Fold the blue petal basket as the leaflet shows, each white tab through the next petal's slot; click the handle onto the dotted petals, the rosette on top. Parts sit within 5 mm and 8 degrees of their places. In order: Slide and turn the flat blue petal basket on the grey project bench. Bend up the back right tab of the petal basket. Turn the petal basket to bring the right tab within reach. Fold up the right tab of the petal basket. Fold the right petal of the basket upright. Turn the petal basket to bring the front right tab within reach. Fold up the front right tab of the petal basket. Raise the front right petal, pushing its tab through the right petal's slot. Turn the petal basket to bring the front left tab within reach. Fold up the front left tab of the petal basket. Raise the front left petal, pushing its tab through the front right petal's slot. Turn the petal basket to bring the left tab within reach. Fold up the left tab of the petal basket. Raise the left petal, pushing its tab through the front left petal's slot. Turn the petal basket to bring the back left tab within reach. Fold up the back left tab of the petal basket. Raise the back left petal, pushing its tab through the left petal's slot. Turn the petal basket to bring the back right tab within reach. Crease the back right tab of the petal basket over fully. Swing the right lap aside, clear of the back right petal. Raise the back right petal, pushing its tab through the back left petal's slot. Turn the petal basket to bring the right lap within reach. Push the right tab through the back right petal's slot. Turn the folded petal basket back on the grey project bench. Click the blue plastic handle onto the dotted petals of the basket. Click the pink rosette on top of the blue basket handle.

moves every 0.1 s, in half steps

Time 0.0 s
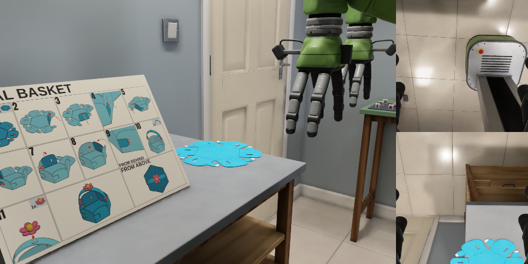C514 R602534469500600500439500421126t518426647i518574647m482574647r482426647e676487453 L555533401500600500561500580126t518574647i518426647m482426647r482574647e624490373

R502498499 L502498499
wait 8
R503496501500498500500 L503500501500502500500t500499500i500501500m500501500r500499500
R504480511500484500500t500506500i500494500m500494500r500506500 L507500508500516500500t500494500i500506500m500506500r500494500
R506462528498468501500t500512500i500489500m500489500r500511500 L514500518502534499500t500488500i500512500m500512500r500488500
R509462557497452499500t500511500i500489500m500489500r500511500 L518498530501552497500t500489500i500512500m500512500r500488500
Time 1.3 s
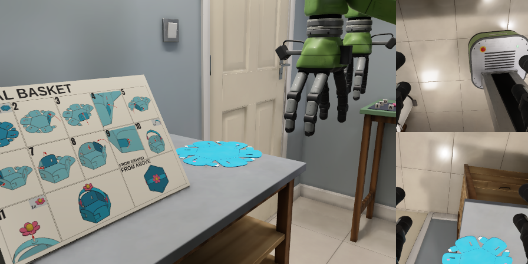C514 R603529473500600499452499412114t518435647i518565647m482565647r482435647e675484453 L557534404501600500573499569114t518565647i518435647m482435647r482565647e624490372

R512472581497442499500t500509499i500489499m500489499r500510499 L520498535501564497500t500491500i500511500m500511500r500489500
R512484596497436499500t500506500i500489500m500489500r500511500e476478522 L522498539503568497500t500494500i500511500m500511500r500489500
R513492600497434499500t500505500i500489500m500489500r500511500e472486528 L522498541503570497500t500495500i500511500m500511500r500489500
R514496602497434499500t500505500i500488500m500488500r500512500e470492533 L524498540503570497500t500495500i500510500m500510500r500490500e497494503
R514496602497434499500t500507500i500489498m500489498r500511498e470484538 L523500538506570498500t500493500i500504500m500504500r500496500e499490503
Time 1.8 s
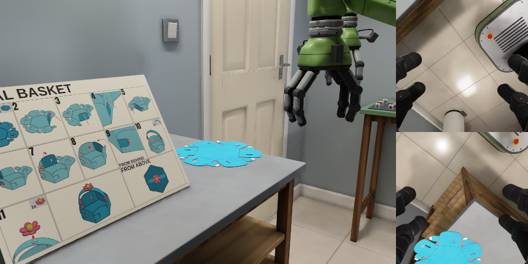C514 R606526498503600496507496400087t518445647i518548647m482548647r482451647e669479460 L562533414503600501599497514088t518555647i518451647m482451647r482549647e623491373

R513498600498434501500t500508500i500489493m500489493r500511493e469484542 L523500536506568498500t500492500i500503500m500503500r500497500e497490503
R514500597498434501500t500508500i500488487m500488487r500512487e471486546 L523500536506570498500t500501500i500505500m500505500r500495500e493494505
R513498600498434501500t500509497i500488486m500488486r500512486 L523498538506570498500t500491500i500521498m500521498r500479498
R512498596498436501500t500509494i500489491m500489491r500511491 L523498538506570498500t500498500i500501500m500501500r500499500
R510498580499448503500t500509491i500489496m500489496r500511496 L523500538506568498500t500497500i500495500m500495500r500505500
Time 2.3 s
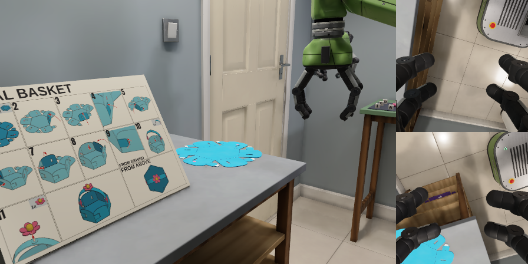C514 R609526524505600494560492420054t518460643i518529632m482529632r482470632e661473472 L568533424506600502588496453070t518546647i518461647m482461647r482539647e622490375

R507500557499462503500t500510488i500490499m500490499r500510499 L522500539506568498500
R505498530500478500500t500511489i500488499m500488499r500512499 L523500536507570497500e491492510
R504498509t500509493i500487499m500487499r500513499 L523498536508570499500
Rt500507498i500495500m500495500r500505500 L523498536508568499500
Rt500505500i500495500m500495500r500505500 L523498536508568499500
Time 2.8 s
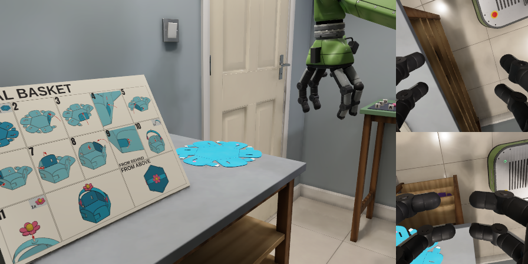C514 R610526530506600494570492429025t518474631i518515631m482515631r482485631e659471477 L573533434509600503544499410078t518547647i518453647m482453647r482547647e619489377

Rt500505500i500497500m500497500r500503500 L521498537508570499500
Rt500508500 L521500537508570499500
Rt500507500 L522500539510570498500e490500519
Rt500507500 L523500538510568498500e491494516
Rt500506500 L523498538511568500500e492498518
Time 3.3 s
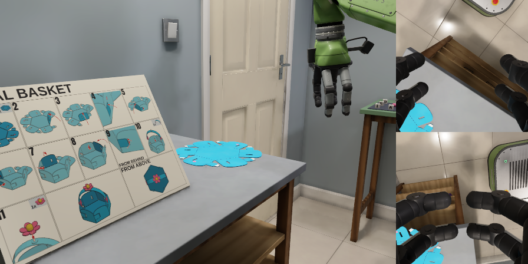C514 R609526530506600494570492429012t518484631i518512630m482512630r482488630e659471477 L579534445512599504484506402078t518547647i518453647m482453647r482547647e617490382

Rt500501500i500499500m500499500r500501500e500496500 L523498536511568500500
Rt500502498i500496498m500496498r500505498 L523500536511570500500
Rt500502500i500501500m500501500r500500501 L521498537513570499500
Ri500501500m500501500r500499500 L522500539513568499500
Ri500502501m500502501 L522500539513568499500
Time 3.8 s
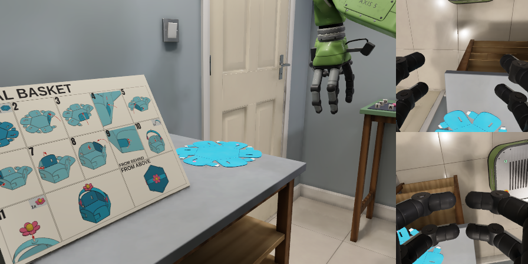C514 R609526530506600494570492429008t518487631i518511630m482511630r482489630e659471477 L584534455515599505430515430078t518547647i518453647m482453647r482547647e615492387

Rr500499500 L521500537513568501500
L523500536513568501500
L523500536513568501500
L523500536513570501500
L521500537515568501500
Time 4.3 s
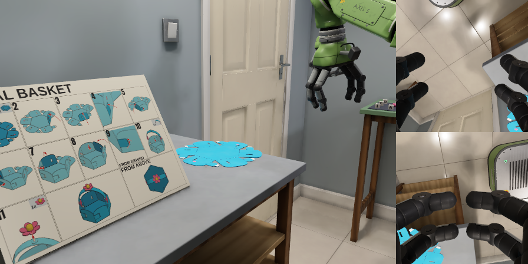C514 R610526530506600494570492429008t518488631i518512630m482512630r482488630e659471477 L590534465518598506403519486078t518547647i518453647m482453647r482547647e613493394

L521502537515568501500
L521502537516568502500
L523504536516568502500
L523504536516568502500
L523506536516568502500
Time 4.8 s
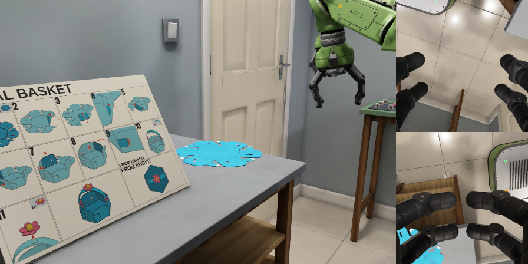C514 R610526530506600494570492429008t518488631i518512630m482512630r482488630e659471477 L595536475521598507413515547078t518547647i518453647m482453647r482547647e612495401

L520510535518568502500
L519514533518568502500
L518520530518568502500
L516524526518564502500
L514522518516554502500
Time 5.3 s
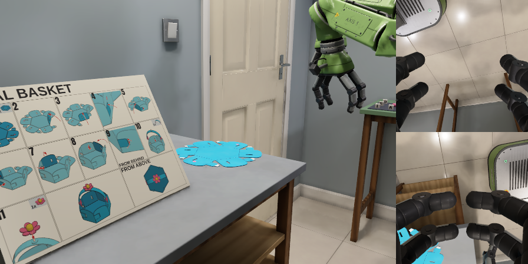C514 R610526530506600494570492429008t518488631i518512630m482512630r482488630e659471477 L600541484524597508454504589078t518547647i518453647m482453647r482547647e611497407

L509516512511540502500
L504510505507522502500
hold
L501498497
hold
hold
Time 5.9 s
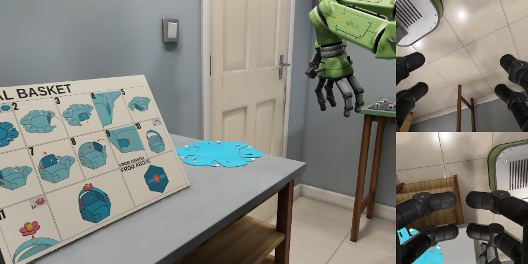C514 R610526530506600494570492429008t518488631i518512630m482512630r482488630e659471477 L601542485524597509467500594078t518547647i518453647m482453647r482547647e611497408

hold
R500498496 L500498496
hold
L500498496
R500496496
hold
L501498497
B502498503
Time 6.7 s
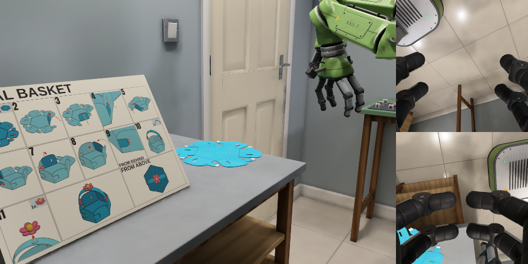C514 R609525529506600494570492429008t518488631i518512630m482512630r482488630e659471477 L601542485524597509467500594078t518547647i518453647m482453647r482547647e611497408

B508490513
B517480528
B527470543
R499506511498500501500 B535462554
B540455562
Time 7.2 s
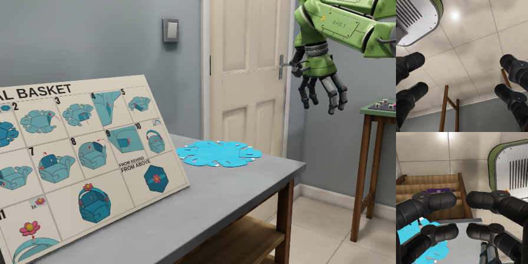C514 R591525537506600495579493439008t518488631i518512630m482512630r482488630e649471490 L589542492523597512455499589078t518547647i518453647m482453647r482547647e609497417

B544452568
B545452570
B543454567
R501496490 B538458561
B532465551
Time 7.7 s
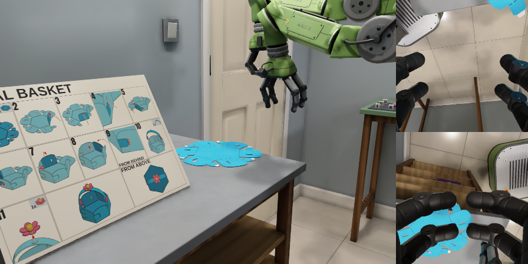C514 R556526548507600496591492459008t518488631i518512630m482512630r482488630e624471515 L564543503520597517435500576078t518547647i518453647m482453647r482547647e602497434

B524473539
B515483525
B506493511
hold
B500500500
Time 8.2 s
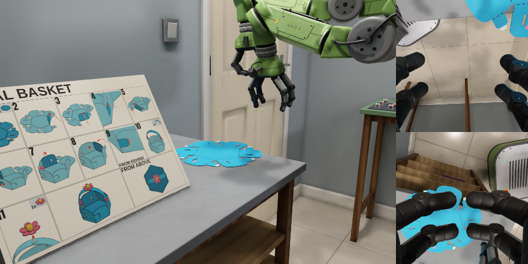C514 R547526548507600497593492464008t518488631i518512630m482512630r482488630e615471521 L558542504518597518431500572078t518547647i518453647m482453647r482547647e599498438

R504496496 B501498502
B502497504
B503496505
B504495506
B505494506
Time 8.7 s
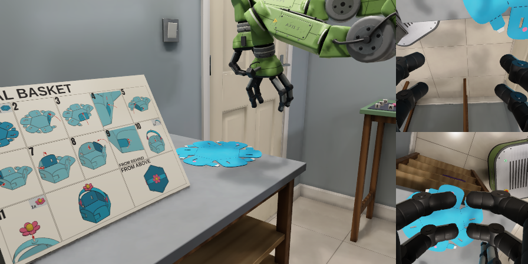C514 R544526549507600497594492466008t518488631i518512630m482512630r482488630e612471522 L555543505518597518429500571078t518547647i518453647m482453647r482547647e598497440

B505494507
B505494508
B505494509
B505493510
B506493510
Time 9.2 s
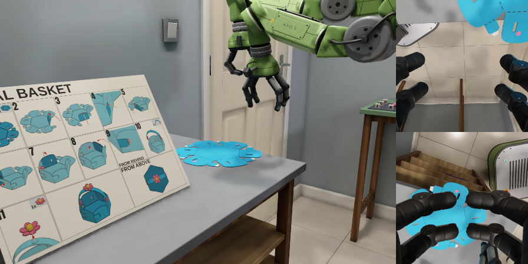C514 R540525548507600497595492469008t518488631i518512630m482512630r482488630e609471525 L553542505518597519427500569078t518547647i518453647m482453647r482547647e597497442

B507492511
B507492511
B507492512
B507492512
B507491512
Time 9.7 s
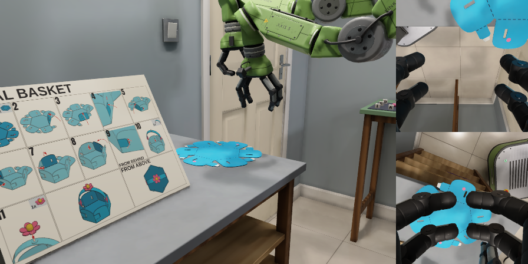C514 R533526549507600498596492473008t518488631i518512630m482512630r482488630e603471527 L548542506517597520424500565078t518547647i518453647m482453647r482547647e595497444

B507491512
B507491512
B508491512
B507491512
B507492511
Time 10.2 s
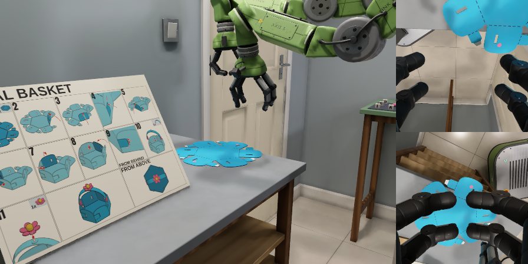C514 R527526549508600498597492477008t518488631i518512630m482512630r482488630e597471531 L543542507516597520422500562078t518547647i518453647m482453647r482547647e593497447

B507492511
B507493510
B506493510
B505493509
B505493509
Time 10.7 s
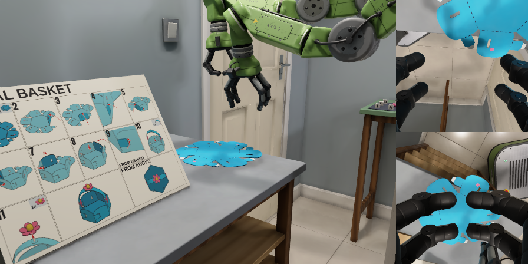C514 R521526548508600498598492480008t518488631i518512630m482512630r482488630e592471533 L539542507515597521420500559078t518547647i518453647m482453647r482547647e591497449

B505494508
B504495507
B504496506
B503496506
B503497505
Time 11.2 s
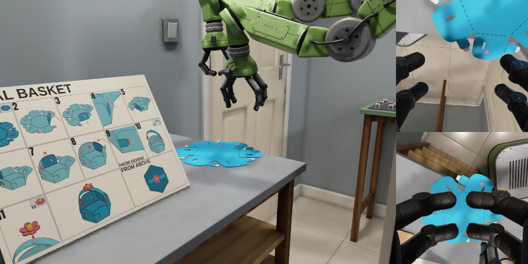C514 R517526548508600498598492483008t518488631i518512630m482512630r482488630e589471534 L536542507515597521418500557078t518547647i518453647m482453647r482547647e590497450

B502498503
B501499502
B501499501
hold
hold
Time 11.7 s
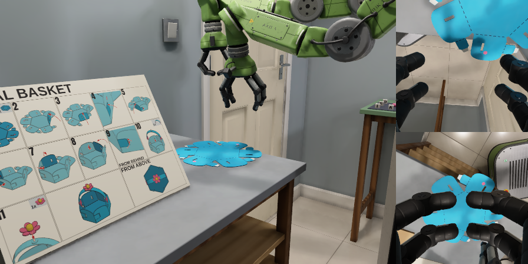C514 R517526548508600498598492483008t518488631i518512630m482512630r482488630e588471534 L536542507515597521418500557078t518547647i518453647m482453647r482547647e589497451

hold
hold
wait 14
B500498502
B500494509
B499487519
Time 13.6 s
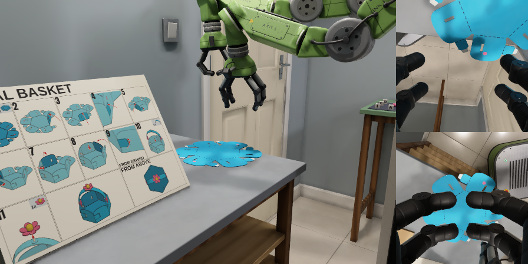C514 R516525547508600499599492485008t518488631i518512630m482512630r482488630e587471535 L535542506514597522417500556078t518547647i518453647m482453647r482547647e589497451

B499479530
B499471540
B500464549
B500459557
B500454564
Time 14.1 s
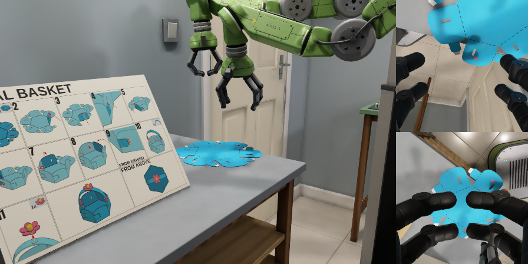C514 R506525542508600500600492501008t518488631i518512630m482512630r482488630e580471541 L532542505510597524409500541078t518547647i518453647m482453647r482547647e594497459

B500449571
B501445577
B501443581
B501441583
B501440584
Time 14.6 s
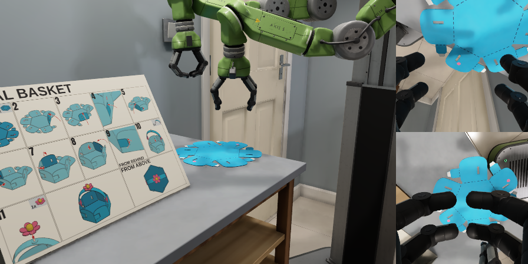C514 R492525531508600502595492529008t518488631i518512630m482512630r482488630e563471550 L527542503503597526401500514078t518547647i518453647m482453647r482547647e600497475

B502439585
B501440584
B501442581
B501446576
B501449572
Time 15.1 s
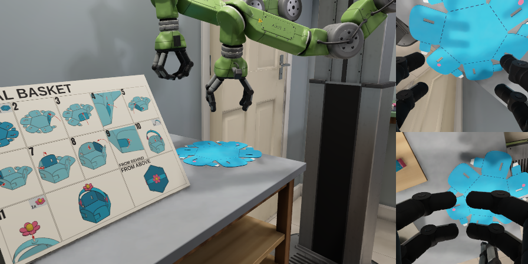C514 R481526516507600504583492555008t518488631i518512630m482512630r482488630e543471554 L523542499496597525401500485078t518547647i518453647m482453647r482547647e600497493

B500453566
B500459558
B500465549
B499471541
B499477532
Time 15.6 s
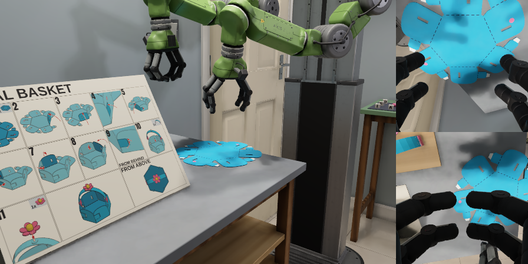C514 R476526504506600505571492570008t518488631i518512630m482512630r482488630e530471554 L521542495492597524406500467078t518547647i518453647m482453647r482547647e598497505

B499485521
B500493510
hold
hold
hold
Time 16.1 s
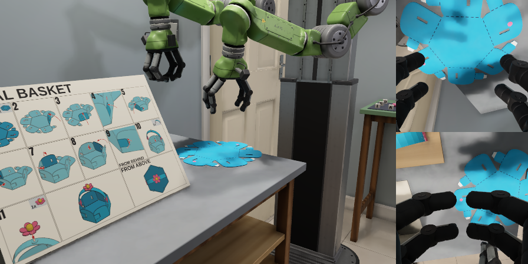C514 R477525502506600506569492572008t518488631i518512630m482512630r482488630e527471553 L521542494491597524407500464078t518547647i518453647m482453647r482547647e597497507

hold
hold
hold
hold
hold
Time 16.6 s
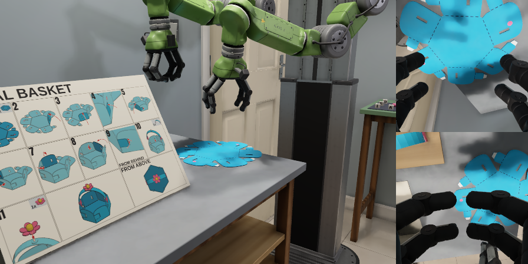C514 R476526502506600505569492572008t518488631i518512630m482512630r482488630e527471553 L521542495491597524407500464078t518547647i518453647m482453647r482547647e597497507

hold
R504500501 L504500501
R503508501e497510499 L503510501e497510499
R503524501e497526499 L503524501e497526499
R503540501e497540499 L503540501e497540499
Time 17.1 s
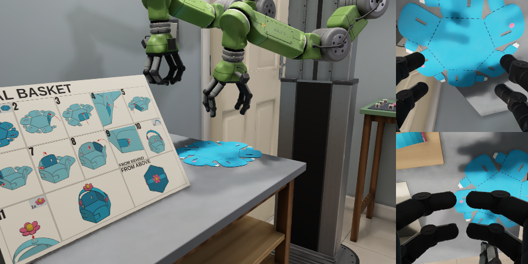C514 R476529502506600505569492572008t518488631i518512630m482512630r482488630e527473553 L521546495491597524407500464078t518547647i518453647m482453647r482547647e597500507

R503550501e499548498 L502550499e499546498
R503556501e499552498 L502556499e500548500
R502552499e499552498 L502552499e500548500
R502546499e497548499 L503548501e500548500
R503542501e499546498 L503544501e499546498
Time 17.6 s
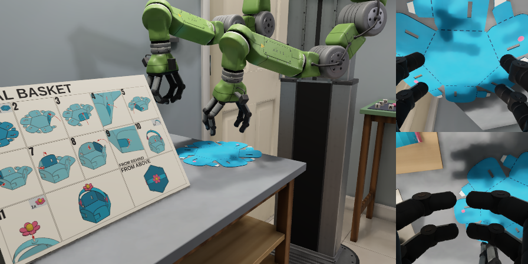C514 R476543502506600505569492572008t518488631i518512630m482512630r482488630e527486553 L521560495491597524407500464078t518547647i518453647m482453647r482547647e597512507

R503544501e499546498 L503544501e499546498
R503544501e499546498 L503544501e499546498
R503538501e499544498 L503540501e497546499
R504526501e499536498 L503528501e497540499
R503512501
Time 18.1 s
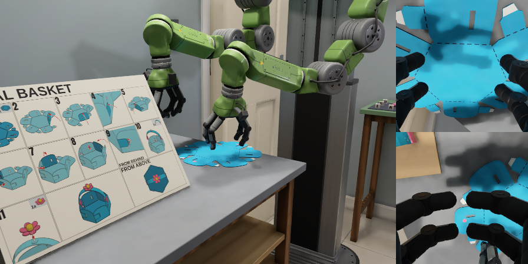C514 R476553502506600505569492572008t518488631i518512630m482512630r482488630e527497553 L521570495491597524407500464078t518547647i518453647m482453647r482547647e597524507

R503502501
hold
hold
hold
L507522495500498500500
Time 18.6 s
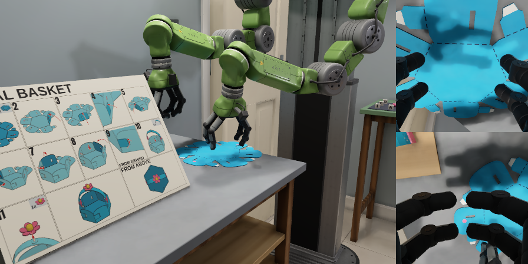C514 R476553502506600505569492572008t518488631i518512630m482512630r482488630e527498553 L521569495491597524407500464078t518547647i518453647m482453647r482547647e597524507

L510544492500496500500
L509546495
L504532499
L503522501
L504516501
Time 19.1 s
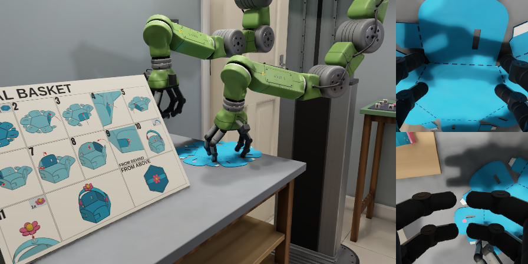C514 R476553502506600505569492572008t518488631i518512630m482512630r482488630e527498553 L522578494490597524407500463079t518547647i518452646m482453647r482547647e599526507

L506510500500494500500
L511510496500486500500t500500499
L517508494500476500500
L521508493500470500500
L523508492501466502500
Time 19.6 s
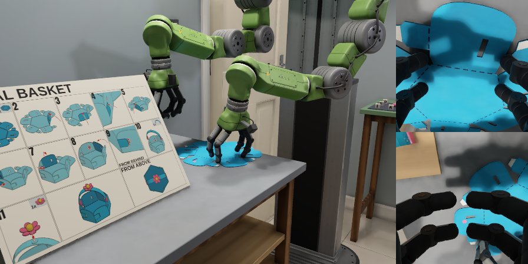C514 R476553502506600505569492572008t518488631i518512630m482512630r482488630e527498553 L523578492487597522415500447073t518547646i518458646m482453647r482547647e602528508

L524508491501466502500i500495501
L525508493501466502500i500493502
L523508494500466500500i500491502
L523508494500468500500i500490502
L522510496498466501500i500488501
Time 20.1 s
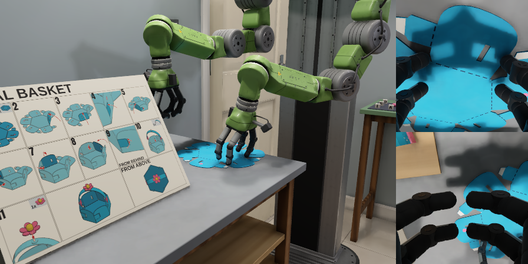C514 R476553502506600505569492572008t518488631i518512630m482512630r482488630e527498553 L527578489481597517434501425073t518547646i518458647m482453647r482547647e608530510

L520510497498466501500i500488501
L521510499500466500500i500487500
L519510500501466502500i500486500
L517510500499466503500i500486500
L517510500498466501500t500500501i500487500
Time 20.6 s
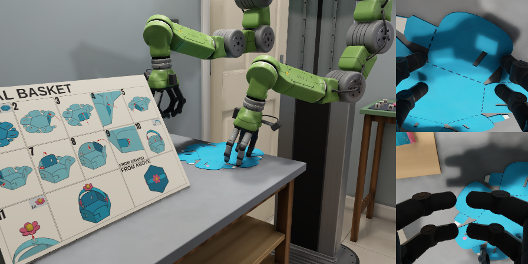C514 R476553502506600505569492572008t518488631i518512630m482512630r482488630e527498553 L531578488476597511460500408077t518547646i518454646m482453647r482547647e614531512

L516510503498466501500
L514510503498466501500
L511510502498466501500
L511510502500466500500
L510508503500464500500i500494501
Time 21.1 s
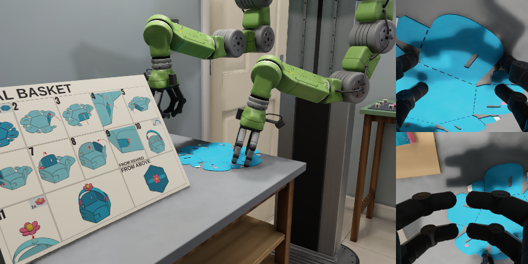C514 R476553502506600505569492572008t518488631i518512630m482512630r482488630e527498553 L533578487474597504488501401086t518548647i518445646m482453647r482547647e618532514

L510508503498464501500t501500500i500498501
L509508501498464501500t501497500i500504501m500504500r500496500
L507508502498466501500t500492500i500512501m500511500r500490500
L504510501500466500500t500488499i500520500m500517499r500483499
L504510501500464500500t500487499i500522500m500516498r500484498
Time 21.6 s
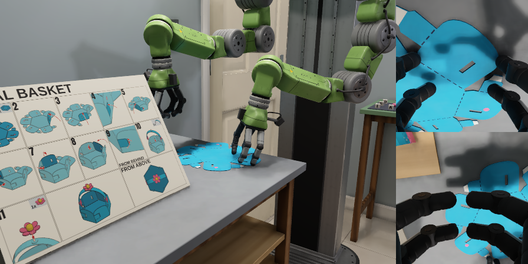C514 R476552502506600505569492572008t518488631i518512630m482512630r482488630e527498553 L534578487475597496517501402072t518541646i518452646m482465646r482535646e620532516

L504510501498464501500t500494499i500518499m500505499r500494499
L504510499498464501500t500499500i500503500m500496500r500504500
L502510499498466501500t500501500i500499500m500490501r500509501
L502508499498472501500r500508501
L503506501498478501500
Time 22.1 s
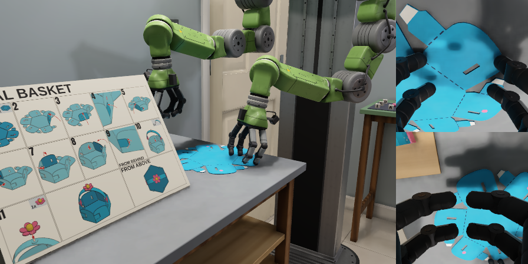C514 R476553502506600505569492572008t518488631i518512630m482512630r482488630e527498553 L534578486476597489543500410069t518540646i518455646m482461646r482538646e621532517

L503494501
L501482502499496498500t501506500m500493500r500507500
L489482498500514494500t501505500m500494500
L475490494497534486500t500503500i500501500m500496500r500504500
L461498491497554480500
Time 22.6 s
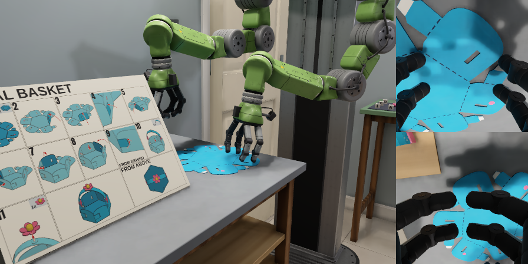C514 R476553502506600505569492572008t518488631i518512630m482512630r482488630e527498553 L530576486482598490532496405074t518545646i518455646m482456646r482544646e616530515

R503502497 L452500490500566477500t500499500i500502500
R510516486 L448498487502570476500
R520532472 L451498488505570477500
R529548458 L461498491504558482500
R533560450500500500500 L472500493504542488500
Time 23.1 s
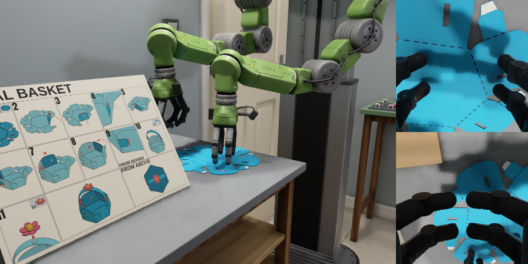C514 R480560495506600506569492572008t518488631i518512630m482512630r482488630e528501551 L518577483499600499475499403072t519544646i518456646m482456646r482544646e594522508

R531574455 L486508497502524495500
R524580466500498500500 L497518499
R515570482 L503522501
R506552494 L503520501
R502528499 L503520503m500501500
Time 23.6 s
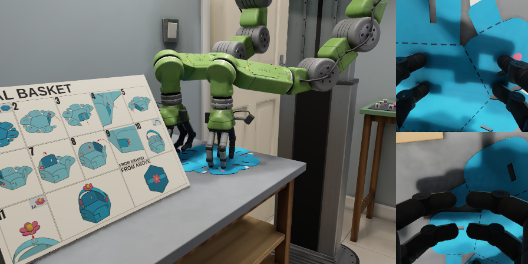C514 R484577489506600507568491572008t518488631i518512630m482512630r482488630e527508546 L517579482499600500468500405073t519544646i518456646m482455646r482544646e590521507

L503526503
L503528503i500501501m500502501
Li500501502r500500501
hold
Lm500503502
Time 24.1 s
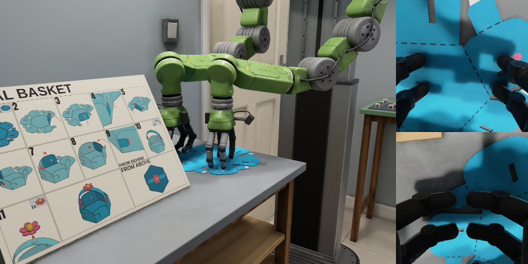C514 R484578489506600506568492572008t518488631i518512630m482512630r482488630e527509546 L517579482499600500468500405073t519544646i518455646m482454646r482543646e590521506

Lt500500501r500501502
Lm500504502
R496502501 Li500503502
R494502500 Lm500505501
hold
hold
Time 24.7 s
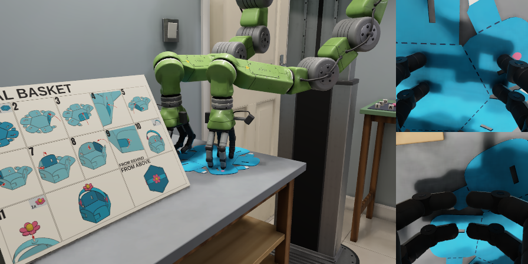C514 R484578489506600506568492572008t518488631i518512630m482512630r482488630e527509546 L517579482499600501467500406073t519544647i518455647m482455647r482544647e590521506

Lt500500499r500501501
Lm500505500
L504520505i500503501m500506500
L503496501
L504476505498490501500t500503500i500500501m500501500r500504501e506504504
L507474521496470506500i500498500m500496500e521514516
L516484539493452509500i500496500m500494500r500502500e535520528
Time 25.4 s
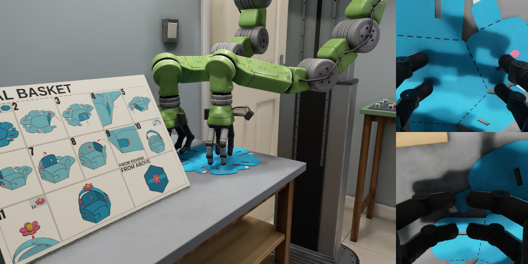C514 R483578489506600506568491572008t518488631i518512630m482512630r482488630e527509546 L517576484498600499475499403074t519546646i518456648m482458647r482547648e592522508

L522494549491442512500i500497499r500500499e543522531
L520496550493440515500
L517500547495440515500
L516500543497442516500
L516500545497442516500
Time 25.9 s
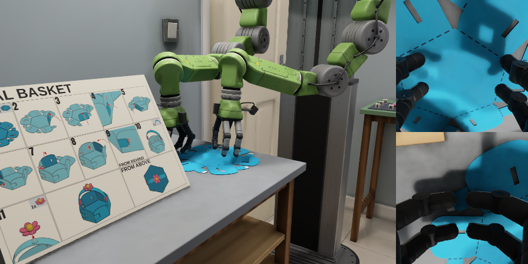C514 R483578489506600506568491572008t518488631i518512630m482512630r482488630e527509546 L521575495489599490528493404077t519547646i518453647m482454647r482547647e603527515

L517498547498442518500
L517498547500444519500
L517502541502450518500
L511512526501470510500
L503520509
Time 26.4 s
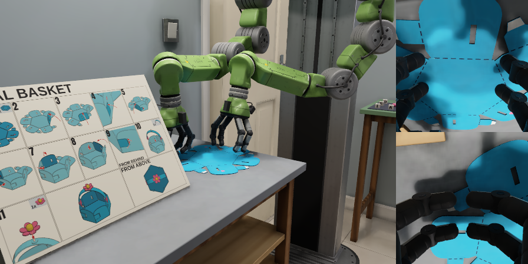C514 R483578489506600506568491572008t518488631i518512630m482512630r482488630e527509546 L524576506481597483566500425077t519547646i518453647m482454647r482547647e612530520

L500522500
L504516494500502500500
L516508479500508500500
L529508456500516500500
L541506430497526499500
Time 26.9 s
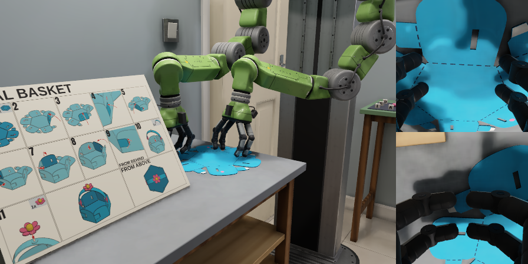C514 R483578489506600506568491572008t518488631i518512630m482512630r482488630e527509546 L526578502479597485562501422079t519545646i518451646m482454647r482547647e615531519

L547506417497530499500t500502501i500503501
L541506426500526500500i500504501
L529502445498518501500t500502501i500505501
L515490471497510499500t500504501
L503480490499508496500t500499500i500504500m500502500r500497500
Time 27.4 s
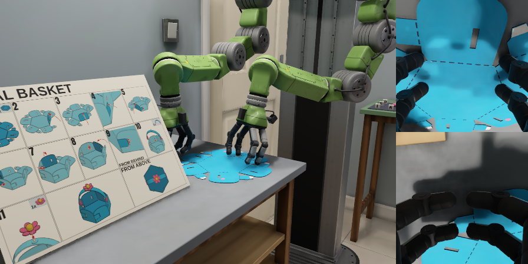C514 R483578489506600506568491572008t518488631i518512630m482512630r482488630e527509546 L534578486477597488547500412078t518547647i518453647m482454647r482547647e620532517

L486482497497522492500t500494500i500508500m500509500r500491500
L473494495497538486500t500484498i500520497m500522497r500478497
L461500491499556479500t500499500i500500499m500500499r500499500
L451500488499566475500t500504500i500494500m500494500r500506500
L448500487502572476500i500490501m500489501r500511501
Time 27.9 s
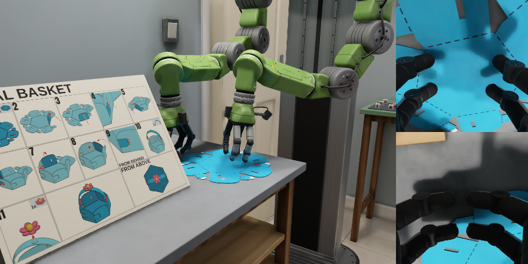C514 R483578489506600506568491572008t518488631i518512630m482512630r482488630e527509546 L526576485488599494511495401065t518541647i518461646m482461646r482539646e606528512

L451500488505568477500
L461500491505556483500
L473502495505538490500
L489510500502520495500
L500516500
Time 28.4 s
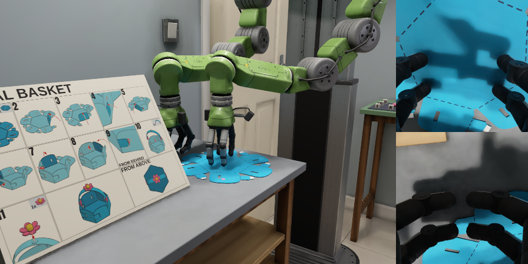C514 R483578489506600506568491572008t518488631i518512630m482512630r482488630e527509546 L517578483500600500468500405071t518544647i518457647m482457647r482544646e590521507

R504500501500502500500 L504520501
L504520501
L504522501
R500500500 L504528501
hold
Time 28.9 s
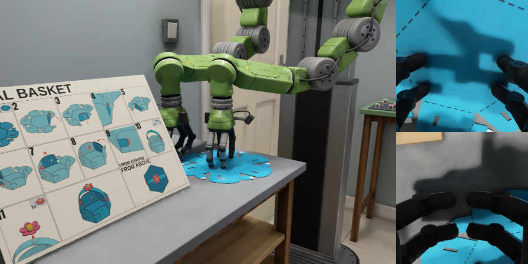C514 R484578489506600506569492572008t518488631i518512630m482512630r482488630e527509546 L517579482499600500468500405072t518543647i518455646m482455646r482542646e590521506

Li500501501m500501501r500502501
Lr500503501
Lm500502501
R499502492500494500500 Li500502502
R501512466498480501500 Lt500502500r500504502
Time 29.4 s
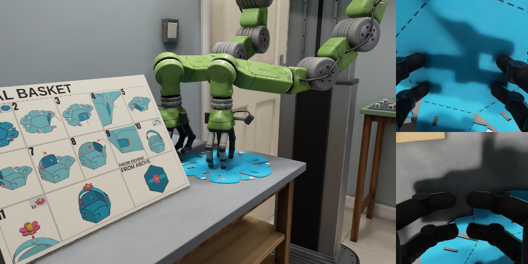C514 R484578488506600506567492574008t518488631i518512630m482512630r482488630e527509546 L517579482499600500468500405072t518543647i518455646m482455646r482542646e590521506

R499522449498472501500
R497524463499480503500 Li500502502m500503501r500505502
R498522484 Lm500503501
R499522498 Lt500499500i500503502
R498518501 Lm500504501r500507502
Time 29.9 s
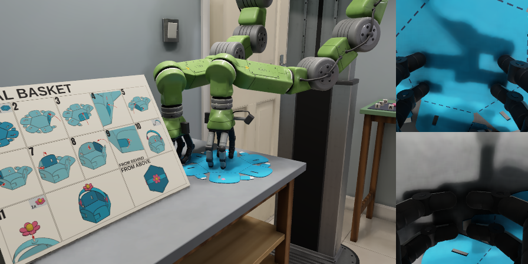C514 R484584482504600506558493581008t518488630i518512630m482512630r482488630e525509540 L517579482499600500468500405073t518544647i518455647m482455647r482542646e590521506

Li500504501m500504501
Lr500507501
Rm500500501 Li500503501r500507501
R498508501
R498506501 Lm500503500r500507501
R499500503501502497500r500499501 Lr500508501
R499496503m500500502
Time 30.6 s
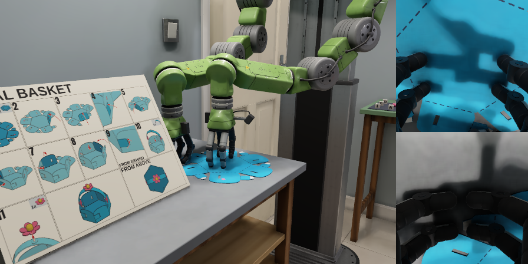C514 R484584482504600506558493581008t518488631i518512630m482512630r482488630e525509540 L517579482499600500468500405072t518544647i518456647m482456647r482543647e590521506

R499500503503502497500
R501506502506502498500m500499500
R503506503504500499500m500500499 Lr500509500
R504506505
R505504507 Lm500504500
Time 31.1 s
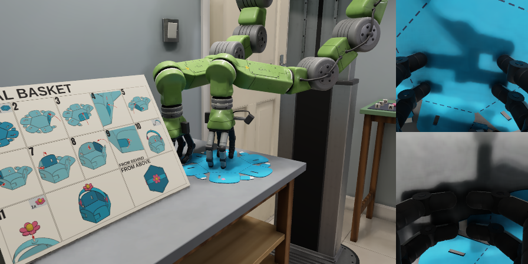C514 R485584483505600508558491581008t518488631i518512630m482512630r482488631e525508540 L517579482499600500468500405072t518544647i518456647m482456647r482543646e590521506

R503504508 Lr500509501
R502504506498500501500
R501504504495500504500r500501500 Lr500509501
R501504504491500505500r500502499 Lr500510501
R501504504490500508500
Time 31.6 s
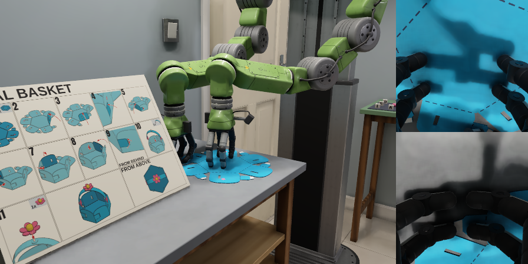C514 R485584484503600504559495581008t518488631i518512630m482512630r482486631e527510543 L517579482500600501468500405072t518544647i518456646m482456647r482543646e590521506

R501504504490500508500r500503499
R501502504490500508500
R501502504488500508500r500505498
R501502504488500508500m500501501 Lr500511501
R501502504490500508500r500507497
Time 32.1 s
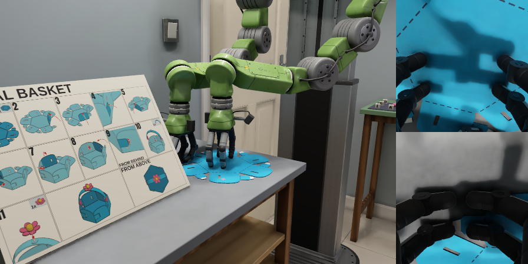C514 R485583484495600494559508581008t518488631i518512630m482511630r482484632e533515551 L517579482500600501468500405072t518544647i518456646m482456647r482543646e590521506

R501502504491500505500r500507496
R501502504493500505500m500501501r500508496
R501504504495500504500r500509495
R501504504 Lr500512501
R502504506m500501501r500510494
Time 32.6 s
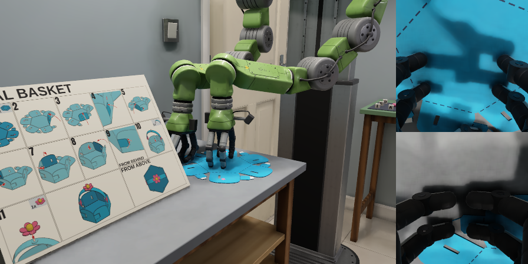C514 R485583484491599488558515580008t518488631i518512630m482512631r482484632e535517554 L517579482500600500468500405072t518544647i518456646m482456647r482543646e590521506

Rr500511494
R504504505
R504506505r500513493
R505506507
Rm500500499r500514492
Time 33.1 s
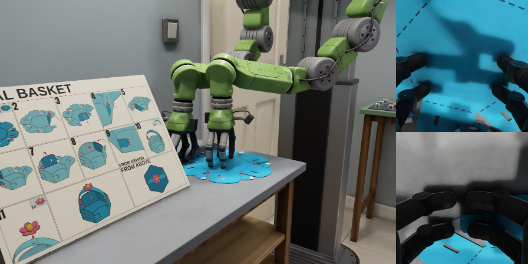C514 R486583485491599488559515580008t518488631i518512630m482513631r482484632e536517555 L517579482500600500467500405072t518544647i518456646m482456647r482543646e590521506

R505508507503500497500 Lr500513501
R505510509505500496500r500514492
R502508506507498495500r500507497
R500502500507498495500r500502500 Lr500512501
R499500498508500493500m500500501r500499502 Lm500502500
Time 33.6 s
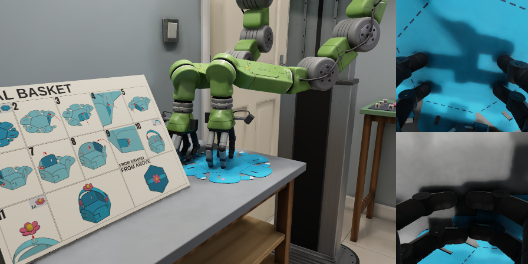C514 R487583486494599491559511580008t518488631i518512630m482512630r482498624e535516554 L517579483499600500467500405071t518544647i518457646m482457646r482544647e590521506

R500500500510500492500m500500501r500497503
R498500501512500492500r500495504 Lr500512501
R498500501514500491500r500493505 Li500501501
R500500500516500490500r500493505
R501502502517500488500r500492505
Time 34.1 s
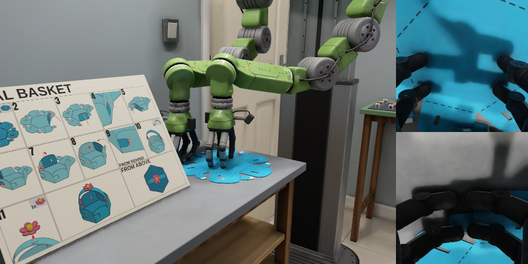C514 R487582487501600502559498581008t518488631i518512630m482512631r482493628e531512548 L517579483499600500467500405071t518544647i518457646m482457646r482544647e590521506

R501506502517500488500r500492504 Li500501502m500501501
R500510500514500491500r500492504
R500514500511500494500r500492505
L504530501
R500510500r500491506
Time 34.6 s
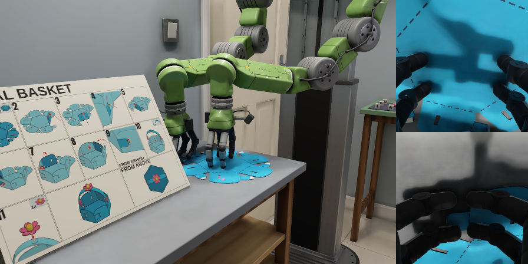C514 R488582487508599510559487580008t518488631i518512630m482512631r482491627e527509542 L517579483499600500467500406071t518544647i518456647m482457647r482545647e590521506

R499500498r500491507 Lr500511500
R497488497502508499500t500496500i500504500m500503500r500486507 L504524501i500500501
R497480497501530502500t500491500i500510500m500509500r500482504 L502504499m500501500
R497474499499554504500t500489501i500511500m500511500r500488499e504496511 L506490494501500502500m500499500r500510500e503502501
R505474507499570504500r500497497e509498520 L518486485506504511500e530518496
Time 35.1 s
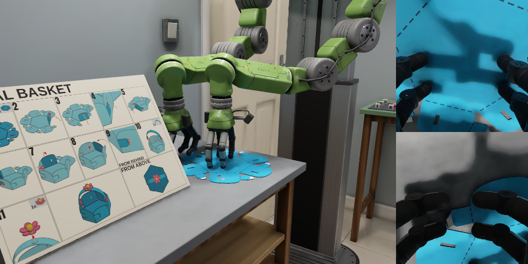C514 R487578487509599509573487567024t518480631i518519630m482519631r482473634e527508544 L517579482500600501467501406071t518544647i518456648m482457647r482553647e590521506

R511474517498578505500t500496500r500502497e514506527 L534486477511510524500i500500499r500495500
R518484526498582505500t500499499i500502500r500503498e518520534 L552492468515516535500r500491500e541526496
R519492529499582503500r500502499e519524536 L557492465516518539500r500491500e582532496
R519504529500580500500 L546494469512516534500
R516508528499580498500 L532500478507512525500
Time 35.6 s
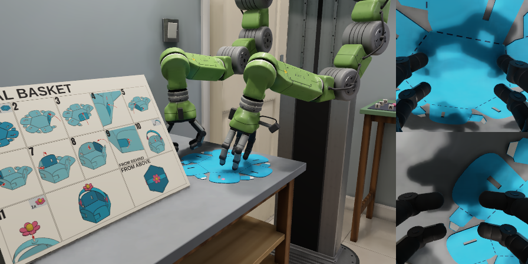C514 R490575492509600501600491502032t518476631i518524631m482524631r482476631e532513553 L527576475475596514455501411071t518544647i518457647m482456647r482545647e608529506

R514508527499582496500 L512506487
R514508527499578496500 L506518498
R513508525499566496500 L501522502500500500500
R511506519499548496500 L503522503
R506502511499526498500 L503522503i500500501
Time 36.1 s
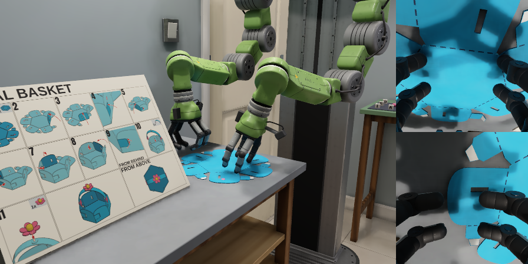C514 R494577498510599493582488445032t518476631i518524631m482524631r482476631e538518561 L528578473470594516452500412072t518544646i518456645m482456647r482545647e610530506

hold
Li500500502
hold
hold
L506522504t500502501i500501503
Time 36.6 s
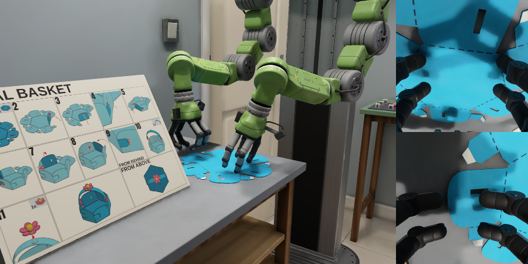C514 R494577499510599493580488442032t518476631i518524631m482524631r482476631e538519562 L528578473470594516452500412072t518543646i518455645m482456647r482545647e610530505

R502500499 Li500502503
hold
R502500499
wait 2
L503498501t501502500
L504478499t501506500i500499503m500497500r500502500
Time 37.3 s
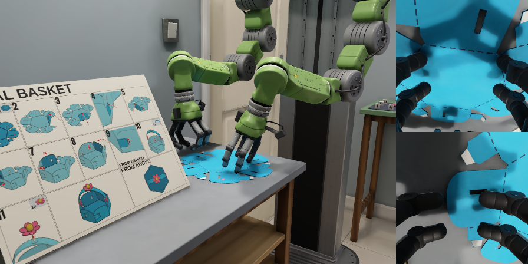C514 R494577499510599493580488442032t518476631i518524631m482524631r482476631e538519562 L528577473471594517452501412072t518544647i518456647m482456647r482545647e610530505

L509476495497506499500t500504500i500497502
L520486495494512494500t500502500i500497499
L524498496493514492500
L522504496495514491500i500499498
L513512495495508493500
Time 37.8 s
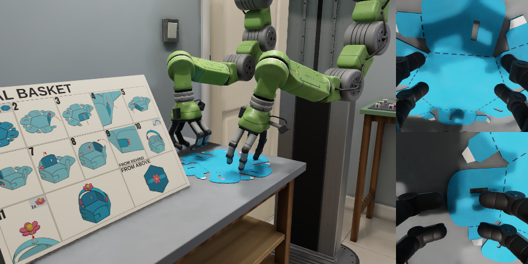C514 R494577499510599493580488442032t518476631i518524631m482524631r482476631e538519562 L532575471477596515445500417078t519548647i518453647m482454647r482546647e609529505

L506520498
L502522499
L503516501
L504510505500494500500
L505508509502486499500
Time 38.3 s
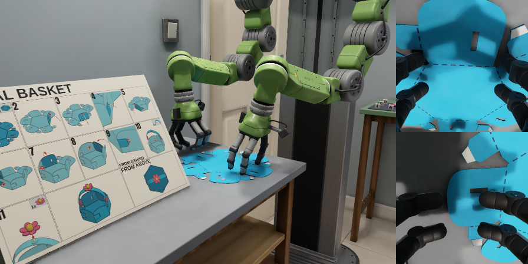C514 R494577499510599493580488442032t518476631i518524631m482524631r482476631e538519562 L533578471478597513445499417078t519548647i518454647m482454647r482546647e610529505

L508508512502476499500t500499500
L510508516502470499500
L511508519502466499500
L509508520502466499500t500497500
L509508520502464499500i500497501
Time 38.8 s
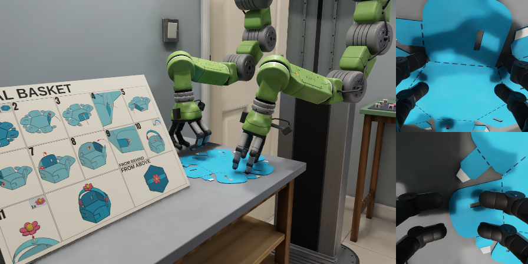C514 R494577499510599493580488442032t518476631i518524631m482524631r482476631e538519562 L534578474476597508467499406075t518548647i518456646m482454647r482546647e614531509

L507508521503464501500i500495501
L506506521501464502500t500501500i500494501
L506506521500466500500t500501500i500493501
L504506522498466501500i500492501
L504506522498466501500i500491501
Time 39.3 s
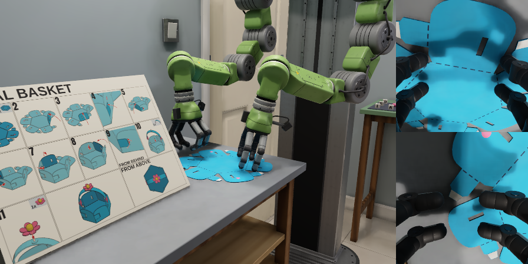C514 R494577499510599493580488442032t518476631i518524631m482524631r482476631e538519562 L535578478474597501497500400074t518547647i518457646m482454647r482546647e618532513

L503508520498464501500
L501508521500464500500i500490500
L501508521500464500500
L501508521498466501500i500490500
L499506522498466501500
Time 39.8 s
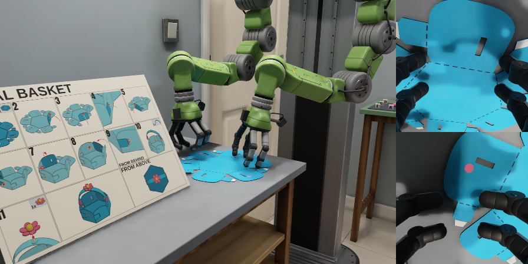C514 R494577499510599493580488442032t518476631i518524631m482524631r482476631e538519562 L535578482475597494527501404076t518546647i518455646m482454647r482546647e621532516

L499506520498466501500i500490500
L497508516498472501500t500502500
R500498500500498500500t500503500i500497500m500497500r500503500 L498504513498478501500
R497500497501484502500t500508500i500492500m500491500r500509500 L501492508t500503500
R493500492501468502500t500506500i500494500m500494500r500507500 L499480504499498498500t500499500i500499501m500502500r500498500
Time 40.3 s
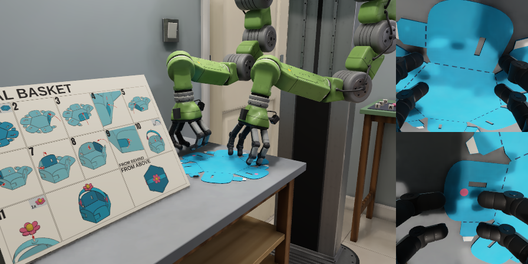C514 R494577498510599494583488445026t518479631i518521631m482521631r482479631e538519561 L535578485477597488546500411081t518546647i518449647m482454647r482546647e621532517

R489500487499452504500t500504498i500493497m500493496r500507497 L489480498497516492500t500495500i500510500m500506500r500494500
R488498485499442504500t500498500i500498500m500498500r500502500 L475490494497534486500t500485499i500526498m500520498r500480498
R488498483499436504500t500501500i500496500m500495500r500505500 L461500491499552479500t500499500i500499500m500501500r500499500
R488500483499434504500t500502501 L452500490500564477500i500497500
R486500484499434504500t500504500i500496500 L449500488502572476500
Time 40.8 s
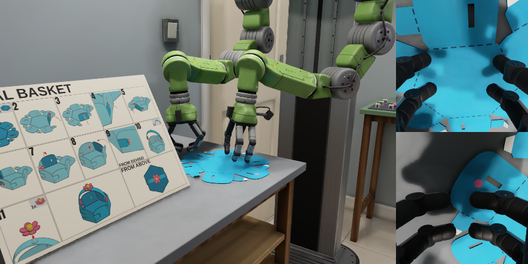C514 R490577494509600498599491492015t518483630i518514630m482513630r482487630e534515555 L527576484487599493514495401068t518541647i518457647m482461647r482539647e607528512

R486500486501434502500t500505500m500499500 L449500488505570477500
R486498486501434502500t500505497i500492496m500492496r500508496 L459498491504558482500
R488498485501434502500t500501500i500500501m500500501r500500501 L470498494504542488500
R489498483501434502500t500502499i500496499m500496498r500504498 L487508498502524495500
R490498484500436500500t500500502i500503502m500504502r500496502 L497518499
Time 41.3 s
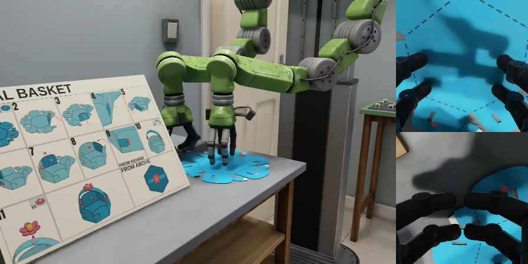C514 R486578490507600504587492549006t518488630i518510629m482509630r482491629e530511549 L518577482500600500468500405072t518543647i518456647m482457647r482543647e591521506

R492498488502448499500t500500501 L504520501
R493500492502462499500 L504520501
R496500495500478500500 L504520501m500499500r500501500
R499500498 L504524501
L503526503r500502500
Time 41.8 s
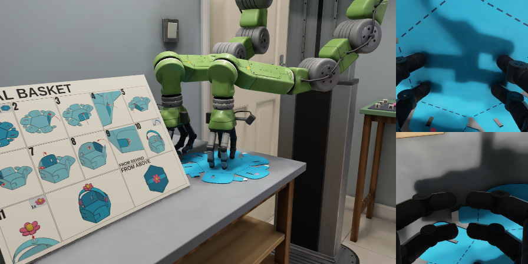C514 R485577488506600507568491573008t518488630i518512630m482512631r482488630e527509545 L518579481499600500468500405073t518544647i518455646m482456646r482542646e591521506

Li500502501
Lr500503501
hold
Lt500501500i500503501
Lm500501501
hold
R498500501 Li500504502
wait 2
Li500505501m500501501
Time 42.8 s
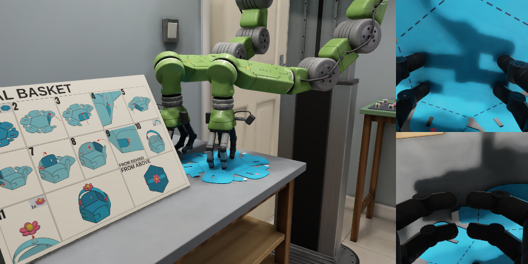C514 R485577488506600507569491572008t518488630i518512630m482512631r482488630e527509545 L517579481499600501467500406074t518544647i518455646m482456647r482544646e590521506

hold
R496510495 Li500505501
R491524486e488492483
R490534484e487496481 L505526502i500506501m500502500
R495530491
R501522502 Lr500500502
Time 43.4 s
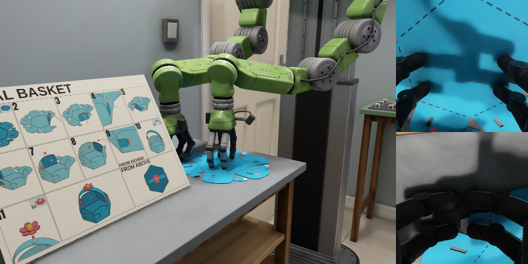C514 R483583486507600507568490572008t518488630i518512630m482512631r482488630e525509542 L517579481499600501467500406074t518544647i518454646m482456646r482544646e590521506

R503510503500500500500 Lm500502501
R505504507
R507504508 Li500507502
R505504507500500500500
R504504505497500503500
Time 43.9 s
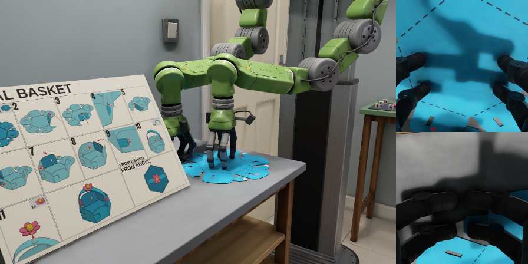C514 R484584487506600507569491572008t518488630i518512630m482512630r482487631e526510544 L517579481499600500467500406074t518544647i518455647m482456647r482544647e590521506

R503504503495500504500r500502500 Li500508501m500502500
R504504505492500507500
R504502505491500510500
R504502505491500510500 Lr500500501
R503504503491500510500r500504499 Li500509501
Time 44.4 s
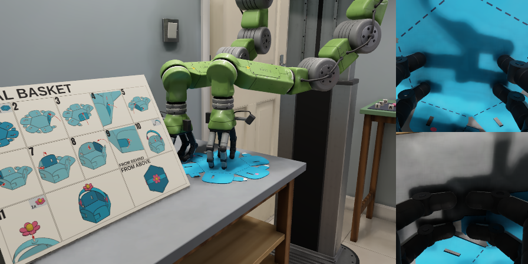C514 R485584488499600499569501572008t518488631i518512630m482512630r482485632e531513550 L517579481499600500467500406073t518544647i518455647m482456647r482544647e590521506

R503502503491498510500r500505498
R503502503491498510500r500506497
R503502503490500508500m500501501r500507497
R504502505492500507500r500507496 Li500510500r500499500
R504502505495500504500r500508496
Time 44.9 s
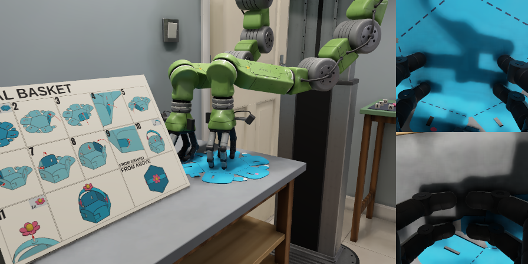C514 R485583488491599491568513572008t518488631i518512630m482511630r482484633e536516556 L517579481499600500467500406073t518544647i518455647m482456647r482544647e590521506

R504502505497500503500m500501501r500509495 Lm500502500
R504504505 L505526502
Rr500510494 Lr500499501
Rm500502501r500511493
R504504505r500512493 Li500511501
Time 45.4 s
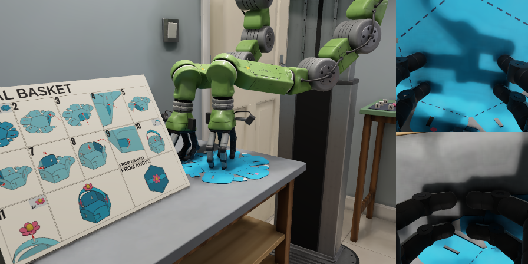C514 R485583488489599489568515572008t518488631i518512630m482512630r482484633e537517557 L517579481499600501467500406073t518544647i518455646m482456646r482545646e590521506

Rr500512492
R506504506r500513492
Lr500498501
R507506508r500514492
R507506508503498497500m500499500r500514492 Li500512501r500498502
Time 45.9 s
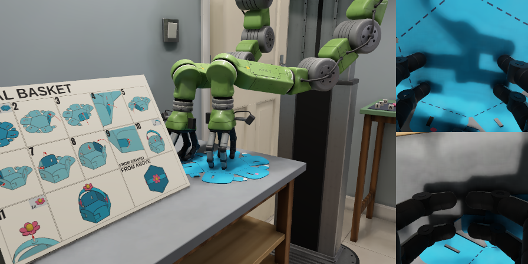C514 R485583488489599489568516571008t518488631i518512630m482513631r482486630e537517557 L517579481499600500467500406073t518544647i518455646m482456646r482545646e590521506

R508508510
R504506505503498497500
R503504501505500496500r500501500 Lm500502500
R500502500506500494500r500493505 Lr500497501
R500502500508500493500r500491506
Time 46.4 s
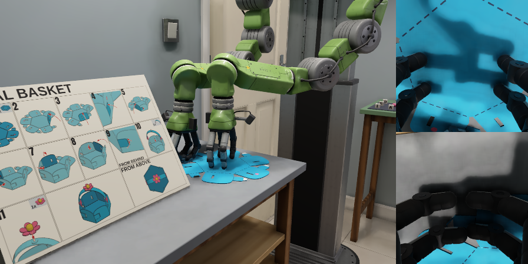C514 R486583490493599492568511572008t518488631i518512630m482511630r482496625e536516556 L518579482499600500467500406072t518544647i518456646m482457647r482545647e590521506

R500500500510500492500 Lr500496501
R500498500513500489500 Lm500501500
R500498500512500487500
R501498502514500486500
R503500503514500486500r500499501 Li500512501r500496501
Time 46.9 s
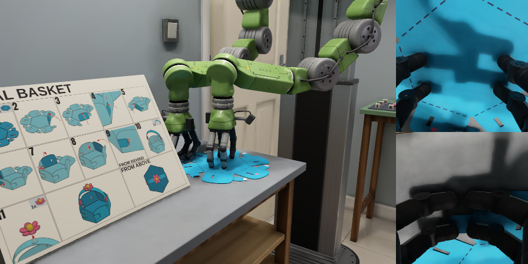C514 R487583490503600502569497573008t518488631i518512630m482512631r482489630e531513550 L517579482499600500467500406073t518544647i518455647m482457646r482545647e590521506

R503502501513500489500 Lm500500501
R501506502511500490500 Lr500495500
R500506500
R497504499503500497500
R497498499 Li500513500
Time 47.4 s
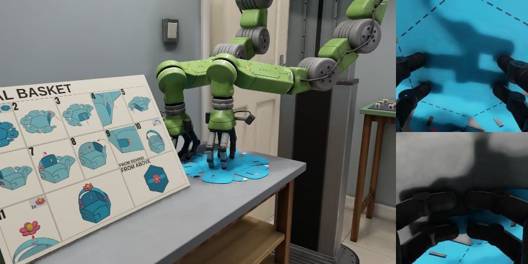C514 R488583491510599510568486572008t518488631i518512630m482512631r482489630e527510545 L517579481500600501467500406073t518544647i518455647m482457647r482544646e590521506

R497484497r500498501
R497474497501514502500t500495500i500506501m500506500r500493501 L505516502m500499500r500495501
R497472497499538504500t500489501i500511500m500511500r500488500 L502498499
R501474502498560505500t500489501i500511500m500511499 L508488493501504504500
R505472509498574505500m500508500 L519486482507512514500i500501500
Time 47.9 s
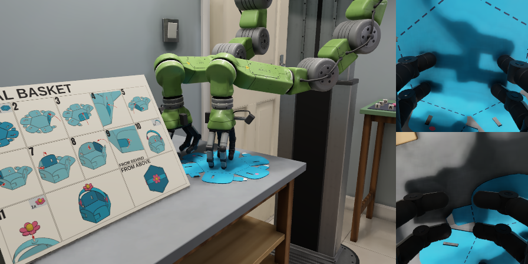C514 R487578490510599507583488554026t518479631i518520630m482520631r482479631e528510547 L517578481499600501466501406062t518544647i518466647m482456647r482541647e591521506

R515478518499580504500t500497500 L532488471514522527500i500492500r500502500
R521488524499582503500t500499499 L544492463519532536500i500490500
R525498527498582501500i500501500 L542492462517532536500i500492500r500504500
R522504526498580501500 L533494467513526529500
R518508526499580498500 L520502480507516521500i500498500
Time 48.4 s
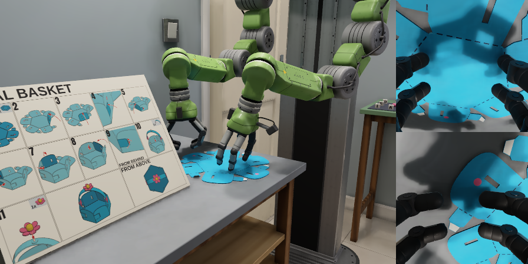C514 R491575496509600498599491486032t518476631i518524631m482524631r482476631e534516556 L525576473475595517445501416071t518544647i518457647m482456647r482543647e605527503

R518510527499582496500 L509510490
R518508526499574496500 L502518499r500500499
R514506522499562496500 L501522502
R512504515499542496500e512504517 L503524503
R506502506499520498500
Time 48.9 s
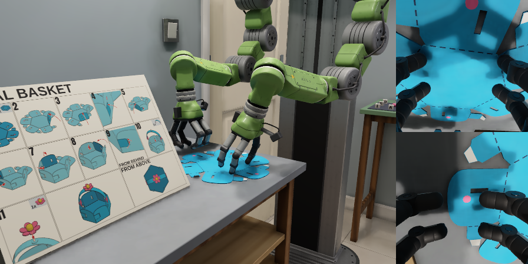C514 R495577501509599492574488434032t518476630i518524631m482524631r482476631e540520564 L526578471472594520442500418073t518544646i518456645m482456647r482544646e606527502

hold
hold
Li500501502
hold
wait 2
R501500497 Li500502503
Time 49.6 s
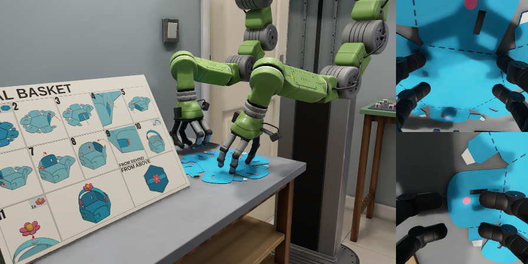C514 R495577501509599491572488432032t518476630i518524631m482524631r482476631e540520564 L526578471472594520443500418073t518543646i518455645m482456647r482544646e606527502

Li500503503
hold
Lt501501501
R500500500500498500500t500503500i500497500m500497500r500503500 L506520504
R496500495501484502500t500509500i500492500m500491500r500509500 L503506503i500503502
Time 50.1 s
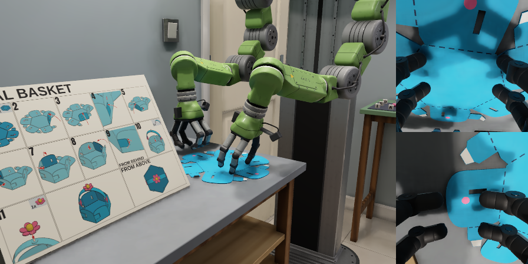C514 R495577501509599491573488432031t518476630i518524631m482524631r482477631e540520564 L526577471473594520442501418072t518543647i518455647m482456647r482544646e606527502

R492500488501466504500t500507500i500494500m500493500r500506500 L501492502
R487498481501446504500t500504498i500493497m500493497r500507497 L494490506496494495500t500501500
R484498478499434504500t500498500i500498500m500498500r500502500 L486492514493488487500i500501500
R484498478499428504500t500501500i500496500m500495500r500505500 L481498524490480478500t499500500i500499499
R484500480499428504500t500502501 L475500532487476475500t500499499
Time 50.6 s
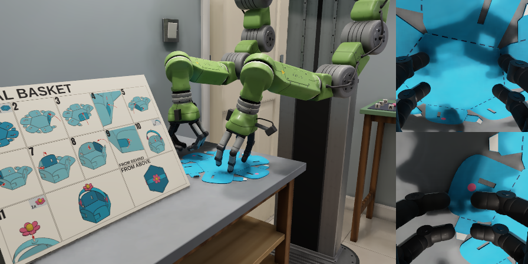C514 R492577496509600496596491473018t518482630i518516630m482515630r482485630e536517558 L524577473480597515449503414071t519545647i518458648m482456647r482544646e602525503

R484498480499428504500t500504500i500496500 L472502534484474474500
R484500478501428504500t500504500 L473502531484474474500i500499499
R483500476501428504500t500505497i500493496m500492496r500508496 L477502525487478477500
R483500476501428502500t500501500i500499500m500500501r500500501 L483502519490484484500
R486498478500428500500t500502499i500496499m500496498r500504498 L493508511495490493500
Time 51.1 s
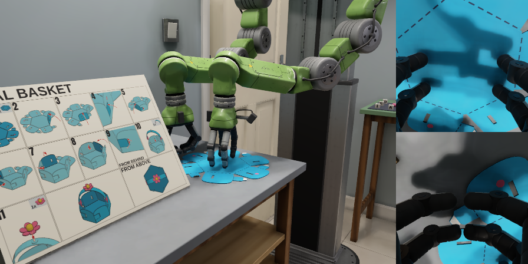C514 R487578491507600502593492536005t518488629i518509628m482508629r482492629e530512550 L517578480499600501468500405072t519544646i518456647m482456647r482544646e591520506

R486498479502430499500t500500502i500503503m500504502r500496502 L499514504
R489498483502442499500i500502502 L504522501500500500500
R493498486500458500500 L504526501
R495500493500476500500 L504528501m500501500
Lr500501501
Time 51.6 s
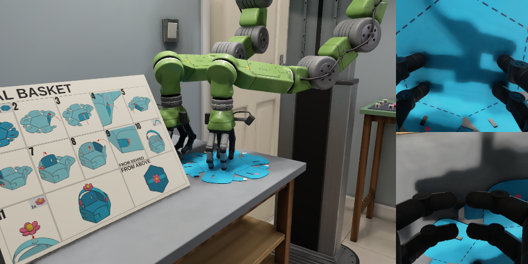C514 R484577487506600507568491573007t518488631i518511631m482512630r482488630e526508544 L517579480499600501469500405073t519544646i518455646m482455646r482543646e590519505

hold
Lm500502501
Lt499501501i500503502m500503501r500502502
hold
R497500499 Lm500504501r500503502
Li500504502
Lm500505501
Li500504502r500504502
Li500505502m500505501
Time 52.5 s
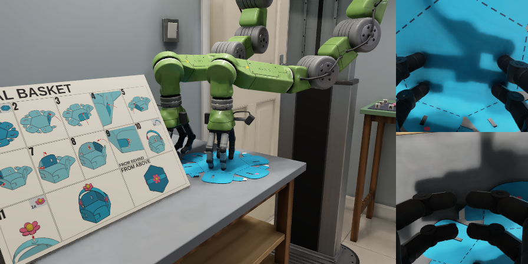C514 R484577487506600507568491573007t518488631i518511631m482512630r482488630e526508544 L517579480499600500469500405074t518544647i518455647m482455647r482543647e589519505

Lr500504501
R497510499 Li500505501m500506500r500505501
R494526496501502497500 Lt501500500
R494534496 Li500505501
R497532499 Lr500505501
R501522502
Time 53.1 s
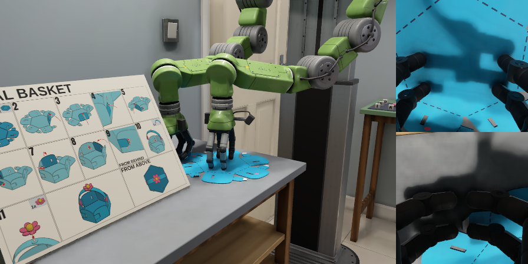C514 R483583486507599507568490573007t518488631i518512631m482512630r482488630e525510542 L517579480499600500469500405073t519544647i518455647m482456647r482543647e589519505

R503512503
R504504505
R506504506 Li500505501
R505504507498500501500t500499500
R503504503497500503500 Lr500506501
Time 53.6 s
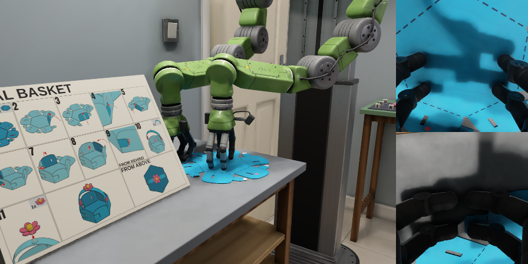C514 R484584487506600506568491573007t518488630i518512631m482512630r482487631e526511544 L517579480499600500469500405073t519544647i518455647m482456647r482543647e589519505

R503504503496500506500 Li500506501
R503504503492500507500r500501500
R501504504490500508500
R501502504491500510500r500502500
R501502502491500510500
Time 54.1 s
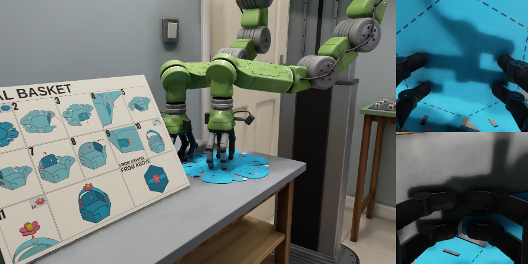C514 R485584488500600499568501573008t518488630i518512631m482512630r482487631e531514550 L517579480499600500469500405073t519544647i518456646m482456647r482544647e589520505

R503502501491500510500r500502500
R501502502491500510500m500501501e522508526
R501502502491500510500
R500502500492500507500m500501502 Lr500506501
R500502500493500505500r500502499 Li500506501
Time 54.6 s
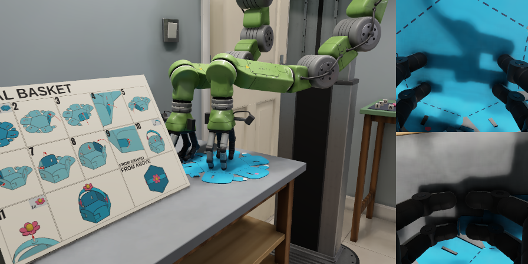C514 R485583488491599491568512572008t518488630i518512631m482511630r482488631e536517556 L517579480499600500469500405073t519544647i518456646m482457647r482544647e589519505

R500502500m500502502 Lm500503500
R500504500
R500504500 Lr500506500
Rm500503502
hold
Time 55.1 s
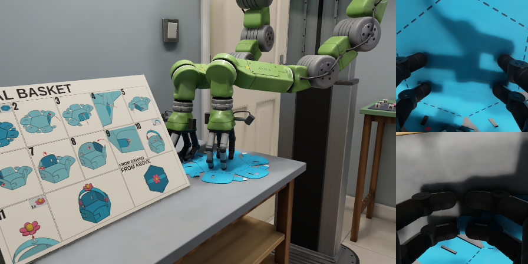C514 R485583489490599489568514572008t518488630i518512631m482510630r482488631e537517557 L517579480499600500469500405073t519544647i518456646m482457646r482544646e589519505

R500504500m500504502r500501499 Lr500506501
Lt499499499
R503504501 Lm500502500
Rm500505502
hold
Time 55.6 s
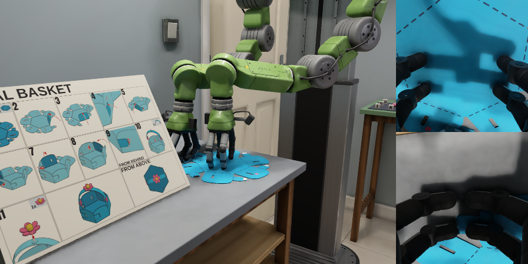C514 R486583489491599489568514572008t518488630i518512631m482511630r482488631e537517557 L517579480500600500469500405072t518543646i518456646m482457646r482544646e589519505

R501502502502500499500
R501502502503500497500r500502498
R501504502505500496500m500504502 Lm500502501
R501502502507500495500m500503502
R501502502508500493500 Lm500501501
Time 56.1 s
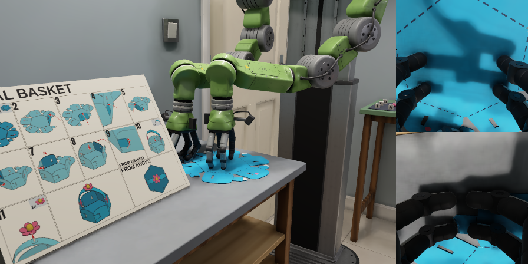C514 R486583490493599492569511572008t518488630i518512631m482513631r482487631e536517556 L517579480499600500469500405072t518543646i518456646m482457647r482544646e589519505

R500502500509500490500m500502502 Lr500506502
R500502500511498490500r500503499
R500498500513498489500m500501501
R501498502514500486500m500500501r500502500 Lr500507501
R501500502514500486500m500498499 Li500507501
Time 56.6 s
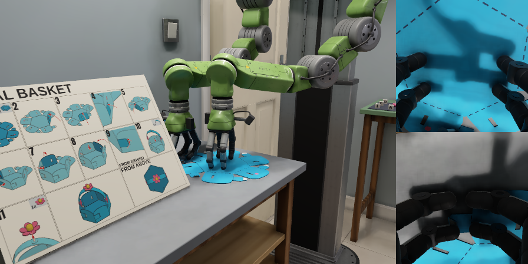C514 R487583490503600502568497573008t518488630i518512631m482515632r482490629e531513550 L517579480499600500469500405072t518543646i518455646m482456647r482543647e589519505

R501504502513500489500r500500501
R500508500511500490500m500498498 Lm500501500
hold
R497504499503500497500r500499501
R497498499
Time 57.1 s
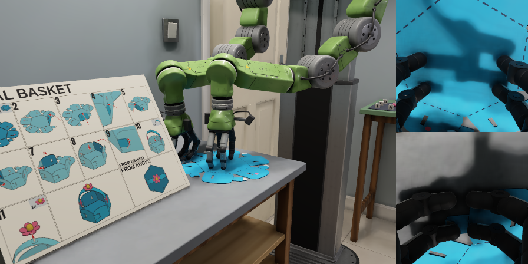C514 R488583491510599510568486572008t518487630i518512631m482513631r482490629e527510545 L517579480499600500469500405072t518543646i518456646m482456647r482544647e589519505

R496486495r500498502 Lr500508500
R494476494501514502500t500495500i500506500m500505500r500491502 L504518501
R496472495499538504500t500489501i500512500m500511500r500486501 L501498497r500508501
R499472503499560504500t500489501r500488500 L507488491501504504500
R506474511499574504500r500493499 L517486483507514514500i500503501m500499500
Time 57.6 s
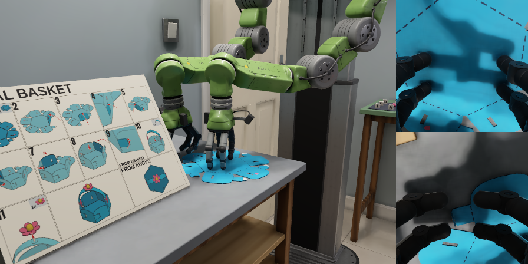C514 R487578490510599508583487554026t518478631i518521631m482521631r482478631e528510547 L517578479499600501469501405066t518543646i518461647m482457647r482550647e590519505

R515476518498580505500 L534488477514526527500i500496500r500496500
R523488524498580505500t500500499 L547490470519534536500i500495499r500493499
R525498527498582501500i500501500m500501500 L546492469517534536500i500495499
R520504527499582498500 L537496472513528531500
R518508526499582498500e523518534 L521502482507518521500
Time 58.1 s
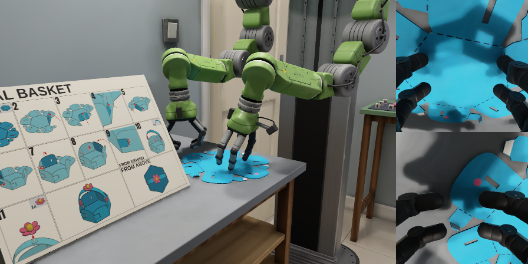C514 R491575496509600498598490485032t518476630i518524631m482524631r482476631e534516556 L525576473475595517445501416071t518543646i518457647m482457647r482545647e605526503

R518510526499580498500 L507510491
R518508526499574496500 L502518499
R516506522499562496500 L501522502500500500500
R512504515499542496500 L503524503
R505502507499520498500
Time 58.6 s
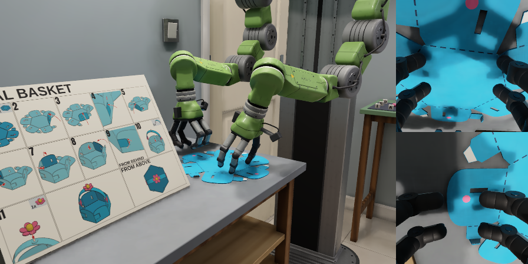C514 R495577501509599492574488434032t518476630i518524631m482524631r482476631e540520564 L526578471472594520442500419073t518544646i518455645m482456647r482544647e606526502

Lt501500501
Li500502502
Lt501501501
Li500503502
hold
R504500499 Lt501502501i500504503
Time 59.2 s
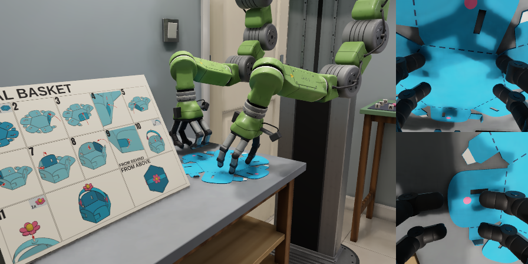C514 R495577501509599491572488432032t518476630i518524631m482524631r482476631e540520564 L526578471472594520442500419073t518543647i518454645m482456647r482544647e606526502

Lt501503501i500504503
Lt501503500
Li500505502
hold
R499502498
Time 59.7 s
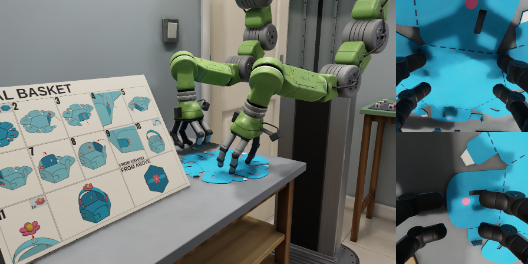C514 R495577501509599491572488432032t518476630i518524631m482524631r482476631e540520564 L526577471473594520442500419073t518544647i518455646m482456647r482544647e606526502

R499514496 Li500505502
R499528496500498500500
R501532496
R503526497
R506514494 Li500506502
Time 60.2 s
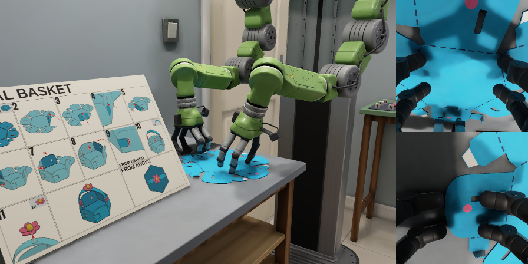C514 R495583500509599492573488433032t518476630i518524631m482524631r482476631e540522564 L526577471473594520442501419073t519544647i518455646m482456647r482544647e606526502

R508506493
R507502491
R507500491r500501500 Lt501502500i500506502
R508494493t500502500r500502500
R506488494r500503500
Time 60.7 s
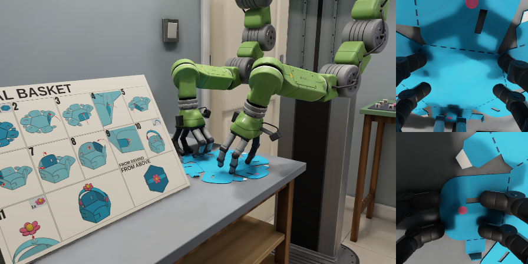C514 R496583499509599492573488432035t518473631i518524631m482524631r482473631e540522564 L526577471473594520442501419073t519544646i518455647m482456647r482544647e606526502

R507478495496500495500t500504499r500504499 Li500506502
R507472495492500490500t500505499r500505499 Lt500502501
R508468493488500485500t500506498r500506498 Li500507502
R511464490486500484500
R516464486486500484500t500507498r500507498
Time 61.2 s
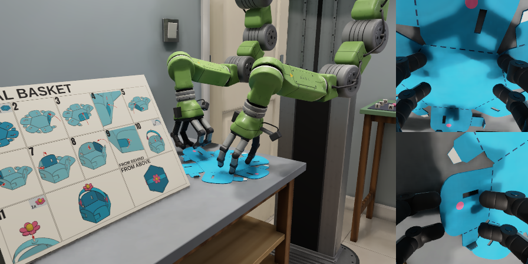C514 R497575498516597484571477434034t518474631i518524631m482524631r482474631e539521564 L526577471473594520442500419073t519544647i518455647m482456647r482544647e606526502

R519466482489500487500t500504498i500499499m500499499r500504498
R524472479495500491500i500495498m500495498r500505499
R528478477i500494498m500494498r500504499
R527482475t500501500i500496499m500496499 Lt500501500
R528488477i500499500m500499500 Li500507501
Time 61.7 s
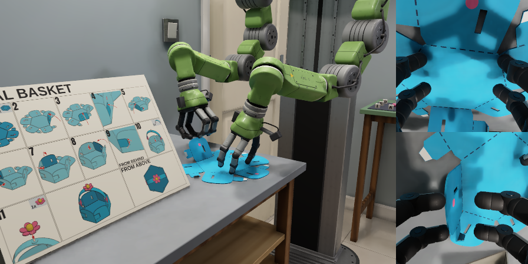C514 R502567494522595479570470435025t518478629i518519629m482519629r482479628e539519563 L526577471473594520442501419073t519544647i518456647m482456647r482544647e606526502

R526500478t500500501i500502501m500502501r500500502
R526514478t500498501i500505501m500505501r500495503 Lt500501499
R527526475505498502500i500505501m500505501r500493504
R527536475510500509500m500503501r500489507
R528538477513500512500r500489508
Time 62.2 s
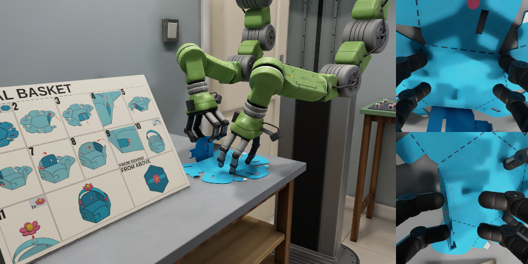C514 R509571488519597483571474434031t518476630i518524630m482523630r482477630e541520561 L526578471473594520442501419073t519545646i518456646m482456647r482544647e606526502

R524526477514500514500r500495503
R522524479514500514500r500501499 Lt500500501
R519522481513500512500r500503498
R516520486510500511500t500500501r500503498
R512518487507500508500r500502499
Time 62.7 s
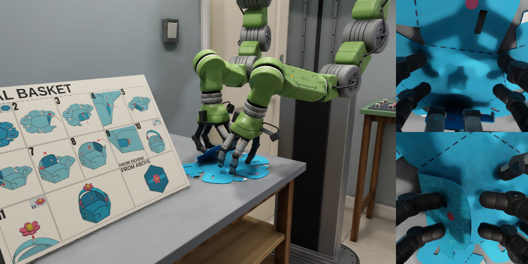C514 R514577483507600494573491432032t518476630i518524630m482524630r482475631e542520556 L526578471473594520442501418073t518544646i518455646m482456647r482544647e606526502

R509512490
R503506497 Li500508502
R492492507494500496500
R480480520490500489500
R470476528489500487500
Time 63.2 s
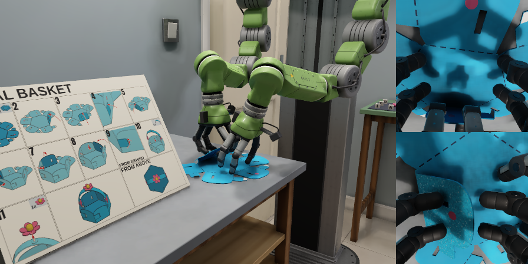C514 R513576484509599492573488433032t518476631i518524630m482524630r482476631e542521558 L526577471473594520442501418073t518544647i518455647m482456647r482544647e606526502

R463484532490500489500 Li500509501
R458498536493500492500
R460512536496500495500
R473512525
hold
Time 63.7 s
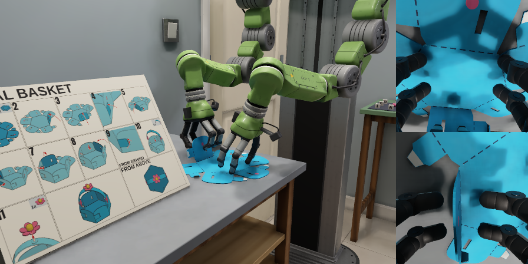C514 R504576492515598486572479433032t518476631i518524630m482524630r482476631e540521562 L526578471473594520442501418073t518544647i518455646m482456647r482544647e606526502

R498502501500500500500
R501500497
Li500509501
R499500498t500503499i500498500m500497500r500503500
R499502498500498500500t500505499i500496500m500495500r500505500 Lt500499501
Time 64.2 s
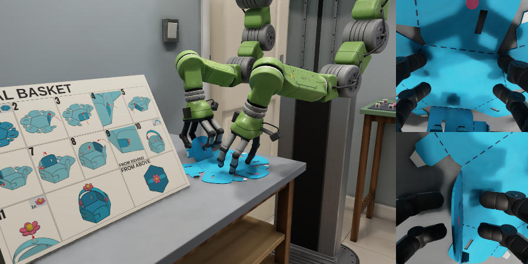C514 R504576492515598486572479434032t518476631i518524630m482523630r482476631e540521563 L526578471473594520442501418073t518544647i518456646m482456647r482544647e606526502

R500502500500496500500i500496501m500495500r500505500
R500502500t500503500i500496500m500495500r500505500
Rt500502500i500495500m500495500r500505500 L504520505
Rt500502500i500495500m500495500r500505500 L503506501t500499500
Rt500503500i500495500m500495500r500505500 L502486499i500510502
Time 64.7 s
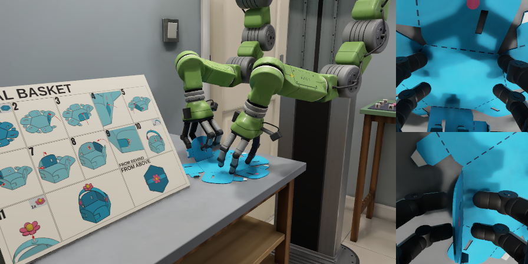C514 R504576492516598486573479435020t518482630i518517630m482516631r482484631e540521562 L526577471473594520442500418072t518545647i518456647m482456647r482544647e606526502

Rt500503500i500495500m500495500r500505500 L501466497i500509501
Rt500504500i500495500m500495500r500505500 L502446499i500499500e497498497
Rt500504500i500495500m500495500r500505500e500492500 L509438501t500500499i500493499e497504499
Rt500504500i500495500m500495500r500505500 L513432495500498500500t500498500i500506499m500503500r500497500
Rt500504500i500495500m500495500r500505500 L511430496499486496500t500492500i500512499m500508500r500492500
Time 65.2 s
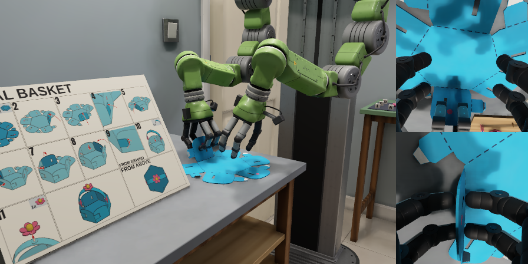C514 R504576492516598486573479435007t518487630i518510631m482509631r482491631e541520563 L527565470472594519443499418066t518543647i518461647m482457647r482544647e606526502

R500500500500498500500t500504500i500495500m500495500r500505500 L511432500499474492500t500488500m500512500r500488500
R495500493500486500500t500504500i500495500m500500499r500500499e497502497 L525448506499468490500t500488500i500512500m500512500r500488500e510478511
R492500488500474500500t500504500i500499500m500501499r500500499 L548468510497468491500t500488500i500505500m500512500r500488500
R488500479500460500500t500502498i500495497m500494496r500506496 L562490514497468492500t500488500i500505500m500512500r500488500
R487500475500450500500t500508494i500486490m500484491r500517490 L567504514497468492500t500494500i500504500m500507500r500489500
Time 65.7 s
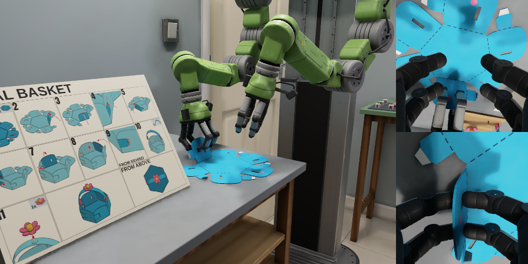C514 R502576490518598489583479448000t518492631i518507631m482507630r482492631e537519559 L536554472474596510466500406033t518525647i518476647m482474647r482527647e611523506

R489498470501446502500t500513489i500477482m500477483r500524482 L559510511498472494500t500495500m500505500r500495500
R491500469501446502500t500515489i500476481m500475482r500525481 L546510509498478494500t500497499i500503499m500503499r500498499
R495502468500446500500t500514490 L525506506t500493498i500509497m500509497r500493497
R497502469500446500500 L510504503t500498500i500502500m500502500r500498500
R501502468498446501500 L503500501500500500500t500501501i500499501
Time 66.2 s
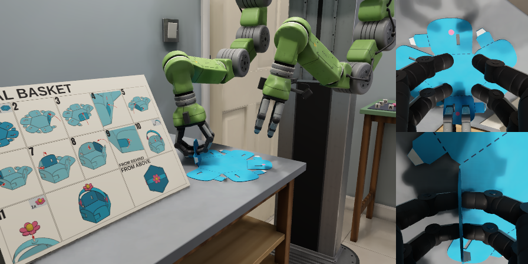C514 R500576482521598499597479493000t518493629i518506630m482506630r482492631e531513547 L546555473476597504481500402017t518517646i518484645m482482645r482518645e619524511

R506502468500446500500 Lt500503501
R510502473500454500500
R510502480500464500500t500511492i500481486m500481487r500521486
R507502491501480502500t500504498i500493496m500493496r500508496 Li500499500
R504502499t500499500i500500501m500500501r500500501
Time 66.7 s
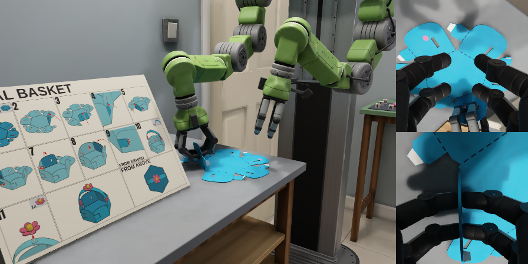C514 R501576476520598506594479528000t518493630i518505630m482506630r482492631e528509538 L546555473476597504482500402023t518520647i518481647m482480646r482520647e619525511

Ri500501500m500501500r500499500
Rt500498500i500502500m500502500r500498500
Rt500498500i500503500m500502500r500498500 L500500500
Rt500494501i500508500m500507500r500494500
Rt500489501i500512500m500512500r500489500
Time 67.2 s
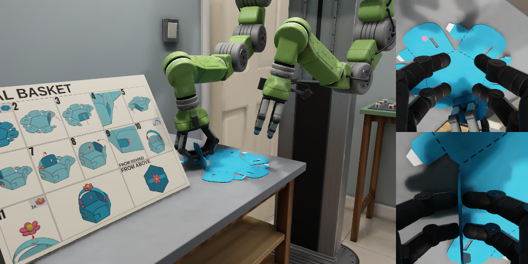C514 R501576476520598507594479528005t518489630i518510631m482509631r482489631e528509538 L546555473476597504482500402024t518520647i518480647m482480646r482520647e619525511

Rt500492500i500510500m500510500r500491500
Rt500496500i500506500r500495500
hold
hold
hold
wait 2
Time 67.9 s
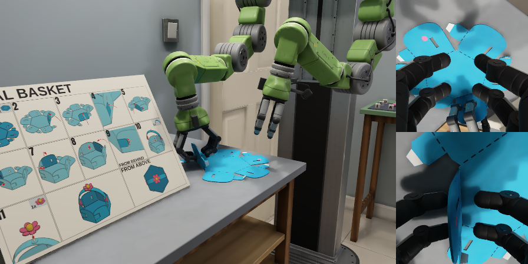C514 R501576476520598507594479528023t518481631i518519631m482519631r482481631e529509538 L546555473476597504482500402024t518520647i518480647m482480646r482520647e619525511

hold
R503496501
R503486501
R501472502
R501466502
R501462502
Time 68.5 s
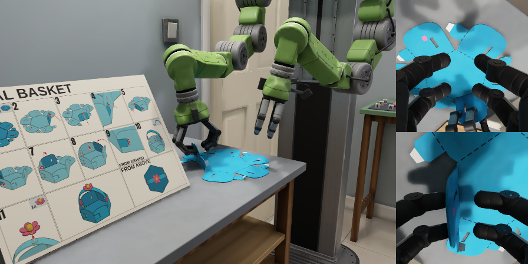C514 R501571476520598506594479527023t518481631i518519631m482519631r482481631e529508539 L546555473476597504482500402024t518520647i518480647m482480646r482520647e619525511

R499456503
R495448504
R486452514498494501500
R474464522498488501500t500504500i500497500m500497500r500503500 L499498503
R464482530497480503500t500506500i500495500m500495500r500505500 L479496507498500494500
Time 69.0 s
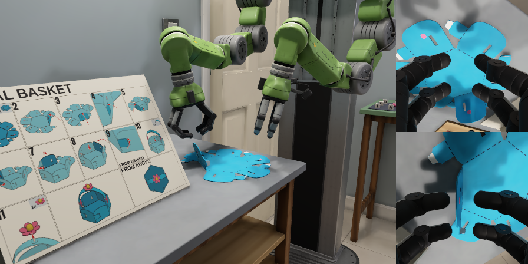C514 R497560479519598506592480533019t518483631i518518631m482518631r482482631e528503540 L545555473476597504482500402024t518520647i518480647m482480646r482520647e619525511

R460496531496474506500i500495500m500495500r500505500 L452494515498502488500
R460516531496472506500t500504500i500495500m500495500r500505500 L420490525496504482500
R463528528496470506500t500500499i500497498m500497498r500504498 L399492532494504477500
R470542523498470507500t500504497i500491495m500491495r500509495e497504510 L393506534495502474500e432474488
R479546518496470508500t500499500i500499500m500499500r500501500e501506508 L406530529496502476500e392468490
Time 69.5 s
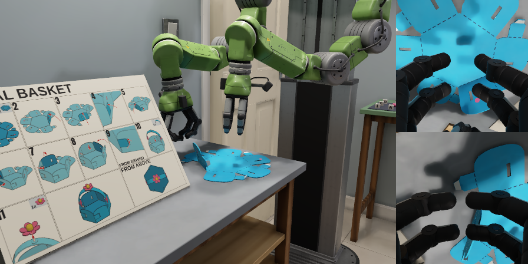C514 R487567485512599507581486556005t518489629i518510628m482509628r482491628e527504543 L523556480495600501479500402024t518520647i518480647m482480646r482520647e598517506

R486550514496472508500t500502499i500495498m500495498r500505498e502504506 L443566518496502484500e435496496
R488550513498472507500t500499502i500503503m500503503r500496503e503522508 L481594507e478506499
R493538509498478505500t500500501r500497502 L504596501
R496528508498484505500i500503502 L508578499
R499514504499490503500 L506554500
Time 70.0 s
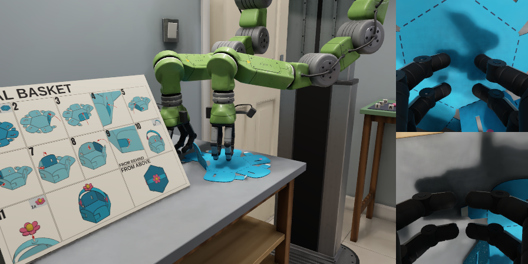C514 R485577488506600507569491572008t518488630i518511631m482511631r482488631e527508545 L518576481500600500478500402024t518520647i518480647m482480646r482520647e591518506

L504536501
R500498500 L502526499
L502524499500500500500
L504526501
hold
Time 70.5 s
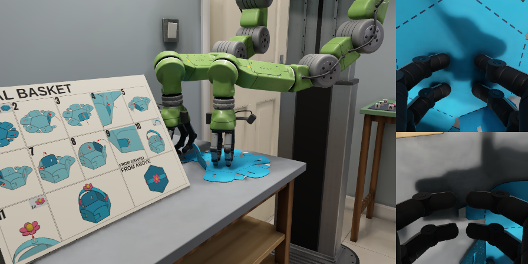C514 R485577488506600506568491572008t518488630i518512631m482511631r482488631e527508545 L518579481499600499478499402024t518519646i518480646m482480646r482520646e591518506

hold
Lm500500501r500501501
Lt500501501
R497502499 Lt500502501
Li500501501r500502501
hold
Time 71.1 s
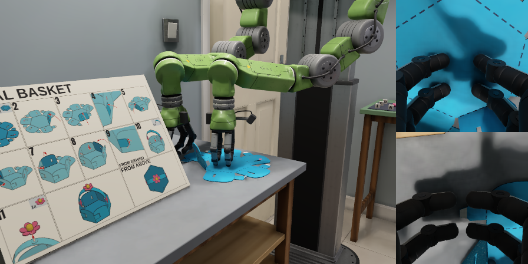C514 R484577488506600506568491572008t518488630i518512631m482511631r482488631e527508545 L518579481500600500478500402024t518519646i518480646m482480646r482519646e591518506

Li500502502
Lm500501502
Lt500503501
R498510501
R498526501 Lr500502501
R498534501502502499500 L504526501
R497530499
R500520500 Lm500499501
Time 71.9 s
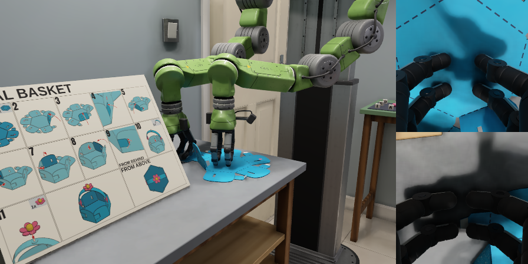C514 R484583489507600507569490572008t518488630i518512631m482511631r482488631e526510544 L518579481500600500478500402024t519520647i518480646m482481647r482520646e591518506

R503512503
R506504504
R506504506m500501500
R505504507498500501500 Li500500501m500498501
R504504505497500503500
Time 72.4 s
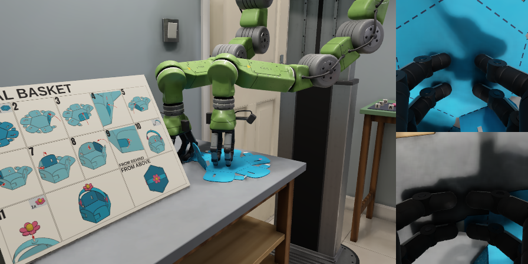C514 R485584490506600506569491572008t518488630i518512631m482512630r482487631e528511546 L518579481500600500478500402024t519520646i518480646m482481647r482520646e591518506

R503504503496500506500
R503504503494500506500
R503504503490500508500
R503502503491500510500r500503499 Li500500502r500502502
R503502503491500510500
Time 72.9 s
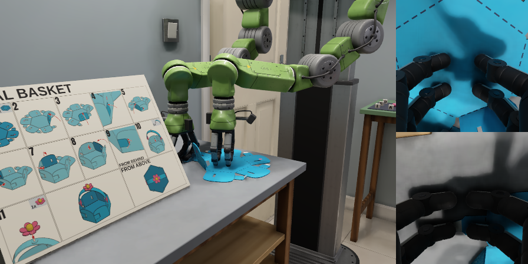C514 R486584490499600499569501572008t518488630i518512631m482512630r482485632e532514552 L518579481500600500478500402024t519520646i518480646m482480646r482520646e591518506

R501502504491498510500m500501501
R501502504491498510500r500505497 Lm500498501
R503502503491500510500r500506497
R503502503492500507500r500507496 Lr500503501
R503502503493500505500
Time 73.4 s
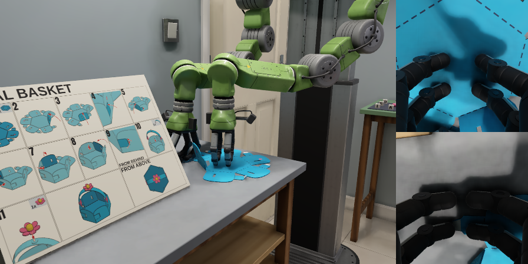C514 R486583490491599491569513572008t518488630i518512631m482511630r482484632e537517558 L518579481500600500478500402025t519521647i518480647m482480647r482519647e591518506

Rm500501502r500508496
Rr500509495 Lt499501501
Rr500510495 Lr500504501
Rm500502501r500510494
Rr500510494
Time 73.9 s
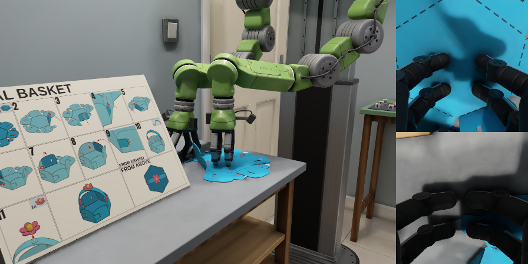C514 R486583490490599489568515571008t518488630i518512631m482512631r482485632e538517559 L518579481500600500478500402025t518520647i518480647m482480647r482520647e591518506

Rr500511494
hold
Rr500511495
Rm500499499
Lt500500501
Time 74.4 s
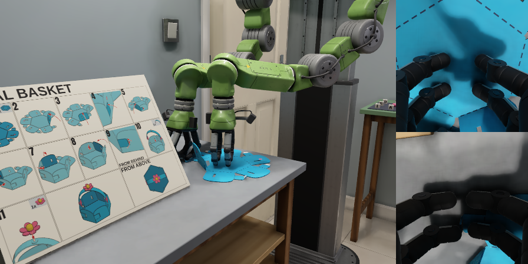C514 R486583490490599489569515571008t518488630i518512631m482513631r482494626e538517559 L518579481500600500478500402025t518520647i518480647m482480647r482520647e590518506

R501506502r500502501 Li500500501
Rr500499502 Lt501500500
Rr500497503 Lt500501500m500498501
Rm500501501r500495504 Lt500501500
Rr500493505
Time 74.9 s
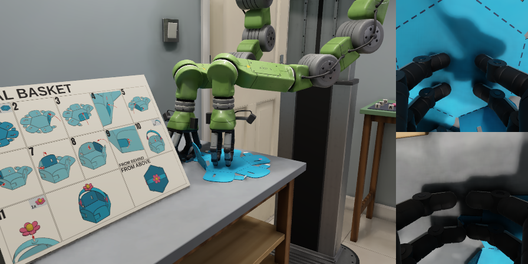C514 R487583491490599489568515571008t518488630i518512631m482511630r482496626e538517559 L518579481500600500478499402025t518520647i518480647m482480647r482521647e591518506

Rr500492505 Lt501500500
Rr500494503 Lt500499500r500502501
Rr500495502
Rr500499500
Rm500502501
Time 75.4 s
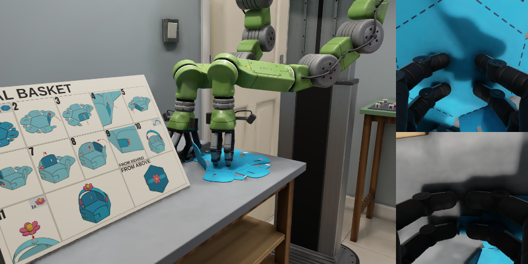C514 R487583491490599489568515571008t518488630i518512631m482511630r482487632e538517559 L518579481500600500478500402025t518520647i518480646m482480647r482521647e591518506

Lr500501501
Rr500501499
R500502500m500502502 Li500501501
R501502502
R503504501
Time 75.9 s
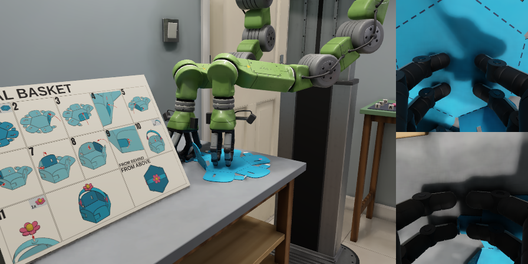C514 R487583491490599489568515571008t518488630i518512631m482512630r482487631e538517559 L518579481500600500478500402025t518520647i518479646m482480647r482521647e591518506

R501504502
R501504502
R501502502502500499500 Lr500501501
R501502502504500499500m500503502
R500502500505500496500r500501499
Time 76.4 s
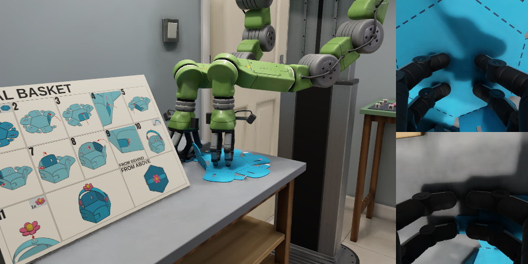C514 R487583491490599490569514572008t518488630i518512631m482511630r482487631e538517559 L518579481500600500478500402025t518520647i518479646m482480647r482521647e591518506

R502502499506500494500m500503502
R503502501506500494500m500503502r500502499
R501502502508500493500 Lr500500501
R501500502511500490500 Li500502501
R501500502513500489500r500503500
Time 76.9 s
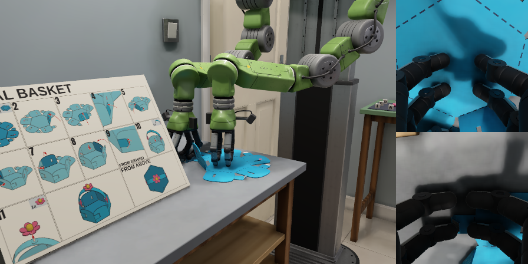C514 R488583492497600497569504572008t518488630i518512631m482513632r482488630e535515556 L518579481499600500478500402025t518520647i518479647m482480647r482520647e591518506

R501498502514500486500m500501500r500502500
R501498502514500486500m500499499
R501500502512500487500m500498498 Lt500500499
R501506502511500490500r500499500
R500508500508500493500
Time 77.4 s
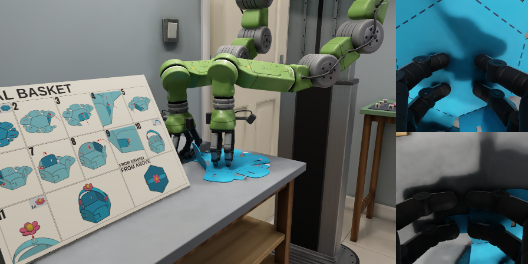C514 R489583493508599508569489572008t518488630i518512631m482513631r482489630e530511549 L518579481499600500478500402024t518520646i518479646m482480647r482520647e591518506

hold
R499500498r500498501 Lt500500501
R497488497r500497502
R496476495500506500500t500496500i500504500m500504500r500493502 L505520502i500503501m500499501
R497472497499530503500t500490500i500510500m500509500r500489501 L503504501
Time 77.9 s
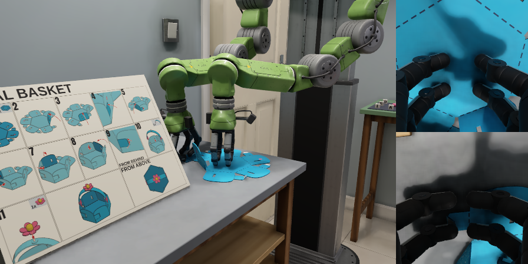C514 R489581493509599510570487570009t518487631i518512631m482513630r482487631e529510547 L518579481499600500478500402024t518520647i518480647m482480647r482520647e591518506

R498474501499554504500t500489500i500512500m500511500r500489500 L504488501500498500500
R505474507499572504500 L509486501501492508500
R512476515499578504500e516506526 L517488505500484517500i500500499m500501500r500499500
R521486522499580504500e522512532 L527494510502476523500i500498499m500501499r500499499
R522494526497580503500e524518536 L529494509502474525500
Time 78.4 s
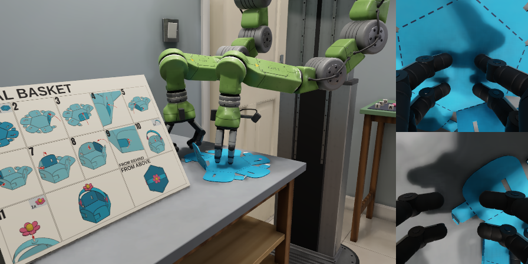C514 R489575495509600503598491518032t518476631i518524631m482523630r482476631e533512554 L520577482490600500488499401022t518520647i518482647m482480647r482520647e599521508

R523504528498582501500 L524498506503478520500
R520506527497582499500 L513500502501484515500
R518508526499582496500 L506508500501490508500
R518508526499578496500 L504518501
R516506522499566496500 L503522501
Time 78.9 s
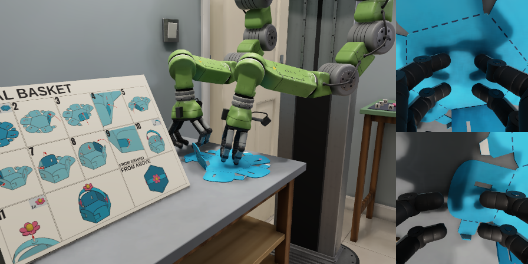C514 R494577501509599494585490449032t518476631i518524631m482524630r482476631e540518563 L523578482479598500501500400024t518520647i518480646m482480647r482520647e608525511

R514504516499548496500 L503522501
R507504508499526498500 L503524501
Le497520499
Re500498500 Lt500501501e503522501
Li500501502
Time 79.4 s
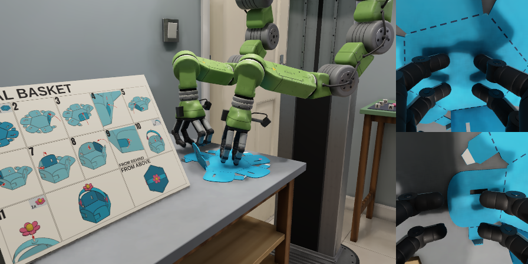C514 R496577503508599491572488431032t518476631i518524631m482524630r482476631e542520566 L523578482479598499501499400024t519519646i518479646m482480647r482520647e607527510

hold
Lt500502501
hold
hold
R499512498 Li500501502
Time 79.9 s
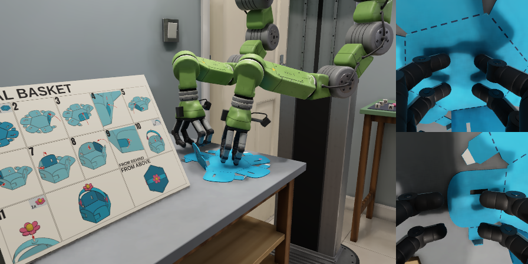C514 R496577503508599491572488431032t518476631i518524631m482524630r482476631e542520566 L523578482479598499501499400024t519520646i518480646m482480647r482520647e607527510

R501528496501498497500
R501534496 Lt499502501
R501528496
R504518494
R508508493 Lt500502502i500500503
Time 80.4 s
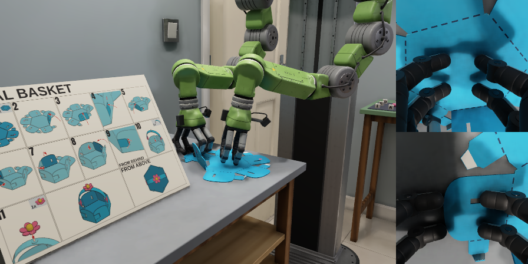C514 R497583502509599492572488432032t518476630i518524631m482524630r482476630e541521566 L523578482479598499501500400024t518520646i518480646m482480647r482520647e607527510

R508502493
R508502493
R508498493r500502500
R506492494
R504484494497500497500t500504499r500504499 Li500499502
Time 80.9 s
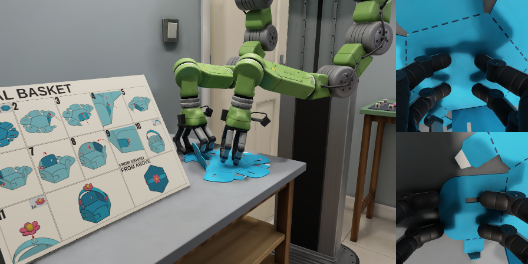C514 R498582502509599492572488432036t518473632i518524631m482524630r482472632e542521565 L523578482480598499501500400023t518520647i518481647m482480647r482520647e606527510

R504474494493500492500r500505498
R508468493489500487500t500506498r500506498
R509464490486500484500r500507498 Lt500502500i500498502
R512464487482500481500t500504498i500498499m500498499r500505498
R517464483482500481500t500505498i500495498m500495498r500507497 Lt500501500
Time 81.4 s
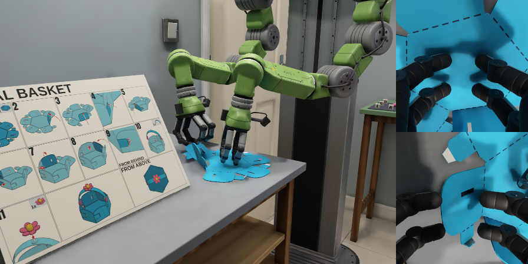C514 R499573500520596480570472434033t518475631i518523630m482523630r482475630e541520566 L523578483480598499501500400024t518521647i518481646m482480647r482520647e606527510

R520468480484500480500i500494498m500494498
R522472479487498481500r500505499 Li500497502
R524478477491500486500t500502500m500499500
R525484476i500501500m500501500r500502501 Li500497502
R521494475497500499500t500499501i500502501m500503501r500500502
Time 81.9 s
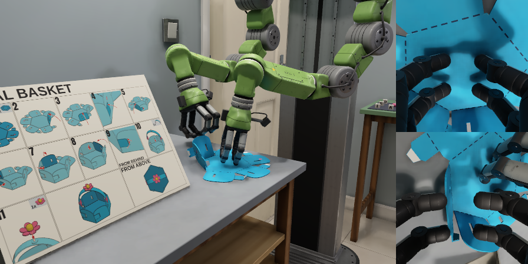C514 R505566495530591472566460437024t518479629i518519629m482519629r482480628e540519566 L523578482479598500501500400024t518520646i518480646m482480647r482520647e607527510

R515506476i500503501r500499502 Lt500501501
R507518472m500503501r500497502 Li500497503
R501528468t500497501i500504501m500504501r500494504
R494532466499498498500t500498501m500503501r500494503
R489532468500496500500
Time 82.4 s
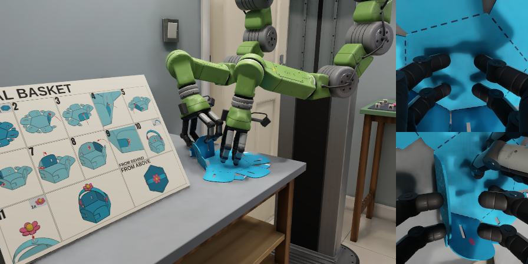C514 R506572488531591473567459438032t518476631i518523630m482523630r482475631e538520563 L523578482479598500501500400024t518520646i518480646m482480647r482520647e607527510

R486528473500494500500
R485522476500492500500
R487516477500488500500
R490512478500482500500r500501499 Lt501502501
R494506483498484501500r500502499 Li500496503
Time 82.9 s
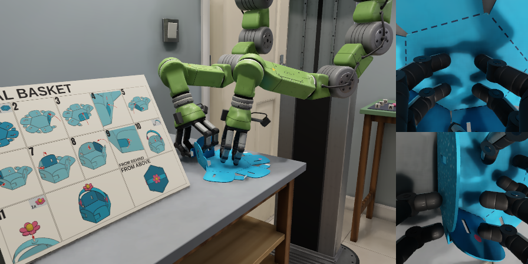C514 R502576482533591476573459446033t518475631i518524630m482524630r482474631e533519556 L523578482479598499501500400024t519520646i518480646m482480647r482520647e607527510

Rr500503499
R501500497t500502499
hold
Rt500503499r500502499 L505524502
Rr500502499 Lt500502501
R501500497500498500500
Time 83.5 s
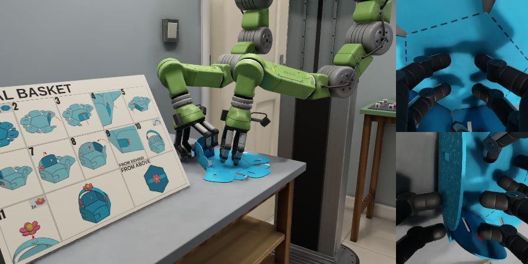C514 R502576482533591476574459447033t518475631i518524630m482524630r482475631e532519555 L523578482479598499501500400024t519520647i518480646m482480647r482520647e607527510

R505500496500484500500t500503499r500502499 Li500495503
R509500495500468500500t500503499
R509500497500460500500
R508498499500462500500
R509498501500466500500t500503500r500502500
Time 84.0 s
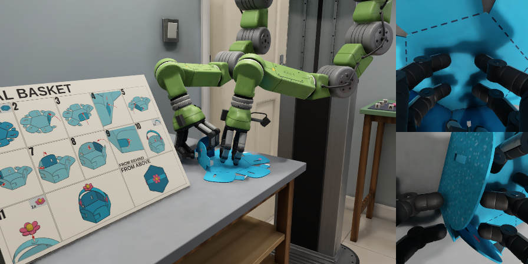C514 R504577482538591485585459467032t519476630i518524630m482524630r482476630e529516550 L523578482479598499501500400024t519520647i518481646m482480647r482520647e607527510

R510498503500472500500 Lt499501501
R510498503500478500500 Li500494503
R510500503500482500500
R510500503500486500500
R509500501500490500500r500501500
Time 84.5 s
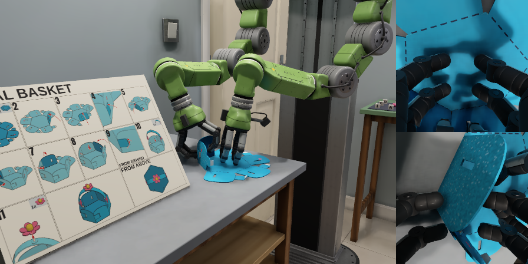C514 R505576483540591493590460484032t519476631i518524630m482524630r482477630e528514548 L523578482479598499501500400023t518520647i518480646m482480647r482520647e607527510

R509500501501494497500
Lt500502501
Rt500504498
R506502500500500500500
hold
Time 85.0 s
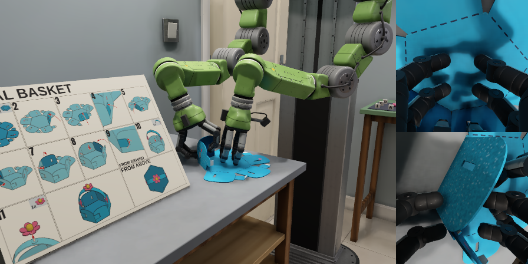C514 R505576483540591494590459486033t519476631i518524630m482524630r482476631e528513547 L523578482479598499501500400023t518520647i518480646m482480647r482520647e607527510

hold
R507500502499496498500 Lt500503501
R508500504499494498500
R508500504502496499500t499504498 Li500494504
R505500502503498501500r500503500 Lt500503502
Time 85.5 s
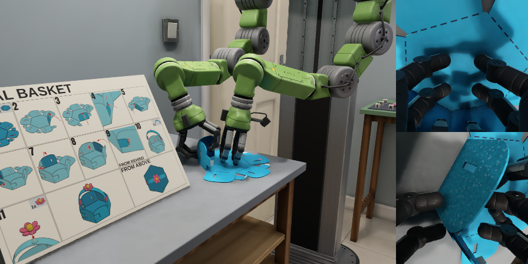C514 R505576484540591495591459489032t518476631i518524630m482524630r482475631e528513547 L523578482479598500501500400024t518520646i518480646m482480647r482520647e607527510

R500496500501500510500
R493492498503500520500
R488496496502490529500r500503499 Li500493503
R487504492502478529500t501500500r500500499
R488508485501472527500t501497501r500499500 Lt501503501
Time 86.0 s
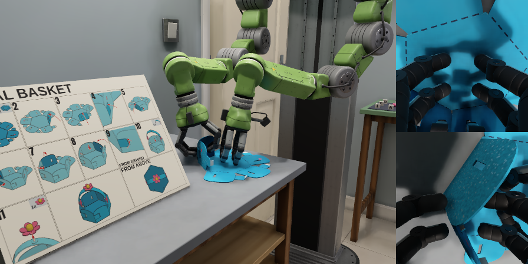C514 R503576483524597499597476496029t518479629i518524630m482524630r482478630e531514548 L523578482479598499501500400023t518520647i518480647m482480647r482520647e606527510

R491508480501470525500r500498500
R496508478498468524500
R503504478497468520500t500503500i500498500m500498500r500503500 Li500493503
R506504481496470518500t500505500i500495500m500495500r500505500e516498498 Lt501504500
R505504485497476514500
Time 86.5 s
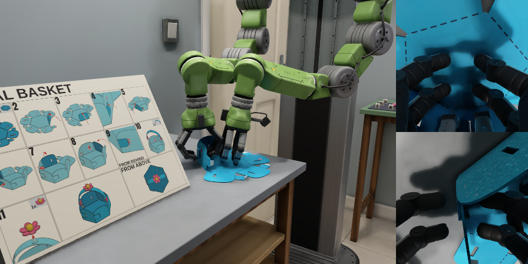C514 R502577478504600501597496523027t519479630i518522630m482522630r482479630e535513545 L523578482479598500501500400023t518520647i518480647m482480647r482520647e607527510

R502502493497486510500i500495500m500495500r500505500 Li500492503
Rt500502500i500495500m500495500r500505500 L505520502500500500500t500503501
Ri500495500m500495500r500505500 L504506501
Rt500503500i500495500m500495500r500505500 L502486499
Rt500503500i500495500m500495500r500505500 L502466499
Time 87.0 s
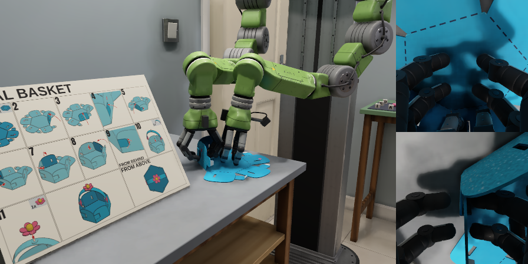C514 R502578477500600500596500529016t519483630i518515630m482515630r482486630e536514546 L523577482480598500501500400030t519523647i518477649m482480647r482520647e606526510

Rt500503500i500495500m500495500r500505500 L501446502t500498500i500498500
R503498503500500500500t500504500i500495500m500495500r500505500 L508436504i500505498
Rt500504500i500495500m500495500r500505500 L511430502500502500500t500497499i500506497e494488494
Rt500504500i500495500m500495500r500505500 L510424499501506502500i500505498e491488493
R504502499500498500500t500504500i500495500m500495500r500504500 L514424493501512502500
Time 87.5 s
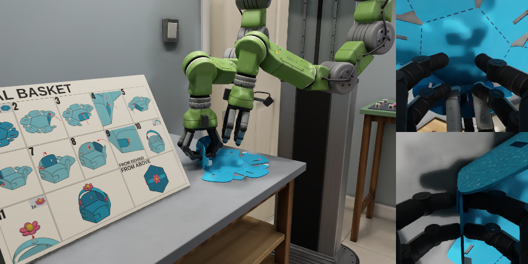C514 R502578477501600500596500529004t519489630i518508631m482508631r482492631e536514546 L524561482478598500499500400025t519520647i518479647m482480647r482520647e606524510

R504502494500486500500t500502498i500496497m500496497r500505497 L537446485501516502500
R508502487500472500500t500508494i500487490m500486490r500514490 L561472476501516502500
R512502479501458502500t500513490i500479483m500479483r500522482 L577496470501514502500
R516500473501450502500t500514490i500478483m500477482r500523481 L578506470501514502500
R520500474500446500500t500513491 L567510474500512500500
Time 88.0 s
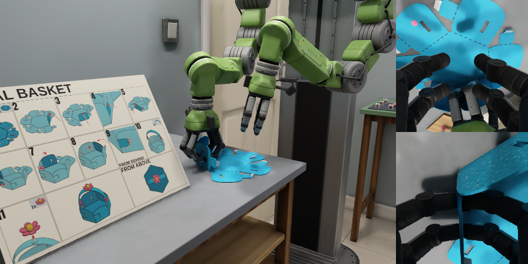C514 R504578473500600500584500554000t519491629i518507629m482507630r482493630e536512543 L539554476476597504486500401024t519520646i518480647m482480647r482520647e615524510

R523500475500444500500 L553508481500510500500
R524500479498444501500 L528504490
R527500482498444501500 L512502498
R528498484500444500500
R529498485500446500500 L501500502
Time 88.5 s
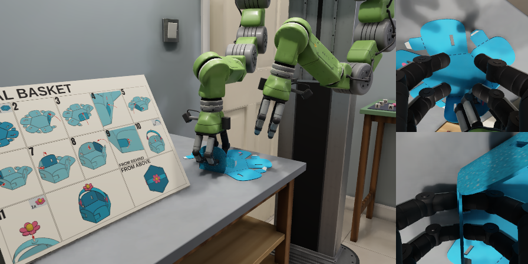C514 R510578467500600501548499588000t519491629i518507629m482507630r482493630e537510539 L546556473476597505482500402024t519520646i518480647m482480647r482520647e619525511

R526498489498454501500
R521500494498464501500t500510494i500483488m500482487r500519487
R512500498500480500500t500503498i500493496m500493496r500507496
Rt500499500i500500501m500500501r500500501
Rt500498500i500501500m500501500r500499500
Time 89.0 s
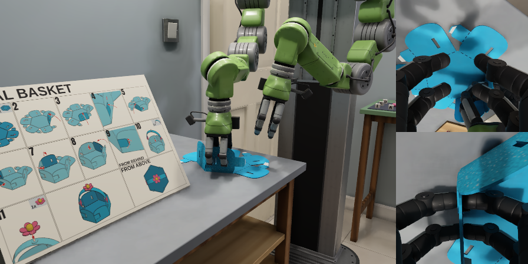C514 R514578465500600500523500597000t519490629i518507630m482507630r482493630e539509538 L546556473476597505482500402024t519520646i518480647m482480647r482520647e619525511

Rt500498500i500502500m500502500r500498500
R501500504t500498499i500503499m500503499r500498499
Rt500494501i500508500m500508500r500493500
Rt500492501i500512500m500510500r500489500
Rt500494501i500509501m500508501r500491501
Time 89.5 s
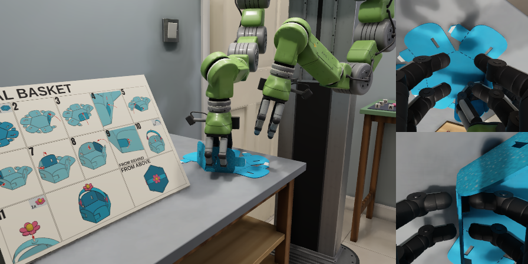C514 R514578465500600500523499597018t519482630i518516630m482516630r482484630e539509538 L546556473476597505482500402024t519520646i518480647m482480647r482520647e619525511

hold
hold
Rm500501500
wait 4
R501496502
R501486502
R501472502
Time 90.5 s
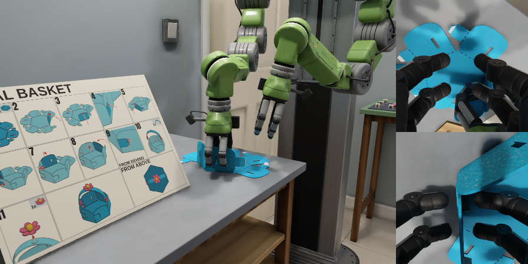C514 R514577465500600500524499597022t519481630i518519630m482519630r482481631e539509538 L546556473476597505482500402024t519520646i518480647m482480647r482520647e619525511

R500462500
R501454502
R493446509
R481442518
R463454528500504500500e488478513
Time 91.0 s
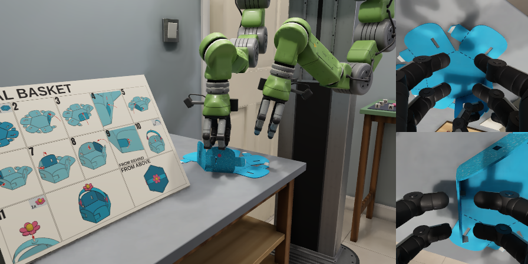C514 R512565466500600500524500597022t519481630i518519630m482519630r482481631e538505539 L546556473476597505482500402024t519520646i518480647m482480647r482520647e619525511

R452474538502510499500t500503500i500498500m500497500r500503500e485482516 L497498503e500498500
R444490546503520497500t500505500i500495500m500495500r500505500 L477496508498502494500e474500488
R442500546505526496500 L452494515496502489500e450492480
R442508544506530498500t500503500i500495500m500495500r500505499 L419490523496504482500
R443516544506530498500t500503501m500497500r500503500 L398490530496504476500
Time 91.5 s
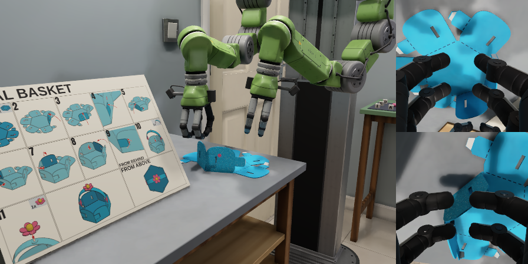C514 R499562477503600502540497591013t519486630i518514630m482514630r482486631e534503544 L537555475484599503480500402024t519520646i518480647m482480647r482520647e609522508

R449530542506530498500t499500500i500498499m500497499r500503499 L395506533495504474500
R454538538504528499500t500504498i500492496m500492496r500509496 L407528531494502477500
R461548533504528499500t500500499i500499500m500499500r500501500 L444568520495502487500
R468552529504528499500t500503498i500495498m500495498r500505498 L482594509
R476546523504524501500t500499501i500503502m500504502r500496502 L504598501
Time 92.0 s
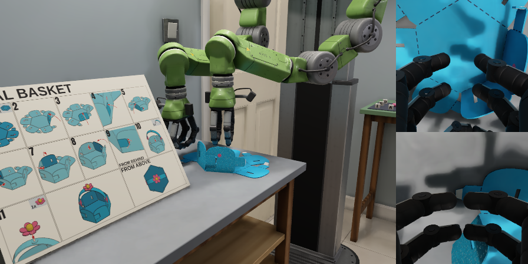C514 R487573486506600505562492578005t519488629i518509629m482509629r482491629e529507546 L518567481501600500478500402024t519520646i518480647m482480647r482520647e590517506

R485532516504516501500 L508578499
R494516508503508501500t500499502 L506546500
R499504503
L502500499
L502498499500500500500
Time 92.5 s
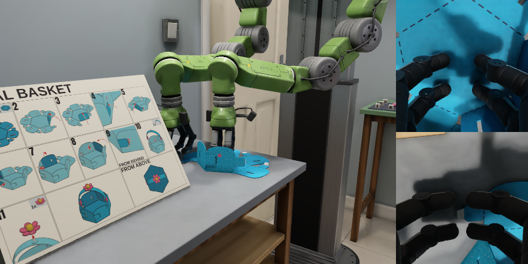C514 R484578488506600507568491573008t518488631i518512630m482512630r482488630e527509546 L518577481500600500478500402024t519520646i518480647m482480647r482520647e592520507

hold
hold
L504500501
hold
R503496501
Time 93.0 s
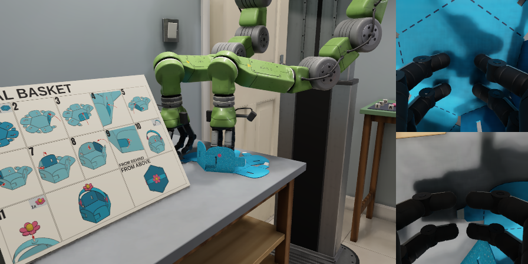C514 R484578488506600507568491573008t518488631i518512630m482512630r482488630e527509546 L518577481500600500478500402024t519520646i518480647m482480647r482520647e591520506

R505496502
R505496502
hold
hold
hold
L503508501
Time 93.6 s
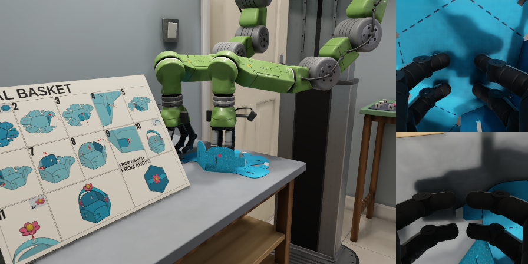C514 R485577488506600507568491573008t518488631i518512630m482512630r482488630e528509546 L518577481500600500478500402024t519520646i518480647m482480647r482520647e591520506

L503518501
L503524501
L503524501
L503526501
hold
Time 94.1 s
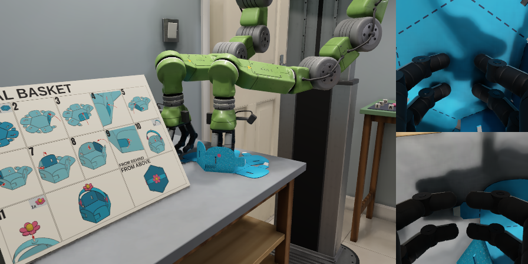C514 R485577489506600506568491573008t518488631i518512630m482512630r482488630e528509546 L518579481499600500478499402024t519520646i518479646m482480646r482520646e591520506

Lt500498500i500503500m500503500r500497500
Lt500495499i500508498m500508498r500492498
Lt500493498i500512497m500512497r500489497
Li500510497m500510497
R498500501 L507522508t499497500i500504499m500504499r500496499
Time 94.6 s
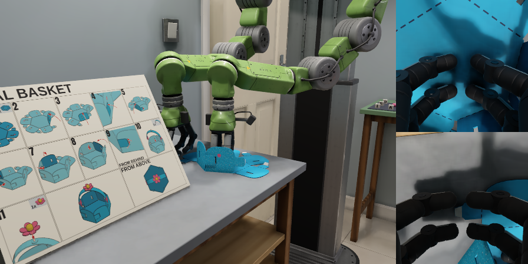C514 R485577488506600507568491573008t518488631i518512630m482512630r482488630e528509546 L518580480500600499478498402010t519515644i518489643m482489643r482511644e591520506

R498500501 Lt499500501i500498501m500498501r500502501
Lt499502502i500496502m500496502r500505502
Lt500502502i500495502m500495502r500506502
Lt500502502i500494502m500494502r500506502
Lt500502502i500494502m500494502r500506502
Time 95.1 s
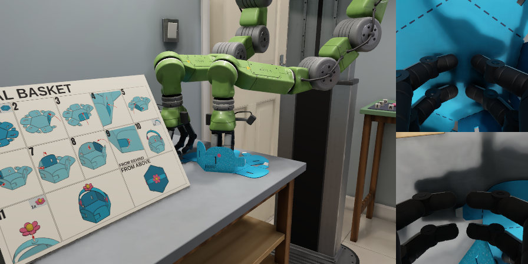C514 R485577488506600506568491573008t518488631i518512630m482512630r482488630e527509546 L518580480500600498478498402013t519516644i518487644m482488644r482512644e591520506

R497508499 Lm500494502
R493524498501502497500 Lt499502502i500495502r500505502
R493532498 Li500495502r500505502
R497530499 Li500495502m500495502
R501520502 Lt500503502
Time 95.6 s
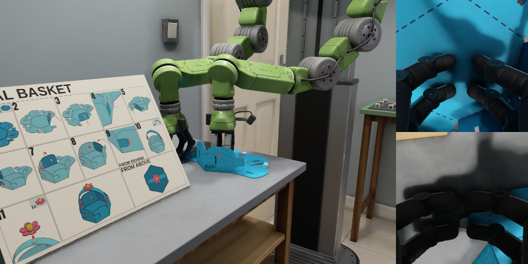C514 R484583488507599507569490572008t518488631i518512630m482512630r482488630e526510544 L518580480500600498478498402014t519516645i518486644m482486644r482514645e591520506

R504510505 Li500495502r500505502
R507504508 Lm500495502
R507504508
R506502506498500501500
R506502506497500503500
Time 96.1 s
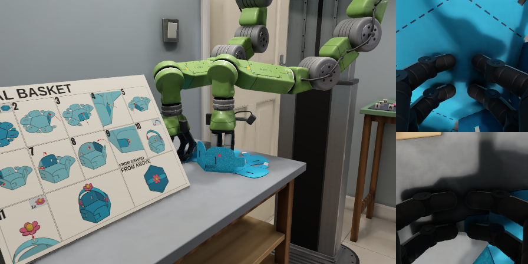C514 R484584489506600506569491572008t518488630i518512630m482512630r482487630e527511546 L518580480499600498478498402015t519517645i518486644m482486644r482514645e591520506

R506502506496500506500
R504502505492500507500
R504502505490500508500r500503500
R504502505491500510500
R504502505491500510500r500504499
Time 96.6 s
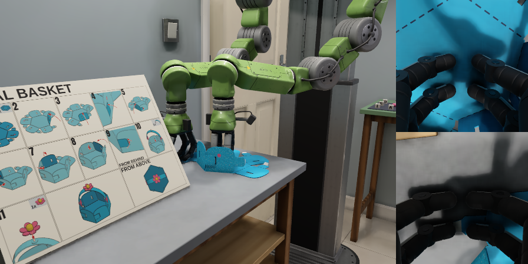C514 R485584489500600499569501572008t518488631i518512630m482512630r482485632e532514551 L518580480499600498478498402015t519517645i518486644m482486644r482514645e591520506

R504502505491500510500r500505499
R504502505491500510500m500501501r500506498
R504500505491500510500r500506497
R504500505492500507500m500501502r500507496
R506502504493498505500
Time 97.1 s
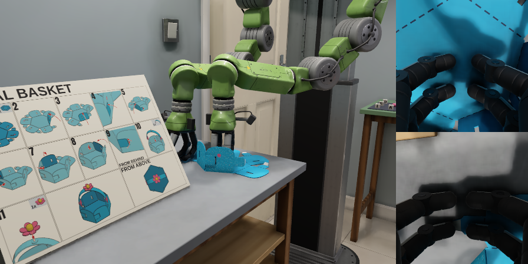C514 R485583490491599491569513571008t518488631i518512630m482511630r482485633e536517557 L518580480499600498478498402015t519517645i518486644m482486644r482514645e591520506

R506502504r500508495
Rr500509495
R503502503500500500500m500502501r500510494
hold
Rm500502501r500510494
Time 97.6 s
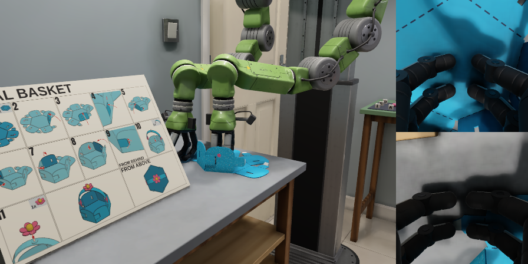C514 R485583490490599489568515571008t518488631i518512630m482512631r482485632e537518558 L518580480499600498478498403015t519517645i518486644m482485644r482514645e591520506

Rm500502501r500511494
Rr500511494
R506504504r500511494
hold
Rm500499500r500510495
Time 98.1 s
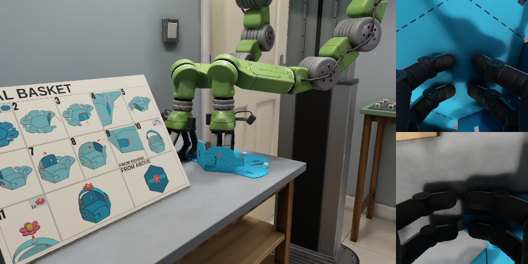C514 R485583489490599488568515571008t518488631i518512630m482513632r482490628e537518558 L518580480499600498478498403015t519517645i518486644m482485644r482514645e591520506

Rm500499499
Rr500502501
Rr500499502
Rr500496504
Rr500494505
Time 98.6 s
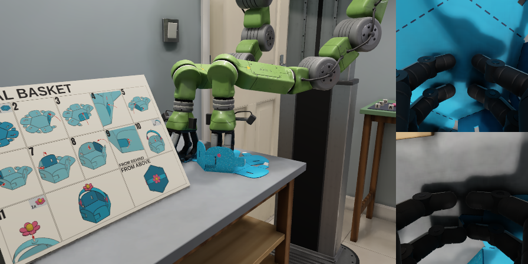C514 R486583490490599489568515572008t518488631i518512630m482512630r482497625e538518559 L518580480499600498478498402015t519517645i518486644m482485644r482514645e591520506

Rr500493506
Rr500491506
Rr500491505
hold
Rr500499500
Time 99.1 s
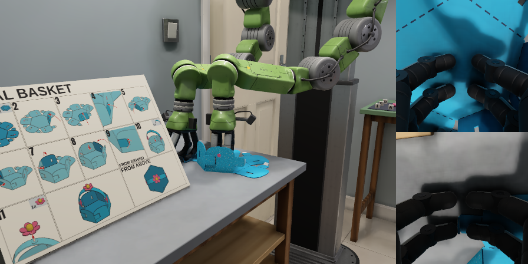C514 R486583490490599489568515572008t518488631i518512630m482512630r482487632e538518559 L518580480499600498478498402015t519517645i518486644m482485644r482514645e591520506

R501502502r500501499
R501502504
Rm500501502
R501502504r500502499
R503502503502500499500
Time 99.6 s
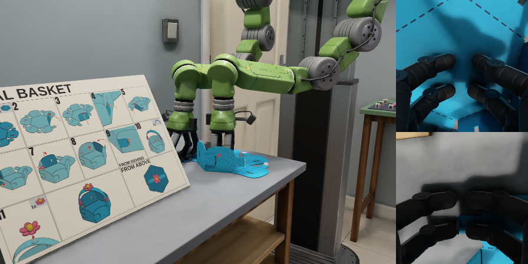C514 R486583490490599489568515572008t518488631i518512630m482511630r482487631e538518559 L518580480499600498478498402015t519517645i518485644m482485644r482514645e591520506

hold
R503500501502500499500m500503502
R503500503503500497500r500501499
R503500503505500496500m500504502
R501500502506500494500
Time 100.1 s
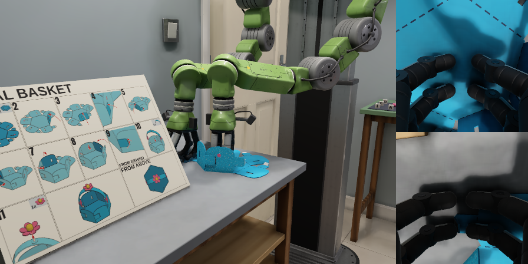C514 R487583491492599492569511572008t518488631i518512630m482511631r482487631e537517558 L518580480499600498478498402015t519517645i518485644m482485644r482514645e591520506

R501500502508500493500r500503499
R501500502511500490500r500503498
R503498503513500489500
R503496503512500487500
R503498503512500487500m500499500
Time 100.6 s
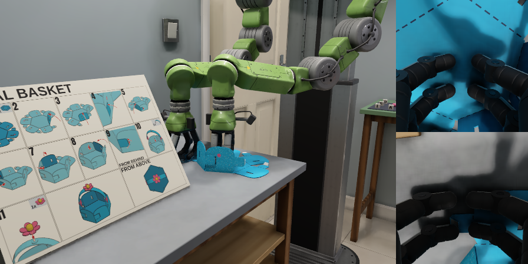C514 R487583492501600501569498572008t518488631i518512630m482514632r482489629e533514553 L518580480499600498478498402015t519517645i518485644m482485644r482514645e591520506

R501498504514500486500m500498499
R501502502513500489500r500500501
R501506502508500493500r500499502
R503506501505498496500
Rr500498502
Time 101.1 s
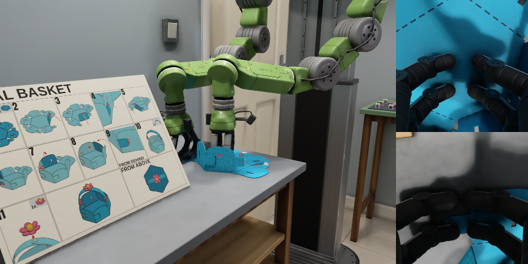C514 R488583493510599510568486572008t518488631i518512630m482512631r482490629e528511547 L518580480499600498478498402015t519517645i518485644m482485644r482514645e591520506

R499492498
R497480497500504500500t500498500i500502501m500502500r500495502 L506520506
R497472497499524503500t500492500i500508501m500508500r500489501 L503506503
R498472501499548504500t500488501i500512500m500512499r500488500 L502492499
R504472505499568504500i500510500 L506486500502492506500
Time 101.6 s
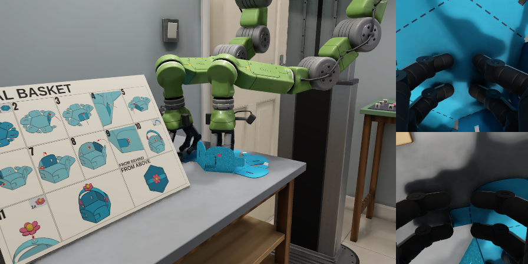C514 R487579492510599508579487560021t518481631i518518631m482518631r482481631e529511548 L518579480500600499478499402020t519518646i518483646m482483646r482517646e591520506

R508472510498576505500t500495500m500506500 L511488502501486515500
R518482519499580504500 L522492507503478520500i500498501m500498501r500502500
R522492526499582503500t500500499 L526492508502474525500
R523502528498582501500 L522492507504476522500
R520506527497580499500 L515498505504482518500
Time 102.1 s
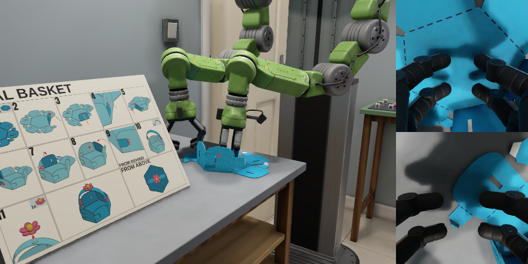C514 R491575497509600499599491493032t518476631i518524631m482524631r482476631e534516557 L522577482484599500496499400023t519519647i518480647m482480647r482520646e603526509

R520508525499580498500e525514534 L507504502501490510500e518510504
R518508526501580496500 L503514501
R517506524499570496500 L501520502
R513504519499556496500 L503524501500500500500
R510504511499532498500 L504524501
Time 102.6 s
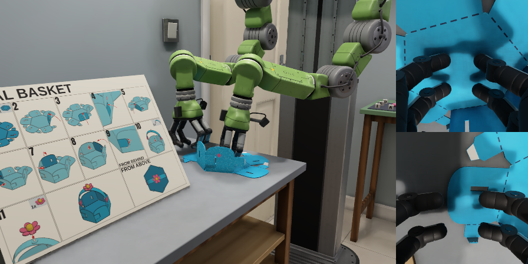C514 R495577502509599492576488436032t518476631i518524631m482524631r482476631e540520565 L522578482479598499501499400023t519519646i518480646m482480647r482520646e606527510

R503504503499512498500
R499502498 Lt499501501
hold
Lt499502501
hold
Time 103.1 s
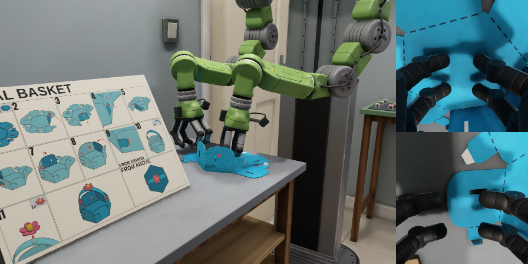C514 R496577503509599491572487432032t518476631i518524631m482524631r482476631e541520566 L522578482479598499501500400023t518519646i518480646m482480647r482520646e606527510

R499508498
R501524497503500501500 L505522502t500503501i500500502
R501534497
R502530495 Lt500503502
R504520494 Li500500503
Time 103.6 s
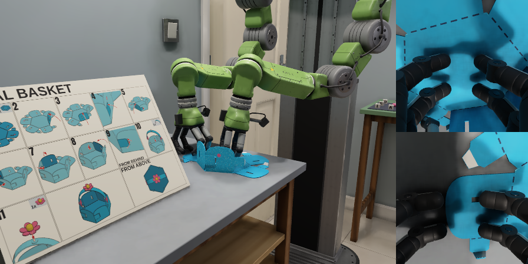C514 R496583502509599492572488432032t518476631i518524631m482524631r482476631e541522565 L522578482479598499501500400023t518519646i518480646m482480647r482520646e606527510

R506510494 Lt500503502
R508504493
R508502493
R508500493
R508494493 Lt500503501i500498502
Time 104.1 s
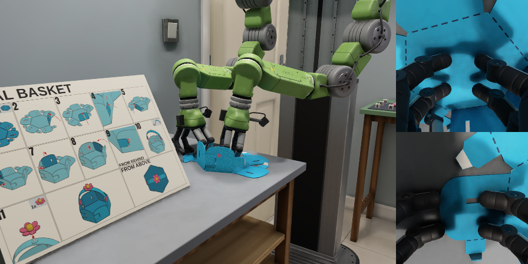C514 R497583501508599492572489432035t518473631i518524631m482524631r482473632e541522565 L522578482480598499501500400023t518520647i518481646m482480647r482520646e605527510

R506486494497498497500t500503499r500503499
R506476494494498494500t500504499r500505499
R508468493490500489500t500506498r500506498 Li500497502
R509464490486500484500
R513464489485500482500t500507497r500507497
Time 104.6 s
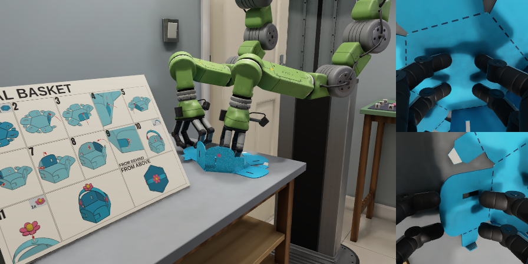C514 R498576500516597484571478433035t518473631i518524631m482524631r482473631e541521566 L522578482480598499501499400023t518520647i518481646m482480647r482520646e605527510

R516464486484500480500t500505498i500499500m500499500r500505498 Li500496502
R521468482484500480500i500496498m500496498r500505498 Li500496503
R522472479485500482500i500494497m500494497r500505499
R525476476488500485500t500502500i500495498m500495498 Li500495503
R525482476t500502500r500504500
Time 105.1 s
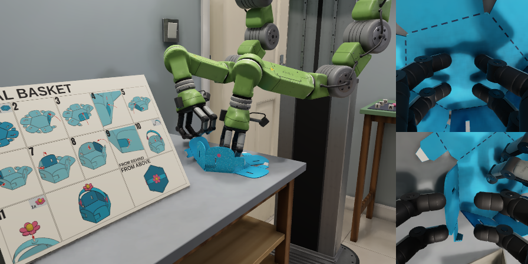C514 R503567496529592473567461437024t518479629i518519628m482519628r482479628e539520566 L522578482479598499501500400023t518520646i518481646m482480647r482520646e605527510

R523490475i500501501m500500501r500502501
R518502474t500499501i500502501m500502501r500500501
R511514473i500503501m500503501r500498502 Li500495503
R504528469i500503501 Li500494503
R497534467499498498500t500497501i500504501m500504501r500494503
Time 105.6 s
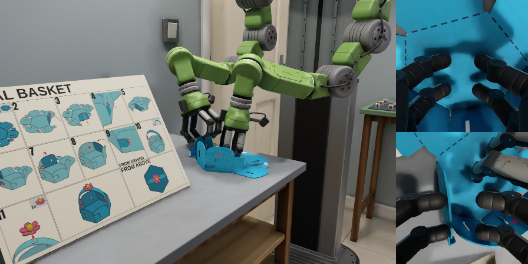C514 R506570489529592473567460437027t518478630i518521630m482521629r482479630e539520563 L522578482479598500501500400023t518520646i518481646m482480647r482520646e605527510

R489530470498492501500i500503501r500495502
R487528477498482501500r500496502
R488524483500472500500 Li500494503
R487518488500466500500
R491512486500464500500
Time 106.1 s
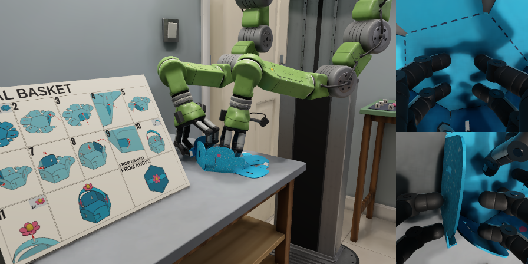C514 R503576485535591480578459453032t518476630i518523630m482524630r482473632e532519556 L522578482479598500501500400023t518520646i518481646m482480647r482520646e605527510

R497508486500470500500r500501499
R503504484500480500500 Lt500504502i500493503
R504502488501488502500r500502499
hold
Rt500501500r500503499
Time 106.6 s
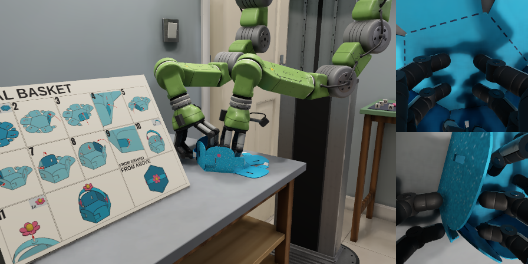C514 R503576482537592485584460464033t518475630i518523630m482524630r482474631e529517551 L522578482479598499501500400023t518519647i518480646m482480647r482520646e605527510

hold
Rt500502500
Rr500503499
R502500499500496500500 Lt500505501
R504500501499488498500r500504499
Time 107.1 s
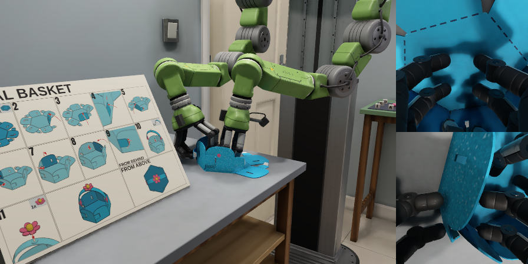C514 R503577482537592486585460466032t518476631i518523630m482524630r482475631e529517551 L522578482480598499501500400023t518519646i518480646m482480647r482520646e605527510

R505500502500482500500 Lt500506501
R506500504500478500500 Lt500506502
R508498504500478500500 Li500493504
R508498504500480500500 Li500492504
R507500502500484500500t500502500
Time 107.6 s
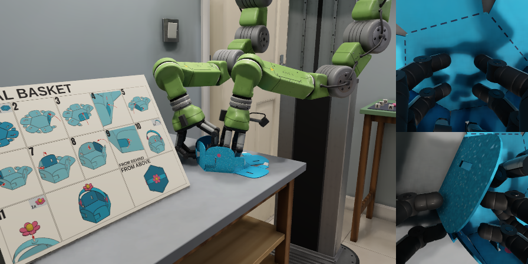C514 R504576484540592492590460481032t518475631i518523630m482524630r482476631e528515548 L522578482480598500501500400023t518520646i518481646m482480647r482520646e605527510

R507500502500488500500
R507500502500492500500
Rr500503498
Rt500503499r500503498
Li500491504
hold
R504498499500498500500
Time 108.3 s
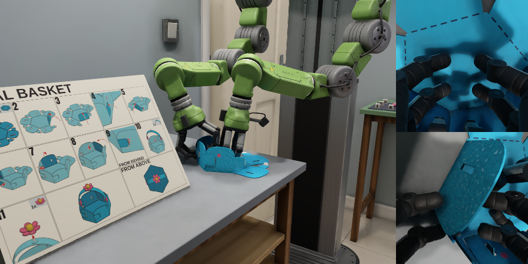C514 R505577484540592494591460486032t518475631i518523630m482524630r482476631e528514548 L522578482480598500501500400023t518520646i518481646m482480647r482520646e605527510

R506498498500494500500 Lt500506502
R506498500500494500500t500504499
hold
R504496499501500504500t500504498r500505497
R497492497501502515500 Li500490504
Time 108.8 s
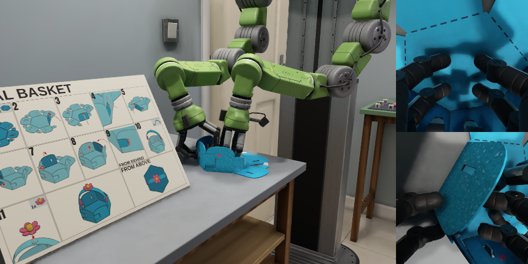C514 R505576484538592496592462489032t519476631i518523630m482524630r482475631e528514547 L522578482480598500501500400023t518520646i518480646m482480647r482520646e605527510

R490492495502496525500t500504498 Lt500507503
R485496493502484529500r500505497
R485500488500476530500
R488510485499472528500t500498501r500499501 Lt500506502
R493508479499470526500t500497501r500497502
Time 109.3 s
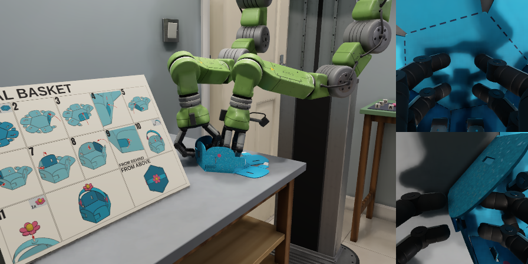C514 R501577481515599501599485505029t519478630i518523630m482524630r482479629e532514547 L522578482479598499501500400024t519520647i518480647m482480647r482520646e605527510

R500506477499468522500 Lt500506501
R505506479499468520500t500504500i500495500m500496500r500504501
R505504483498472518500t500506500
R505504490496478512500i500495500m500496500
R502502495t500503500i500495500m500496500r500505500
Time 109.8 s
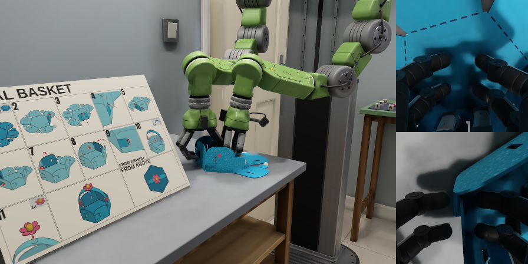C514 R502578477500600500596500529021t519482630i518519630m482520630r482482631e536515546 L522578482479598500501500400024t519521647i518480647m482480647r482520646e605527510

Ri500495500m500496500r500505500 L505516502t500505501
Rt500502500i500495500m500496500r500505500 L503500501
Rt500503500i500495500m500496500r500505500 L503480501
Rt500503500i500495500m500496500r500505500 L503458501t500499500
R503496503501500502500t500504500i500495500m500496500r500505500 L503440503t500496500i500502499
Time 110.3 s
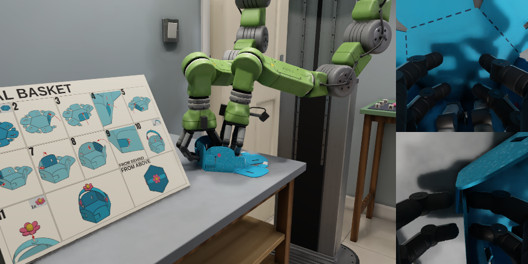C514 R501578477500600500596500529010t519486630i518511630m482514630r482489631e536515546 L522572481479598500501500400037t519524647i518471650m482480647r482520646e605526510

Rt500504500i500495500m500496500r500505500 L510434503t500495499i500507497
R503500503t500504500i500495500m500496501r500505500 L511428502501502502500i500508497
Rt500499500i500499500m500496500r500505500 L509418497501508502500
R504506499500494500500m500495501 L520426491499514503500r500496499
R505502490501482502500t500501499i500499499m500499499r500501499 L549456482501516502500r500498500
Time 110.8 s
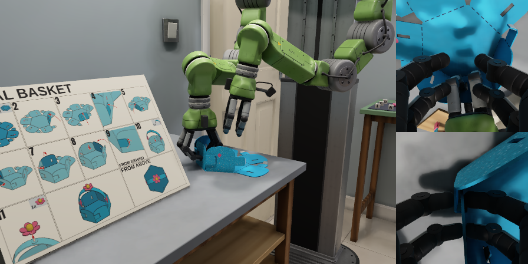C514 R501578476500600500595499532006t519487631i518509631m482509631r482494631e536515546 L526555480478598501495500400025t519520647i518479647m482480647r482520646e605522509

R510502481501468502500t500507496i500490494m500491494r500509494 L573482474501516502500
R517502475500454500500t500514492i500481487m500483487r500518487e500484481 L583498470501516502500r500501500e530508502
R520500474500446500500t500517489i500475481m500477482r500524481 L577506472501514502500r500501500e546522505
R521500475500444500500 L564510477499512503500e538518505
R522500477498444501500t500513491 L546508486501508502500e527510505
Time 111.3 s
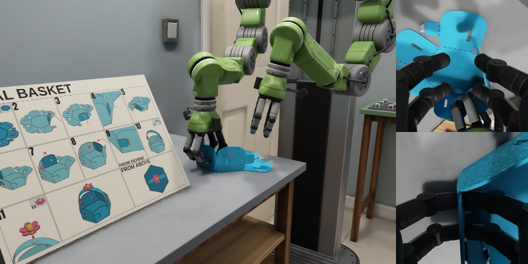C514 R506578470500600501573499568000t519492629i518507630m482508629r482494630e536512541 L544555474476597504483500402025t519520647i518480647m482480647r482520647e617526510

R526500478498444501500 L521502494500504500500e511502500
R527500482498444501500 L506502500e501500497
R531500485500444500500 Le497498497
R529500487500450500500
R526500491500458500500
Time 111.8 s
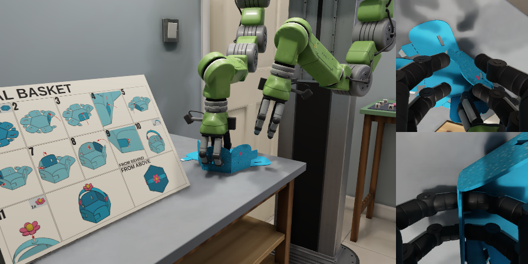C514 R513578465500600501533499594000t519492629i518507630m482508629r482494630e538510538 L546556473476597504482500402025t519520647i518480647m482480647r482520647e618526511

R520500495498470501500t500507495i500485491m500487492r500515491
Rt500501499i500498499m500498499r500502499
R503500501499496498500t500499500i500501500m500501500r500499500
Rt500498500i500502500m500502500
R501500502500500500500t500498500i500502500m500502500r500498500
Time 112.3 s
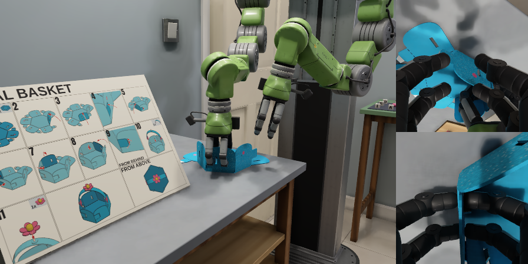C514 R514578465500600501523499597003t519490630i518509630m482509630r482493630e539509538 L546556473476597504482500402025t519520647i518480647m482480647r482520647e618526511

Rt500497500i500503500m500503500r500498500
Rt500492500i500509500m500508500r500489500
Ri500510500m500508500r500489500
Rt500494501i500507501
Rm500503501
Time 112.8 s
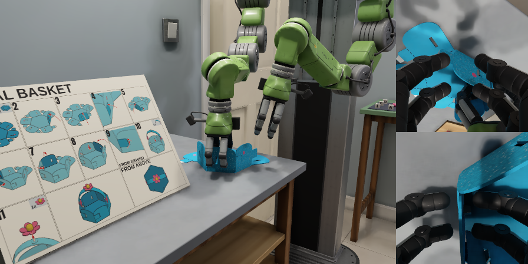C514 R514578465500600501523499597021t519482630i518518630m482518630r482482630e539510538 L546556473476597504482500402025t519520647i518480647m482480647r482520647e618526511

Rm500502501
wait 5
R501492502
R501480502
R501468502
R501460502
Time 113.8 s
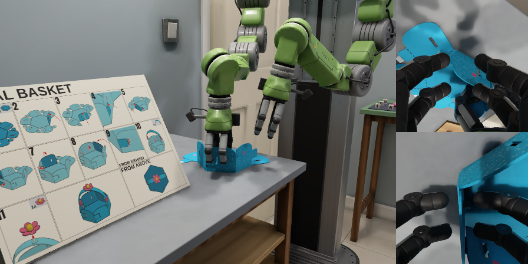C514 R514575465500600500523500597022t519481631i518519631m482519631r482481630e539509538 L546556473476597504482500402025t519520647i518480647m482480647r482520647e619526511

R497452503
R489442510
R476446521500502500500
R459462534502508499500
R447480542504514499500t500506500i500495500m500495500r500504500 L489498506499500498500
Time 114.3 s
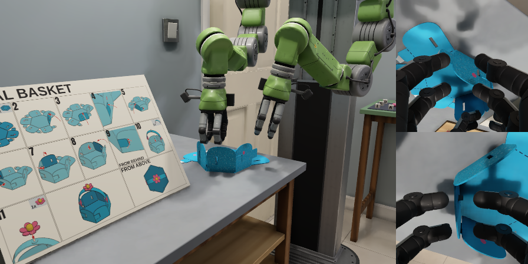C514 R510563469500600500526500597022t519481631i518519631m482519631r482481630e538505541 L546556473476597505482500402025t519520647i518480647m482480647r482520647e619526511

R442492546503522497500 L468494511497502492500
R442502546503528497500t500505500i500495500m500495500r500504501 L438492518496502484500
R442512546506530498500t500501500i500499500m500499500 L409488526494502479500
R445522543506530498500t500501498i500495497m500495497r500505497 L394496531496504476500
R451534541506530498500t500499500i500498500m500498500r500502500 L395512533495504474500
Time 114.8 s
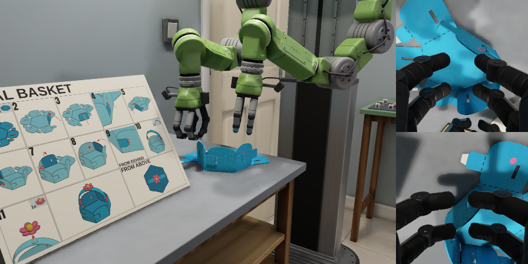C514 R495564480503600503547496588011t519487630i518513630m482514630r482486630e532505544 L529555478490600502480500402025t519520647i518480647m482480647r482520647e601519506

R456542537506528498500t500501500i500497499m500497499r500503499 L420544526494504479500
R463550532506528498500t500505498i500492497m500493497r500508497 L460580514
R471550525504526501500t499500500i500499500m500499500r500501500 L493600505
R481540519503522501500t500500501i500502502m500502502 L506592500
R490524512503514501500 L506564500
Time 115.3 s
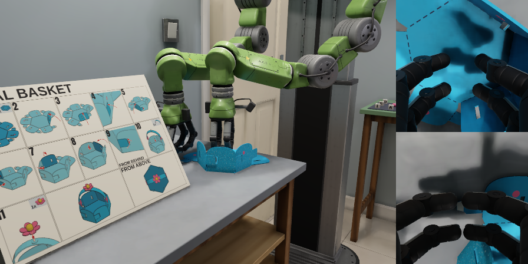C514 R485576488506600507567491574005t518488630i518509629m482510629r482490629e528510546 L518573481501600500478500402024t519520647i518480647m482480647r482520647e590519506

R494510506i500503501r500498501 L506532500
R499502503m500501500
Rr500499501
hold
hold
hold
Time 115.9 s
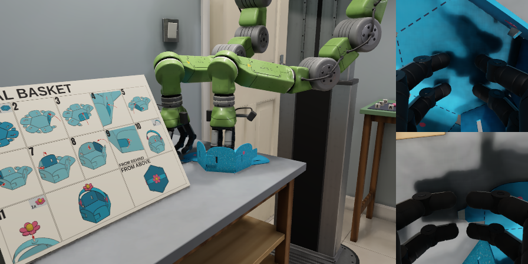C514 R484578488506600507569491572008t519488631i518512630m482512631r482488631e528510546 L518577481500600500478500402024t519520647i518480647m482480647r482520647e591521507

R506498500 L502500499
hold
R505496502
L503498501
R503498501
hold
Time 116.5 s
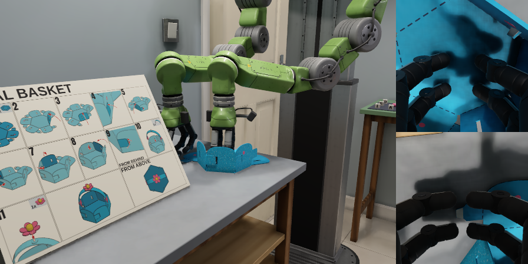C514 R485577488506600507568491572008t519488631i518512630m482512631r482488631e528510546 L518577481500600500478500402024t519520647i518480647m482480647r482520647e591521507

L503506501
L503516501
L503524501
L502524499
L504526501
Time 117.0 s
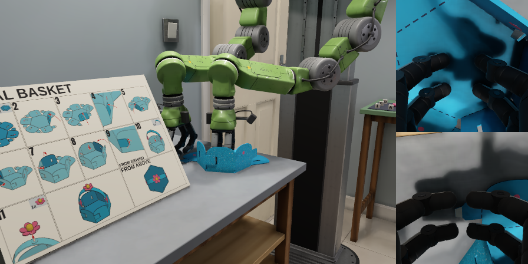C514 R485577489506600507568491572008t519488631i518512630m482512631r482488631e528510546 L518579481499600500478499403025t519520646i518479646m482480646r482520646e591521506

hold
hold
L504526501i500501501
Lr500500501
R496502499
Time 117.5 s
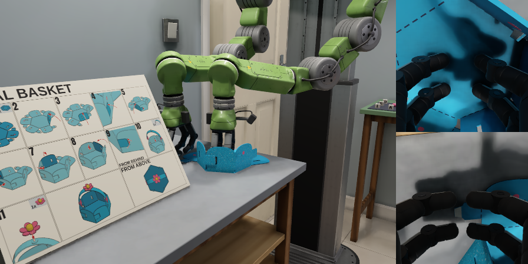C514 R485577488506600507568491572008t519488631i518512630m482512631r482488631e528510546 L518579481499600500478500403025t519520646i518479646m482480646r482520646e591521506

R495502498
R495502498
Li500502501
Lt499501501
Lm500501501
R497508497 Li500503502
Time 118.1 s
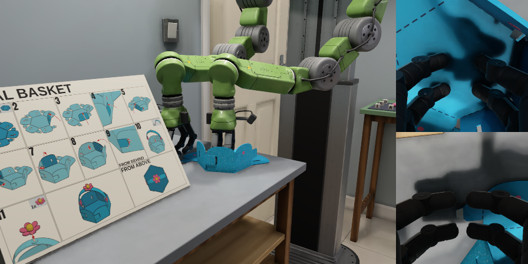C514 R485578488506600507568491572008t519488631i518512630m482512631r482488631e527510545 L518579481499600500478499403025t518519646i518479646m482479646r482520646e591521506

R494524496499500498500
R494532494 Lm500501501
R495532498 Lt500501501
R500522500
R504512505
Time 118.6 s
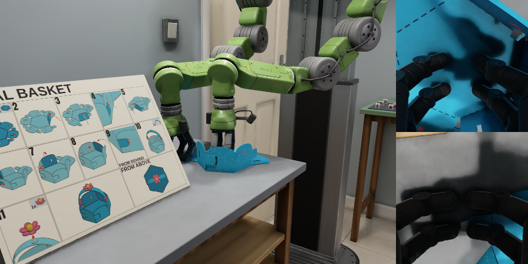C514 R484584488506600507568491572008t519488630i518512630m482512630r482488631e526512544 L518579481500600500478500403024t518520647i518479647m482480647r482520647e591520506

R506504504 Li500503501
R506504506 Lr500501501
R504504505
R504504505498500501500
R503504503495500504500 Lt501502500
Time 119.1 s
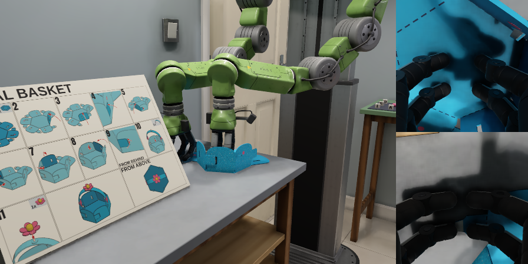C514 R485584489505600505569493572008t519488631i518512630m482512630r482486631e528513546 L518579481500600500478500403024t518520647i518479647m482480647r482520647e591520506

R503504503492500507500
R503504503491498510500
R504502505491498510500
R503502503491500510500r500503499e523508528 Lt500501500e507510502
R503502503491500510500r500505498 Lr500501500
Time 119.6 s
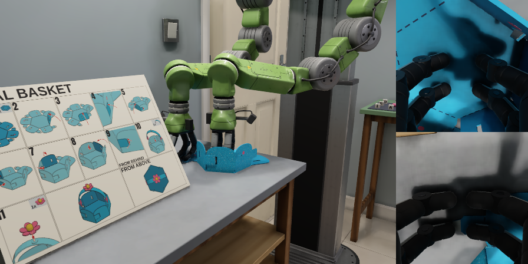C514 R485584489497600496568505573008t519488631i518512630m482511630r482485632e533516552 L518579481499600500478500403025t519521647i518480647m482480647r482520647e591521506

R503502503491500510500r500506497
R503502503490500508500m500501501 Lt499500500
R503502503492500507500r500507496 Li500503501
R503502503493500505500r500508495
R503502503497500503500r500509495
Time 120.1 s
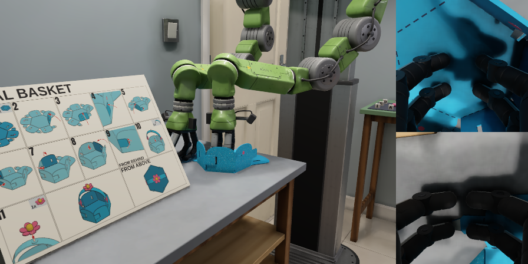C514 R485583489490599489568515572008t519488631i518512630m482511630r482484632e537518558 L518579481500600500478500403025t518521647i518480647m482480647r482520646e591521506

Rr500509495 Lt500499501
Rm500501501r500510494 Lm500500501
Rr500511494 Lt500499500
Rm500502501
Rr500512493 Li500504500
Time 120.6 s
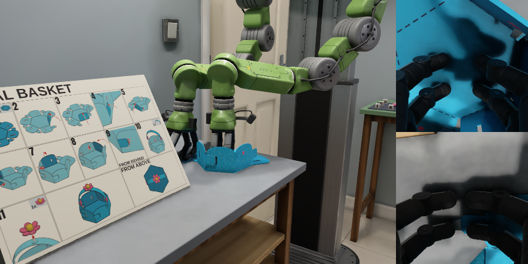C514 R485583489490599489568515572008t519488631i518512630m482512631r482485632e538518558 L518579481500600500477500403025t518520647i518479647m482480647r482520647e591521506

Rr500513493 Lt500499500r500499500
Rm500501501r500513493
Rr500513493
Rm500499500r500513493
Rr500513493
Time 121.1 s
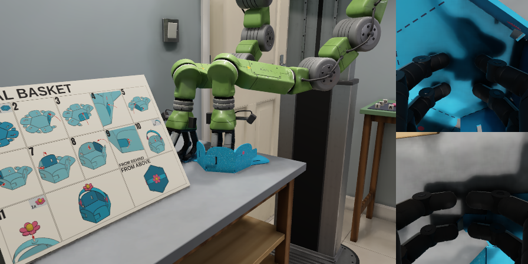C514 R485583489490599488568516572008t519488631i518512630m482513631r482491627e537518558 L518579481500600500477500403025t518520647i518479647m482480647r482520647e591521506

Rm500499499
Rr500504499 Li500505500
Rr500500501
Rr500497502
Rr500495504 Lt500498499
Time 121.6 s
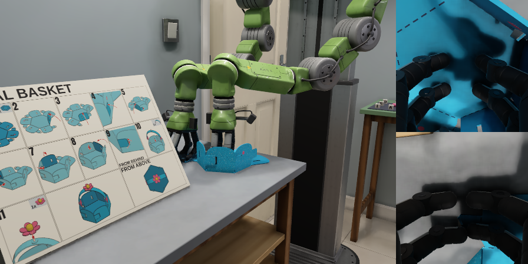C514 R486583490490599489568515572008t519488631i518512630m482512630r482497625e538518559 L518579481500600500477500403025t518521647i518480647m482480647r482520647e591521506

Rr500494505
R500504500r500492506
R501506502r500491506 Lt500500501m500499500
R501506502r500490506 Lt500501501r500499501
Rr500490507
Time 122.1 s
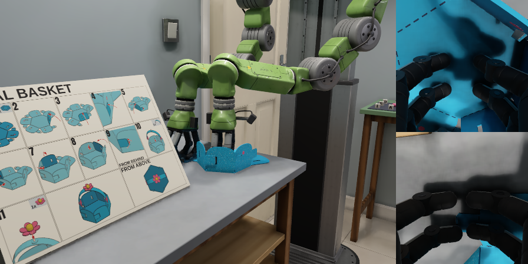C514 R486583490490599488568515572008t519488631i518512630m482512630r482491627e538518559 L518579481499600500478500403022t518519646i518480646m482480646r482520646e591521506

R500508500r500491507 Li500504501m500499501
R501510502503500497500r500493506 Lm500499501
R503510503505500496500r500496504 Lt500502501
R500502500505500496500r500499502
R500502500507500495500r500500501 Lt500503501m500499501
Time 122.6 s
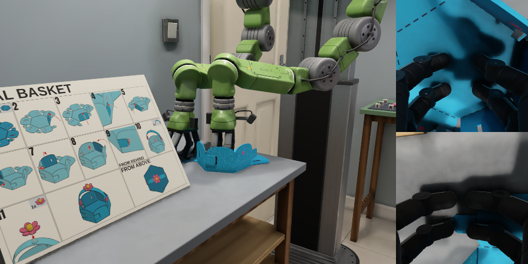C514 R487583491492599491568512572008t519488631i518512630m482512630r482483634e538518558 L518579481499600500478500402023t518519647i518480646m482480646r482520647e591521506

R500502500508500493500r500502500 Lt500503500
R500502500511500490500r500503499
R501502502513500489500r500504499 Lt500503500i500503501
R500500500513498489500r500504498
R501500502514500486500 Lt500499500m500498501
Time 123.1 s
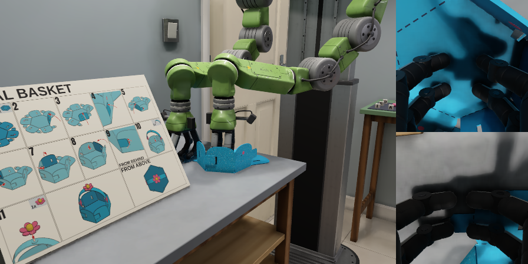C514 R487583491501600500568499573008t519488631i518512630m482512630r482483634e533515553 L518579481499600500478500402026t518522647i518480646m482480647r482520647e591521506

R503500503516500486500r500506497
R504504505514500486500r500507496
R500504500509500490500r500503498 Lt500499500
R500506500506500494500r500500499
R499504498r500499500
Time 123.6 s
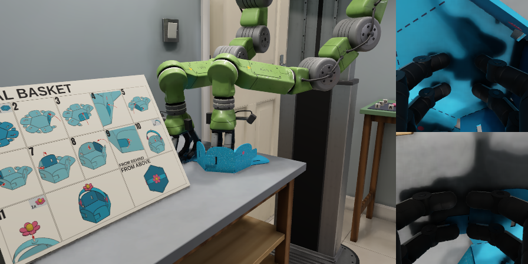C514 R488583493510599510568486572008t519488631i518512630m482512630r482489630e529512547 L518579481499600500478500402024t518520646i518480647m482480647r482520647e591521506

R499496498r500499501
R496484495
R494474496501514502500t500494500i500506500m500506500r500493501 L504516501
R495472498499538504500t500489500i500511500m500511500r500488500 L502498499
R501474502499560504500t500489500i500511500m500511500 L504488501499496503500r500501500
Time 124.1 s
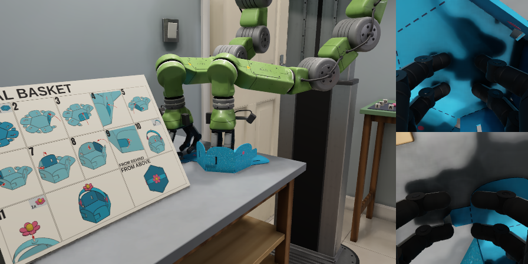C514 R487579492509599508580488559022t519480631i518519630m482519630r482481631e529511548 L518579481500600500478500402023t518520646i518481647m482479647r482520647e591521506

R507474508499574504500 L510488503500488511500m500500499
R514476516498580505500r500497500 L517490507500478519500i500499499m500501499
R521488524497582503500 L522492509501470525500i500498499
R523498528498580501500 L522494509502472525500i500497499
R521504529500580500500 L515498507502478518500i500498500
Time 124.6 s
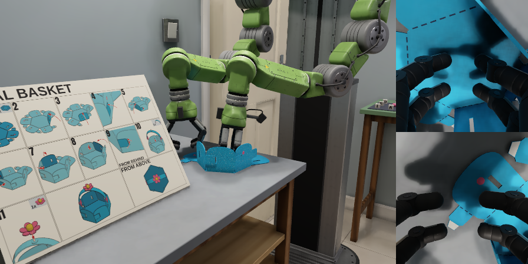C514 R491575496509600499599491493032t519476631i518524631m482524630r482476631e534516556 L522576482483599499499499400023t518520646i518481646m482480646r482521647e602526509

R518508527499580498500 L508504504502486512500
R518510526499582496500 L503510501r500499500
R517508524499574496500 L502518499501498502500
R516506520499562496500 L503524501
R512504515499542496500 L504524501
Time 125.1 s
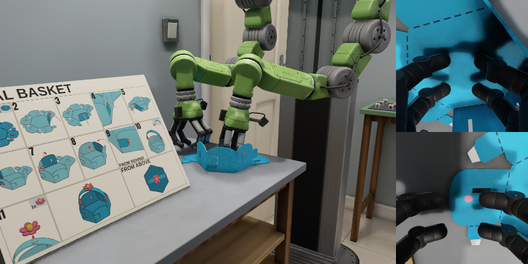C514 R495577502509599492576488436032t519476631i518524631m482524630r482476631e540521564 L521578482479598499504500400024t518520646i518480646m482480646r482520647e606528510

R506502506499520498500
hold
hold
R499502498 Li500500502
R499500496500492500500t500507500i500495500m500495500r500506500 L504514501t500501501
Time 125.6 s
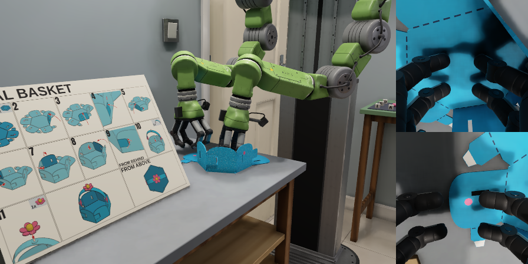C514 R496577503509599491573488432032t519476631i518524631m482524630r482476631e541522566 L521578482479598499504500400024t518520646i518480646m482480646r482520647e605527510

R495500491501478502500i500489500m500489500r500511500e492488490 L503496501e505506502
R490500484501460504500t500506500i500489500m500489500r500511500 L502488499499502498500t500501501
R489500481499446504500i500495500m500495500r500505500 L497490497499506496500
R488498479499440504500i500497500m500496500r500503500 L497494497499510492500
R489498481500438506500t500502500i500498500m500498500 L496500499499512490500t500499500i500500499
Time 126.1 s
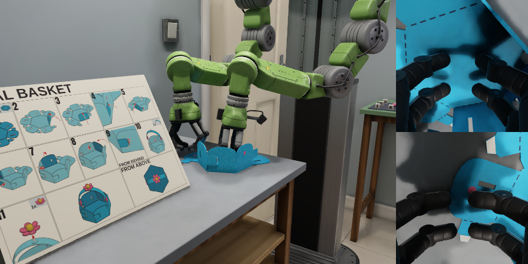C514 R492577498509600496594490467014t519483631i518513631m482513631r482487631e537519561 L521577482484599500499499400025t518521647i518480647m482480646r482520647e603527509

R487500481502438506500t500503500 L494498500498514488500
R486500479501438504500t500500499r500501499 L496502499499514485500
R486500478501438502500t500503498i500495498m500495498r500505498 L495500498499516485500
R486500479501438502500t500502500i500500501m500500501r500501500 L494502496499516485500
R488500479501436502500t500502500i500498499m500498499r500502499 L495500498500514487500
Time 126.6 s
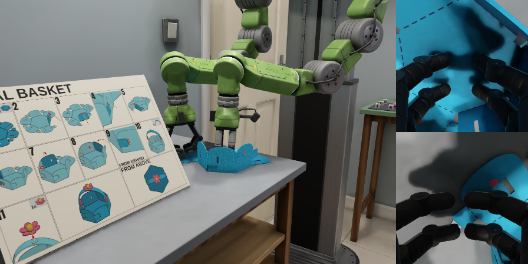C514 R488578493508600501597492522008t519487630i518510630m482510630r482490630e532515553 L519578481496600500485499401024t518520647i518480647m482480646r482520647e595523507

R488498479501436502500t500501501i500502501m500502501r500498501 L496500499499510490500
R488498479500438500500 L498502501500506494500
R486498479500438500500 L503510501
R489498481502444499500t500501500i500501500 L503518501
R493498486502456499500 L502526499
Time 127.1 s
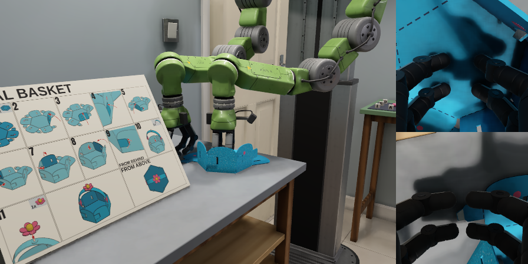C514 R485578487506600507572491569008t519488631i518512631m482511631r482488630e528511546 L518579481500600500482500402023t518519647i518480646m482479646r482519646e591521506

R495500491500472500500 L504528501t500501500r500501500
hold
R497502497 Li500501501m500501501r500502501
Lt500502501m500501501r500502501
R499500498
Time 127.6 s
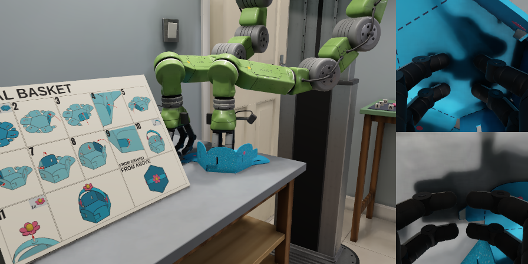C514 R485578487506600507566491575008t519488630i518512631m482512631r482488630e527510544 L518579481500600500481500402024t519519646i518480646m482479646r482519646e591521506

R499508498
R495524498 Lr500503501
R495532498501502497500 Li500501502m500501502
R497530499 Lt500503502r500503502
R501522502 L504528501m500501502
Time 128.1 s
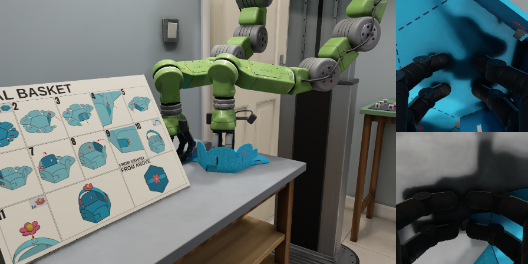C514 R484583487507600507567490574008t519488630i518512631m482512631r482488630e526511543 L518579481500600500481500402023t519519646i518480646m482480646r482519646e591521506

R503512503 L504528501
R504504505 Lt499503501r500503501
R505504507 Lm500501501r500504501
R504504505500500500500
R503504503497500503500m500501500
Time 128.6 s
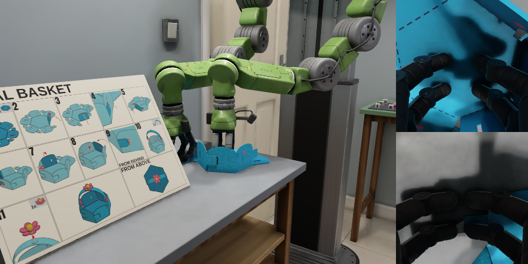C514 R485584488506600506567491574008t519488630i518512631m482511630r482487631e527512545 L518579481500600500481500402023t518520647i518480647m482480647r482519647e591521506

R503504503496500506500 Lt500503501
R503504503492500507500
R503502503490500508500
R501502504491500510500 Li500500501m500500501
R501502502491500510500r500503499
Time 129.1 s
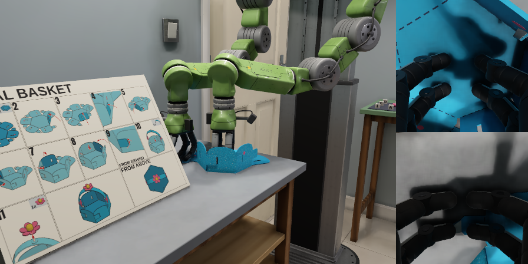C514 R485583488498600499567502574008t519488630i518512631m482512630r482485631e531515550 L518579481500600500481500402023t518520647i518480647m482480647r482520646e591521506

R503504501489500510500r500504499
R503504501488498508500
R503502503490498508500r500505499 Li500499502r500504502
R503502503494500506500
R503504503496500506500
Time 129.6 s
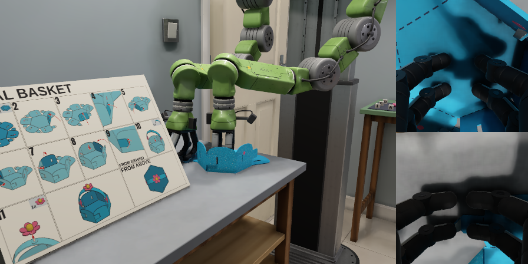C514 R486583489491599490566514573008t519488630i518512631m482512630r482486631e536518557 L518579481500600500481500402023t518520647i518480647m482480647r482520647e591521506

Rr500506498 Lr500505502
hold
R501506502500500500500 Li500499501r500505501
R500506500 Li500498501
hold
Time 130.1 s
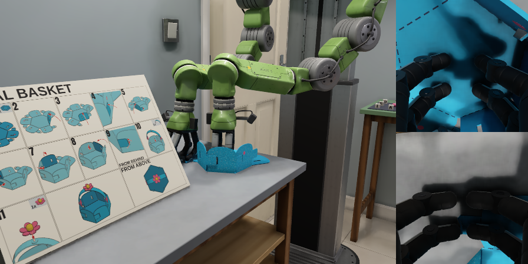C514 R486583489490599489566515573008t519488630i518512631m482512630r482491629e538519558 L518579481500600500481500402024t518520647i518480646m482480647r482520646e591521506

R500504500r500500501 Lm500499501
hold
R503504501m500500501r500499501
Rr500499501
R500504500502500499500r500499501 Lt500504501
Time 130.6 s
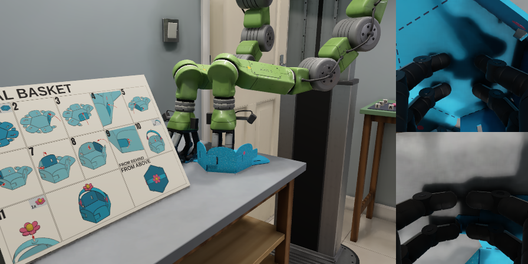C514 R487583490490599489566515573008t519488630i518512631m482511630r482489630e538519559 L518579481500600500481500402024t518520647i518480646m482480646r482520646e591521506

R500504500503500497500m500501501r500499501 Lm500499501r500505502
R500504500503500497500 Li500498502
R500504500505500496500
R501502502507500495500
R501502502508500493500m500502501
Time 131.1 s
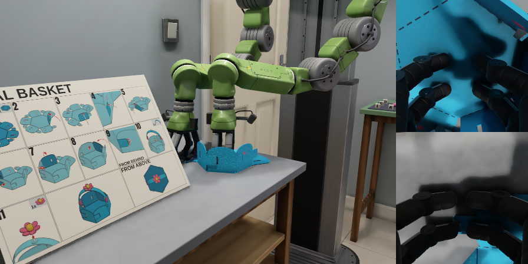C514 R487583490493599493567510574008t519488630i518512631m482512631r482488631e537518557 L518579481500600500481500402024t518520646i518480646m482480646r482520646e591521506

R500502500509500490500 Li500497502
R500500500513500489500m500501500 Lm500498501
R500498500515500488500m500500499e479476471 Lt501504501e505508502
R500498500515498488500
R503500501514498486500r500500499
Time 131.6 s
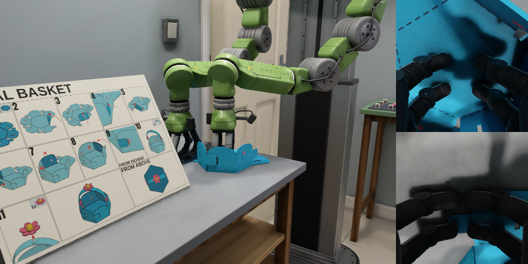C514 R488583491503600504567495574008t519488630i518512631m482512630r482488631e532514551 L518579481500600500481500402024t519521646i518480646m482480646r482520646e591521506

R503504501512500487500 Lt500503501
R500506500511500490500
R497508499
R497506499503500497500
R497498499
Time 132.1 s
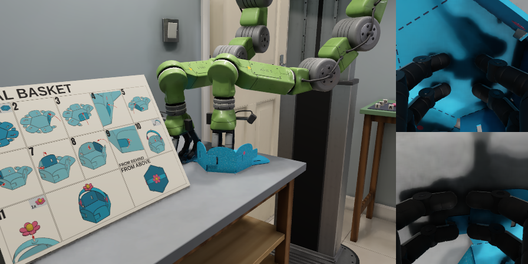C514 R488583491510599510566486574008t519488630i518512631m482512630r482489629e528511546 L518579481500600500481500402025t519520646i518480646m482480646r482520646e591521506

R497484497r500499502 Lm500498501
R496474495501514502500t500494500i500506500m500506500r500493501 L504518501m500498502
R497472497499538504500t500488500i500512500m500511500r500488500 L502500499
R501474502499562504500m500511500r500489500 L504490501499494503500m500498502
R505474509498574505500 L510488503500488511500t500499500i500497502r500505502
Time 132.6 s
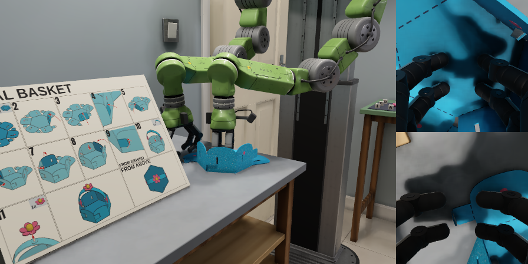C514 R487577491510599507586488550029t519477631i518522631m482522630r482478631e529511548 L518578481499600500484500401029t519523647i518478648m482478648r482524648e591521506

R513478519498580505500 L517488507500480519500t500497499i500501499m500501499r500499499
R520486525499580503500 L522492509501474525500r500496498
R523498528499580503500 L522494509500474523500i500502498
R520506527500582500500 L517496505500478519500i500501499
R518508527499582498500 L507502502503486514500
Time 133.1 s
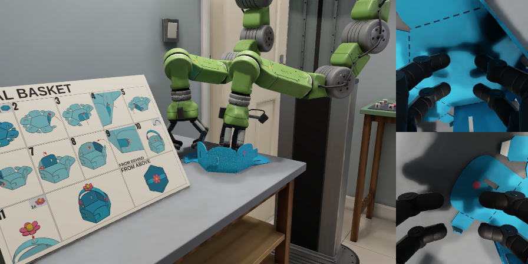C514 R492576497509600498598491480032t519476630i518524631m482524630r482476631e535517557 L522576482481598498504499400025t519520646i518480647m482480647r482521646e604527510

R518508526499582496500 L503512501r500499500
R517508524499574496500 L503518501
R516506520499560496500 L503522501
R512504515499542496500 L503524501
R506502506499520498500
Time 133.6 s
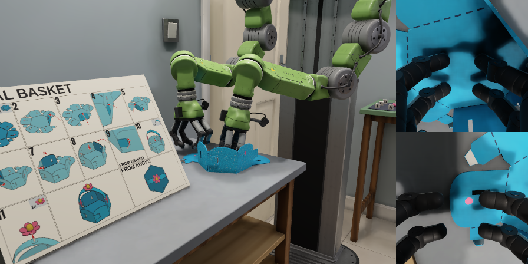C514 R496577502509599492574488434032t519476630i518524631m482524630r482476631e540522565 L522578482479598499505500400025t519520646i518480645m482480647r482520646e606528510

R500502500
Lt499500501
Li500501502
R499500498 Lt499500502
hold
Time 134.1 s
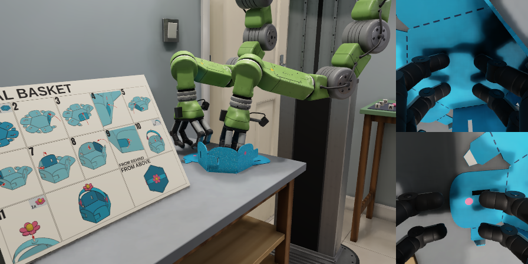C514 R496577502509599492574488434032t519476630i518524631m482524630r482476631e540522565 L522578482479598499505500400024t518519646i518479646m482480647r482520646e606528510

hold
R499500498 Lt500501501i500502502
hold
Lt500502501
hold
R501504497
R502518495500498500500
R502532493
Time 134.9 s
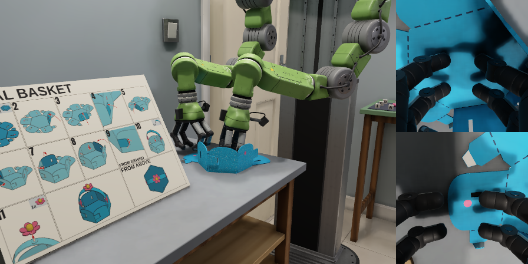C514 R496579501509599492575488434032t519476630i518524631m482524630r482476631e540522565 L522578482479598499505500400024t518520647i518480646m482480647r482520646e605528510

R502534493502498499500
R502526493
R506514492
R507506491
R508502493
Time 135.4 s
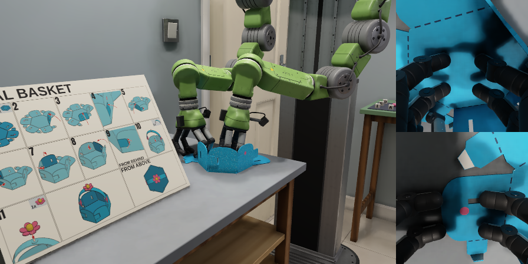C514 R497583500509599493575488435033t519475631i518524631m482524630r482475631e540523564 L522578482480598499505500400024t518520647i518480646m482480647r482520646e605528510

R508502493r500501500
R508496493r500502500
R506488494499500498500r500503500 Li500500502
R507480495496500495500t500504499r500505499
R507472495492500490500t500506498
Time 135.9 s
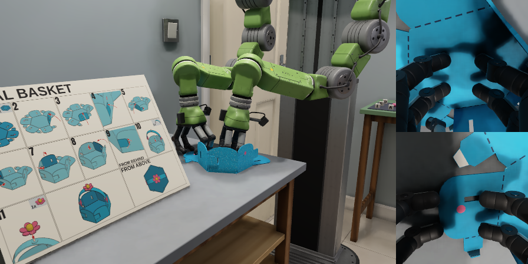C514 R498580499511599491575486435036t519472632i518524631m482524630r482472632e540523564 L522578482480598499505500400024t519520647i518480646m482480647r482520646e605528510

R508468493488500485500r500507498
R511464490485500482500t500505498i500497499m500498500r500505498
R516464486484500480500t500506497i500494498m500494498r500507497e495488504 Le510508503
R520466484484500480500
R523472481484500480500t500504499 Lt499500500i500499501
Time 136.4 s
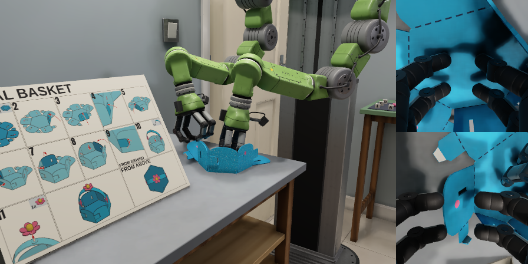C514 R500570497525594478571467438026t519477629i518519629m482519629r482477628e539521564 L522578482480598499505500400024t519521647i518481647m482480647r482520646e605528510

R524476479487500481500t500503500r500504500
R526480478492500488500i500501500m500500501
R526486478t500500501i500502501m500502501r500501502 Li500499502
R521498475t500498501i500503501r500499502
R514510474i500503501m500503501r500498502
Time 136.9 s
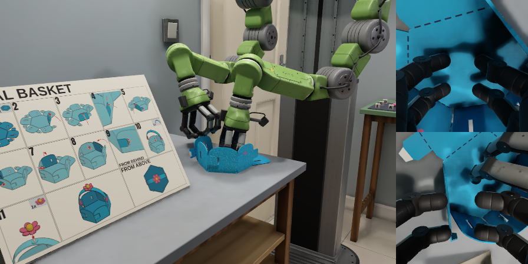C514 R506566491530592474569460440025t519479629i518520630m482520629r482480629e539520564 L522578482479598499505500400024t518520646i518480646m482480647r482520646e605528510

R506522470t500497502 Lt500500501
R499526468499498498500t500498501i500503501m500504501r500496502
R494530470500494500500t500498501m500503501
R491530474500488500500r500497501
R487526481500476500500
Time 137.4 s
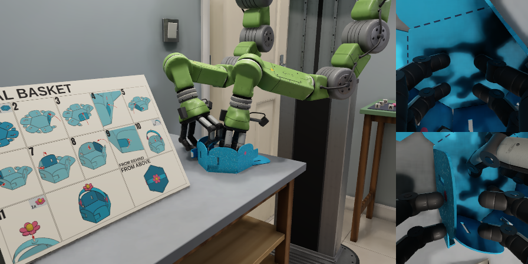C514 R505573484533591476572459444031t519476631i518523631m482524631r482475631e535521559 L522578482479598499505500400024t518520646i518480646m482480647r482520646e605528510

R486522486498466501500i500501500r500499500 Lt501501501
R489516487498464501500 Li500499502
R493510487500468500500 Li500499503
R499504485500476500500r500501500
R505502485500486500500
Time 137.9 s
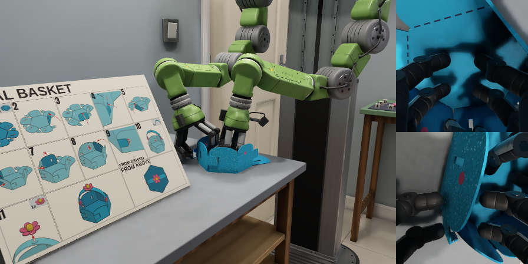C514 R504576481538591485584459466032t519476631i518524631m482524631r482474631e529517551 L522578482479598499505500400023t519520647i518480647m482480647r482520646e605528510

Rr500502500 Lt500501501
R502500495501498502500
Rr500503499 Lt500501501
hold
R499500498500498500500t500501500
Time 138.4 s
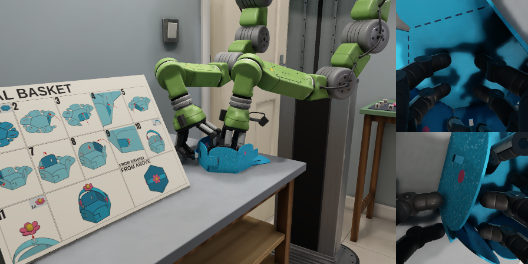C514 R504576481538591486585460467033t519475631i518524631m482524631r482474631e529517549 L522578482479598499505500400023t519520647i518481647m482480647r482520646e605528510

R502500499499492498500t500502500r500504499 Li500497502
R503500501500484500500
R503500503500478500500r500504498
R505500502500478500500r500504498
R508500504500480500500 Lt500502500
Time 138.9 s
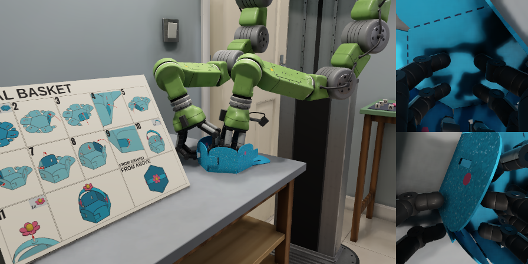C514 R505576482540591492589459481032t519476631i518524631m482524631r482475631e528515547 L522578482480598499505500400023t518519647i518480647m482480647r482520646e605528510

R508500504500482500500
R507500502500486500500t499501499
R506500500500490500500
hold
R504498499t500502499
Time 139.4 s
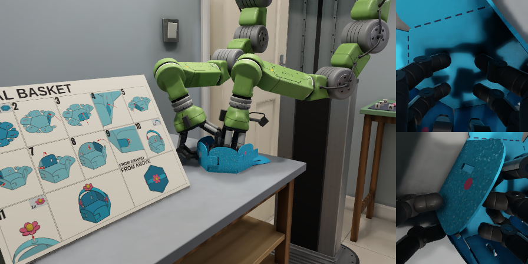C514 R506577483540591496591459489033t518475631i518524631m482524631r482476631e527514546 L522578482480598499505500400024t518520646i518481646m482480647r482520646e605528510

Lt500501501i500496502
Rt500503499
Rr500504498
R506498498500496500500 Li500497503
R506498498500492500500 Lt500502502i500497503
Rt500504500
hold
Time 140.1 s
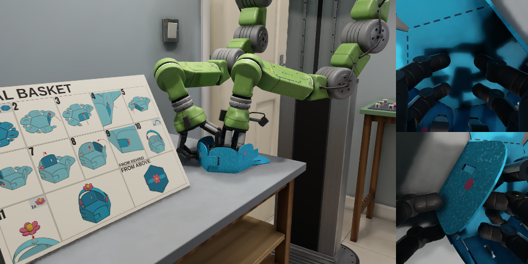C514 R506577483540591497591460493033t518475631i518524631m482524631r482475630e527514545 L522578482480598499505500400024t519519647i518480646m482480647r482520646e605528510

R499494496500500511500t501504499 L505524502
R494490494502500523500r500505499
R488494491500490530500r500505498 Lt500503501
R485498488500478530500
R486504486499472528500t500499500r500501499
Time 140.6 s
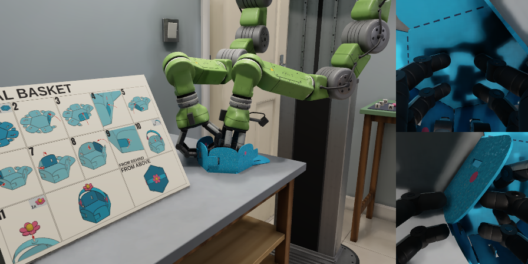C514 R503576481524597500597476500029t519479630i518524631m482524631r482479629e531514546 L522578482479598499505500400024t519520647i518480647m482480647r482520646e605528510

R492508484499472526500t500498501r500498501 L507524502500500500500
R499508479497470522500t500497501r500497502 Li500496503
R505506479497468520500t500502500i500497500m500497500r500502501
R506504481496470518500t500505500i500495500m500495500r500505500
R505504485495474515500i500495500m500495500r500505500 Lt499502501i500495503
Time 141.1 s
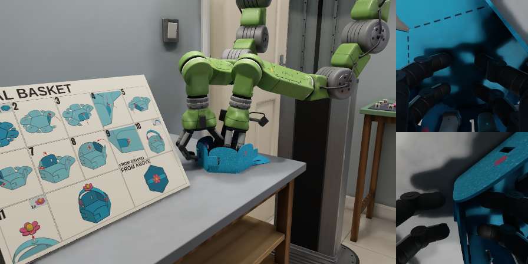C514 R502578476504600501596496526027t519479631i518522631m482522631r482480631e535515544 L522578482479598499505500400024t519520647i518481647m482480647r482520646e605528510

R503502490497486510500t500503500i500495500m500495500r500505500
Rt500502500i500495500m500495500r500505500 L505522502
R500500500500500500500t500502500i500495500m500495500r500505500 L503506503
Rt500503500i500495500m500495500r500505500 L503488501
Rt500503500i500495500m500495500r500505500 L503468501i500494502
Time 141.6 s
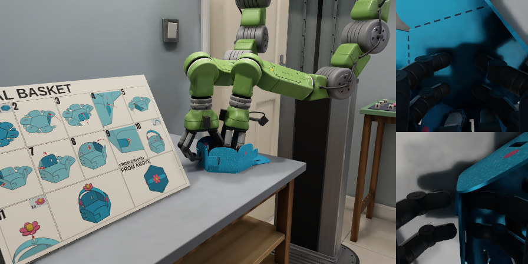C514 R502578475500600500595500533015t519484631i518515631m482515631r482487631e536515545 L522577482480598499505500400027t518522648i518479649m482480647r482520646e605528510

Rt500504500i500495500m500495500r500505500 L503448501t501499499i500498499
Rt500504500i500495500m500495500r500505500 L508436504i500502498
Rt500504500i500495500m500495500r500505500 L510426503i500504498
Rt500504500i500495500m500495500r500505500 L508418499499508503500t500499500
R504508501501498502500t500500499i500499499m500499499r500501499 L511414494499516504500r500496498
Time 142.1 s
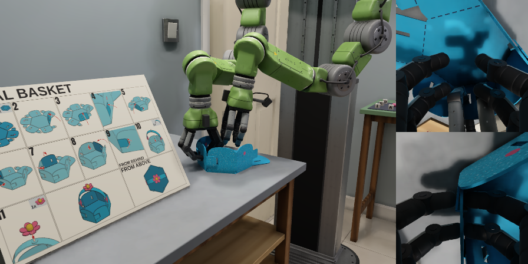C514 R502577475501600500595499533004t519489631i518508631m482508631r482493631e536515545 L523561482479598499504500400025t519520647i518479647m482480647r482521647e605525510

R506504494501488502500t500506496i500491494m500491494r500510494 L539444484501520502500r500498500
R509504488501474502500t500512491i500482486m500482486r500518486 L565474474501520502500r500499500
R513502483501460502500t500516489i500477482m500477482r500523481 L580496469501518502500r500500501
R517502477500450500500t499514490i500478483 L580504469501518502500r500501500
R519502476500446500500t499513491 L570508475501516502500
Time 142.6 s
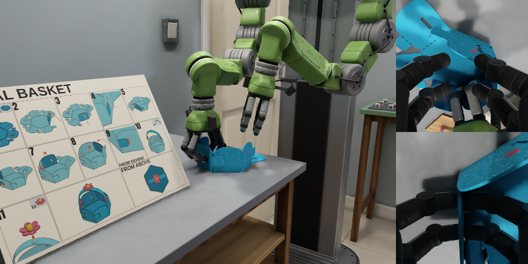C514 R504578471500600500583499556000t519492629i518507629m482507629r482494629e536514542 L538554476476597503487500401024t518520647i518480647m482480647r482520647e614526510

R520500480500446500500r500524482 L555508480500512500500
R523500481498446501500 L530506489
R524500483498448501500
R527500486498448501500 L501500502
R528500488500448500500e510486492 Le497502499
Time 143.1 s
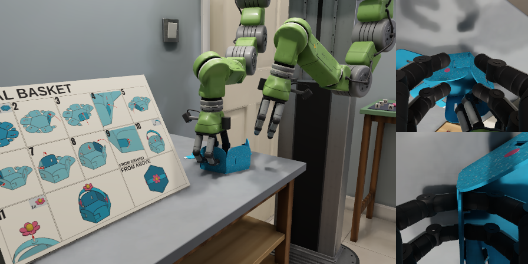C514 R510578466501600500548500588000t518492629i518507629m482507630r482494630e537512539 L546556473476597505482500402024t518520647i518480647m482480647r482520647e618527511

R525500493500454500500
R520500495500464500500t501510493i500482488m500482488r500519487
R512500498498480501500t500503498i500493497m500493497r500507497
Rt500499500i500500501m500500501r500500501
Rt500498500i500501500m500501500r500499500
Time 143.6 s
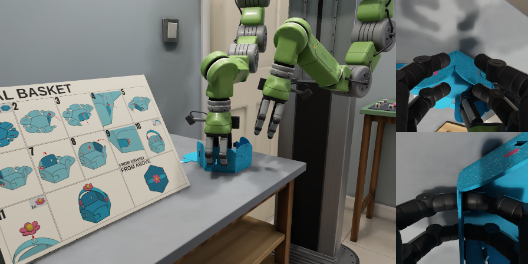C514 R514578465500600500523500597000t518491629i518507630m482507630r482493630e539510538 L546556473477597505482500402024t518520647i518480647m482480647r482520647e618527510

R501502502t500498500i500502500m500502500r500498500
Rt500498499i500503499m500503499r500498499
Rt500494500i500507500m500507500r500493500
Rt500491501i500512501m500510501r500489501
Rt500494501i500509501m500508501r500491501
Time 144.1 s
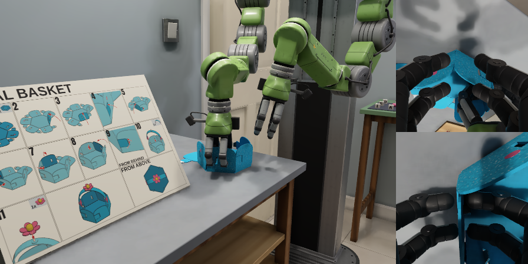C514 R514578465500600500523500597014t518484630i518514630m482514630r482487630e539510538 L546556473477597505482500402024t518520647i518480647m482480647r482520647e618527510

Rt500497501i500505501
hold
hold
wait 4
R501496502
R501486502
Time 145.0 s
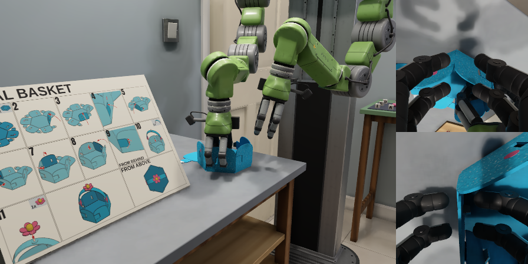C514 R514578465500600500524500597022t518481631i518519630m482519631r482481631e539510538 L546556473477597505482500402024t518520647i518480647m482480647r482520647e618527510

R501472502
R501462502
R499456504
R493448509
R483442517
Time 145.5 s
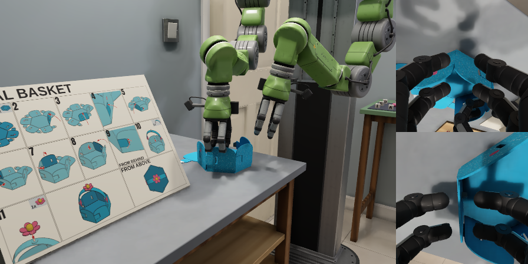C514 R513567465500600500524500597022t518481631i518519630m482519631r482481631e539508539 L546556473477597505482500402024t518520647i518480647m482480647r482520647e618527510

R466454529502506499500
R451472541504512499500t500504500i500497500m500497500r500503500 L497498503
R444490546504520499500t500506500i500495500m500495500r500505500 L477496508499502496500
R444498546504526499500m500495500r500505500 L452494515496502489500
R444508546505528496500t500504500i500495500m500495500r500505500 L421490524495502480500
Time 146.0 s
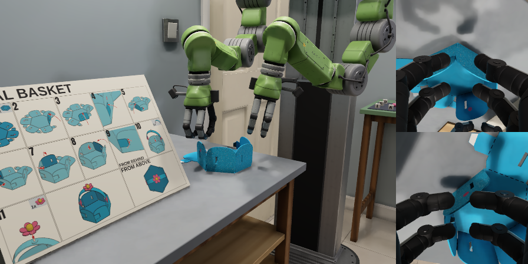C514 R500562476502600502539498592012t518487631i518515630m482514631r482486631e535506543 L539555475482598503481500402024t518520647i518480647m482480647r482520647e613525509

R443518544505528496500t500502498i500495497m500495497r500506497 L398490530494504477500
R447530542506530498500t500499500i500498500m500498500r500502500 L393506534495504474500
R452540538506530500500t500500499i500497498m500496498r500504498 L406530529496504476500
R461548533506530498500t500504497i500492496m500492496r500508496 L445566520497502486500
R468552529504528499500t500501500i500499500m500499500r500501500 L482594509
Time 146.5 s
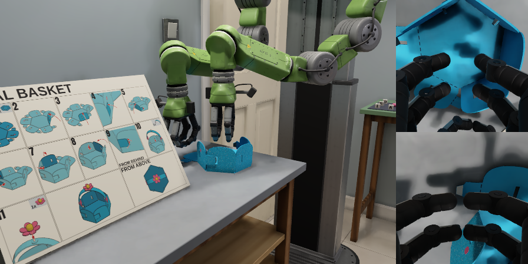C514 R487572485506600505561492579002t518489628i518508627m482507627r482493628e530508545 L518564481501600500478501402024t518520647i518480647m482480647r482520647e589516506

R478544523504522501500i500503502m500504502r500496502 L504598501
R486532515503516501500t500498503m500505503 L508578497
R492514507501510502500i500503502 L506544498499500503500
R498506505
R501498502500500500500
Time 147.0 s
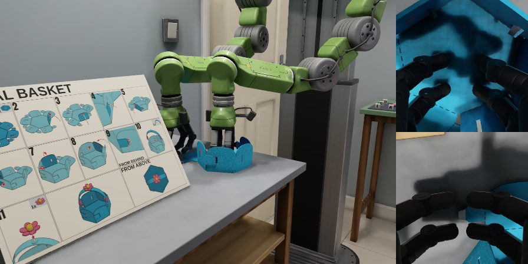C514 R484578488506600506569491572008t518488631i518512630m482512630r482488630e528511546 L518577481500600500478500402024t518520647i518480647m482480647r482520647e591521506

hold
hold
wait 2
R504498501
L503500501
hold
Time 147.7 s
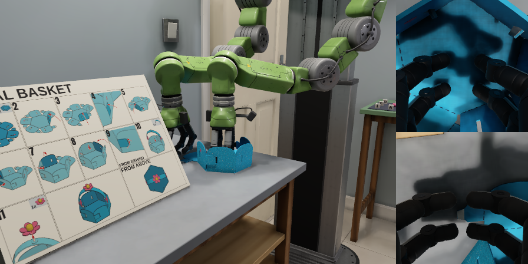C514 R485578488507600507569491572008t518488631i518512630m482512630r482488630e528511546 L518577481500600500478500402024t518520647i518480647m482480647r482520647e591521506

hold
R503498501
hold
L502504499
R503498501 L503512501
L503520501
L503524501
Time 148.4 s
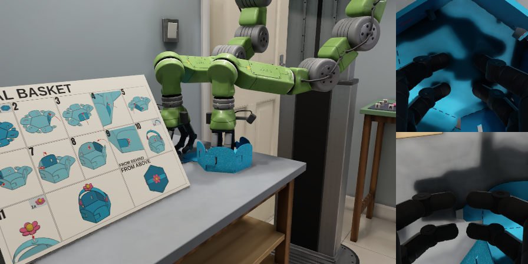C514 R485577489506600507569491572008t518488631i518512630m482512630r482488630e528511546 L518579481500600500478500402024t519520647i518480646m482480647r482520646e591521506

L504526501
L504526501m500501500
hold
Lt500501500
L504526501
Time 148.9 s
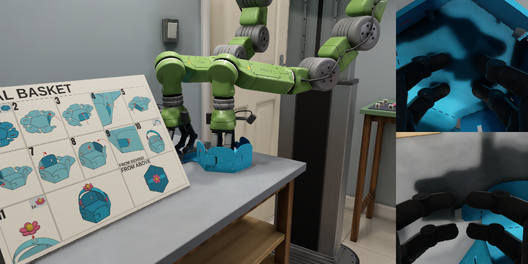C514 R485577489506600507569491572008t518488631i518512630m482512630r482488630e528511546 L518579481500600500478500402024t519519646i518479646m482479646r482520646e591521506

Lr500500501
Lm500502501
R497502499 Li500502501
R495502498 Lt500502501
hold
Lr500501501
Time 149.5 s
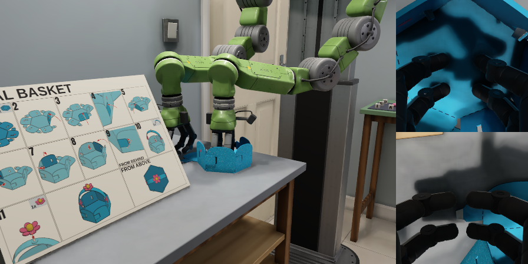C514 R485577489506600506569491572008t518488631i518512630m482512630r482488630e527511545 L518579481499600500478500402024t519519646i518479646m482479646r482520646e591521506

hold
R499504498 Li500502502
R496516495 Lt500502502r500501502
R494530494502498499500 Li500503502m500503502
R496534495
R499528498 Lm500503501
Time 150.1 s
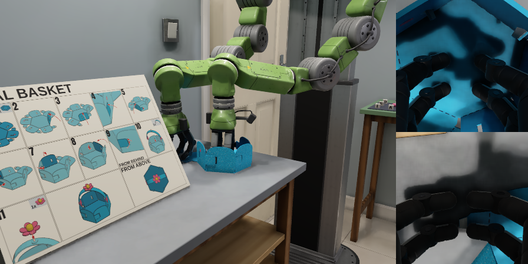C514 R484583488507599508568490572008t518488631i518512630m482512630r482488630e526512544 L518579481500600500478500402024t519520647i518480647m482480647r482520647e591521506

R503516501
R501506504 Lt499503500m500502500
R504504505 Lr500501500
R505504507500500500500 Li500502500
R504504505498500501500 Lt500501500
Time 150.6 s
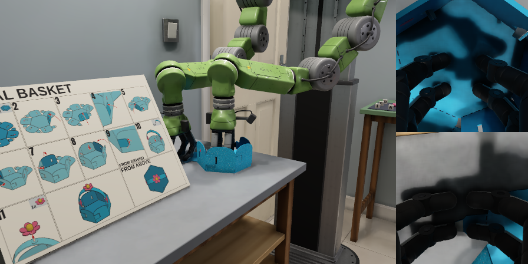C514 R485584489506600507568491573008t518488631i518512631m482512630r482486631e527513545 L518579481500600500478500402025t518521647i518480647m482480647r482520647e591521506

R503504503497500503500
R503504503494500506500t501500500r500503500
R503504503490500508500 Lm500502499
R503504503491500510500r500504499
R503504503491500510500r500505499 Lm500502500
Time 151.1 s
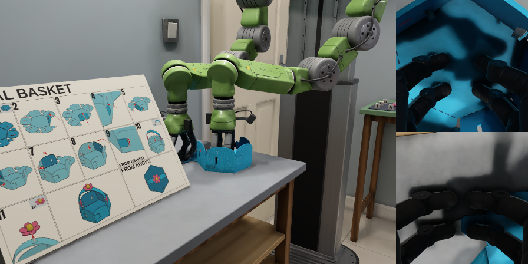C514 R485584489499600500569501573008t519488631i518512631m482512630r482485632e531516550 L518579481500600500478500402025t518520646i518479646m482481646r482520646e591521506

R503502503491500510500t499500500 Lt501501501
R504502505489500510500r500506498
R504502505491500510500m500501501r500507497 Lt501501501
R503502503492498507500r500508496 Lr500502501
R503502503493498505500r500509495 Lm500500501
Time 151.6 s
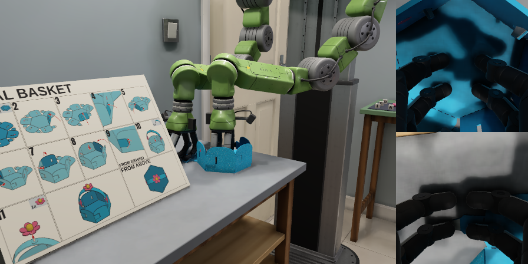C514 R486583489491599491568513572008t518488631i518512631m482511630r482484633e536519557 L518579481500600500478500402025t518520647i518479646m482481646r482519646e590521506

R503502503497500503500r500509494 Li500503501
R501498502505500496500m500502501r500510494 Lm500499501
R497494499513500489500r500511493
R493492492519500482500m500501501 Lr500503501
R490496489522500479500m500499500r500510494 Li500503501
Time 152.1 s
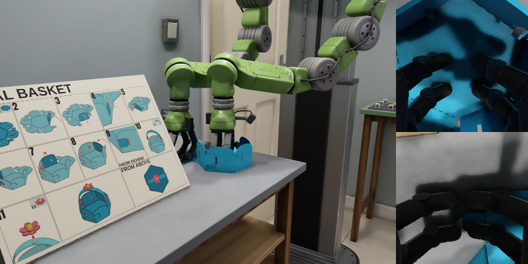C514 R485582489499600499569501573008t518488631i518512631m482513631r482493627e533517552 L518579481500600500478500403025t518520647i518480646m482481646r482520646e590521506

R487500488519500482500r500502500 Lm500498501
R493506492512500487500r500495503 Li500503501
R497510497506500494500r500494504 Lm500497501
R500512500r500495503
R503510503
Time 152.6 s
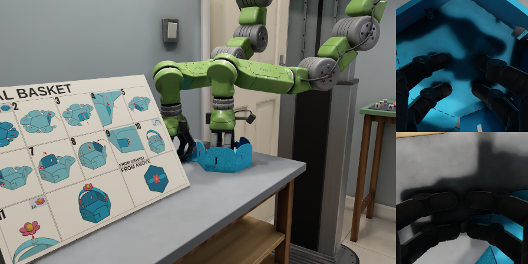C514 R484584488507600507568490572008t518488631i518512631m482512631r482489630e526512544 L518579481500600500478500402025t519520647i518480647m482481646r482520646e590521506

R503506503 Li500504501
R506504504m500501500 Lt500501500m500496501
R506504506r500499500 Lr500503501
R504504505499500503500t501500500
R504504505495500504500 Lr500504502
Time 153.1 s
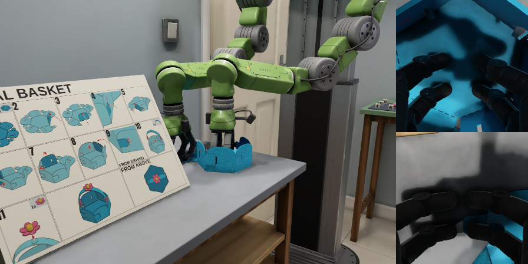C514 R485584489505600506568492572008t519488630i518512631m482512630r482487630e528513546 L518579481500600500478500402025t518520646i518480646m482481646r482520646e590521506

R503504503494500506500 Lm500495501
R503502503492500507500 Lt500500501
R503502503491500510500r500503500
R503502503489500510500t499500500
R503504503489500510500e523508530 Le508510504
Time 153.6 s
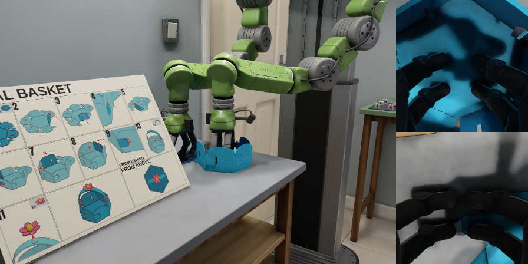C514 R485583489498600497569504572008t519488630i518512631m482512630r482485632e532517552 L518579481500600500478500402024t518520647i518479647m482479646r482519647e590521506

R503504503489498510500r500504499 Lm500497501
R503504503491498510500r500505498
R503502503492500507500
R503504503494500506500r500506498 Lm500498501r500505501
R503504503495500504500 Lt500501500
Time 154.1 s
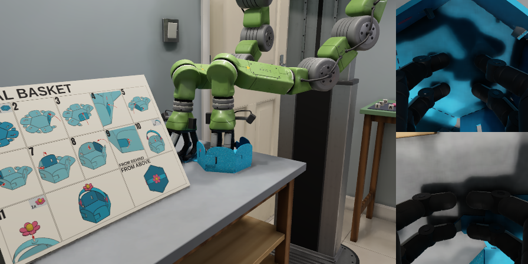C514 R486583489490599490568514572008t518488630i518512631m482512630r482486631e537519557 L518579481500600500478500402024t518520647i518480647m482479646r482519647e590521506

R505504502r500506498
Lr500505502
R503506503r500506498
hold
Lt500499500
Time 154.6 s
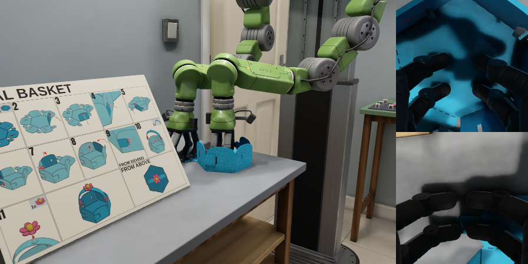C514 R486583490490599489568515572008t518488630i518512631m482512630r482491629e538519559 L518579481500600500478500402025t518521647i518480647m482480646r482520647e590521506

R500504500r500501500
R503504501r500500501
Rr500499501
R503502501m500501501r500499501 Lm500498502
R500502500502500499500r500498501
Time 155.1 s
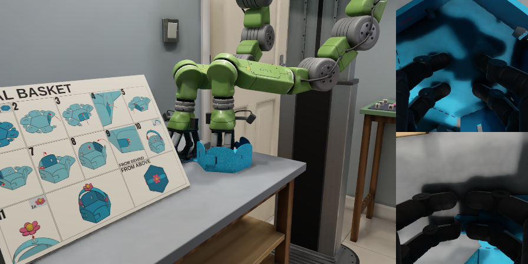C514 R487583491490599489568515572008t518488630i518512630m482511630r482490630e538519559 L518579481500600500478500402024t518521647i518480647m482480647r482520647e590521506

R500502500504500499500m500501502
R500502500505500496500 Li500503500
R500502500504500494500r500499500 Lm500498501
R500502500506500494500m500502501r500499500
R501502502510500492500
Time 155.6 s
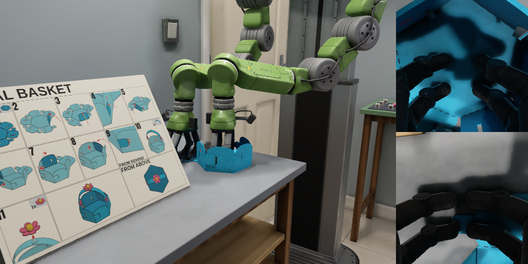C514 R487583491494600494568509572008t518488630i518512630m482511631r482488631e537518557 L518579481499600500478500402024t518520647i518480647m482480647r482520647e591521506

R500500500510500492500r500499500 Lm500498501
R500500500506500494500
Rm500500499
R499502498 Li500503500
Rr500501500
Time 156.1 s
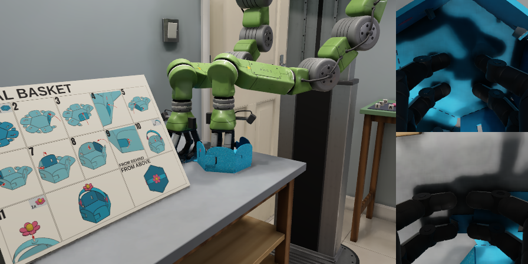C514 R488583492498600497569503573008t518488630i518512630m482512630r482487631e535517555 L518579481499600500478500402024t518520647i518480646m482480647r482520647e591521506

Li500502500
R499502498502500499500
R500500500507500495500
R500498500511498490500
R501500502514500486500
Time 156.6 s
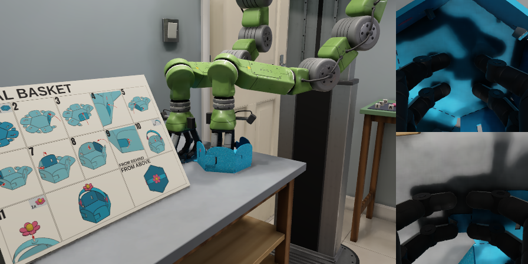C514 R488583492502600502568497573008t518488630i518512630m482512630r482488631e533515552 L518579481499600500478500402024t518520647i518480646m482480647r482520647e591521506

R503502503514500486500 Li500502501r500505501
R503506501511500490500
R500506500508500493500 Lm500499501
R500506500505500496500
R500504500
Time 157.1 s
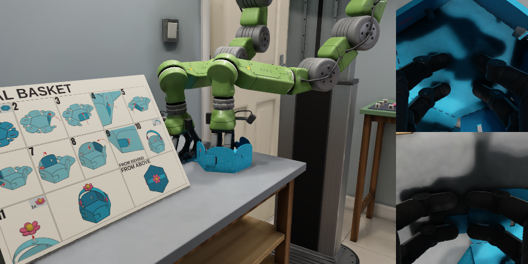C514 R488583492509599510568487572008t518488630i518512630m482512630r482488630e529512547 L518579481499600500478500402024t518520646i518480646m482480646r482520646e591521506

R497492499
R496480495500504500500t500497500i500503500m500503500r500496501 L504524501r500504502
R496472495501526502500t500491500i500509500m500509500r500490500 L504508501
R497474499499550504500t500489500i500512500m500511500r500488500 L504492499500498500500
R502474506499568504500i500509500r500491500 L506488500498492507500m500499501
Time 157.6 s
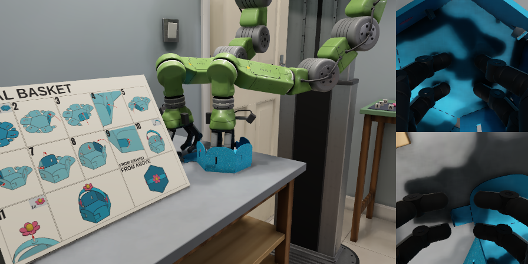C514 R487578492509599508583488554026t518479630i518521631m482521630r482479630e529512548 L518578481500600500479500402022t518520647i518481647m482479647r482523648e591521506

R511474513498578505500 L512488504499484515500i500500499r500502501
R518480521498580505500 L520492510501476521500i500499499m500501499r500498499
R523494528499580503500 L524492508502470525500i500498500r500497499
R523502528498582501500 L519496506502474523500r500497499
R520506527499582498500 L514500503502480516500i500499500r500498499
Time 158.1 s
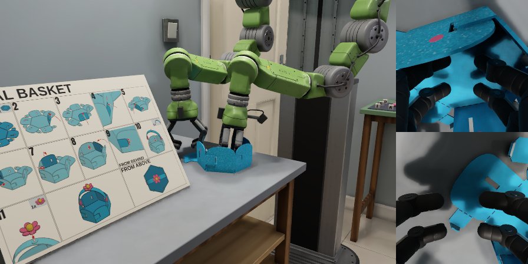C514 R492575497509600499599491486032t518476630i518524631m482524630r482476631e535517557 L522577482482598499500499400023t518520647i518480647m482480647r482521647e603527510

R520508525499582496500 L507506502
R519508523499578496500 L502514499501496504500
R516508522499568496500 L500522500
R513506519499554496500 L503524501
R508504512499530498500 L505524502t500501500
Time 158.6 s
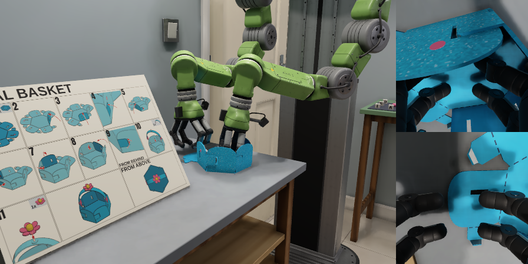C514 R496577503509599492574488433032t518476630i518524631m482524630r482476631e541522565 L522578482479598499503499400023t519519646i518480646m482480646r482520647e606528510

Li500500501
Lt500501501
R499502496500500500500
Li500500502
hold
hold
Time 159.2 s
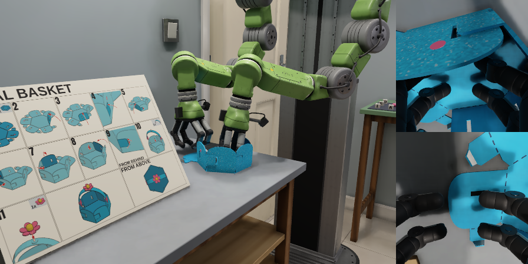C514 R496577503509599492572488432032t518476630i518524631m482524630r482476631e541523565 L521578482479598499503499400023t519519646i518480646m482480646r482520647e605528510

R501514496500498500500 Lt500502502i500500503
R500530494501496497500
R502532493 Lt499502502i500499503
R502524495
R506514492
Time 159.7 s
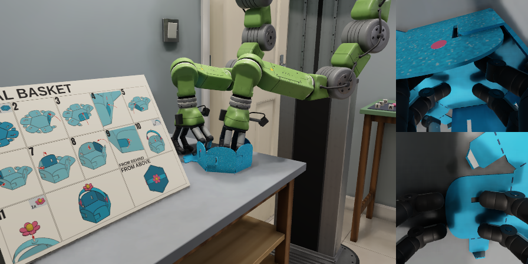C514 R496583502510599492574488433032t518476630i518524631m482524630r482476631e540524564 L522578482479598499503500400023t518520647i518481647m482480646r482520647e605528510

R508506493
R508502493 Li500498502
R507500491
R508496493500500500500r500502500 Li500497502
R506488494t501503499r500504499
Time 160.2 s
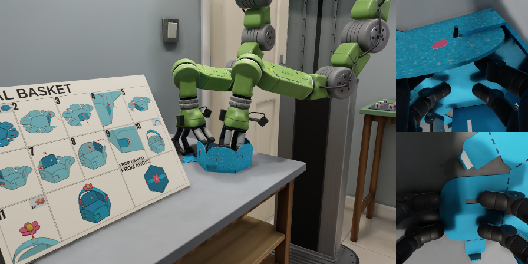C514 R497583501509599492573488433035t518473632i518524631m482524630r482473632e541524564 L522578482479598499503499400023t518520647i518481647m482480646r482520647e605528510

R506478494496500495500t501504499
R506472494492500490500t501505498r500506498 Lt500502500
R508468493486500486500t500506498 Li500496502
R512464492485500482500t500504498i500499500m500499500r500504498
R517462488484500480500t499505499i500496499m500496499r500506498 L504524501
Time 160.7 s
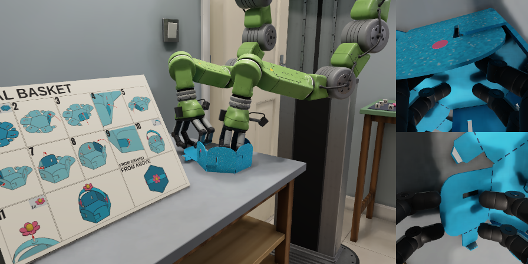C514 R498575500517597484572477435034t519474631i518524631m482524630r482474631e540523565 L521578482479598499503500400023t518520646i518481646m482480646r482520647e605528510

R520466484484500480500t499505498i500494498m500495498r500506498 Lt501502501
R521470482485500482500 Li500495503
R524474479486500484500t500502500
R526478478492498488500t500501500i500501500 Li500494503
R524486479t500500501m500501501
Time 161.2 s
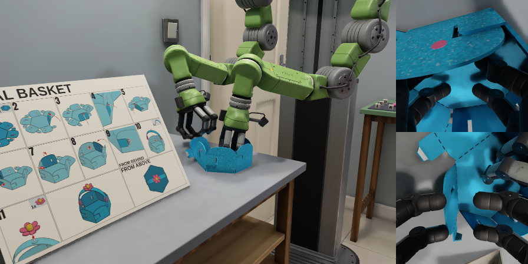C514 R503567495530592473568460439024t518479629i518518629m482519628r482478628e539522565 L521578482479598499503500400023t518520646i518481646m482480646r482520647e605528510

R519498476t500499501i500503501m500502501r500500501
R514508474m500503501r500499502 Lt501502502
R506522470i500502501
R501534468t500497503i500502501m500502501 Li500494503
R495536468500496500500t500499501i500498500m500498500 Li500494503
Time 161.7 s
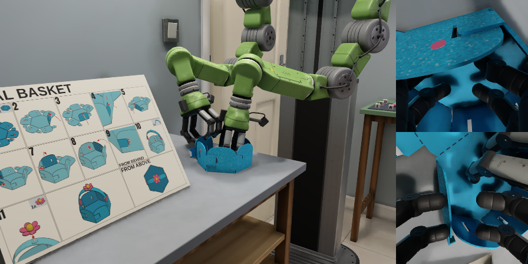C514 R506569488531591474568459439027t518478630i518521630m482522630r482478630e537522562 L521578482479598499503499400023t518519647i518480646m482480646r482520647e605528510

R491530474498488501500i500498500m500498500 Li500494503
R489526481498476501500m500498500 Lt501504501
R487522488500466500500t500498501i500504501m500504501r500498501
R489514487500464500500t500498501m500504501
R493510487500468500500
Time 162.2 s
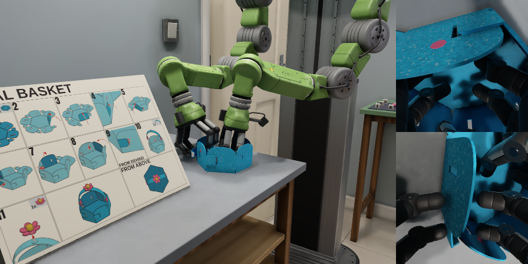C514 R503576484536591481579459455030t518477631i518522631m482523630r482476631e531520554 L521578482479598499503499400023t519520646i518481646m482480646r482520647e605528510

R501504485500476500500r500499500 Li500493504
R505502485500484500500
R505500490
Lt500504502
Rr500502499 Li500492504
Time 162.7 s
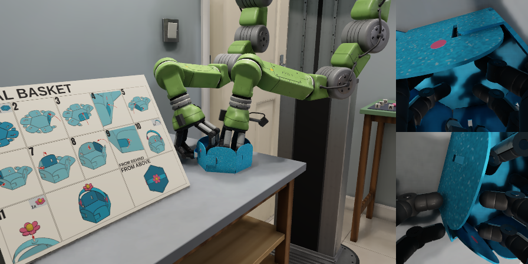C514 R504576482538591485585459466033t518475631i518524631m482524631r482474631e529518550 L521578482479598499503500400023t519520646i518481646m482480646r482520647e605528510

Rt500501499
R501500497500500500500
R502500499500492500500 Li500491503
R503500501500484500500t500502499r500502500
R505500502500478500500r500503500
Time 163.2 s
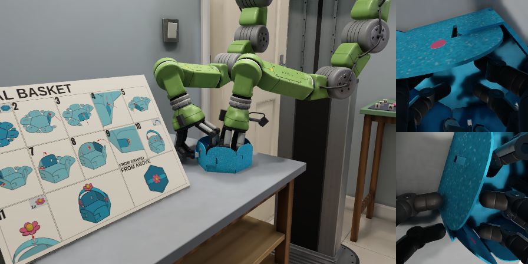C514 R504576482539591487586459471033t518475631i518524631m482524631r482475631e528518549 L521578482479598499503500400023t518519647i518481646m482480646r482520647e605528510

R506500504500478500500
R508500504500480500500
R508500504500482500500t501502500r500502499 Li500491504
R507500502500486500500
R507502502500490500500 Lt501505502
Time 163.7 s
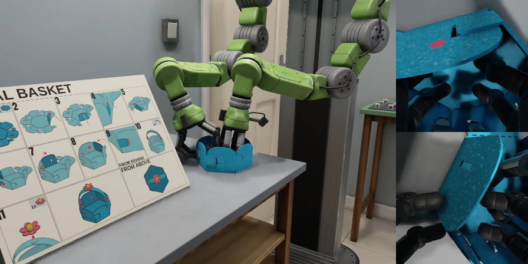C514 R505576483540591494590459486032t519476631i518524631m482524631r482475631e528516547 L521578482479598499503500400023t518519647i518480646m482480646r482520647e605528510

hold
Rt500502499r500504499 Lt501506501
hold
Rr500505499
Li500490504
R509500501502496499500t499502500 Lt500505502
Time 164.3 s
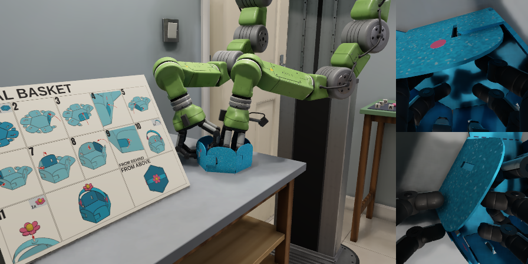C514 R505576483540591495591460488032t519476630i518524631m482524631r482474631e528516547 L521578482479598500503500400023t519520646i518481646m482480646r482520647e605528510

R509500501502494499500r500506499 Li500489504
R509500501499494498500
R506500500500498500500
R501498497501500510500r500507498 Lt500505502
R494494496504500522500t500503499e517496507 Le510508503
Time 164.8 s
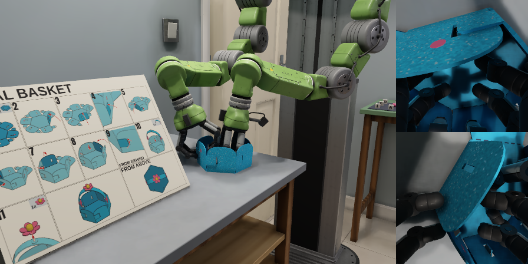C514 R505576483536593497593464491032t518476631i518524631m482524631r482476631e528515547 L521578482480598499503500400023t519520646i518481646m482480646r482520647e605528510

R489496493502490529500 Li500488504
R487504492502480529500t500501499r500504498
R487508488499472528500t500499500r500498500
R491508480499470526500t500498500r500496501
R498508477497470522500r500495502
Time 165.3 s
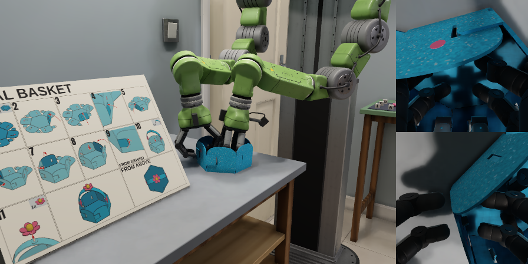C514 R502577480513599502599487511031t518477630i518524631m482524631r482478630e533515546 L521578482479598499503500400023t519520646i518480646m482480646r482520647e605528510

R503506478497470520500t500503500i500497500m500497500r500502501 Li500488504
R504504482496470518500t500506500i500495499m500495500r500504500
R505502485497474514500i500495500r500505500
R504502492497486510500i500495500m500495500r500505500
R501502497t500502500i500495500m500495500r500505500 L505522502i500487504
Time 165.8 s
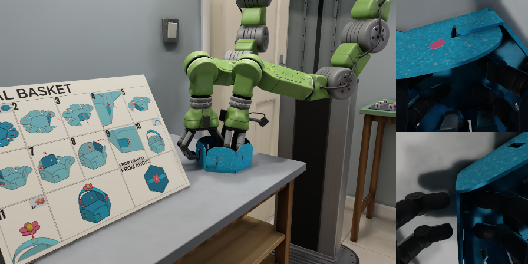C514 R502578476500600500595500531020t518482630i518518631m482518631r482483630e536516545 L521578482479598499503500400023t519520646i518480646m482480646r482520647e605528510

R500500500500500500500i500495500m500495500r500505500 L503506501t499506502
Rt500503500i500495500m500495500r500505500 L500488500
R500500500t500503500i500495500m500495500r500505500 L500468500
Rt500504500i500495500m500495500r500505500 L503448501t501500500i500495501
Rt500504500i500495500m500495500r500505500 L508436504t501496499i500508498
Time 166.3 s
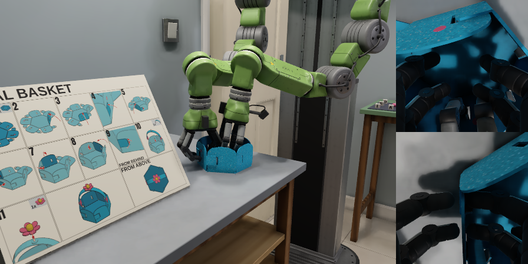C514 R502578476500600500595500531008t518487630i518511631m482511631r482490631e536516545 L522571482479598499503500400040t518525648i518469650m482480646r482521647e605527510

Rt500504500i500495500m500495500r500505500 L510428505500502500500t501495498i500511497
Rt500504500i500495500m500495500r500505500 L511418500499508503500i500509497
R505508502501498502500t500504500i500495500m500498500r500501500 L513414493499514504500t500498499i500505498r500495498
R504504494501486502500t500502498i500495497m500495497r500505497 L539444484501516502500
R509504488501474502500t500508494i500487490m500486490r500515490 L565472474501518502500r500499500
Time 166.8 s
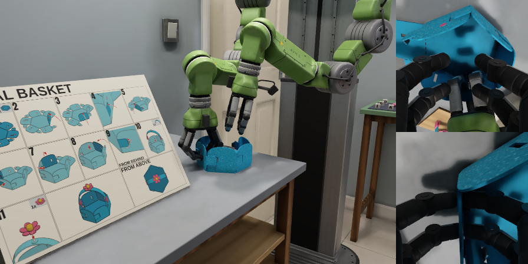C514 R502577475501600500593499536000t518490630i518507631m482507630r482493630e536515545 L528555480478597501495500400025t519520646i518480647m482480646r482519646e605524509

R514504480501460502500t500513489i500479482m500478483r500522482 L580496469501518502500
R518502474500450500500t500515489i500477481m500477482r500524481 L580506469501516502500
R520502474500444500500t500514490i500477482 L570508475501514502500
R522502477498444501500 L555508480500512500500
R525502480498446501500 L530504489
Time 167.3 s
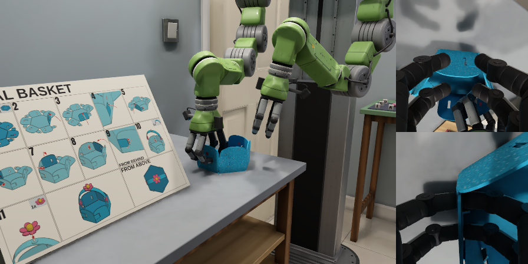C514 R507577469501600500568499573000t518491629i518506630m482507630r482493630e536513541 L545556473476597505482500402024t519520646i518480647m482480646r482520646e617527510

R526502482500446500500 L512502498
R526502484500444500500
R529502487498446501500
R529502492498454501500
R524502496500464500500t500511493i500482487m500482488r500519487
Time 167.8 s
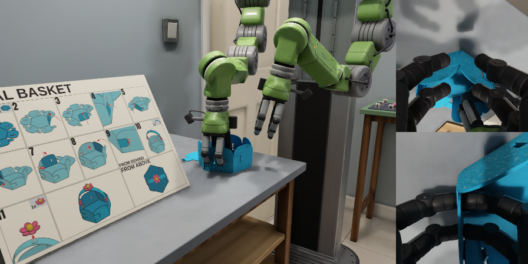C514 R513577465500600500529500596000t518491629i518506630m482507630r482493630e538512538 L546556473477597505482500402024t519520646i518480647m482480646r482520646e618527511

R512502498500480500500t500504498i500493497m500493497r500507497
R504502501t500499500i500500501m500500501r500500501
Rt500498500i500501500m500501500r500499500
R501502504500500500500t500498500i500502500m500502500r500498500
Rt500498499i500503499m500503499r500498499
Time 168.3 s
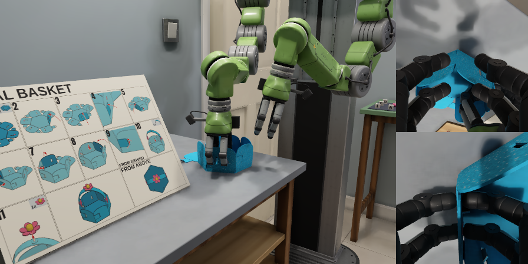C514 R514578465500600501523499597003t518489630i518508630m482508630r482491630e539512538 L546556473477597505482500402024t519520646i518480647m482480646r482520646e618527511

Rt500494501i500508500m500508500r500493500
Rt500491501i500511500m500510500r500489500 L501498502
Rt500494501m500508501r500491501
Rm500505501
hold
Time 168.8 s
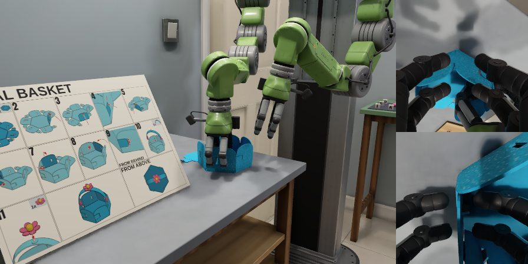C514 R514578465500600501523499597022t518481630i518519630m482518631r482481631e539512538 L546556473477597505482500402024t519520646i518480647m482480646r482520646e618527511

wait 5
R501496502
R501486502
R501472502
R500462500
R501454502
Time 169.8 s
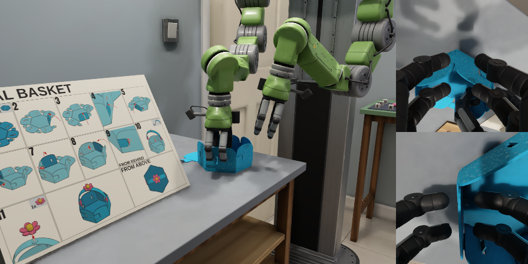C514 R514573465500600500523500597022t518481630i518519630m482519631r482481631e539510538 L546556473477597505482500402024t519520646i518480647m482480646r482520646e618527510

R493446509
R481442518
R463454528500506500500
R452474538502512499500t500504500i500498500m500497500r500503500 L497498503
R446490545503520497500t500506500i500496500m500495500r500505500 L477496508499502496500
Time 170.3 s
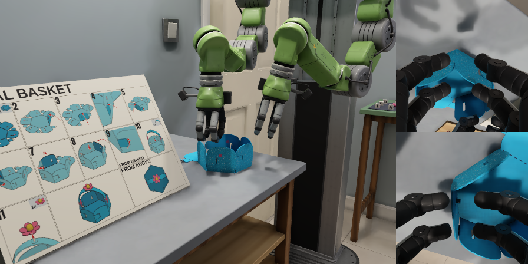C514 R508562470500600500527500596021t518482630i518519630m482518631r482481631e537507541 L545556473477597505482500402024t519520646i518480647m482480646r482520646e618527510

R442498546505526496500i500496500m500495500r500505500 L452494515496502489500
R442508546506528498500t500503500i500496500m500495500r500505500 L419490523495502480500
R443518544506528498500t500499500i500498500m500499500r500501500 L398492530494502477500
R449530542506530498500t500501498i500495498m500495497r500506497e480500509 L393506534495504474500e435474489
R454540538506530498500t500500501i500498500m500499500r500501500 L407528531496504476500e399466492
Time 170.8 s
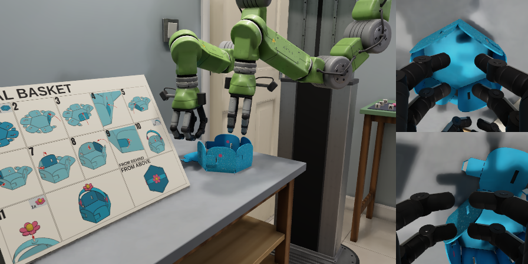C514 R493565481504600504550495587012t518486630i518514630m482512630r482487630e532507545 L526555479493600501479500402024t519520646i518480647m482480646r482520646e597519506

R462548535504530499500t500501499i500497498m500496498r500504498 L443566518496502484500
R466552529504528499500t500505497i500492496m500492496r500508496 L479594507
R476542521504522501500t500501500i500499500m500499500r500501500 L504598501
R486532515504516501500i500502502m500504502r500497502 L508576499
R494516506m500505503r500495503 L506544498
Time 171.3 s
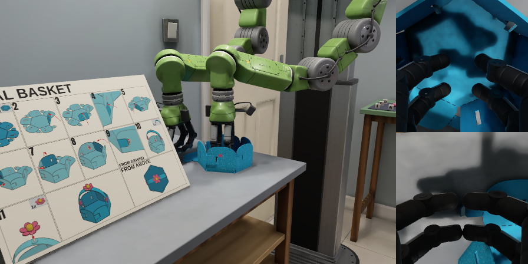C514 R485577488507600507567491573005t518489629i518510629m482509629r482491629e528511546 L518575481501600500478500402024t519520646i518480647m482480646r482520646e591521506

R497506503500504500500t500499501i500502502
hold
hold
hold
hold
R504496501
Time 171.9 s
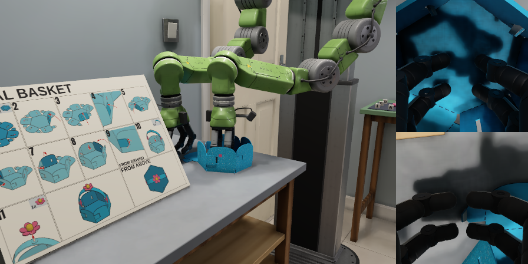C514 R484578488507600507569490572008t518488630i518512631m482512630r482488631e527512546 L518577481500600500478500402024t519520646i518480647m482480646r482520646e591522506

R507496502
hold
hold
hold
L503508501
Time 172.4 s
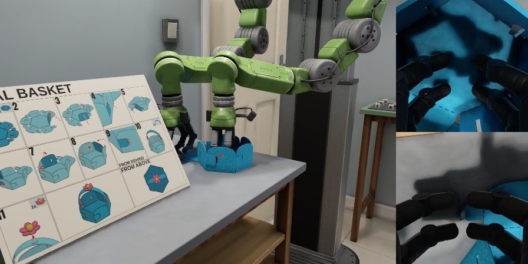C514 R485577488507600507569491572008t518488630i518512631m482512630r482488631e528512546 L518577481500600500478500402024t519520646i518480647m482480646r482520646e591522506

L503518501
L503524501
L503524501
L504526501r500501500
L504526501
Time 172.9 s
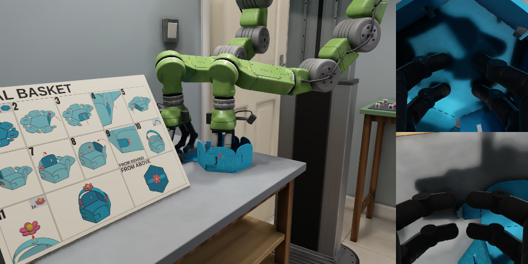C514 R486577489507600506569491572008t518488630i518512631m482512630r482488631e528512546 L518579481499600499478499402024t519520646i518480646m482480646r482519646e591522506

L504526501501500497500
Lr500501501
Lm500501501
Lt499501501r500502501
Li500501502m500501502
R497500499 Lr500502502
R495502498 Li500502502
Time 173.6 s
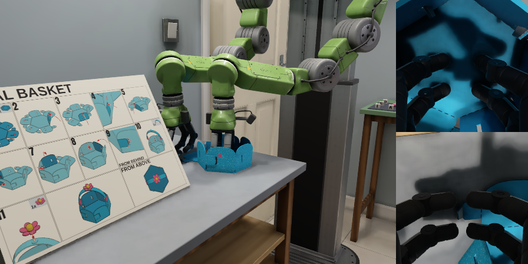C514 R485577489507600506569491572008t518488630i518512631m482512630r482488631e527512546 L518579481499600500478500402024t518520646i518480646m482480646r482519646e591522506

Li500501502r500502502
Lt500501501
Lr500503501
hold
R497508499
R495524498
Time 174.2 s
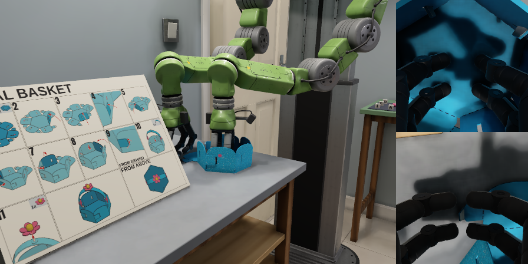C514 R485578488507600507569491572008t518488630i518512631m482512630r482488631e527512545 L518579481500600500478500402024t518520647i518480647m482480647r482520647e590521506

R493536498501502502500
R496534499
R500524500 Lr500503501
R503512501
R504506505
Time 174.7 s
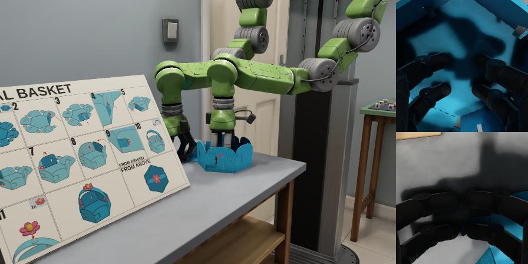C514 R484584489506600506569491572008t518488630i518512631m482511630r482488630e527514545 L518579481500600500478500402024t518520647i518480647m482480647r482520647e590521506

R506506506
R506504506
R504504505498500501500m500501501 Lr500504501
R503504503497500503500
R503504503494500506500m500502501
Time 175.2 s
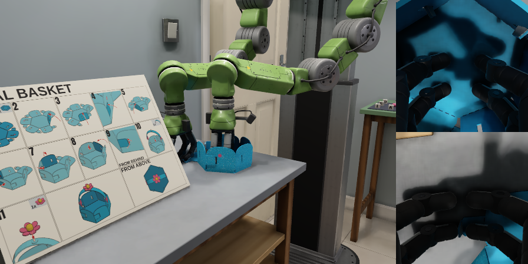C514 R486584490504600504570494572008t518488630i518512631m482511630r482488630e529515548 L518579481500600500478500402024t518520647i518480647m482480647r482520647e590521506

R503504501491500510500 Li500500501
R501502502489500510500m500502502
R501502502491500510500m500503502 Lt501501500
R501502502491500510500
R503502501491500510500m500503502 Lm500499500
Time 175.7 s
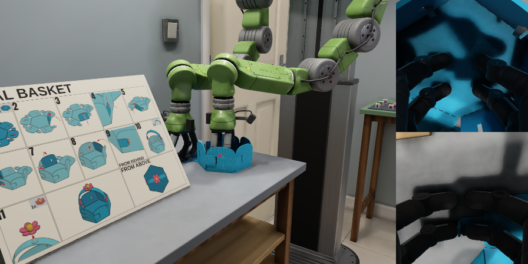C514 R486584490495600495570507571008t518488630i518512631m482511630r482488631e534519554 L518579481500600500478500403024t519520647i518480647m482481647r482520647e590521506

R503502501491500510500m500503503
R501502502492500507500m500504503
R501504502494500506500 Lm500499501
R501504502
R503504501
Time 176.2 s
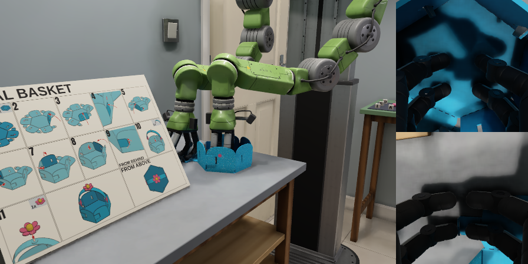C514 R486583490489599490569515571008t518488630i518512631m482511630r482488631e538521559 L518579481500600500478500402024t519520646i518480646m482480646r482520646e590521506

R501504502m500505503
Lt500501500
R500504500500500500500
R501504502m500505503
Lt499501501
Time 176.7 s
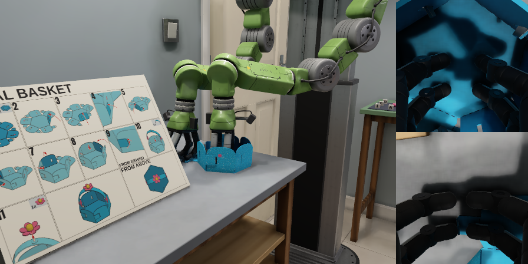C514 R486583491489599489569515571008t518488630i518512631m482512630r482488631e538521559 L518579481500600500478500402024t519520646i518480646m482480646r482520646e590521506

R503504501m500505503 Lm500498501
R503506501
Rm500505503
R501506502501500497500 Lr500504502
R501504504503500497500r500501499
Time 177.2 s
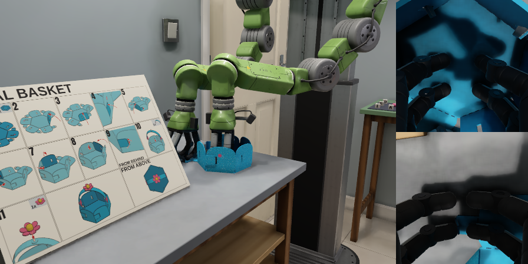C514 R487583491490599489569514571008t518488630i518512631m482512630r482487631e538521559 L518579481500600500478500402024t518520647i518480646m482480646r482520646e590521506

R503504503505498496500
R503504503507498495500 Lt500502501i500500502m500498502
R503504501508500493500r500502499
R503504501509500490500 Lr500505502
R501502502511500490500m500503502
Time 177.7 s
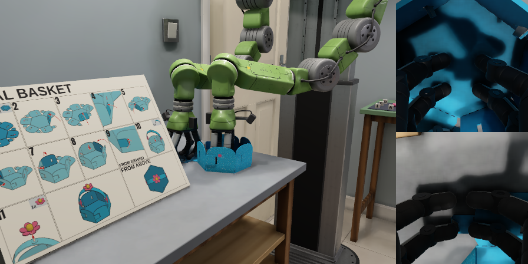C514 R488583492496600495570506572008t518488630i518512631m482514632r482488630e536520557 L518579481500600500478500402024t518520647i518480647m482480647r482520647e590521506

R501502502515500488500
R501500502514500486500
R501500502514500486500m500501500r500501500
R501502502512500487500m500499499 Li500499501
R500506500511500490500m500497498
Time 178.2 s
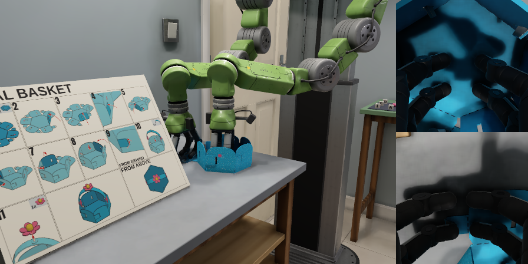C514 R489583493507599507569490571008t518488630i518512631m482515632r482489630e531516550 L518579481500600500478500402024t518520647i518480647m482480647r482520647e590521506

R500508500508500493500e488486483 Lm500497501
Rr500500501e493490492
R500500500
R499488496r500499502
R496472495t500495500i500505500m500504499r500494501
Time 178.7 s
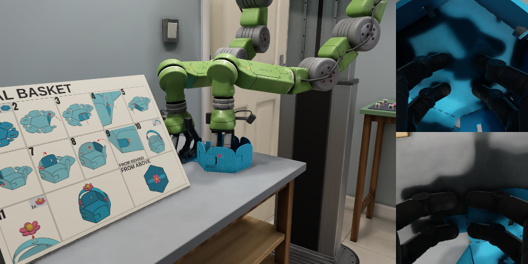C514 R488581493509599510569486571008t518488630i518512631m482513631r482489631e529513548 L518579481499600500478500402024t518520647i518480646m482480647r482520647e591521506

R496454495499498503500t500490501i500511500m500510500r500488501 Lr500505501
R505444502496500506500t500489501i500511500m500511500r500488500
R521440512494500506500i500508500
R536446523495500504500t500497500
R549458531495500504500t500499499 Lr500505502
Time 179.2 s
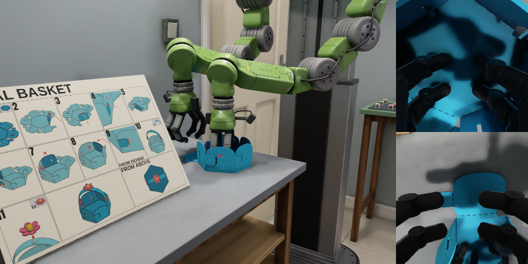C514 R493567496505600505570493571032t518476631i518524631m482524631r482476631e534511553 L518579481500600500478500402024t518520647i518480646m482480646r482520646e590521506

R558476537496500506500
R563496539496500506500
R559512534495500504500 Lt501503501i500500502
R546524526497500503500
R530526519498500501500 Lt501503500
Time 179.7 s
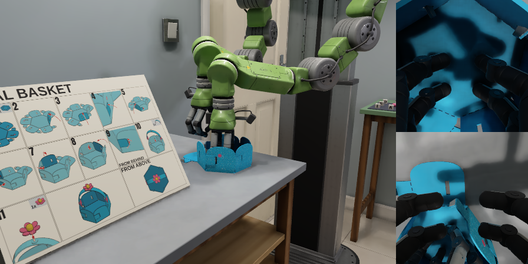C514 R507568504500600501570500572032t518476630i518524631m482524631r482476631e546515568 L518579481500600500478499402024t519520647i518480646m482480646r482520647e590521506

R513518508 Lt500503500i500499502
R503508501500500500500
hold
Lt500500501
hold
Lt500499500
R499502496
R499504496 Lt500498500
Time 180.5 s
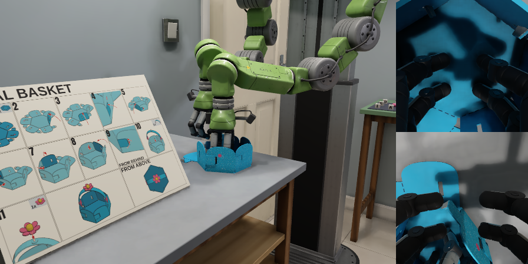C514 R508570505499600500570500572032t518476630i518524631m482524631r482476631e548516570 L518579481500600500478500402026t519522647i518480647m482480647r482520647e590521506

hold
hold
Lt499498500
Lt499497500
R502512499499502498500
R504526501499504498500
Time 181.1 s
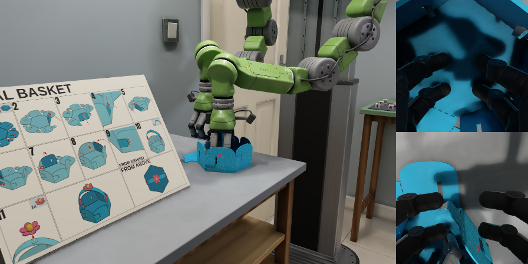C514 R509571505500600500570500571032t518476630i518524631m482524631r482476631e548516571 L518579481500600500478499402025t518521647i518480647m482480647r482520647e590521506

R505534502 Lt500497499r500505501
R503534501500502500500
R503524508500510500500
R504512516500522500500 Lt500501500
R509504518500530500500
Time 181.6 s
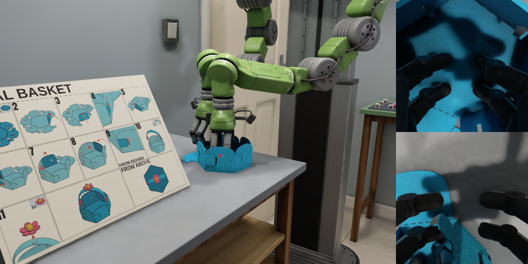C514 R510577508500600500578500563032t518476630i518524631m482524631r482475631e549519573 L518579481500600500478500402023t518519646i518480646m482480646r482521646e590521506

R513502519502534499500 Lr500504502
R518500515502536499500
R523502511502538499500r500502499 Lr500503502
R525502506500536500500 Lt500501501m500497502
R526502501499534498500
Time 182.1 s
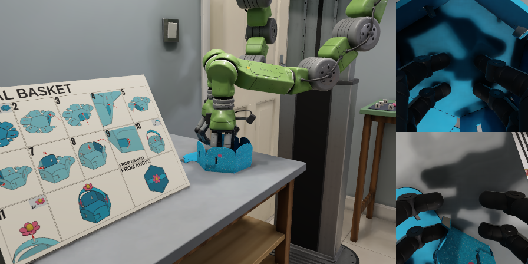C514 R516577511500600500594500535032t518476630i518524631m482524631r482475631e552520578 L518579481500600500478500402023t518519647i518480647m482480647r482521647e590521506

R526500495499530498500r500503499
R522500490500526500500 Lt500501500
R514502491500518500500
R504500494 Li500498501r500503501
R493490498501504497500e499488496 Le505508502
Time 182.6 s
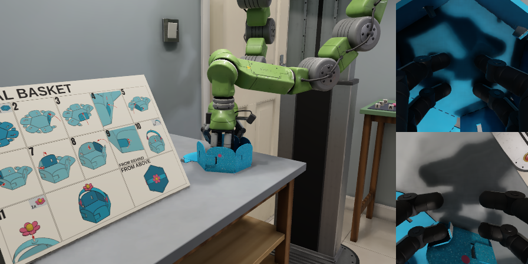C514 R520577510500600500598500519032t518476630i518524631m482524631r482476630e553521579 L518579481499600500478500402024t518520647i518480647m482480647r482521647e590521506

R481476500502508499500
R475464501500516500500
R472460499500524500500 Lt501501500
R466468493499532498500r500499500 L504512501m500497501
R457484486499538496500 L502494499r500502501
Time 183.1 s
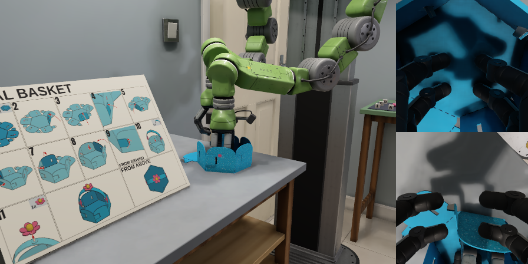C514 R513568509501600499600499499032t518476630i518524631m482524631r482477630e551518576 L518579481500600500478500402024t519520646i518480647m482480647r482521647e591521506

R451494481498544494500 L509486501499488509500i500498502m500496501
R448496480498548494500 L518486504500474523500t499500500i500499500m500498500
R448496480496550495500 L529492509502466529500i500501499m500501499r500499499
R451500482495550493500 L529494509504468528500m500503499r500498499
R458518483497550492500 L519502506502478518500i500501499
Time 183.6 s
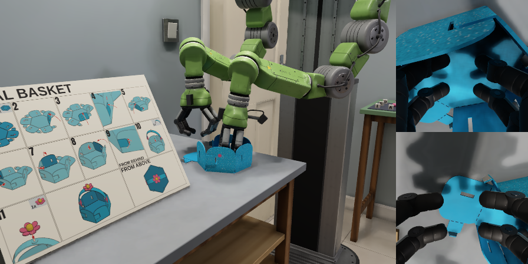C514 R499568504506600495590492457032t518476630i518524631m482524631r482476630e544519567 L522577482480598499500500400025t518520646i518479647m482479647r482521647e604527510

R468538488497550492500 L507512502
R481546494498544494500 L500520500
R493540498498536494500 L500524500
R500524500499520496500 L503524501
R502510499500508500500
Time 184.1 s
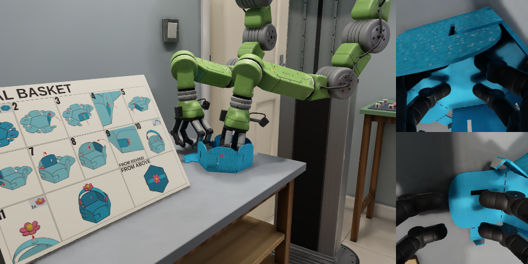C514 R496577503510599492572487432032t518476630i518524631m482524631r482476630e541523565 L522578482479598499503499400024t518520646i518480645m482480647r482521647e606528510

Li500501502
hold
R500502500 Lt500501501
R499514498500496500500 Lt500501502
R500530494500492500500 Li500500503
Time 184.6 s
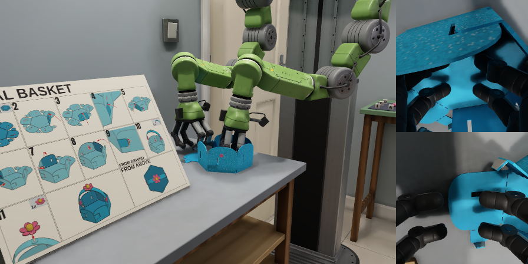C514 R496579502509599492573488433032t518476630i518524631m482524631r482476630e541523565 L522578482480598499503499400024t518520646i518480646m482480647r482521647e605528510

R501534491
R502528493
R504516494 Li500500502
R508506493
R508502493
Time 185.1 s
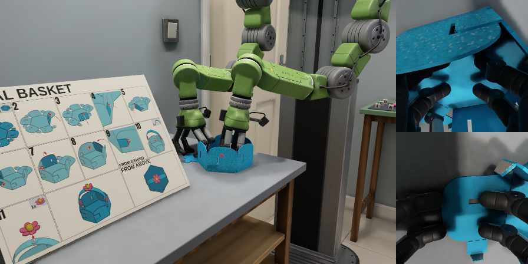C514 R497583501509599492574488434033t518475630i518524631m482524631r482475630e541525564 L522578482480598499503499400024t518520647i518480646m482480647r482521647e605528510

R508502493
R508498493t500502500r500502500
R506492494
R504482494496500495500t500504499r500504499
R506474494493500492500t501505499r500505499
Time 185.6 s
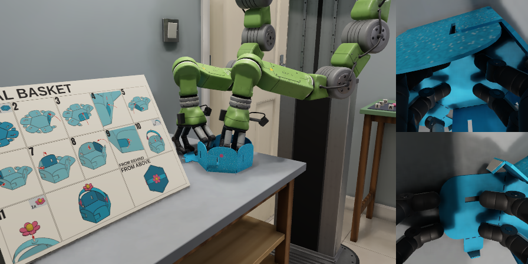C514 R498581500510599491574486434035t518473632i518524631m482524631r482473632e541524564 L522578482480598499503499400024t518520647i518480646m482480647r482521647e605528510

R508466493489500487500t501506499r500506499
R510464492485500482500t500505498m500499500r500504498
R513464489482500481500i500496498m500496498r500505497
R516466486484500480500t499505497i500494497m500493497r500506497 Li500499503
R519468482485498482500i500494498
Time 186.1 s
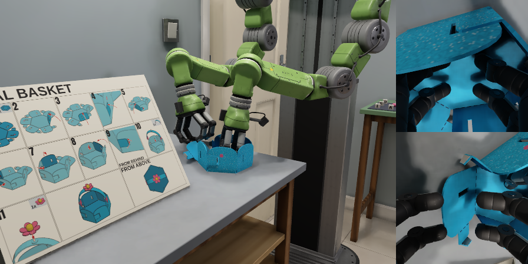C514 R501571498524595478571467437027t518477629i518520629m482520629r482477629e539523565 L522578482480598499503499400023t518520647i518481646m482480647r482521647e605528510

R520470480488500483500t500502500i500497500m500497500r500503500
R522476479492500488500i500500501m500500501 Lt500501500i500498502
R524482477t500501501i500500501
R519492476r500501501
R512504474499500498500t500498501i500506502m500506502r500497502 Li500497502
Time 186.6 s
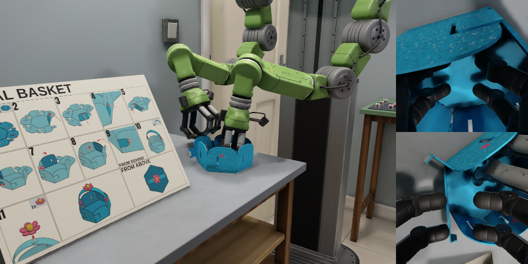C514 R506567492530592473569460439024t518479630i518518629m482519629r482479629e539522564 L522578482480598499503500400024t518520647i518481646m482480647r482521647e605528510

R504518471t500497501m500506501 L504524501
R499526467t500496501i500505501
R496530470500496500500m500502500r500499500 Li500497503
R492530473500488500500
R488526479498478501500t500501500 Li500497503
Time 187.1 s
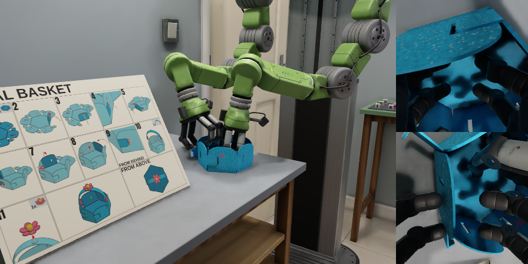C514 R506573485532591475572459444034t518475631i518524631m482524630r482475631e536523559 L522578482480598499503500400024t518520646i518481646m482480647r482521647e605528510

R486522486498468501500 Lt500500501
R488518490500464500500r500501500 Li500496503
R492512488500466500500
R499506485500474500500
R505502483501484502500
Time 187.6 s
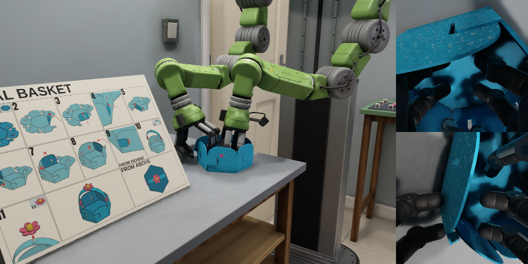C514 R504576482538591484584459465032t518476631i518524631m482524630r482475631e530520552 L522578482480598499503500400024t518520647i518480646m482480647r482521647e605528510

R504500488501492502500r500502500
Rt500500499
Li500496503
Rt500501499r500502499
hold
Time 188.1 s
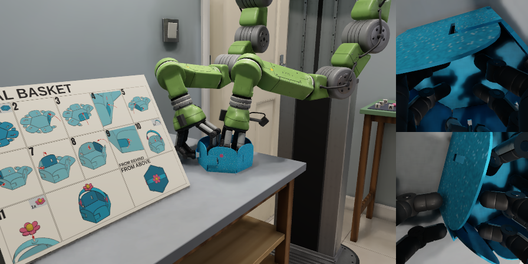C514 R504576482538591485585460467033t518475631i518524631m482524630r482476631e529519550 L522578482480598499503500400024t519520647i518480646m482480647r482521647e605528510

hold
R502500499500494500500t501502499 Lt500501500
R503500501500484500500
R505500502500478500500
R506502504500478500500t500502500 Li500495503
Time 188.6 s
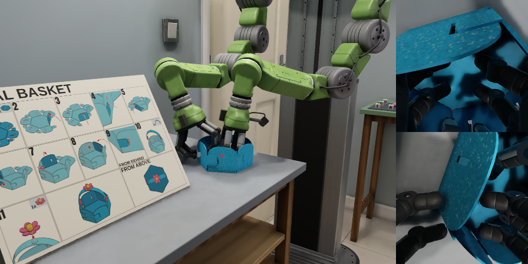C514 R505576482539591489588460477033t519476630i518524631m482524630r482476631e529518549 L522578482480598499502500400024t518520646i518481646m482480647r482521647e605528510

R508502504500480500500
R508502506500482500500
R508502504500486500500r500501500 Lt500501501
R507502502502488499500 Li500495503
R507502502t499502500
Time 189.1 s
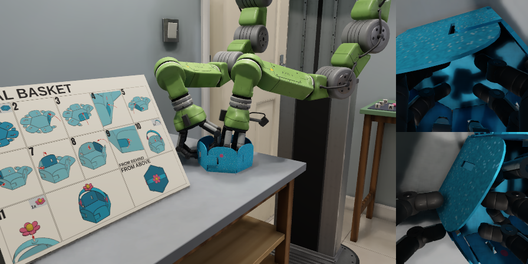C514 R506576483540592495591460489033t519476631i518524631m482524630r482475630e528516547 L522578482480598499502500400024t519520646i518480646m482480647r482521647e605528510

Li500495503
Rt499503499
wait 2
R506502500499496498500r500504499 Li500494503
R509502501499494498500
R509502501502494499500r500505499
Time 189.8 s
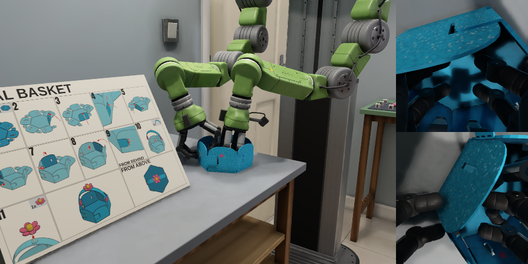C514 R506576483540592495591460491033t518475631i518524631m482524630r482474631e528516547 L522578482480598499502500400024t519520646i518480646m482480647r482521647e605528510

R508502499
R502498499501500508500
R495494498500502519500t501504498r500506499
R490496495501492527500
R487502492502480529500r500504499 Li500494504
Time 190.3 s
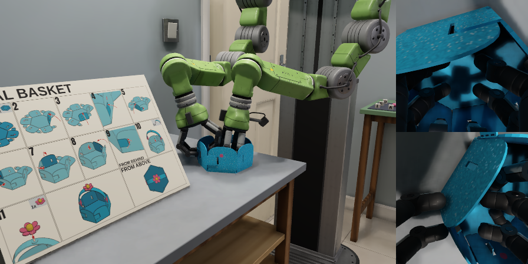C514 R505575483529596497595470494030t519479630i518524631m482524630r482479630e531516547 L522578482480598499503500400024t519520646i518480646m482480647r482521647e605528510

R487510488501472527500t500498501r500499500
R491510482499472526500r500497501
R496508478498470524500t500497501 Lt499502501
R503506478497468522500t500501500i500498500m500499500r500501500
R505504479496470518500t500505500i500495500m500495500r500505500
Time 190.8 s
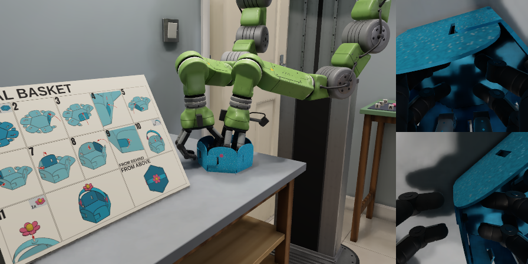C514 R502577478507600501598492520031t519477630i518524631m482524630r482477631e534517545 L522578482480598499503500400024t518520647i518480647m482480647r482521647e605528510

R505504485497474514500i500495500 Lt500502501
R503502490497484510500t500504500i500495500m500495500r500505500
Ri500495500m500495500r500505500
Rt500502500i500495500m500495500r500505500 L503510501
R498502501500500500500t500502500i500495500m500495500r500505500 L502492499
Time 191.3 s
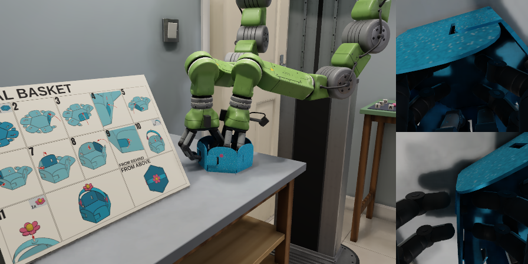C514 R503578476500600500595500532018t519483630i518516631m482517630r482485631e537517546 L522578482480598500503500400024t518521647i518481647m482480647r482521647e605528510

Rt500503500i500495500m500495500r500505500 L500472500i500493503
Rt500504500i500495500m500495500r500505500 L501452502t500499499
Rt500504500i500495500m500495500r500505500 L506438504i500503498
Rt500504500i500495500m500495500r500505500 L510430503i500505497
Rt500504500i500495500m500495500r500505500 L510420499499506503500i500505497r500497499
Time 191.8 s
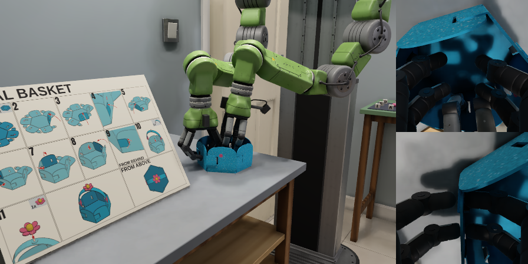C514 R502577476500600499595500532006t519488631i518509631m482510631r482492631e536517546 L523567482480598499503500400027t518520647i518478648m482480647r482525648e605526510

Rt500504500i500495500m500495500r500504500 L509412495499512504500r500494498
R509508495501490502500t500501499i500497498m500498499r500503498 L529432487501518504500e506494492
R509504488501476502500t500507495i500488492m500488492r500513491e500490489 L560466478501518502500r500499500e509506495
R512504481501462502500t500513490i500480484m500480485r500521484e499492492 L578492470501518502500e547514502
R517502475501452502500t500515489i500477481m500477482r500524481e500486481 L582504468499516503500e533506503
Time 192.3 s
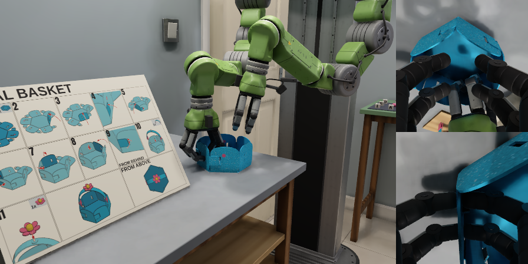C514 R503578474500600500589500546000t519491629i518507630m482507630r482493630e536516544 L533554478477597502490500401024t518520647i518480647m482480647r482520647e609526509

R520502474501446502500t500513490i500477482e499494485 L573510474501514502500e550510508
R522502477500444500500e501488480 L558510479501512502500e525506504
R522502479500446500500e500494489 L536506487e523504505
R524502483500446500500
R526502484501446502500 L503500501
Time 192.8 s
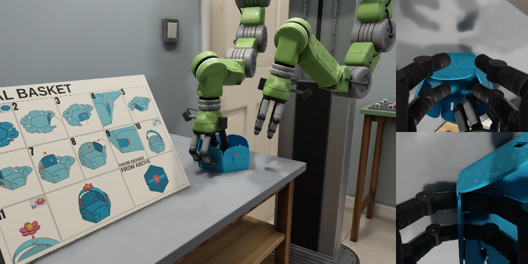C514 R509578468500600500558500582000t519491629i518507630m482507630r482493630e537514540 L546556473476597505482500402024t518520647i518480647m482480647r482520647e618527510

R529502485501446502500
R526502491498452501500
R523502494498462501500t499511492i500480485m500480486r500522484
R515502499500476500500t500505497i500491495m500491495r500510495
Rt500499500i500499500m500499500r500501500
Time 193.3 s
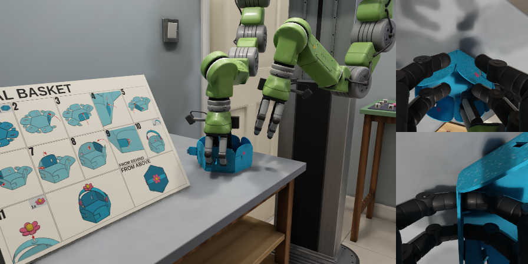C514 R514578465500600500524500597000t519491629i518507630m482507630r482493630e539513538 L546556473476597505482500402024t518520647i518480647m482480647r482520647e618527510

Ri500501500m500501500r500499500
Rt500498500i500502500m500502500r500498500
Rt500498500i500503500m500503500r500498500
Rt500495500i500505500m500505500r500495500
Rt500491501i500511500m500510500r500489500
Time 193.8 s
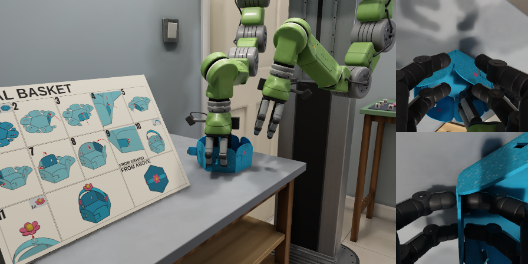C514 R514578465501600500523500597006t519488630i518510630m482510630r482490630e539513538 L545556473476597505482500402024t518520647i518480647m482480647r482520647e618527510

Rt499493501m500509501r500491500
Rt499497501
hold
hold
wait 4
R503498501
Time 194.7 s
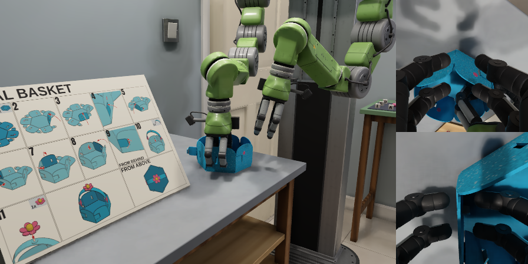C514 R514578465500600500523500597022t518481631i518519630m482519631r482481630e539513538 L545556473476597505482500402024t518520647i518480647m482480647r482520647e618527510

R503488501
R501474502t500498500m500501500r500499500
R501460502t500493500i500506500m500506500r500494500
R501450502t500499500i500501500m500501500r500499500
R499452504500508500500t500495500i500505500m500506500r500494500
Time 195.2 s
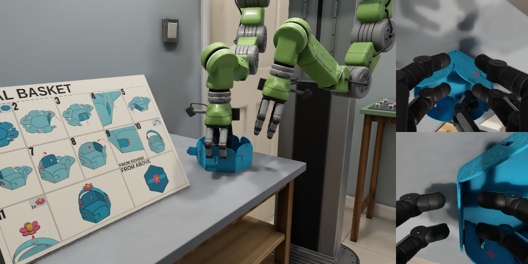C514 R514571465500600500523500597029t518477631i518522630m482522631r482478630e539511539 L545556473476597505482500402024t518520647i518480647m482480647r482520647e618527510

R497458510499520498500t500495500i500506500m500506500r500494500
R495470521498546494500
R490478531495574491500
R488488543495592487500 L493498505498498501500
R486490545496596484500 L484498510500496500500
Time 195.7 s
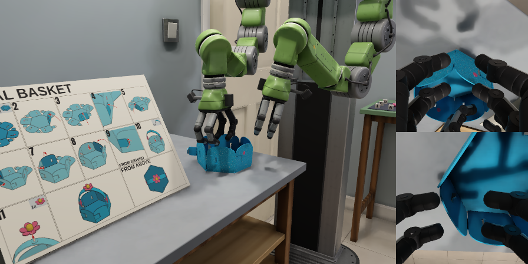C514 R512564471505600495566500575040t518472631i518528630m482528631r482472631e539513545 L545556473476597504482500402024t518520647i518480647m482480647r482520647e618527510

R486492545500596483500 L474496516499492498500
R488494543502596482500 L468496518499488498500
R488496543503596480500 L464494519499486498500
R486496543505594479500 L466496518499486498500
R486494543506594476500 L464496519499488498500
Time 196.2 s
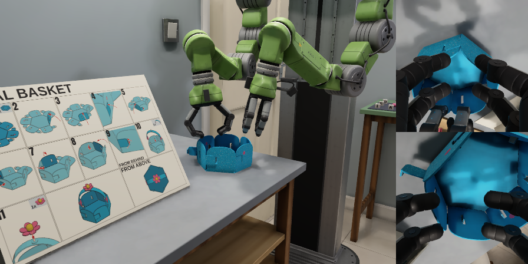C514 R509562481514598488599486500040t518472631i518528630m482528631r482472631e538518554 L537555477478598502492500400024t518520647i518480647m482480647r482520647e612526510

R488494543508592476500 L464496519499488498500
R488496538509582478500 L472496516499490498500
R492496531508566482500 L479496514500492500500
R496498518507540489500 L490498508500494500500
L497496503
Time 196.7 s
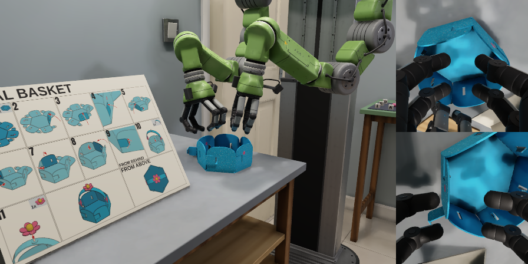C514 R506561490521596482575472440040t518472631i518528630m482528631r482472631e539521560 L530555481479598500501500400024t518520647i518480647m482480647r482520647e608524510

hold
R503498501500500500500
L503500501
hold
R503506501497500499500 L492512503
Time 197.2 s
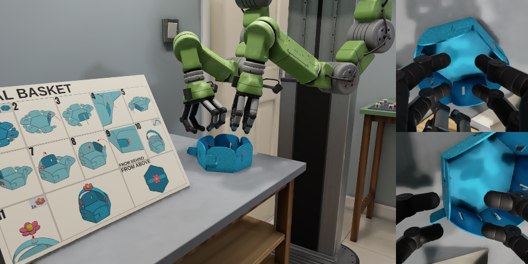C514 R506561490521596482574472439040t518472631i518528630m482528631r482472631e538521560 L530554481479598500501500400024t518520647i518480647m482480647r482520647e607524510

R502514499497500497500 L480528505
R502520499496500495500 L472546506
R502520499496500495500 L470556504
R502520499494500496500 L480564505501498502500
R502520499494500496500 L491568503
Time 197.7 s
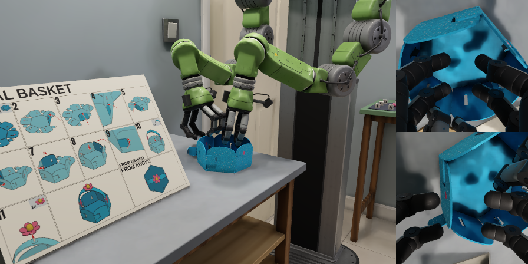C514 R506566489525595479573467440040t518472631i518528630m482528631r482472631e539524561 L524566482480598500501500400024t518520647i518480647m482480647r482520647e605526510

R503520501 L499558503
R503520501 L501544502
R502520499 L503530501
R500520500 L503526501
R500520500 L503520501
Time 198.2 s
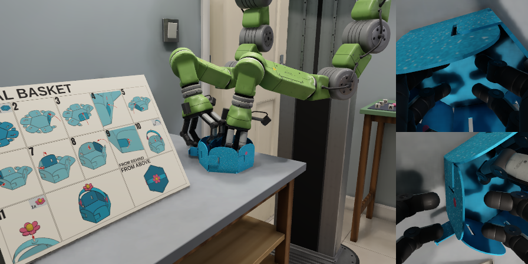C514 R507572489526594478572466440040t518472631i518528630m482528631r482472631e539525562 L523578482479598500502500400024t518520647i518480647m482480647r482520647e607529510

R500518500 L503516501
R494512496500488500500 L503516501
R487506492500474500500
R481502490500466500500 Lt501500501
R485500488500464500500 Li500500501
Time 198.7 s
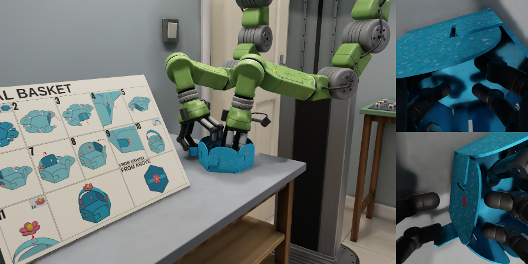C514 R504574488529594482580465452040t518472631i518528630m482528631r482472631e535524558 L523578482479598500502500400024t518520646i518480646m482480647r482520647e606528510

R492500488500466500500
R495498487497470499500 L505516502
R500498487498472494500
R502496489497470492500
R507496491497468492500 Lt500501501i500500502
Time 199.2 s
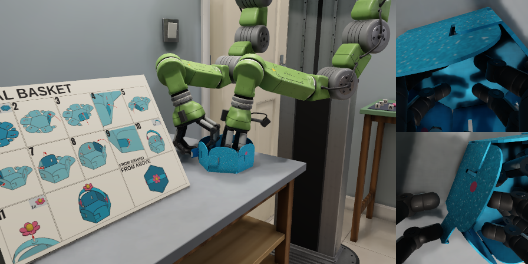C514 R503574485537592490589462476040t518472631i518528630m482528631r482472631e529520551 L523578482479598499502500400023t519519646i518480646m482480647r482520647e606528510

R509498495498468494500
R508498497501468497500 Lt500502501
R506500500500470500500
R507500502500474500500 Lt499501501
R509500501500478500500
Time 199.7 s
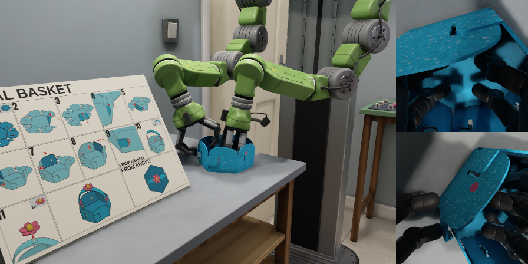C514 R505574485541591500591459502040t518472631i518528630m482528631r482472631e527516546 L523578482479598500502500400023t519520646i518480646m482480647r482520647e606528510

R507498502500484500500
R505498502500488500500 Lt500502501
Lt500502501
Li500499502
Rr500502500
Rr500503500
Rt500504500i500499500m500498500r500501500 Lt500502501i500498502
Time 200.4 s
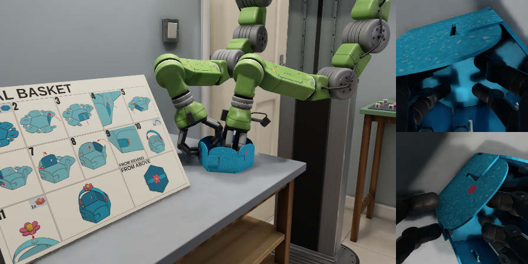C514 R506574485540591504591459510040t518472631i518528630m482528631r482470631e527515545 L523578482479598500502500400023t518520647i518481647m482480647r482520647e606528510

R494504494499500509500t500502499m500498499r500502499
R486508486497502522500t500506498i500492497m500491497r500509497
R486508479496500531500t500509496i500484493m500484493r500517493
R491510480496496536500t500513494i500479490m500480490r500521490
R496508478496488536500t500497502i500503503m500504503r500498503
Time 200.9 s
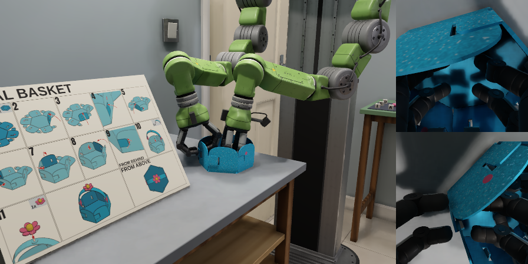C514 R503576482522597502597478511015t518483627i518514624m482513625r482486625e531517545 L523578482479598500502500400023t518520647i518481647m482480647r482520647e606528510

R499508475494480532500t500493504i500506506m500505506r500495506 Lt500503501i500497502
R503508473495476527500i500507506m500502507
R505506479495476523500i500502502m500497502r500498502
R504502488497484514500m500495500
R502500495m500495500
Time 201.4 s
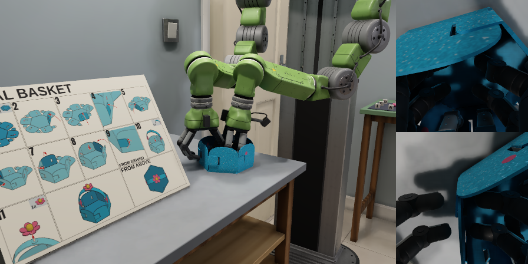C514 R503577476500600500596500529028t518476631i518520630m482514631r482480631e537519546 L523578482479598500502500400023t518520647i518481647m482480647r482520647e606528510

Rm500495500 L505506502
Rm500495500 L503490501i500496502
Rm500495500 L503470501t501503500
Rt500505499i500497499m500498499r500503499 L501448502t500500499i500498500
Rt500512496i500487494m500489493r500513494 L505436502t500498499i500501499
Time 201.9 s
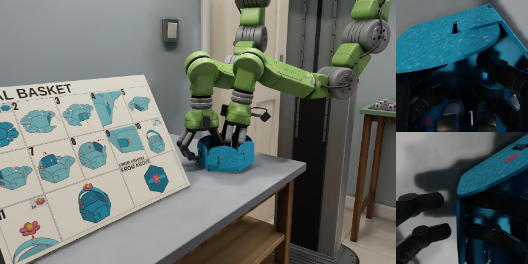C514 R503578476500600500596500529027t518477630i518520630m482510631r482481630e537520546 L522573482479598500502500400027t519522647i518479648m482480647r482520647e606528510

Rt500517492i500478488m500479485r500522488 L513432502
Rt500517491i500477485m500477482r500523485 L523418498501506508500t500499500i500501499
Rt500512494i500485491m500481486r500519488 L536408494502516518500
Ri500490495m500480486r500519488 L567426485504520522500e554512502
Re500486500 L591452474504520524500t500502500i500498500m500498500r500502500e537514502
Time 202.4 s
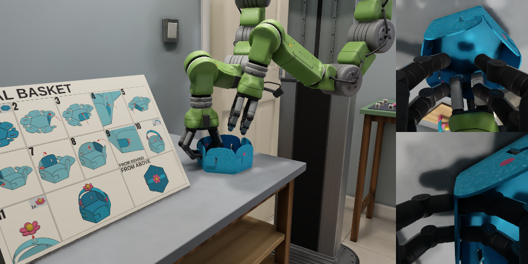C514 R503577476500600499596500529001t518488627i518505624m482504627r482489627e537520546 L530553481469595503493501400024t518520647i518480647m482480647r482520647e612527510

R501502508501510502500m500479485 L605476467504520524500t500507500i500493500m500493500r500507500
R500502517500524500500i500489493 L608484463503520526500t500513500i500487500m500487500r500513500
R497502527500540500500 L594494473502518523500t500516500i500484500m500484500r500516500
R497502533502550499500 L569494479500514517500t500517500i500482500m500482500r500518500
R498502537502556499500 L539496490t500517500i500481500m500481500r500519500
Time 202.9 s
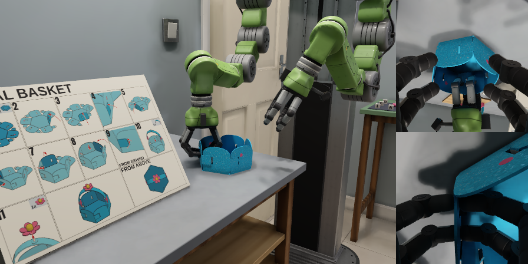C514 R503577480500600499600500505000t518488628i518505625m482504628r482489628e538519550 L554549473452587512477500403058t518538647i518464647m482464647r482536647e629531516

R503504537500558500500 L516498496499502503500t500518500i500481500m500481500r500519500
R505504537500558500500 Lt500515500i500484500m500484500r500516500
R509504537502558499500 Li500490499r500510499
R515504535502558499500
R518504532502558499500 Le500490500
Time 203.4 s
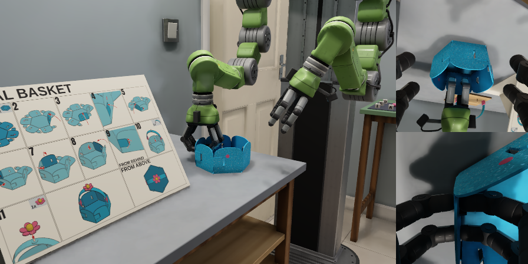C514 R504577489500600499590500456000t518488628i518505625m482504628r482490628e541523557 L555549472451586512476500403099t518558647i518443647m482443647r482557647e629531517

R516504528500550500500
R514504522499542498500t500509495i500491494m500482486r500516489
R511504513501526497500t500504498i500496498m500491495r500507496
R506504506t500499500i500500501m500499500r500500501
Ri500501500m500501500r500499500
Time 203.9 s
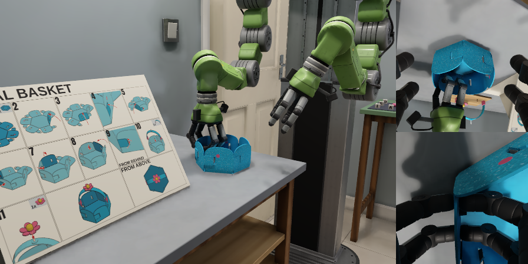C514 R507577493500600499573500432001t518488628i518504625m482504628r482489628e543524561 L555549472451586512476500403100t518558647i518442646m482442647r482558646e630531517

Rt500498500i500502500m500502500r500498500
R501502504t500498500i500503500m500503500r500498500
Rt500495501i500506501m500506501r500495501
Rt500494501i500511503m500513502r500492502
Rt500496502i500511504m500512502r500494502
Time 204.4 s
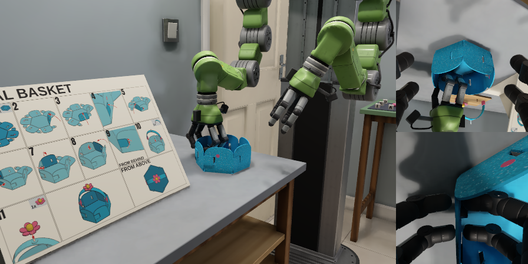C514 R507578493500600500573500431013t518482629i518511626m482510629r482484629e543524561 L555549472451586512476500403100t518558647i518442646m482442647r482558646e630531517

Rm500509502
Rt501499501i500505503
Rr500499501
Rm500501500
Rm500501500
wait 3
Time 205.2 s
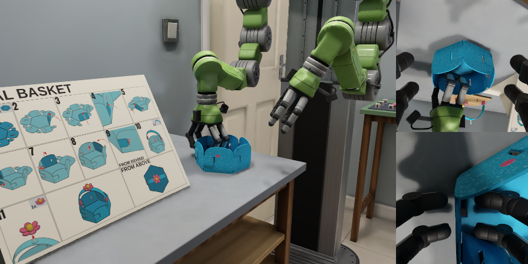C514 R507578493500600500573500431024t519480630i518519631m482520631r482480631e543524561 L555549472451586512476500403100t518558647i518442646m482442647r482558646e630531517

R501488502
R501474502
R501454502
R503440501t500499500i500502500m500502500r500498500
R494418500t500494500i500507500m500506500r500494500
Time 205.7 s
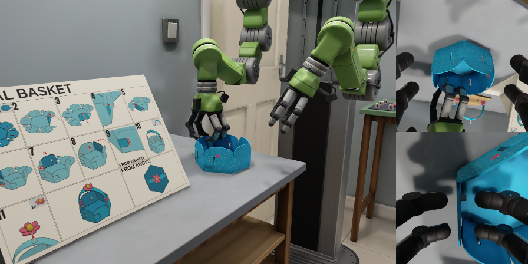C514 R507567493500600500573500431025t519479630i518520631m482521631r482479631e543522560 L555549472451586512476500403100t518558647i518442646m482442647r482558646e630531517

R485402499i500506500r500494500
R457404498500496500500
R431420497500492500500e463438467 Le500502500
R405444496500490500500
R394464494501490502500
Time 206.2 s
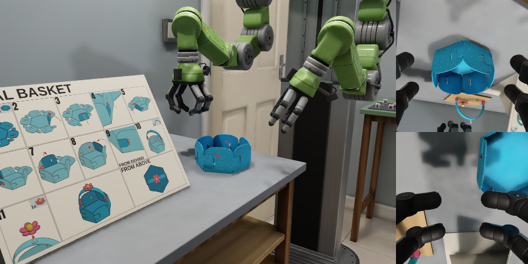C514 R491548492501600499576499436036t519474630i518526631m482526631r482474631e535509553 L555549472451586512476500403100t518558647i518442646m482442647r482558646e630531517

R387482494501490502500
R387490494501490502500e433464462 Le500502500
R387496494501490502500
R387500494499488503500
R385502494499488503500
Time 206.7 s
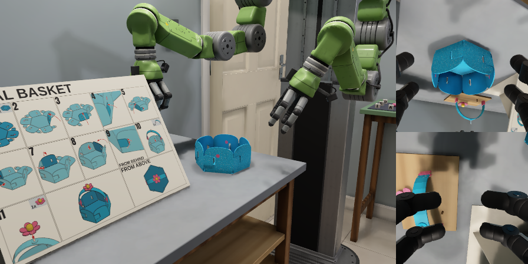C514 R461546490501600500582500443036t519474630i518526631m482526631r482474631e517500544 L555549472451586512476500403100t518558647i518442646m482442647r482558646e630531517

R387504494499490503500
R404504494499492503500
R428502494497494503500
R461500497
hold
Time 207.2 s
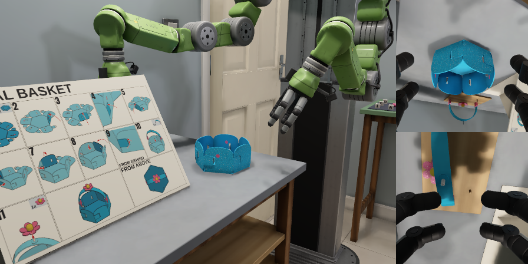C514 R442547489501600500585499448036t519474630i518526631m482526631r482474631e502492538 L555549472451587512476500403100t518558647i518442646m482442647r482558646e630531517

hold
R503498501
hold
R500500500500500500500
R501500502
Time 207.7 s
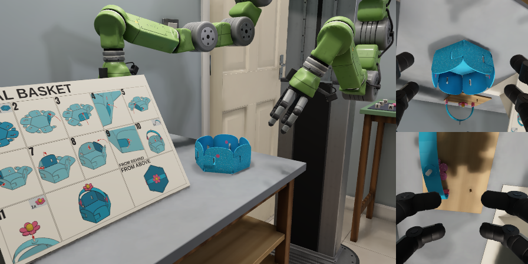C514 R442547489500600499585500448036t519474630i518526631m482526631r482474631e502492538 L555549472451586512476500403100t518558647i518442646m482442647r482558646e630531517

R498500513500498500500
R493500528
R488502543500498500500
R486504550502496499500
R486504545
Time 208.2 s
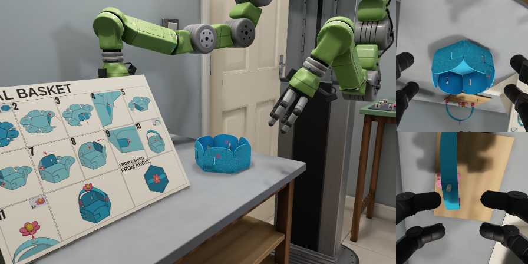C514 R439548498500600500587500450036t519474630i518526631m482526631r482474631e502494542 L555549472451586512476500403100t518558647i518442646m482442647r482558646e630531517

R491502533
R496500518
hold
R503498501501498502500
hold
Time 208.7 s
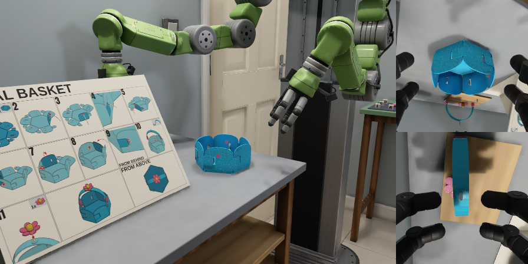C514 R438548501500600500587500451036t519474630i518526631m482526631r482474631e502495544 L555549472451586512476500403100t518558647i518442646m482442647r482558646e630531517

hold
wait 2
R505496502
R506494504
hold
hold
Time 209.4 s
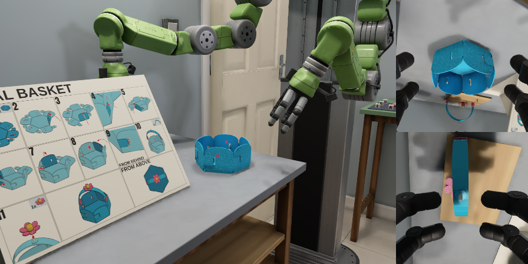C514 R438548501500600500587501451036t519474630i518526631m482526631r482474631e502495544 L555549472451586512476500403100t518558647i518442646m482442647r482558646e630531517

hold
R502512499499502498500
R502524499
R500532500
R500530500498502501500
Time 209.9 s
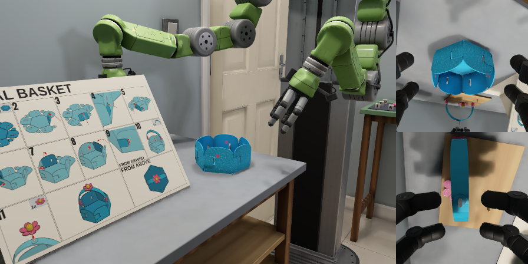C514 R438553501501600500587500450036t519474630i518526631m482526631r482474631e502496544 L555549472451586512476500403100t518558647i518442646m482442647r482558646e630531517

R503530501
R503530501
R503526501
R503520501
R503514501
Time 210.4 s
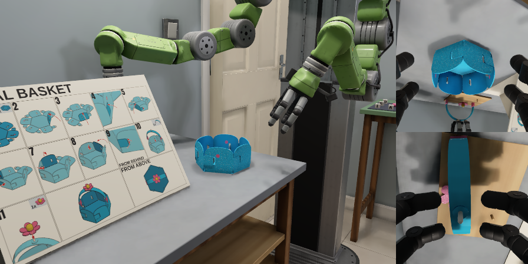C514 R438560501501600500586499450036t519474630i518526631m482526631r482474631e502499544 L555549472451586512476500403100t518558647i518442646m482442647r482558646e630531517

R503510501
hold
hold
R503498501t500504500i500497500m500497500r500503500
Rt500506500i500495500m500495500r500505500
Ri500495500m500495500r500505500
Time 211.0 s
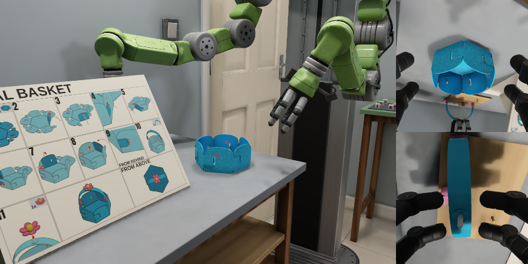C514 R438561501500600499586499450031t519477630i518524631m482524631r482476631e502500545 L555549472451586512476500403100t518558647i518442646m482442647r482558646e630531517

Ri500495500m500495500r500505500
Rt500502500i500495500m500495500r500505500
Ri500495500m500495500r500505500
Rt500503500i500495500m500495500r500505500
Rt500503500i500495500m500495500r500505500
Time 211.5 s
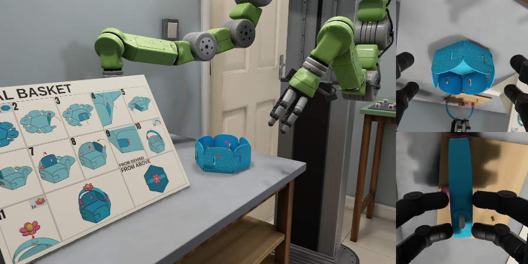C514 R438561501500600499586499450020t519481630i518517631m482517631r482483631e502500545 L555549472451586512476500403100t518558647i518442646m482442647r482558646e630531517

Rt500504500i500499500m500499500r500500499
Rt500499500i500499499m500499499r500502499
Rt500502498i500494496m500494496r500507496
Rr500507497
Rt500503499i500494498m500494498
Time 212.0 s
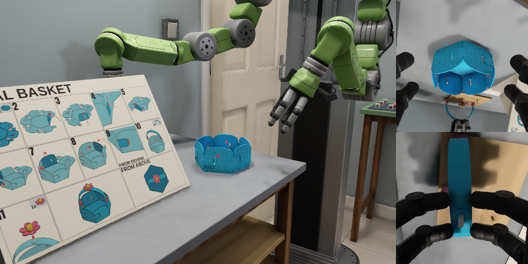C514 R438561501500600499586499450017t519482630i518515630m482515631r482483631e502500545 L555549472451586512476500403100t518558647i518442646m482442647r482558646e630531517

Rt500503499i500493498m500493498r500508497
Rt500504498i500493497m500492497r500509496
Ri500492497r500510496
Rt500505497i500491496m500491495r500511495
hold
Rt500506497i500490495m500489495r500513494
R503492501t500507496i500489494m500488494
R503484501i500488494r500514493
R503470501t500508496i500487493m500487493r500515492
R503462501
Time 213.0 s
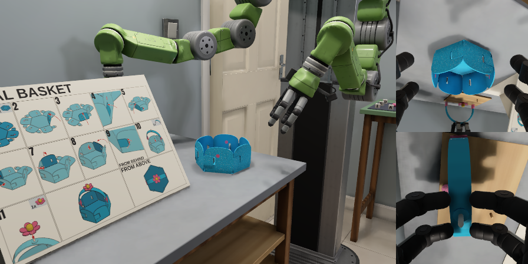C514 R438557501500600499586499450016t519483630i518515631m482515631r482483631e502499545 L555549472451586512476500403100t518558647i518442646m482442647r482558646e630531517

R503470501t499509495i500486492m500485492r500517491
Ri500485491m500484491
Rt500510494i500484491r500518490
Ri500483491m500483490r500519489
R504494501
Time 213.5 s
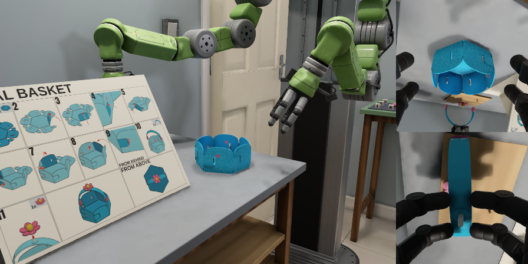C514 R438555501500600499586499450016t519483630i518515631m482515631r482483631e502498544 L555549472451586512476500403100t518558647i518442646m482442647r482558646e630531517

R518472498t500511493i500482489m500481488r500521487
R538446493
R566428489500494500500t500513493i500480488m500480488r500522487
R591424488502490499500t500513492i500479487m500479487r500523486
R612442492502488499500
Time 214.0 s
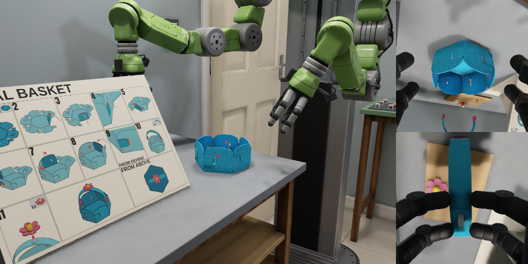C514 R452540498499600499588500453016t519483630i518515631m482515631r482483631e510496546 L555549472451586512476500403100t518558647i518442646m482442647r482558646e630531517

R625464498502486499500t499514491i500478485m500478485r500524484
R631484498501486497500
R632492495501486497500
R631498485501486497500
R628498473501486497500
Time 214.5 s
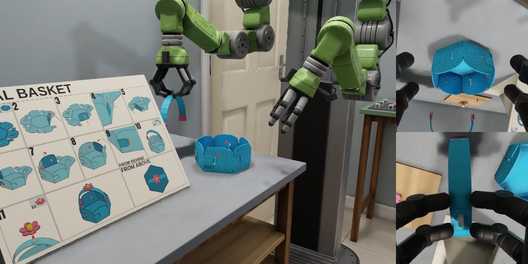C514 R485537496499600499593501464016t518483630i518515631m482515631r482483631e530499553 L555549472451586512476500403100t518558647i518442646m482442647r482558646e630531517

R625498457501486497500
R622500448502486499500
R619504440502486499500
R609510442501488497500
R578526457
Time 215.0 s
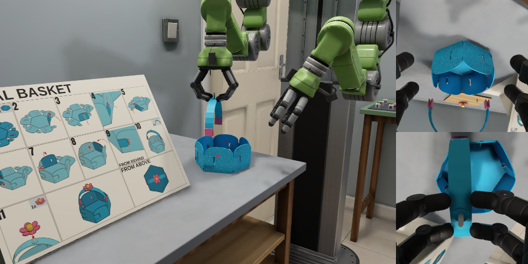C514 R514538482499600501597501475016t518483630i518515631m482515631r482483631e541501550 L555549472451586512476500403100t518558647i518442646m482442647r482558646e629531517

R545538477
R519528493
hold
R501500502
hold
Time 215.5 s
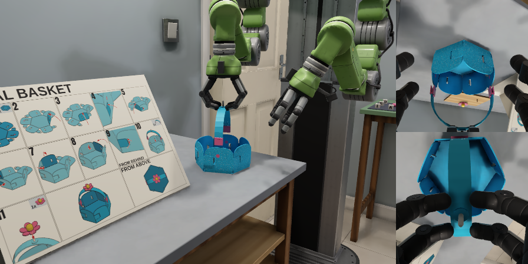C514 R518543480500600501597500475016t518483630i518515631m482515631r482483631e542505549 L555549472451586512476500403100t518558647i518442646m482442647r482558646e630531517

R499500503498500501500
R500500506494500502500
R501502510492502503500
R501502508492502503500e505510515
R499504504e503504509
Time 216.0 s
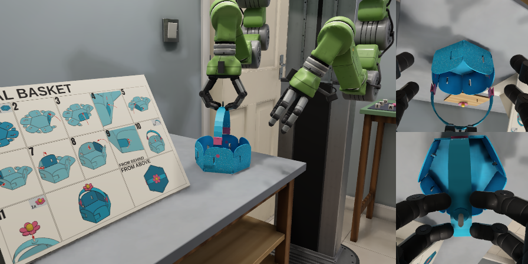C514 R518543481498600496597501474016t518483630i518515631m482515631r482483631e543507552 L555549472451586512476500403100t518558647i518442646m482442647r482558646e630531517

R501506504e501502504
R501506502e501502502
hold
R502500499
R500500500
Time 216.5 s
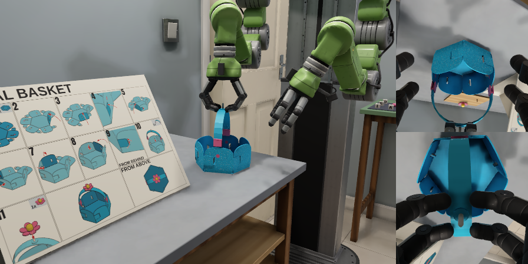C514 R518545481498600496597501474016t518483630i518515631m482515631r482483631e543508553 L555549472451586512476500403100t518558647i518442646m482442647r482558646e630531517

R499500498
R499500498502500499500
R501500496504498499500
R499502498504500499500t501514491i499478486m499477485r499524484
R500502500502500499500
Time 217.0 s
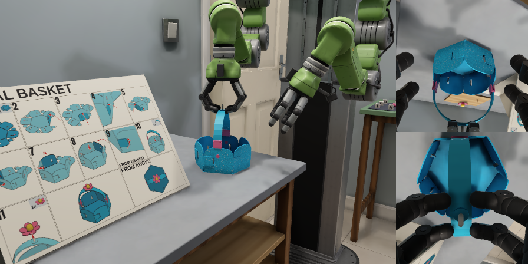C514 R517545480499600498597501474016t518483630i518515631m482515631r482483631e543507551 L555549472451586512476500403100t518558647i518442646m482442647r482558646e630531517

R501504502
R503504501
R501504502
hold
hold
hold
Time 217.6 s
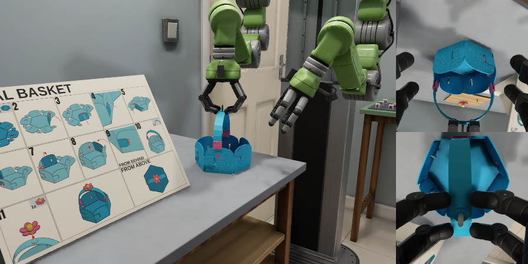C514 R517546480499600498597501475016t519483630i518515631m482515631r482483631e543507550 L555549472451586512476500403100t518558647i518442646m482442647r482558646e630531517

R501510502
R501518502
R501522502
R501520502
R501520504
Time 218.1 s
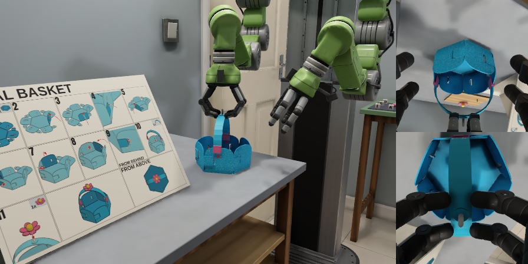C514 R517549480499600498597501475016t519483630i518515630m482515631r482483631e543509551 L555549472451586512476500403100t518558647i518442646m482442647r482558646e630531517

R501524504
R501526504502500499500
R501528504
R499520504
R499512504
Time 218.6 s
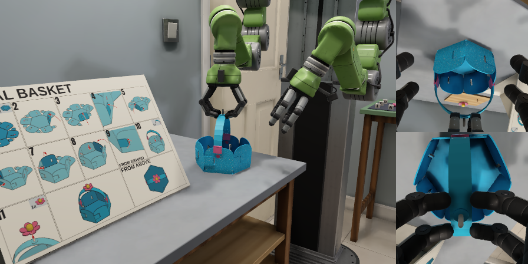C514 R518549480499600498597501475017t519483629i518515630m482515631r482483631e543509550 L556549473451586512476500403100t518558647i518442646m482442647r482558646e630531517

R499504504
R499496504
R499492504
R499490504
R499490504 L501498504
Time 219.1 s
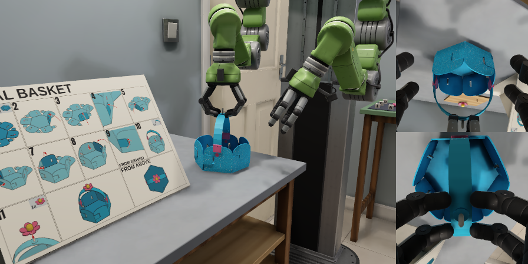C514 R518548480499600499597501475016t519483630i518515631m482515631r482483631e543508550 L555549472451586512476500403100t518558647i518442646m482442647r482558646e630531517

hold
hold
Ri500477485r500524485
hold
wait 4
R501504502
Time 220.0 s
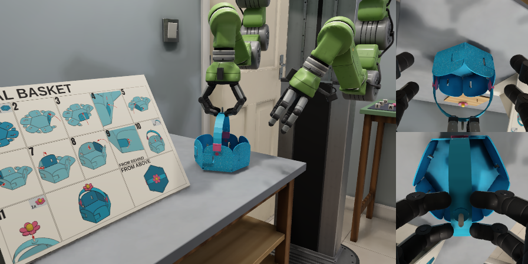C514 R517547480499600499597501475016t519483630i518515631m482515631r482483631e543508550 L555549472451586512476500403100t518558647i518442646m482442647r482558646e630531517

R501506502
R501506502
R501504502t500511494i500482490m500482490r500519490
Rt500504498i500493497m500493497r500507497
Rt500499500i500501500m500501500r500499500
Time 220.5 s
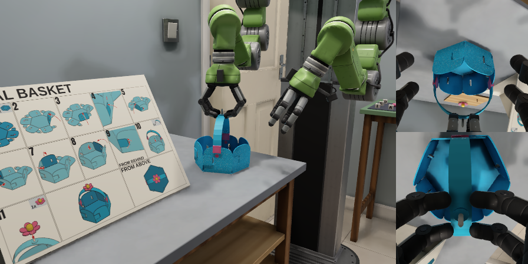C514 R517548480499600499597501475016t519483630i518515631m482515631r482483631e543509551 L555549472451586512476500403100t518558647i518442646m482442647r482558646e630531517

hold
Rt500498500i500503500m500503500r500498500
Rt500497500i500503500m500504500r500497500
R501500502t500494500i500507500m500507500r500494500
Rt500493501i500509500m500509500r500492500
Rt500495500
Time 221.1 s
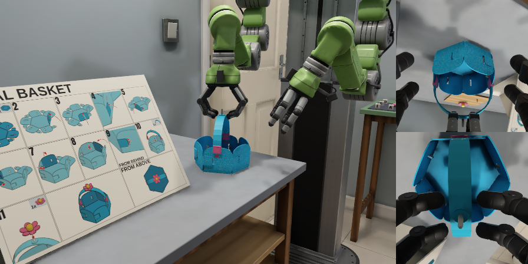C514 R517549480499600499597501475032t519476631i518523631m482523631r482476631e543509551 L555549472451586512476500403100t518558647i518442646m482442647r482558646e630531517

hold
hold
Rr500500499
R501496502m500500499
R501486502
R499474503t500503501i500497500m500497500r500503500
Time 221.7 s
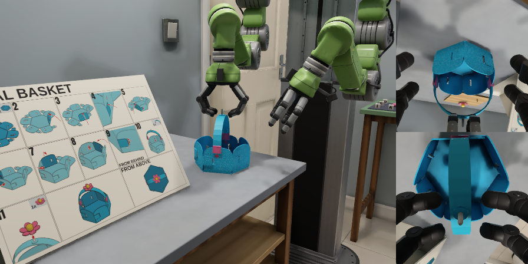C514 R517547480499600499597501475036t519474630i518526631m482526630r482474630e543508550 L555549472451586512476500403100t518558647i518442646m482442647r482558646e630531517

R487454505t500503500i500496499m500496499r500504499e494460496 Le499502498
R469444509t500501500i500498500m500498500r500502500e488448496 Le499504498
R425456516500496500500t500502499i500496499m500496499r500504499
R383480523500488500500t500505497i500491496m500491496r500509496
R359496527500468500500t499500500i500498500m500499500r500501500
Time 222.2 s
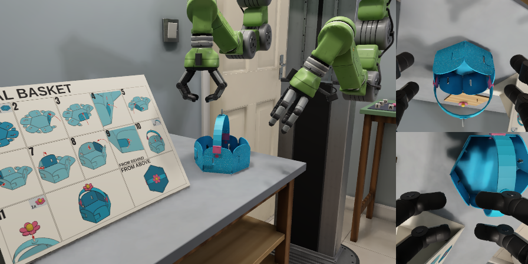C514 R499538483500600499598500481023t519480629i518518628m482518628r482482628e537499549 L555549472451586512476500403100t518558647i518442646m482442647r482558646e629532517

R357504528501450502500t500499501i500503501m500503501r500497501
R357510528501440502500
R359512527501438502500t500499501r500497501
R361516528499438503500r500499501
R361520528499438504500
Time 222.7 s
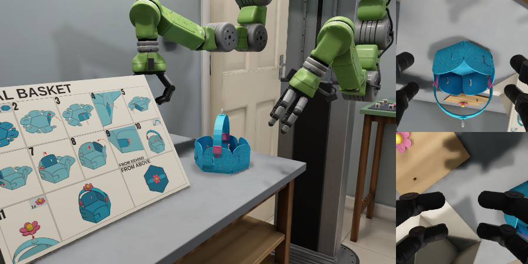C514 R463541490501600499594499533030t518477631i518523630m482523630r482477630e519493544 L555549472451586512476500403100t518558647i518442646m482442647r482558646e630532517

R363532526499438504500
R370548523499438503500
R400580519499442503500
R433604514499450504500
R469602507499470504500
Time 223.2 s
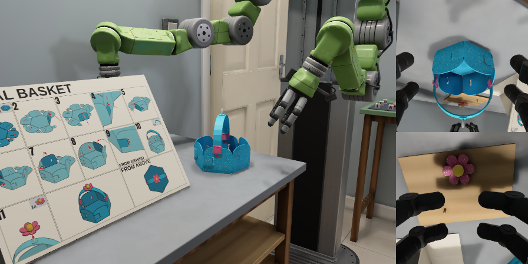C514 R437560495501600501568499573030t518477631i518523630m482523630r482477631e500489540 L555549472451587512476500403100t518558647i518442646m482442647r482558646e630532517

R492578501
R504544499497498503500
R504516499
hold
hold
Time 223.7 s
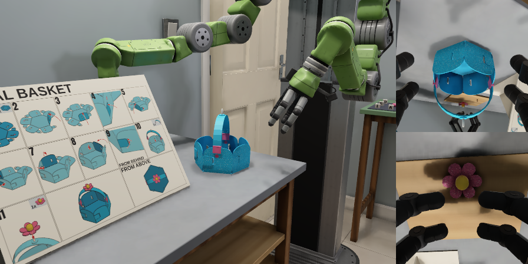C514 R436568495500600499566500575030t518477631i518523630m482523630r482477631e498493540 L555549472451586512476500403100t518558647i518442646m482442647r482558646e630531517

hold
hold
R504498499
hold
hold
R504496501
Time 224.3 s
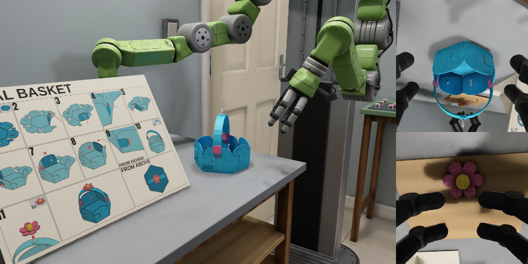C514 R436568495500600499566500575030t518477631i518523630m482523630r482477631e499493540 L555549472451586512476500403100t518558647i518442646m482442647r482558646e630531517

hold
R503498501
R503504501e497508497 Le493510492
R503512503
R503518503502498499500
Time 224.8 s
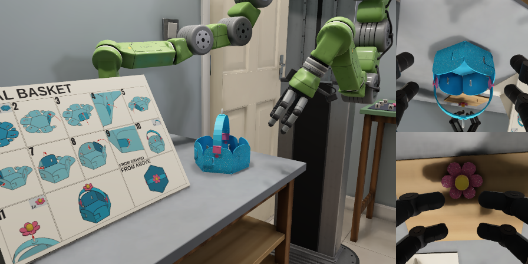C514 R437570495500600500566500575030t518477631i518523630m482523630r482477631e499495540 L555549472451586512476500403100t518558647i518442646m482442647r482558646e629533517

R503520503
R505524502
R505528502
R503526501
R503522501
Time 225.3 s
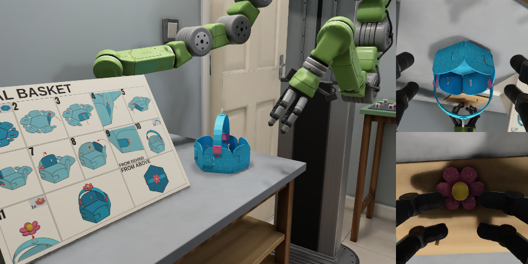C514 R437577495500600500566499575030t518477631i518523630m482523630r482477631e498496539 L555549472451586512476500403100t518558647i518442646m482442647r482558646e629533517

R501516502
R503512501
R503506501
hold
R503500501
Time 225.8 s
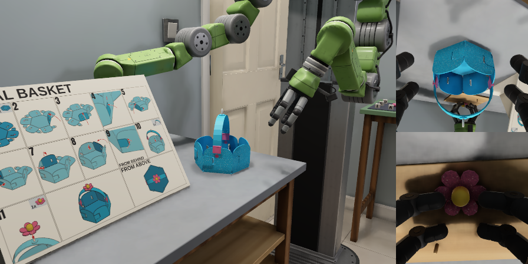C514 R437579495500600500566500575030t518477630i518523630m482523630r482477631e497497539 L555549472451586512476500403100t518558647i518442646m482442647r482558646e629533517

hold
Rt500506500i500495500m500495500r500506500
Rt500511500i500489500m500489500r500511500
Rt500508500i500491500m500491500r500508500
Rt500501499i500497499m500497499r500503498
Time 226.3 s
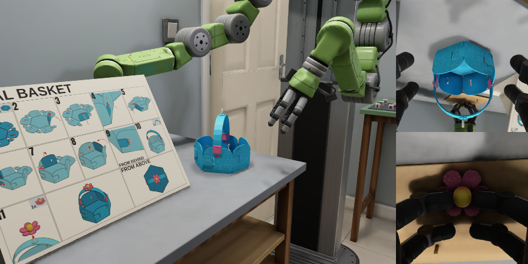C514 R437579495500600500566500575014t518486631i518516631m482514630r482486631e497496539 L555549472451586512476500403100t518558647i518442646m482442647r482558646e629533517

Rt500502498i500495497m500496497r500505496
Rt500504497i500492495m500494496r500507495
Ri500493496
Rt500506497i500492496m500494497r500506498
Rt500507498i500491497m500496499
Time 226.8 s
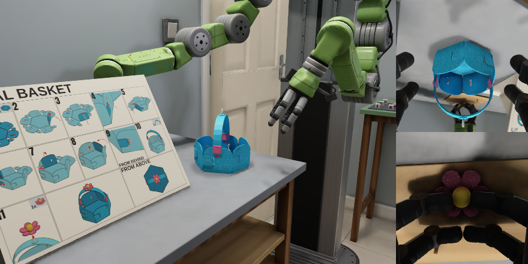C514 R437579495500600500566500575012t518486629i518514629m482508626r482493626e497496539 L555549472451586512476500403100t518558647i518442646m482442647r482558646e629533517

Rm500497500r500503500
Rt500507497i500490496m500497500r500503500
Ri500489495
R503494501
R503486501
R503478501t500506497i500490495m500498499r500501499
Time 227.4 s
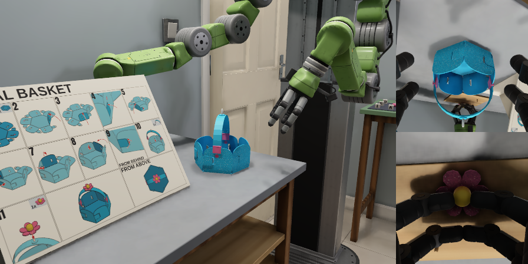C514 R437578495500600500566500575012t518487630i518515630m482507627r482494627e497496539 L555549472451586512476500403100t518558647i518442646m482442647r482558646e629533517

R503472501t500505498m500499500r500501500
R503470501i500491496
R503466501r500501500
R503470501i500492496m500500499
Rt500504497m500501500r500499500
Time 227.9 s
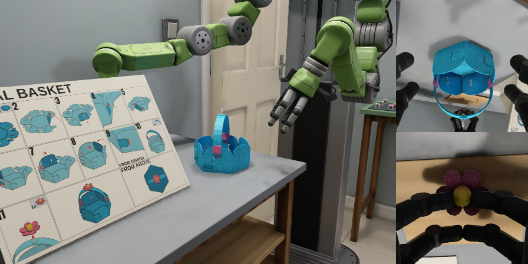C514 R437571495500600500566500575012t518487631i518515631m482508627r482494627e499495540 L555549472451586512476500403100t518558647i518442646m482442647r482558646e629533517

R503494501
Ri500493496
Rt500505498i500492496m500499500r500501500
R508482499t500506497i500491495m500498499r500502499
R516454498i500490495m500497499r500503499
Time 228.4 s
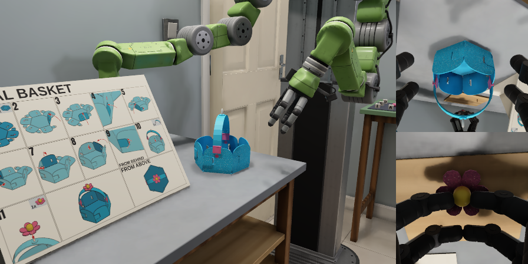C514 R437569495500600500566500575012t518487630i518514630m482508627r482493627e499495540 L555549472451586512476500403100t518558647i518442646m482442647r482558646e629533517

R526420495500504500500
R536396493500512500500m500498499
R552386490502518499500
R567390486502522499500t500505498i500492496m500499500r500501500
R586406480502524499500
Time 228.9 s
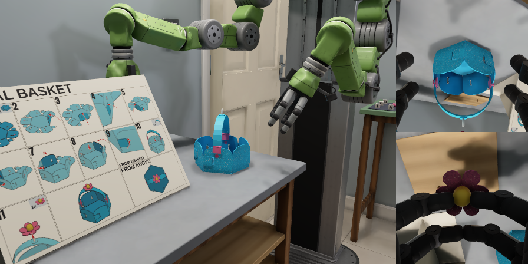C514 R449543492499600500575501566012t518487630i518514630m482507628r482494628e507491542 L555549472451586512476500403100t518558647i518442646m482442647r482558646e629533517

R602428476501526497500r500500499
R616450473501526497500m500500499e561490506
R624468473501526497500t500504498i500493497r500499500
R628480471501524497500
R628490473501524497500t500505497i500492496r500501500
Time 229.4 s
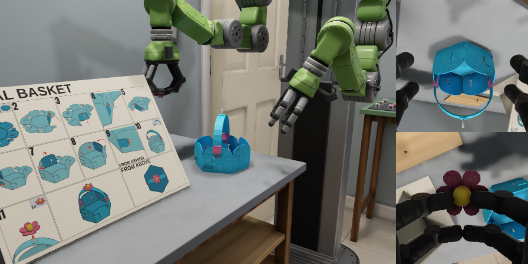C514 R479533485499600500588501548012t518487631i518515631m482508627r482493627e524490544 L555549472451586512476500403100t518558647i518442646m482442647r482558646e629532517

R628494471501526497500m500499500
R628498471501526497500
R628500471501524497500
R628504473501520497500
R611510477499514498500
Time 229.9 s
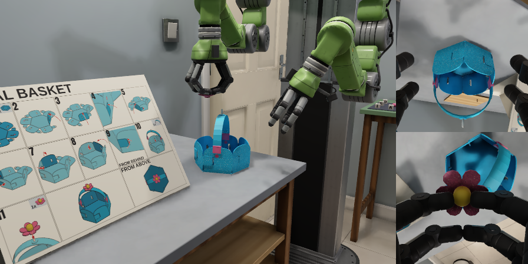C514 R511533477499600500596500529012t518487630i518515630m482507627r482493627e538494545 L555549472451586512476500403100t518558647i518442646m482442647r482558646e629532517

R579522484
R544522493
R516514498
hold
hold
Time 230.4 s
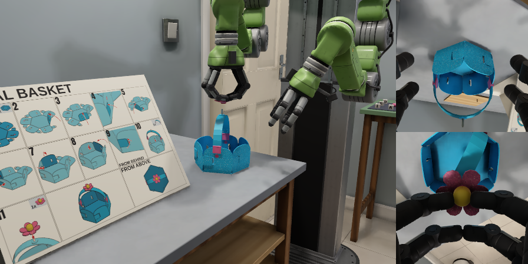C514 R519537475500600500596500528012t518487630i518515630m482507627r482493627e542498545 L555549472451586512476500403100t518558647i518442646m482442647r482558646e629532517

R501498502
hold
hold
R498504501
R496508499
R496512501
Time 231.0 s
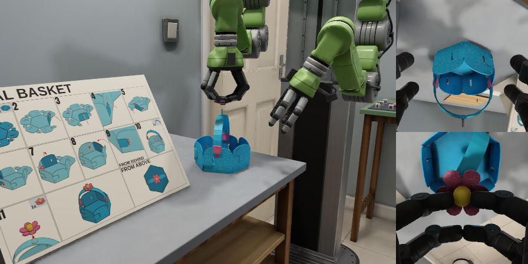C514 R519538475500600500596500528012t518487630i518515630m482507627r482493627e542498545 L555549472451586512476500403100t518558647i518442646m482442647r482558646e629532517

R499510503
R501512502
R503510501
R503512501
R501512502
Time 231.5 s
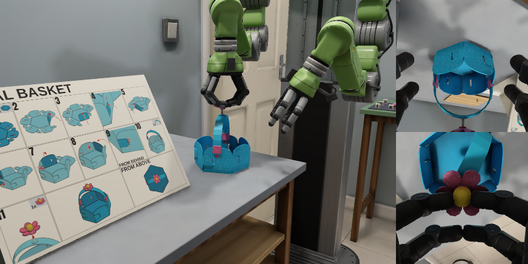C514 R519541475500600500596500528012t518487630i518514630m482507627r482493627e542501545 L555549472451586512476500403100t518558647i518442646m482442647r482558646e629532517

R501514502
R501514502
R501508502
hold
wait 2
R501500502
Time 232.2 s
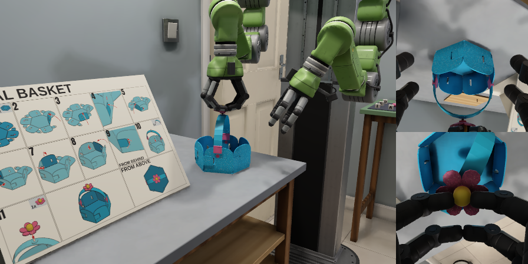C514 R519543475500600500596500528012t518487630i518514630m482507627r482493627e542503546 L555549472451586512476500403100t518558647i518442646m482442647r482558646e629532517

R501504502
R501510502
R501514502
R501518502
R501522504i500490496m500498499r500502499
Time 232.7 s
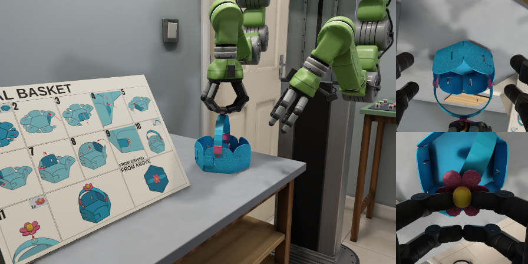C514 R519545475500600500596500528012t518487629i518515629m482507627r482493627e542504546 L556549473451586512476500403100t518558647i518442646m482442647r482558646e629532517

R499524503t500505498r500503498
R499520503500500500500t500506498i500489496m500497498
R499510503r500503498
R499502503
R499494503
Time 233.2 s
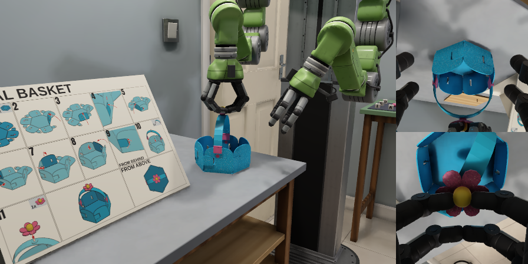C514 R519545475500600500596500528011t518487630i518515630m482507627r482494627e542504546 L555549472451586512476500403100t518558647i518442646m482442647r482558646e629532517

R499488504
R501484504
R503486503i500491496m500499500r500501500
Rt500506497
Rt500505497i500492496
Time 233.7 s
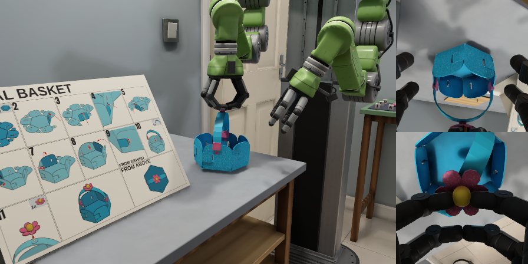C514 R519543475500600500596500528011t518487630i518514630m482507627r482494627e542503546 L555549472451586512476500403100t518558647i518442646m482442647r482558646e629532517

Rm500499500r500501500
Ri500493496m500501500r500499500
Rt500504498i500493497
hold
R499498504
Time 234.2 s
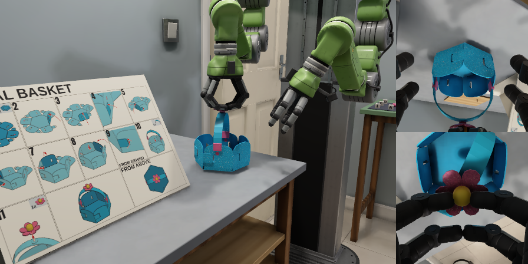C514 R519543475500600500596500528012t518487631i518514630m482508627r482493627e542503546 L555549472451586512476500403100t518558647i518442646m482442647r482558646e629532517

Rt500505497i500492496m500499500r500501500
hold
hold
Rr500501499
hold
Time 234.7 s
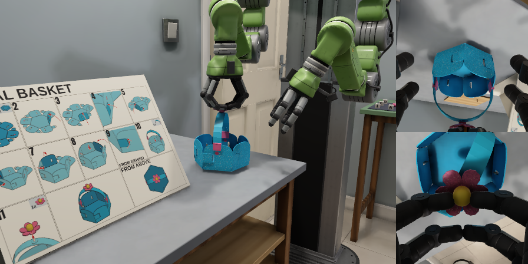C514 R518543475500600500596500528012t518487630i518514630m482508628r482493627e542503546 L555549472451586512476500403100t518558647i518442646m482442647r482558646e629532517

hold
R501502502
R501506502
R501506502
Rt500504498i500494497
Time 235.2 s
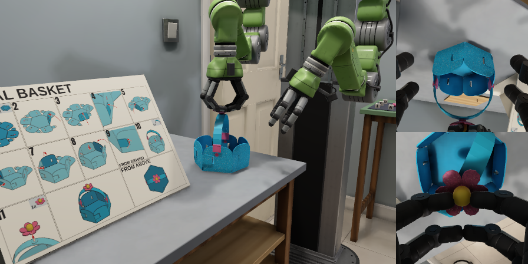C514 R518544475500600500596500528012t518487630i518514630m482508628r482493627e542503546 L555549472451586512476500403100t518558647i518442646m482442647r482558646e629532517

Rt500501499i500498499
Rt500499500i500501500m500501500r500499500
Rt500499500i500501500m500502500r500498500
Rt500498500i500502500m500503500r500497500
Rt500498500i500502500m500503500r500497500
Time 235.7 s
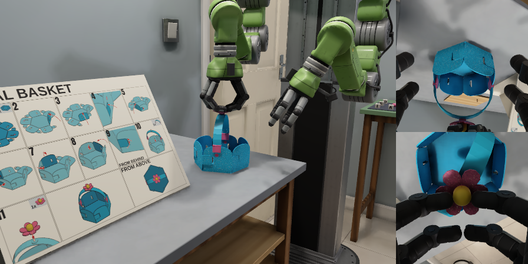C514 R518544475500600500596500528016t518484631i518517631m482510628r482491627e542503546 L555549472451586512476500403100t518558647i518442646m482442647r482558646e629532517

Rt500495500i500505500m500507501r500492501
Rt500492500i500507500m500511502r500488502
Rt500494500i500505499m500510502r500489502
Ri500503500m500507502r500493502
Rm500504501r500496502
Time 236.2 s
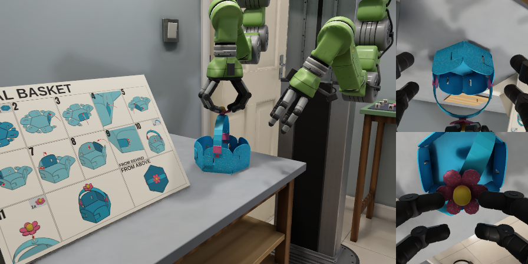C514 R518544475500600500596500528030t518477631i518523631m482522630r482478630e542503546 L555549472451586512476500403100t518558647i518442646m482442647r482558646e629532517

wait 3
R501498502
R501490502
R501480502
R501470502
R498464507t500498500i500502500m500502500r500498500
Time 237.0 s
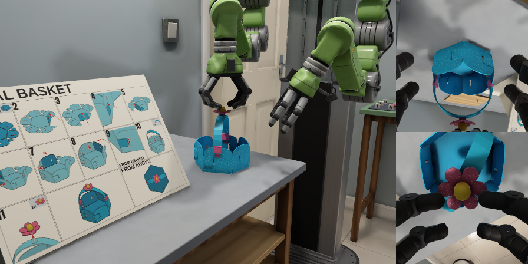C514 R518540475500600500596500528030t518477631i518523631m482523630r482477631e542501546 L555549472451586512476500403100t518558647i518442646m482442647r482558646e629532517

R493464528t500493501i500507500m500507500r500493500 L504492501
R485468552r500493500 L508486499
R472480582t500496500 L513478500
R465494604e509506573 L515474499e499498496
R461504616e515518577 L516472498e496500495
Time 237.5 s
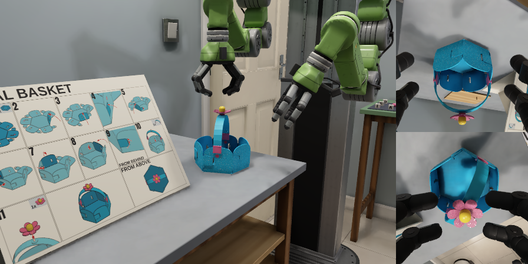C514 R513534490500600499596500528044t518470631i518530631m482529630r482471631e543498557 L558545472451586512476500403100t518558647i518442646m482442647r482558646e629531516

R462510613 L515474499
R469512592e518518555 L512478498
R477510568503500501500 L509484497
R488506536 L506492498
R497502514 Le503488501
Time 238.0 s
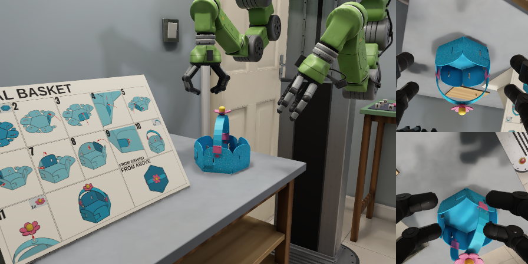C514 R506537511500600499596501528044t518470631i518530631m482530630r482470631e547502570 L560540471451586512476500403100t518558647i518442646m482442647r482558646e628530515

hold
hold
L501498504500500500500
hold
hold
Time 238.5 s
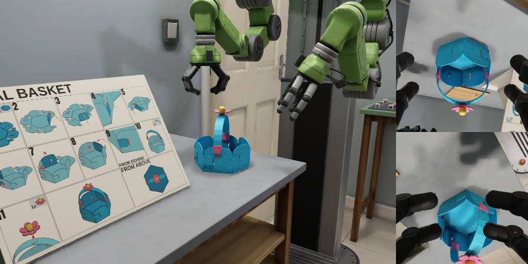C514 R506537511500600500596501528044t518470631i518530631m482530630r482470631e547502570 L560540471451587512476500403100t518558647i518442646m482442647r482558646e628529515

hold
hold
hold
hold
hold
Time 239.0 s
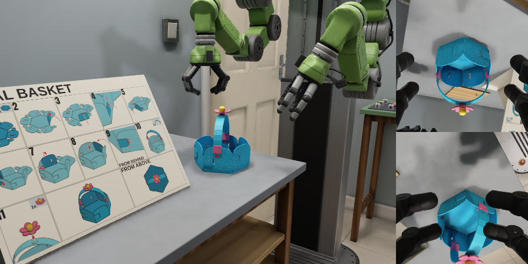C514 R506537511500600500596501528044t518470631i518530631m482530630r482470631e547502570 L560540471451587512476500403100t518558647i518442646m482442647r482558646e628529515

done
